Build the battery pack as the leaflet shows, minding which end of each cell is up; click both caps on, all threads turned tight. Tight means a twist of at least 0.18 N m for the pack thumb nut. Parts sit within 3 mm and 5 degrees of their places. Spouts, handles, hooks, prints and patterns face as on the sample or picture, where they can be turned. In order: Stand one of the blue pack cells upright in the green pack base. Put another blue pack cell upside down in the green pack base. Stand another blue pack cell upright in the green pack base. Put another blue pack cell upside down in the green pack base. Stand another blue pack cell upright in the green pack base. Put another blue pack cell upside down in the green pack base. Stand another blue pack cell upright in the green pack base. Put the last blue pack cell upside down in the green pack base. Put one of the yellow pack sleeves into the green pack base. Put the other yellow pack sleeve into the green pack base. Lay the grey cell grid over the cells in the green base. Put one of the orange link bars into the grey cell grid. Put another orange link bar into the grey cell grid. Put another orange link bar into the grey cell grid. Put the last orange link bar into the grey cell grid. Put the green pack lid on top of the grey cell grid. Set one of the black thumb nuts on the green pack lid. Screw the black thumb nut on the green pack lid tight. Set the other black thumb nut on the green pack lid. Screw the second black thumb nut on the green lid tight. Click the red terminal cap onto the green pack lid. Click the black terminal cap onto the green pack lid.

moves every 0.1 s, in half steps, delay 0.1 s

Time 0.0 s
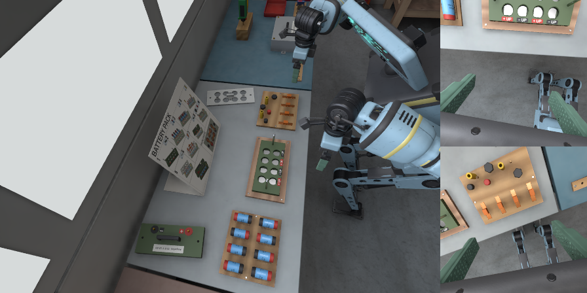C557 R559680451501600500539500592110e614649499 L562679355500600500539500592110e624639310

hold
R489500507
R472500518
R466504543
R474506574
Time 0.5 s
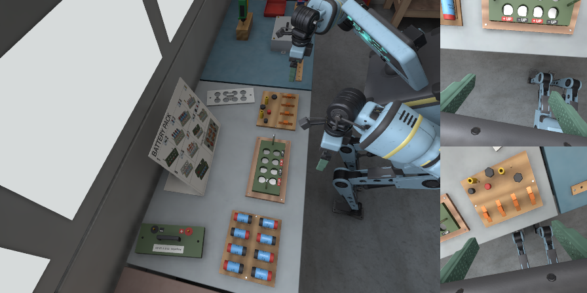C557 R555680454501600500539500592110e614650497 L562679355500600500539500592110e624639310

R505508593
R545510592
R569510586
R578510582e561500613
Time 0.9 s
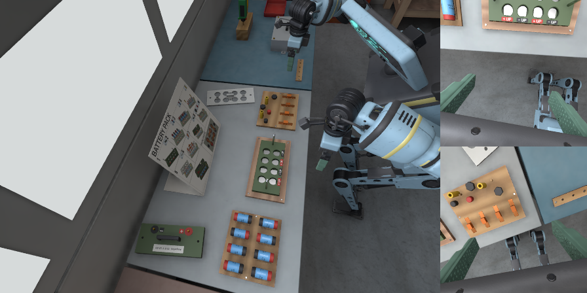C557 R559682473501600500539500592110e617652513 L562679355500600500539500592110e624639310

R580512583e570500604
R580512585
R579510587
R579510587
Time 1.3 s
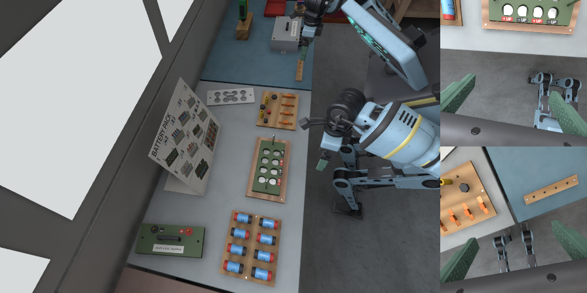C557 R576684491500600500539500592110e631653536 L562679355500600500539500592110e624639310

R580510585e582522575
R580510585e587522567
R580510585e589528561
R580512585e590532553
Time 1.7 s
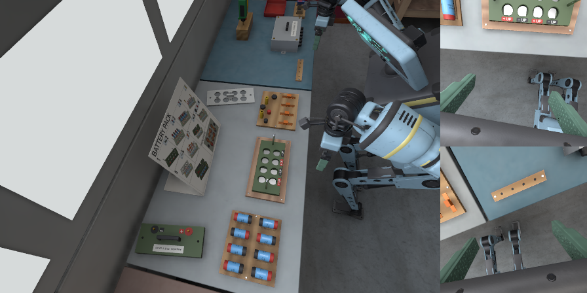C557 R593687510500600500539500592110e649658553 L562679355500600500539500592110e624639310

R578512584
R574510580500500500500
R563508569
R546506550
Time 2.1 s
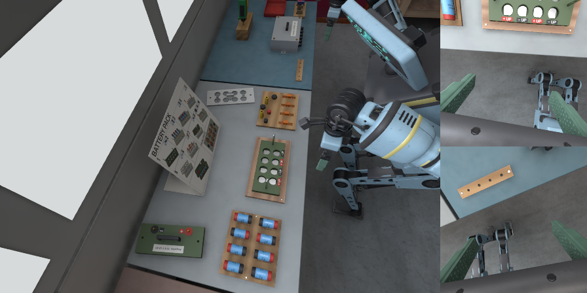C557 R610689528500600500539501592110e668666563 L562679355500600500539500592110e624639310

R526504528
R509502511
R502500502
hold
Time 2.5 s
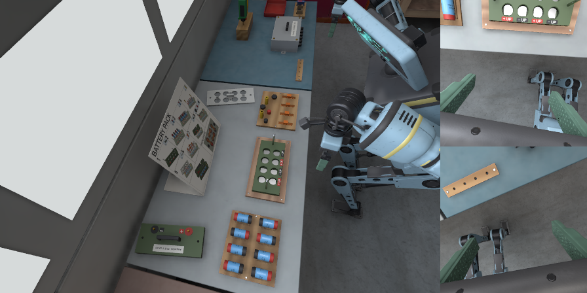C557 R615690534500600500539500592110e676670566 L562679355500600500539500592110e624639310

hold
B499502501
B497507506
B494514512
B490521517
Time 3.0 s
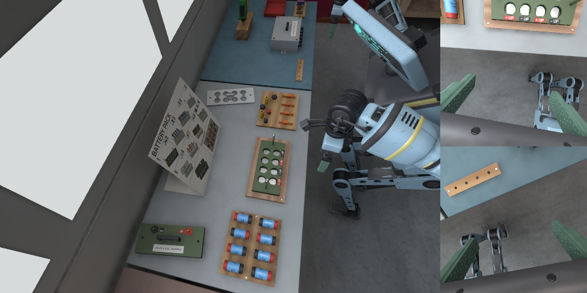C557 R614690531500600500538500593110e675670565 L563679352500600499538500593110e624639309

B487526521
B485530525
B484533527
B484533527
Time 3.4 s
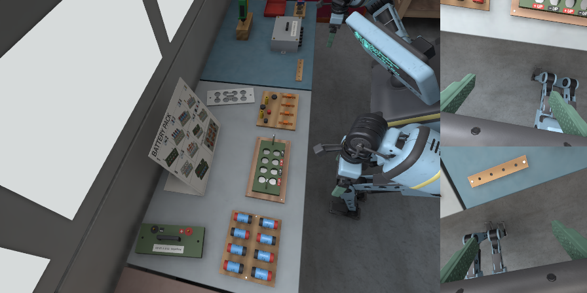C557 R607690513500600500531500595110e666670552 L569679331500600500531500595110e632639294

B485531526
B487527523
B489522519
B492517514
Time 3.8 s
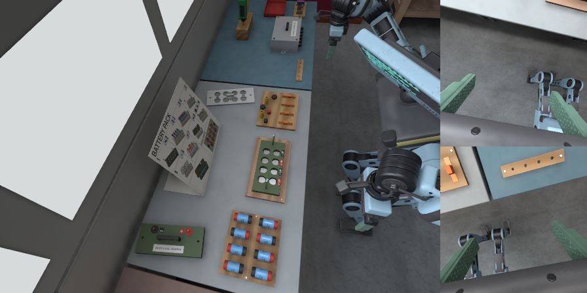C557 R601690493500600500524500597110e657670536 L577679308500600500524500597110e643639275

B495510508
hold
hold
hold
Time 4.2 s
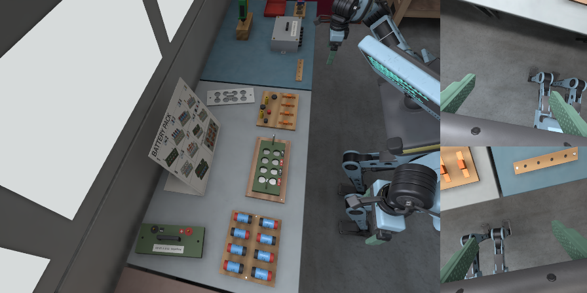C557 R600690487500600500522500598110e654670530 L580679302500600500522500597110e648639269

hold
hold
hold
hold
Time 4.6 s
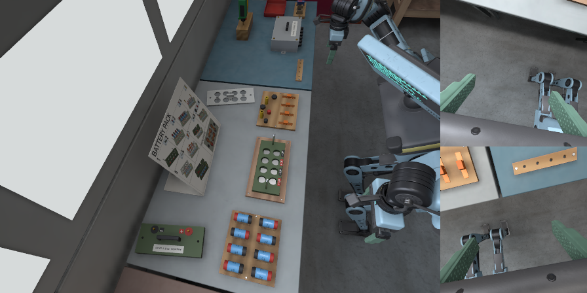C557 R600690488500600500522500597110e654670530 L579679302500600500522500597110e647639269

hold
L498500498
L494502496498500502500
L491502493498500506500
L489504489497500508500
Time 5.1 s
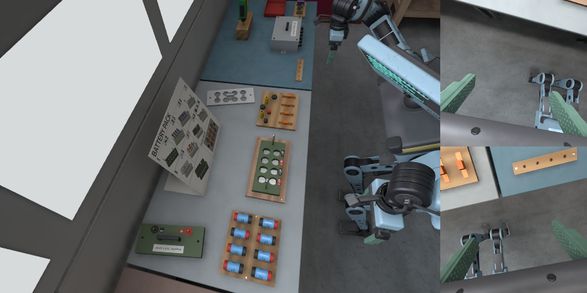C557 R600690487500600500522500597110e654670530 L579679302499600499522501597110e647639269

L485504487495502510500
L479504482493502511500
L474504480493502513500
L472506478493502515500
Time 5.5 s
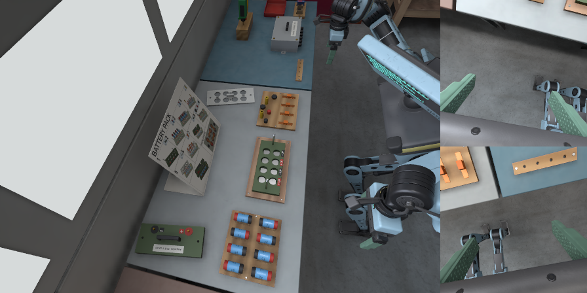C557 R600690487500600500522500597110e654670530 L575680298491599495523507597110e648641268

L468504473491502517500
L464502471488502519500
L460500469488504523500
L459498467486506525500
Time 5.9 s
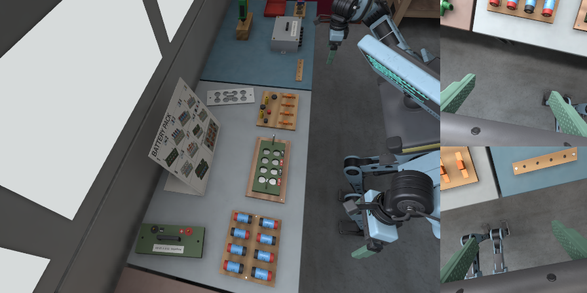C557 R600690487500600500522500597110e654670530 L567680292478597488523517596110e648642266

L457496466486506525500e499520484
L453494466484506527500e497522484
L449490464482508529500e499522484
L449484466480510530500e501520486
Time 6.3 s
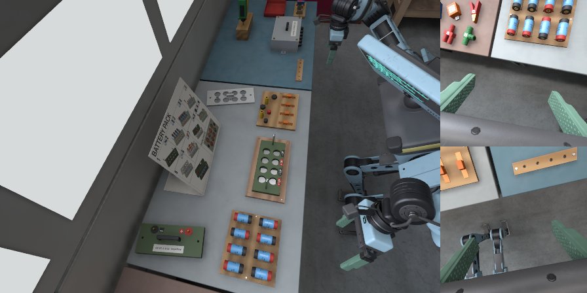C557 R600690487500600500522500597110e654670530 L557679285458589479523532592110e648647263

L448478468480512530500e499522486
L448474470477514532500e499522486
L446470472475514534500e499524484
L448464476473516534500e497524486
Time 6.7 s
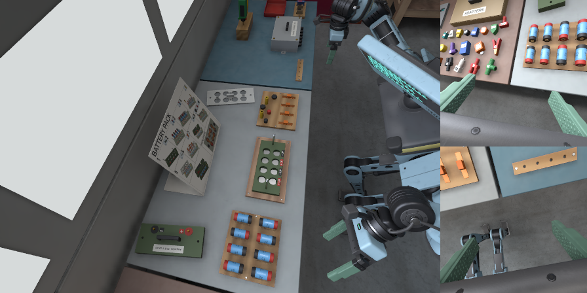C557 R600690487500600500522500597110e654670530 L546674278437572471522552583110e648651260

L451460482471516534500e495526486
L453456488469518536500e495528486
L456452496469520536500e495528486
L459448505467520535500e493528485
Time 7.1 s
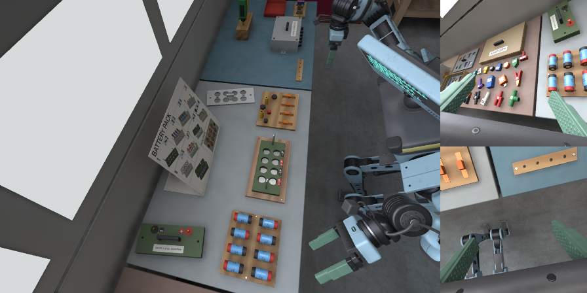C557 R600690487500600500522500597110e654670530 L535665275417546468515573566110e647657257

L465444513465522535500e491530485
L470444522463524535500
L476442530461524535500
L481444539459524535500
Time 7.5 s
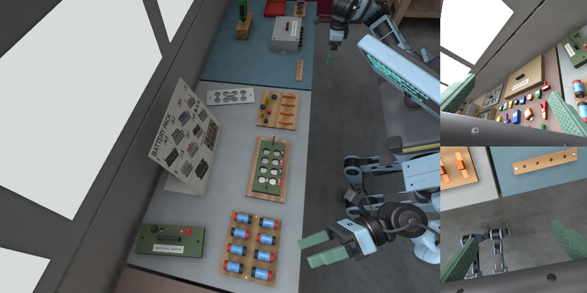C557 R600690487500600500522500597110e654670530 L528653278404515475503591542110e645663254

L488446547457524535500
L496450556457524535500
L503452562459526535500e487532491
L507458567463530535500e489532491
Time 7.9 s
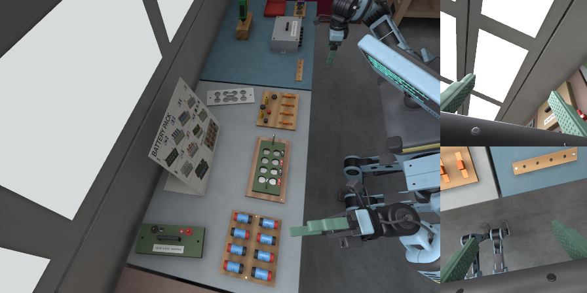C557 R600690487500600500522500597110e654670530 L526642289401484494484598513110e642670251

L511466567469534534500e487534493
L513478569472536528500e483538493
L516492572468538524500e485538493
L518508576466538519500e482534495
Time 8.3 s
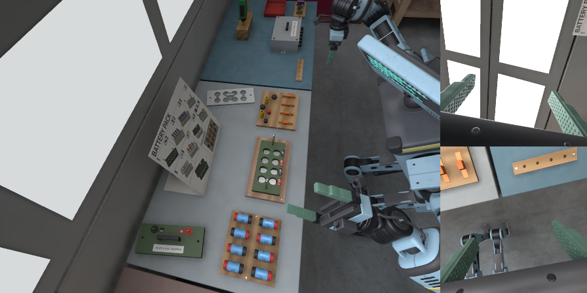C557 R600690487500600500522500597110e654670530 L528636304410465525463593497110e640677249

L520524578463536515500e480532496
L518538576461532511500e476532498
L516550572457530509500
L515560565456528504500e476526500
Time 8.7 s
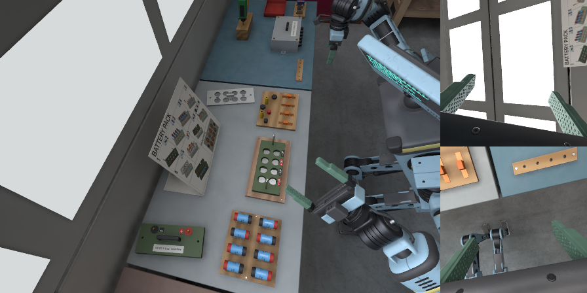C557 R600690487500600500522500597110e654670530 L533642320424468556451585483110e635684249

L511570559454524500500e476526500
L508580551454520498500e474518504
L503584540452516496500e474516504
L499586532452512494500e474514504
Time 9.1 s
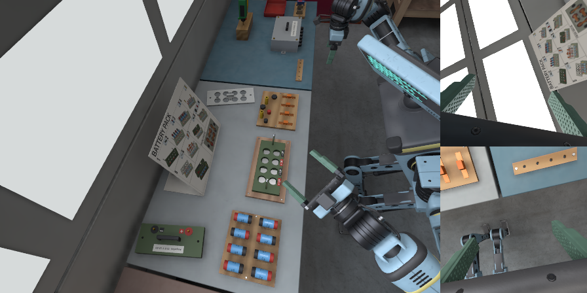C557 R600690487500600500522500597110e654670530 L535658332436491576446576464110e630689249

L494586522452508492500e471512506
L491584509452506492500e474510504
L488582501454502492500e473510506
L485576493456498493500
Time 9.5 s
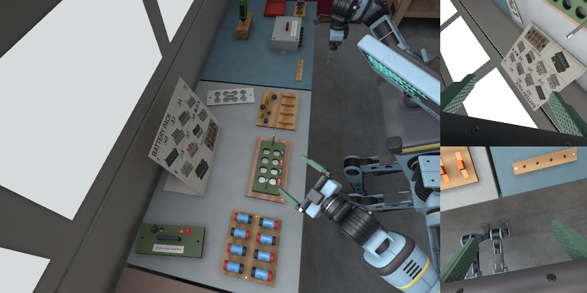C557 R600690487500600500522500597110e654670530 L533677336440522577447562442110e624692250

L483570487458496493500
L482564478460492493500
L480556474462490495500e477502506
Re502496498 L480548470464488495500e481496507
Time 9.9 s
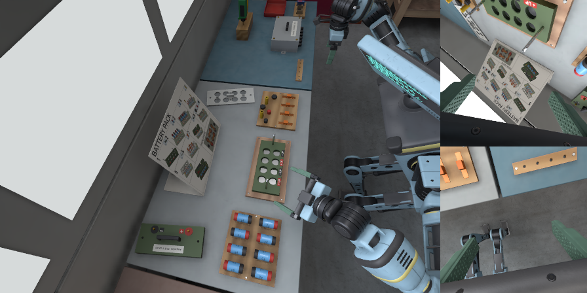C557 R600690487500600500522500597110e654670530 L530692332439547564453543423110e619694252

L480540468466488495500e479498506
L481532466468488497500e479500506
Re500502500 L483528467470486498500e483496507
L485520467474486498500
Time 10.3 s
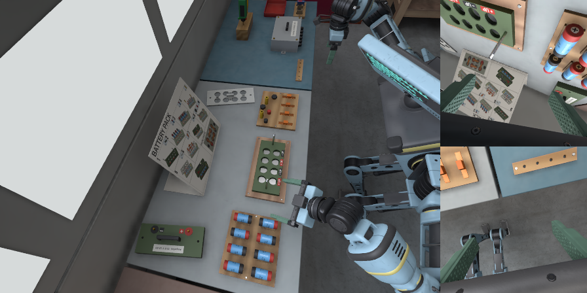C557 R600690487500600500522500597110e654670530 L525700325436562545461524411110e615694253

L486514469478488498500
L486512471480488498500
L488510473482488501500
L492506477486490501500
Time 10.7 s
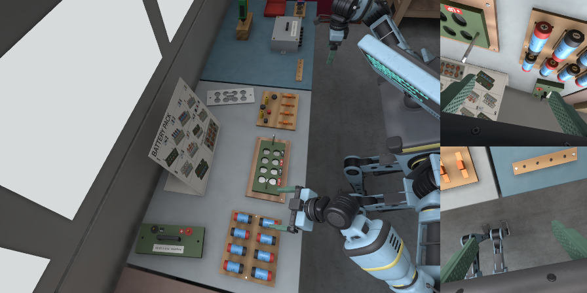C557 R600690487500600500522500597110e654670530 L522703318433569527470509405110e612693255

L493504483488492499500
L493502485492494499500
L495500490494496502500
hold
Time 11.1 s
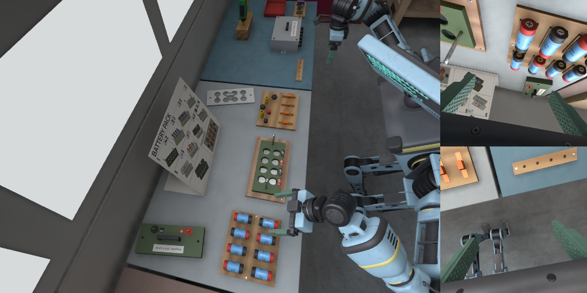C557 R600690488500600500522500597110e654670530 L521704315432571518476501403110e610693255

L500500498498498500500
hold
hold
L500514500500500500460
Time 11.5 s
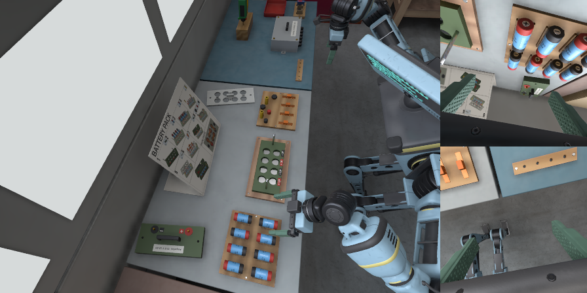C557 R600690487500600500522500597110e654670530 L521704314431571516477500403110e610693255

L500530500500500500460
L500548500500500500460
L500556502500500500460
L500548502502502500465
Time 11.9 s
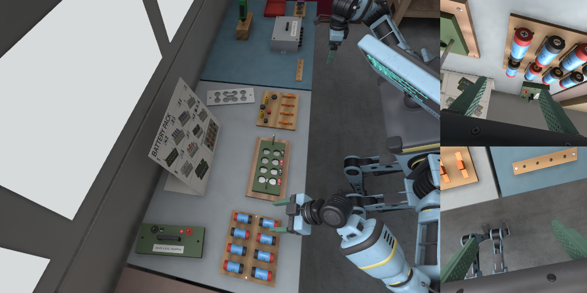C557 R600690487500600500522500597110e654670530 L521712314431571516477500403070e611694255

L500534500
L502518500500500500500
hold
L500500500
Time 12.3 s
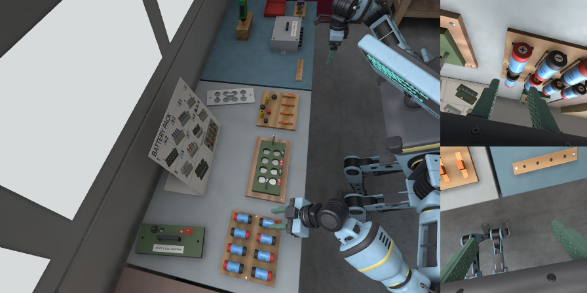C557 R600690487500600500522500597110e654670530 L521718314431571517476500403043e613695254

hold
L500502500
L500514500
L502530498
L502546498
L502554498
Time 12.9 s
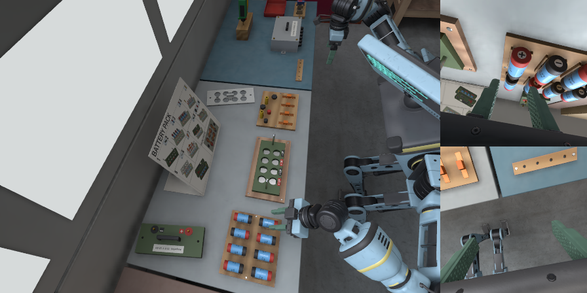C557 R600690487500600500522500597110e654670530 L521721314431571517476500403043e614695254

L502546498
L500532498500500500477
L500518500
hold
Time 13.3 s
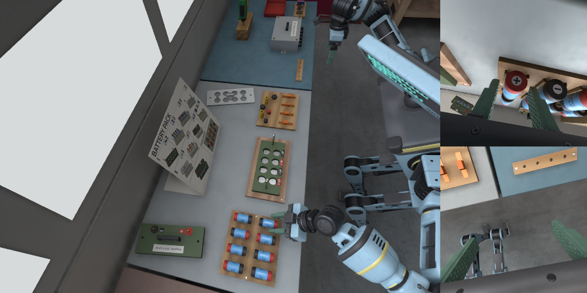C557 R600690487500600500522500597110e654670530 L521730314431571517476500403037e616697253

hold
L500496500498500500500
L500478500498502502500
L500452502492508503500
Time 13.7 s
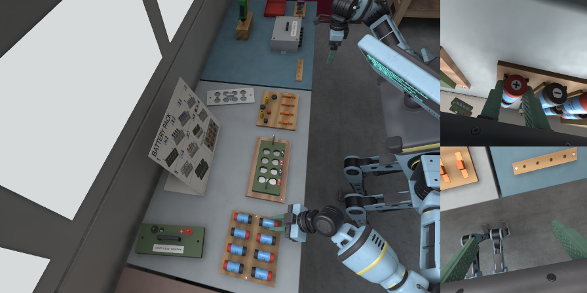C557 R600690487500600500522500597110e654670530 L521731314431571516477500403028e615697253

L500426502473528506500
L500410504453548512500
L499406508443558515500
L499412514439562515500
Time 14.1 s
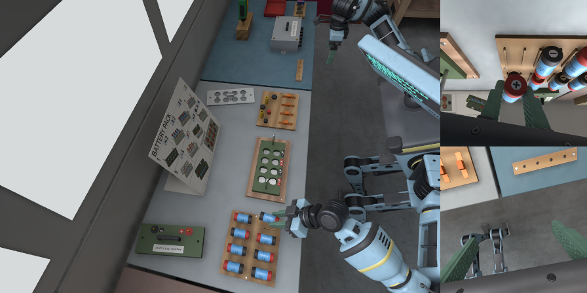C557 R600690487500600500522500597110e654670530 L521717314431571517458480411028e613695254

L498424526439562515500
L497436538439562515500e456484523
L495458558439562515500e449482530
L494476572439564515500e445486536
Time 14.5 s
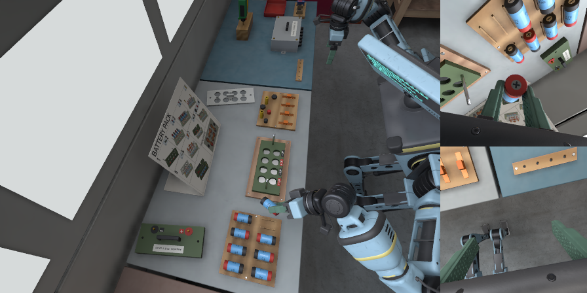C557 R600690487500600500522500597110e654670530 L521700320431571516430442457028e605693258

L494492578439564515500e445490540
L494498578441562515500e449492540
L494498574440562517500e455490539
L495498566440562517500e459486541
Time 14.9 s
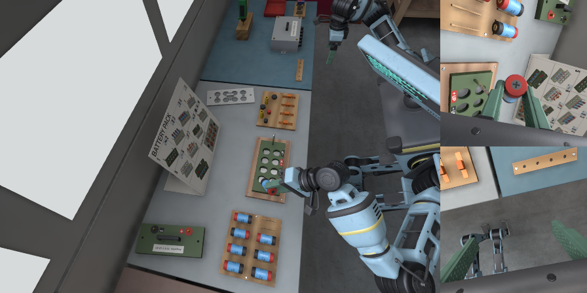C557 R600690487500600500522500597110e654670530 L519697336431571517432430522028e593690267

L495500560439562515500e465484535
L496504556439562515500
L496506550439562515500
L496512544441562515500
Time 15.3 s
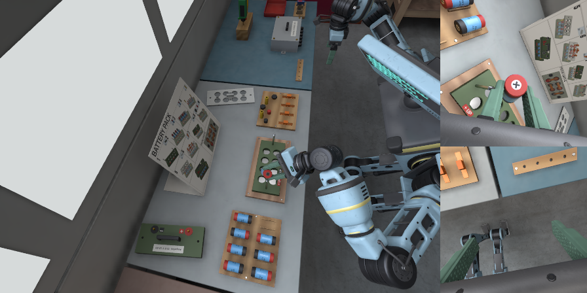C557 R600690487500600500522500597110e654670530 L518697349431571517464447577028e585687275

L499522536441562515500
L498536528443560515500
L499554516455546512500
L500568506471528508500
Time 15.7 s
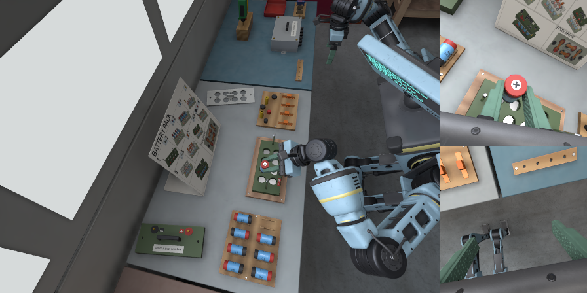C557 R600690487500600500522500597110e654670530 L517702357431570517510486598028e581686279

L502566502486514503500
L500550500
L500528500
hold
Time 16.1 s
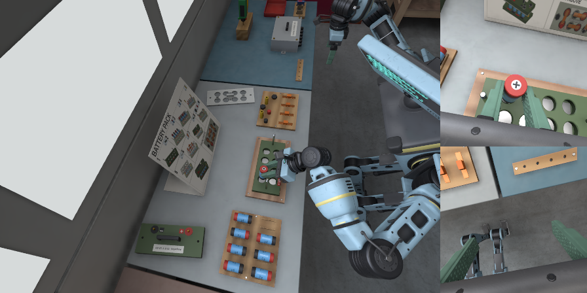C557 R600690487500600500522500597110e654670530 L517716358431571517524500597028e581691278

hold
hold
L500508500e502498496
L498518500e502502496
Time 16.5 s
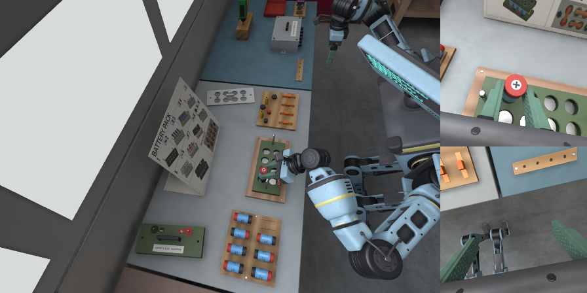C557 R600690487500600500522500597110e654670530 L517717358431570517524500597028e582692278

L498522500e502504496
L500520500
L502518500
L502518500
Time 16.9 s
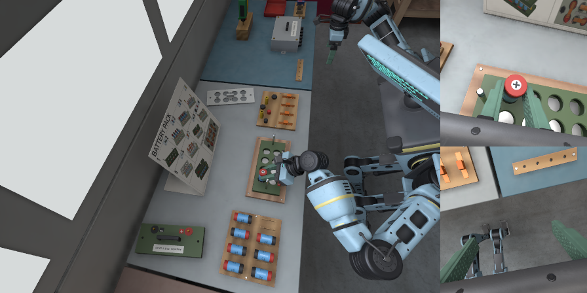C557 R600690487500600500522500597110e654670530 L517721358431570517524500597028e582692278

L500510500
hold
hold
L502500500500500500510
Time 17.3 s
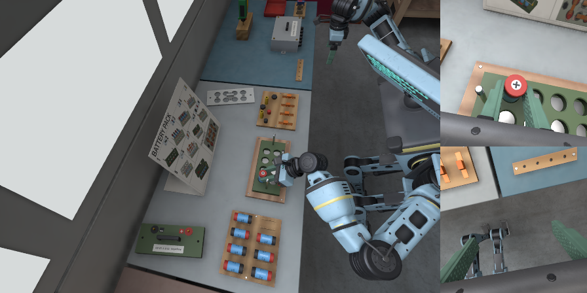C557 R600690487500600500522500597110e654670530 L517723358431570517524500597028e582693278

L502500500500500500507
hold
hold
L500496500
L500478500
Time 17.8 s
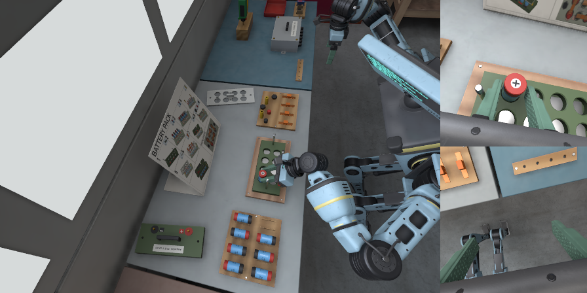C557 R600690487500600500522500597110e654670530 L517723358431570517524500597035e582693278

L500454500500500500508
L500424498506494498500
L499406492514484497500
L500424478533466493500
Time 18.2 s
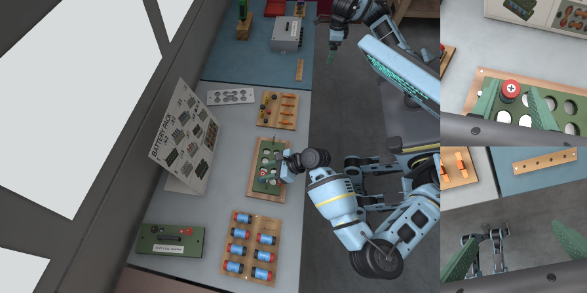C557 R600690488500600500522500597110e654670530 L517714358431571517522498598043e582690278

L501458464549450486500
L500482450557440485500
L500490444561438485500e531508464
L501496440561438487500e537510459
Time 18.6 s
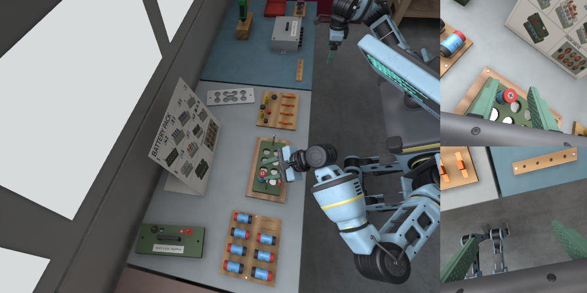C557 R600690487500600500522500597110e654670530 L517702351431571516487466593043e584688275

L499496436559438487500e537510463
L499500434559440485500e541512461
L501502434559440485500
L502502430561438485500
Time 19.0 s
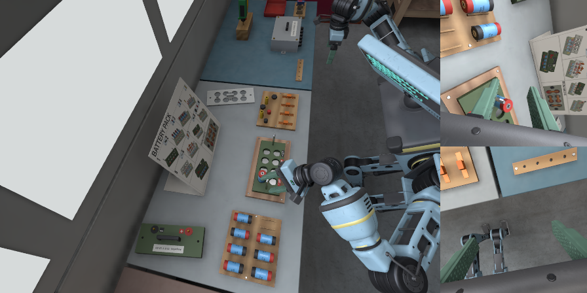C557 R600690487500600500522500597110e654670530 L517702338431570517446435554043e593691267

L500500428561438485500
L500500424559440485500
L500502424559440485500
L500506424559438487500
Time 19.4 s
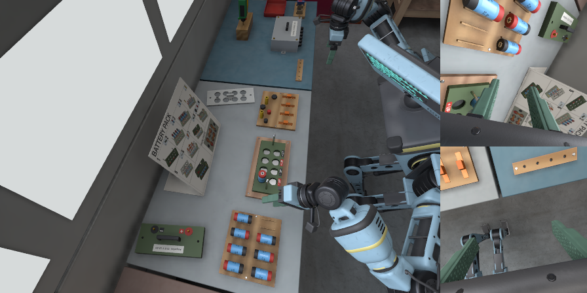C557 R600690487500600500522500597110e654670530 L518702322431571517428432492043e603693259

L500514428559438487500
L501526440559440485500
L500540452559440485500
L501554464559440485500
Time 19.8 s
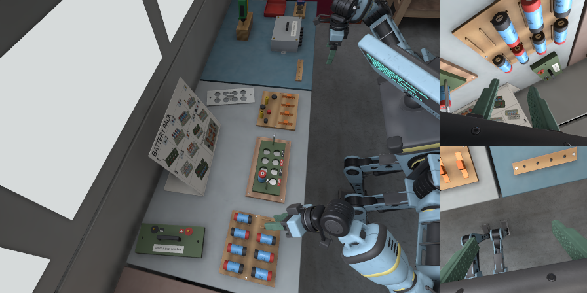C557 R600690487500600500522500597110e654670530 L518705307431570517439457433043e613694254

L500560474555442486500
L501554484543456489500
L500542494529472494500
L500524498512486497500
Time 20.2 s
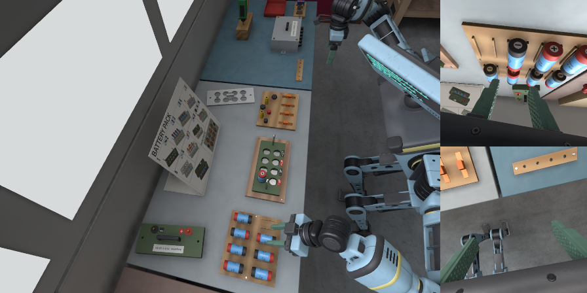C557 R600690487500600500522500597110e654670530 L518717301431571517471494405043e619694252

hold
L500500500500500500500
hold
L500502500
L500512502
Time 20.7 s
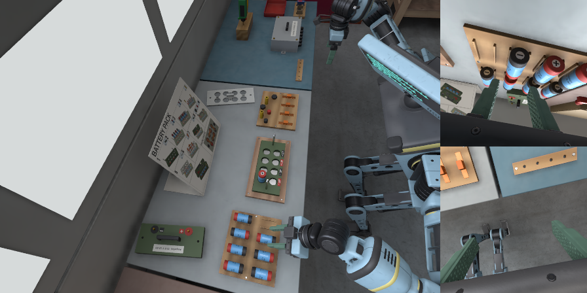C557 R600690487500600500522500597110e654670530 L518720300431570516477500403043e620694251

L500526502
L500538502
L500544502500502500500
L502538502
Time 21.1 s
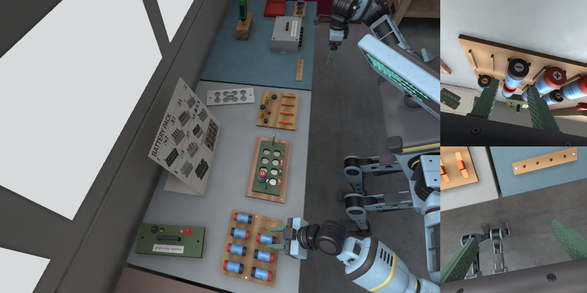C557 R600690487500600500522500597110e654670530 L518726301431571516477500403043e621695251

L502528500500500500477
L500514500
hold
hold
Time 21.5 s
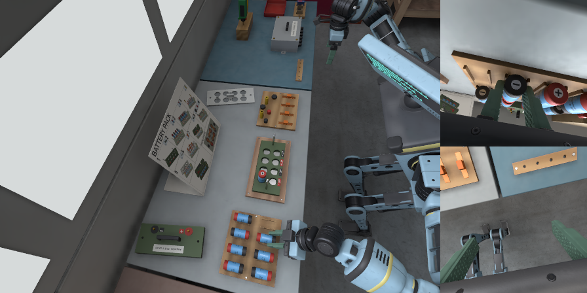C557 R600690487500600500522500597110e654670530 L518731301431570517476500403028e621695251

L500496500
L500478500498502500500
L500452500494508502490
L500420504473526506500
L499394510453546512500
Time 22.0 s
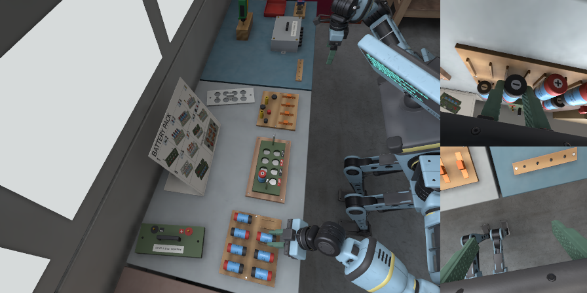C557 R600690487500600500522500597110e654670530 L518726301431571517474498403028e621695251

L500392520443558515500
Re500502500 L502404530439562515500e459490517
L502426550439562515500e450488522
L502446572439564515500e444488526
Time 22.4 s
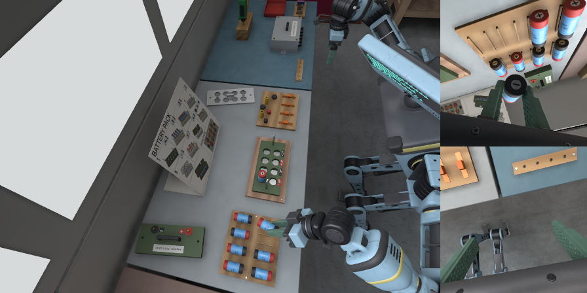C557 R600690487500600500522500597110e654670530 L518705305431571517441460430028e614693254

L501472592439564515500e437490535
L502486604438562517500e435490539
L504496607439562515500
L504500603439562515500
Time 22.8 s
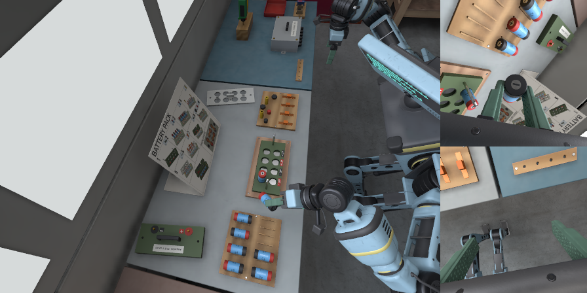C557 R600690487500600500522500597110e654670530 L518697323431571517428432488028e601691261

L502500596441562515500
L503500593441562515500
L501500586439562515500
L502502580439562515500e458476551
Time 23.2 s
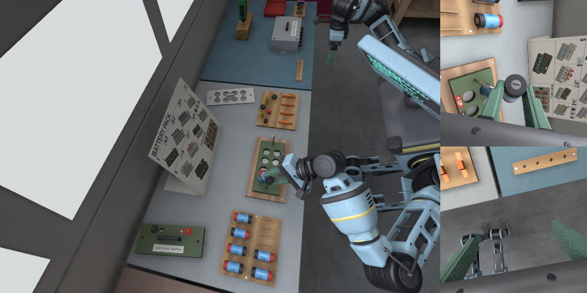C557 R600690487500600500522500597110e654670530 L519697345431571517445434552028e587689272

L502504576439564515500
L502510570439564515500
L503524562439562515500
L502538550443560515500
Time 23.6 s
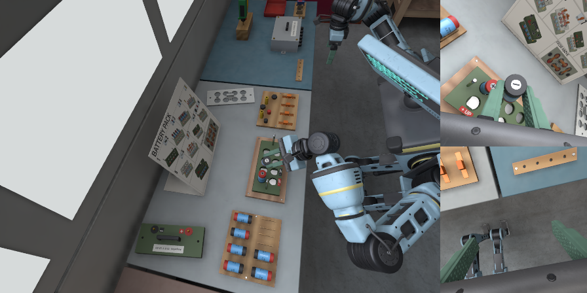C557 R600690487500600500522500597110e654670530 L519698362431571516487466593028e579684283

L502558530457546511500
L501574512473526506500
L500570504488512503500
L500552500
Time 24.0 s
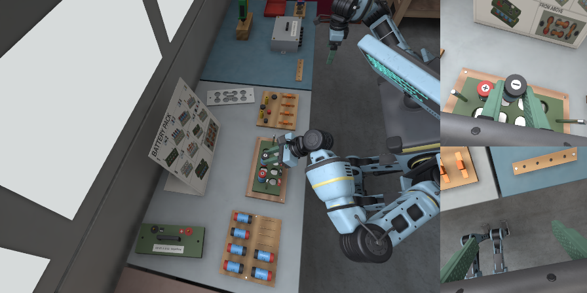C557 R600690487500600500522500597110e654670530 L520710369431571516521498598028e576687287

L500528498
L500508500500500500500
hold
hold
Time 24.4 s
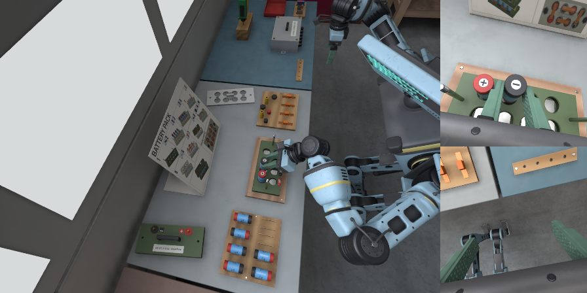C557 R600690487500600500522500597110e654670530 L519717369431571517523500597028e576690286

L502508498
L504516498
L502518498
L500516500
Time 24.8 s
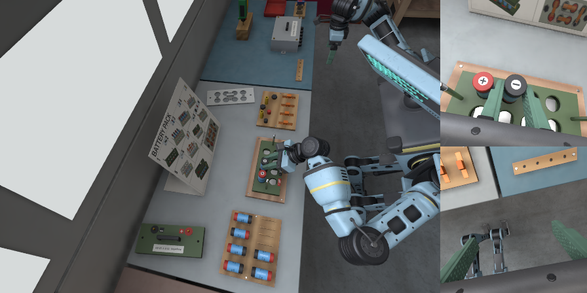C557 R600690487500600500522500597110e654670530 L520719369431571516523500597028e576691286

L500518500e502498496
L502516500e502498496
L502508500e500502500
hold
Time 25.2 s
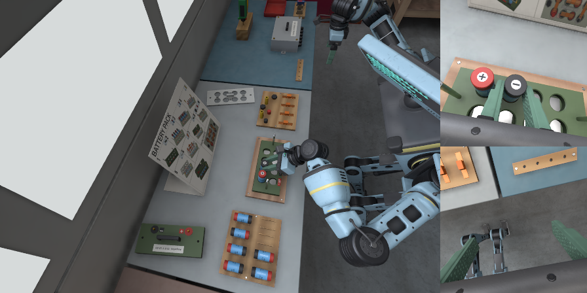C557 R600690487500600500522500597110e654670530 L520722369431570517523500597028e576691286

hold
hold
L502498500500500500510
L502498500500500500507
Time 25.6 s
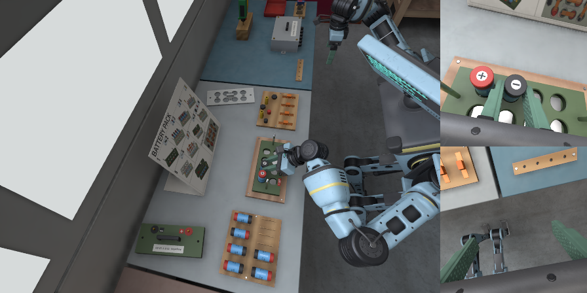C557 R600690487500600500522500597110e654670530 L520723369431570516523500597028e576692286

hold
hold
L498496500
L498478500
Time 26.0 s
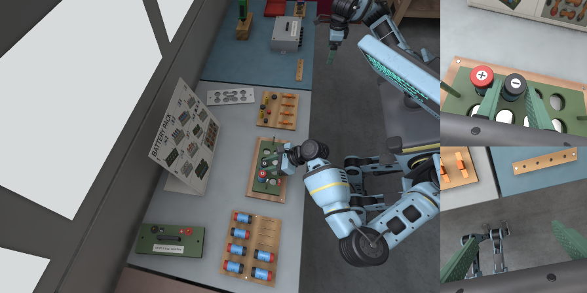C557 R600690487500600500522500597110e654670530 L520723369431570516523500597035e576692286

L500454500500500500508
L500424496504496498500
L499406490512486497500
L499426466533466493500
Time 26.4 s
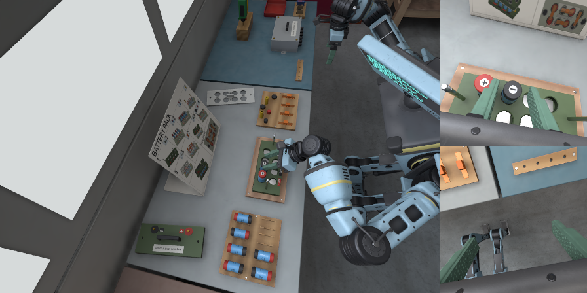C557 R600690487500600500522500597110e654670530 L520713369431570517522499598043e576688286

L497458442551448486500
L494484423559442485500
L495494417561440485500e542514445
L495498417559438485500e547512444
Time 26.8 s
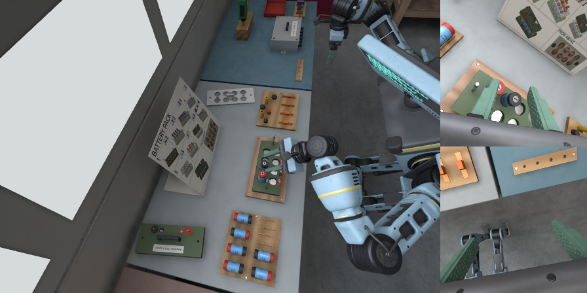C557 R600690487500600500522500597110e654670530 L519702358431571517488466593043e581687280

L495500415559438485500
L493500413561438487500
L493500411559438487500
L493500407559440485500
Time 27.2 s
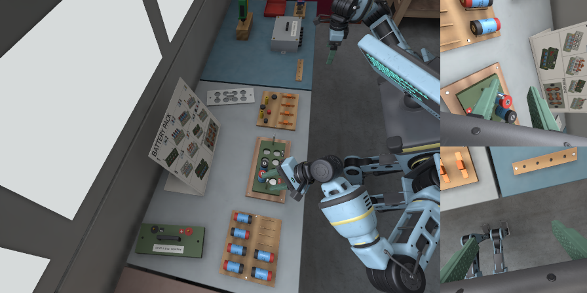C557 R600690488500600500522500597110e654670530 L518702339431570517446435554043e592690268

L494500405561440485500
L494500403559438485500
L492502399559438485500
L492504399559440485500
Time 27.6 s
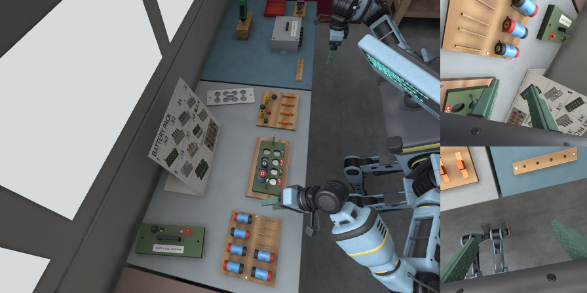C557 R600690487500600500522500597110e654670530 L517702319431571517428432492043e604693259

L494508399559438487500
L495520411559438487500
L494534423559440485500
L495552439559440485500
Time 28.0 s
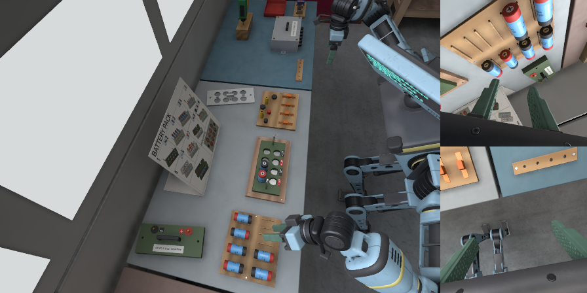C557 R600690487500600500522500597110e654670530 L516704298431570517440456433043e615693253

L496566456555442486500
L498562474543456489500
L499548488527472494500
L500528496512486497500
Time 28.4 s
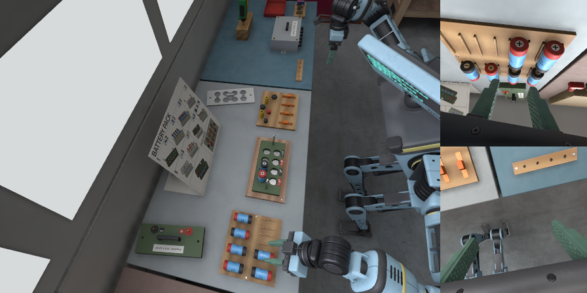C557 R600690487500600500522500597110e654670530 L515716287431571517471494405043e622694251

hold
hold
hold
L500512500
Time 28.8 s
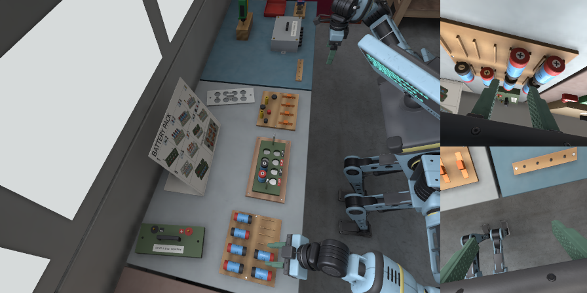C557 R600690487500600500522500597110e654670530 L515720287431571516477500403043e623694250

L500526502
L500538502
L502544500
L502538500
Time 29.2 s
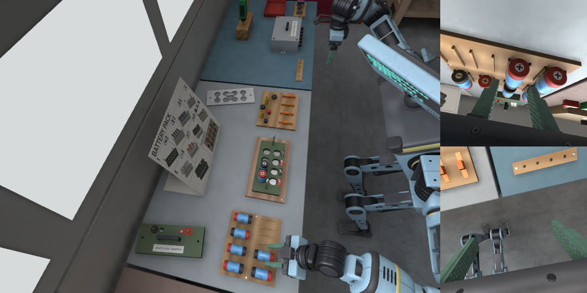C557 R600690487500600500522500597110e654670530 L515726287431571517477500403043e624694250

L500528500500500500477
L500514500
hold
hold
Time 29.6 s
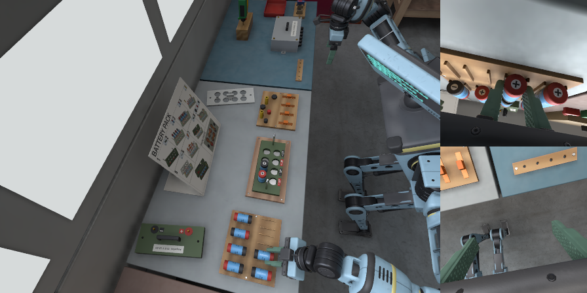C557 R600690487500600500522500597110e654670530 L515731287431571517477500403028e624694250

L500498500
L500480500498502500500
L500454502494506502500
L500422504479520506500
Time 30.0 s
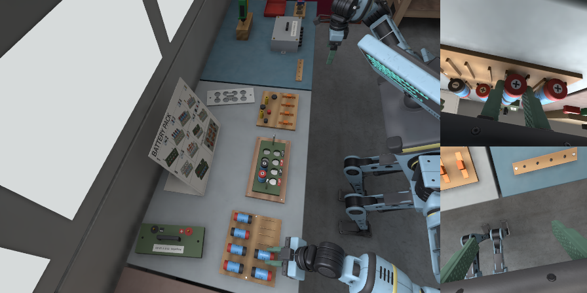C557 R600690487500600500522500597110e654670530 L515728287431571516476499403028e624694250

L501398510463538509500
L502392522451550512500
L503400538447556514500
Re500502500 L503420562445558514500e452492518
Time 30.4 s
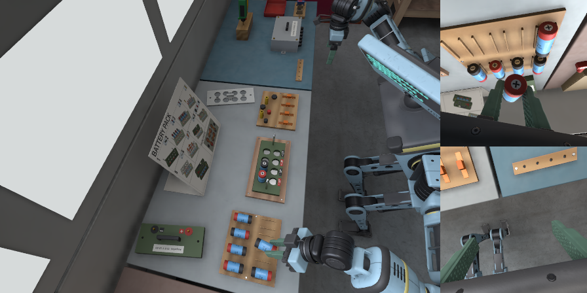C557 R600690487500600500522500597110e654670530 L515707291431571516450470419028e620693251

L505442585443558515500
L508466603443558515500
L509490613447554514500
L509498617449554512500
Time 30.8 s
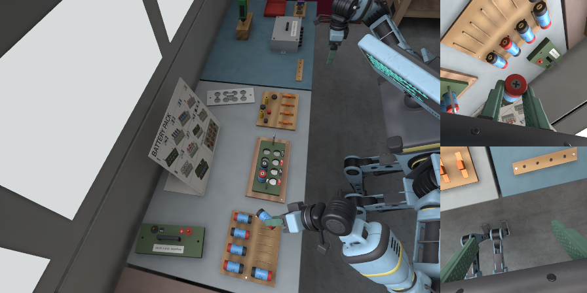C557 R600690487500600500522500597110e654670530 L517697310431571516429438467028e609692256

L511498617447554512500e435492541
L511498617445556514500e434482549
L511498615445558516500
L509500609445560516500
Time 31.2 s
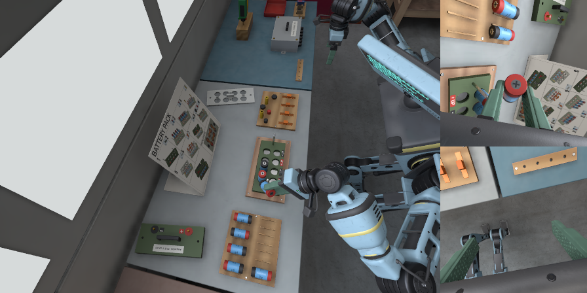C557 R600690487500600500522500597110e654670530 L519696335431571516434429525028e595690265

L510502603443560513500
L508500601441560513500
L508498599443560515500
L508504595443558515500e457474565
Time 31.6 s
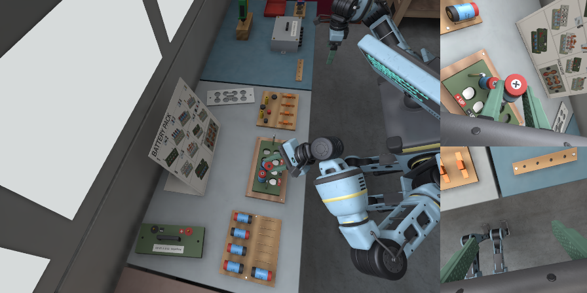C557 R600690487500600500522500597110e654670530 L520697358431571517464447577028e582686279

L507512589443558515500e465472567
L508528579441560515500
L507544565445558514500
L503562538461540509500
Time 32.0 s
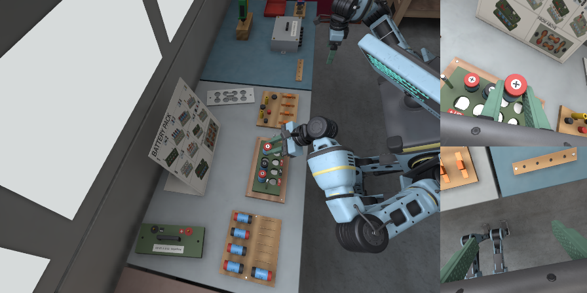C557 R600690488500600500522500597110e654670530 L522701376431570517509486599028e574682293

L501572514482520505500
L502566504494508502500
L500548500
L500524500
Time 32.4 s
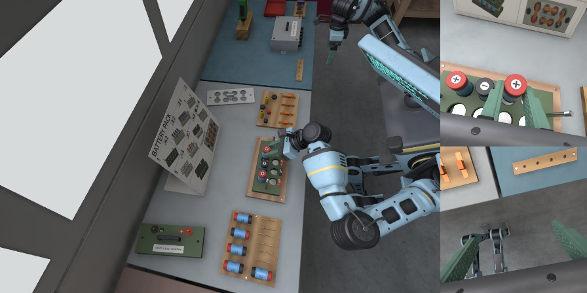C557 R600690487500600500522500597110e654670530 L522715380431570517523499597028e571686295

L500508498500500500500
hold
hold
L502508500
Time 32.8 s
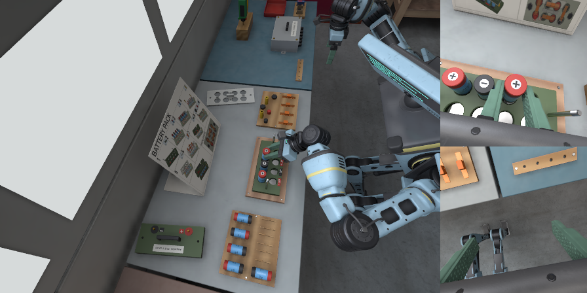C557 R600690487500600500522500597110e654670530 L522717380431571517523499597028e571688295

L502516500
L502520500
L500518500
L500516500
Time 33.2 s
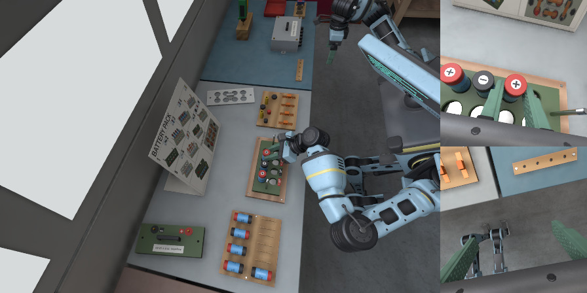C557 R600690487500600500522500597110e654670530 L523720380431571517523499597028e571689295

L502516500
L502510500
hold
hold
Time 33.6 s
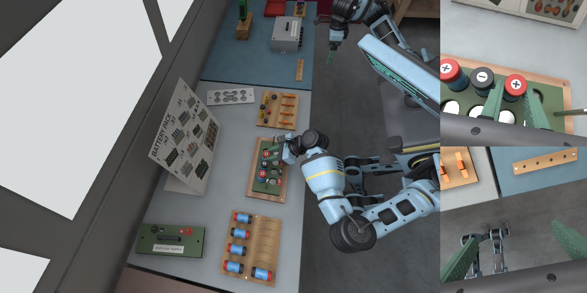C557 R600690487500600500522500597110e654670530 L522723380431570517523499597028e571691295

L502500500498500500510
L502500500498500500507
hold
hold
L498496500
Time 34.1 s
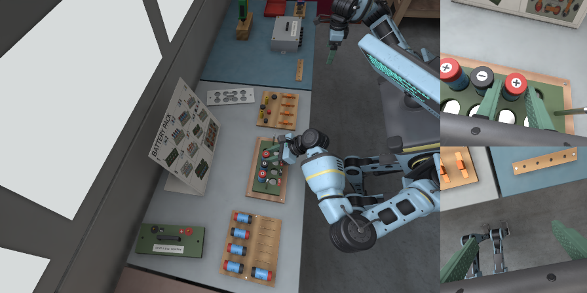C557 R600690487500600500522500597110e654670530 L523723380431570516523500597035e571691295

L498478500
L500454500502500500508
L500422498506494498500
L497406492514486495500e504456504
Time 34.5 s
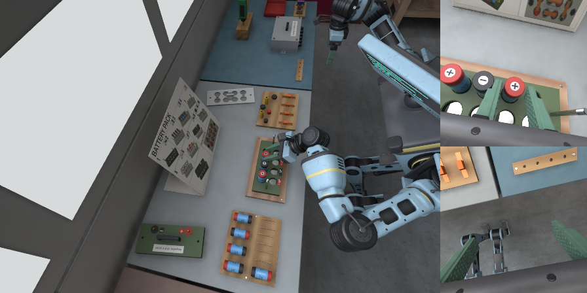C557 R600690487500600500522500597110e654670530 L522718380431570517523500597039e571689295

L492426477533466493500e509470491
L485460459549448488500
L478482446559440485500
L475492440561440485500
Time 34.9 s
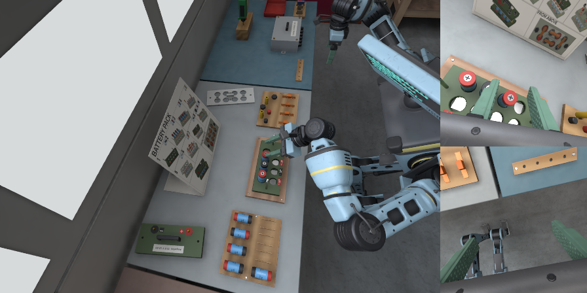C557 R600690488500600500522500597110e654670530 L521703375431570516499476597043e573683293

L475498438559438487500
L475500438559438487500
L473500436559438485500
L471500432559440485500
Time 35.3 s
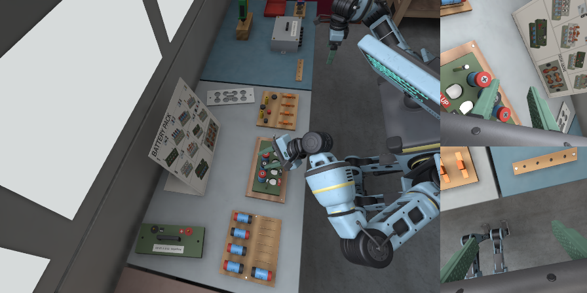C557 R600690487500600500522500597110e654670530 L515702362431570516455440566043e577689284

L472500430559440487500
L472500428561438487500e531512460
L470500425561438485500
L468502421559440485500
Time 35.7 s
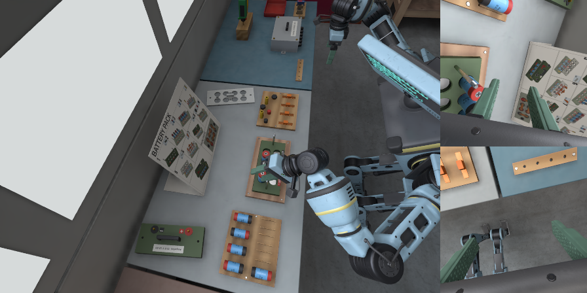C557 R600690487500600500522500597110e654670530 L509702346431570516430429508043e583693276

L470506423559440487500
L472512428559438487500
L475524436559438485500
L478538448559440485500
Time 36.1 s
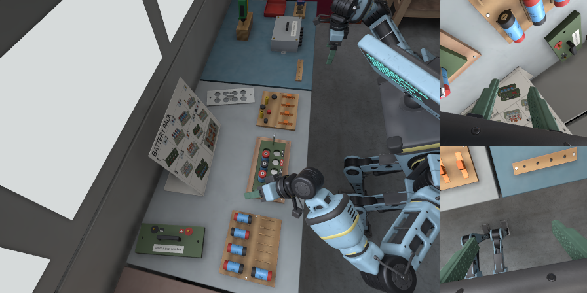C557 R600690487500600500522500597110e654670530 L503703330431571516434448446043e589696270

L483552461559440487500
L488560471555444488500
L493554483543456491500
L497544492527472494500e511504491
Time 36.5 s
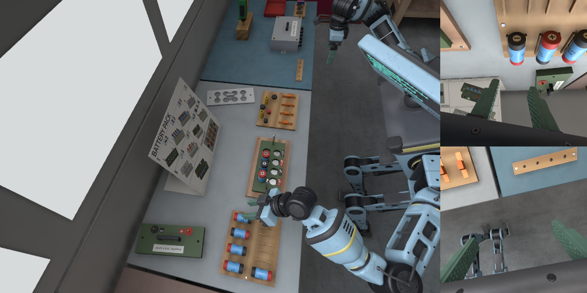C557 R600690487500600500522500597110e654670530 L499714320431571517464487408043e594701266

L498524498514488497500e506500494
L500506500504496498500
hold
hold
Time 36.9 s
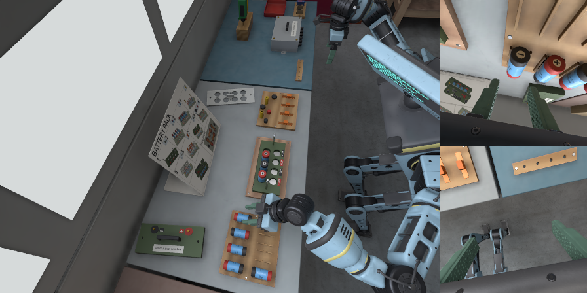C557 R600690487500600500522500597110e654670530 L499719319431570517477500403043e595702265

L500512500
L500526500
L502540500
L502544500
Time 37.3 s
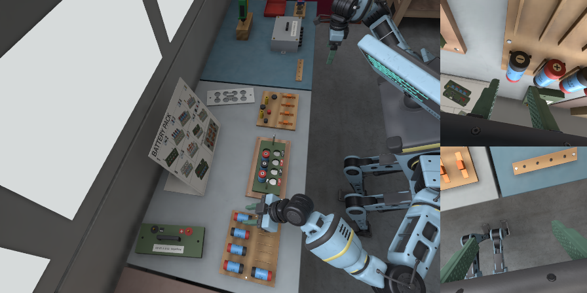C557 R600690487500600500522500597110e654670530 L499722319431571516477500403043e595702265

L500538500
L500528500500500500477
L500516500
hold
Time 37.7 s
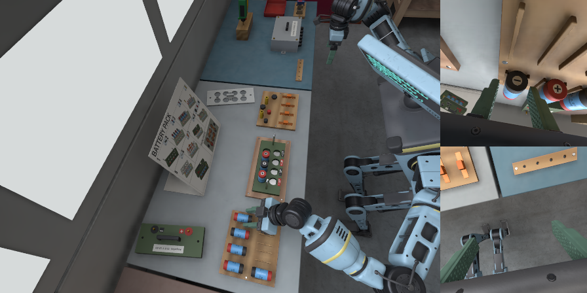C557 R600690487500600500522500597110e654670530 L499730319431571516477500403043e597705264

hold
hold
hold
L500496500
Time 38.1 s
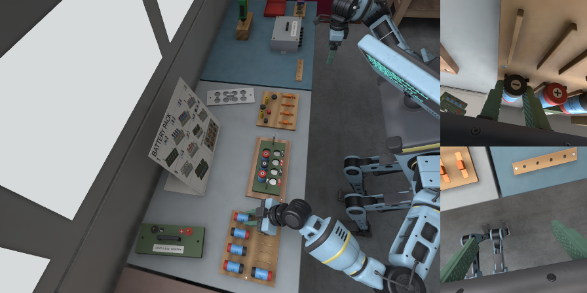C557 R600690487500600500522500597110e654670530 L499731319431571516477500403028e597705264

L500476500498502500500
L500448502492506501500
L502416506473526508500
L503394510455546512500
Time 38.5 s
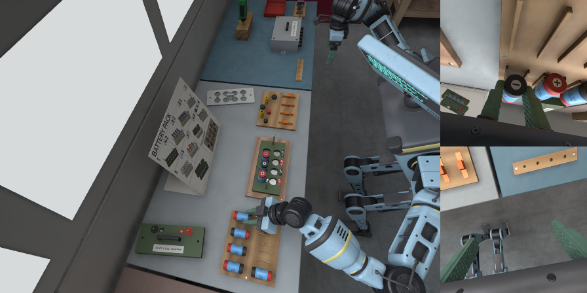C557 R600690487500600500522500597110e654670530 L499726319432571516475497403028e596704265

L508392521445556514500
L515404535441562515500e474464520
L522426556439564515500e470464528
L528448574439562515500e467468533
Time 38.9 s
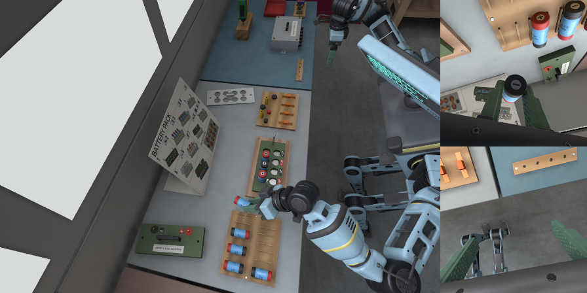C557 R600690487500600500522500597110e654670530 L501704324431570516442460429028e591697268

L535470595439562515500
L538490605439562515500
L538498607439562515500
L538500603439564515500
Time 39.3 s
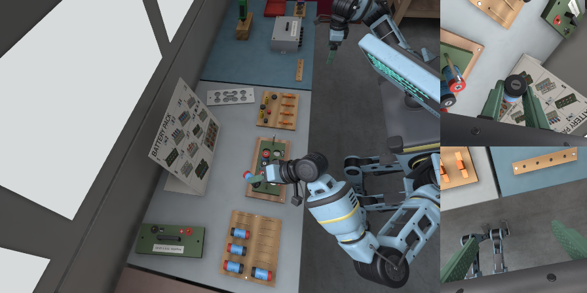C557 R600690487500600500522500597110e654670530 L508697343431571516428432487028e583691277

L536500597439564515500
L535498591439562513500
L533498587441562513500e471468556
L531500585439564515500e476468554
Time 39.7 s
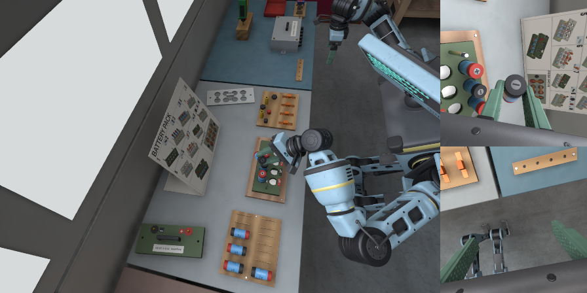C557 R600690487500600500522500597110e654670530 L515697365431571516445434551028e575687288

L530506579439564515500e478468554
L528510572439562515500
L525522564439564515500
L520538554443560513500
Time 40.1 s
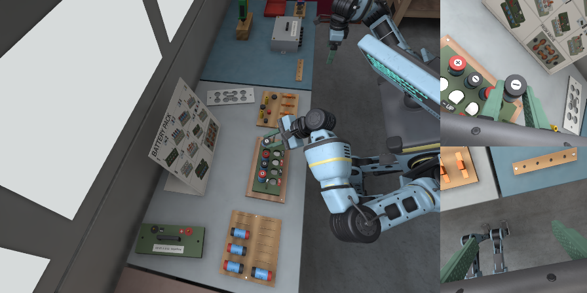C557 R600690487500600500522500597110e654670530 L522698382431571516486465593028e570680300

L513558535457544511500
L507574517473528508500
L502570504488514503500
L500554498
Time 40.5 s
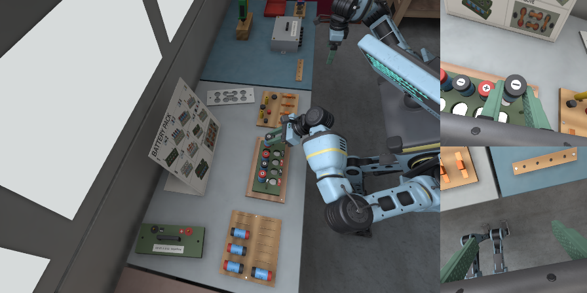C557 R600690488500600500522500597110e654670530 L525710390431570516521498598028e568682305

L500526498
L500508500
hold
hold
L500508502
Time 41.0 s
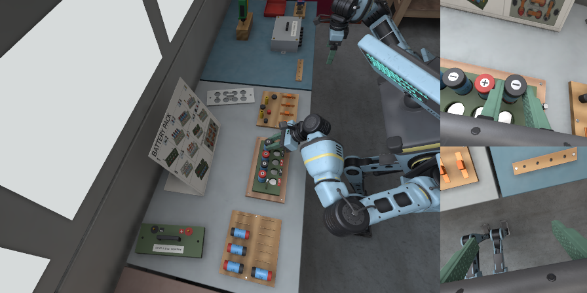C557 R600690487500600500522500597110e654670530 L525717390431571517523499597028e568686305

L502516502
L502520502
L500516500
L500516500
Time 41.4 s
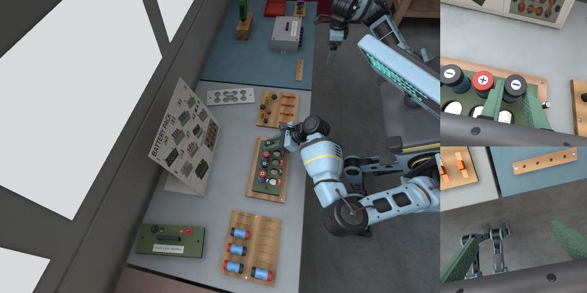C557 R600690487500600500522500597110e654670530 L525720391431571517523500597028e568687305

L500516500
L500508500
hold
hold
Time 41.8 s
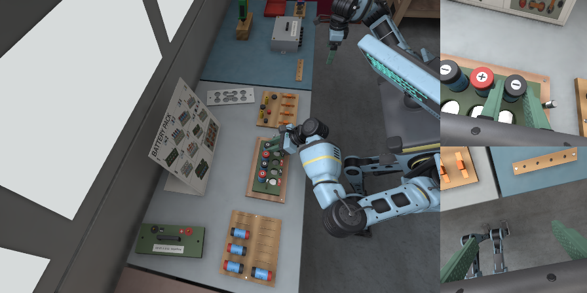C557 R600690487500600500522500597110e654670530 L525723391431571517523499597028e567688305

L500500500500500500510
L500500500500500500507
hold
hold
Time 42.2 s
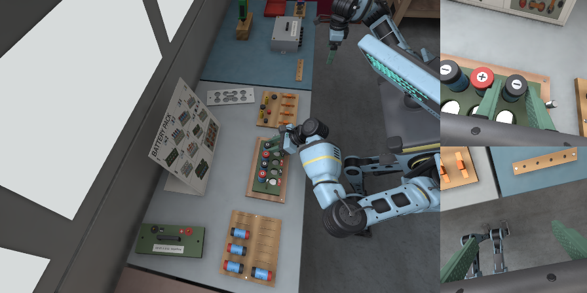C557 R600690487500600500522500597110e654670530 L525723391431571517523499597035e567688305

L500490500
L502470500
L500440498500498500508
L500412496504496500500
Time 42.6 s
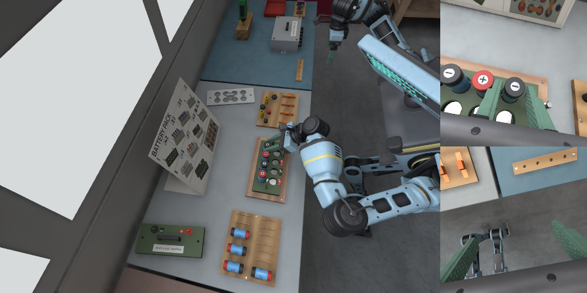C557 R600690487500600500522500597110e654670530 L525718390431571517523499597035e568687305

L498412474516482495500
L493440435539460489500e520486449
L487470407553446486500
L487486393557442487500
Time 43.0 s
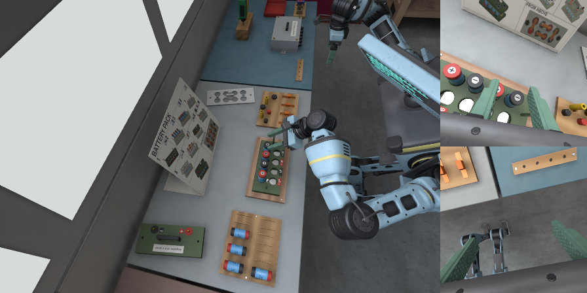C557 R600690488500600500522500597110e654670530 L524703381431571516502479598043e570681300

L487496389557442487500
L487500387557442487500
L487502387557440487500
L487502387557440487500e565522421
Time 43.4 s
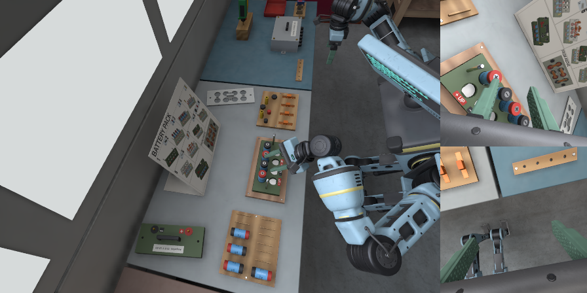C557 R600690487500600500522500597110e654670530 L521702357431571516459443571043e580688281

L485500386557442487500e568514429
L485500384557442487500e572514433
L487500385555444486500e569512445
L487500385553446486500e568508451
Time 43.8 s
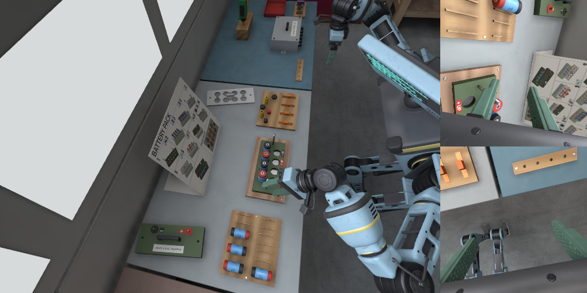C557 R600690487500600500522500597110e654670530 L518702332431570516432429518043e594691265

L485500384553446488500
L485502384551448488500
L487500385549450488500
L487500385549448488500
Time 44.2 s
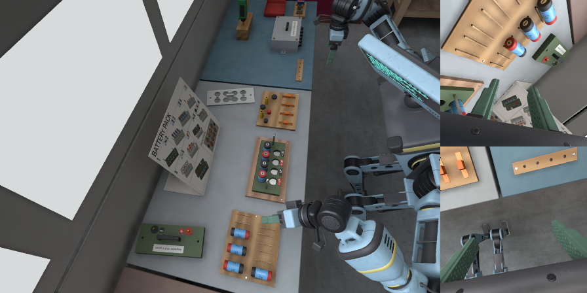C557 R600690487500600500522500597110e654670530 L516702307431571517429440462043e609693256

L487508387551446488500
L487524393553446486500
L489542407555444486500
L492564425553444488500
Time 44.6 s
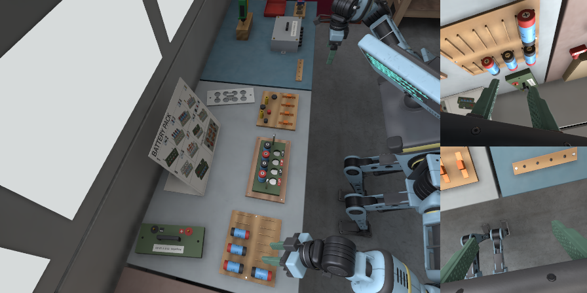C557 R600690487500600500522500597110e654670530 L513705283431571517450471418043e618693252

L494570449543454489500
L496558474529470494500
L499538490514484497500
hold
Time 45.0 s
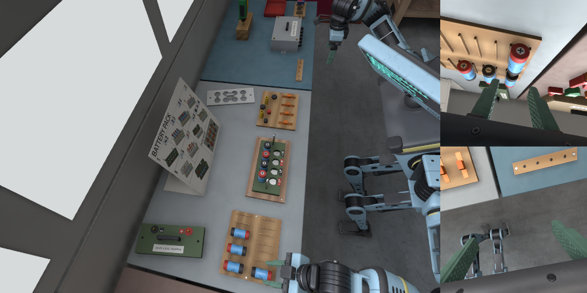C557 R600690487500600500522500597110e654670530 L512718273431570516476499403043e624693250

hold
hold
L500500500
L500504500
L500514502
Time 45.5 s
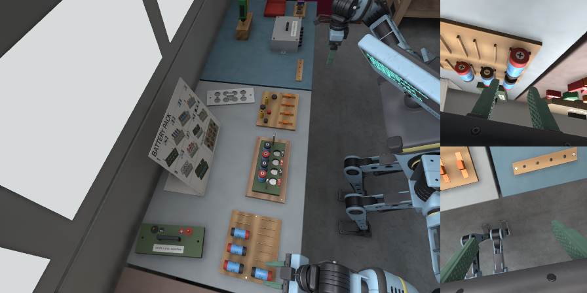C557 R600690487500600500522500597110e654670530 L512719273431571516477500403043e624693250

L498526502
L498538502
L498544502
L500538500
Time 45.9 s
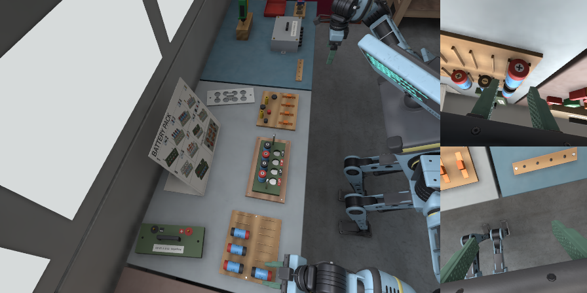C557 R600690487500600500522500597110e654670530 L512726274431571516477500403043e625694250

L500528500502500500477
L500514500
hold
hold
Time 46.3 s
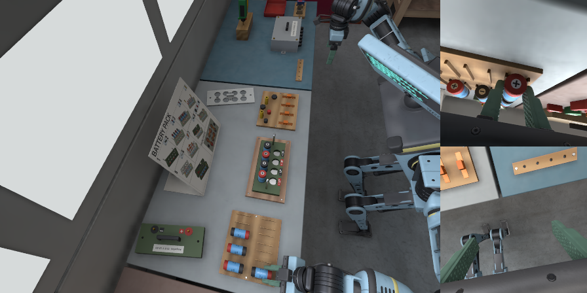C557 R600690487500600500522500597110e654670530 L511731274431570517477501403028e625694250

L500500500
L500482500498502500500
L500458500494506500490
L500424504480522504500
L501400510463538509500
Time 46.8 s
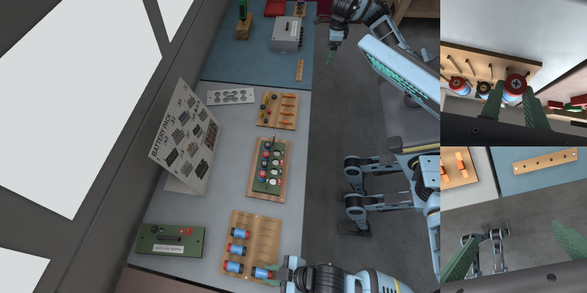C557 R600690487500600500522500597110e654670530 L512727274431571516475498403028e624694250

L504394520451550512500
L507402533445556514500
L510422551443558515500
L514442571443558515500
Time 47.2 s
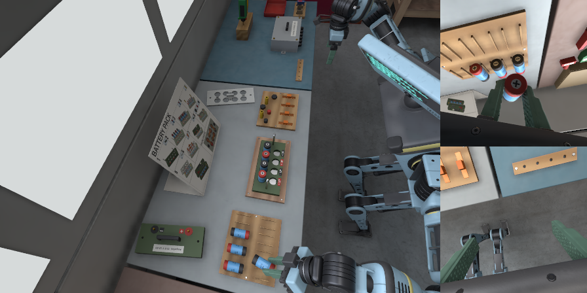C557 R600690487500600500522500597110e654670530 L512705278432571516446465424028e620693251

L517466592443558513500
Re500502500 L520484604445556514500e471494512
L521496610445556514500e469492514
L523496610445558514500e463496515
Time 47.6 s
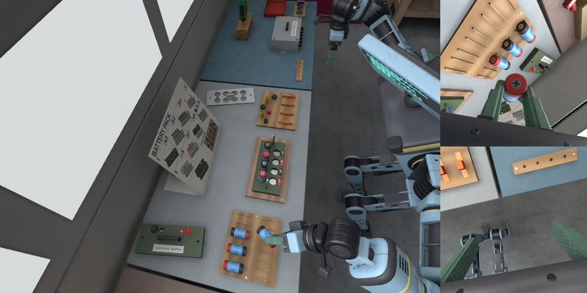C557 R600690487500600500522500597110e654670530 L516697297431571516428436474028e614693254

L523500608445558512500e456498521
L522500602445558514500e452494526
L520500596443558513500
L519500594443558513500
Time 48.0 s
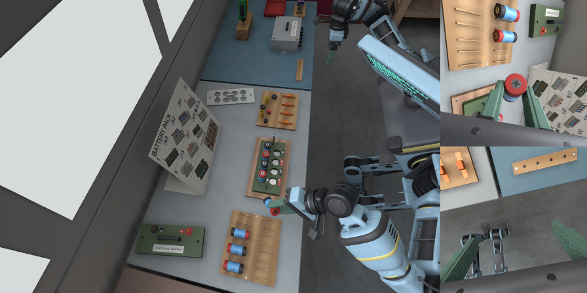C557 R600690487500600500522500597110e654670530 L521697320431570516437430534028e604691259

L517500590443558513500
L517502586443560513500
L518506582445560514500
L516514578443558513500e456486543
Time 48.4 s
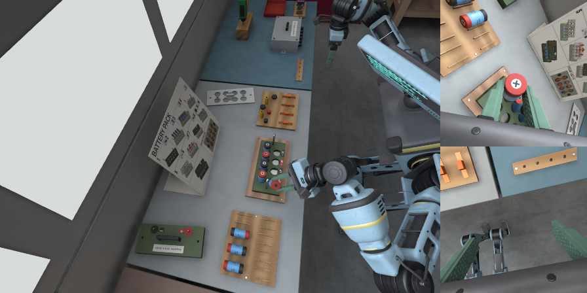C557 R600690487500600500522500597110e654670530 L525697339431571516470452582028e593690267

L515528567443558513500e467488533
L512542553447556514500
L508562531463538509500
L503572512482520505500
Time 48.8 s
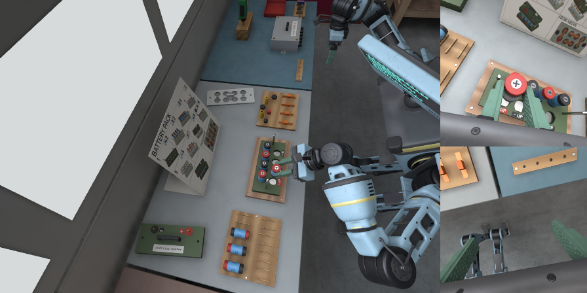C557 R600690488500600500522500597110e654670530 L528703354431570516514491599028e585688274

L500564504494508502500
L500546500
L500524498
L500508498
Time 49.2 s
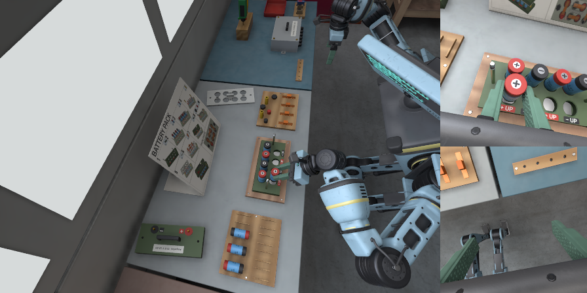C557 R600690487500600500522500597110e654670530 L528716356431570517523500597028e585693274

L500500500500500500500
hold
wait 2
L500506500
L498516502
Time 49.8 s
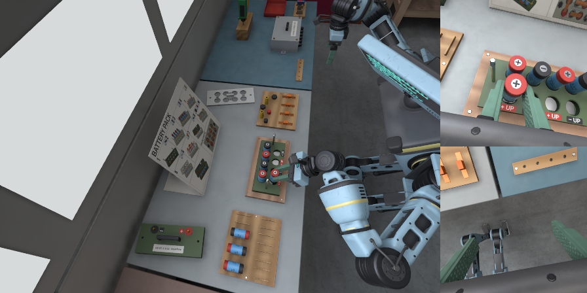C557 R600690487500600500522500597110e654670530 L528717355431571517523500597028e585694274

L498520502
L500518500
L502516498
L500516500
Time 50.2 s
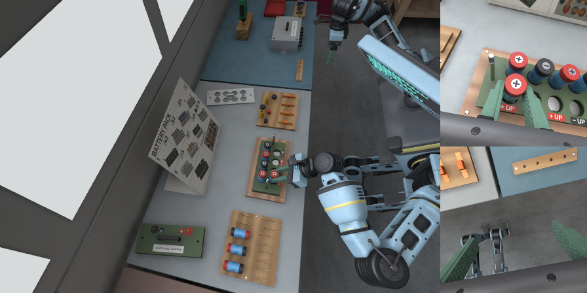C557 R600690487500600500522500597110e654670530 L528721356431570517523500597028e586695273

L500510502
hold
hold
hold
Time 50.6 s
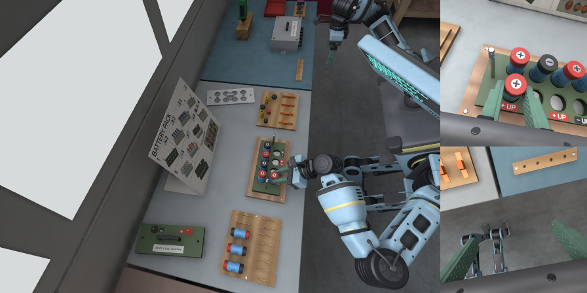C557 R600690487500600500522500597110e654670530 L528723356431571516523500597028e586696273

L500500500500500500510
L500500500500500500507
hold
hold
L500488500
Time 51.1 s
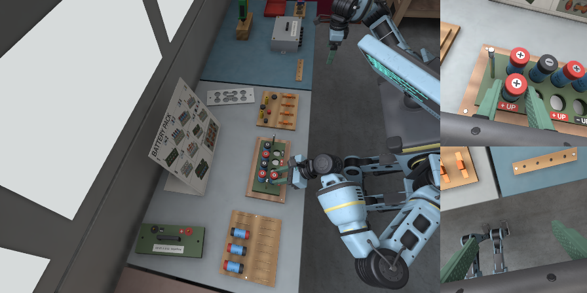C557 R600690487500600500522500597110e654670530 L528723356431571517523500597035e586696273

L500468500
L500438498502498500508
L498410496506492498500e496460506
L491412483523476494500
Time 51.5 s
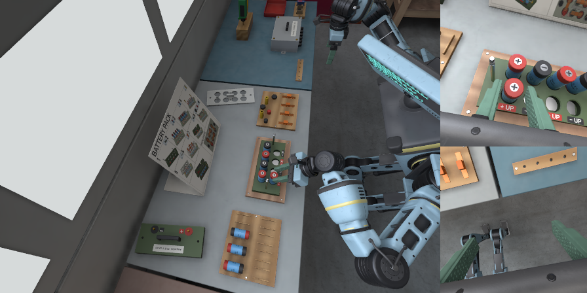C557 R600690487500600500522500597110e654670530 L528716356431570517522499597042e585694274

L481442466543456489500
L470474447555444486500
L465490439559440485500
L463494437561438485500
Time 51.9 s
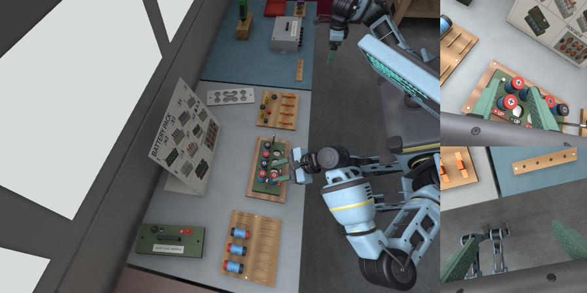C557 R600690488500600500522500597110e654670530 L524703349431571516493471596043e587690272

L463498435561438487500
L461500433559438487500
L461500431559440487500
L460500429559440487500e524502482
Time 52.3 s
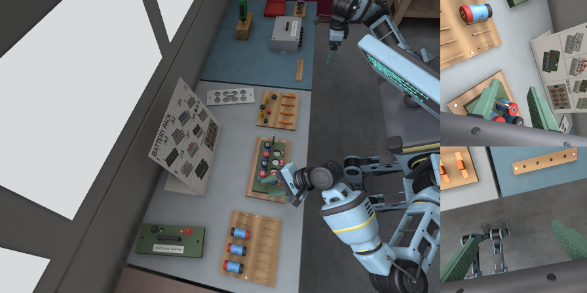C557 R600690487500600500522500597110e654670530 L516702335431571516450437560043e593693267

L458500426559440485500e521498484
L458500424559438485500
L456500422559438487500
L454502420559438487500
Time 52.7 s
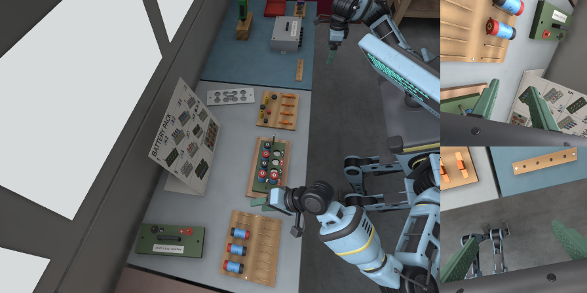C557 R600690487500600500522500597110e654670530 L507702319432571516428431500043e597694263

L456508422561440485500
L460516429559440487500
L465528437559438487500
L470542449559438487500
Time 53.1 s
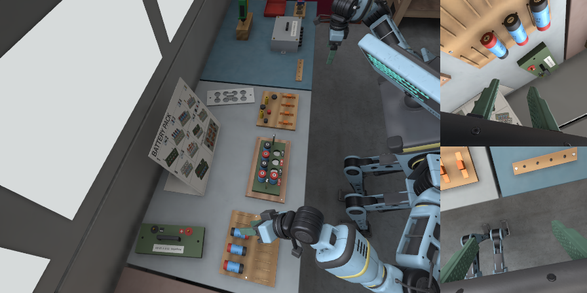C557 R600690487500600500522500597110e654670530 L498704302432571517436453440043e599695262

L477558460559440487500
L486560473549450488500
L493552485533466491500
L496536496518480495500
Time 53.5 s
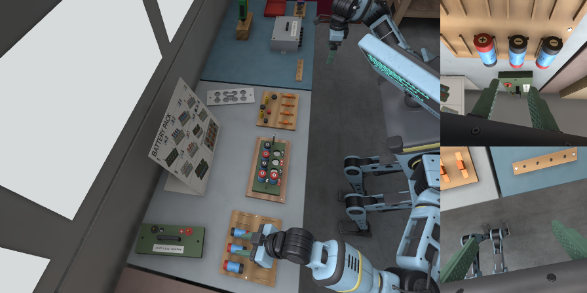C557 R600690487500600500522500597110e654670530 L492715293431571517468491406043e600698261

L500516500508492499500
hold
hold
hold
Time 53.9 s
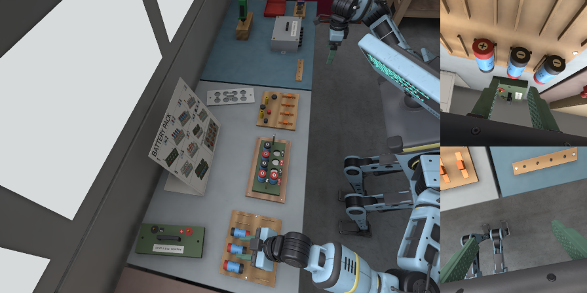C557 R600690487500600500522500597110e654670530 L492719292431571517476500403043e601700261

hold
L498512500
L498526500
L500540500498498500500
L500544500
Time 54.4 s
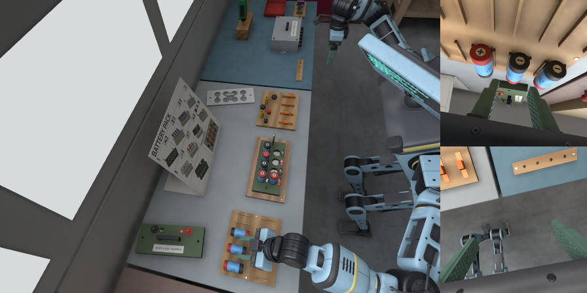C557 R600690487500600500522500597110e654670530 L492723292431571517476500403043e601700261

L500540500500500500500
L500528500500500500477
L502516500500500500500
hold
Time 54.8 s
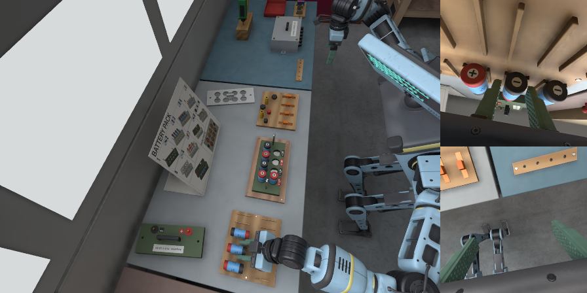C557 R600690487500600500522500597110e654670530 L492731293431571516477500403030e602702260

hold
L500498500
L500480500e498490500
L500456500496506502500e494486502
L502424502479522506500e492480503
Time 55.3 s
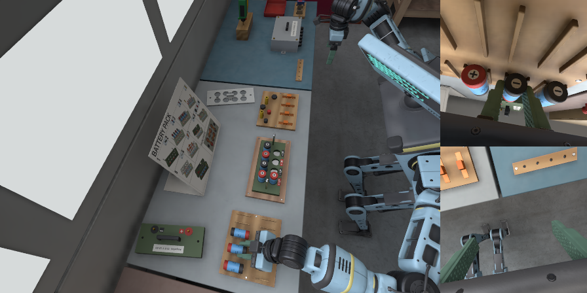C557 R600690487500600500522500597110e654670530 L492729293431571516477500403028e602701260

L503402508461540511500
L509394519451550512500
L516400529445556514500
L524420548443558513500
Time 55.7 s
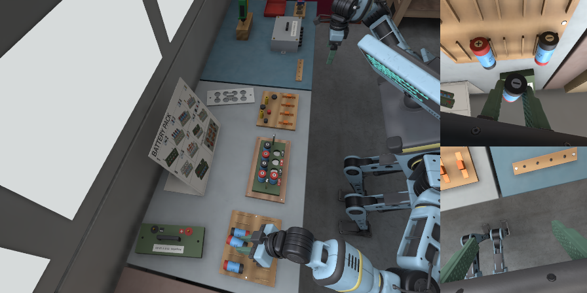C557 R600690487500600500522500597110e654670530 L493710294431571516453475415028e599697262

L533440565443558513500
L542466582445558514500
L549484592445556514500
L552496600445556514500
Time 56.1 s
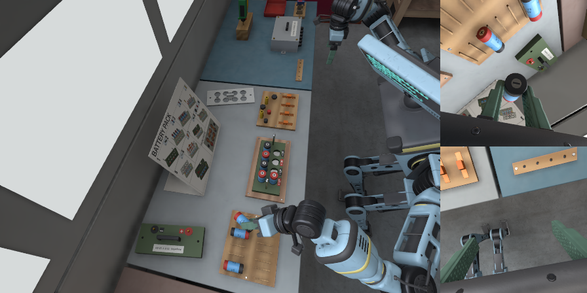C557 R600690487500600500522500597110e654670530 L500697308431571516430441461028e596693264

L552498600445556514500e483486515
L550500596445558514500
L549500592445558514500
L545502588445558514500
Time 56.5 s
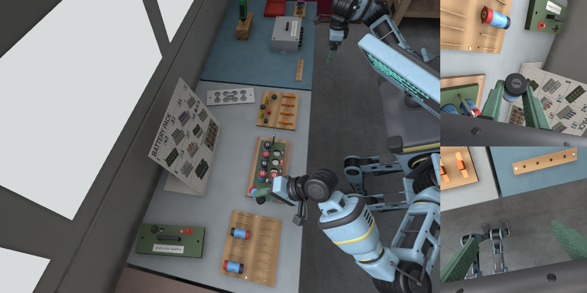C557 R600690487500600500522500597110e654670530 L511696329431570516432429520028e593691267

L543498584443560513500
L542500580443558513500
L542502580443558513500
L538506575443558513500e469478538
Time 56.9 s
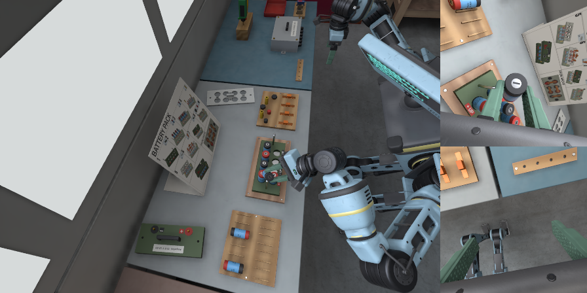C557 R600690487500600500522500597110e654670530 L521697347431570516460444573028e586689274

L537512569443558513500
L531528559443558513500
L524542548447556512500
L516562527463538507500
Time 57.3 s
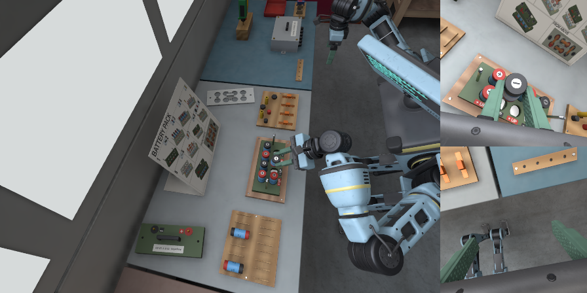C557 R600690488500600500522500597110e654670530 L529700362431570516503481598028e580686282

L507572513482520505500
L502564502494508502500
L500546500498502500500
L500524500
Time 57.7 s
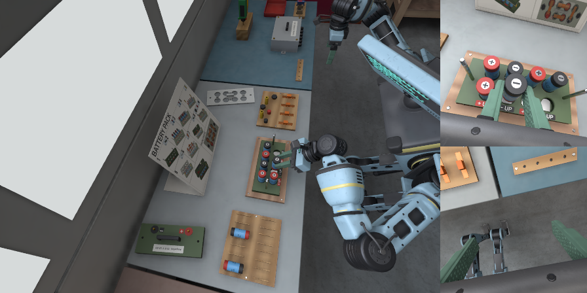C557 R600690487500600500522500597110e654670530 L531714366431571517523499597028e578690283

hold
hold
hold
L500508498
L500518498
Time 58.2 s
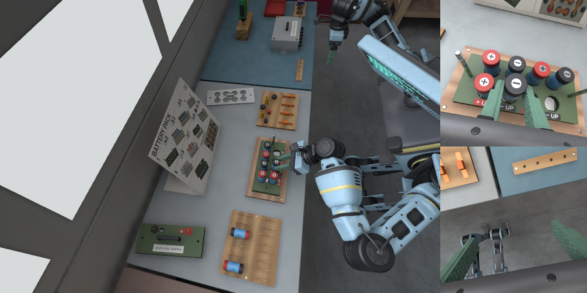C557 R600690487500600500522500597110e654670530 L531717366431571516523500597028e578692282

L500522500
L500520500500500502500
L500518500
L500514500
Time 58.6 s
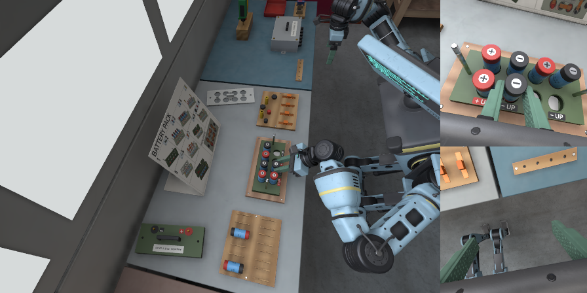C557 R600690487500600500522500597110e654670530 L531721366431571516523500597028e579694282

L500508500
hold
L500500500
hold
L500500500500500500510
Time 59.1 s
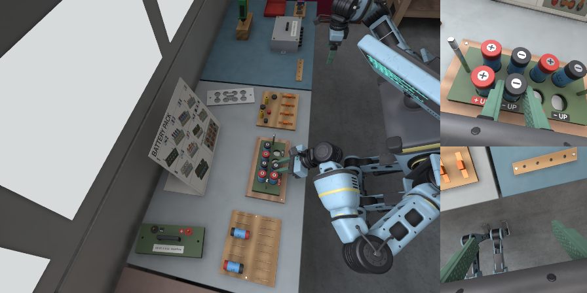C557 R600690487500600500522500597110e654670530 L530723366431570516523500597028e579695282

L500500500500500500507
hold
hold
L500496500e500492502
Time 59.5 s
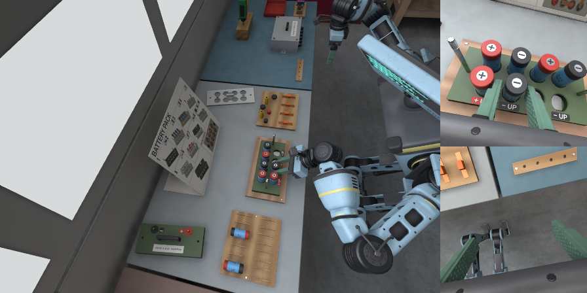C557 R600690487500600500522500597110e654670530 L530723366431570516523500597035e579695282

L500478500e500482502
L500454500500500500508
L500424498506494498500
L496406494514486495500
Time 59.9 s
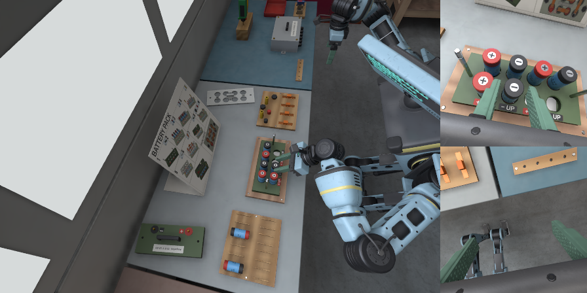C557 R600690487500600500522500597110e654670530 L530717366431570516522499597043e579692282

L488424477533468491500
L477458460549448488500
L468482445557440487500
L465490441561440485500e527512466
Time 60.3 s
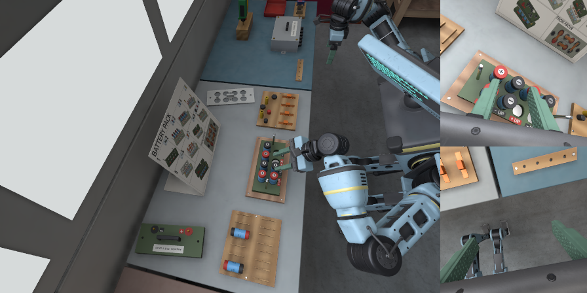C557 R600690487500600500522500597110e654670530 L527703360431571516493471596043e580688281

L463496437561438485500e529514464
L461498437559438487500e529516464
L461500435559440487500e526514472
L461500433559440485500e528512470
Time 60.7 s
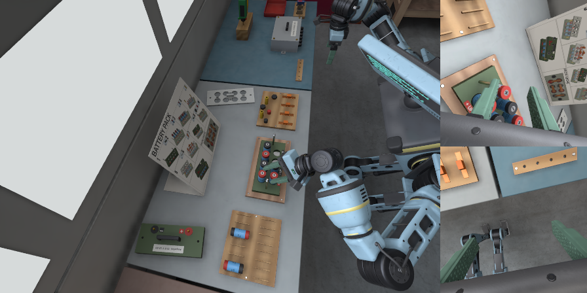C557 R600690487500600500522500597110e654670530 L519702346431571516450438560043e586691273

L459500431561438485500
L458500428559438487500
L456502426559438487500
L456502422559440487500
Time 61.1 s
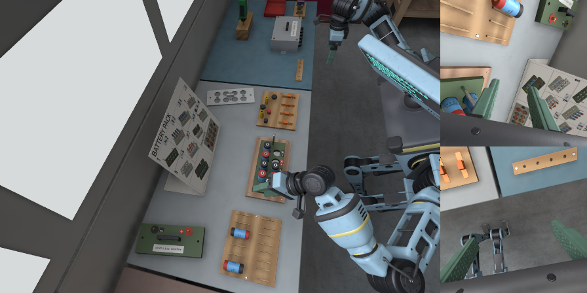C557 R600690487500600500522500597110e654670530 L510702331431571516428430500043e591694268

L456504424559440485500
L458510426559438485500
L461522437559438487500
L468536445559440487500
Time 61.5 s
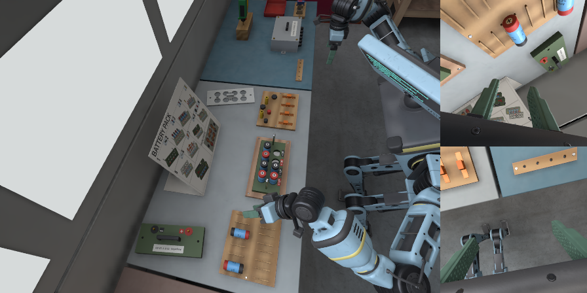C557 R600690487500600500522500597110e654670530 L501704315431571517436453439043e595696265

L475550458559440487500
L482560469555442486500
L489558481543456489500e513508491
L495544492527472494500
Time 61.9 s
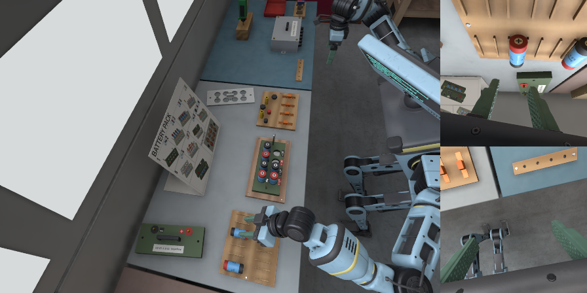C557 R600690487500600500522500597110e654670530 L496715306431571517468491406043e597700263

L498524498512486497500
hold
hold
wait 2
L502512500
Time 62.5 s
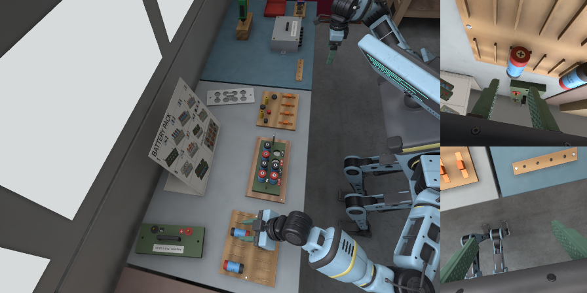C557 R600690487500600500522500597110e654670530 L495719306431571516477500403043e599700262

L502526500
L502540500
L500544500
L500538500
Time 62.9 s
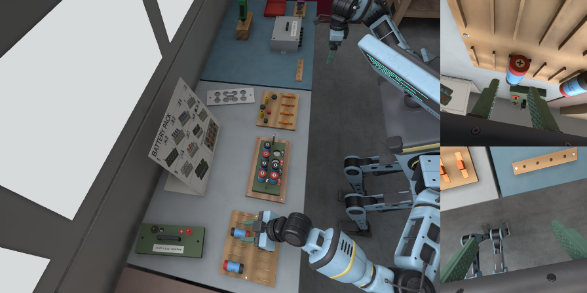C557 R600690487500600500522500597110e654670530 L496724306431571516477500403043e600701262

L500528500500500500477
L500516500
hold
hold
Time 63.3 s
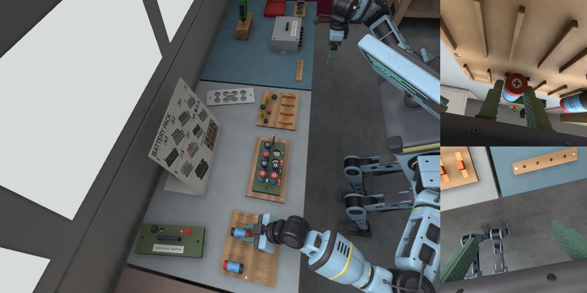C557 R600690487500600500522500597110e654670530 L495731306431571516477500403028e600703261

L500498500
L500480500500502502500
L500456500496506502490
L504424504479522506500
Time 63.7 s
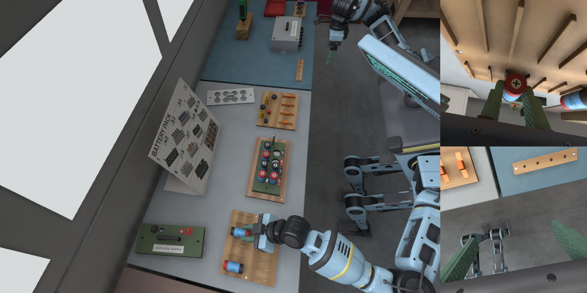C557 R600690487500600500522500597110e654670530 L495728306431570517476499403028e600703261

L505402508461540511500
L509396517449550512500
L514402527445554514500
L523422544443556513500e483472513
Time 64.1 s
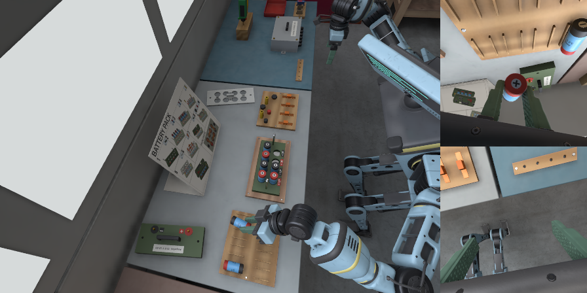C557 R600690487500600500522500597110e654670530 L497708309431571517449470419028e597698263

L533442563443558513500
L542466580443558513500
L547484592445558514500
L550494596445558514500
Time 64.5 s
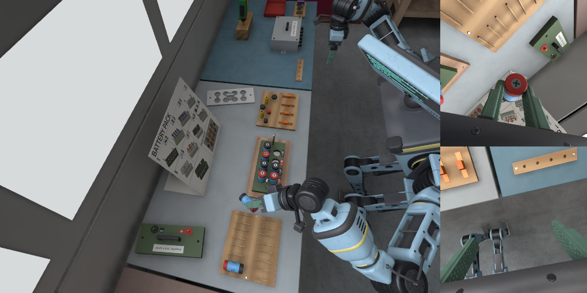C557 R600690487500600500522500597110e654670530 L505697323431571516429438468028e593693267

L552498596445558514500
L551500594445558514500
L547500590443558513500
L543500584443558513500e469474538
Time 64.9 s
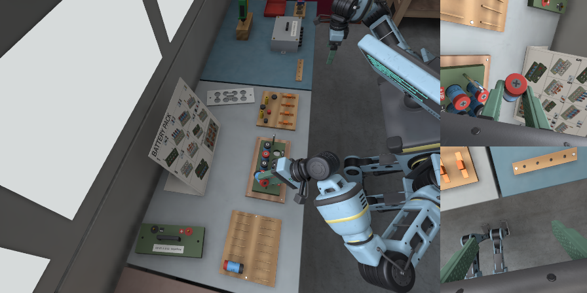C557 R600690487500600500522500597110e654670530 L516697344431570517435430528028e587692272

L542500580443558513500
L542500578445558514500
L540502575445558514500
L538506571443558513500
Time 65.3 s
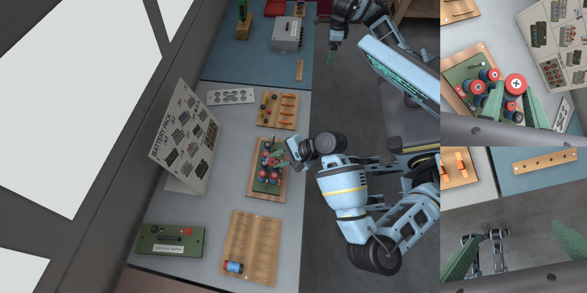C557 R600690487500600500522500597110e654670530 L525697361431570517466448578028e580687281

L535514565443558513500
L532528557443558513500
L525544544447554514500
L514560527463538509500
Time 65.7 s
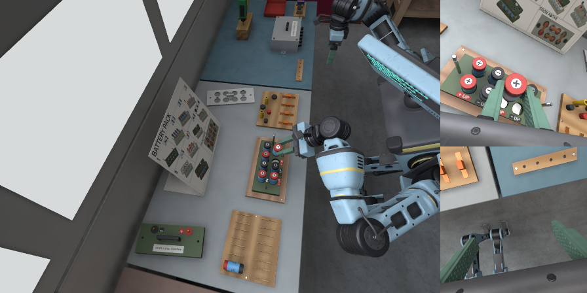C557 R600690488500600500522500597110e654670530 L532702375431571516509486599028e574683291

L505570510482520505500
L502564502494508502500
L500548500
L500524500
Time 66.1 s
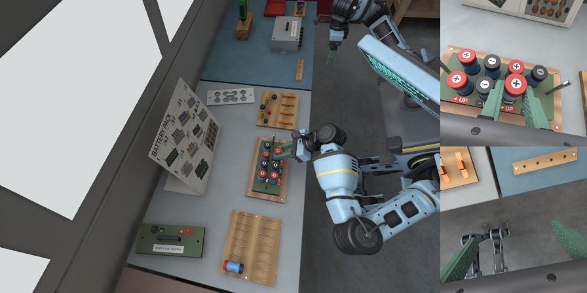C557 R600690487500600500522500597110e654670530 L533715377431570517523500597028e573688292

hold
hold
L500508500
L498516500e500502498
Re502496500 L498520500e500502498
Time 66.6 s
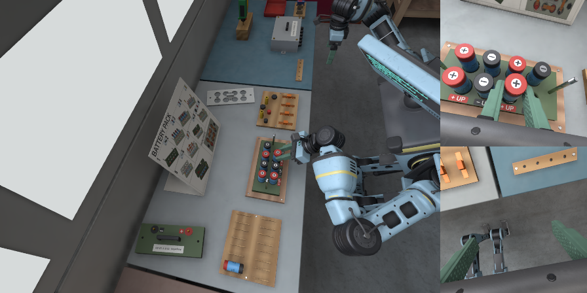C557 R600690487500600500522500597110e654670530 L533718377431571517523500597028e573690292

L500518500
L500518500
L500518500
L500510500
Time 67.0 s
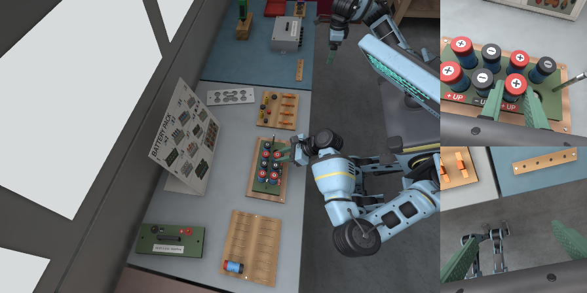C557 R600690487500600500522500597110e654670530 L533722377431571517523500597028e573691292

hold
hold
L500502500498500500510
L500502500498500500507
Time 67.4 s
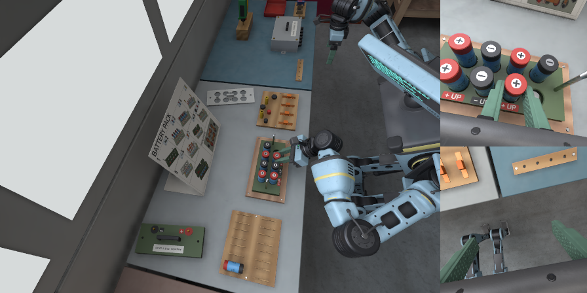C557 R600690487500600500522500597110e654670530 L533723377431570517523499597028e573692292

hold
hold
L500486500
L500466500
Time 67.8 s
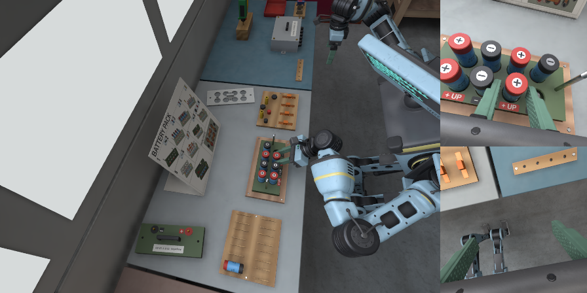C557 R600690487500600500522500597110e654670530 L533723377431570516523500597038e573692292

L500436498504498498510
L496408494508492497508
L486412471523476494500
L473442440543456489500
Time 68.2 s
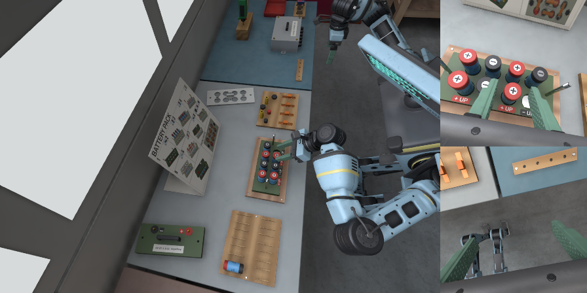C557 R600690487500600500522500597110e654670530 L532710376431571516520497598043e573686292

L461472413557442487500
L456490402561438485500e546522427
L454498400561438485500e550522432
L454500398561438487500e551522438
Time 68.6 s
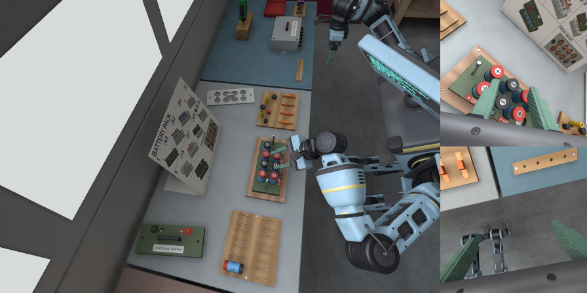C557 R600690487500600500522500598110e654670530 L525702360432571517480460590043e580688280

L454502398561438487500
L454502398559438485500
L452498396559438485500
L452500392561438485500
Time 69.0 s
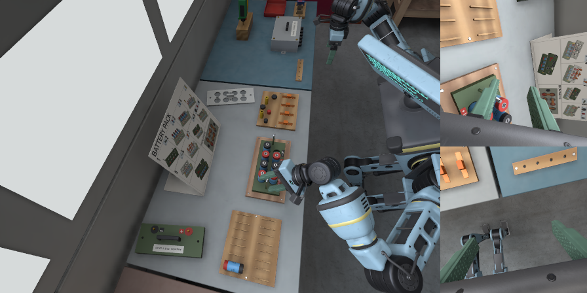C557 R600690487500600500522500597110e654670530 L515702338431571517441432545043e591692268

L451500390561438487500
L449500390557440487500
L449502388557442487500e519496485
L451502390557442487500
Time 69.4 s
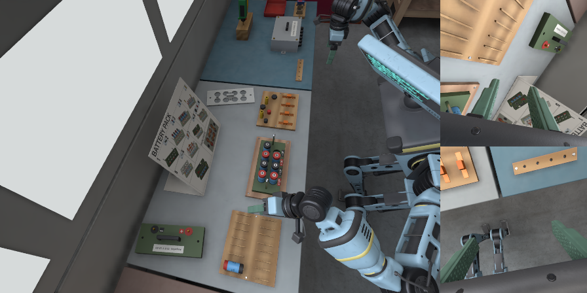C557 R600690487500600500522500597110e654670530 L504702314431571517428434481043e598695262

L452506392557440487500
L454518398557440485500
L461538413559440485500
L469562431559440487500
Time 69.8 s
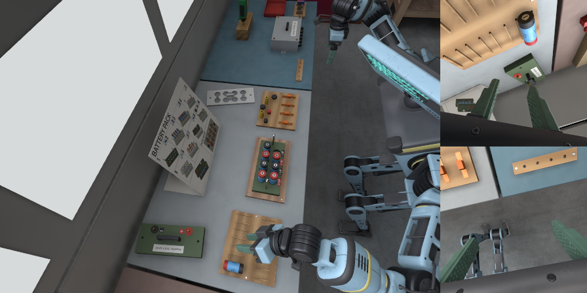C557 R600690487500600500522500597110e654670530 L494704290432571517443462427043e600695261

L478570450549448490500
L488560473531464492500
L495538492516482495500
L500516498506494498500
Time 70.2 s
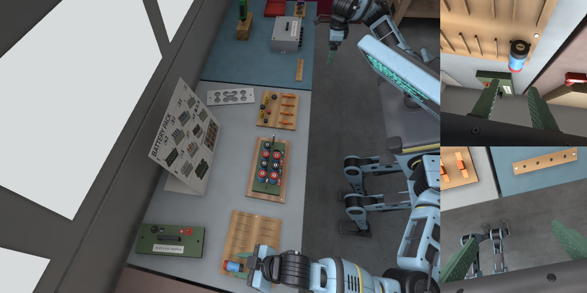C557 R600690487500600500522500597110e654670530 L489717279431571517474497404043e601698261

hold
L500500500
hold
L500508502
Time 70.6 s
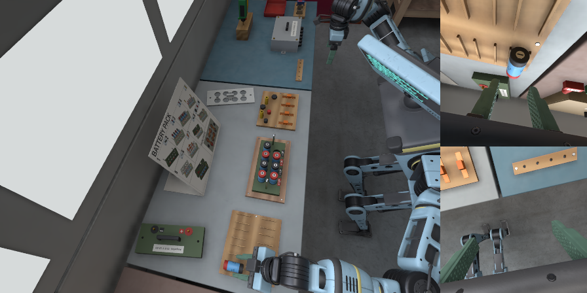C557 R600690487500600500522500597110e654670530 L489719279431570517476500403043e601699261

L500518502
L500532500500498500500
L500544500
L502544500
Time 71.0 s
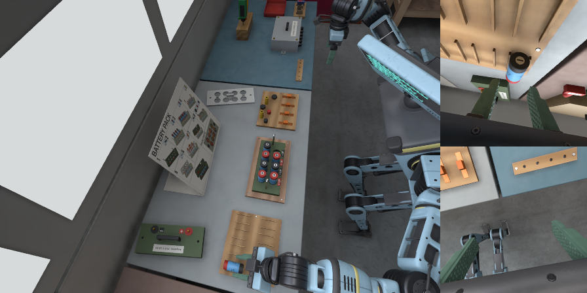C557 R600690487500600500522500597110e654670530 L489723279431570516477500403043e601700260

L500534500
L500520500498500500477
L500510502
hold
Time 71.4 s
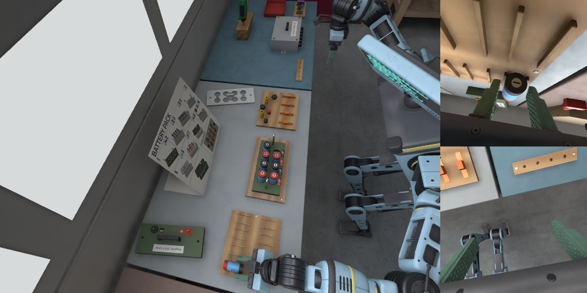C557 R600690487500600500522500597110e654670530 L489731279431571516477500403033e602701260

hold
L500488500
L500468500500502500500
L500438504490512503500
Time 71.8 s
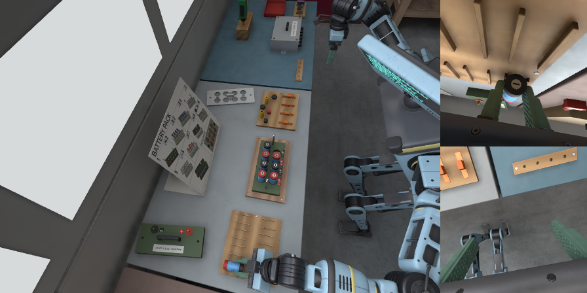C557 R600690487500600500522500597110e654670530 L489730279431571516477499403028e602701260

L503410508475526506500e492476505
L509392519461540509500e489468507
L515390533453548512500
L524408556449552514500
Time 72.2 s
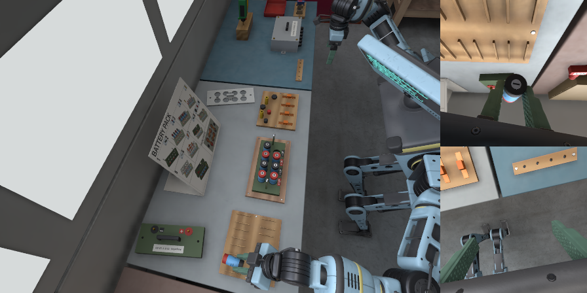C557 R600690487500600500522500597110e654670530 L490713281431571516460482410028e600697261

L534434579447554514500
L543460596449554512500
L546484606453548510500
L546496608457546511500
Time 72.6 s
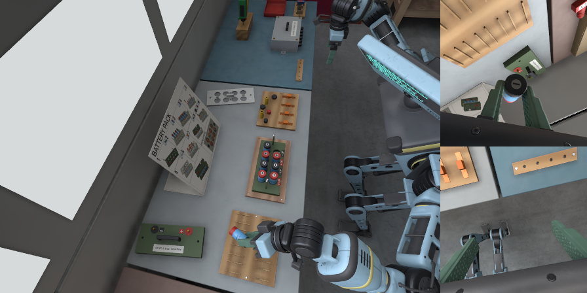C557 R600690487500600500522500597110e654670530 L497697297431570516434448446028e598693262

L545500610457546511500
L545500610457546511500
L546500608455546510500e474488520
L548500608453548510500
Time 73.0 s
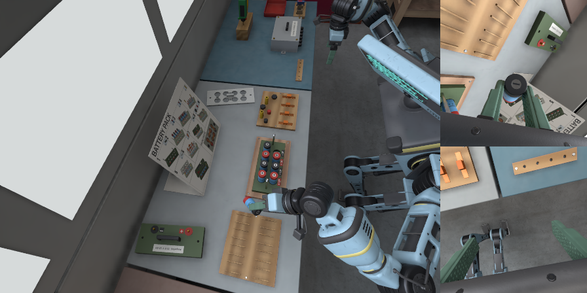C557 R600690487500600500522500597110e654670530 L507697321431570516428431491028e595693265

L548498608451550510500
L548500608449554512500
L548500608447556514500
L548500608445556514500
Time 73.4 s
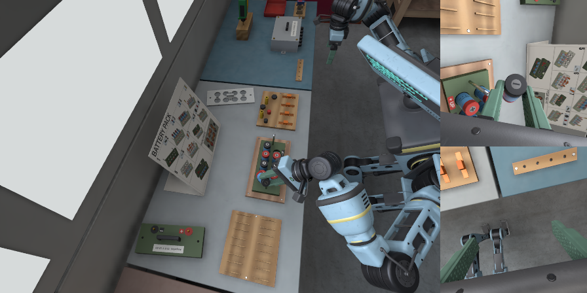C557 R600690487500600500522500597110e654670530 L517697344431571516441432544028e587690273

L547500610445556514500
L546500608445558514500e456464571
L546504606445558514500
L544516598443558513500
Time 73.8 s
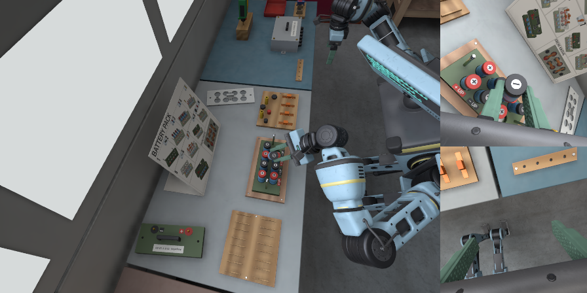C557 R600690487500600500522500597110e654670530 L527697368431570517476456587028e576684287

L539538587443558513500
L527556564455548512500
L513570533473530506500
L505570510488514501500
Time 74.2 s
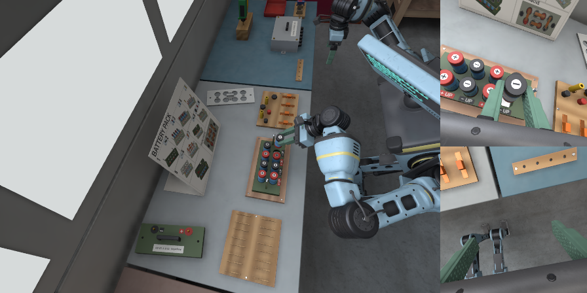C557 R600690488500600500522500597110e654670530 L535705386431570517518494598028e570681302

L502558502
L500538500
L500516500
hold
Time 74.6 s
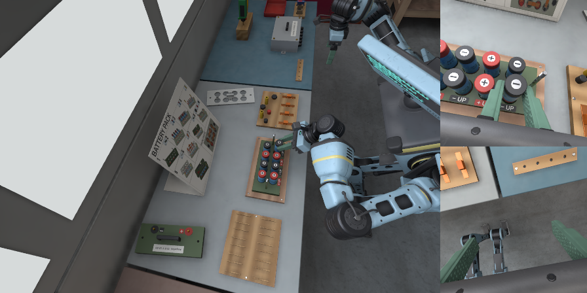C557 R600690487500600500522500597110e654670530 L536717388432571517524500597028e569686302

hold
L498508500
L498516500
L498520500
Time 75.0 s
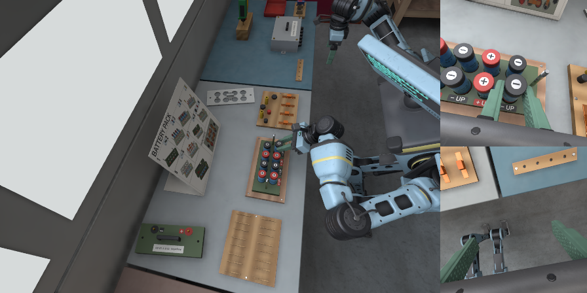C557 R600690487500600500522500597110e654670530 L535719388432571517524500597028e568687302

L500518500500500502500
L500518500
L500516500
L500508500
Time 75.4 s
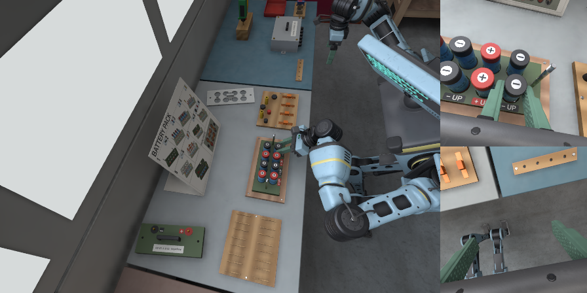C557 R600690487500600500522500597110e654670530 L535723388431570517524500597028e568689302

hold
L500502500
hold
L500502500500500498510
L500502500500500498507
hold
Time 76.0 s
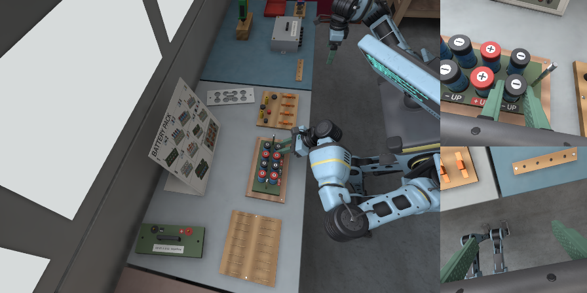C557 R600690487500600500522500597110e654670530 L535723388431570517524500597031e568690302

hold
L500496500
L500478500
L500454498
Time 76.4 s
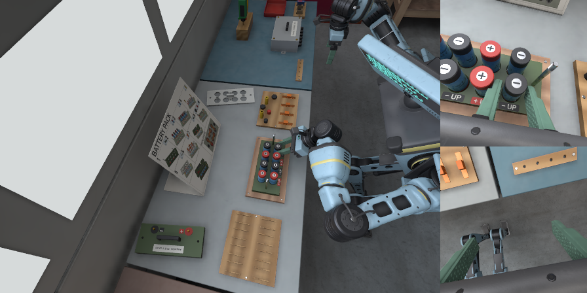C557 R600690487500600500522500597110e654670530 L535723388431571517524500597035e568690302

L507428489498500496500e508452497
L514412471497500488500
L531428440494500475500
L545454409491500463500
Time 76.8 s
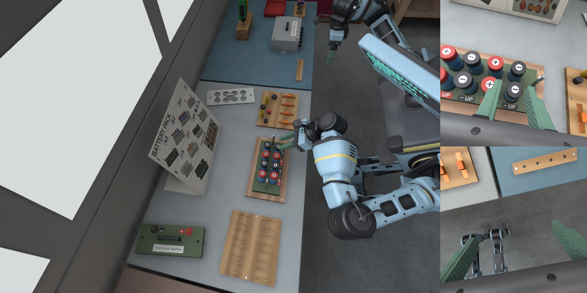C557 R600690488500600500522500597110e654669530 L537709385434573516524500597035e570681300

L553466394489500457500
L555468392488500455500
L557468392488500455500
L557468392488498455500
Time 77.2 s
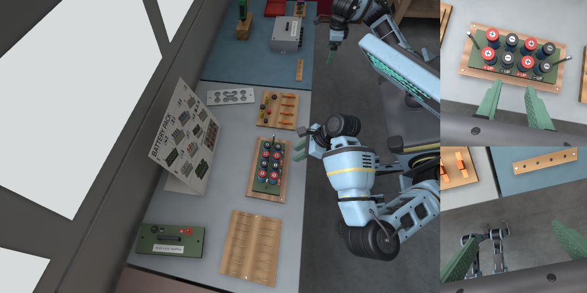C557 R600690487500600500522500597110e654670530 L548700364459590511524500597035e578677287

L555468394488498455500e538494453
L550468402489500457500e539486459
L540474423493500467500e541478463
L528482448494498477500e536472473
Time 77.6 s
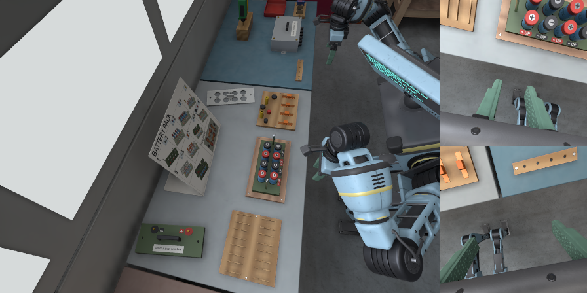C557 R600690487500600500522500597110e654670530 L559693342489599503524499597035e586675276

L514492473e521482486
L503498492498500496500e506492496
hold
hold
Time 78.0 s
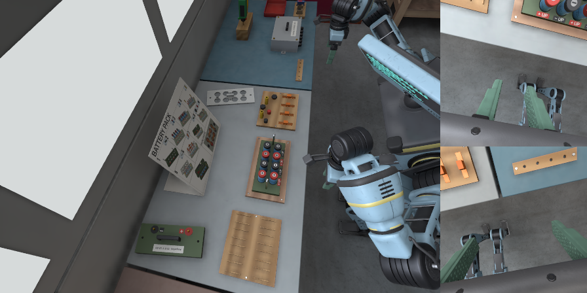C557 R600690487500600500522500597110e654670530 L563690335500600501524499597035e591671273

hold
hold
B501501500
B503503500
B506508500
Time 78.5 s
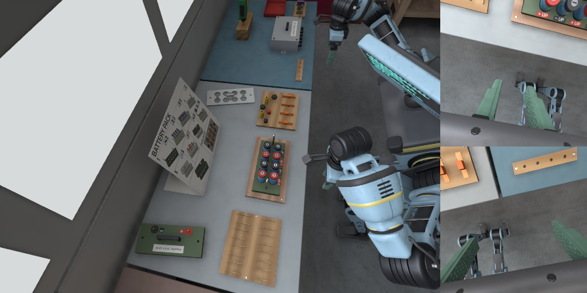C557 R600690487500600500522500597110e654670530 L563690335500600501524499597035e591671273

B509513500
L498502496 B512517500
B514520501
B517523501
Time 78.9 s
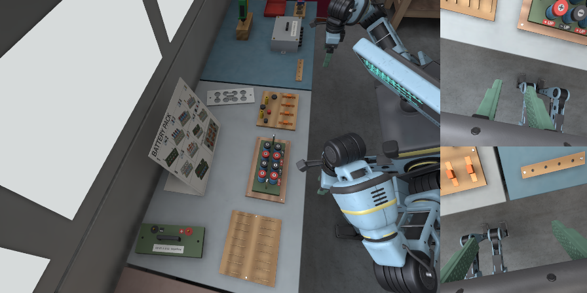C557 R594690482500600500522500597110e650670526 L558690330500600501523499597035e587671269

B519527500
B521530500
B523532501
B525534501
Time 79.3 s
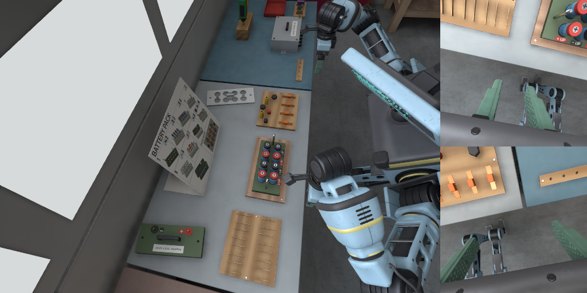C557 R583690472500600500522500598110e639670516 L547690320500600501523499597035e576671259

B526536500
B527537500
B527538501
B527538501
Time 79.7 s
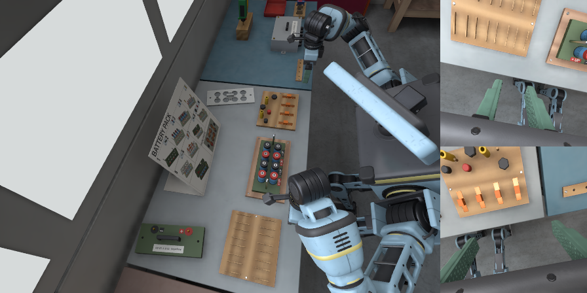C557 R568690460500600500522500598110e624670504 L532690307500600501523499597035e562671246

B527538501
B527537501
B526535501
B524534500
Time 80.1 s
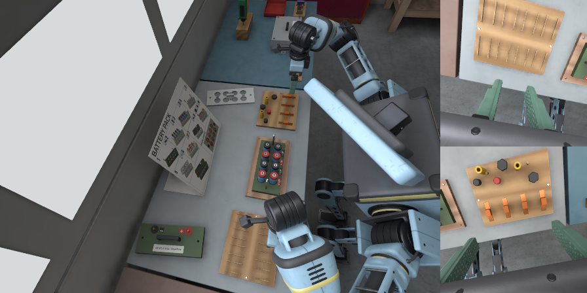C557 R553690446500600500522500598110e609670490 L517691293500600501523499597035e547671233

B522532500
B521529500
B519526501
B517523501
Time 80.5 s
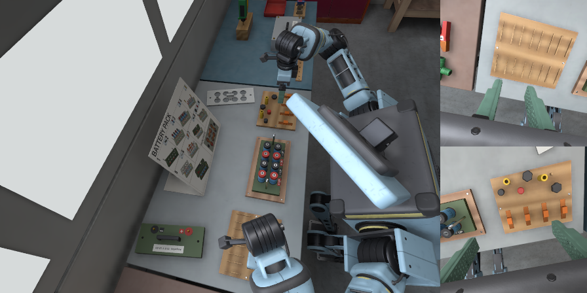C557 R540690435500600500522500598110e596670479 L505691282500600501523499597035e535671221

B514520500
B511516500
B508512500
B506507500
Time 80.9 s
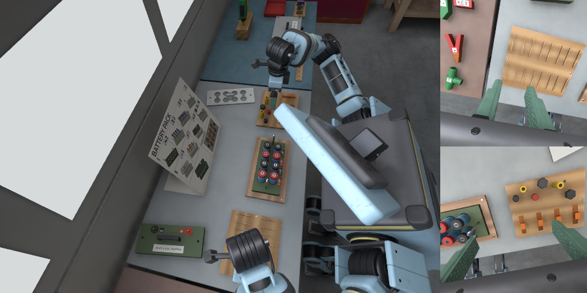C557 R533690428500600500521500598110e587670471 L497691275500600501523499597035e526671214

B503503500
hold
hold
hold
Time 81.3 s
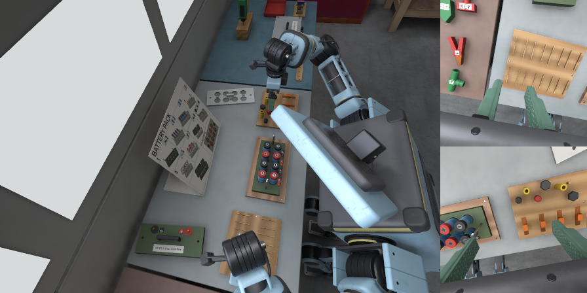C557 R531690427500600500521500598110e585670470 L496690274500600501523499597035e525671212

hold
R493514509500510500460
R486530523500522500460
R477552538500536500460
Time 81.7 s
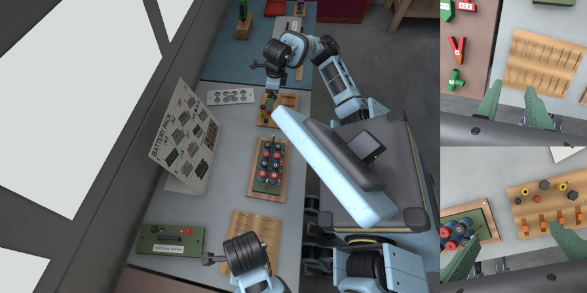C557 R530692428500600500527500596097e585670470 L496691274500600501523499597035e525671212

R472570546500546500460
R472582544500544500460
R479582534500534500472
R488566519500520500500e513520507
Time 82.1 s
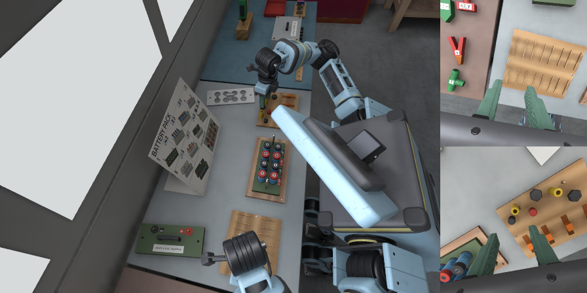C557 R525707437501600500554500584038e588677473 L496690274500600501523499597035e525671212

R495544508500508502500
R498520502
R500506500500500500500
hold
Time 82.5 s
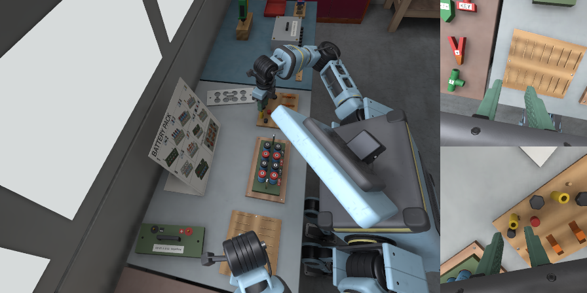C557 R524715439500600500560500580032e590681474 L496690274500600501523499597035e525672212

hold
R500512502
R498526502
R498540504
R498546504
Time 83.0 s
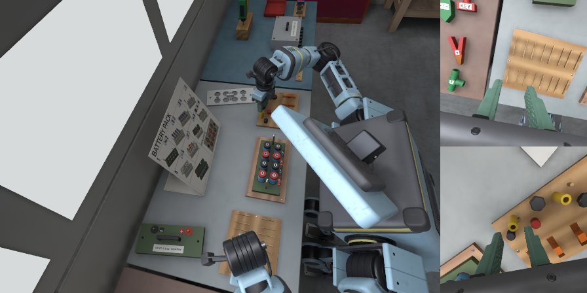C557 R524718439500600500560500580032e590682474 L496690274500600501523499597035e525672212

R500540502
R500526500502500500477
R500512500
R500504498
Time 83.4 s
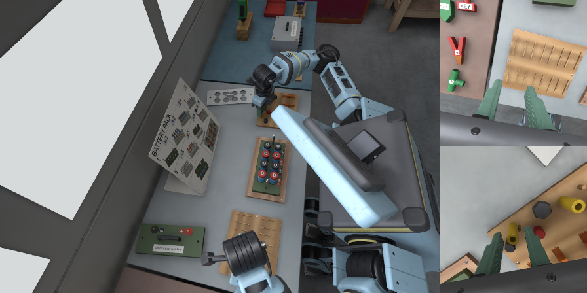C557 R523726440500600500560500580026e591685475 L496690274500600501523499597035e525672212

R500502500
R500498500
R500480500
R500454498500498500500
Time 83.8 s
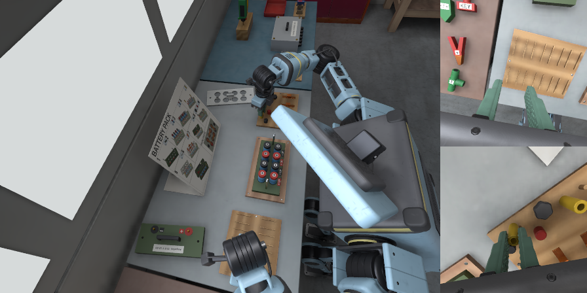C557 R523726440500600500560500580015e591685475 L496691274500600501523499597035e525672212

R501422492500494500500e489470493
R499400482500490500500e481456488
R497398458500486500500e465450481
R497412432500484498500e452450474
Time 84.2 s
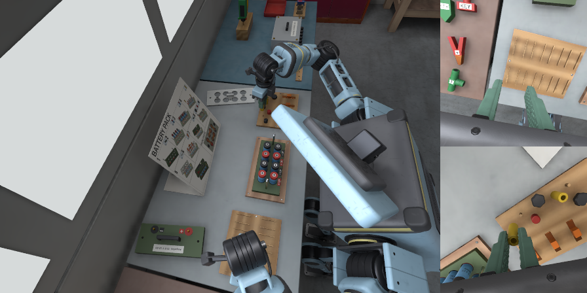C557 R523708437500600500555500583015e588679473 L496690274500600501523499597035e525671212

R495440407500486498500e446458472
R495470391498486500500e443460465
R493488383498486500500e441464463
R494498379500488500500e433466455
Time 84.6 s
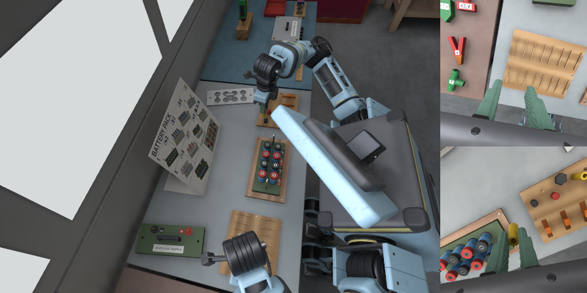C557 R522697416500600500545499589015e577669467 L496691274500600501523499597035e525671212

R494502379500488500500e434466449
R494502379498488500500e434468443
R493498381498488500500e435466435
R495498381498488500500
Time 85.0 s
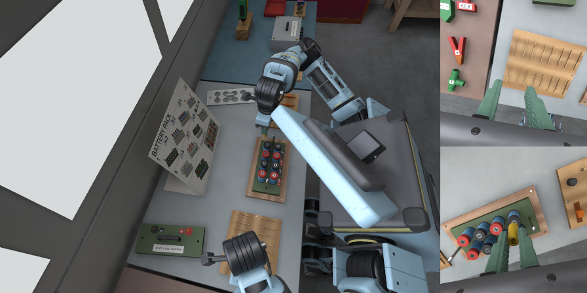C557 R521697390501600501537499593015e562661455 L496690274500600501523499597035e525671212

R495500381498488502500
R493502381500488502500e441476413
R493504383500488500500e447476408
R495506391498488500500e457484414
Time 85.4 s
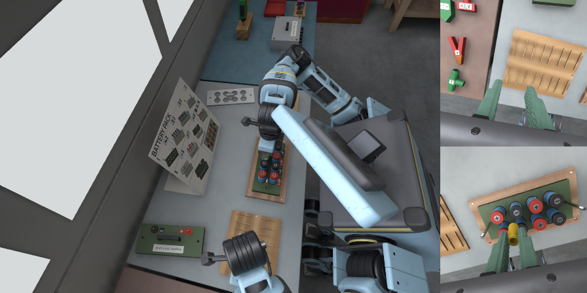C557 R520697364500600501528499596015e548655437 L496690274500600501523499597035e525671212

R496514421498490500500
R498518454
R497512482
R498504496
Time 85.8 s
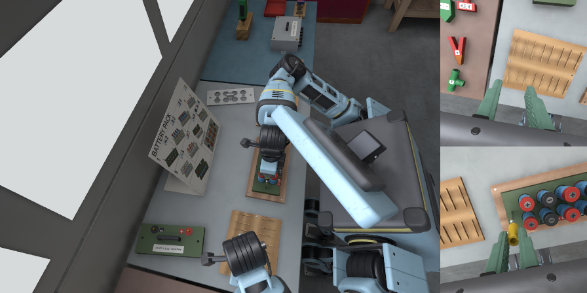C557 R520700348501600500523500597015e541653423 L496691274500600501523499597035e525671212

hold
hold
R500508500
R502518500
R502518500
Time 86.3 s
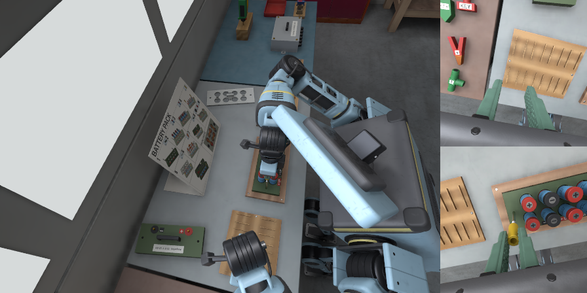C557 R520702348500600500523500597015e540654422 L496690274500600501523499597035e525671212

R500514500
R498512500
R500510500
hold
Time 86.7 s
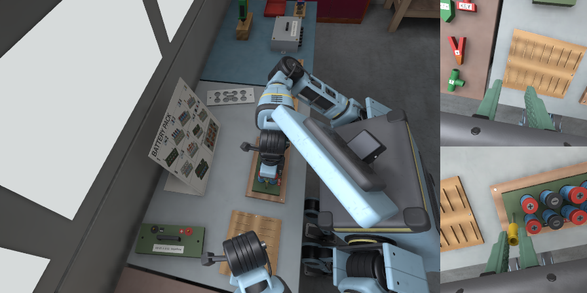C557 R520705348500600500523500597015e539656423 L496690274500600501523499597035e525671212

hold
R500500500
hold
R500502500
R500516500
R500532500
R500546500e494514504
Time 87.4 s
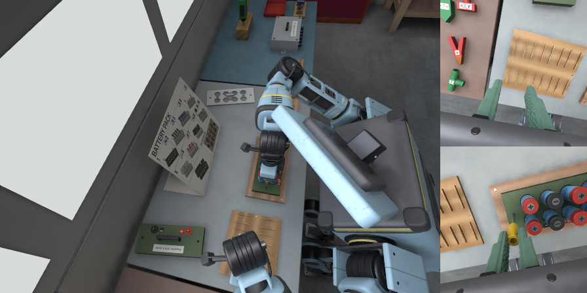C557 R520707348500600500523500597015e539657423 L496690274500600501523499597035e525671212

R498554500
R500558500
R500556500
R500542500
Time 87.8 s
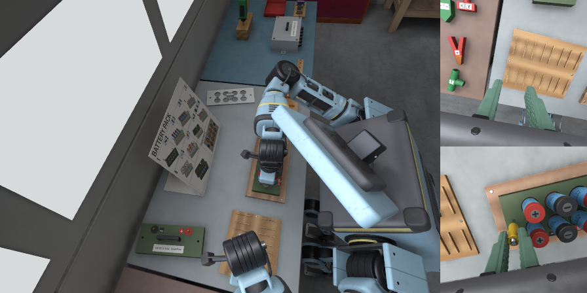C557 R520718348501600500523500597015e537661424 L496690274500600501523499597035e525671212

R500528500
R500514500
hold
R500504500500498500500
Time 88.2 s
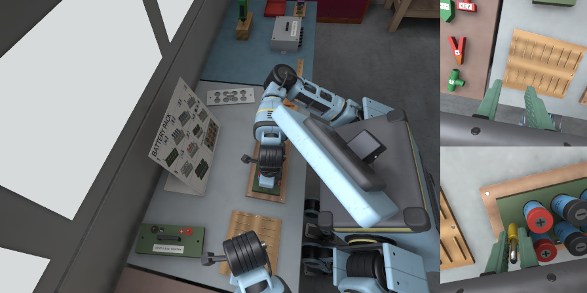C557 R520724348500600500523500597015e536664424 L496690274500600501523499597035e525671212

hold
hold
R500500500
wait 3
R500500500500500500510
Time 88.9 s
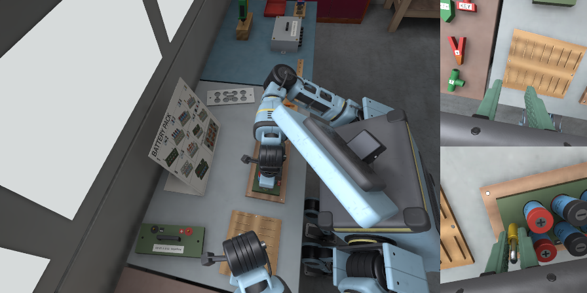C557 R520724348500600500522500597015e536664424 L496690274500600501523499597035e525671212

hold
hold
hold
hold
R500484500
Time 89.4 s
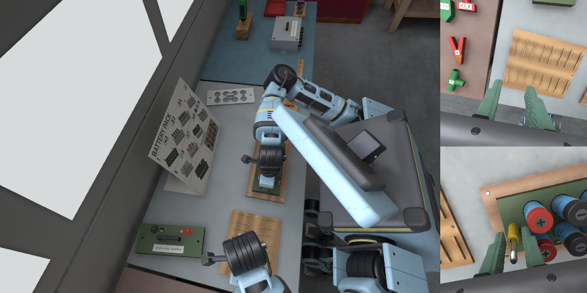C557 R520724348500600500522500597025e536664424 L496690274500600501523499597035e525671212

R500464502500500500507
R502434506500504500500
R503410514500506500500
R504422546500516500500e537464537
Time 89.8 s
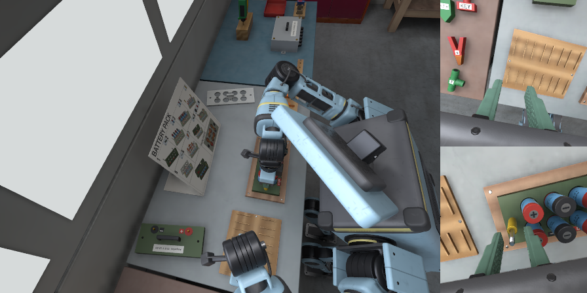C557 R520713349500600500524500597032e537661424 L496690274500600501523499597035e525671212

R509454587500528500500e552480572
R511480611500534500500e557504593
R513494617500532500500e551534594
R513498617500532500500
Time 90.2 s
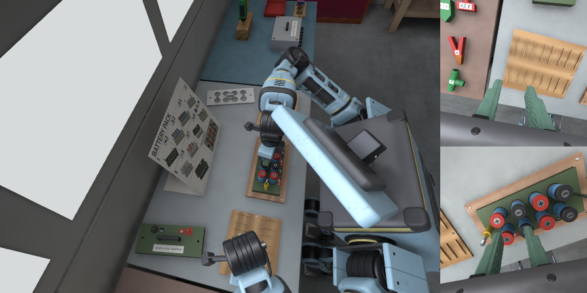C557 R522704368500600500543501590032e547657438 L496690274500600501523499597035e525671212

R513502617500532498500
R513500615502532498500
R513502615502532500500e579528568
R511500615500532500500e582524559
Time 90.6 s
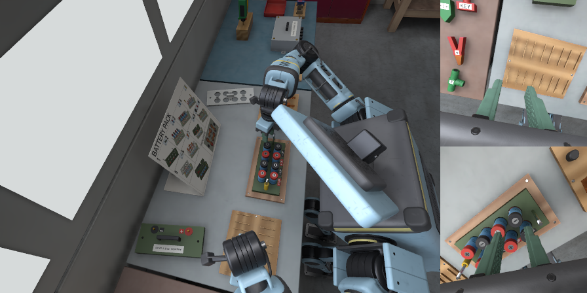C557 R524704394500600500563500577032e561665456 L496691274500600501523499597035e525671212

R513500617500532500500e580528551
R513500615502532500500e577532544
R513502615502532498500e571530536
R511500615500532498500
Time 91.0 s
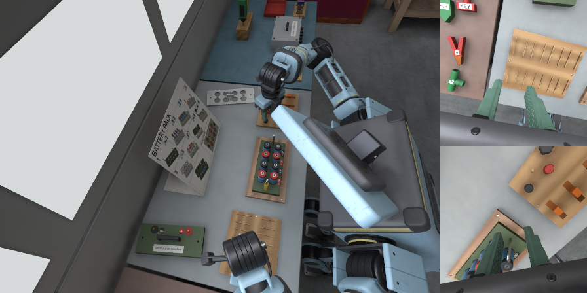C557 R527704419500600500580500560032e579672468 L496690274500600501523499597035e525672212

R511500617500532500500
R511504617502532500500
R511510615502534500500
R510530603502536500500
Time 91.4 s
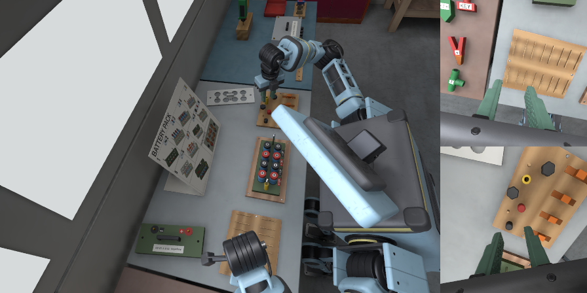C557 R529705444500600500592500538032e593679474 L496690274500600501523499597035e525671212

R509550589500536500500
R505556561500526500500
R502548530502516500500
R501528508
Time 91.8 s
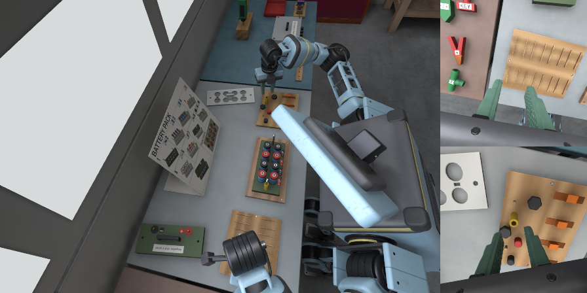C557 R531715461500600499599500517032e602686476 L496690274500600501523499597035e525671212

R500510500
hold
hold
R500520500500502500500
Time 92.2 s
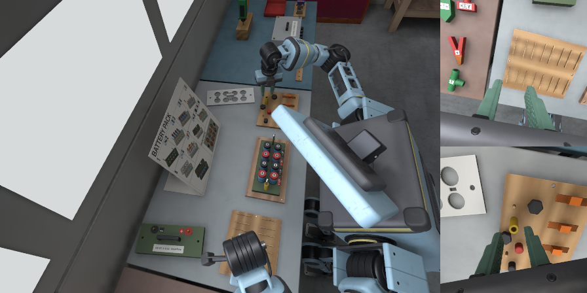C557 R531718461500600500599500515032e603687476 L496690274500600501523499597035e525671212

R500538498
R500544498
R500538498500500500477
R500522500
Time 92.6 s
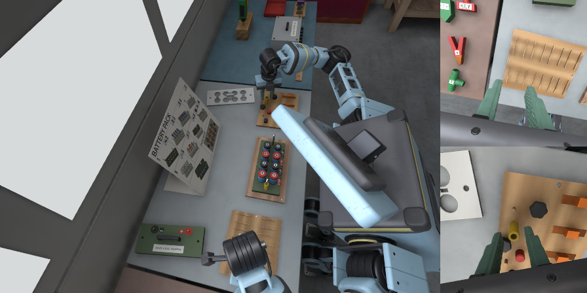C557 R531725461500600500599500514032e604689477 L496690274500600501523499597035e525671212

hold
hold
R500498500
R500480500500496502500e500490498
R500456498500492502500e494484498
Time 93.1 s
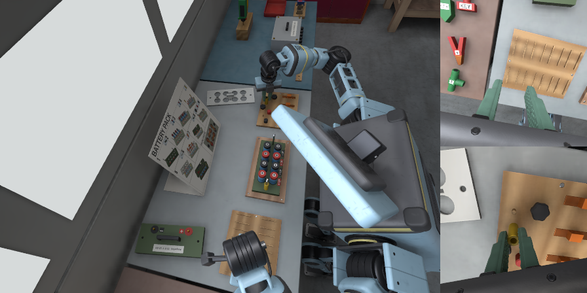C557 R531727461500600500599500514015e605689477 L496690274500600501523499597035e525671212

R500424494500478500500e484476497
R499404484500462498500e472466494
R499400462500448500500
R501412436500442500500
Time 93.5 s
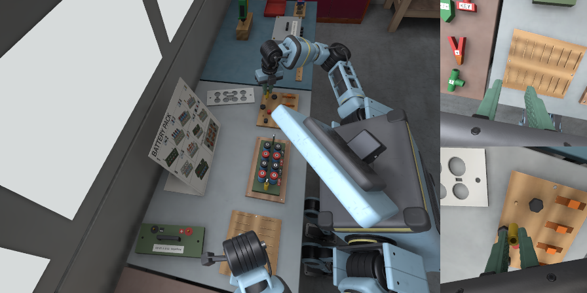C557 R531712459500600500595500530015e602684476 L496691274500600501523499597035e525672212

R501440412500444500500
R500470394500448498500
R501490386500450498500
R499498384500452500500e453468482
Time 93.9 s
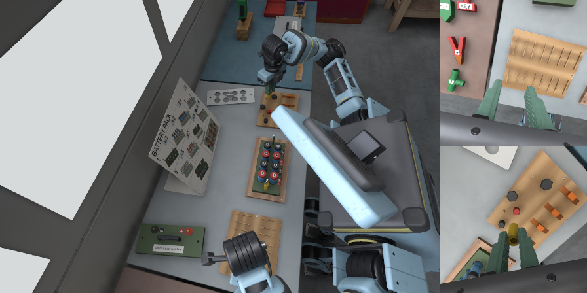C557 R531698442500600500575500566015e593677474 L496690274500600501523499597035e524672212

R501500384498454500500
R501502384498454500500
R499506386498454500500
R498508394498458500500e437472465
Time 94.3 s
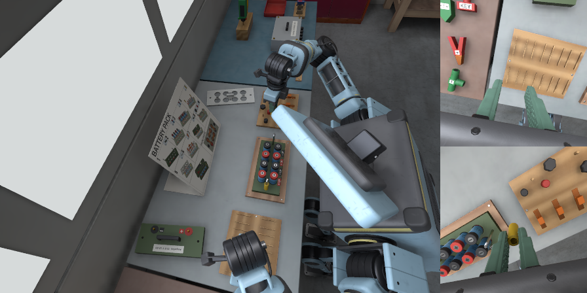C557 R532698416500600501546499589015e581670469 L496690274500600501523499597035e525671212

R500514424498470500500
R502518456500482500500
R499514482500492500500
hold
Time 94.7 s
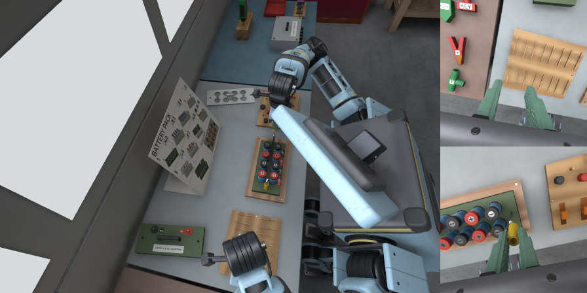C557 R532701400500600501524499597015e571666463 L496691274500600501523499597035e525671212

hold
hold
R500510498
R500518498
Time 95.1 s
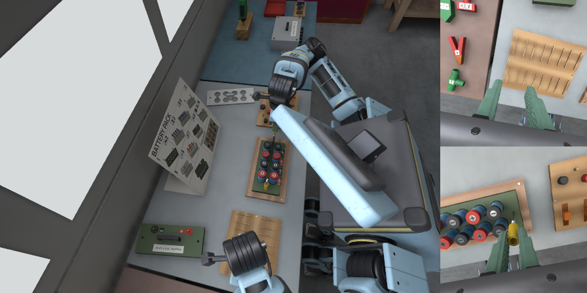C557 R532701399500600500523500597015e570667463 L496690274500600501523499597035e525671212

R500518500
R500512500
R500506500
hold
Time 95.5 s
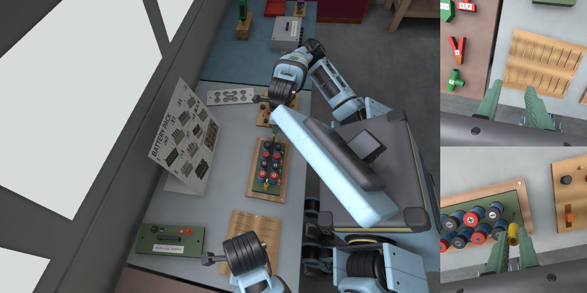C557 R532705399500600500523500597015e570668463 L496690274500600501523499597035e525671212

hold
R500516500
R500532500
R500548500
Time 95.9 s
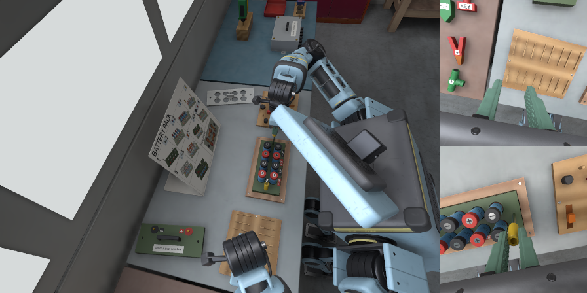C557 R532707399500600500523500597015e570669463 L496690274500600501523499597035e525671212

R500562500e501522508
R500582500498500498500e503528510
R500562502
R500542500
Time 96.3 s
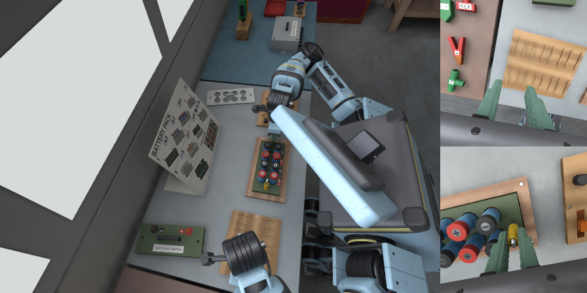C557 R532719399500600500523500597015e570673465 L496691274500600501523499597035e525672212

R500526500
R500512500
R500504500
hold
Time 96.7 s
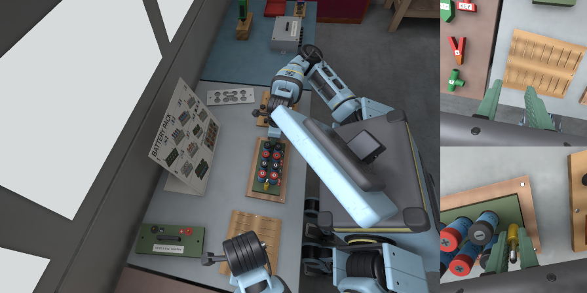C557 R532724399500600500523500597015e570677466 L496690274500600501523499597035e525671212

hold
R500500500500500500510
hold
hold
hold
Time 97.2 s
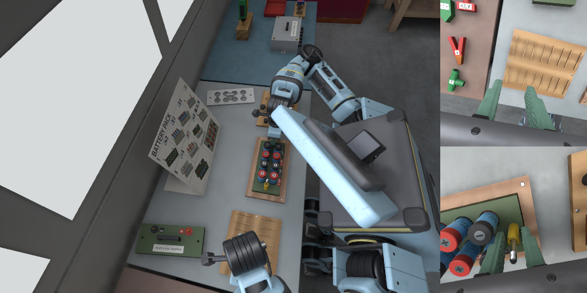C557 R532724399500600500523500597025e570677466 L496690274500600501523499597035e525671212

R500496500
R500480500
R500458500
R498430504500506500503
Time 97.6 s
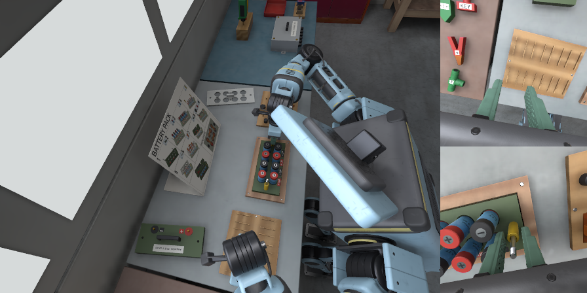C557 R532721399500600500523500597025e570676466 L496690274500600501523499597035e525672212

R493414513500518500500e509460491
R479434536500544500500e518472499
R465468563500568500500e523494508
R458492579500580498500e527506514
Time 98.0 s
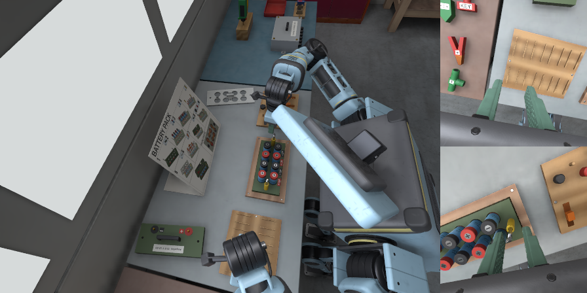C557 R529706404500600500545500589028e572670465 L496690274500600501523499597035e525671212

R455498581500582500500e525504512
R455500581500582500500
R455500583500584500500
R455500585500582500500
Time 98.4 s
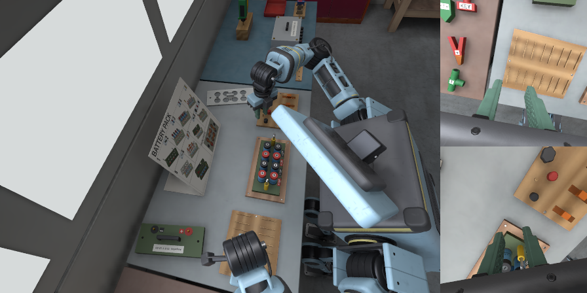C557 R519706422501600499589500546028e577671468 L496690274500600501523499597035e525671212

R453500587502582500500
R451502588502582500500e498496498
R449500590502580502500
R446498596502580502500
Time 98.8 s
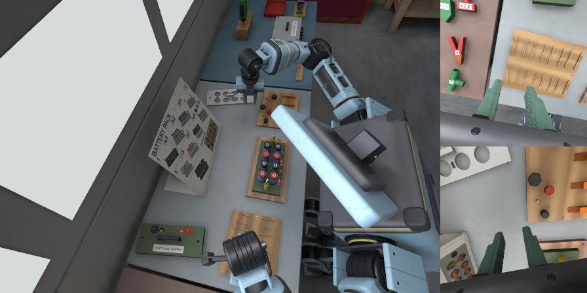C557 R508706441501600500599499485028e578672468 L496691274500600501523499597035e525671212

R446500598500580500500
R446504598500578500500
R446508596502578502500
R449522586502580502500
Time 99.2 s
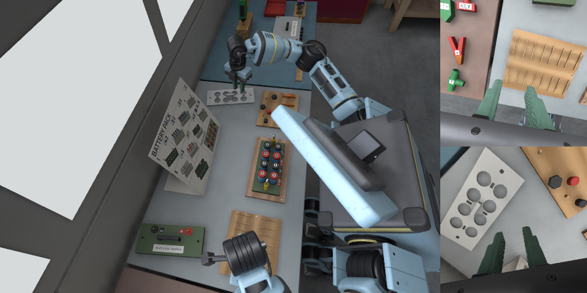C557 R497706462501600499573499432028e572672466 L496690274500600501523499597035e525671212

R456542573502580500500e460508479
R467562558502580500500e469518487
R475572540502574502500e478528496
R484566523500554502500e490526501
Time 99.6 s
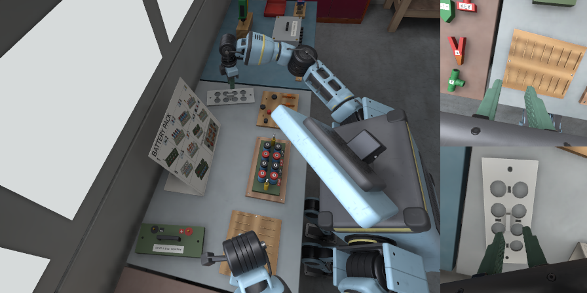C557 R489717477501600500521499402028e564674462 L496690274500600501523499597035e525671212

R493548509500530500500
R498526502502514500500
hold
R500500500
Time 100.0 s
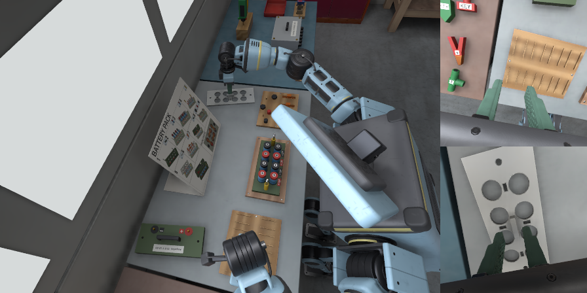C557 R487725479500600500500500400028e562678462 L496690274500600501523499597035e525671212

hold
R500502500
R498518498
R498534496498498500500
R500540498
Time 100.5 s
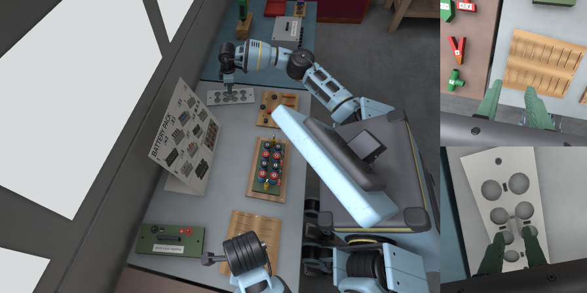C557 R487727478500600500500500400028e562679462 L496690274500600501523499597035e525671212

R500534500
R500520500
hold
R500500500
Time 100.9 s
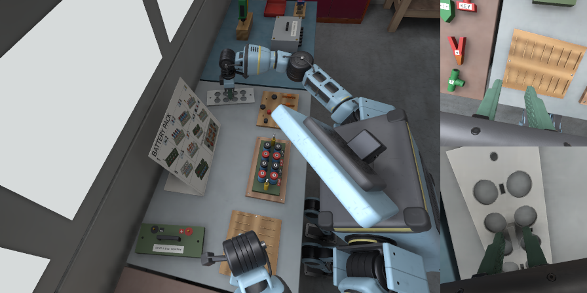C557 R487734478500600499501499400028e563682463 L496690274500600501523499597035e525671212

R500500500500500500472
hold
hold
hold
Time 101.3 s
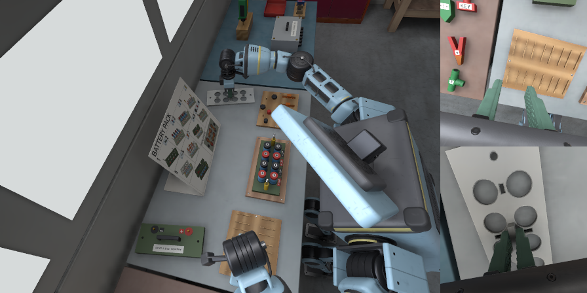C557 R487734478500600499501499400009e563682463 L496690274500600501523499597035e525671212

R500496500
R500480498500498500500
R500454498500496500500
R502424496500486500500
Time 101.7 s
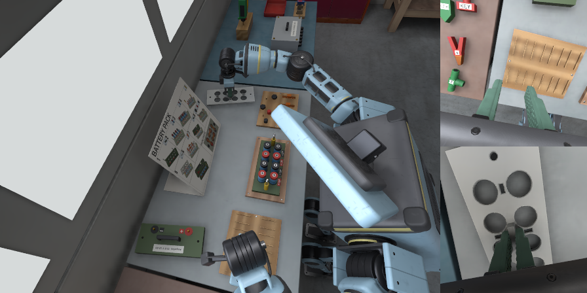C557 R487731478500600499502499400008e563681463 L496690274500600501523499597035e525671212

R503404492500478500500
R503394488500474500500
R505394484502472500500
R512400471502470500500
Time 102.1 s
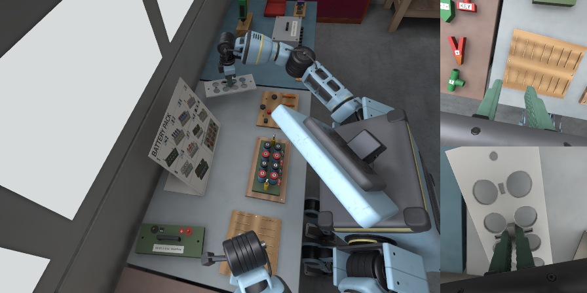C557 R488710476500600499519499402008e561674460 L496690274500600501523499597035e525671212

R518410451500468500500e513454489
R526434428500466500500
R531460410500468500500
R536482403498470500500
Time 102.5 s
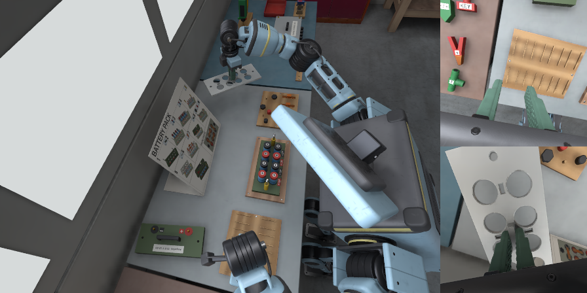C557 R492693464500600501542501409008e564665458 L496691274500600501523499597035e525671212

R536496401498472500500
R538500399498474498500
R536500397498474498500
R536502397498474500500e508492501
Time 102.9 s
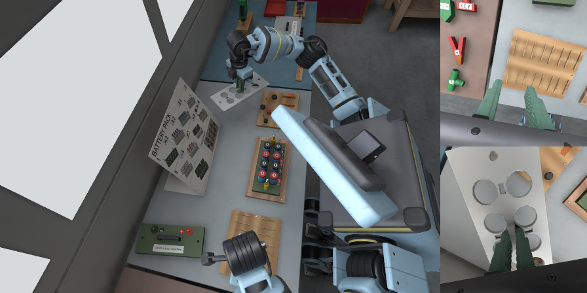C557 R500692442500600500560500420008e570664462 L496690274500600501523499597035e525671212

R536502397498474500500e502484494
R538500397500474500500
R537500395500474500500
R537500395498474500500
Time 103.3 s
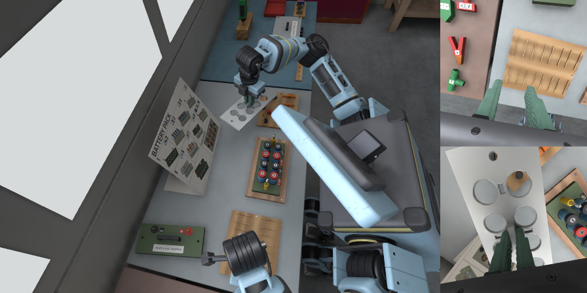C557 R509692420500600501575501434008e570662461 L496690274500600501523499597035e525671212

R537502395498474498500
R536502397498474498500e474478472
R536502397498472500500e466486469
R536506397498472500500e455496464
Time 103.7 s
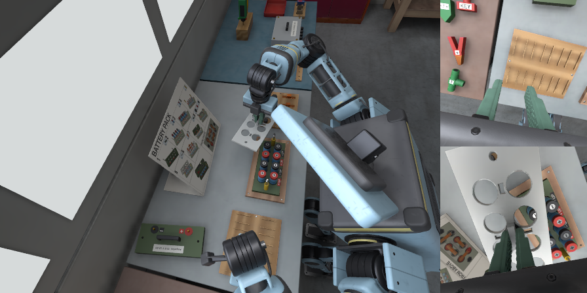C557 R517692398500600501587500450008e566658456 L496690274500600501523499597035e525671212

R536516401500472500500
R531536412500470500500
R526554426498472500500
R516556455498480498500
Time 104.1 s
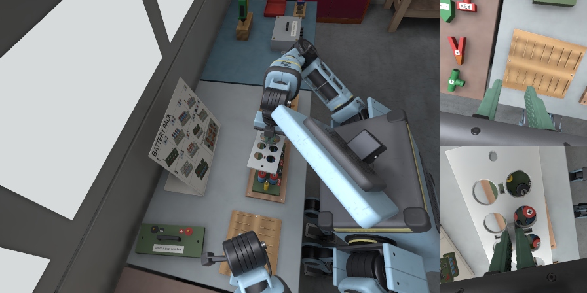C557 R524698378500600501596501471008e556657448 L496690274500600501523499597035e525671212

R505546482498490500500
R500526496
R500508500500500500500
hold
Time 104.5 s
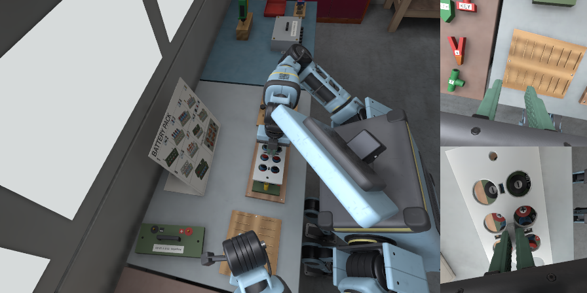C557 R526706374500600500597500477008e552661446 L496690274500600501523499597035e525671212

hold
R500506500
R500514498
R500514498
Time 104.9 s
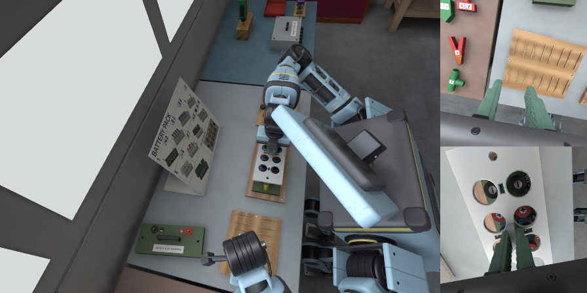C557 R526707374500600500597500477008e552661446 L496690274500600501523499597035e525671212

R498512500
hold
R500502500
hold
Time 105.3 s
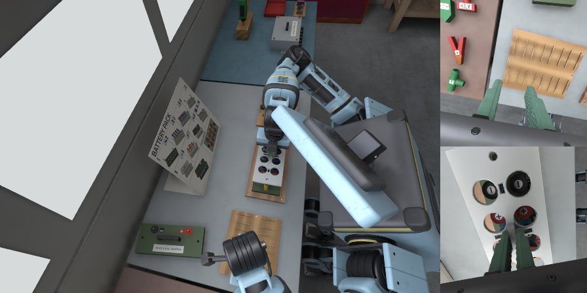C557 R526709373500600500597500477008e551662446 L496690274500600501523499597035e525671212

hold
R500510500
R500522500e500504502
R500530500
R500528500
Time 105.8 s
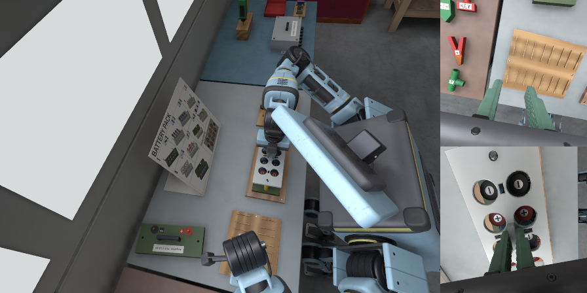C557 R526712373500600500597500477008e551663446 L496691274500600501523499597035e525671212

R500524500
R500516500
R500508500
hold
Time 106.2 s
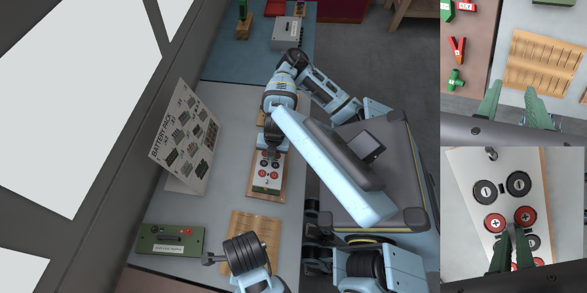C557 R526717373500600500597500477008e550665447 L496690274500600501523499597035e525671212

hold
R500502500500502500511
hold
hold
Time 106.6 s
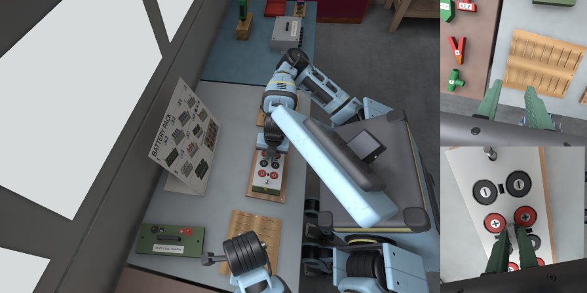C557 R526717373500600499597500476019e550666447 L496690274500600501523499597035e525671212

hold
R500496500500498500510
R502476502500496500500
R505456510500488500500
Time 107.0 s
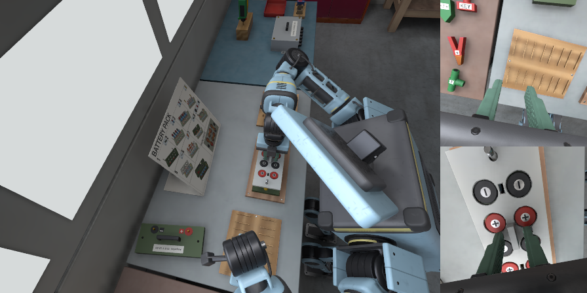C557 R526717373500600500597500477029e550666447 L496691274500600501523499597035e525671212

R519454544500464500500
R536466581502438500500e561514561
R546482606502428500500e582528577
R549492612500426500500
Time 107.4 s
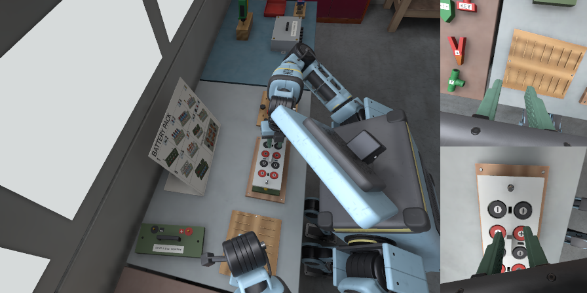C557 R531708386499600500599501510029e558666454 L496691274500600501523499597035e525672212

R549498612500426498500
R549504612502428498500
R547510610502426500500e612550551
R546520604502424500500e613548539
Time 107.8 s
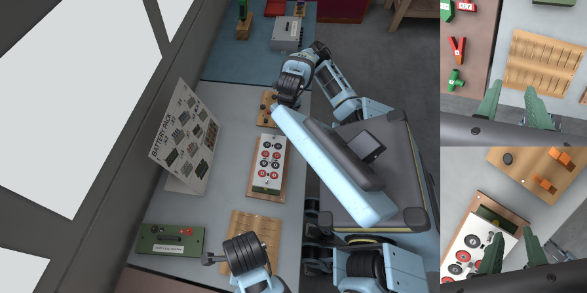C557 R541708410500600500580501561029e579677470 L496691274500600501523499597035e525671212

R539546589502420498500e604550528
R530570571502420498500
R519572542502440500500
R509556519500464500500
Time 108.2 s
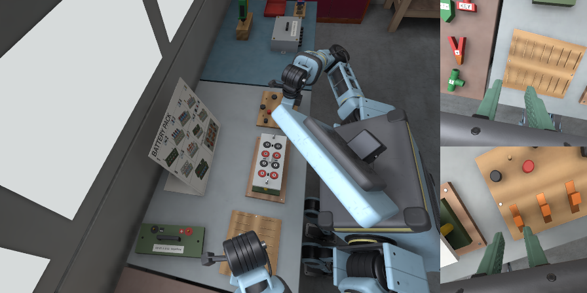C557 R549719428500600500534500594029e602687476 L496690274500600501523499597035e525671212

R502530506500482500500
R500510500
hold
hold
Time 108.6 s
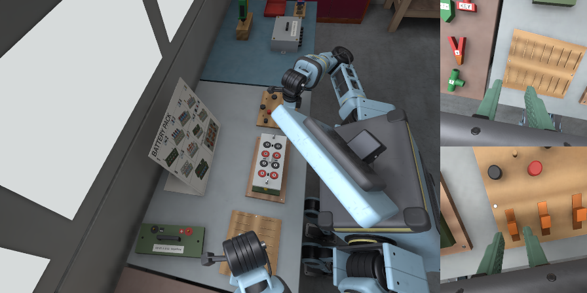C557 R550725429500600500523500597029e607690477 L496690274500600501523499597035e525671212

R500516498
R500532498502500500500
R500536498
R500530498500500500479
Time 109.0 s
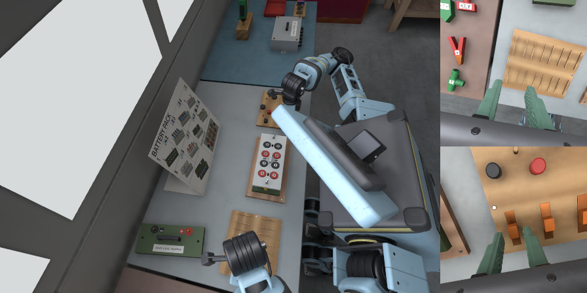C557 R550729429500600500523500597029e607691477 L496690274500600501523499597035e525671212

R500518500
hold
hold
R498498500
R498480500
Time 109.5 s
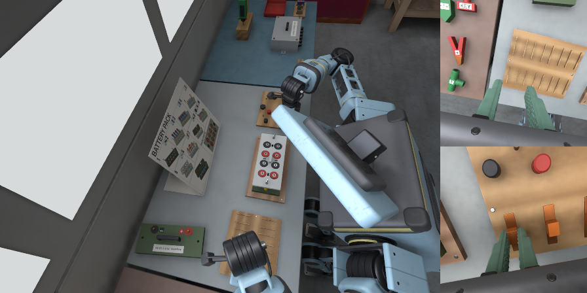C557 R550732428500600500523500597014e608692477 L496690274500600501523499597035e525671212

R498456498
R497426490
R492404477
R484406455e423454488
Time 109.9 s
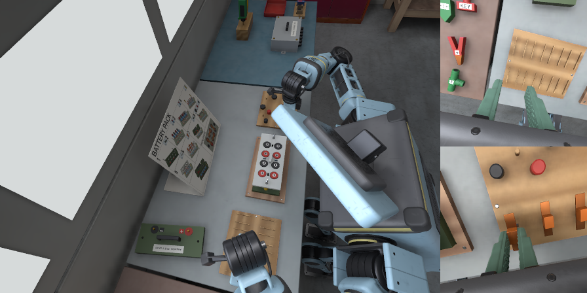C557 R549723428500600500523500597014e605690477 L496690274500600501523499597035e525671212

R473422432e403446478
R463452411e392448469
R458478396e387454459
R457492390e388460449
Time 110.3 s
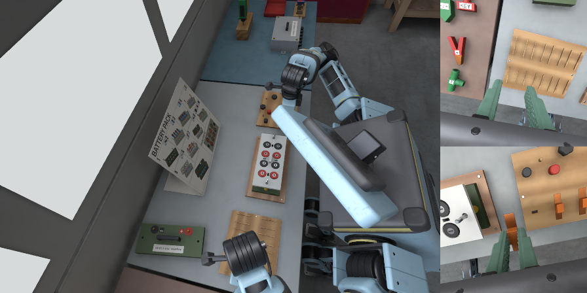C557 R544706414500600501523499597014e585680472 L496691274500600501523499597035e525672212

R457498390e394462439
R457502390e401466432
R456502392e406472422
R456502392e414476419
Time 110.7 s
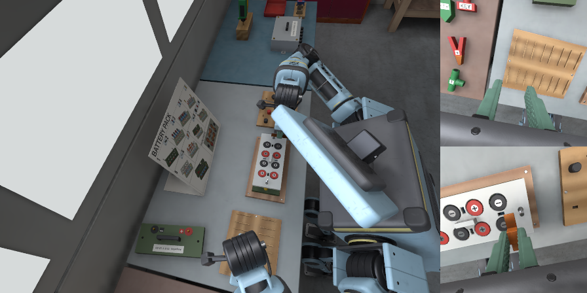C557 R535705390500600501523499597014e561671459 L496690274500600501523499597035e525671212

R456504392e423478414
R456512396e431486412
R461522407e442496419
R473532438
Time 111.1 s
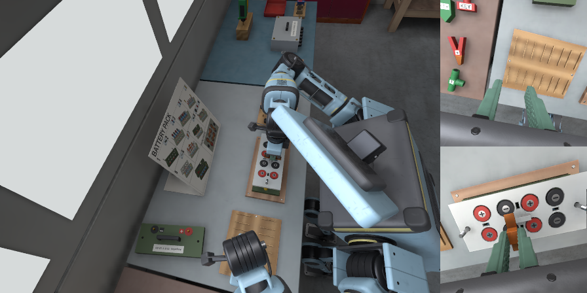C557 R526707367500600501523499597014e544666440 L496690274500600501523499597035e525671212

R485534467
R495524490
hold
hold
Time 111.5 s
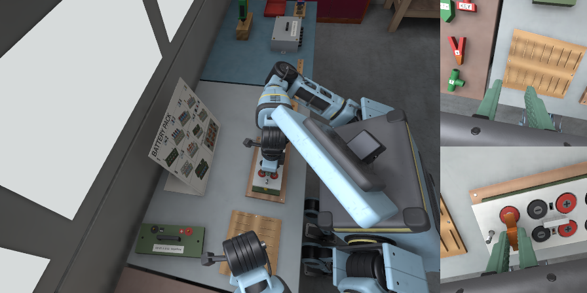C557 R522713357500600500523500597014e538668432 L496690274500600501523499597035e525671212

hold
R498508500
R496516500
R498518498
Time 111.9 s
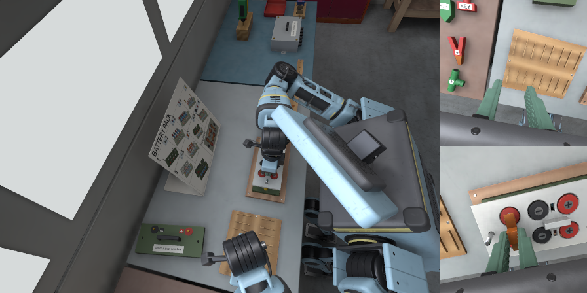C557 R522714357500600500523500597014e538668432 L496690274500600501523499597035e525671212

R500514500
hold
hold
hold
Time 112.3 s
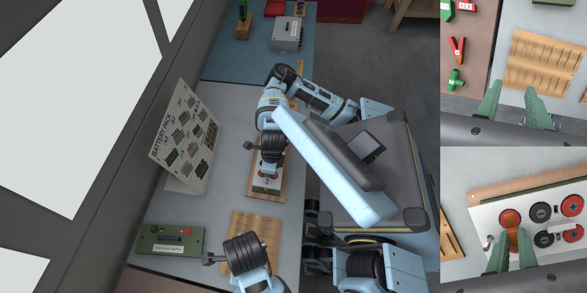C557 R522716357500600500523500597014e537670432 L496690274500600501523499597035e525672212

R500500500500500500510
R500500500500500500508
hold
hold
R500488500500504500506
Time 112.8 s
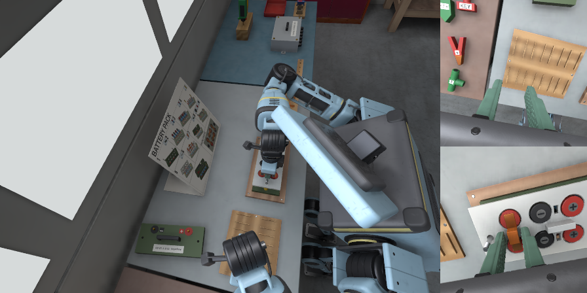C557 R522716357500600500523500597024e537670432 L496690274500600501523499597035e525672212

R502468504500510500500
R508458521500530500500
R518462548500560500500e541466541
R527474568500580500500e555470561
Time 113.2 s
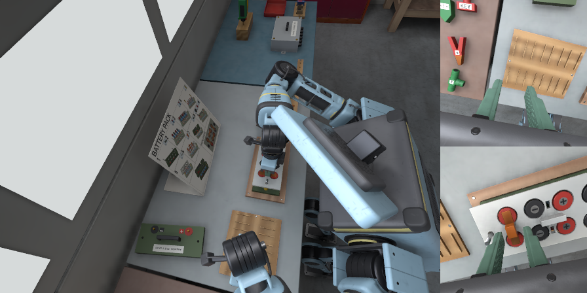C557 R522711359500600500534500594030e539667434 L496691274500600501523499597035e525671212

R530486581498586500500e565482569
R531496585498588500500e572492574
R533498587500588500500e577496570
R533500589500588498500
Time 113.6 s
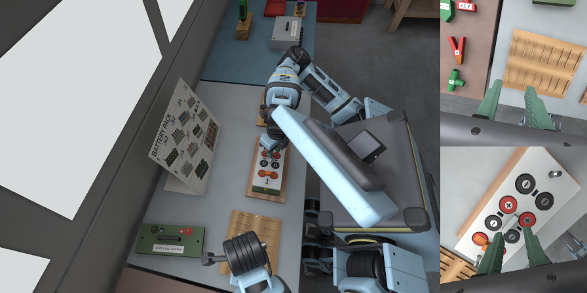C557 R528707376500600499583501556030e553663449 L496691274500600501523499597035e525671212

R533500591500588498500e575526566
R535500593500588498500e577536562
R535500593500586500500e586532555
R537500595500586500500e590540551
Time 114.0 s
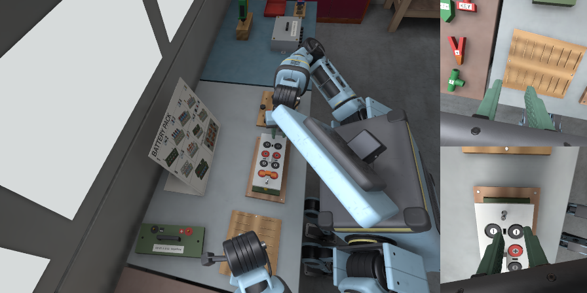C557 R536707396500600500600500493030e570667463 L496691274500600501523499597035e525671212

R538500601500588500500e593546544
R538502603500588498500
R538502603500588498500
R534510597502586500500
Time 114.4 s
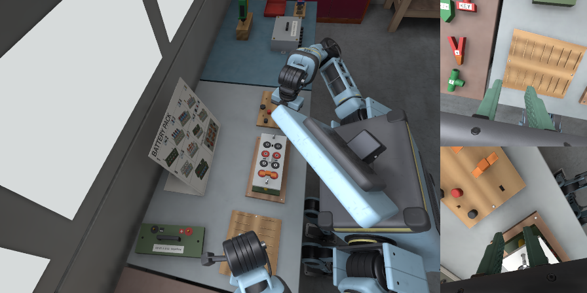C557 R544707417500600499575500434030e591677473 L496690274500600501523499597035e525671212

R531522589502586500500
R526540574500588498500
R521560558500586498500
R515566539502572500500
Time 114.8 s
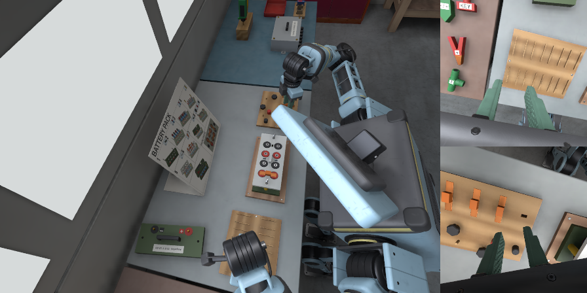C557 R551712436500600499518499402030e610687476 L496690274500600501523499597035e525671212

R508556523502550500500
R501536508500528500500
R500516502
R500504500
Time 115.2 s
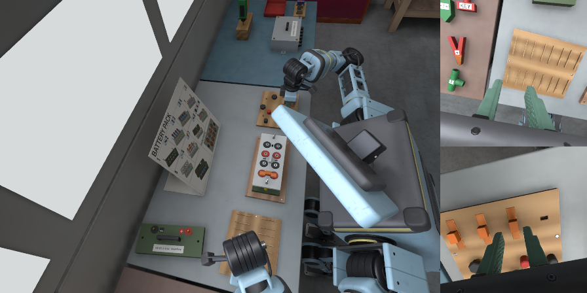C557 R553724442500600500478500403030e618692476 L496690274500600501523499597035e525671212

hold
hold
R500516498
R500530498502498500500
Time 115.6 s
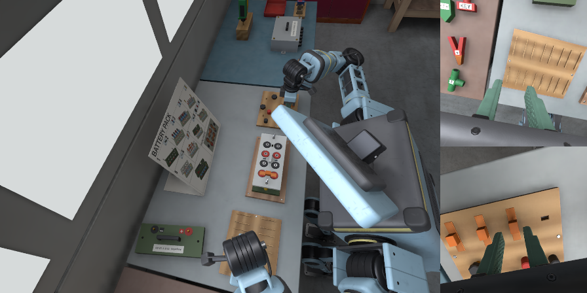C557 R553725442500600500477500403030e618693476 L496690274500600501523499597035e525671212

R500534498
R500530500500500500478
R500520500
hold
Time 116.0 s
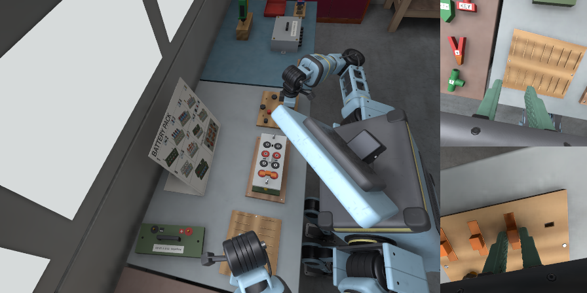C557 R553732442500600500478500403014e620694476 L496690274500600501523499597035e525671212

hold
R500498500500498500500
R500480500500492500500
R498454498500482500500
R498428496500456500500
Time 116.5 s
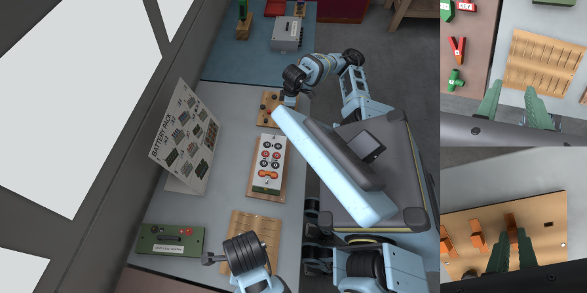C557 R553729442500600500482500402013e620694476 L496690274500600501523499597035e525671212

R497412492500428500500
R493412483500414500500
R488422473500412500500
R481438458500412500500e442458495
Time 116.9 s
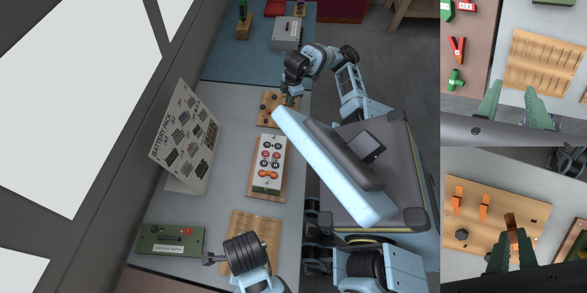C557 R552711439500600500535500406013e613689476 L496690274500600501523499597035e525671212

R474456444500412500500
R466474429500412500500
R462492419500412500500
R462500419500412500500
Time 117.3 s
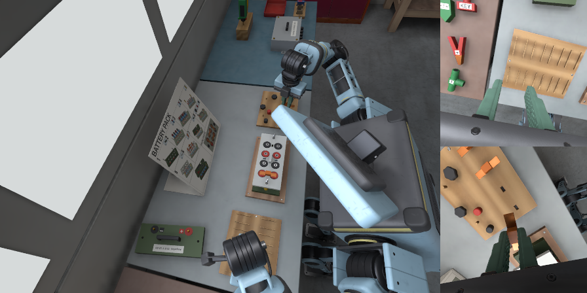C557 R546702426500600500585500448013e598680475 L496690274500600501523499597035e525671212

R464500423500412500500e422472476
R466500427500414500500e426476474
R469500431500414500500e428484472
R471502435500412500500e430492470
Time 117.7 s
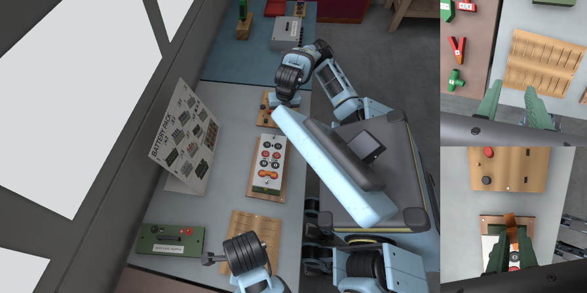C557 R538702409500600500599500511013e581675470 L496690274500600501523499597035e525671212

R473502440500412500500e434496469
R474506444500412500500e438502469
R476512450500412500500e442510469
R479524456498414500500e458510477
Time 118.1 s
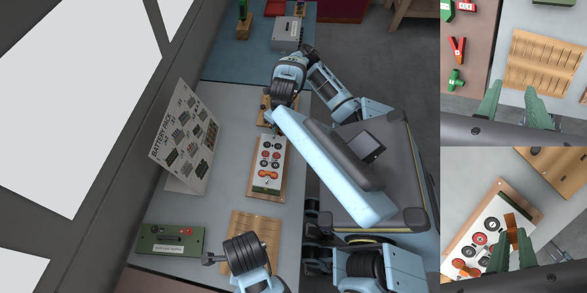C557 R532703396500600501571499571013e566673463 L496690274500600501523499597035e525671212

R483534465498418500500e475502484
R492538479500440502500e487508493
R497536492500466502500e494514500
R500524498500486500500e498512502
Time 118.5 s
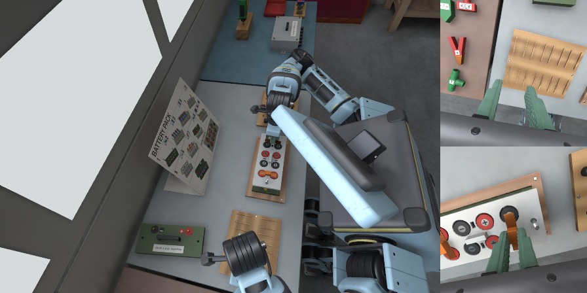C557 R529711390500600500527500596013e559675459 L496690274500600501523499597035e525671212

hold
hold
hold
hold
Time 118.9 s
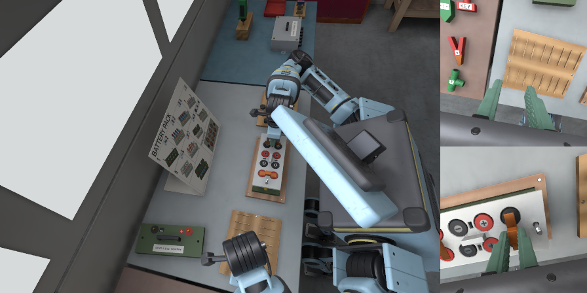C557 R529713390500600500523500597013e558677459 L496690274500600501523499597035e525671212

R500508500
R500516500
R500518500
R500514500
hold
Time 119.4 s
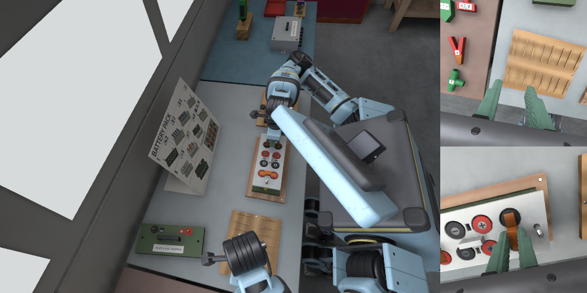C557 R529715390500600500523500597013e558678459 L496690274500600501523499597035e525671212

hold
R498502500500500500510
R498502500500500500508
hold
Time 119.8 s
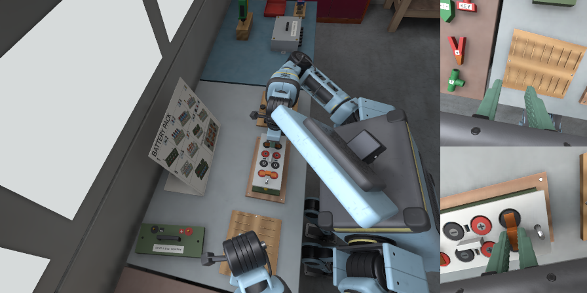C557 R529716390500600500523500597016e558678459 L496690274500600501523499597035e525671212

hold
R502496500500502500514
R502478502500504500500
R502452506500510500500
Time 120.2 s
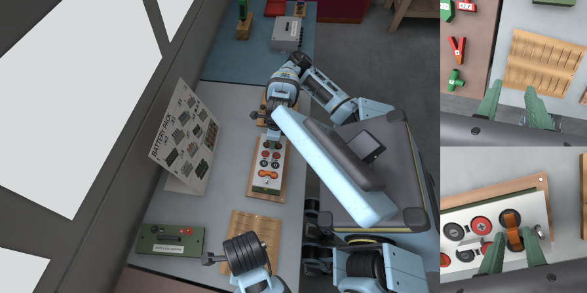C557 R529716390500600500524500597034e558678459 L496690274500600501523499597035e525671212

R508426523500528500500
R518414546500548500500e547458518
R532430577500558500500e573474536
R542456600500560500500e594502552
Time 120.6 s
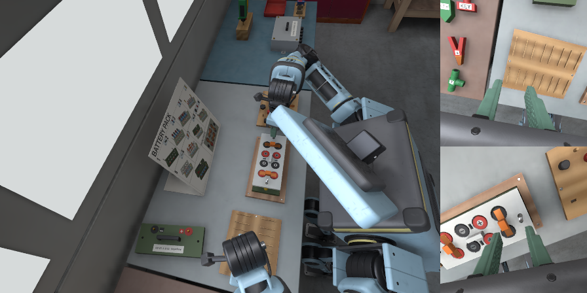C557 R532700397500600500548500588035e563672461 L496691274500600501523499597035e525672212

R547482610500556500500e604520552
R547496612500552500500e605530544
R542500602500546500500e596532534
R537502589500540500500e591518521
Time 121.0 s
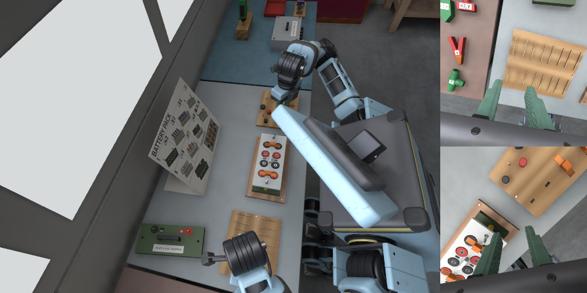C557 R542696421500600499580501560035e585675472 L496691274500600501523499597035e525671212

R533502585502538498500e591504513
R526504572502532500500e576502506
R515506539500518500500
hold
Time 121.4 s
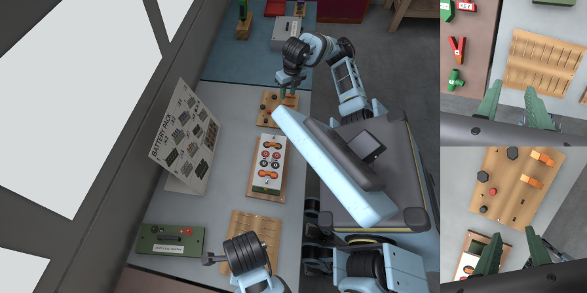C557 R548697437499600500592501538035e604678475 L496691274500600501523499597035e525671212

hold
hold
hold
R500502502500502500500
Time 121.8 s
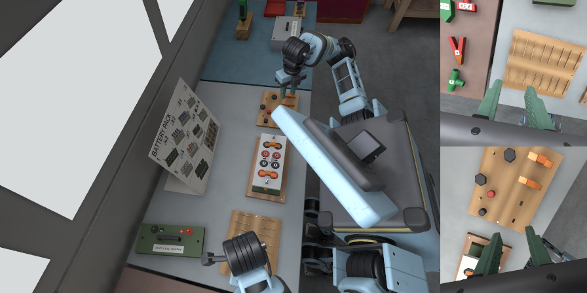C557 R548697437500600500593500537035e606678475 L496690274500600501523499597035e525671212

R505514514500514500500
R512530531500530500500
R522552552500550500500
R529570567500564500500
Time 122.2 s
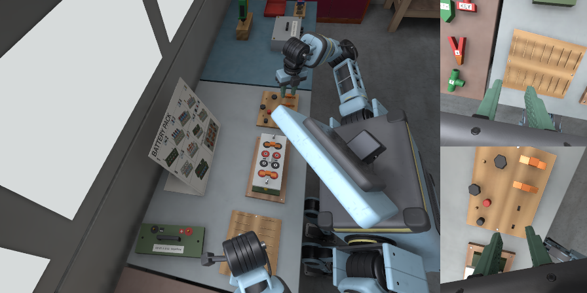C557 R550702442500600500597500522035e608682476 L496690274500600501523499597035e525671212

R529584565500562500500
R524588552500550500500
R513574533502530500500
R507552515502514500500
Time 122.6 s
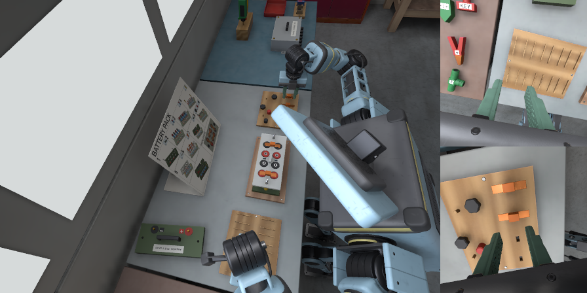C557 R556719455500600500598500481035e622695475 L496690274500600501523499597035e525671212

R502526504
R500508500
hold
hold
R500516500500502500500e508494499 Le500500500
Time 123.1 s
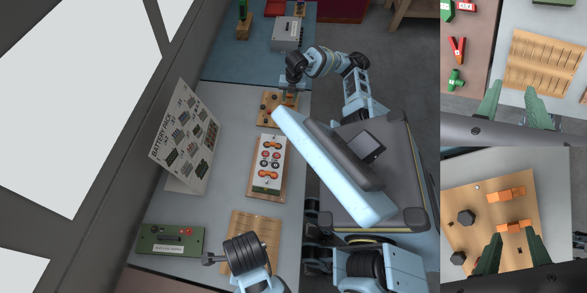C557 R556725456500600500597500477035e626697475 L496690274500600501523499597035e525671212

R500530500e514496499
R502536500498502498500e512500499
R500530500498502500476
R500518500
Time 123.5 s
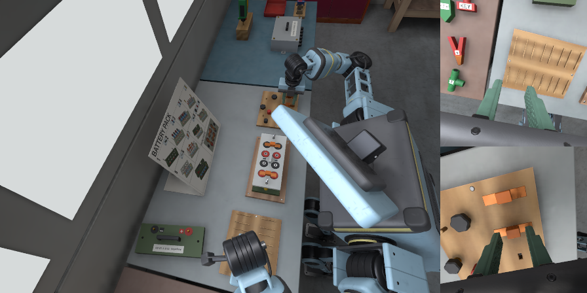C557 R556730456500600500597499476035e628697474 L496691274500600501523499597035e524672212

hold
hold
R500498500
R498482498500498500500
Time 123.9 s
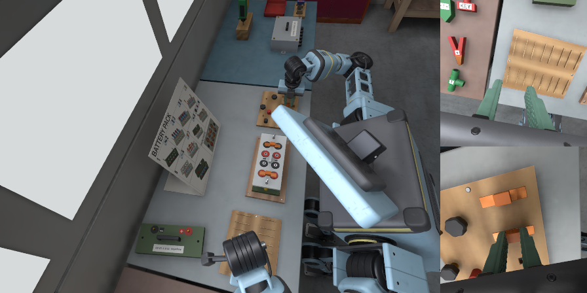C557 R556732456500600499597500476019e629697474 L496690274500600501523499597035e525672212

R497462492500492500500
R486444469500476500500
R474436444502460500500
R464442423502452500500
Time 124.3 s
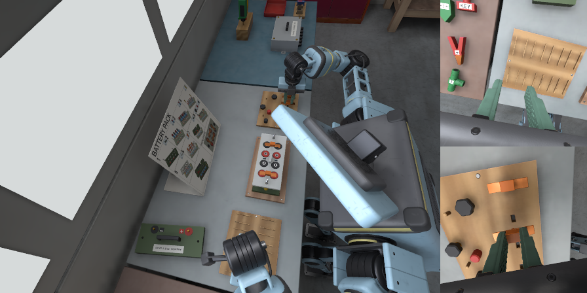C557 R554723451500600500599500488019e625695475 L496690274500600501523499597035e524672212

R459452410500450500500
R457458406500450500500
R457462404500450500500e402450492
R457464404498450500500e401442480
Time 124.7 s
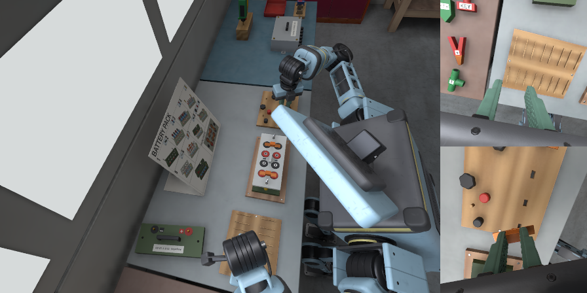C557 R545712432500600501597500526019e605686476 L496690274500600501523499597035e524672212

R455464404498450500500
R456470402500450500500
R456476402500452500500
R454480402500452500500e402458446
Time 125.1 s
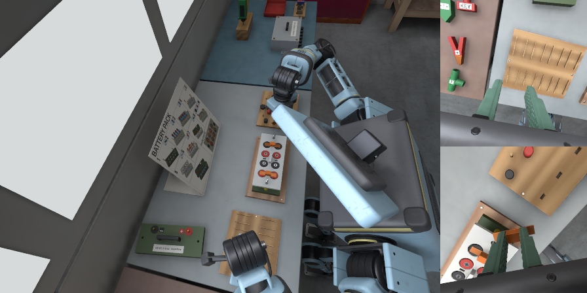C557 R536705410500600501580499560019e583675471 L496690274500600501523499597035e525671212

R454486400498452500500e407462438
R454492398500452500500
R456500402500452502500
R459522412500450502500
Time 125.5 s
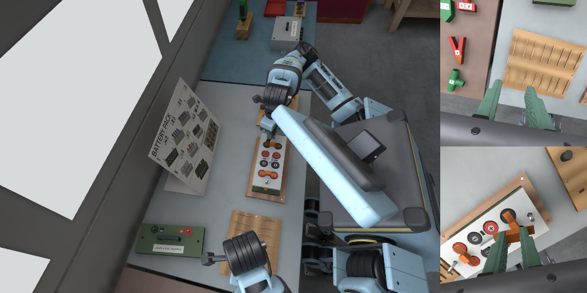C557 R526703388500600501553499585019e561667457 L496690274500600501523499597035e524672212

R466542427498452500500e438516449
R480548454498464500500e462520471
R491540483500480502500e485516491
R498524498500492502500
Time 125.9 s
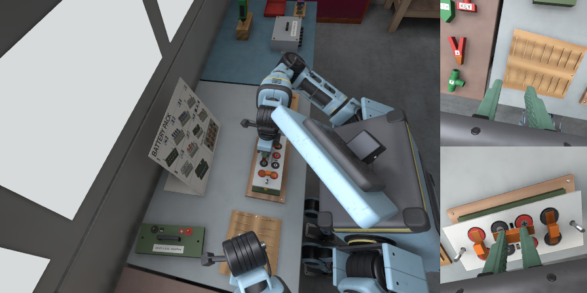C557 R520711375500600500525500597019e548669446 L496691274500600501523499597035e524672212

R500508500
hold
hold
R500508500500500496500
R500516498501498492500
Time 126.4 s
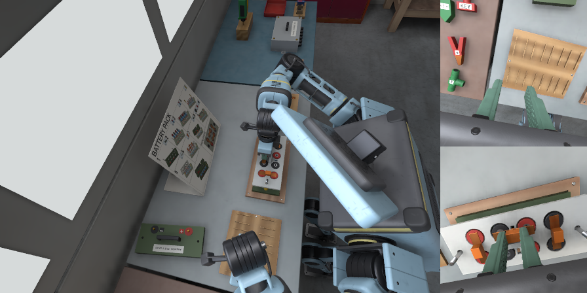C557 R520713375500600500524500597019e547671446 L496690274500600501523499597035e524672212

R500520498
R498516500
R500508500
hold
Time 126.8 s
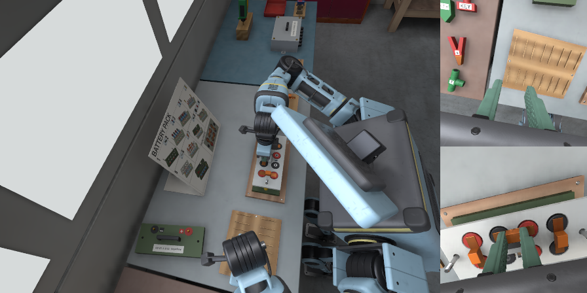C557 R520716375503600500523499597019e546673446 L496691274500600501523499597035e524672212

hold
R500500500500500500500
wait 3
R500500500500500500510
R500500500500500500508
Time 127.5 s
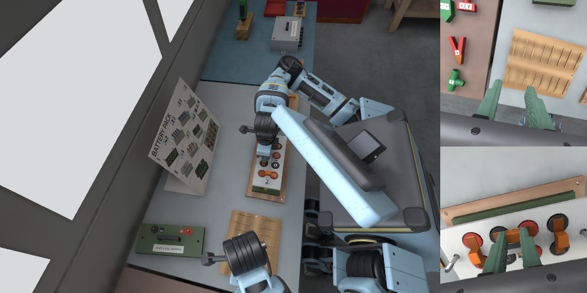C557 R520716375503600500523499597019e546673446 L496690274500600501523499597035e524672212

hold
hold
R500498500500500500508
R500484502500502498500
R504466506500506498500
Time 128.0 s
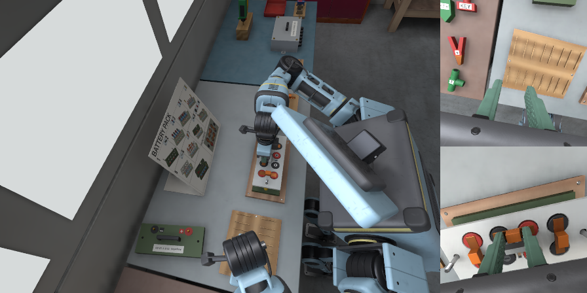C557 R520716375503600500523499597028e546673446 L496690274500600501523499597035e524672212

R515460535502520500500
R530464571502538502500
R541476596500548504500e584496573
R546492606500548502500e598504576
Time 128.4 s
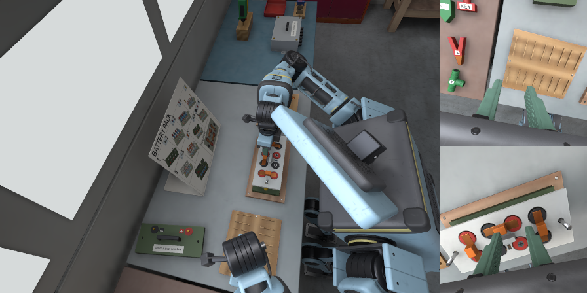C557 R523709382503600500538499593035e552670451 L496691274500600501523499597035e525672212

R546502608500548502500
R546504608500548502500
R546508608502548500500
R546512608502548500500
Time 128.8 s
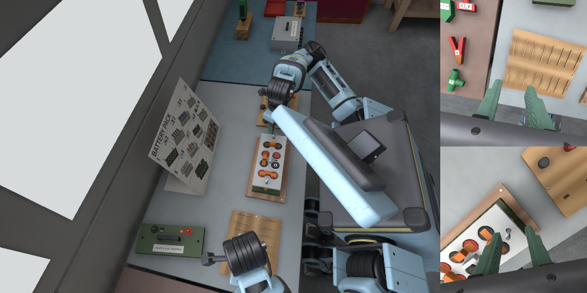C557 R533708406500600499568500573035e575674468 L496690274500600501523499597035e525672212

R546518608500550500500
R546520608500550500500
R544524606502548500500
R544524606502548500500
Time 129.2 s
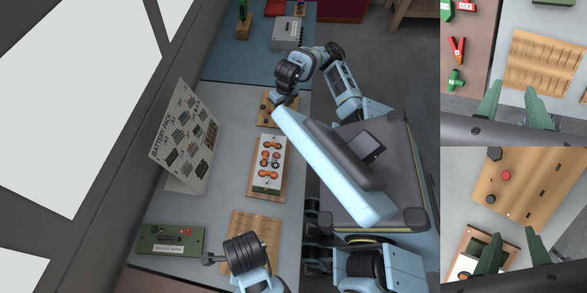C557 R543711429500600499590500543035e599684476 L496690274500600501523499597035e525672212

R546526606500550500500
R544526606500550500500
R544528604500548498500
R540528598502546498500
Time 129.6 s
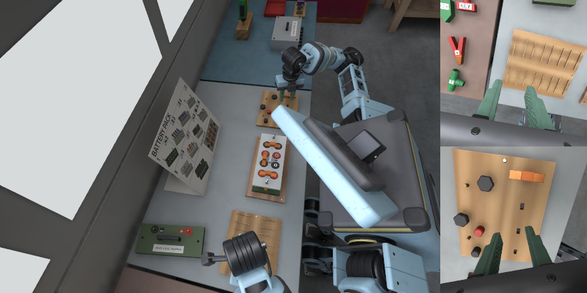C557 R552717452499600499600501507035e620693476 L496690274500600501523499597035e525672212

R530530573502536500500
R519530544502522500500
R508520521502512500500
hold
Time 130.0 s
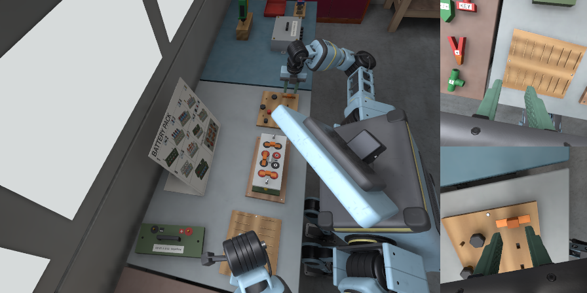C557 R559723468500600500598500480035e632696473 L496690274500600501523499597035e525672212

R498500500500500500500
hold
hold
hold
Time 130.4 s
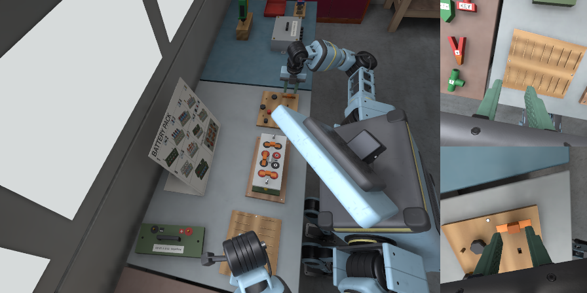C557 R559724469500600500598500478035e632696473 L496690274500600501523499597035e525672212

R500516498
R500532498500502500500e510510499
R500536498e510510499
R500532500500502500476e508506499
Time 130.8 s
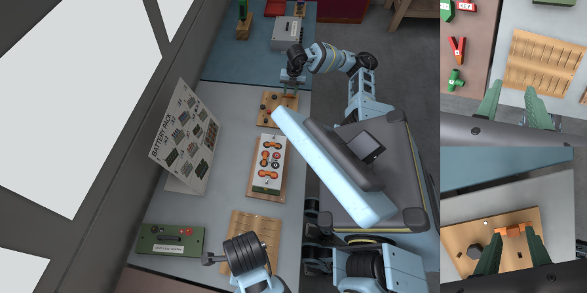C557 R560729469500600500597500477035e633697473 L496691274500600501523499597035e524672212

R500518500
R500506500
hold
R500498500
R498484496500496500500
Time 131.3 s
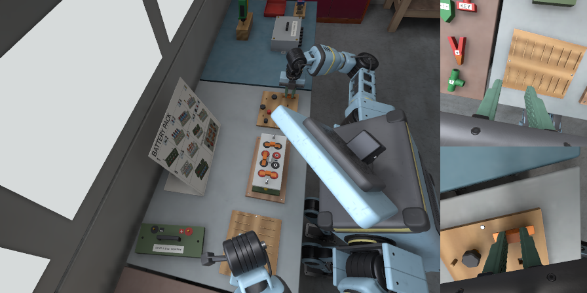C557 R560732469500600500597500477019e634698472 L496690274500600501523499597035e524672212

R495466484500492500500
R486458453500478500500
R476458422500462500500
R472458403500454500500
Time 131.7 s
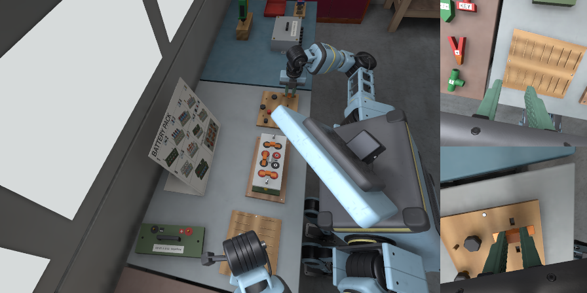C557 R558726464500600500599500485019e631696473 L496690274500600501523499597035e524672212

R470460399498454500500
R468460399498454500500
R468460399498454500500e411462505
R468460397500452500500e406452498
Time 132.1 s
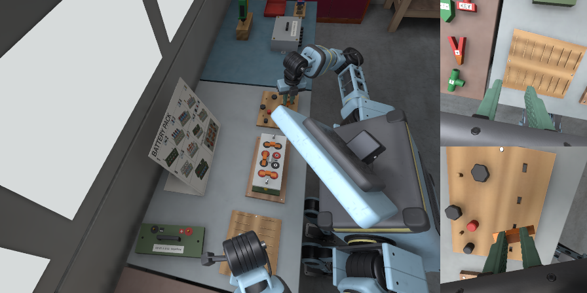C557 R552717443500600500598500519019e615691476 L496690274500600501523499597035e524672212

R470462397500452500500
R470462399500454500500
R468460397498454500500
R468464397498454500500e393448459
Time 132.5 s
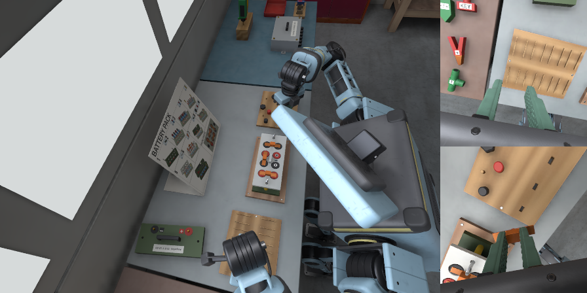C557 R545709421500600501585500552019e593681475 L496691274500600501523499597035e524672212

R470468397500454500500e399450454
R470472395500456500500e400454444
R468478393500458500500e401460434
R466486393498460500500e407468428
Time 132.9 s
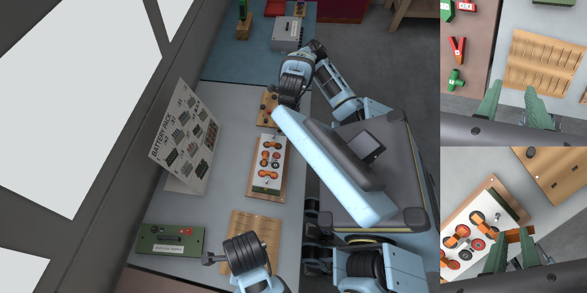C557 R539701398500600501562499578019e570670464 L496690274500600501523499597035e524672212

R468500397498460500500e416478427
R474534418500462500500e430502442
R481564440500464502500e447526462
R488564469498474502500e469532483
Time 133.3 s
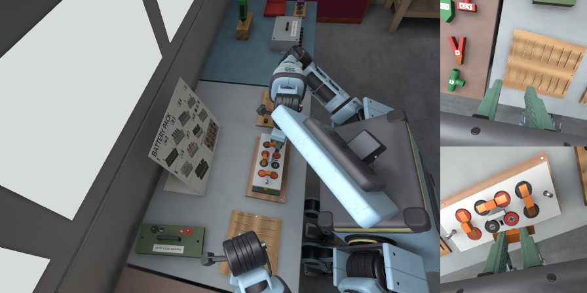C557 R532703377500600501536499593019e552666449 L496690274500600501523499597035e525671212

R497546490500486500500
R500524498500494500500
hold
hold
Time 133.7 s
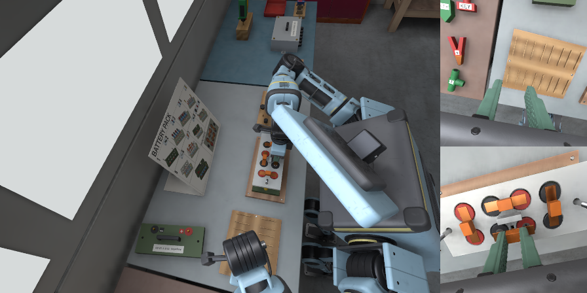C557 R531713372500600500523500597019e547671446 L496690274500600501523499597035e525671212

hold
R500508500
R498516500
R498518500
R500514500
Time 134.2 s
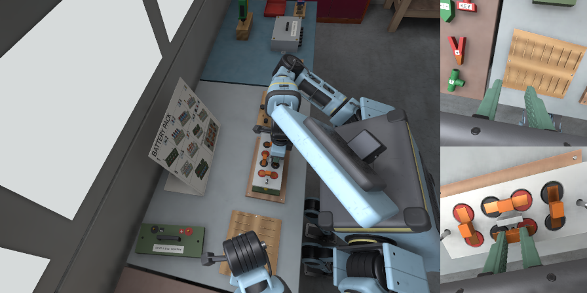C557 R531715372500600500523500597019e547672447 L496690274500600501523499597035e525671212

R500510500
hold
hold
R500500500
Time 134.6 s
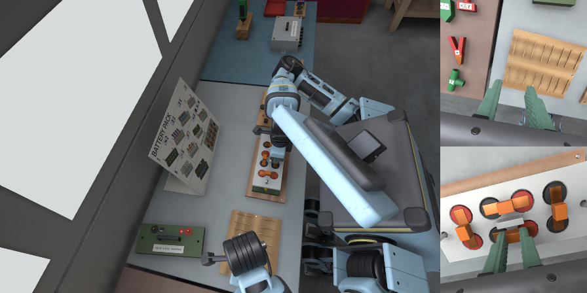C557 R531716372500600500524500597019e547673447 L496691274500600501523499597035e525671212

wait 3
R500500500500500500510
R500500500500500500508
hold
hold
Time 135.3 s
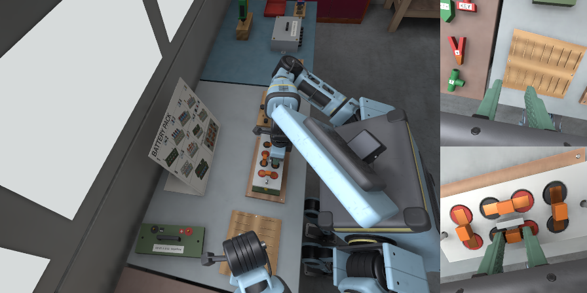C557 R531716372500600500524500597027e546673447 L496690274500600501523499597035e525671212

R500496500500500500513 L498498500500498500495
R500480502 L492488503500488500500
R499464514500506500500 L483482509500472500500e495480514
R498460550500524500500 L467486517500448500500e490472523
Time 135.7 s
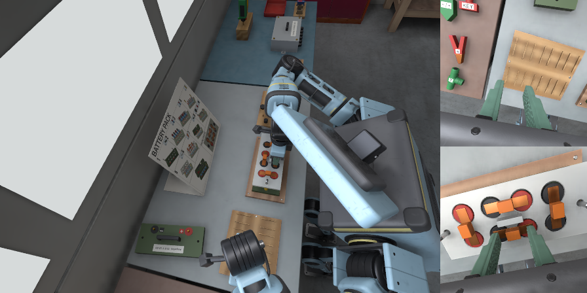C557 R531714373500600500524500597040e547672447 L495689274500600501516499599030e524671213

R495466584500540500500 L450492524500430500500
R494480606500546500500 L444496528500420500500
R493492614500546500500e583516567 L442498525500418500500
R495500614500544500500e585520561 L442500525500418500500
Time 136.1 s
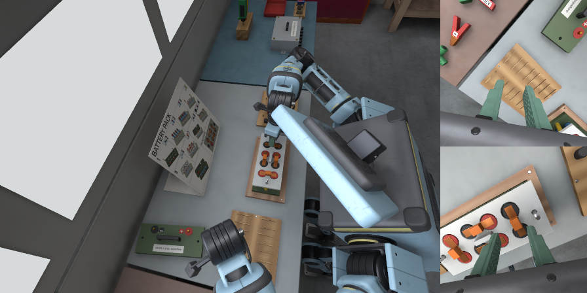C557 R530708391500600500551500586040e558672457 L484687280500600500464500593030e520666219

R495500614500544500500e580524551 L440500525500416500500
R495500614500544500500e577524542 L440500527500416502500
R493500614500544500500 L436500527500418502500
R495500614502544500500 L432500529500418500500
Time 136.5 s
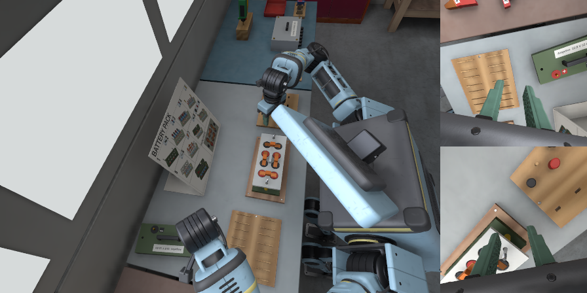C557 R528707416500600499576500564040e576677469 L471687285500600500416500554030e515662228

R495502614502546500500 L429502532500418500500e475484564
R493510612500548500500 L423500534500418502500e476482574
R494522606500548500500 L419498536500418502500e475486586
R495542584502544500500 L421502536500426502500
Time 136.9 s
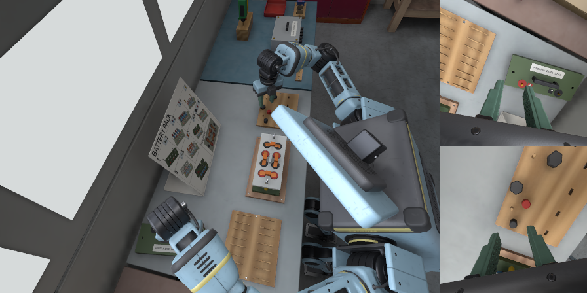C557 R527709441500600499594500534040e589682474 L455687292501600500400501495030e510659242

R495556562502542500500 L425506534500432502500
R497556540502534500500 L433514529500434502500
R498542520500520502500 L442524525500436502500
R499530508500510502500 L450538522500434502500
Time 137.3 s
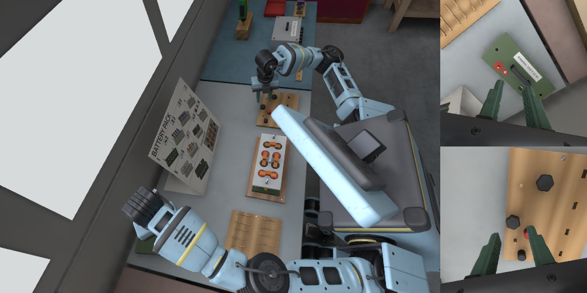C557 R526720453500600500600500506040e596687476 L439689299501600500416500445030e504659264

R500518502500506500500 L458558519500426502500
L465576515500420502500
R500500498 L477590508502422502500
L488592503502428502500
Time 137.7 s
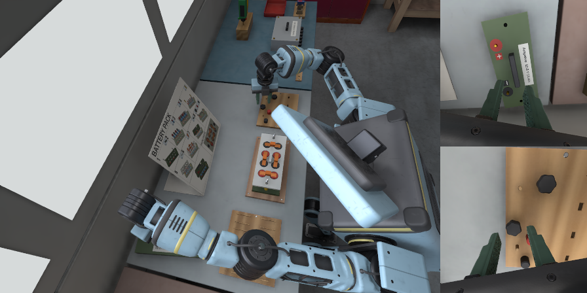C557 R526723453500600500600500503040e597689476 L431703303500600499458500409030e501667278

L494574500502448500500
L498550502500468500500
L500524502500486500500
hold
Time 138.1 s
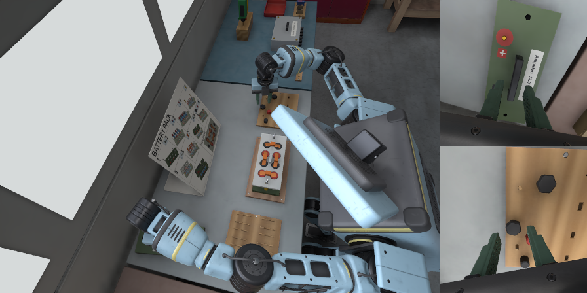C557 R526723453500600500600500503040e597689476 L430718303500600500492500400030e499673271

hold
L500516498
L498534496500498500500
L498542496
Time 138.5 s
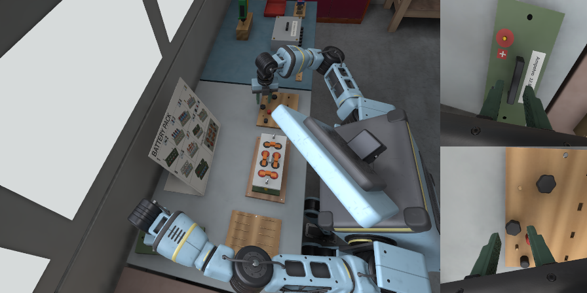C557 R526723453500600500600500503040e597689476 L430720303500600500492500400030e499674270

L500536498500500500476
L500522500
hold
hold
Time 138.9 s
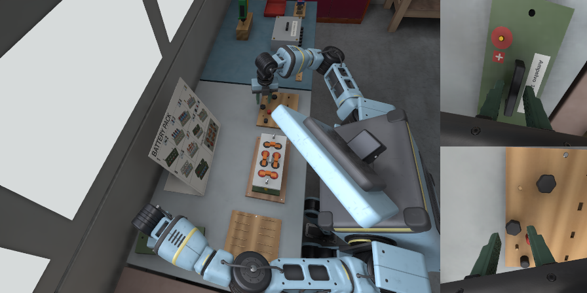C557 R526723453500600500600500503040e597689476 L430726303500600500492500400030e498677267

hold
hold
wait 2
L500496500
L502478500502502500500
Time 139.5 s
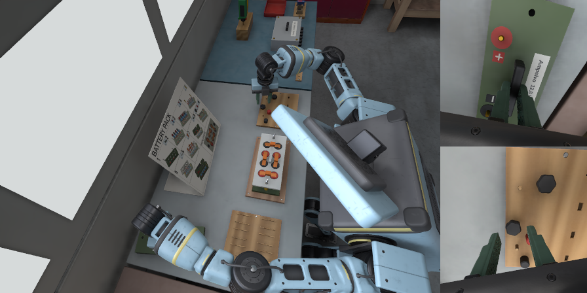C557 R526723453500600500600500503040e597689476 L430726303500600500493500400012e498677267

L504454500502506500500
L506424502500514500500
L512402505498524500500
L525398510498532500500
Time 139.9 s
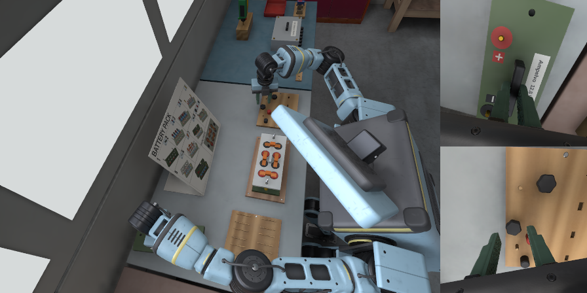C557 R526723453500600500600500503040e597689476 L430717303500600501487501401012e499673269

L539404513500536500500
L559426519500536500500e521450462
L574448524500536500500e521456443
L588472529500534498500e521470437
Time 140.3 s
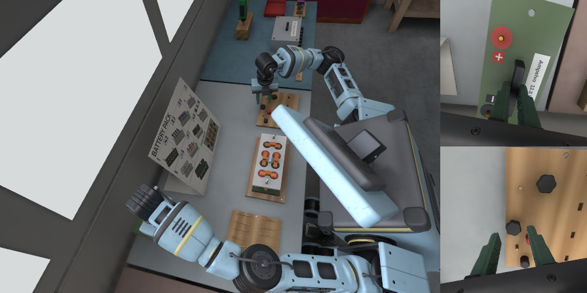C557 R526723453500600500600500503040e597689476 L438697306500600500462500407012e502663268

L598488534500532498500
L601498540500532498500
L600500548500534498500
L594502556500536498500
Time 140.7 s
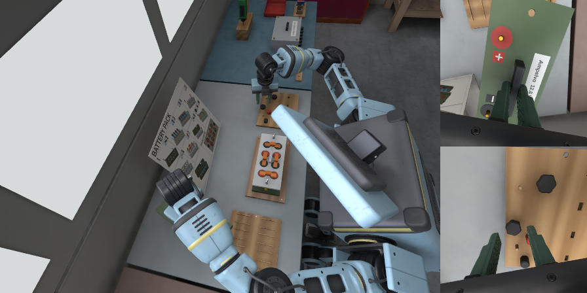C557 R526723453500600500600500503040e597689476 L459694313500600500440500420012e506658256

L589502563500538500500
L582502573500540500500
L578500580500542498500e500486544
L569500586500544498500
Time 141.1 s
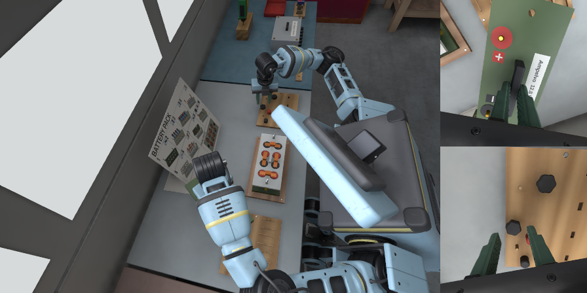C557 R526723453500600500600500503040e597689476 L478694326499600500420499440012e507656257

L561500589500544500500
L555500593500544500500
L548500596500546500500
L548500598500546500500
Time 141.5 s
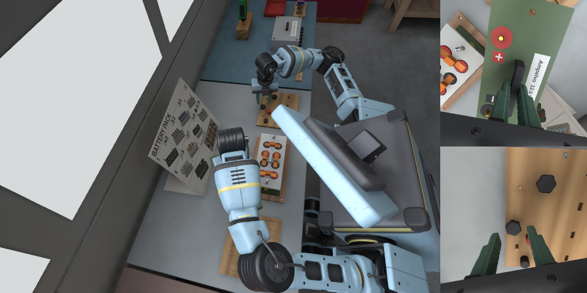C557 R526723453500600500600500503040e597689476 L492694345500600499405499470012e507654272

L548500596500544500500e517498590
L547502594502544500500e521500588
L545506592502544500500e523508586
L536512571500534500500e519514568
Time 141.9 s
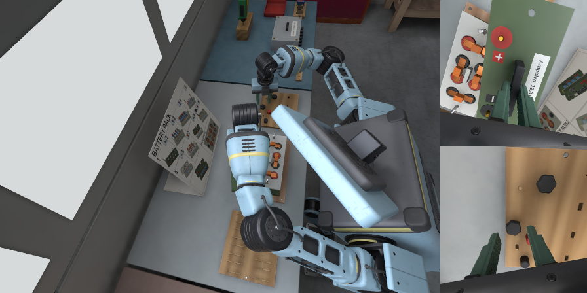C557 R526723453500600500600500503040e597689476 L502694367500600500400500505012e510654292

L523518544500522500500e511512543
L508512521500510500500e505508518
L502504506e502504504
Le500500498
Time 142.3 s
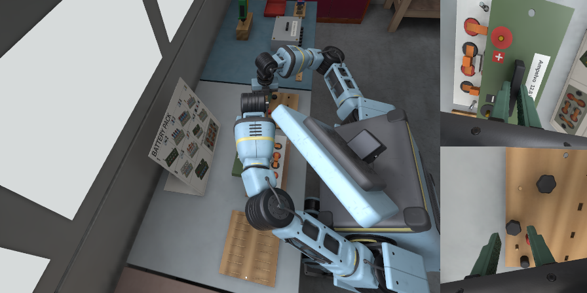C557 R526723453500600500600500503040e597688476 L507697378500600500403500523012e513657303

hold
hold
hold
Le492518501
L502500500e488530505
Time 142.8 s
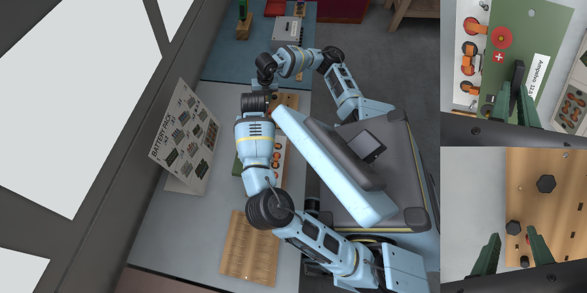C557 R526723453500600500600500503040e597688476 L507697378500600500403500523012e513657303

L510502497e490522501
L527500492
L547498488
L572498482
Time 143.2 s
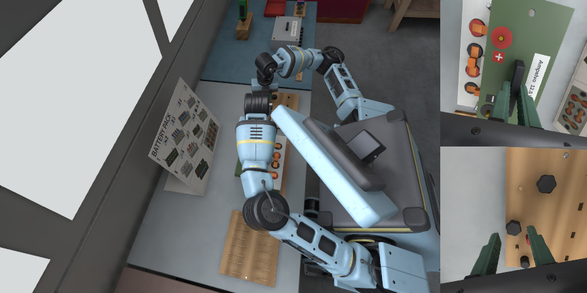C557 R526723453500600500600500503040e597689476 L511697377500600500403500523012e510661303

L574502480
L557506485500502498500
L533508491e492512495
L514504497e494514502
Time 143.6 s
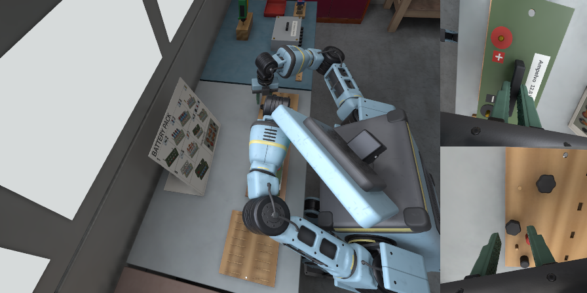C557 R526723453500600500600500503040e597689476 L525698373500600500403500523012e510659300

hold
hold
hold
L498506500500498500500
L498514500
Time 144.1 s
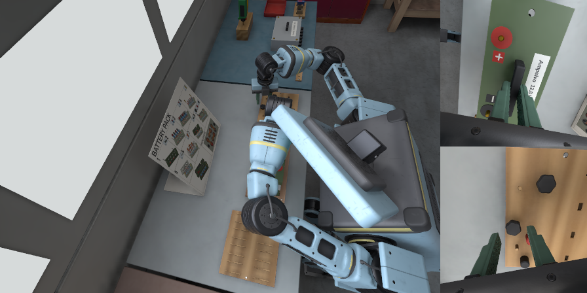C557 R526723453500600500600500503040e597689476 L526698373500600500403500523012e509661300

L498514500
L500510500
L502506500
hold
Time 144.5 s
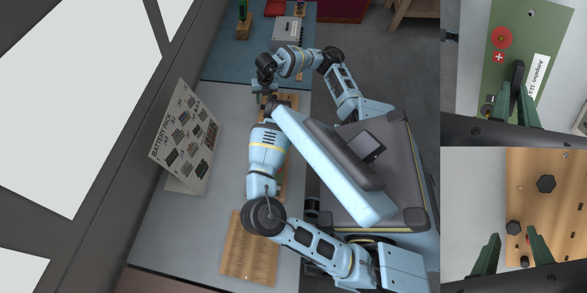C557 R526723453500600500600500503040e597689476 L525701373500600500403500523012e508663300

hold
hold
L500512500
L500526500
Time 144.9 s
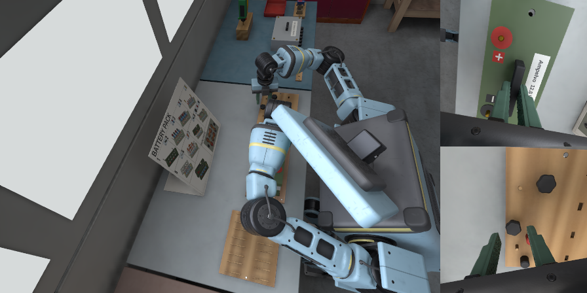C557 R526723453500600500600500503040e597689476 L526702373500600500403500523012e508663300

L498530500
L498524498
L500514500
hold
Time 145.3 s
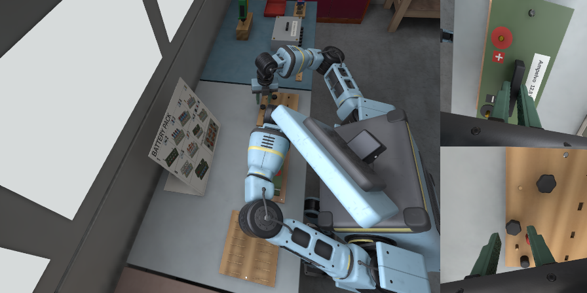C557 R526723453500600500600500503040e597689476 L525708373500600500403500523012e507666300

L502502500
hold
L500500500
hold
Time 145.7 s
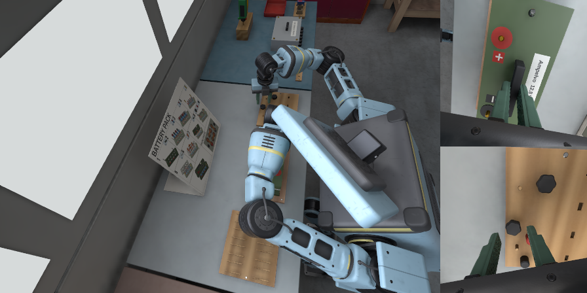C557 R526723453500600500600500503040e597689476 L526708373500600500403500523012e507666300

hold
hold
L500500500500500500510
hold
hold
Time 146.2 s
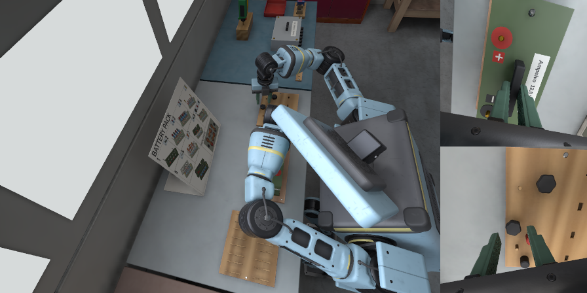C557 R526723453500600500600500503040e597689476 L525708373500600500403500523019e507666300

hold
R500502500
R500514500 L496488494
R498532500 L491474481
R498540500 L478472454
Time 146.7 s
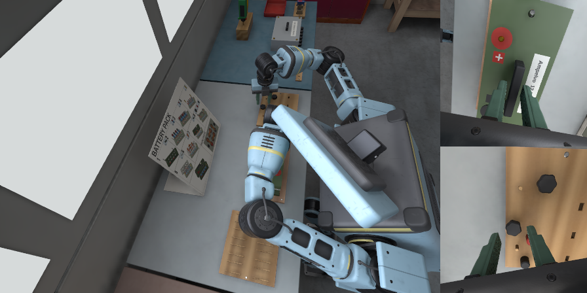C557 R526724453500600500600500503040e598689476 L525707372500600500403500523022e507665299

R500536500502498500476 L462482425
R500522498 L453488406
R500508498500500500500 L450490400
L450492400
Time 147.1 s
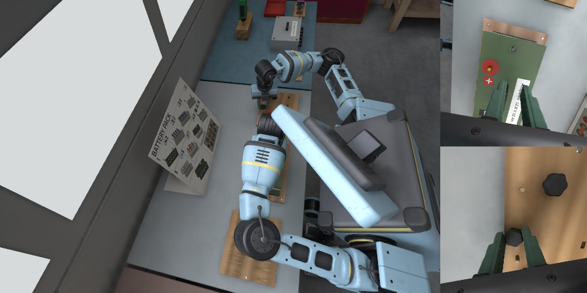C557 R526731453500600501600500504025e598691476 L518702358500600500403500522022e503665285

L450494402e494506399
L448492400e506494394
R500502500 L448490400e514492397
R500488500500498500500 L450492400e516506403
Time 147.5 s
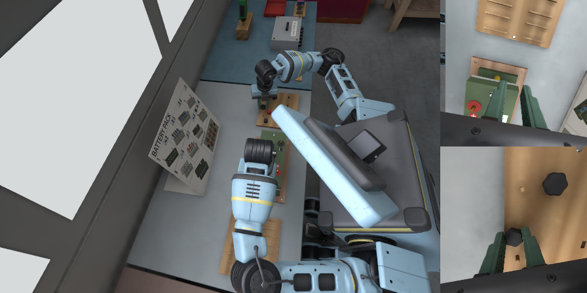C557 R526731453500600500600500504025e598691476 L507701336500600500403500523022e501666262

R500466500500494500500 L450492400e517516409
R500434494500478500500 L448492400e521518415
R499406488500458500500 L448492400
R498396476500442498500 L450492400
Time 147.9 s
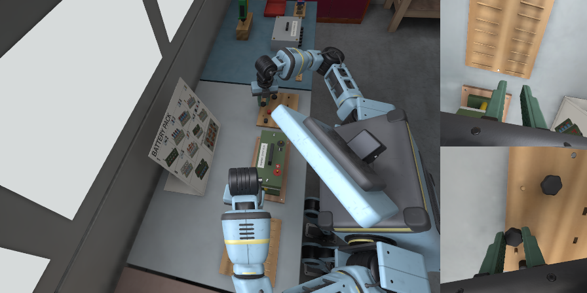C557 R526724453500600500599500511025e597689476 L496699314500600500403500523022e506669242

R497400460500434498500 L450492400e536504431
R495420435500430500500e453460484 L450492402e539498435
R493444411500430500500 L453492406e532504448
R490468395502432500500 L462494425
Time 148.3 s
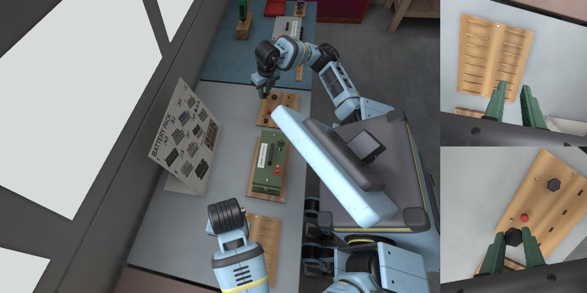C557 R525703444500600500583500556025e588682474 L485697292500600500403500523022e513671226

R491490389500438500500 L474496450
R491500387498442498500 L486498475
R491502387498442500500e431476462 L495500492
R491502387500442500500e437466459
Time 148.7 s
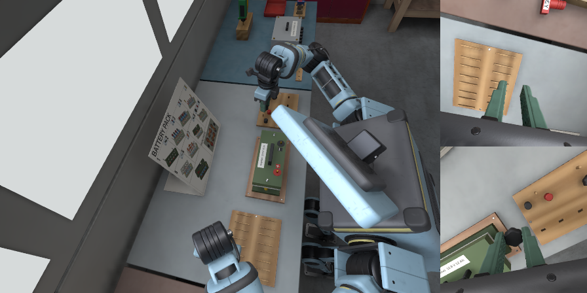C557 R524699420500600500547500588025e574677468 L480696280500600500403500523022e516673221

R491500387500444500500e436462451
R489500387500444500500e430470444
R489500387498442500500e429478438
R491500387498442500500
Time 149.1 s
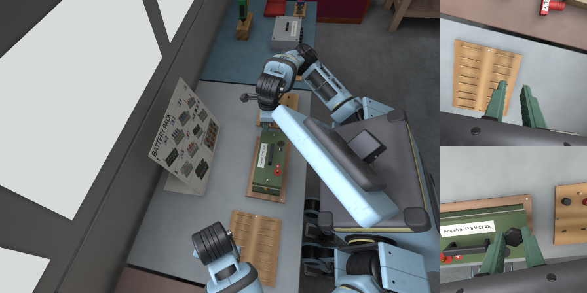C557 R522699395500600501506499600025e560669457 L479696280500600500403500523022e516673220

R491500387500444500500
R491500387500444500500
R491502387500442500500e439490411
R491508391498442500500e447496411
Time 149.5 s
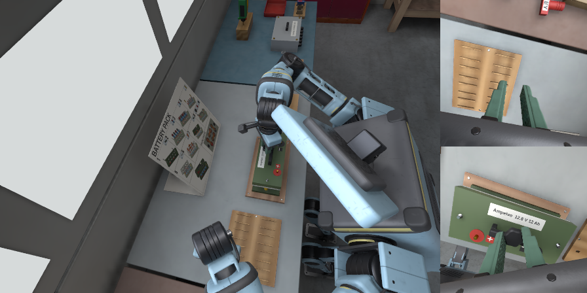C557 R520699371500600501463499593025e544667440 L479696280500600500403500523022e516673221

R490514397498444500500e455500414
R494522423500458502500e465512435
R498526456500474502500e479514462
R499520484498488500500
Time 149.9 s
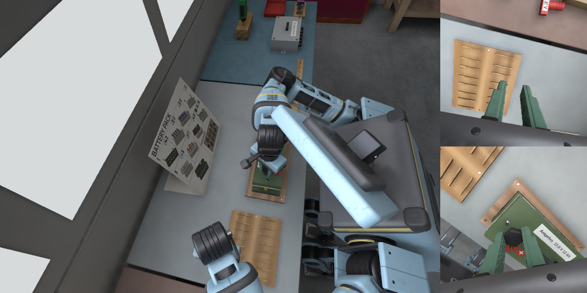C557 R518702349500600501430499571025e534667422 L479696280500600500403500523022e516673221

R498506496498496500500
hold
hold
R504510504
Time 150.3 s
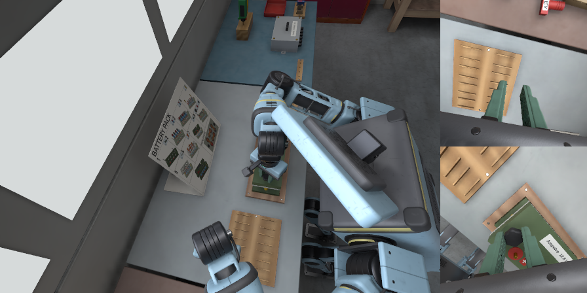C557 R518704347500600500426500567025e533668420 L479696280500600500403500523022e516673221

R507518507
R506518506
R502516502
R500514500
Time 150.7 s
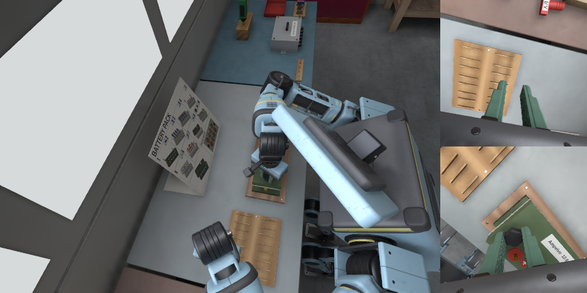C557 R519707348500600500426500567025e533670422 L479696280500600500403500523022e516673221

R500510500
L500500500
hold
hold
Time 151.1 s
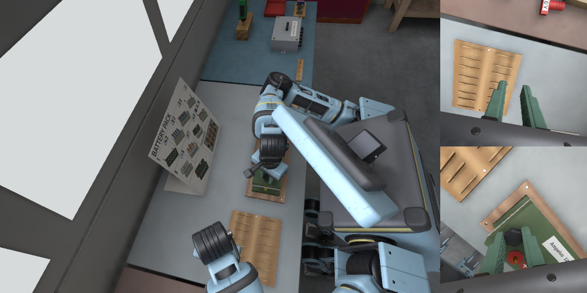C557 R519709348500600500426500567025e532671422 L479696280500600500403500523022e516673221

R500504500500522500500
R500504500500548500500
R500504500500576500500e510476503
R498504500500598500500
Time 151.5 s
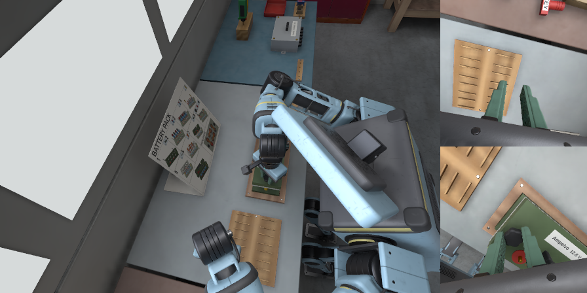C557 R519709348500600500444500583025e533670422 L479696280500600500403500523022e516673220

R498504500500608500500
R500504500500610500500
R500504500498610500500e514468499
R500504500498610500500
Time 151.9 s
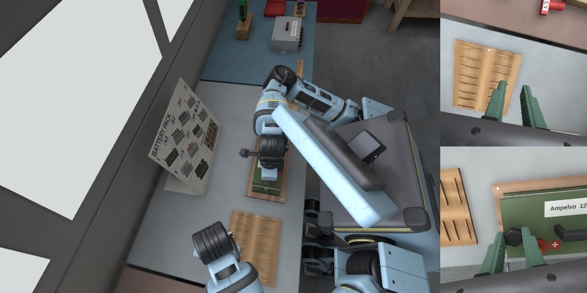C557 R519709348500600500520500598025e535664423 L479696280500600500403500523022e516673221

R500504498498610500500
R500504498498610502500e516468497
R500504498498610502500
R498504498498610502500e520466500
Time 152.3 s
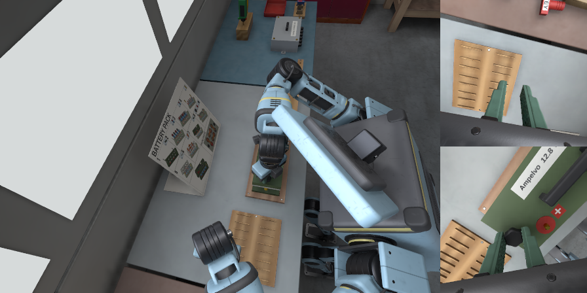C557 R519709348500600501585499553025e539657423 L479696280500600500403500523022e516673221

R498504498498610502500
R498504498498610502500e521464494
R498504498498608502500
R498504498500606502500
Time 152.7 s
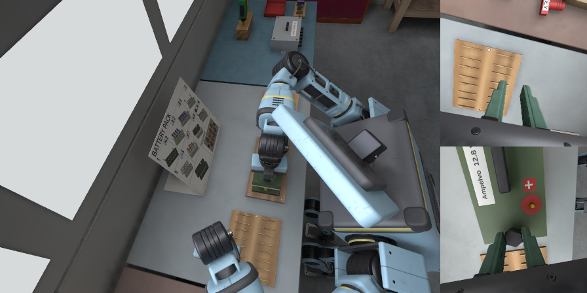C557 R520709348501600500597499474025e543650422 L480696280500600500403500523022e516673220

R498504498500604502500e510486495
R498504498500606502500e500502500
R498504498500606502500e500500500
R498504498500604502500e500500500
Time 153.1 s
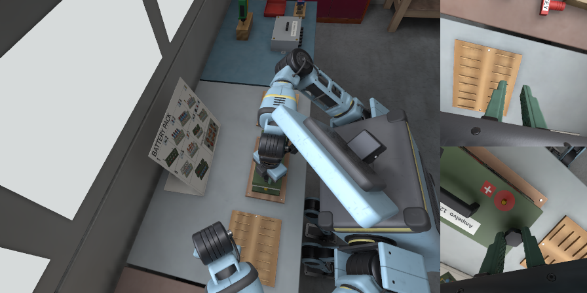C557 R520709348501600500551500414025e545647421 L480696280500600500403500523022e516673220

R496504498500604502500e502496498
R496504498500606502500e500498498
R498504498500606502500e496506504
R498504500500606502500e498502500
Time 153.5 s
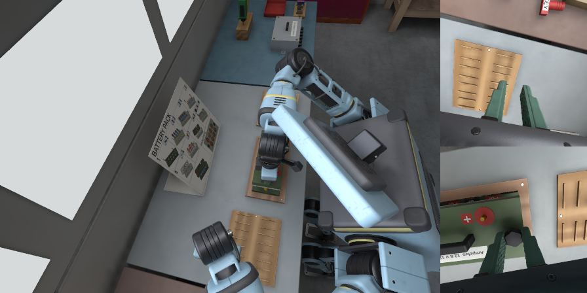C557 R520709348501600500475500403025e545646421 L480696280500600500403500523022e516673221

R498504500500604502500e498502500
R498504500500606502500
R498504500500586500500
R498504500500544500500
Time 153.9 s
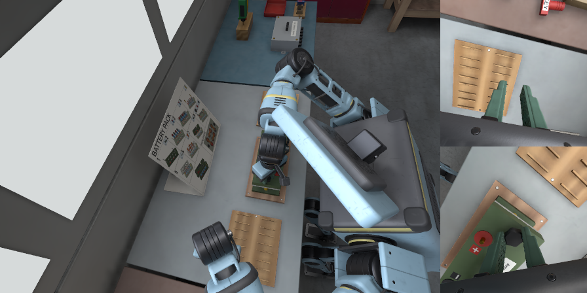C557 R520709348500600500415500447025e545646420 L479696280500600500403500523022e516673220

hold
hold
R500500500
hold
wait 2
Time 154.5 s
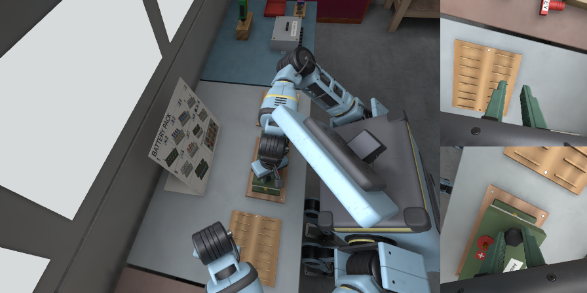C557 R520709348500600500410500456025e546644420 L479696280500600500403500523022e516673220

R498502500500452500510e483528511
R498502500500404500500
R498502502500386500500
R500500500500384502500
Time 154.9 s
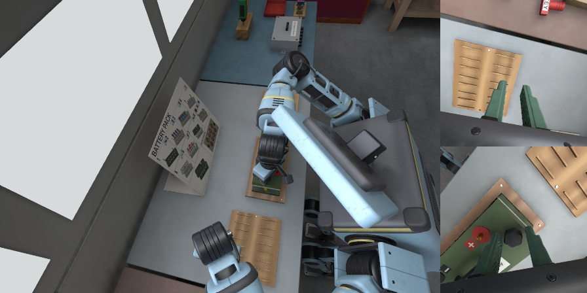C557 R519710348500600500438500421035e543649421 L479696280500600500403500523022e516673220

R500500500502384502500
R500500500502384500500e482532503
R500500500502384498500
R500500500500384500500
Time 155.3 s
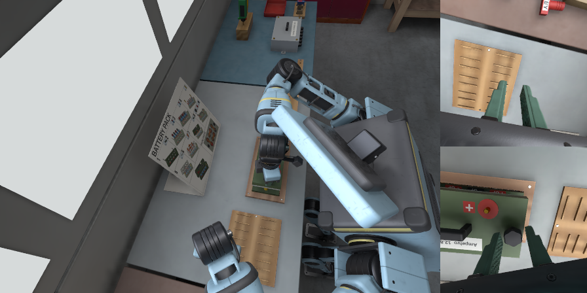C557 R519710348500600500521500402035e538658423 L479696280500600500403500523022e516673221

R500502500500384500500
R500500500502384500500e486528497
R500500498502384500500
R500500498500384500500
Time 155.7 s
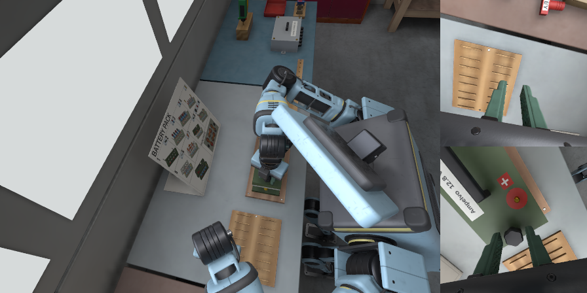C557 R519709348500600501588501453035e535665423 L479696280500600500403500523022e516673220

R500500500500384500500e490528501
R500500502500384500500
R500500500502384500500
R500500500502384500500
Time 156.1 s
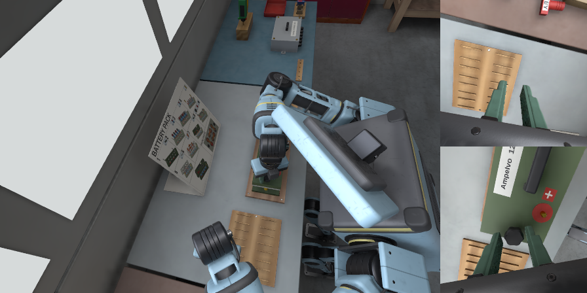C557 R519709348500600500593500537035e532671422 L479696280500600500403500523022e516673220

R500500500502384500500
R500500500502384498500e493520493
R500500500502384498500
R500500500500384500500
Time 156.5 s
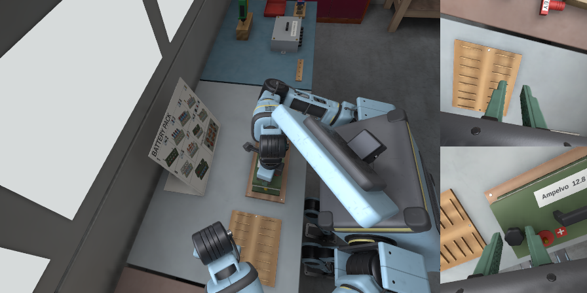C557 R519709348500600500532500595035e530677421 L479696280500600500403500523022e516673220

R500500500500382500500
R500500500502382500500
R500500500502384500500
R500500500500400500483e498508498
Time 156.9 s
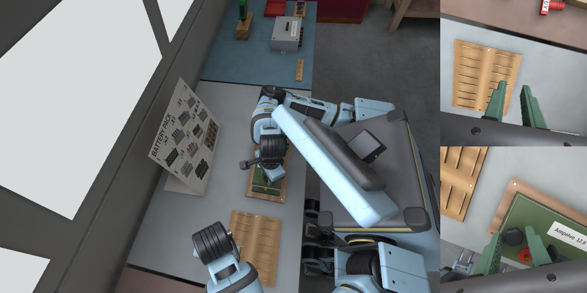C557 R519709348500600500447500585035e528683419 L479696280500600500403500523022e516673220

R500500500500480500500e505482508
R500500500500568500500
R500500500500608500500
R500500500500616500500
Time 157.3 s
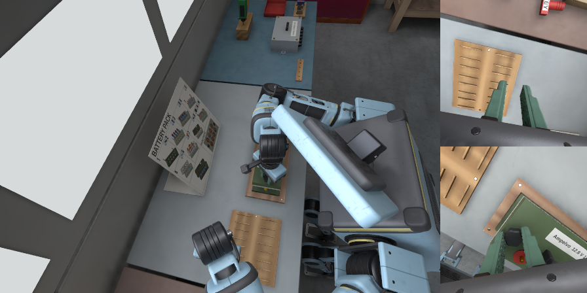C557 R519709348500600500451500587025e529681420 L479696280500600500403500523022e516673221

R502500500498616500500e509472507
R502500498498616500490
R500500498498616500500
R500500498500618500500
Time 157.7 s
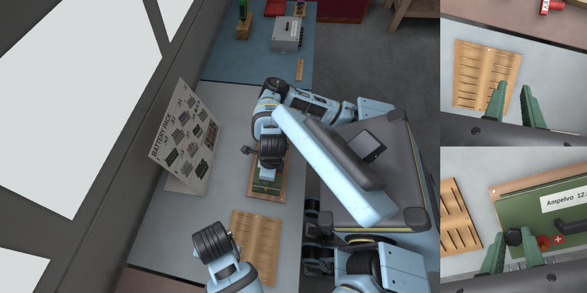C557 R519709348500600500535500594025e531676421 L479696280500600500403500523022e516673220

R500500498498618500500e512468505
R500500498498616502500
R500500498498616502500
R498500498498616502500
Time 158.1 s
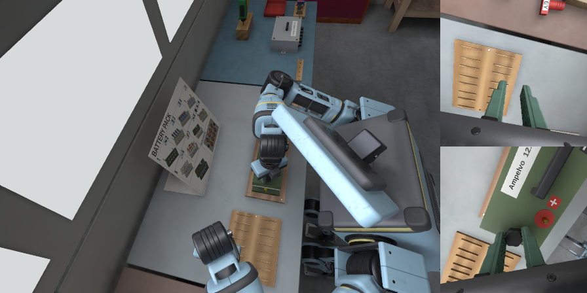C557 R519709348500600501594500533025e533670422 L479696280500600500403500523022e516673220

R498500498498616502500e516466505
R498500498498616502500
R498500498500618502500
R498500498500616502500
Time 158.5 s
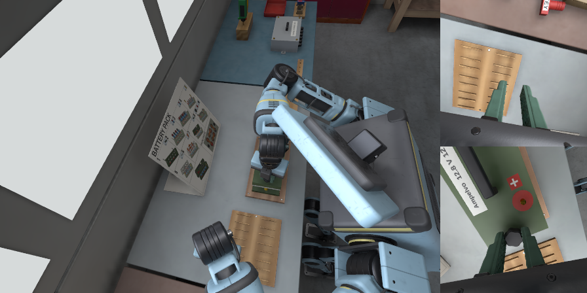C557 R520710348501600500586500449025e536663423 L480696280500600500403500523022e516673220

R496500498500616502500e518462497
R496500498500616502500
R496498498500616502500
R496498500500616502500
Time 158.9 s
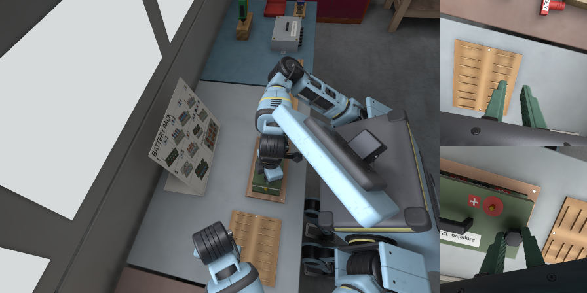C557 R520710348501600500516500401025e539656423 L480696280500600500403500523022e516673220

R496498500500616502500e525458492
R496498500500616502500
R496498500500610502500
R496498500500602502500
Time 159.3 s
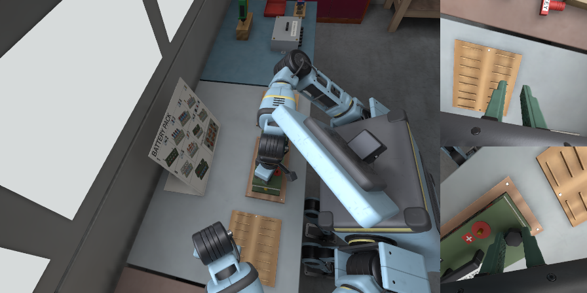C557 R520710348501600500435501424025e544648421 L480696280500600500403500523022e516673220

R498498500500572502500e510484495
R498498500500530502500
hold
hold
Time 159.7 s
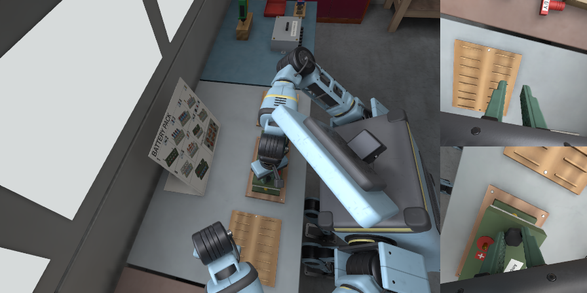C557 R520710348501600500410501457025e546644420 L479696280500600500403500523022e516673220

R498498500500452502510e483526511
R498498500500404502500
R498500502502384500500
R500502500502384500500
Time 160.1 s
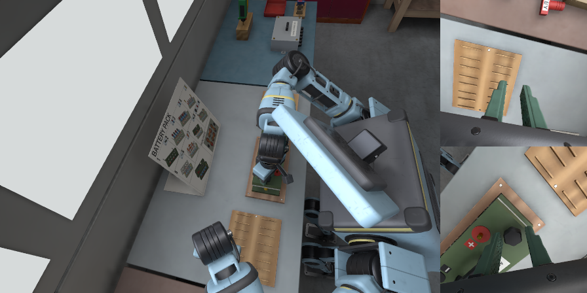C557 R519709348500600500438500421035e543649422 L479696280500600500403500523022e516673220

R502502498500384500500
R500500500500384500500e484532505
R500500502502384500500
R500500500502384500500
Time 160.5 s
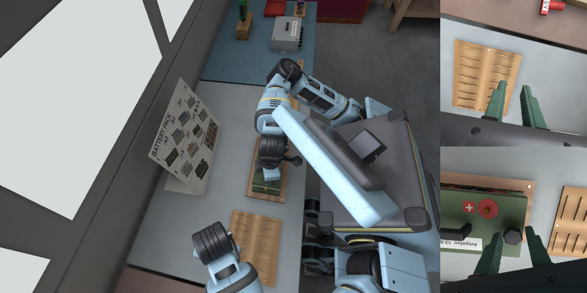C557 R519709348500600500520500402035e538658423 L479696280500600500403500523022e516673220

R500502500500384500500
R500502500500384500500e488530503
R500500500500384500500
R500500498502384500500
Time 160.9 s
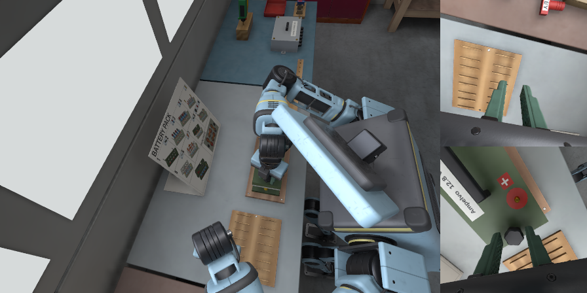C557 R519710348500600500588500453035e535665423 L479696280500600500403500523022e516673220

R500500500502384500500
R500500500500382500500
R500500500500384498500e492524499
R500502500502384500500
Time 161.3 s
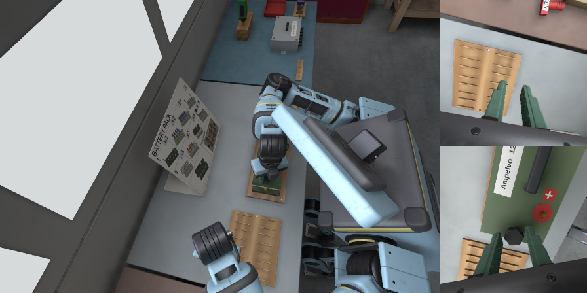C557 R519709348500600500593500537035e532672422 L479696280500600500403500523022e516673220

R500500500502384500500
R502500500500384500500
R500500500500384500500
R500500500502384500500e493520491
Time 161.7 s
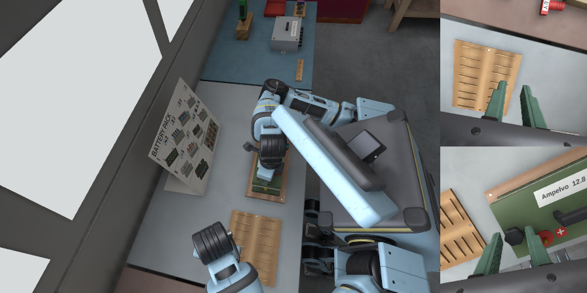C557 R519709348500600500531500595035e530678421 L479696280500600500403500523022e516673221

R500500500502384500500
R500500500502384500500
R500502500502384500500
R500500498500400500484e498508498
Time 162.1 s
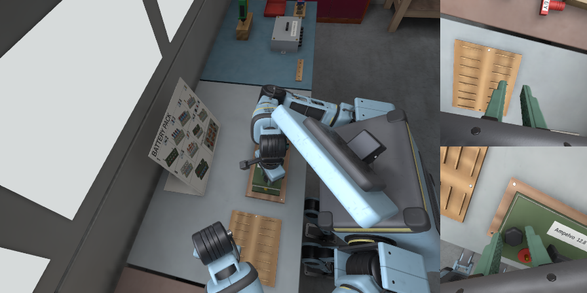C557 R519709348500600500448500585035e528683419 L479696280500600500403500523022e516673221

R500500500500480500500e504484502
R500500502500566500500
R500500500500608500500
R500500500500618500500e507470507
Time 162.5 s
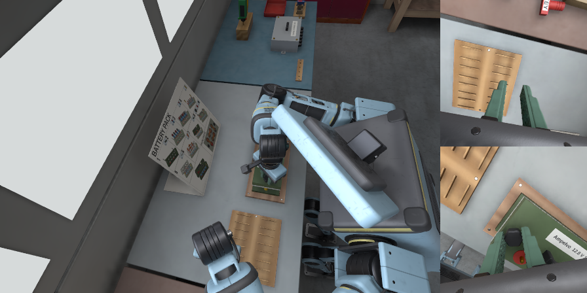C557 R519710348500600500451500587025e529682420 L479696280500600500403500523022e516673220

R500500500500616500500
R500500500500616500490
R500500500498616500500
R500500498498616500500e511468507
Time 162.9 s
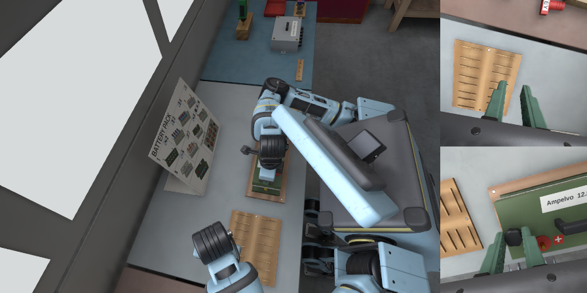C557 R519710348500600501535499594025e530676421 L479696280500600500403500523022e516673220

R500500498498618502500
R500500498498616502500
R500500498498616502500
R498500498498616502500
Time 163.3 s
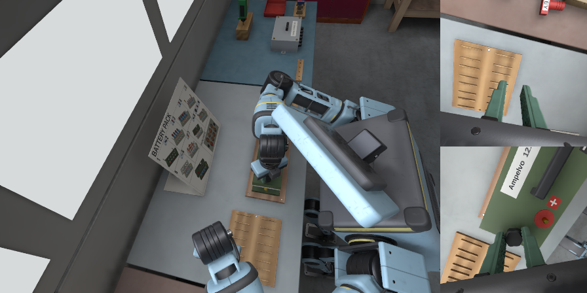C557 R519710348501600501594499533025e533670422 L479696280500600500403500523022e516673220

R498500498498616502500e516466505
R498500496498616502500
R498500498500616502500
R496500498500616502500
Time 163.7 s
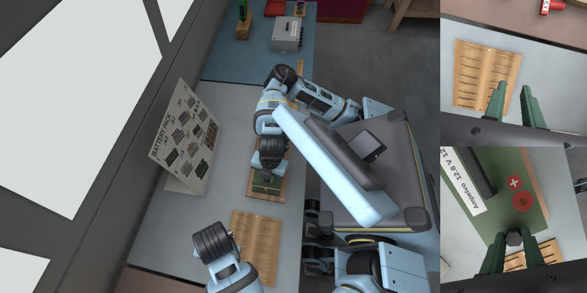C557 R520710348501600500586499449025e536663423 L480696280500600500403500523022e516673220

R496500498500618502500e518462497
R496500498500616502500
R496500498500616502500
R496500500500616502500
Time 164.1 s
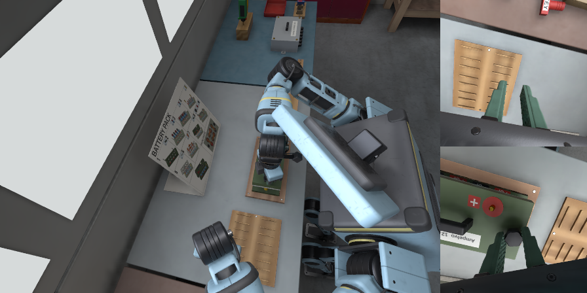C557 R520710348501600500516500401025e539656423 L480696280500600500403500523022e516673220

R496500500500616502500e523458490
R496500500500616502500
R496500500500616502500
R496498500500608502500
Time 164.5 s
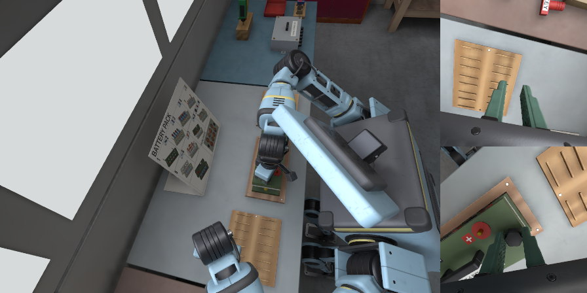C557 R520710348501600500435500424025e543648421 L480696280500600500403500523022e516673220

R496498502500568502500
R498498502500524502500
hold
hold
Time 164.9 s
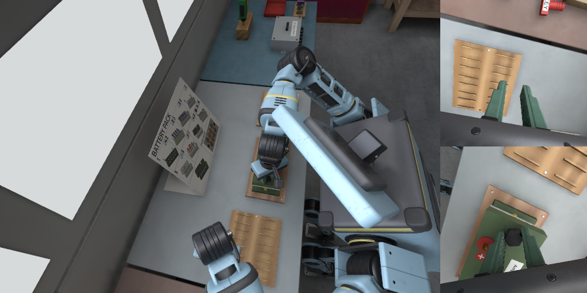C557 R520710348501600500410500457025e546644420 L479696280500600500403500523022e516673220

R498500502502452502510
R498500502502402502500
R498500500500384500500
R500500500500384500500
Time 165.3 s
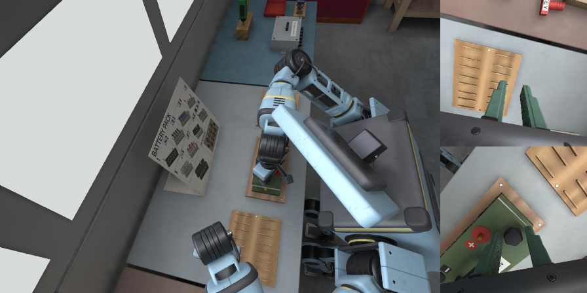C557 R519710348500600500438500421035e544647421 L479696280500600500403500523022e516673220

R500500500500384500500
R500500500502384500500
R500500500502384500500
R500500498500384500500e484532501
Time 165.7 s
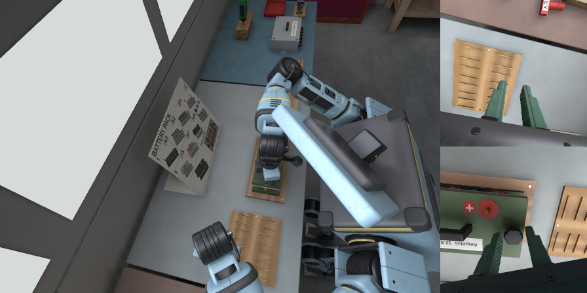C557 R519710348500600500520500402035e539656423 L479696280500600500403500523022e516673220

R500502500500384500500
R500502500500384500500
R500500500500384500500
R500500500502384500500e488526497
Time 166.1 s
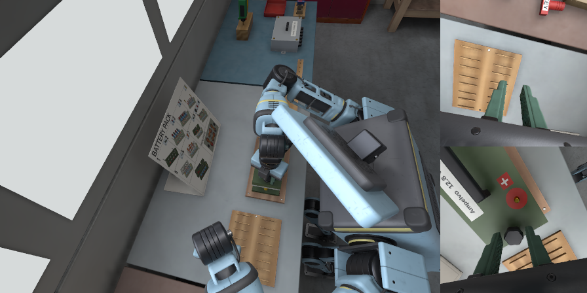C557 R519710348500600500588500453035e535664423 L479696280500600500403500523022e516673220

R500500500502384500500
R502500500500384500500
R500500500500384500500
R500502500502384500500e491522493
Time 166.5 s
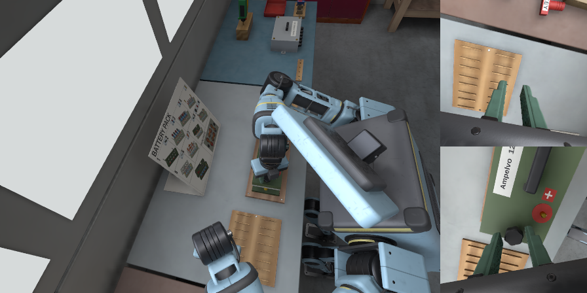C557 R519710348500600500593500537035e533671423 L479696280500600500403500523022e516673220

R500502500502384500500
R500500500502384500500
R500500500500384498500
R500500500500384498500
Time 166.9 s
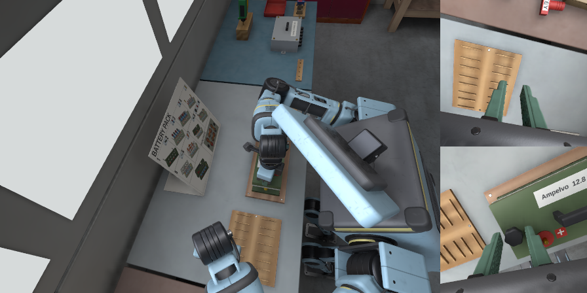C557 R519710348500600500531500595035e530676421 L479696280500600500403500523022e516672220

R500500500502384500500e493522491
R500500500502384500500
R500500498500384500500
R500500500500400500484e498510500
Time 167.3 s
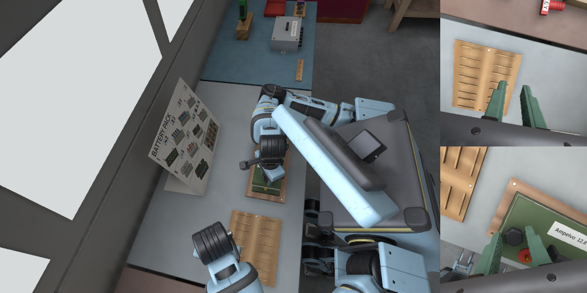C557 R519710348500600500447500585035e529682419 L479696280500600500403500523022e516673220

R500500500500480500500e505482508
R500500500500566500500
R500500500500608500500
R500500500500618500500
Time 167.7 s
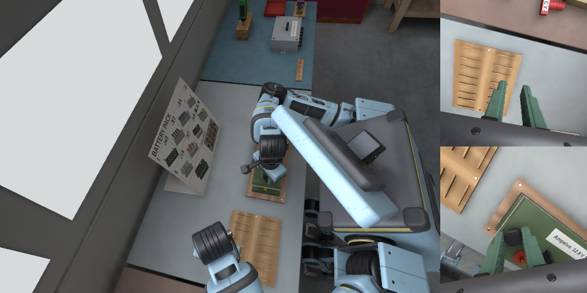C557 R519710348500600500451500587025e529681420 L479696280500600500403500523022e516673221

R500500500500616500500
R500500500500616500490e509472507
R500500498500618500500
R500500498498618502500
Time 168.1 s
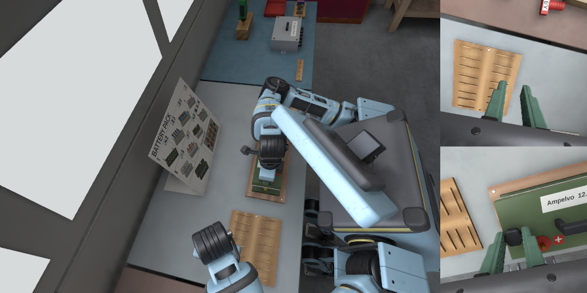C557 R519710348500600500535499593025e531675421 L479696280500600500403500523022e516673221

R500500498498616502500e512468505
R500500498498616502500
R500500498498616502500
R500500498498616502500e514468501
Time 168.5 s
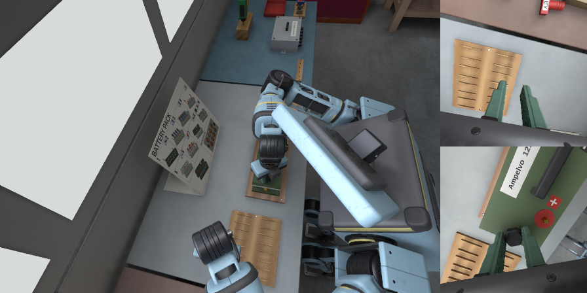C557 R519710348501600501595499533025e533669423 L479696280500600500403500523022e516672220

R498500498500616502500
R498500498500616502500
R498500498500616502500
R498500498500616502500e518462499
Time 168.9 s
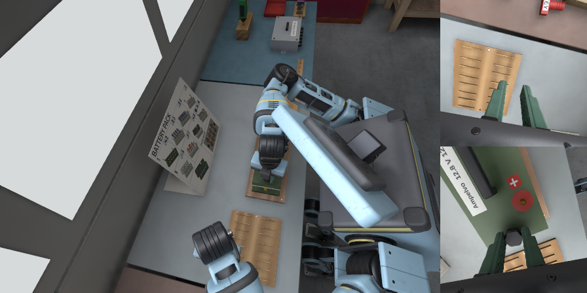C557 R520710348501600500586499449025e536663423 L480696280500600500403500523022e516673221

R498500498500616502500
R498500498500616502500
R498500498500616502500
R496500498500616502500e523458492
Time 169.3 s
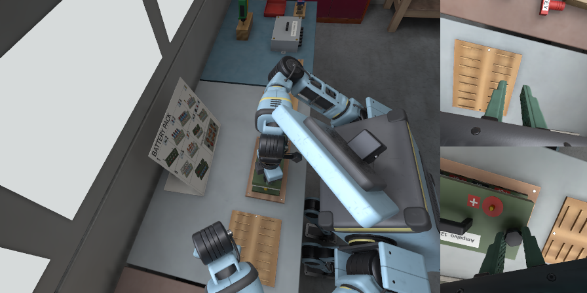C557 R520710348501600500516500401025e539656423 L480696280500600500403500523022e516673220

R496500500500616502500
R498498500500616502500
R498498500500610502500
R498498500500602502500
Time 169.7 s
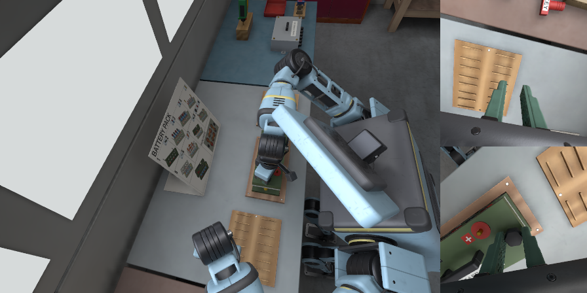C557 R520710348501600500435500424025e544647421 L479696280500600500403500523022e516673220

R498498500500572502500
R498498500502530502500
R498498500502506502500
hold
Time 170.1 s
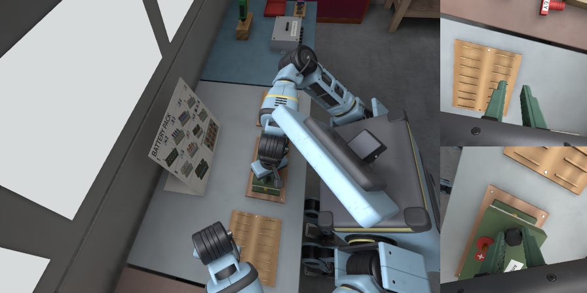C557 R520710348500600500410500457025e547643419 L479696280500600500403500523022e516673220

R498498500500498502510e496508504
R498498500500466502500e483526511
R500500500502418500500
R500502502502390500500
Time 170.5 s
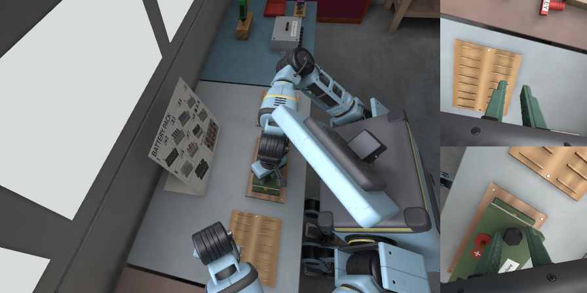C557 R519710348500600500419500441035e546645420 L479696280500600500403500523022e516673220

R500502500502384500500
R500500500500384500500
R500500500500384500500e482534505
R500502500502384500500
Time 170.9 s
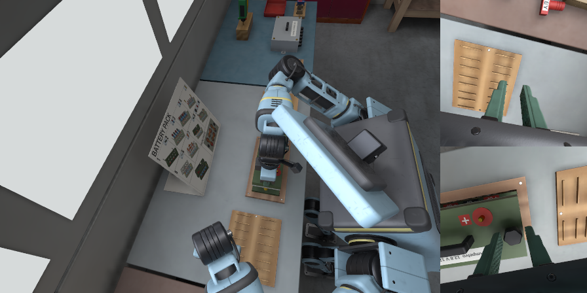C557 R519710348500600500492500400035e540654422 L479696280500600500403500523022e516673220

R502502500502384500500
R502500500500384500500
R500500500500384500500e486530499
R500500500502384500500
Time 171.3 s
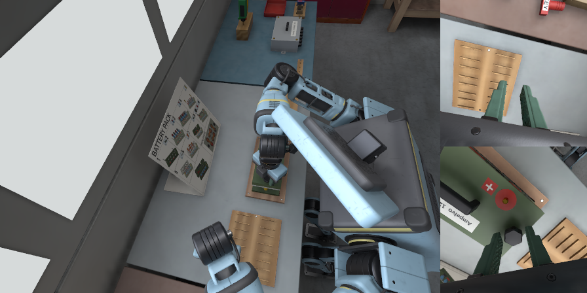C557 R519710348500600500572500430035e536662423 L479696280500600500403500523022e516673220

R500500500502384500500
R500500500500384500500
R500502500500384498500e490526499
R500502500502384500500
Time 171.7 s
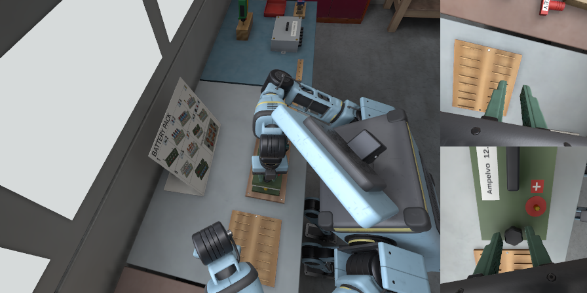C557 R519710348500600500600500510035e533669423 L479696280500600500403500523022e516673220

R500500500502384500500
R500500500502384500500
R500500500500384500500
R500500500500384498500e491522491
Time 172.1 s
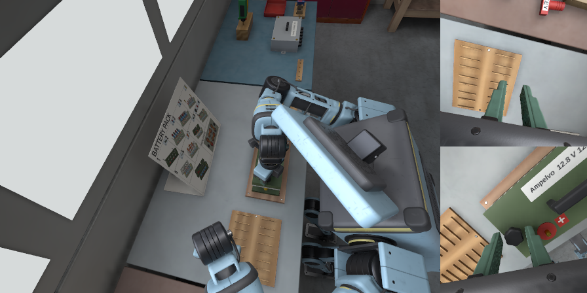C557 R519710348500600500556500583035e531675422 L479696280500600500403500523022e516673220

R500500500502384500500
R500500500502384500500
R500502500500384500500
R500500500500384500500
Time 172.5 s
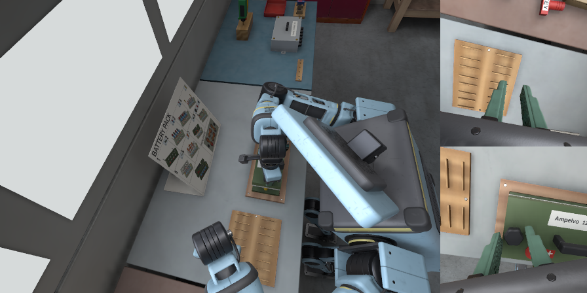C557 R519710348500600500473500596035e529680420 L479696280500600500403500523022e516673220

R500500500502386500484e495516492
R500500498502452500500e502488500
R500500500500546500500
R500500500500602500500
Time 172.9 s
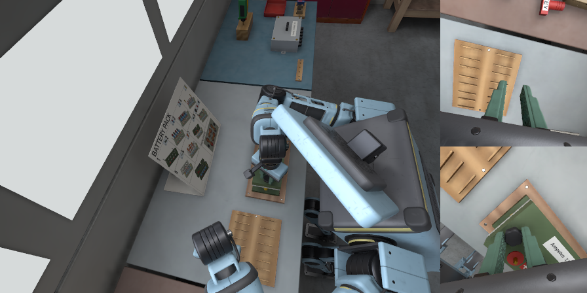C557 R519710348500600500430500571025e528683419 L479696280500600500403500523022e516673220

R500500500500616500500e507470509
R500500500498616500500
R500500500498616500490
R500500498500618500500
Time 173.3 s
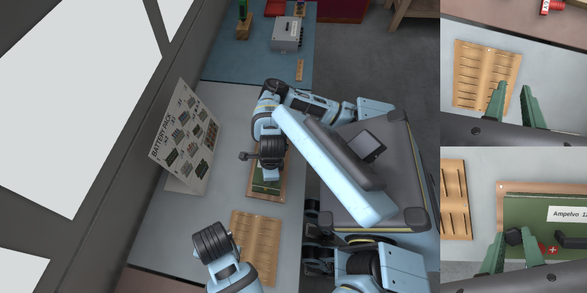C557 R519710348500600500508500600025e530677421 L479696280500600500403500523022e516673220

R500500498500616500500e510472505
R500500500500470500500
hold
hold
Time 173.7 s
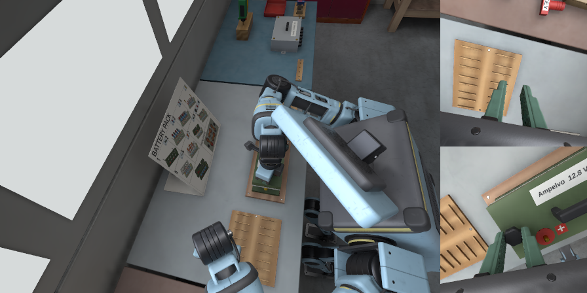C557 R519710348500600500540500592025e531674422 L480696280500600500403500523022e516673221

hold
hold
R500500500500510500500e506482502
R500500500500520500500e511468507
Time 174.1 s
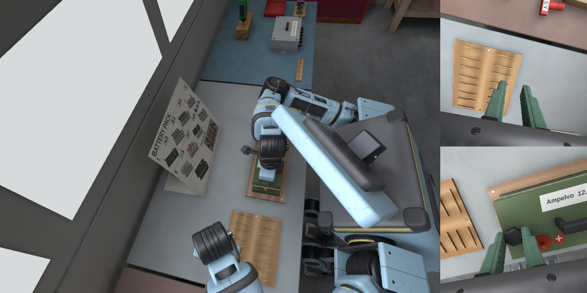C557 R519710348500600500527500596025e531676421 L479696280500600500403500523022e516673221

R500500500500524500500
R498500500500522500500
R500500500500518500500
R500500500500514500500
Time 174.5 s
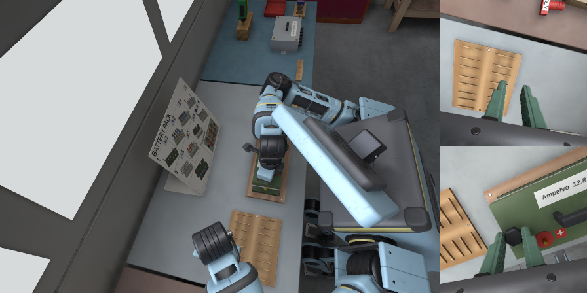C557 R519710348500600500541500591025e532671422 L479696280500600500403500523022e516673220

R500500500500510500500
R500500500500510500500
R500500500500510500500
R500500500500510500500
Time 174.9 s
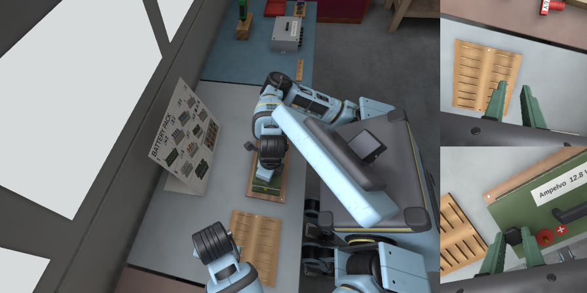C557 R519710348500600500547500588025e532671422 L479696280500600500403500523022e516673220

R500500500500510500500
R500500500500510500500
R500500500500510500500
R500500500500510500500
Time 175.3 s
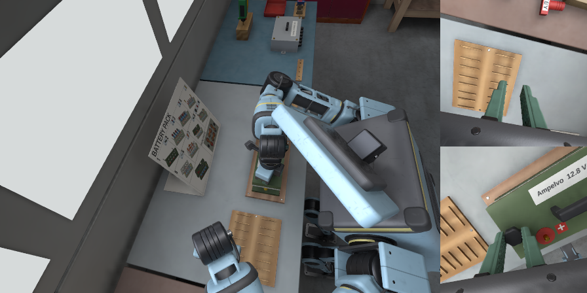C557 R519710348500600500552500585025e532671422 L479696280500600500403500523022e516673220

R500500500500510500500
R500500500500512500500e504492502
R500500500500498500500
hold
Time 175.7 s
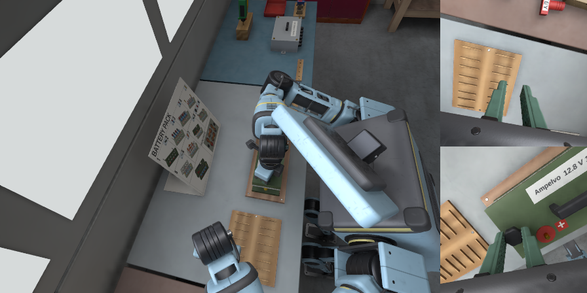C557 R519710348500600500557499582025e533670422 L479696280500600500403500523022e516673220

R500500500500496500500
hold
hold
R500500500500498500511
hold
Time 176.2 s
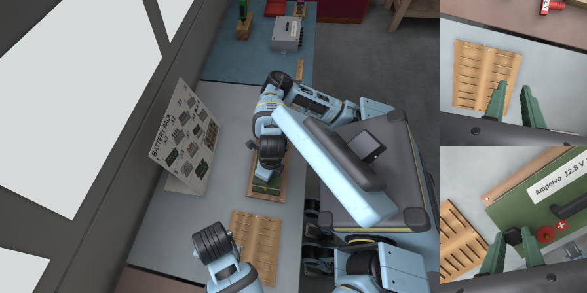C557 R519710348500600500555500584025e533670423 L479696280500600500403500523022e516673221

hold
hold
R500498500500500500504
R500482502
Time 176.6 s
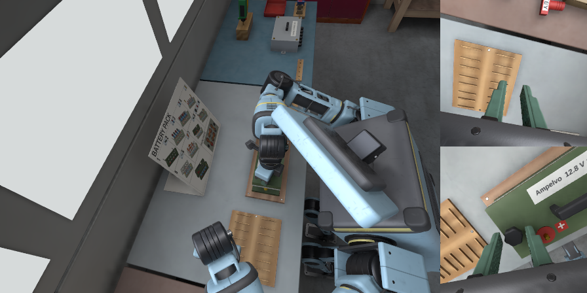C557 R519710348500600500554499584040e533670422 L479696280500600500403500523022e516673221

R502462506500502500500
R507456537500508500500
R514460573500514500500
R518476600500518500500e557480591
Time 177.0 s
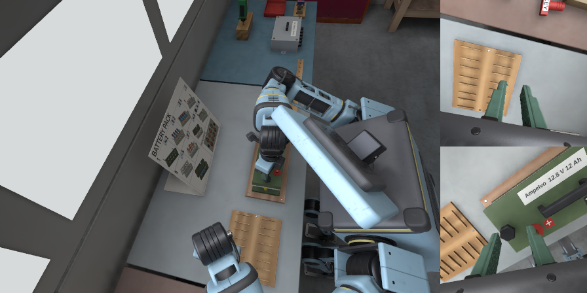C557 R520702353500600500558500582040e535667425 L479696280500600500403500523022e516673220

R519492610500518500500e567486596
R521500612500518500500e571504596
R521502612500518500500
R519504612500518500500
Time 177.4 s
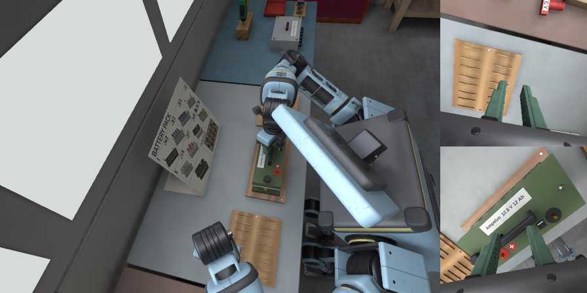C557 R525701377500600500569500573040e548666445 L479696280500600500403500523022e516673220

R519508612500518500500
R519514612500518500500e583532569
R521518610500518498500e587530561
R521522610502518498500
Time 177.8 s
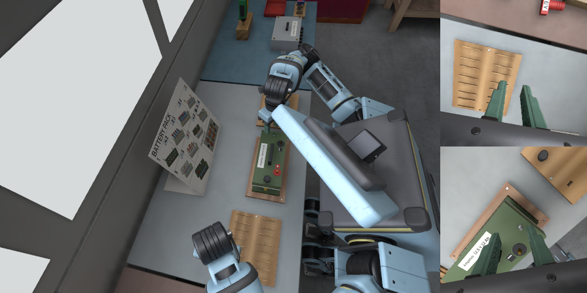C557 R529703402500600499578501563040e565673462 L479696280500600500403500523022e516673220

R519524608502518500500
R517528608500518500500
R517528610500518500500
R519530610502518500500
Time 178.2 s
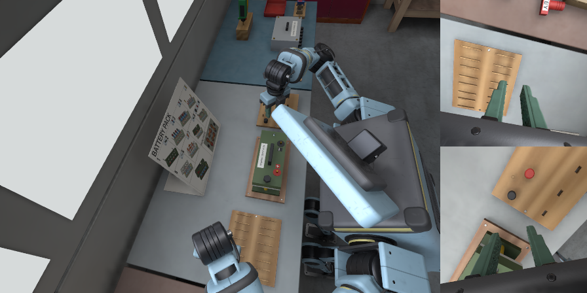C557 R533709425500600499586501551040e584681473 L479696280500600500403500523022e516673220

R519530608502520500500
R519528608502518500500
R519528608500518500500
R518532604500518500500
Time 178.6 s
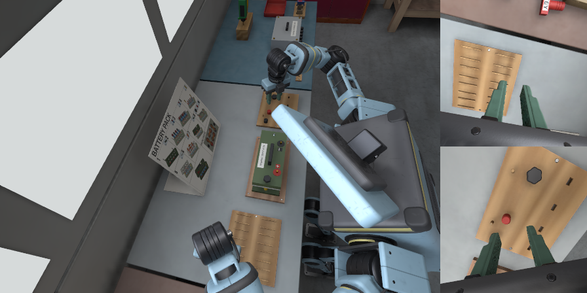C557 R537715449500600500592500539040e602688476 L479696280500600500403500523022e516673220

R516534598502516500500
R512532571502512500500
R507528541502508500500
R503516518
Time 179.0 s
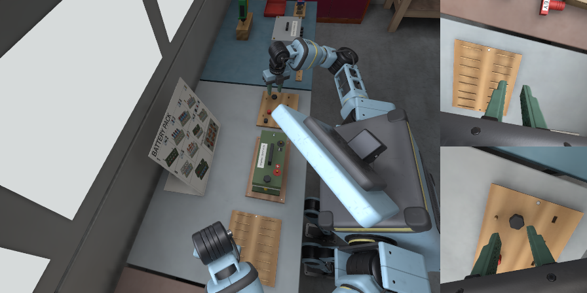C557 R540722467500600499596500529040e612692477 L479696280500600500403500523022e516673220

hold
hold
hold
hold
R502518498500502500500
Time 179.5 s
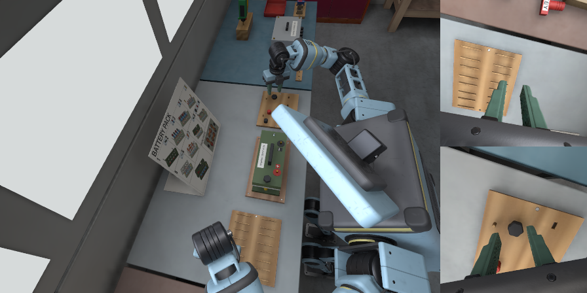C557 R540723469500600500596500528040e614692477 L479696280500600500403500523022e516673220

R504536496498504500500
R504540496498504500500
R502534498500502500476
R500522500
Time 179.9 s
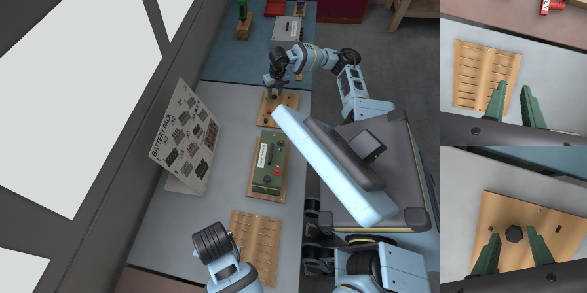C557 R541730468500600499597500526040e616693476 L479696280500600500403500523022e516673220

hold
hold
hold
hold
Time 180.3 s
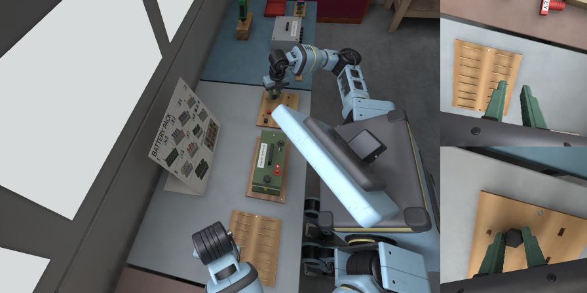C557 R541732468500600500597500526025e616693476 L479696280500600500403500523022e516673220

R500496498
R500480494500496500500
R497464486500488500500
R492454455500464500500
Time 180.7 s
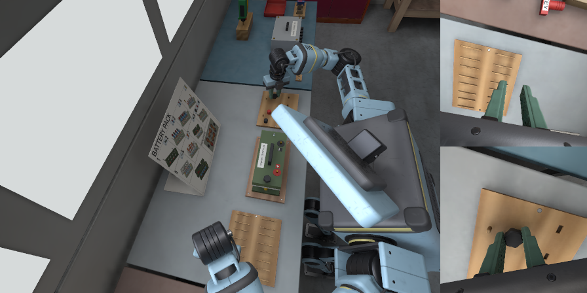C557 R541729467500600500596500528025e616693476 L479696280500600500403500523022e516673220

R486450423500440500500e460484503
R484450404500428500500e448478502 Le504496498
R482450400500424500500e438476499
R482450398500424500500e428474494
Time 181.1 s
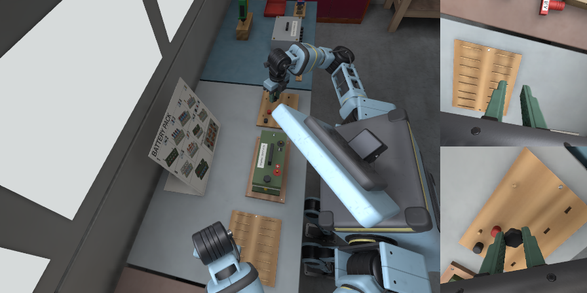C557 R538718451500600500574500567025e608690477 L479697280500600500403500523022e517672220

R480452398500424500500e423468490
R482454398500424500500
R482454396500424500500
R482460396500424500500
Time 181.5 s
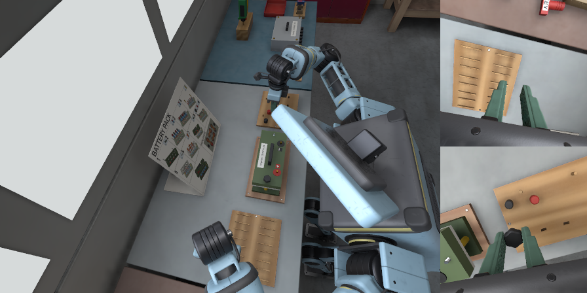C557 R534708428500600500525500597025e591684475 L479696280500600500403500523022e517672220

R480468396500422500500e411464463
R480480396500422500500e411470457
R484492402500428500500e419478455
R488508429498448500500
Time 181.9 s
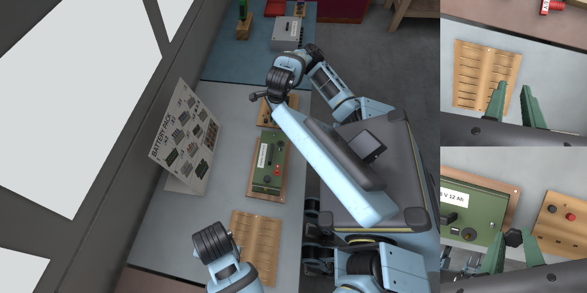C557 R530702406500600501467499594025e572676467 L479696280500600500403500523022e517672220

R493518461498468500500
R497516486498486500500
R498506496500496500500
hold
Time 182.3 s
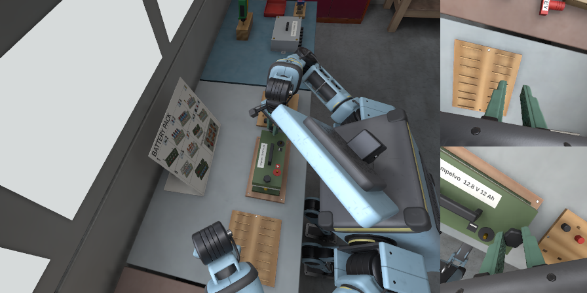C557 R529704398500600500448500585025e563676462 L479696280500600500403500523022e517672220

hold
R508510503
R516520505
R514522505
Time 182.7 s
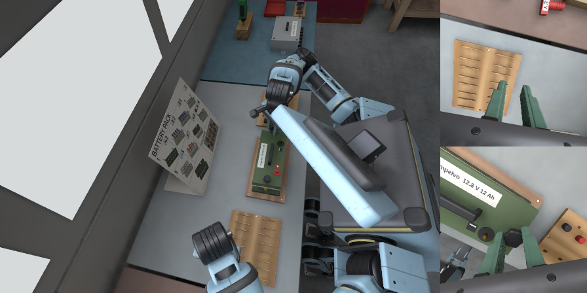C557 R530706398500600500448500585025e563677462 L479696280500600500403500523022e517672220

R508520503
R502516500
R500512500
hold
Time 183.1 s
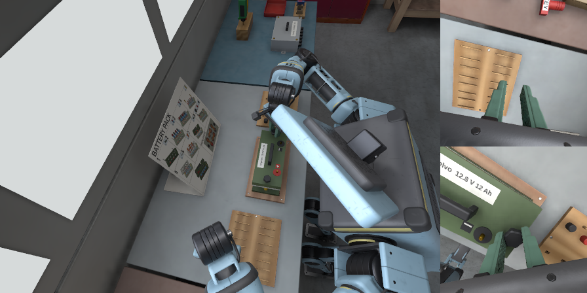C557 R531710399500600500448500585025e565679464 L479696280500600500403500523022e517672220

R500504500
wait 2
R500504500500522500500
R500504500500548500500e506488500
R500504500500576500500 Le498502502
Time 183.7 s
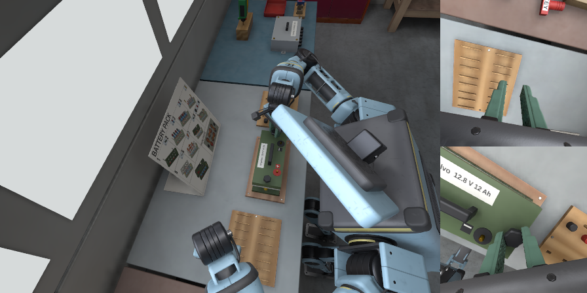C557 R531710399500600500453500588025e565679464 L479696280500600500403500523022e517672220

R500504500500598500500
R500504500500608500500e510486503
R500504500498610500500
R500504500498610500500e512482501
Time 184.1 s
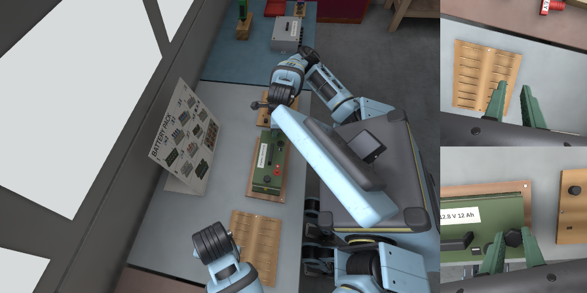C557 R531710399500600500518500598025e567676464 L479696280500600500403500523022e517672220

R500504500498610500500
R498504500498610500500
R498504500498610500500e510482499
R498502500498610500500
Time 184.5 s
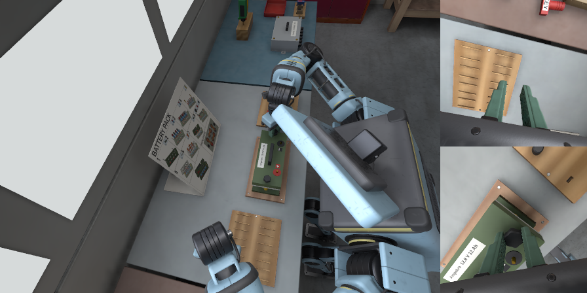C557 R532710399500600500584500554025e568673464 L480696280500600500403500523022e517672220

R498502500498610502500
R498502500498610502500e512482499
R498502500498610502500
R498502500498610502500
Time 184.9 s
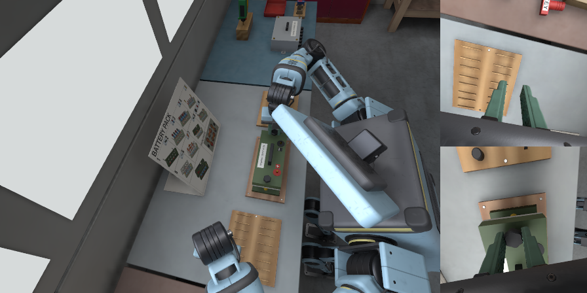C557 R532710399501600500597500475025e571668464 L480696280500600500403500523022e517672220

R498502500498610502500e512484499
R498502500498608502500
R496502500500606502500e504494500
R496502500500606502500
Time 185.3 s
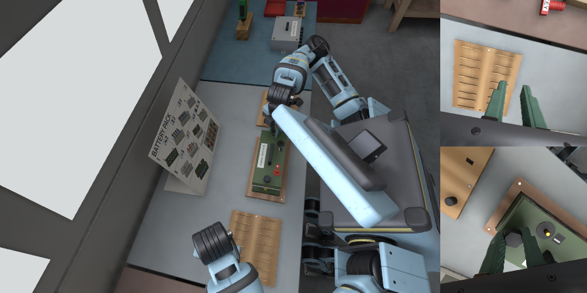C557 R532710399500600500548500412025e573665463 L480696280500600500403500523022e517672220

R498502500498608502500
R498502500500608502500e500504502
R498502500500606500500
R498502502498604502500
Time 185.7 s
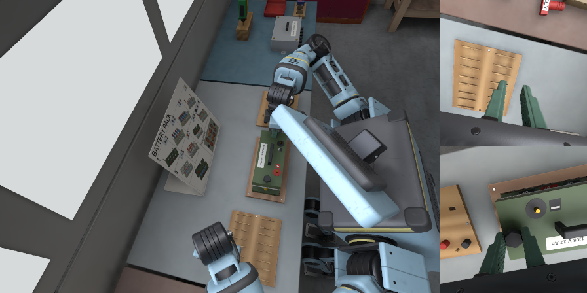C557 R532710399500600500471500404025e573664463 L480696280500600500403500523022e517672220

R498502502500604502500e500504502
R498502502500606500500
R498502502498606500500
R498502500500576502500
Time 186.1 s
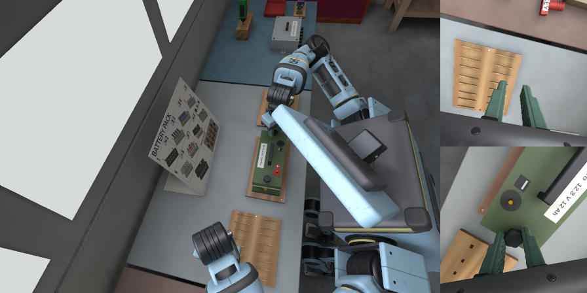C557 R532710399500600500412500453025e573664463 L479696280500600500403500523022e517672220

R500502502500534502500
hold
hold
R500500500500500500500
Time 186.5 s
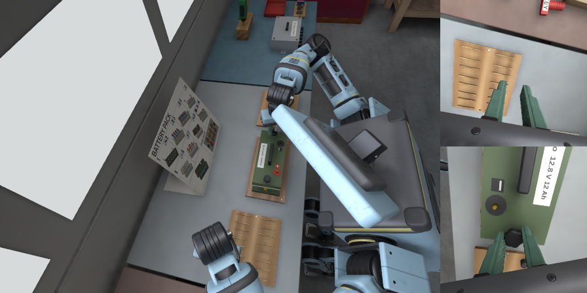C557 R532710398500600500401500486025e573663463 L479696280500600500403500523022e517672220

hold
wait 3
R500502500500450502510e489528507
R500502502500402502500
R500502502500386500500
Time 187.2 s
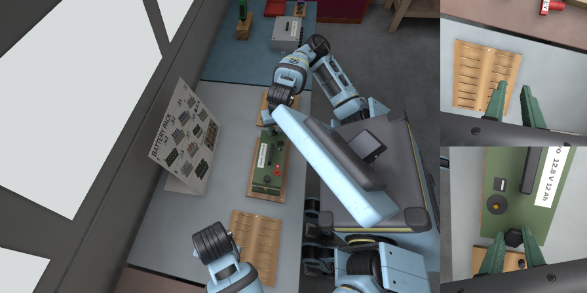C557 R532710398500600500404500472032e572666463 L479696280500600500403500523022e517672220

R500500500502384500500
R500500498502382500500e490516501
R500500500500384500500
R498500500500388500500e496506500
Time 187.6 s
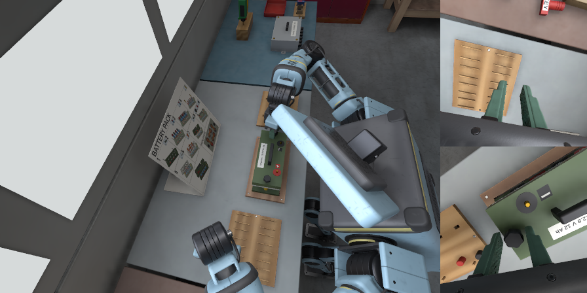C557 R532710399500600500459500409035e569671464 L479696280500600500403500523022e517672220

R498500500500392500500
R500500500502392500500
R500500500502388500500e494512502
R500500500500384500500
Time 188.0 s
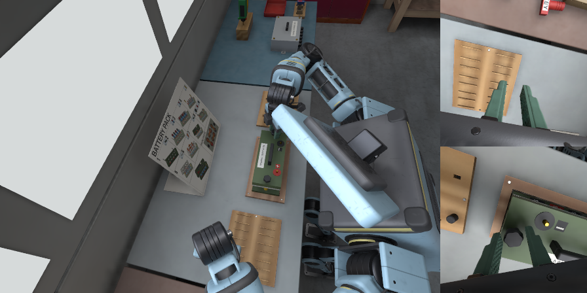C557 R531710399500600500540500408035e568674464 L479696280500600500403500523022e517672220

R500500500500384500500
R500500500500384500500
R500500500500384500500e492516499
R500500500500384500500
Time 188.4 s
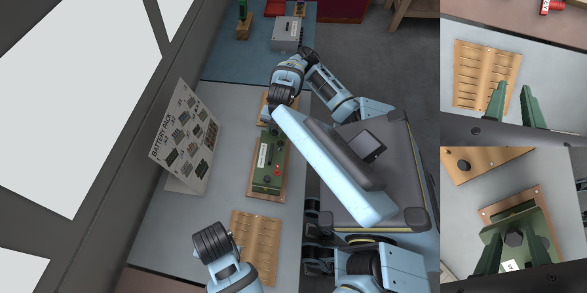C557 R531710399500600500596500471035e566678464 L479696280500600500403500523022e517672220

R500500500502384500500
R500500500502382500500e488518497
R500500500500384500500
R500500500500384500500e490516495
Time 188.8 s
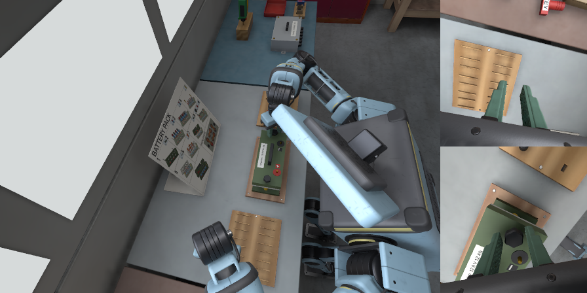C557 R531710399500600500583500555035e564682464 L479696280500600500403500523022e517672220

R500500500500384500500
R500500500502384500500e492516499
R500502500502384500500
R500500500502384500500
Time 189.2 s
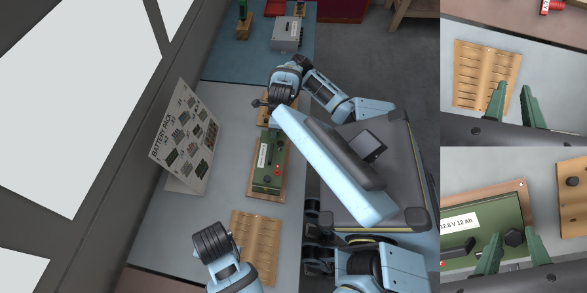C557 R531710399500600500512500599035e562685463 L479696280500600500403500523022e517672220

R500500500500390500483e492514495
R500500500500462500500e506490502
R500500500500554500500
R500500500500604500500
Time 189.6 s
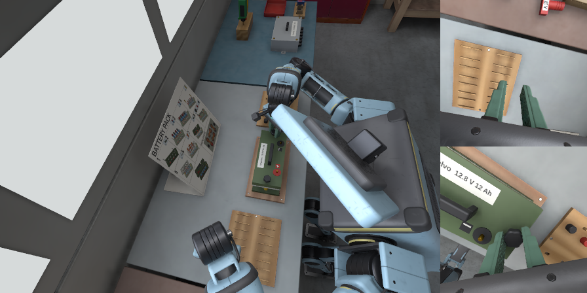C557 R531710399500600500450500587025e561687462 L479696280500600500403500523022e517672220

R500500500498616500500e512478503
R500500500498616500500
R500500500500616500490
R500500500498616500500e514478503
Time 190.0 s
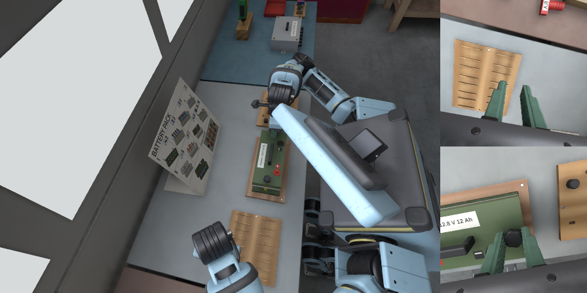C557 R531710399500600500529500596025e563683463 L479696280500600500403500523022e517672220

R500500500498616500500
R500500500498616500500
R500500498498616502500
R500500498498616502500e514480503
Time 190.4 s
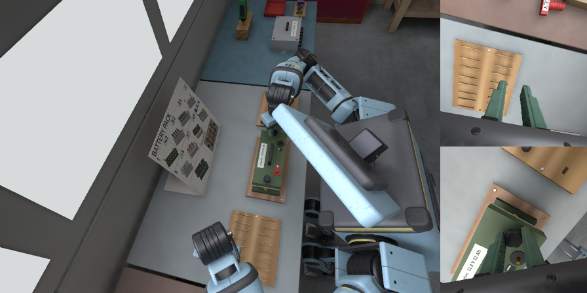C557 R531710399500600500592500540025e565679464 L479696280500600500403500523022e517672220

R500500498498618502500
R500500498498618502500
R500500500498616502500e514480501
R498500500498616502500
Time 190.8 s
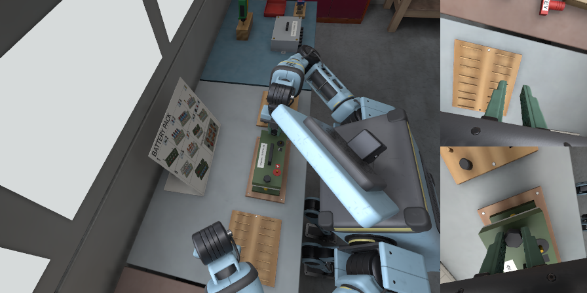C557 R532710399500600500589500455025e567676464 L479696280500600500403500523022e517672220

R498500500500616502500
R498500500500616502500e510480499
R498500500500616502500
R498500500500616502500
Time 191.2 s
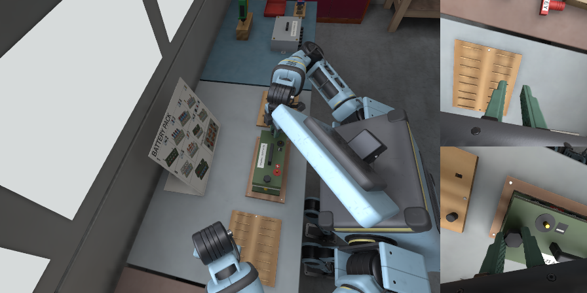C557 R532710399500600500523500403025e569671464 L480696280500600500403500523022e517672220

R498500500500616500500e510480499
R498500500500616500500
R498500500500618502500
R498500500498616502500e512480497
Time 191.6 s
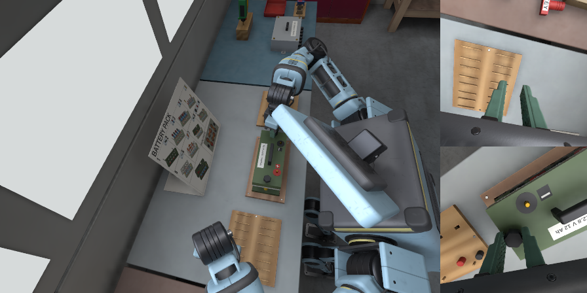C557 R532710399500600500440500420025e571667464 L480696280500600500403500523022e517672220

R498500500498612502500
R498500500498578502500
R500500500500532502500
hold
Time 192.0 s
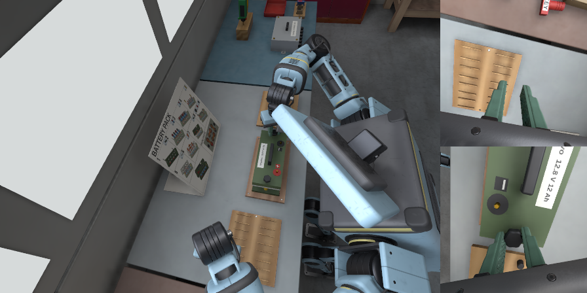C557 R532710399500600500401500483025e573664463 L479696280500600500403500523022e517672220

hold
R500500500500452502510e492522505
R500500502500402502500
R498500502500384502500
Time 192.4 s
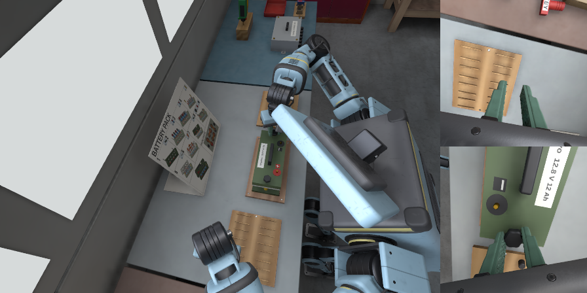C557 R532710398500600500404500472028e572666463 L479696280500600500403500523022e517672220

R500500500500384500500
R500500498502384500500
R500500500502384500500e492514501
R500500500500388500500e498504500
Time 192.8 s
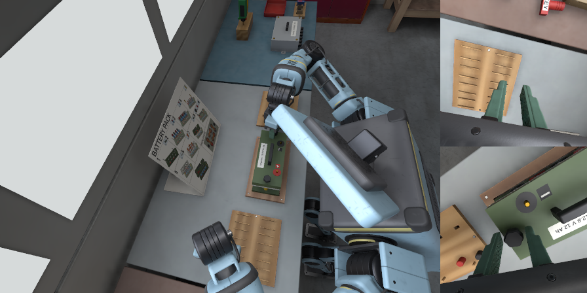C557 R531710399500600500459500409035e569671464 L479696280500600500403500523022e517672220

R500500500500392500500
R500500500500390500500e494510500
R500500500500386500500
R500500500500384500500
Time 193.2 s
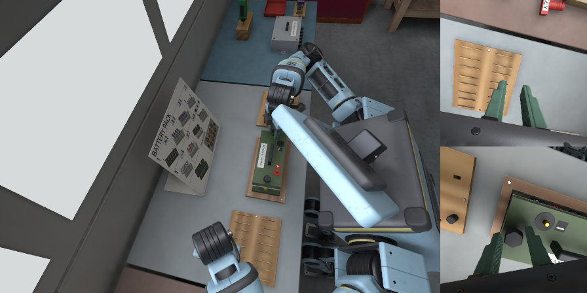C557 R531710399500600500540500408035e568673464 L479696280500600500403500523022e517672220

R500500500502384500500e490516499
R500500500502384502500
R500500500500384500500
R500500500500384500500e492516499
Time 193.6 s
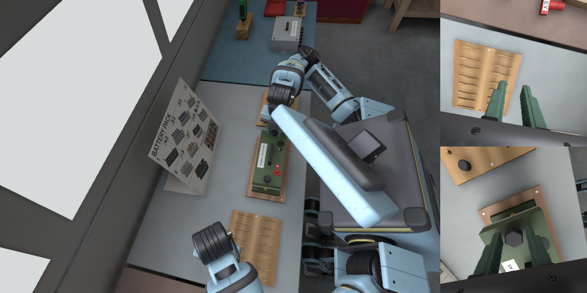C557 R531710399500600500596500471035e566677464 L479696280500600500403500523022e516672220

R500500500500384500500
R500500500502384500500
R500502500502384500500e488520497
R500500500500384500500
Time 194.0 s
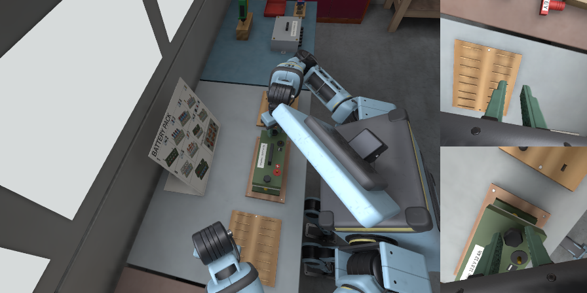C557 R532710399500600500583500555035e564681464 L480696280500600500403500523022e517672220

R500500500500384500500e492516497
R500500500502384500500
R500500500502382500500
R500502500502384500500e488522495
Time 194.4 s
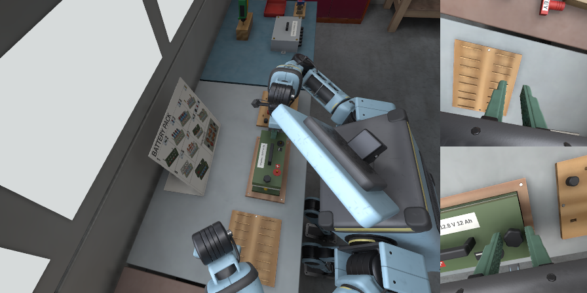C557 R531710399500600500512500599035e562685463 L479696280500600500403500523022e517672220

R500502500500390500484e492514495
R500500500500462500500e504494502
R500500500500554500500
R500498500500604500500e512476505
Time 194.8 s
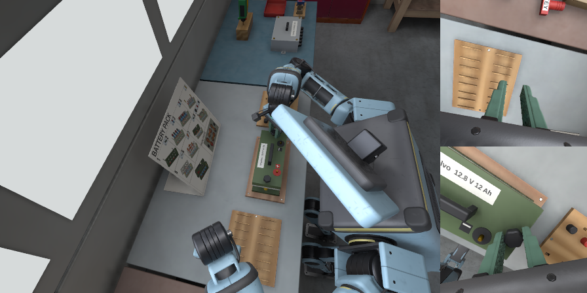C557 R531711399500600500450500586026e561688463 L479696280500600500403500523022e517672220

R500498500500616500500
R500498500500618500500
R500498500498616500490e514478503
R500498500498616500500
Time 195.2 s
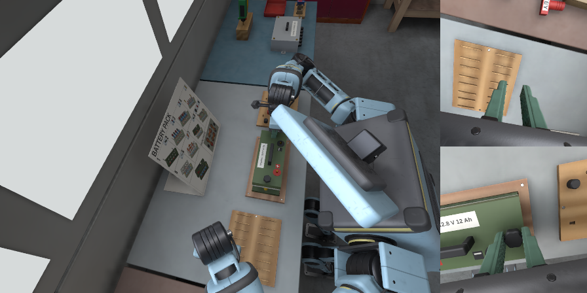C557 R531711399500600500529500596025e563684463 L479696280500600500403500523022e517672220

R500498500498618500500
R500498500498618500500e512482503
R500498500498616500500
R500498500498616502500e514480503
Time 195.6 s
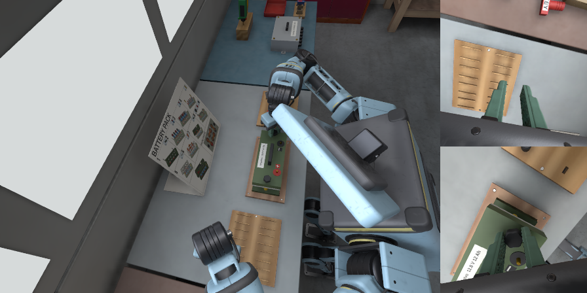C557 R531711399500600501592500539025e565679464 L479696280500600500403500523022e517672220

R500498500498616502500
R500498500498616502500
R500498500498616502500e512482501
R500498500498616502500
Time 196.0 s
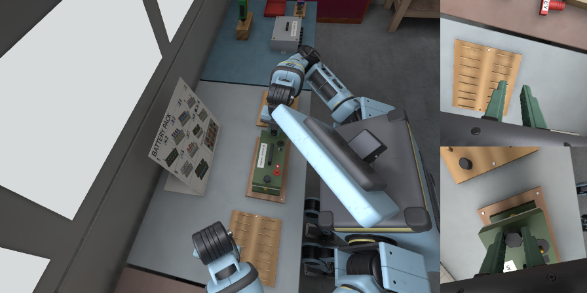C557 R532711399500600500589500455025e567676464 L479696280500600500403500523022e517672220

R500498500498616502500e512480499
R500498500500616500500
R500498500498616500500e512480499
R498498500498616500500
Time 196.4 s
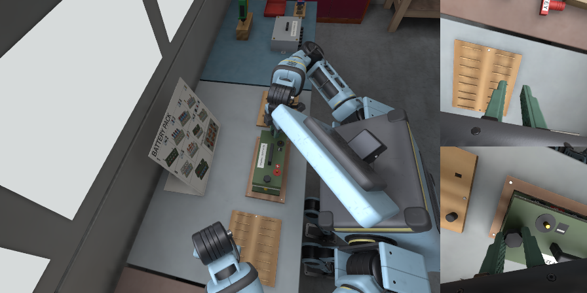C557 R532711399500600500523500403025e569672464 L479696280500600500403500523022e517672220

R498498500498618500500
R500498500498618502500e512482499
R500498500498616502500
R500498500498616502500e514478497
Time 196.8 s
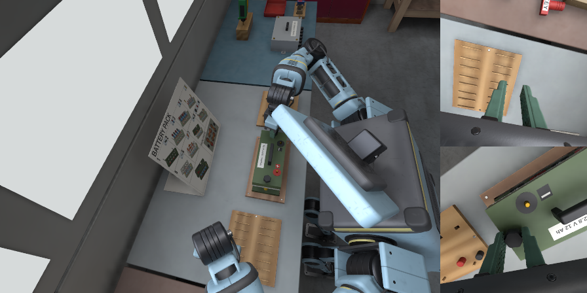C557 R532711399500600501440501420025e571668464 L479696280500600500403500523022e517672220

R500498500498614502500
R498498500498578502500
hold
R500498500498506502500
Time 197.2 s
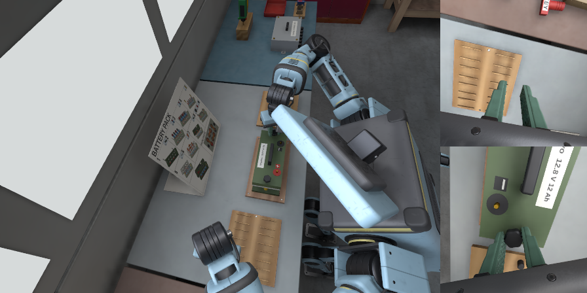C557 R532711399501600501401501483025e573664463 L479696280500600500403500523022e516672220

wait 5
R500496500
hold
hold
R500496500500452502510e490520503
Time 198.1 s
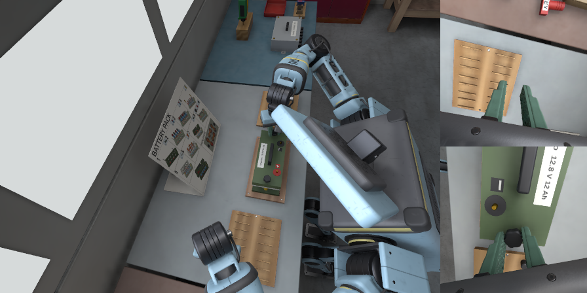C557 R532711399501600500401501486025e573664463 L479696280500600500403500523022e517672220

R500496500500402502500
R500498500500384500500
R500500500500384500500
R500502500500384500500e490520501
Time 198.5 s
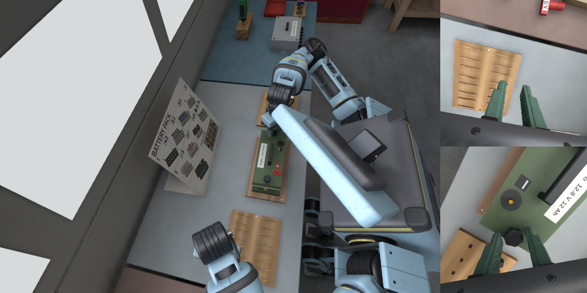C557 R532710399500600500425500434035e571669464 L479696280500600500403500523022e517672220

R500502500502384500500
R500500500502388502500e496506500
R500500500500392500500
R500500500500390500500e496508500
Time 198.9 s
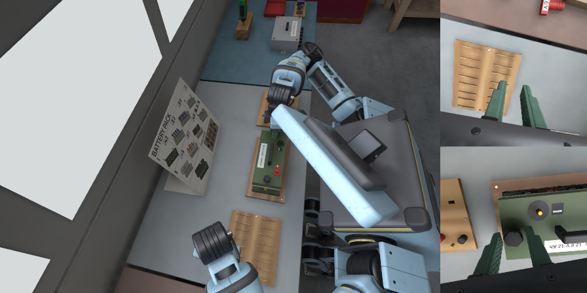C557 R531710399500600500500500400035e569672464 L479696280500600500403500523022e517672220

R500500500500388500500
R500500500500384500500
R500500500500384500500e490518499
R500500500502384500500
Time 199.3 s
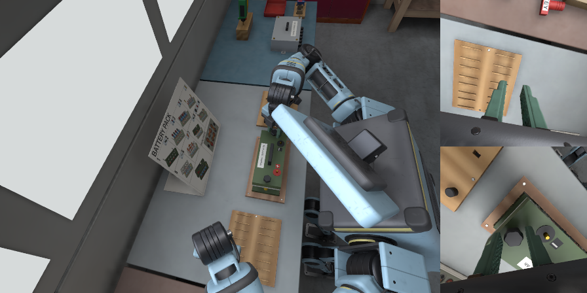C557 R531710399500600500575500434035e567676464 L479696280500600500403500523022e517672220

R500500500502384500500
R500502500500384500500e492520499
R500500500500384500500
R500498500500384500500e492512497
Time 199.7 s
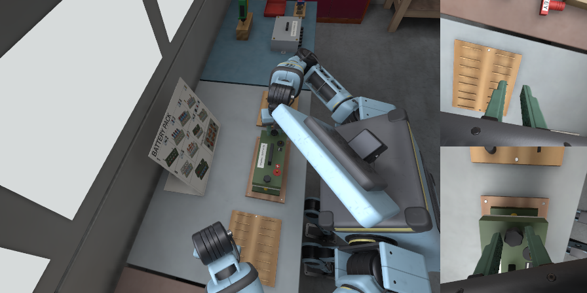C557 R531710399500600500599500514035e565680464 L479696280500600500403500523022e517672220

R500500500500384500500
R500502500502384500500
R500502500502384500500
R500500500500384500500e492516497
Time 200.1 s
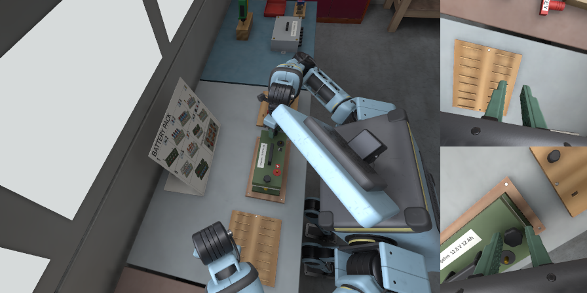C557 R532710399500600500553500585035e563683463 L480696280500600500403500523022e517672220

R500500500500384500500
R500500500502382500500
R500500500502390500484e490514495
R500500500500462500500e506490502
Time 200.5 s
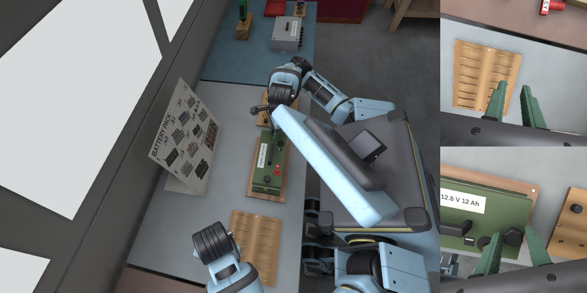C557 R531710399500600500469500595035e560688462 L480696280500600500403500523022e517672220

R500500500500554500500
R500500500500604500500
R500500500498616500500e513480507
R500500500498616500500
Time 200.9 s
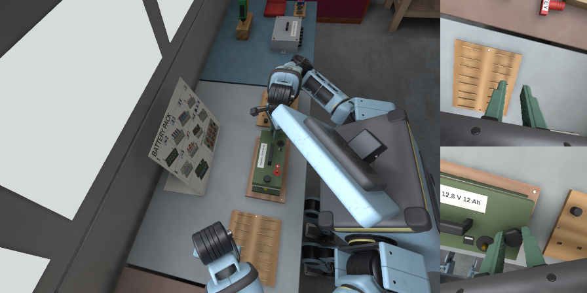C557 R531710399500600500486500599025e562686463 L479696280500600500403500523022e517672220

R500500500498618500490
R500500500498618500500e512480503
R500500500498616500500
R500500500498616500500e514478503
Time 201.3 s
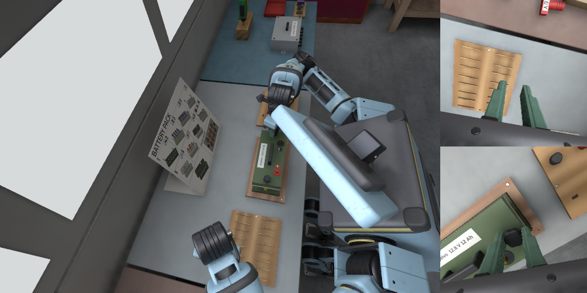C557 R531710399500600500567500574025e564681464 L479696280500600500403500523022e517672220

R500500500498616500500
R500500500498616502500
R500500500498616502500e514482503
R500500500498616502500
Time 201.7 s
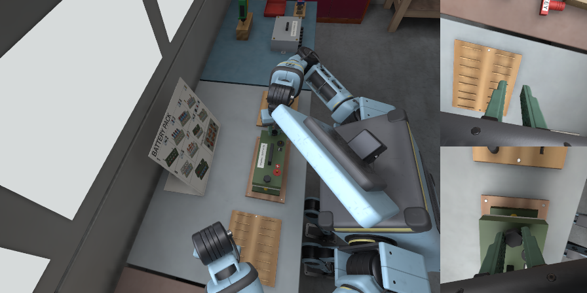C557 R532710399500600501600500497025e566677464 L479696280500600500403500523022e517672220

R500500500498616502500
R500500500500616502500e512480501
R498500500500616502500
R498500500500616502500
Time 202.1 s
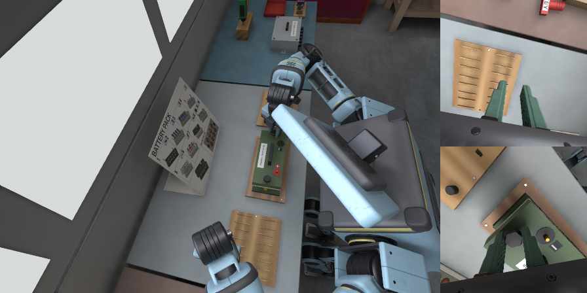C557 R532711399500600500562500421025e568673464 L479696280500600500403500523022e517672220

R498500500500616502500e512478499
R498500500500616500500
R498500500500616500500
R500500500500616502500
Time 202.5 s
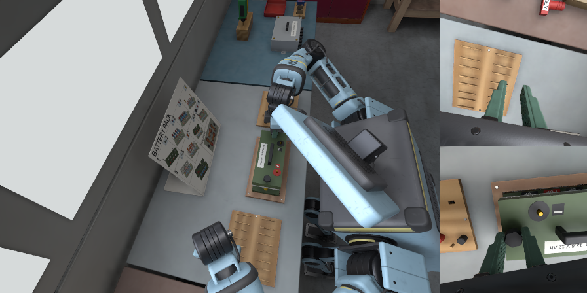C557 R532711399500600500480500402025e570669464 L480696280500600500403500523022e517672220

R500500500498616502500e512480497
R500500500498616500500
R498500500498614500500
R500500500498578502500
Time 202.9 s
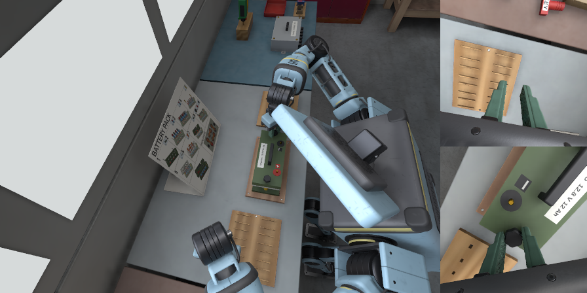C557 R532711399500600500412500452025e572665463 L479696280500600500403500523022e517672220

R500500500498532502500
hold
hold
hold
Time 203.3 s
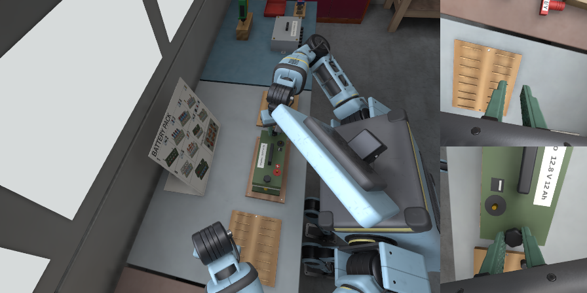C557 R532711399500600500401500486025e573664463 L479696280500600500403500523022e517672220

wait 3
R500502500500456502510e492520503
R500502500500412502500
R500502502500398500500
R500500500500396500500
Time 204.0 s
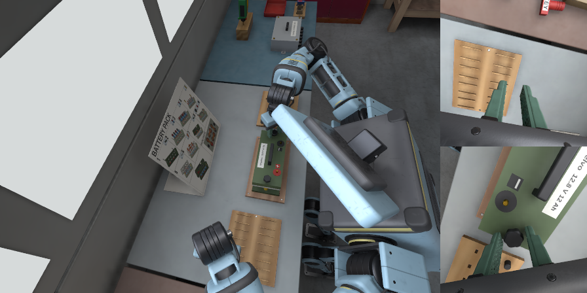C557 R532711399500600500415500447035e571668464 L479696280500600500403500523022e517672220

R500500500500394500500e494514502
R500500500500396500500
R500500500500396500500
R498500500500396502500e496504498
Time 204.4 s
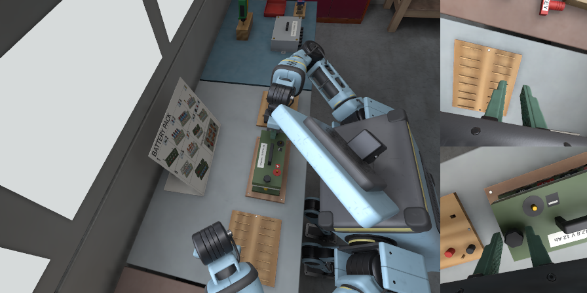C557 R532711399500600500477500403035e570671464 L479696280500600500403500523022e517672220

R500500500500396502500
R502498500502394500500
R500500500502394500500e492512499
R498500500500396500500
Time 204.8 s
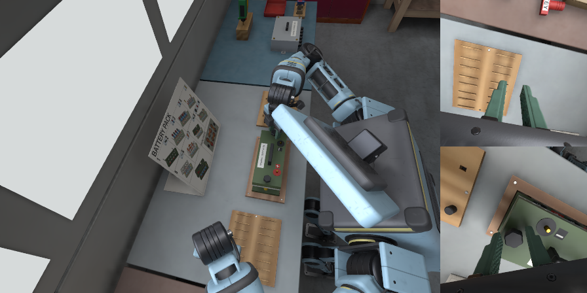C557 R532711399500600500553500415035e568674464 L480696280500600500403500523022e517672220

R500500500500396500500
R500500500500396500500
R500500500500396500500e492516499
R500500500502410500484
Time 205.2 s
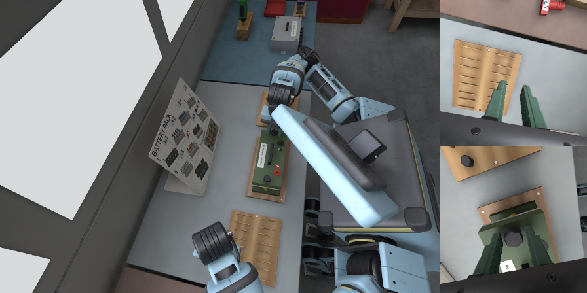C557 R531711399500600500597500477035e566677464 L479696280500600500403500523022e517672220

R500500500500482500500
R500502500500560500500e506488500
R500502500500598500500
R500502500498606500500
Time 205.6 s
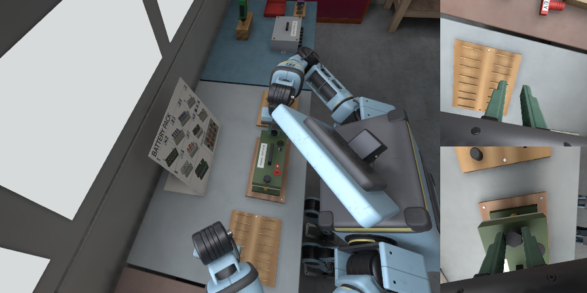C557 R532711399500600500597500474025e566678464 L480696280500600500403500523022e517672220

R500502500498606500500e510484501
R500502500498606500490
R500502500498604500500
R500502500498600500500e508486499
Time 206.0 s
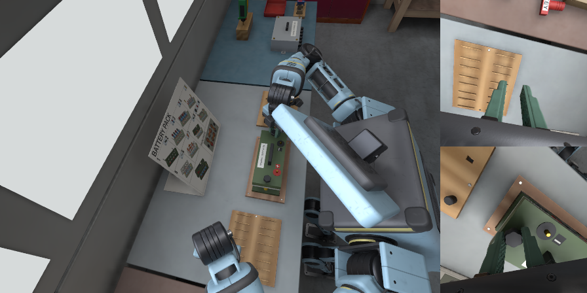C557 R532711399500600500549500413025e568674464 L479696280500600500403500523022e517672220

R500502500498576500500
R500502500498552500500
R500500500500476500500
hold
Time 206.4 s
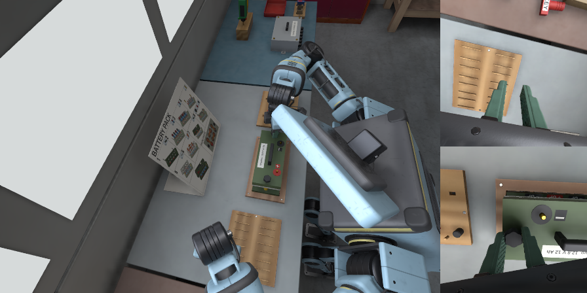C557 R532711399500600501506501400025e569672464 L479696280500600500403500523022e517672220

hold
hold
hold
R500500500500510500500 L500502500
R500500500500520500500
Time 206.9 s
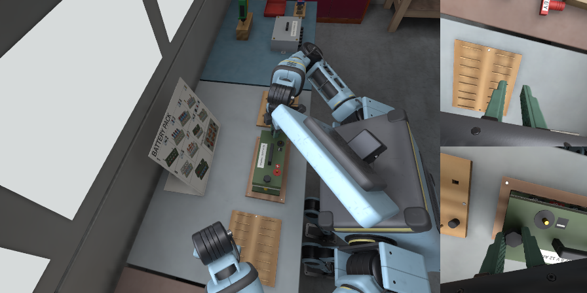C557 R532711399500600500522500403025e568673464 L479696280500600500403500523022e517672220

R500500500500524500500
R500500500500522500500
R500500500500518500500
R500500500500512500500
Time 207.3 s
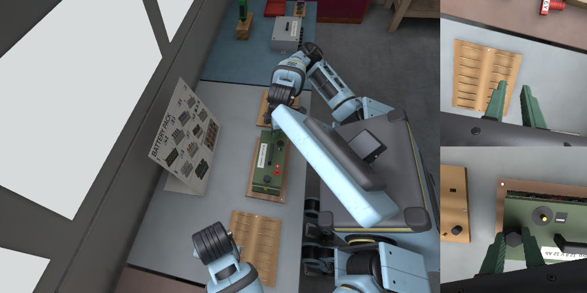C557 R532711399500600500508500400025e569673464 L479696280500600500403500523022e517672220

R500500500500510500500e506490500
R500500500500510500500e506490500
R500500500500510500500e502500502
R500500500500508500500
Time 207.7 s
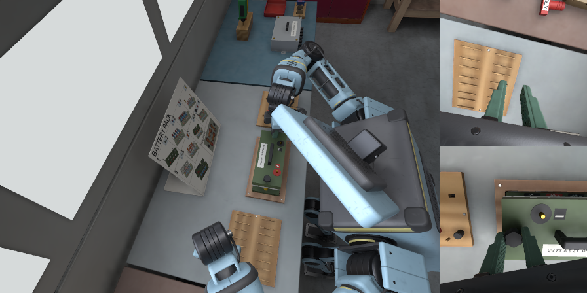C557 R532711399500600500500500400025e569671464 L479696280500600500403500523022e517672220

R500500500500508500500
R500500500500510500500
R500500500500510500500
R500500500500508500500
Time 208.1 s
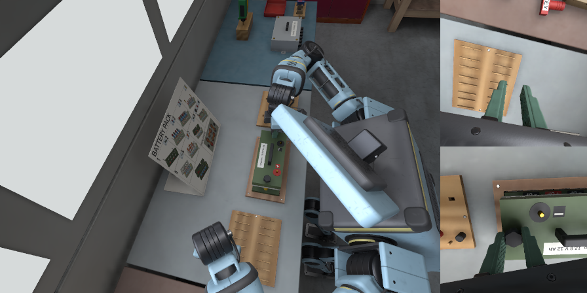C557 R532711399500600500495500400025e569672464 L479697280500600500403500523022e517672220

R500500500500510500500
R500500500500510500500
R500500500500508500500
R500500500500510500500
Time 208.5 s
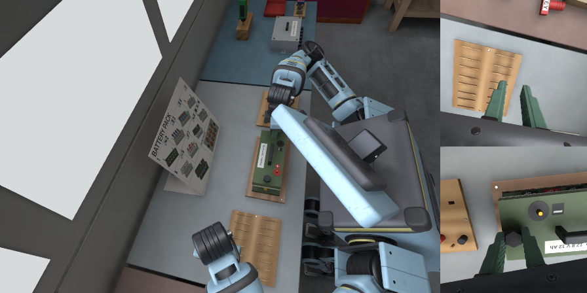C557 R532711399500600500489500401025e569672464 L479697280500600500403500523022e517672220

R500500500500510500500
R500500500500510500500
R500500500500510500500
R500500500500510500500
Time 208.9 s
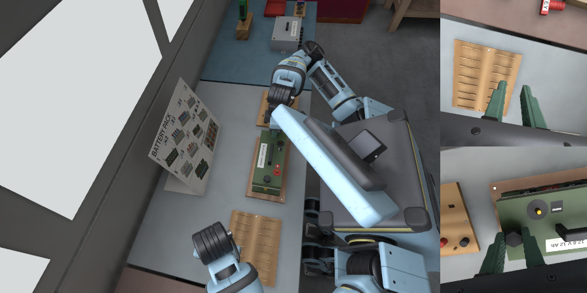C557 R532711399500600500483500401025e569671464 L479697280500600500403500523022e517672220

R500500500500500500500
hold
hold
hold
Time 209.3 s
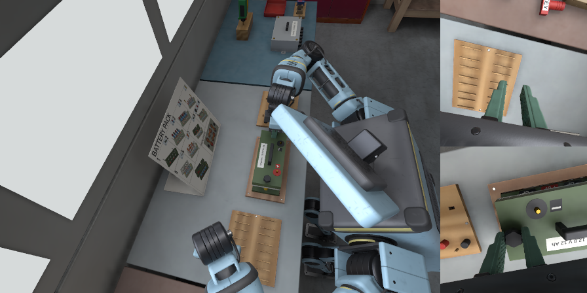C557 R532711399500600500481500402025e569671464 L479696280500600500403500523022e517672220

hold
R500500500500498500511
hold
hold
hold
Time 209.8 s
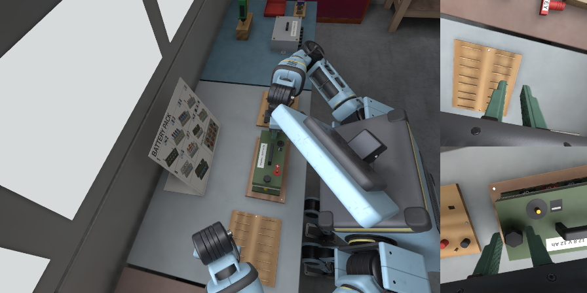C557 R532711399500600500482500402036e569671464 L479696280500600500403500523022e517672220

hold
R500488500
R500470502500498500500
R502464528500484500497
R503470566500466500500
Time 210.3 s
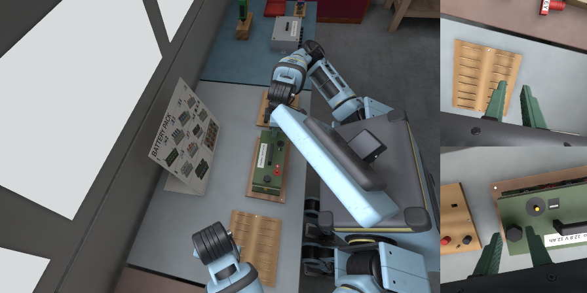C557 R532707399500600500484500401035e569670464 L479697280500600500403500523022e517672220

R502482594500454500500
R502492604500452500500
R502500606502450500500e566530529
R501504608502450500500e564530525
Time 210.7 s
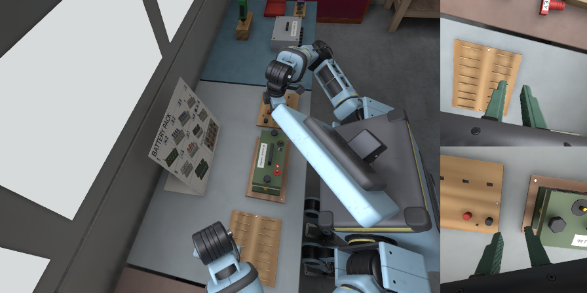C557 R532703420500600500517500402033e580676470 L479697280500600500403500523022e517672220

R504518603502446500500e561532521
R502540594502440500500
R502564574502440500500
R500580548500444500500
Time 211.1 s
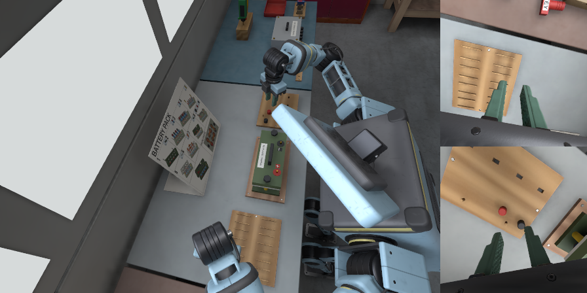C557 R532709441500600500556500417033e594683475 L479696280500600500403500523022e517672220

R500572524500458500500
R499552510502474500500
R500528502502488500500
R500512500500496500500
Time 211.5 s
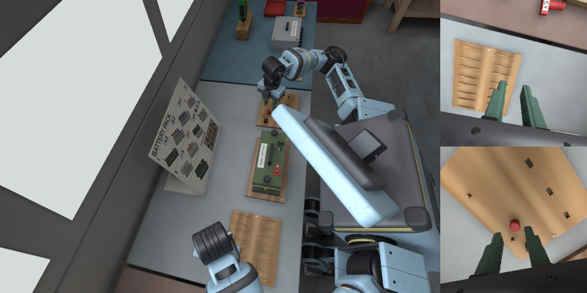C557 R532723446500600500576500435033e600689476 L479697280500600500403500523022e517672220

hold
hold
hold
R496498500 B499500500
R494498502 B497500500
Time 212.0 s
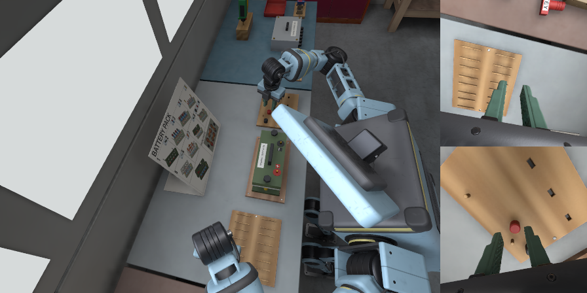C557 R532724446500600500576500435033e600689476 L479697280500600500403500523022e517672220

R490500501 B495500500
R486500503 B493500500
R482500505 B490500500
R477500506 B488500500
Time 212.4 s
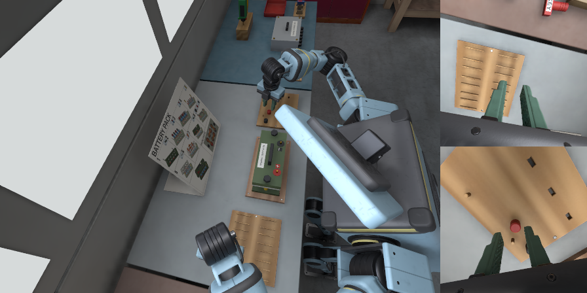C557 R532724446500600500576500435033e600689476 L482697279500600500403500523022e518672220

R475498506 B487500500
R471498506 B486500500
R469500506 B485500500
R469500506e476492496 B484500500
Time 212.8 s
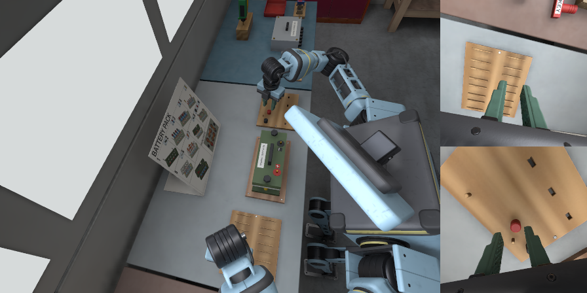C557 R532723446500600500576500435033e601689474 L488697278500600500403500523022e524672219

R471500508e478492496 B485500500
R473500508e478494496 B485500500
R473502506 B486500500
R476498504 B488500500
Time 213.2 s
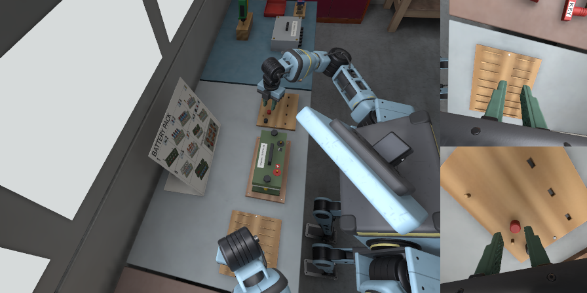C557 R532724446500600500576500435033e603688471 L494697277500600500403500523022e531672217

R480500504 B490500500
R484502505 B492500500
R488502503 B494500500
R492500501 B496500500
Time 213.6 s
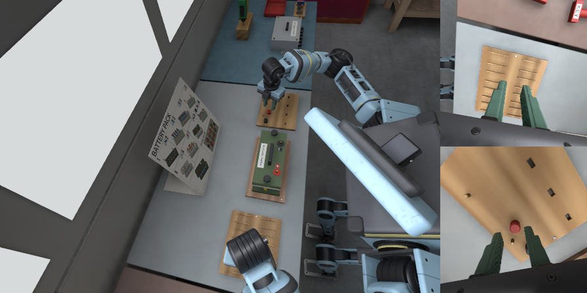C557 R532724446500600500576500435033e604687470 L498696276500600500403500523022e535672216

hold
hold
hold
hold
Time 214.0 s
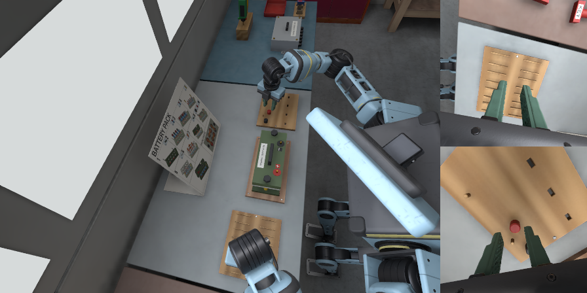C557 R532724446500600500576500435033e604687469 L499697276500600500403500523022e536672216

hold
R502518498
R502534496
R502540498500502500500
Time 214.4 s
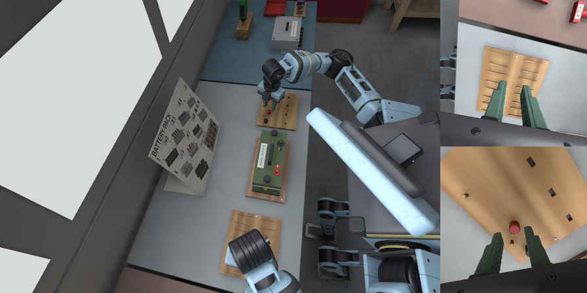C557 R532726445500600500576500435033e604688469 L499696276500600500403500523022e536672216

R502534500500502500477
R502520500
hold
hold
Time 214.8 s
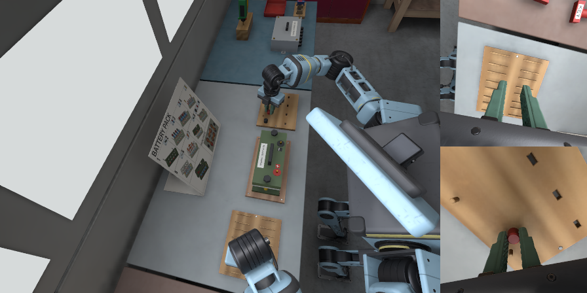C557 R533732445500600500576500435017e605690470 L499696276500600500403500523022e536672216

R500498500
R500480500500496500500
R500456498500490500500
R500426494500474500500
R499400490500456500500
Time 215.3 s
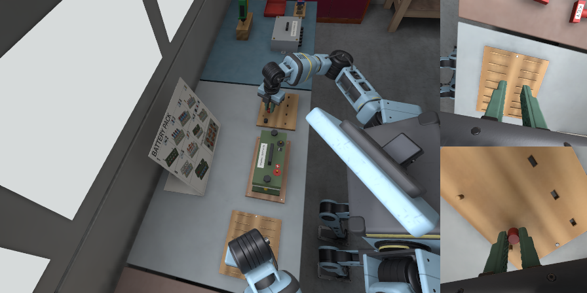C557 R533727445500600500578500437017e605689469 L499697276500600500403500523022e536672216

R499390482500446500500e473456486
R498392470500440500500e473442482
R498408444502434500500e468444477
R497432417502432500500e460458475
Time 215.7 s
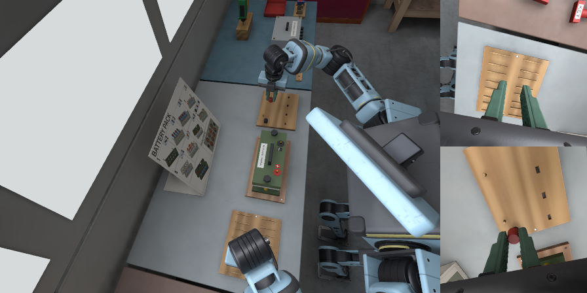C557 R533705441500600499596500472017e600680467 L499696276500600500403500523022e536672216

R494462397500436498500e450474472
R495486387500440498500e446482470
R495498383500444500500e445484465
R495500383498446500500e443484461
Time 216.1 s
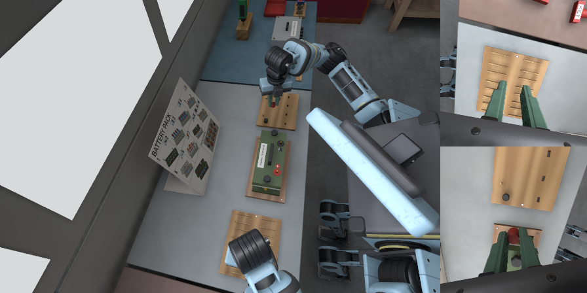C557 R532695420500600501598500520017e589673460 L499697276500600500403500523022e536672216

R495500383498446500500e441482455
R493500383500446500500e440478447
R493500383500446500500e446468442
R495500383500446500500e445472435
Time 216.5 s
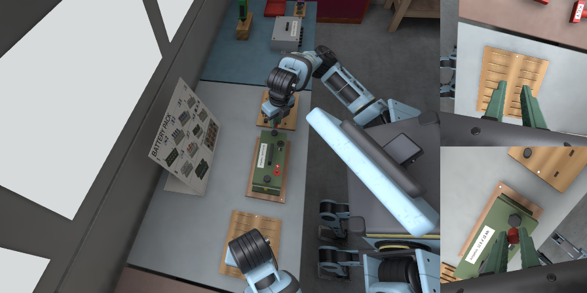C557 R531695395500600501582500558017e576668450 L499697276500600500403500523022e536672216

R495502385498446500500e443482431
R495508385498444500500e442492425
R494524393500442500500e446504427
R495538407500446500500e453516438
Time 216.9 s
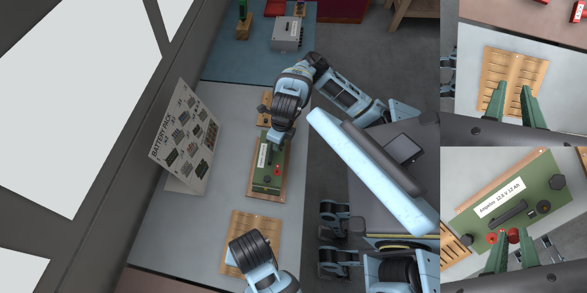C557 R530696369500600500551500586017e564664435 L499697276500600500403500523022e536672216

R496544444500462500500e471520466
R500542478498480502500
R500524496498494502500
R500508500
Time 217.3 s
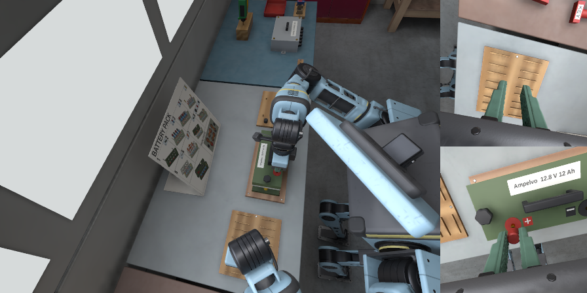C557 R530704356500600500523500597017e557667426 L499697276500600500403500523022e536672216

hold
hold
R498510502
R496520502
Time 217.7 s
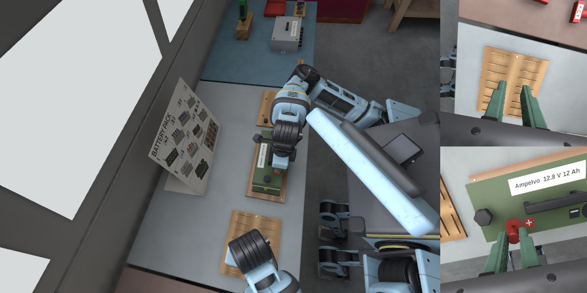C557 R530705356500600500523500597017e557668426 L499696276500600500403500523022e536672216

R496524500
R500524500
R498526500
R498520500
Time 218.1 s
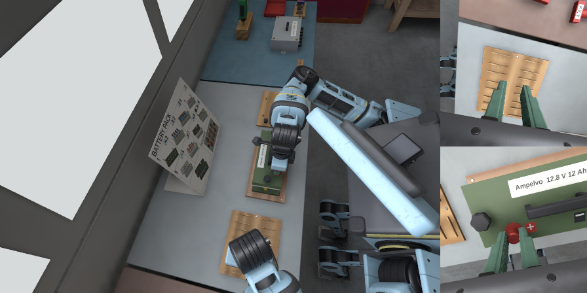C557 R529710356500600500523500597017e556671427 L499696276500600500403500523022e536672216

R498520502
hold
hold
hold
R498508500
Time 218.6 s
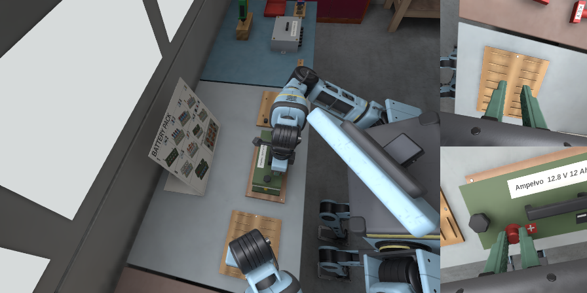C557 R529710356499600499523501597017e556671427 L499696276500600500403500523022e536672216

R498498500
R498496500
hold
hold
hold
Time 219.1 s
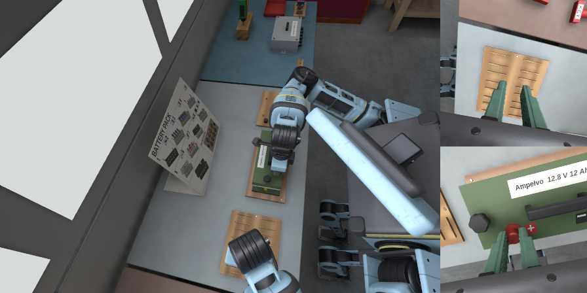C557 R529710356500600500523500597017e556671427 L499696276500600500403500523022e536672216

R500500500500500500500
hold
hold
hold
R500500500500500500510
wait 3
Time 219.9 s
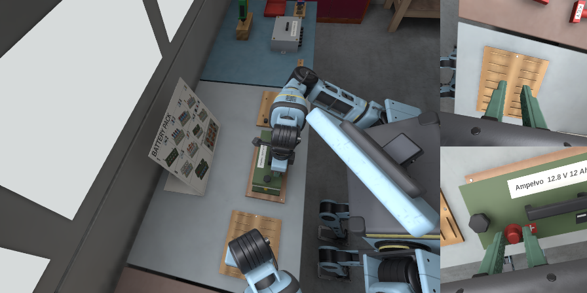C557 R529710356500600500523500597027e556671427 L499696276500600500403500523022e536672216

R500498500500500500506
R500482502
R498460506500502500500
R497454538500508500500
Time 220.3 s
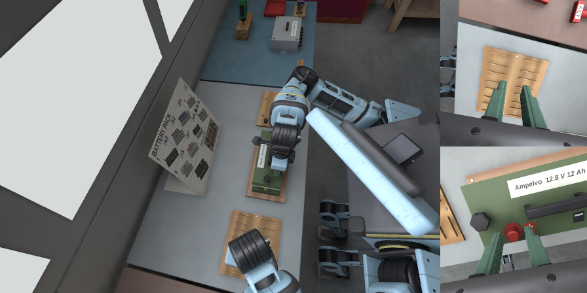C557 R529707356500600500523500597033e556670427 L499697276500600500403500523022e536672216

R500460576500516500500
R500474606500520500500
R499490614500520500500e560498577
R499500616500518500500e570488574
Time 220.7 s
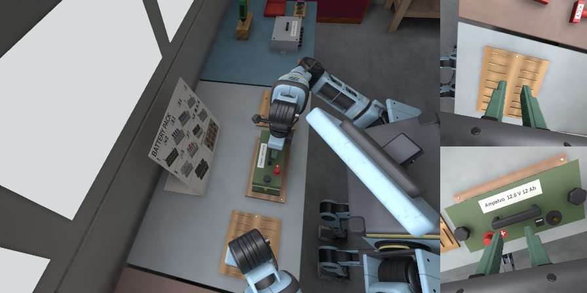C557 R529700374500600500535500594033e563669436 L499696276500600500403500523022e536672216

R499498616500518500500e565500565
R499498618500518500500e561516561
R499502618502518500500e558518553
R499502616502520500500
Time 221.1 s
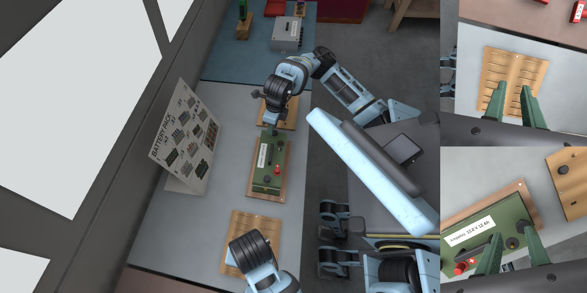C557 R528700399500600499547501588033e577669451 L499697276500600500403500523022e536672216

R499504614500520500500
R499524610500522500500
R500550600502524500500
R498574574502522498500e540534527
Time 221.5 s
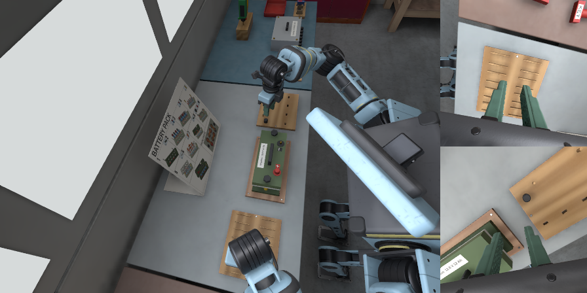C557 R528704424500600499561501579033e589675461 L499696276500600500403500523022e536672216

R498590546500520500500e528536520
R498582524500516500500e523532516
R501560510500510500500
R500530502
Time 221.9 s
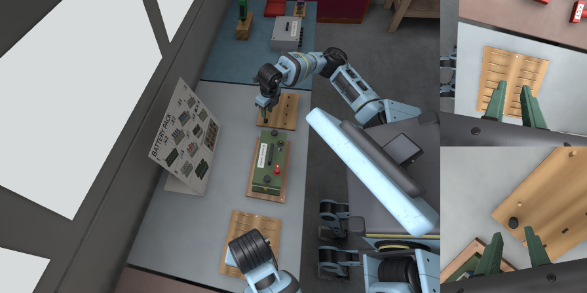C557 R528721433500600500571500570033e595682466 L499696276500600500403500523022e536672216

hold
R500500500
hold
R500502500
R500514498
R500530498502500500500
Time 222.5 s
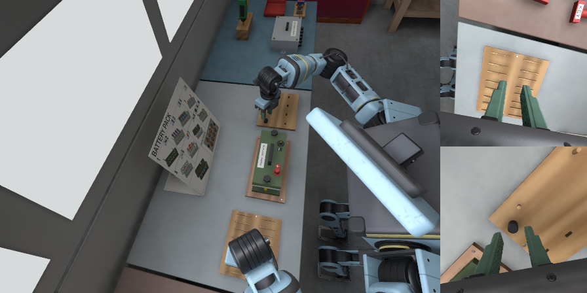C557 R528724433500600500572500570033e596684466 L499696276500600500403500523022e536672216

R498538498
R498538500
R500524500
hold
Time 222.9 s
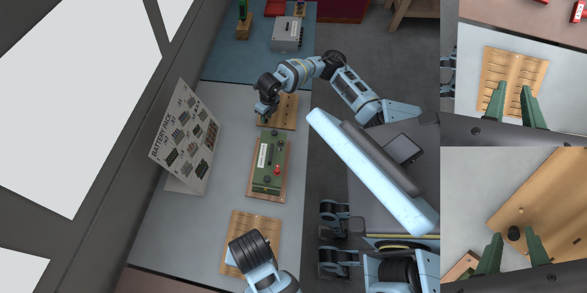C557 R527731433500600501572500570033e596686466 L499697276500600500403500523022e536672216

R500500500
R500500500500500500477
hold
hold
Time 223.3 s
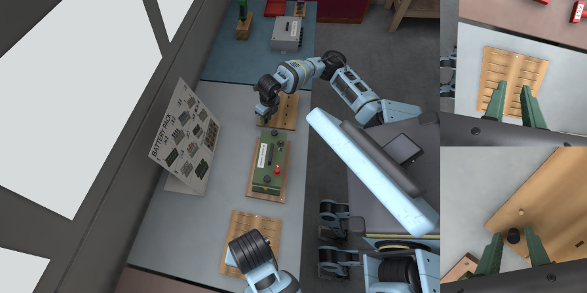C557 R528732432500600501572500570029e596687467 L499696276500600500403500523022e536672216

hold
R500498500
R500484500
R500464500500498500500
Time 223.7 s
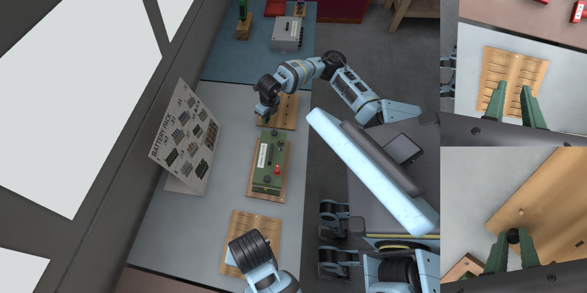C557 R528732433500600500572500570017e596687467 L499697276500600500403500523022e536672216

R500434498500492500500
R500410494500484500500e493464491
R503396490500478500500e487456487
R505392482500476500500e481454482
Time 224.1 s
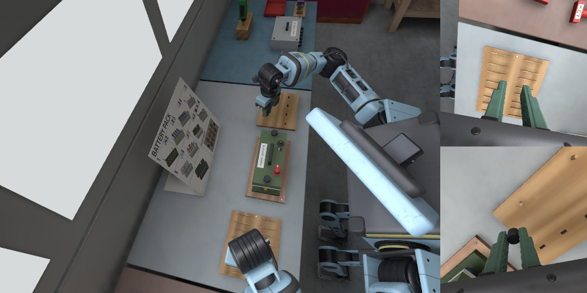C557 R528716432500600500565500576017e595682465 L499697276500600500403500523022e536672216

R507404460500476500500
R511422433500474498500
R517452411500472498500
R520478397500474500500
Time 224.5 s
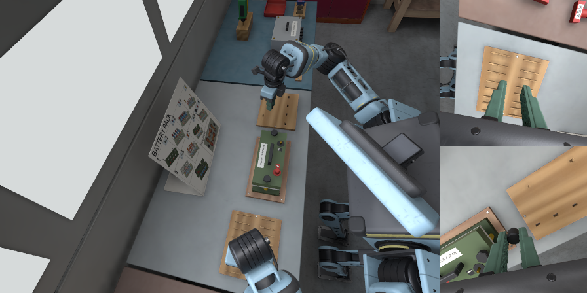C557 R530697421500600500550500587017e590673461 L499696276500600500403500523022e536672216

R521496391500478500500e464478471
R521504391498478500500e463476467
R520520399498478500500
R517536411498478500500
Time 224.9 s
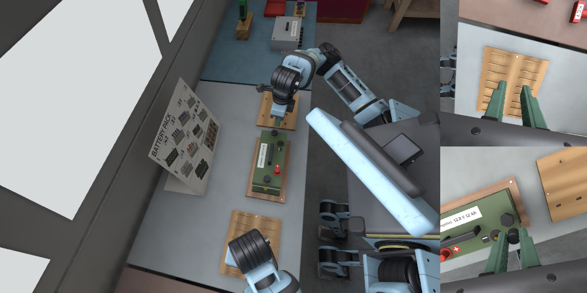C557 R535696398500600500533500594017e582668454 L499696276500600500403500523022e536672216

R511544443500482500500
R504542476500490500500
R500528496
R500512500
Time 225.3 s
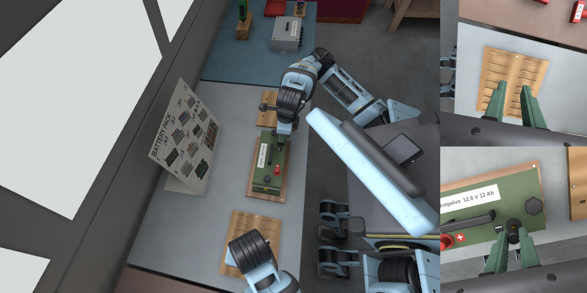C557 R537705387500600500523500597017e576670451 L499697276500600500403500523022e536672216

hold
hold
R500510500
R500520500
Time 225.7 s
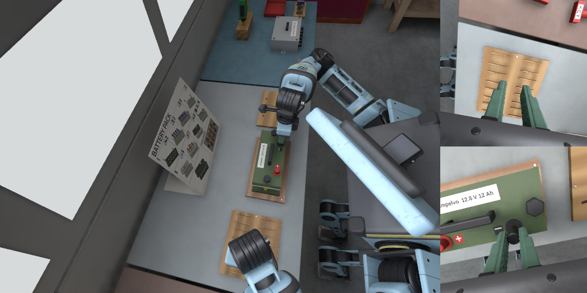C557 R537705387500600500523500597017e576671451 L499696276500600500403500523022e536672216

R500524500
R500524500e504504504
R500524500
R500520500
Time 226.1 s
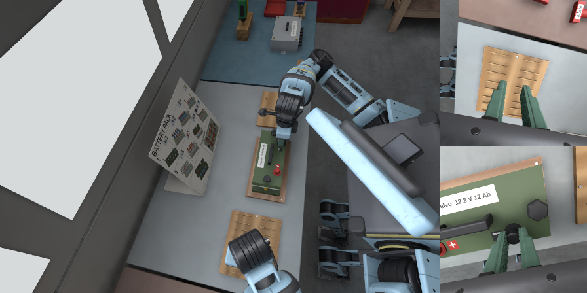C557 R537710387500600500523500597017e576672452 L499697276500600500403500523022e536672216

hold
R500518500
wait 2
R500506500
R500498500
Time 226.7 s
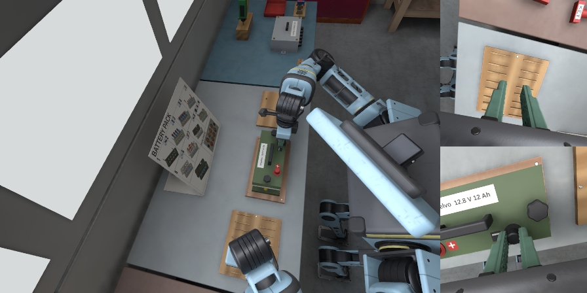C557 R537711387499600500523500597017e576673452 L499696276500600500403500523022e536672216

R500496500
hold
hold
hold
R500500500
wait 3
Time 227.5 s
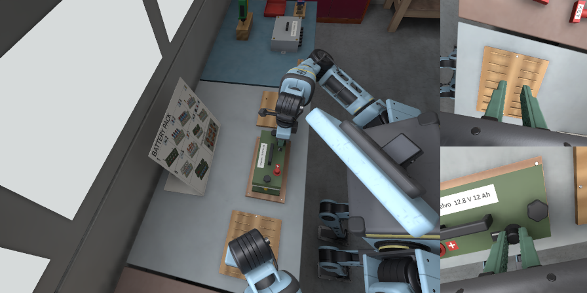C557 R537711387500600500523500597017e576673452 L499696276500600500403500523022e536672216

R500500500500500500510
hold
hold
hold
R500492500
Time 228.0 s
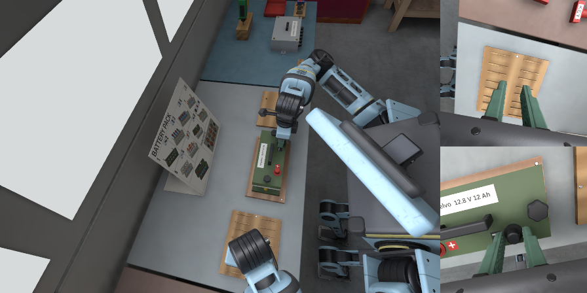C557 R537710387500600500523500597027e576673452 L499696276500600500403500523022e536672216

R500474500
R503456510
R509446535
R515446563
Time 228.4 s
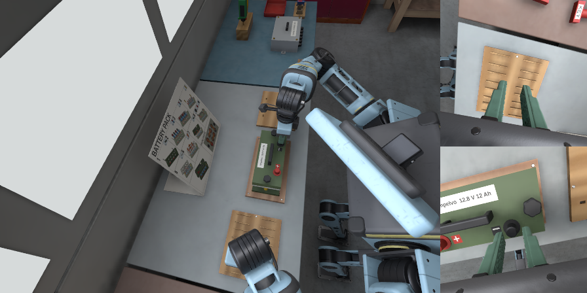C557 R537704389500600500523500597027e577671452 L499697276500600500403500523022e536672216

R521458586e559498539
R523468594
R523472592
R520474580
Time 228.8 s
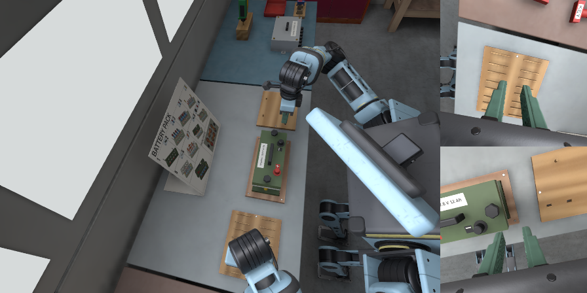C557 R542695408500600500523500597027e588670459 L499696276500600500403500523022e536672216

R515480559
R509488537e525498510
R503496516
hold
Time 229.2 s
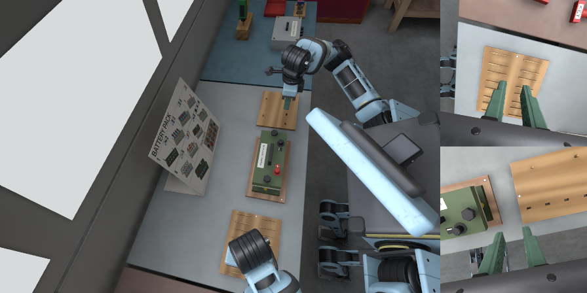C557 R544691419499600500523500597027e596672463 L499697276500600500403500523022e536672216

hold
hold
hold
hold
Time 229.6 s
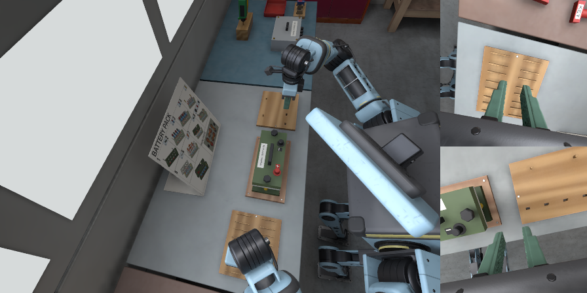C557 R544691419500600500523500597027e597672464 L499696276500600500403500523022e536672216

hold
hold
hold
hold
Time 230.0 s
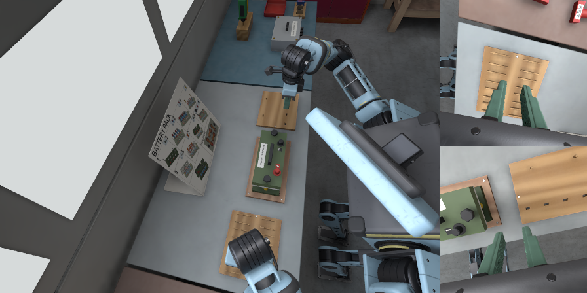C557 R544691419500600500523500597027e597672464 L499696276500600500403500523022e536672216

done
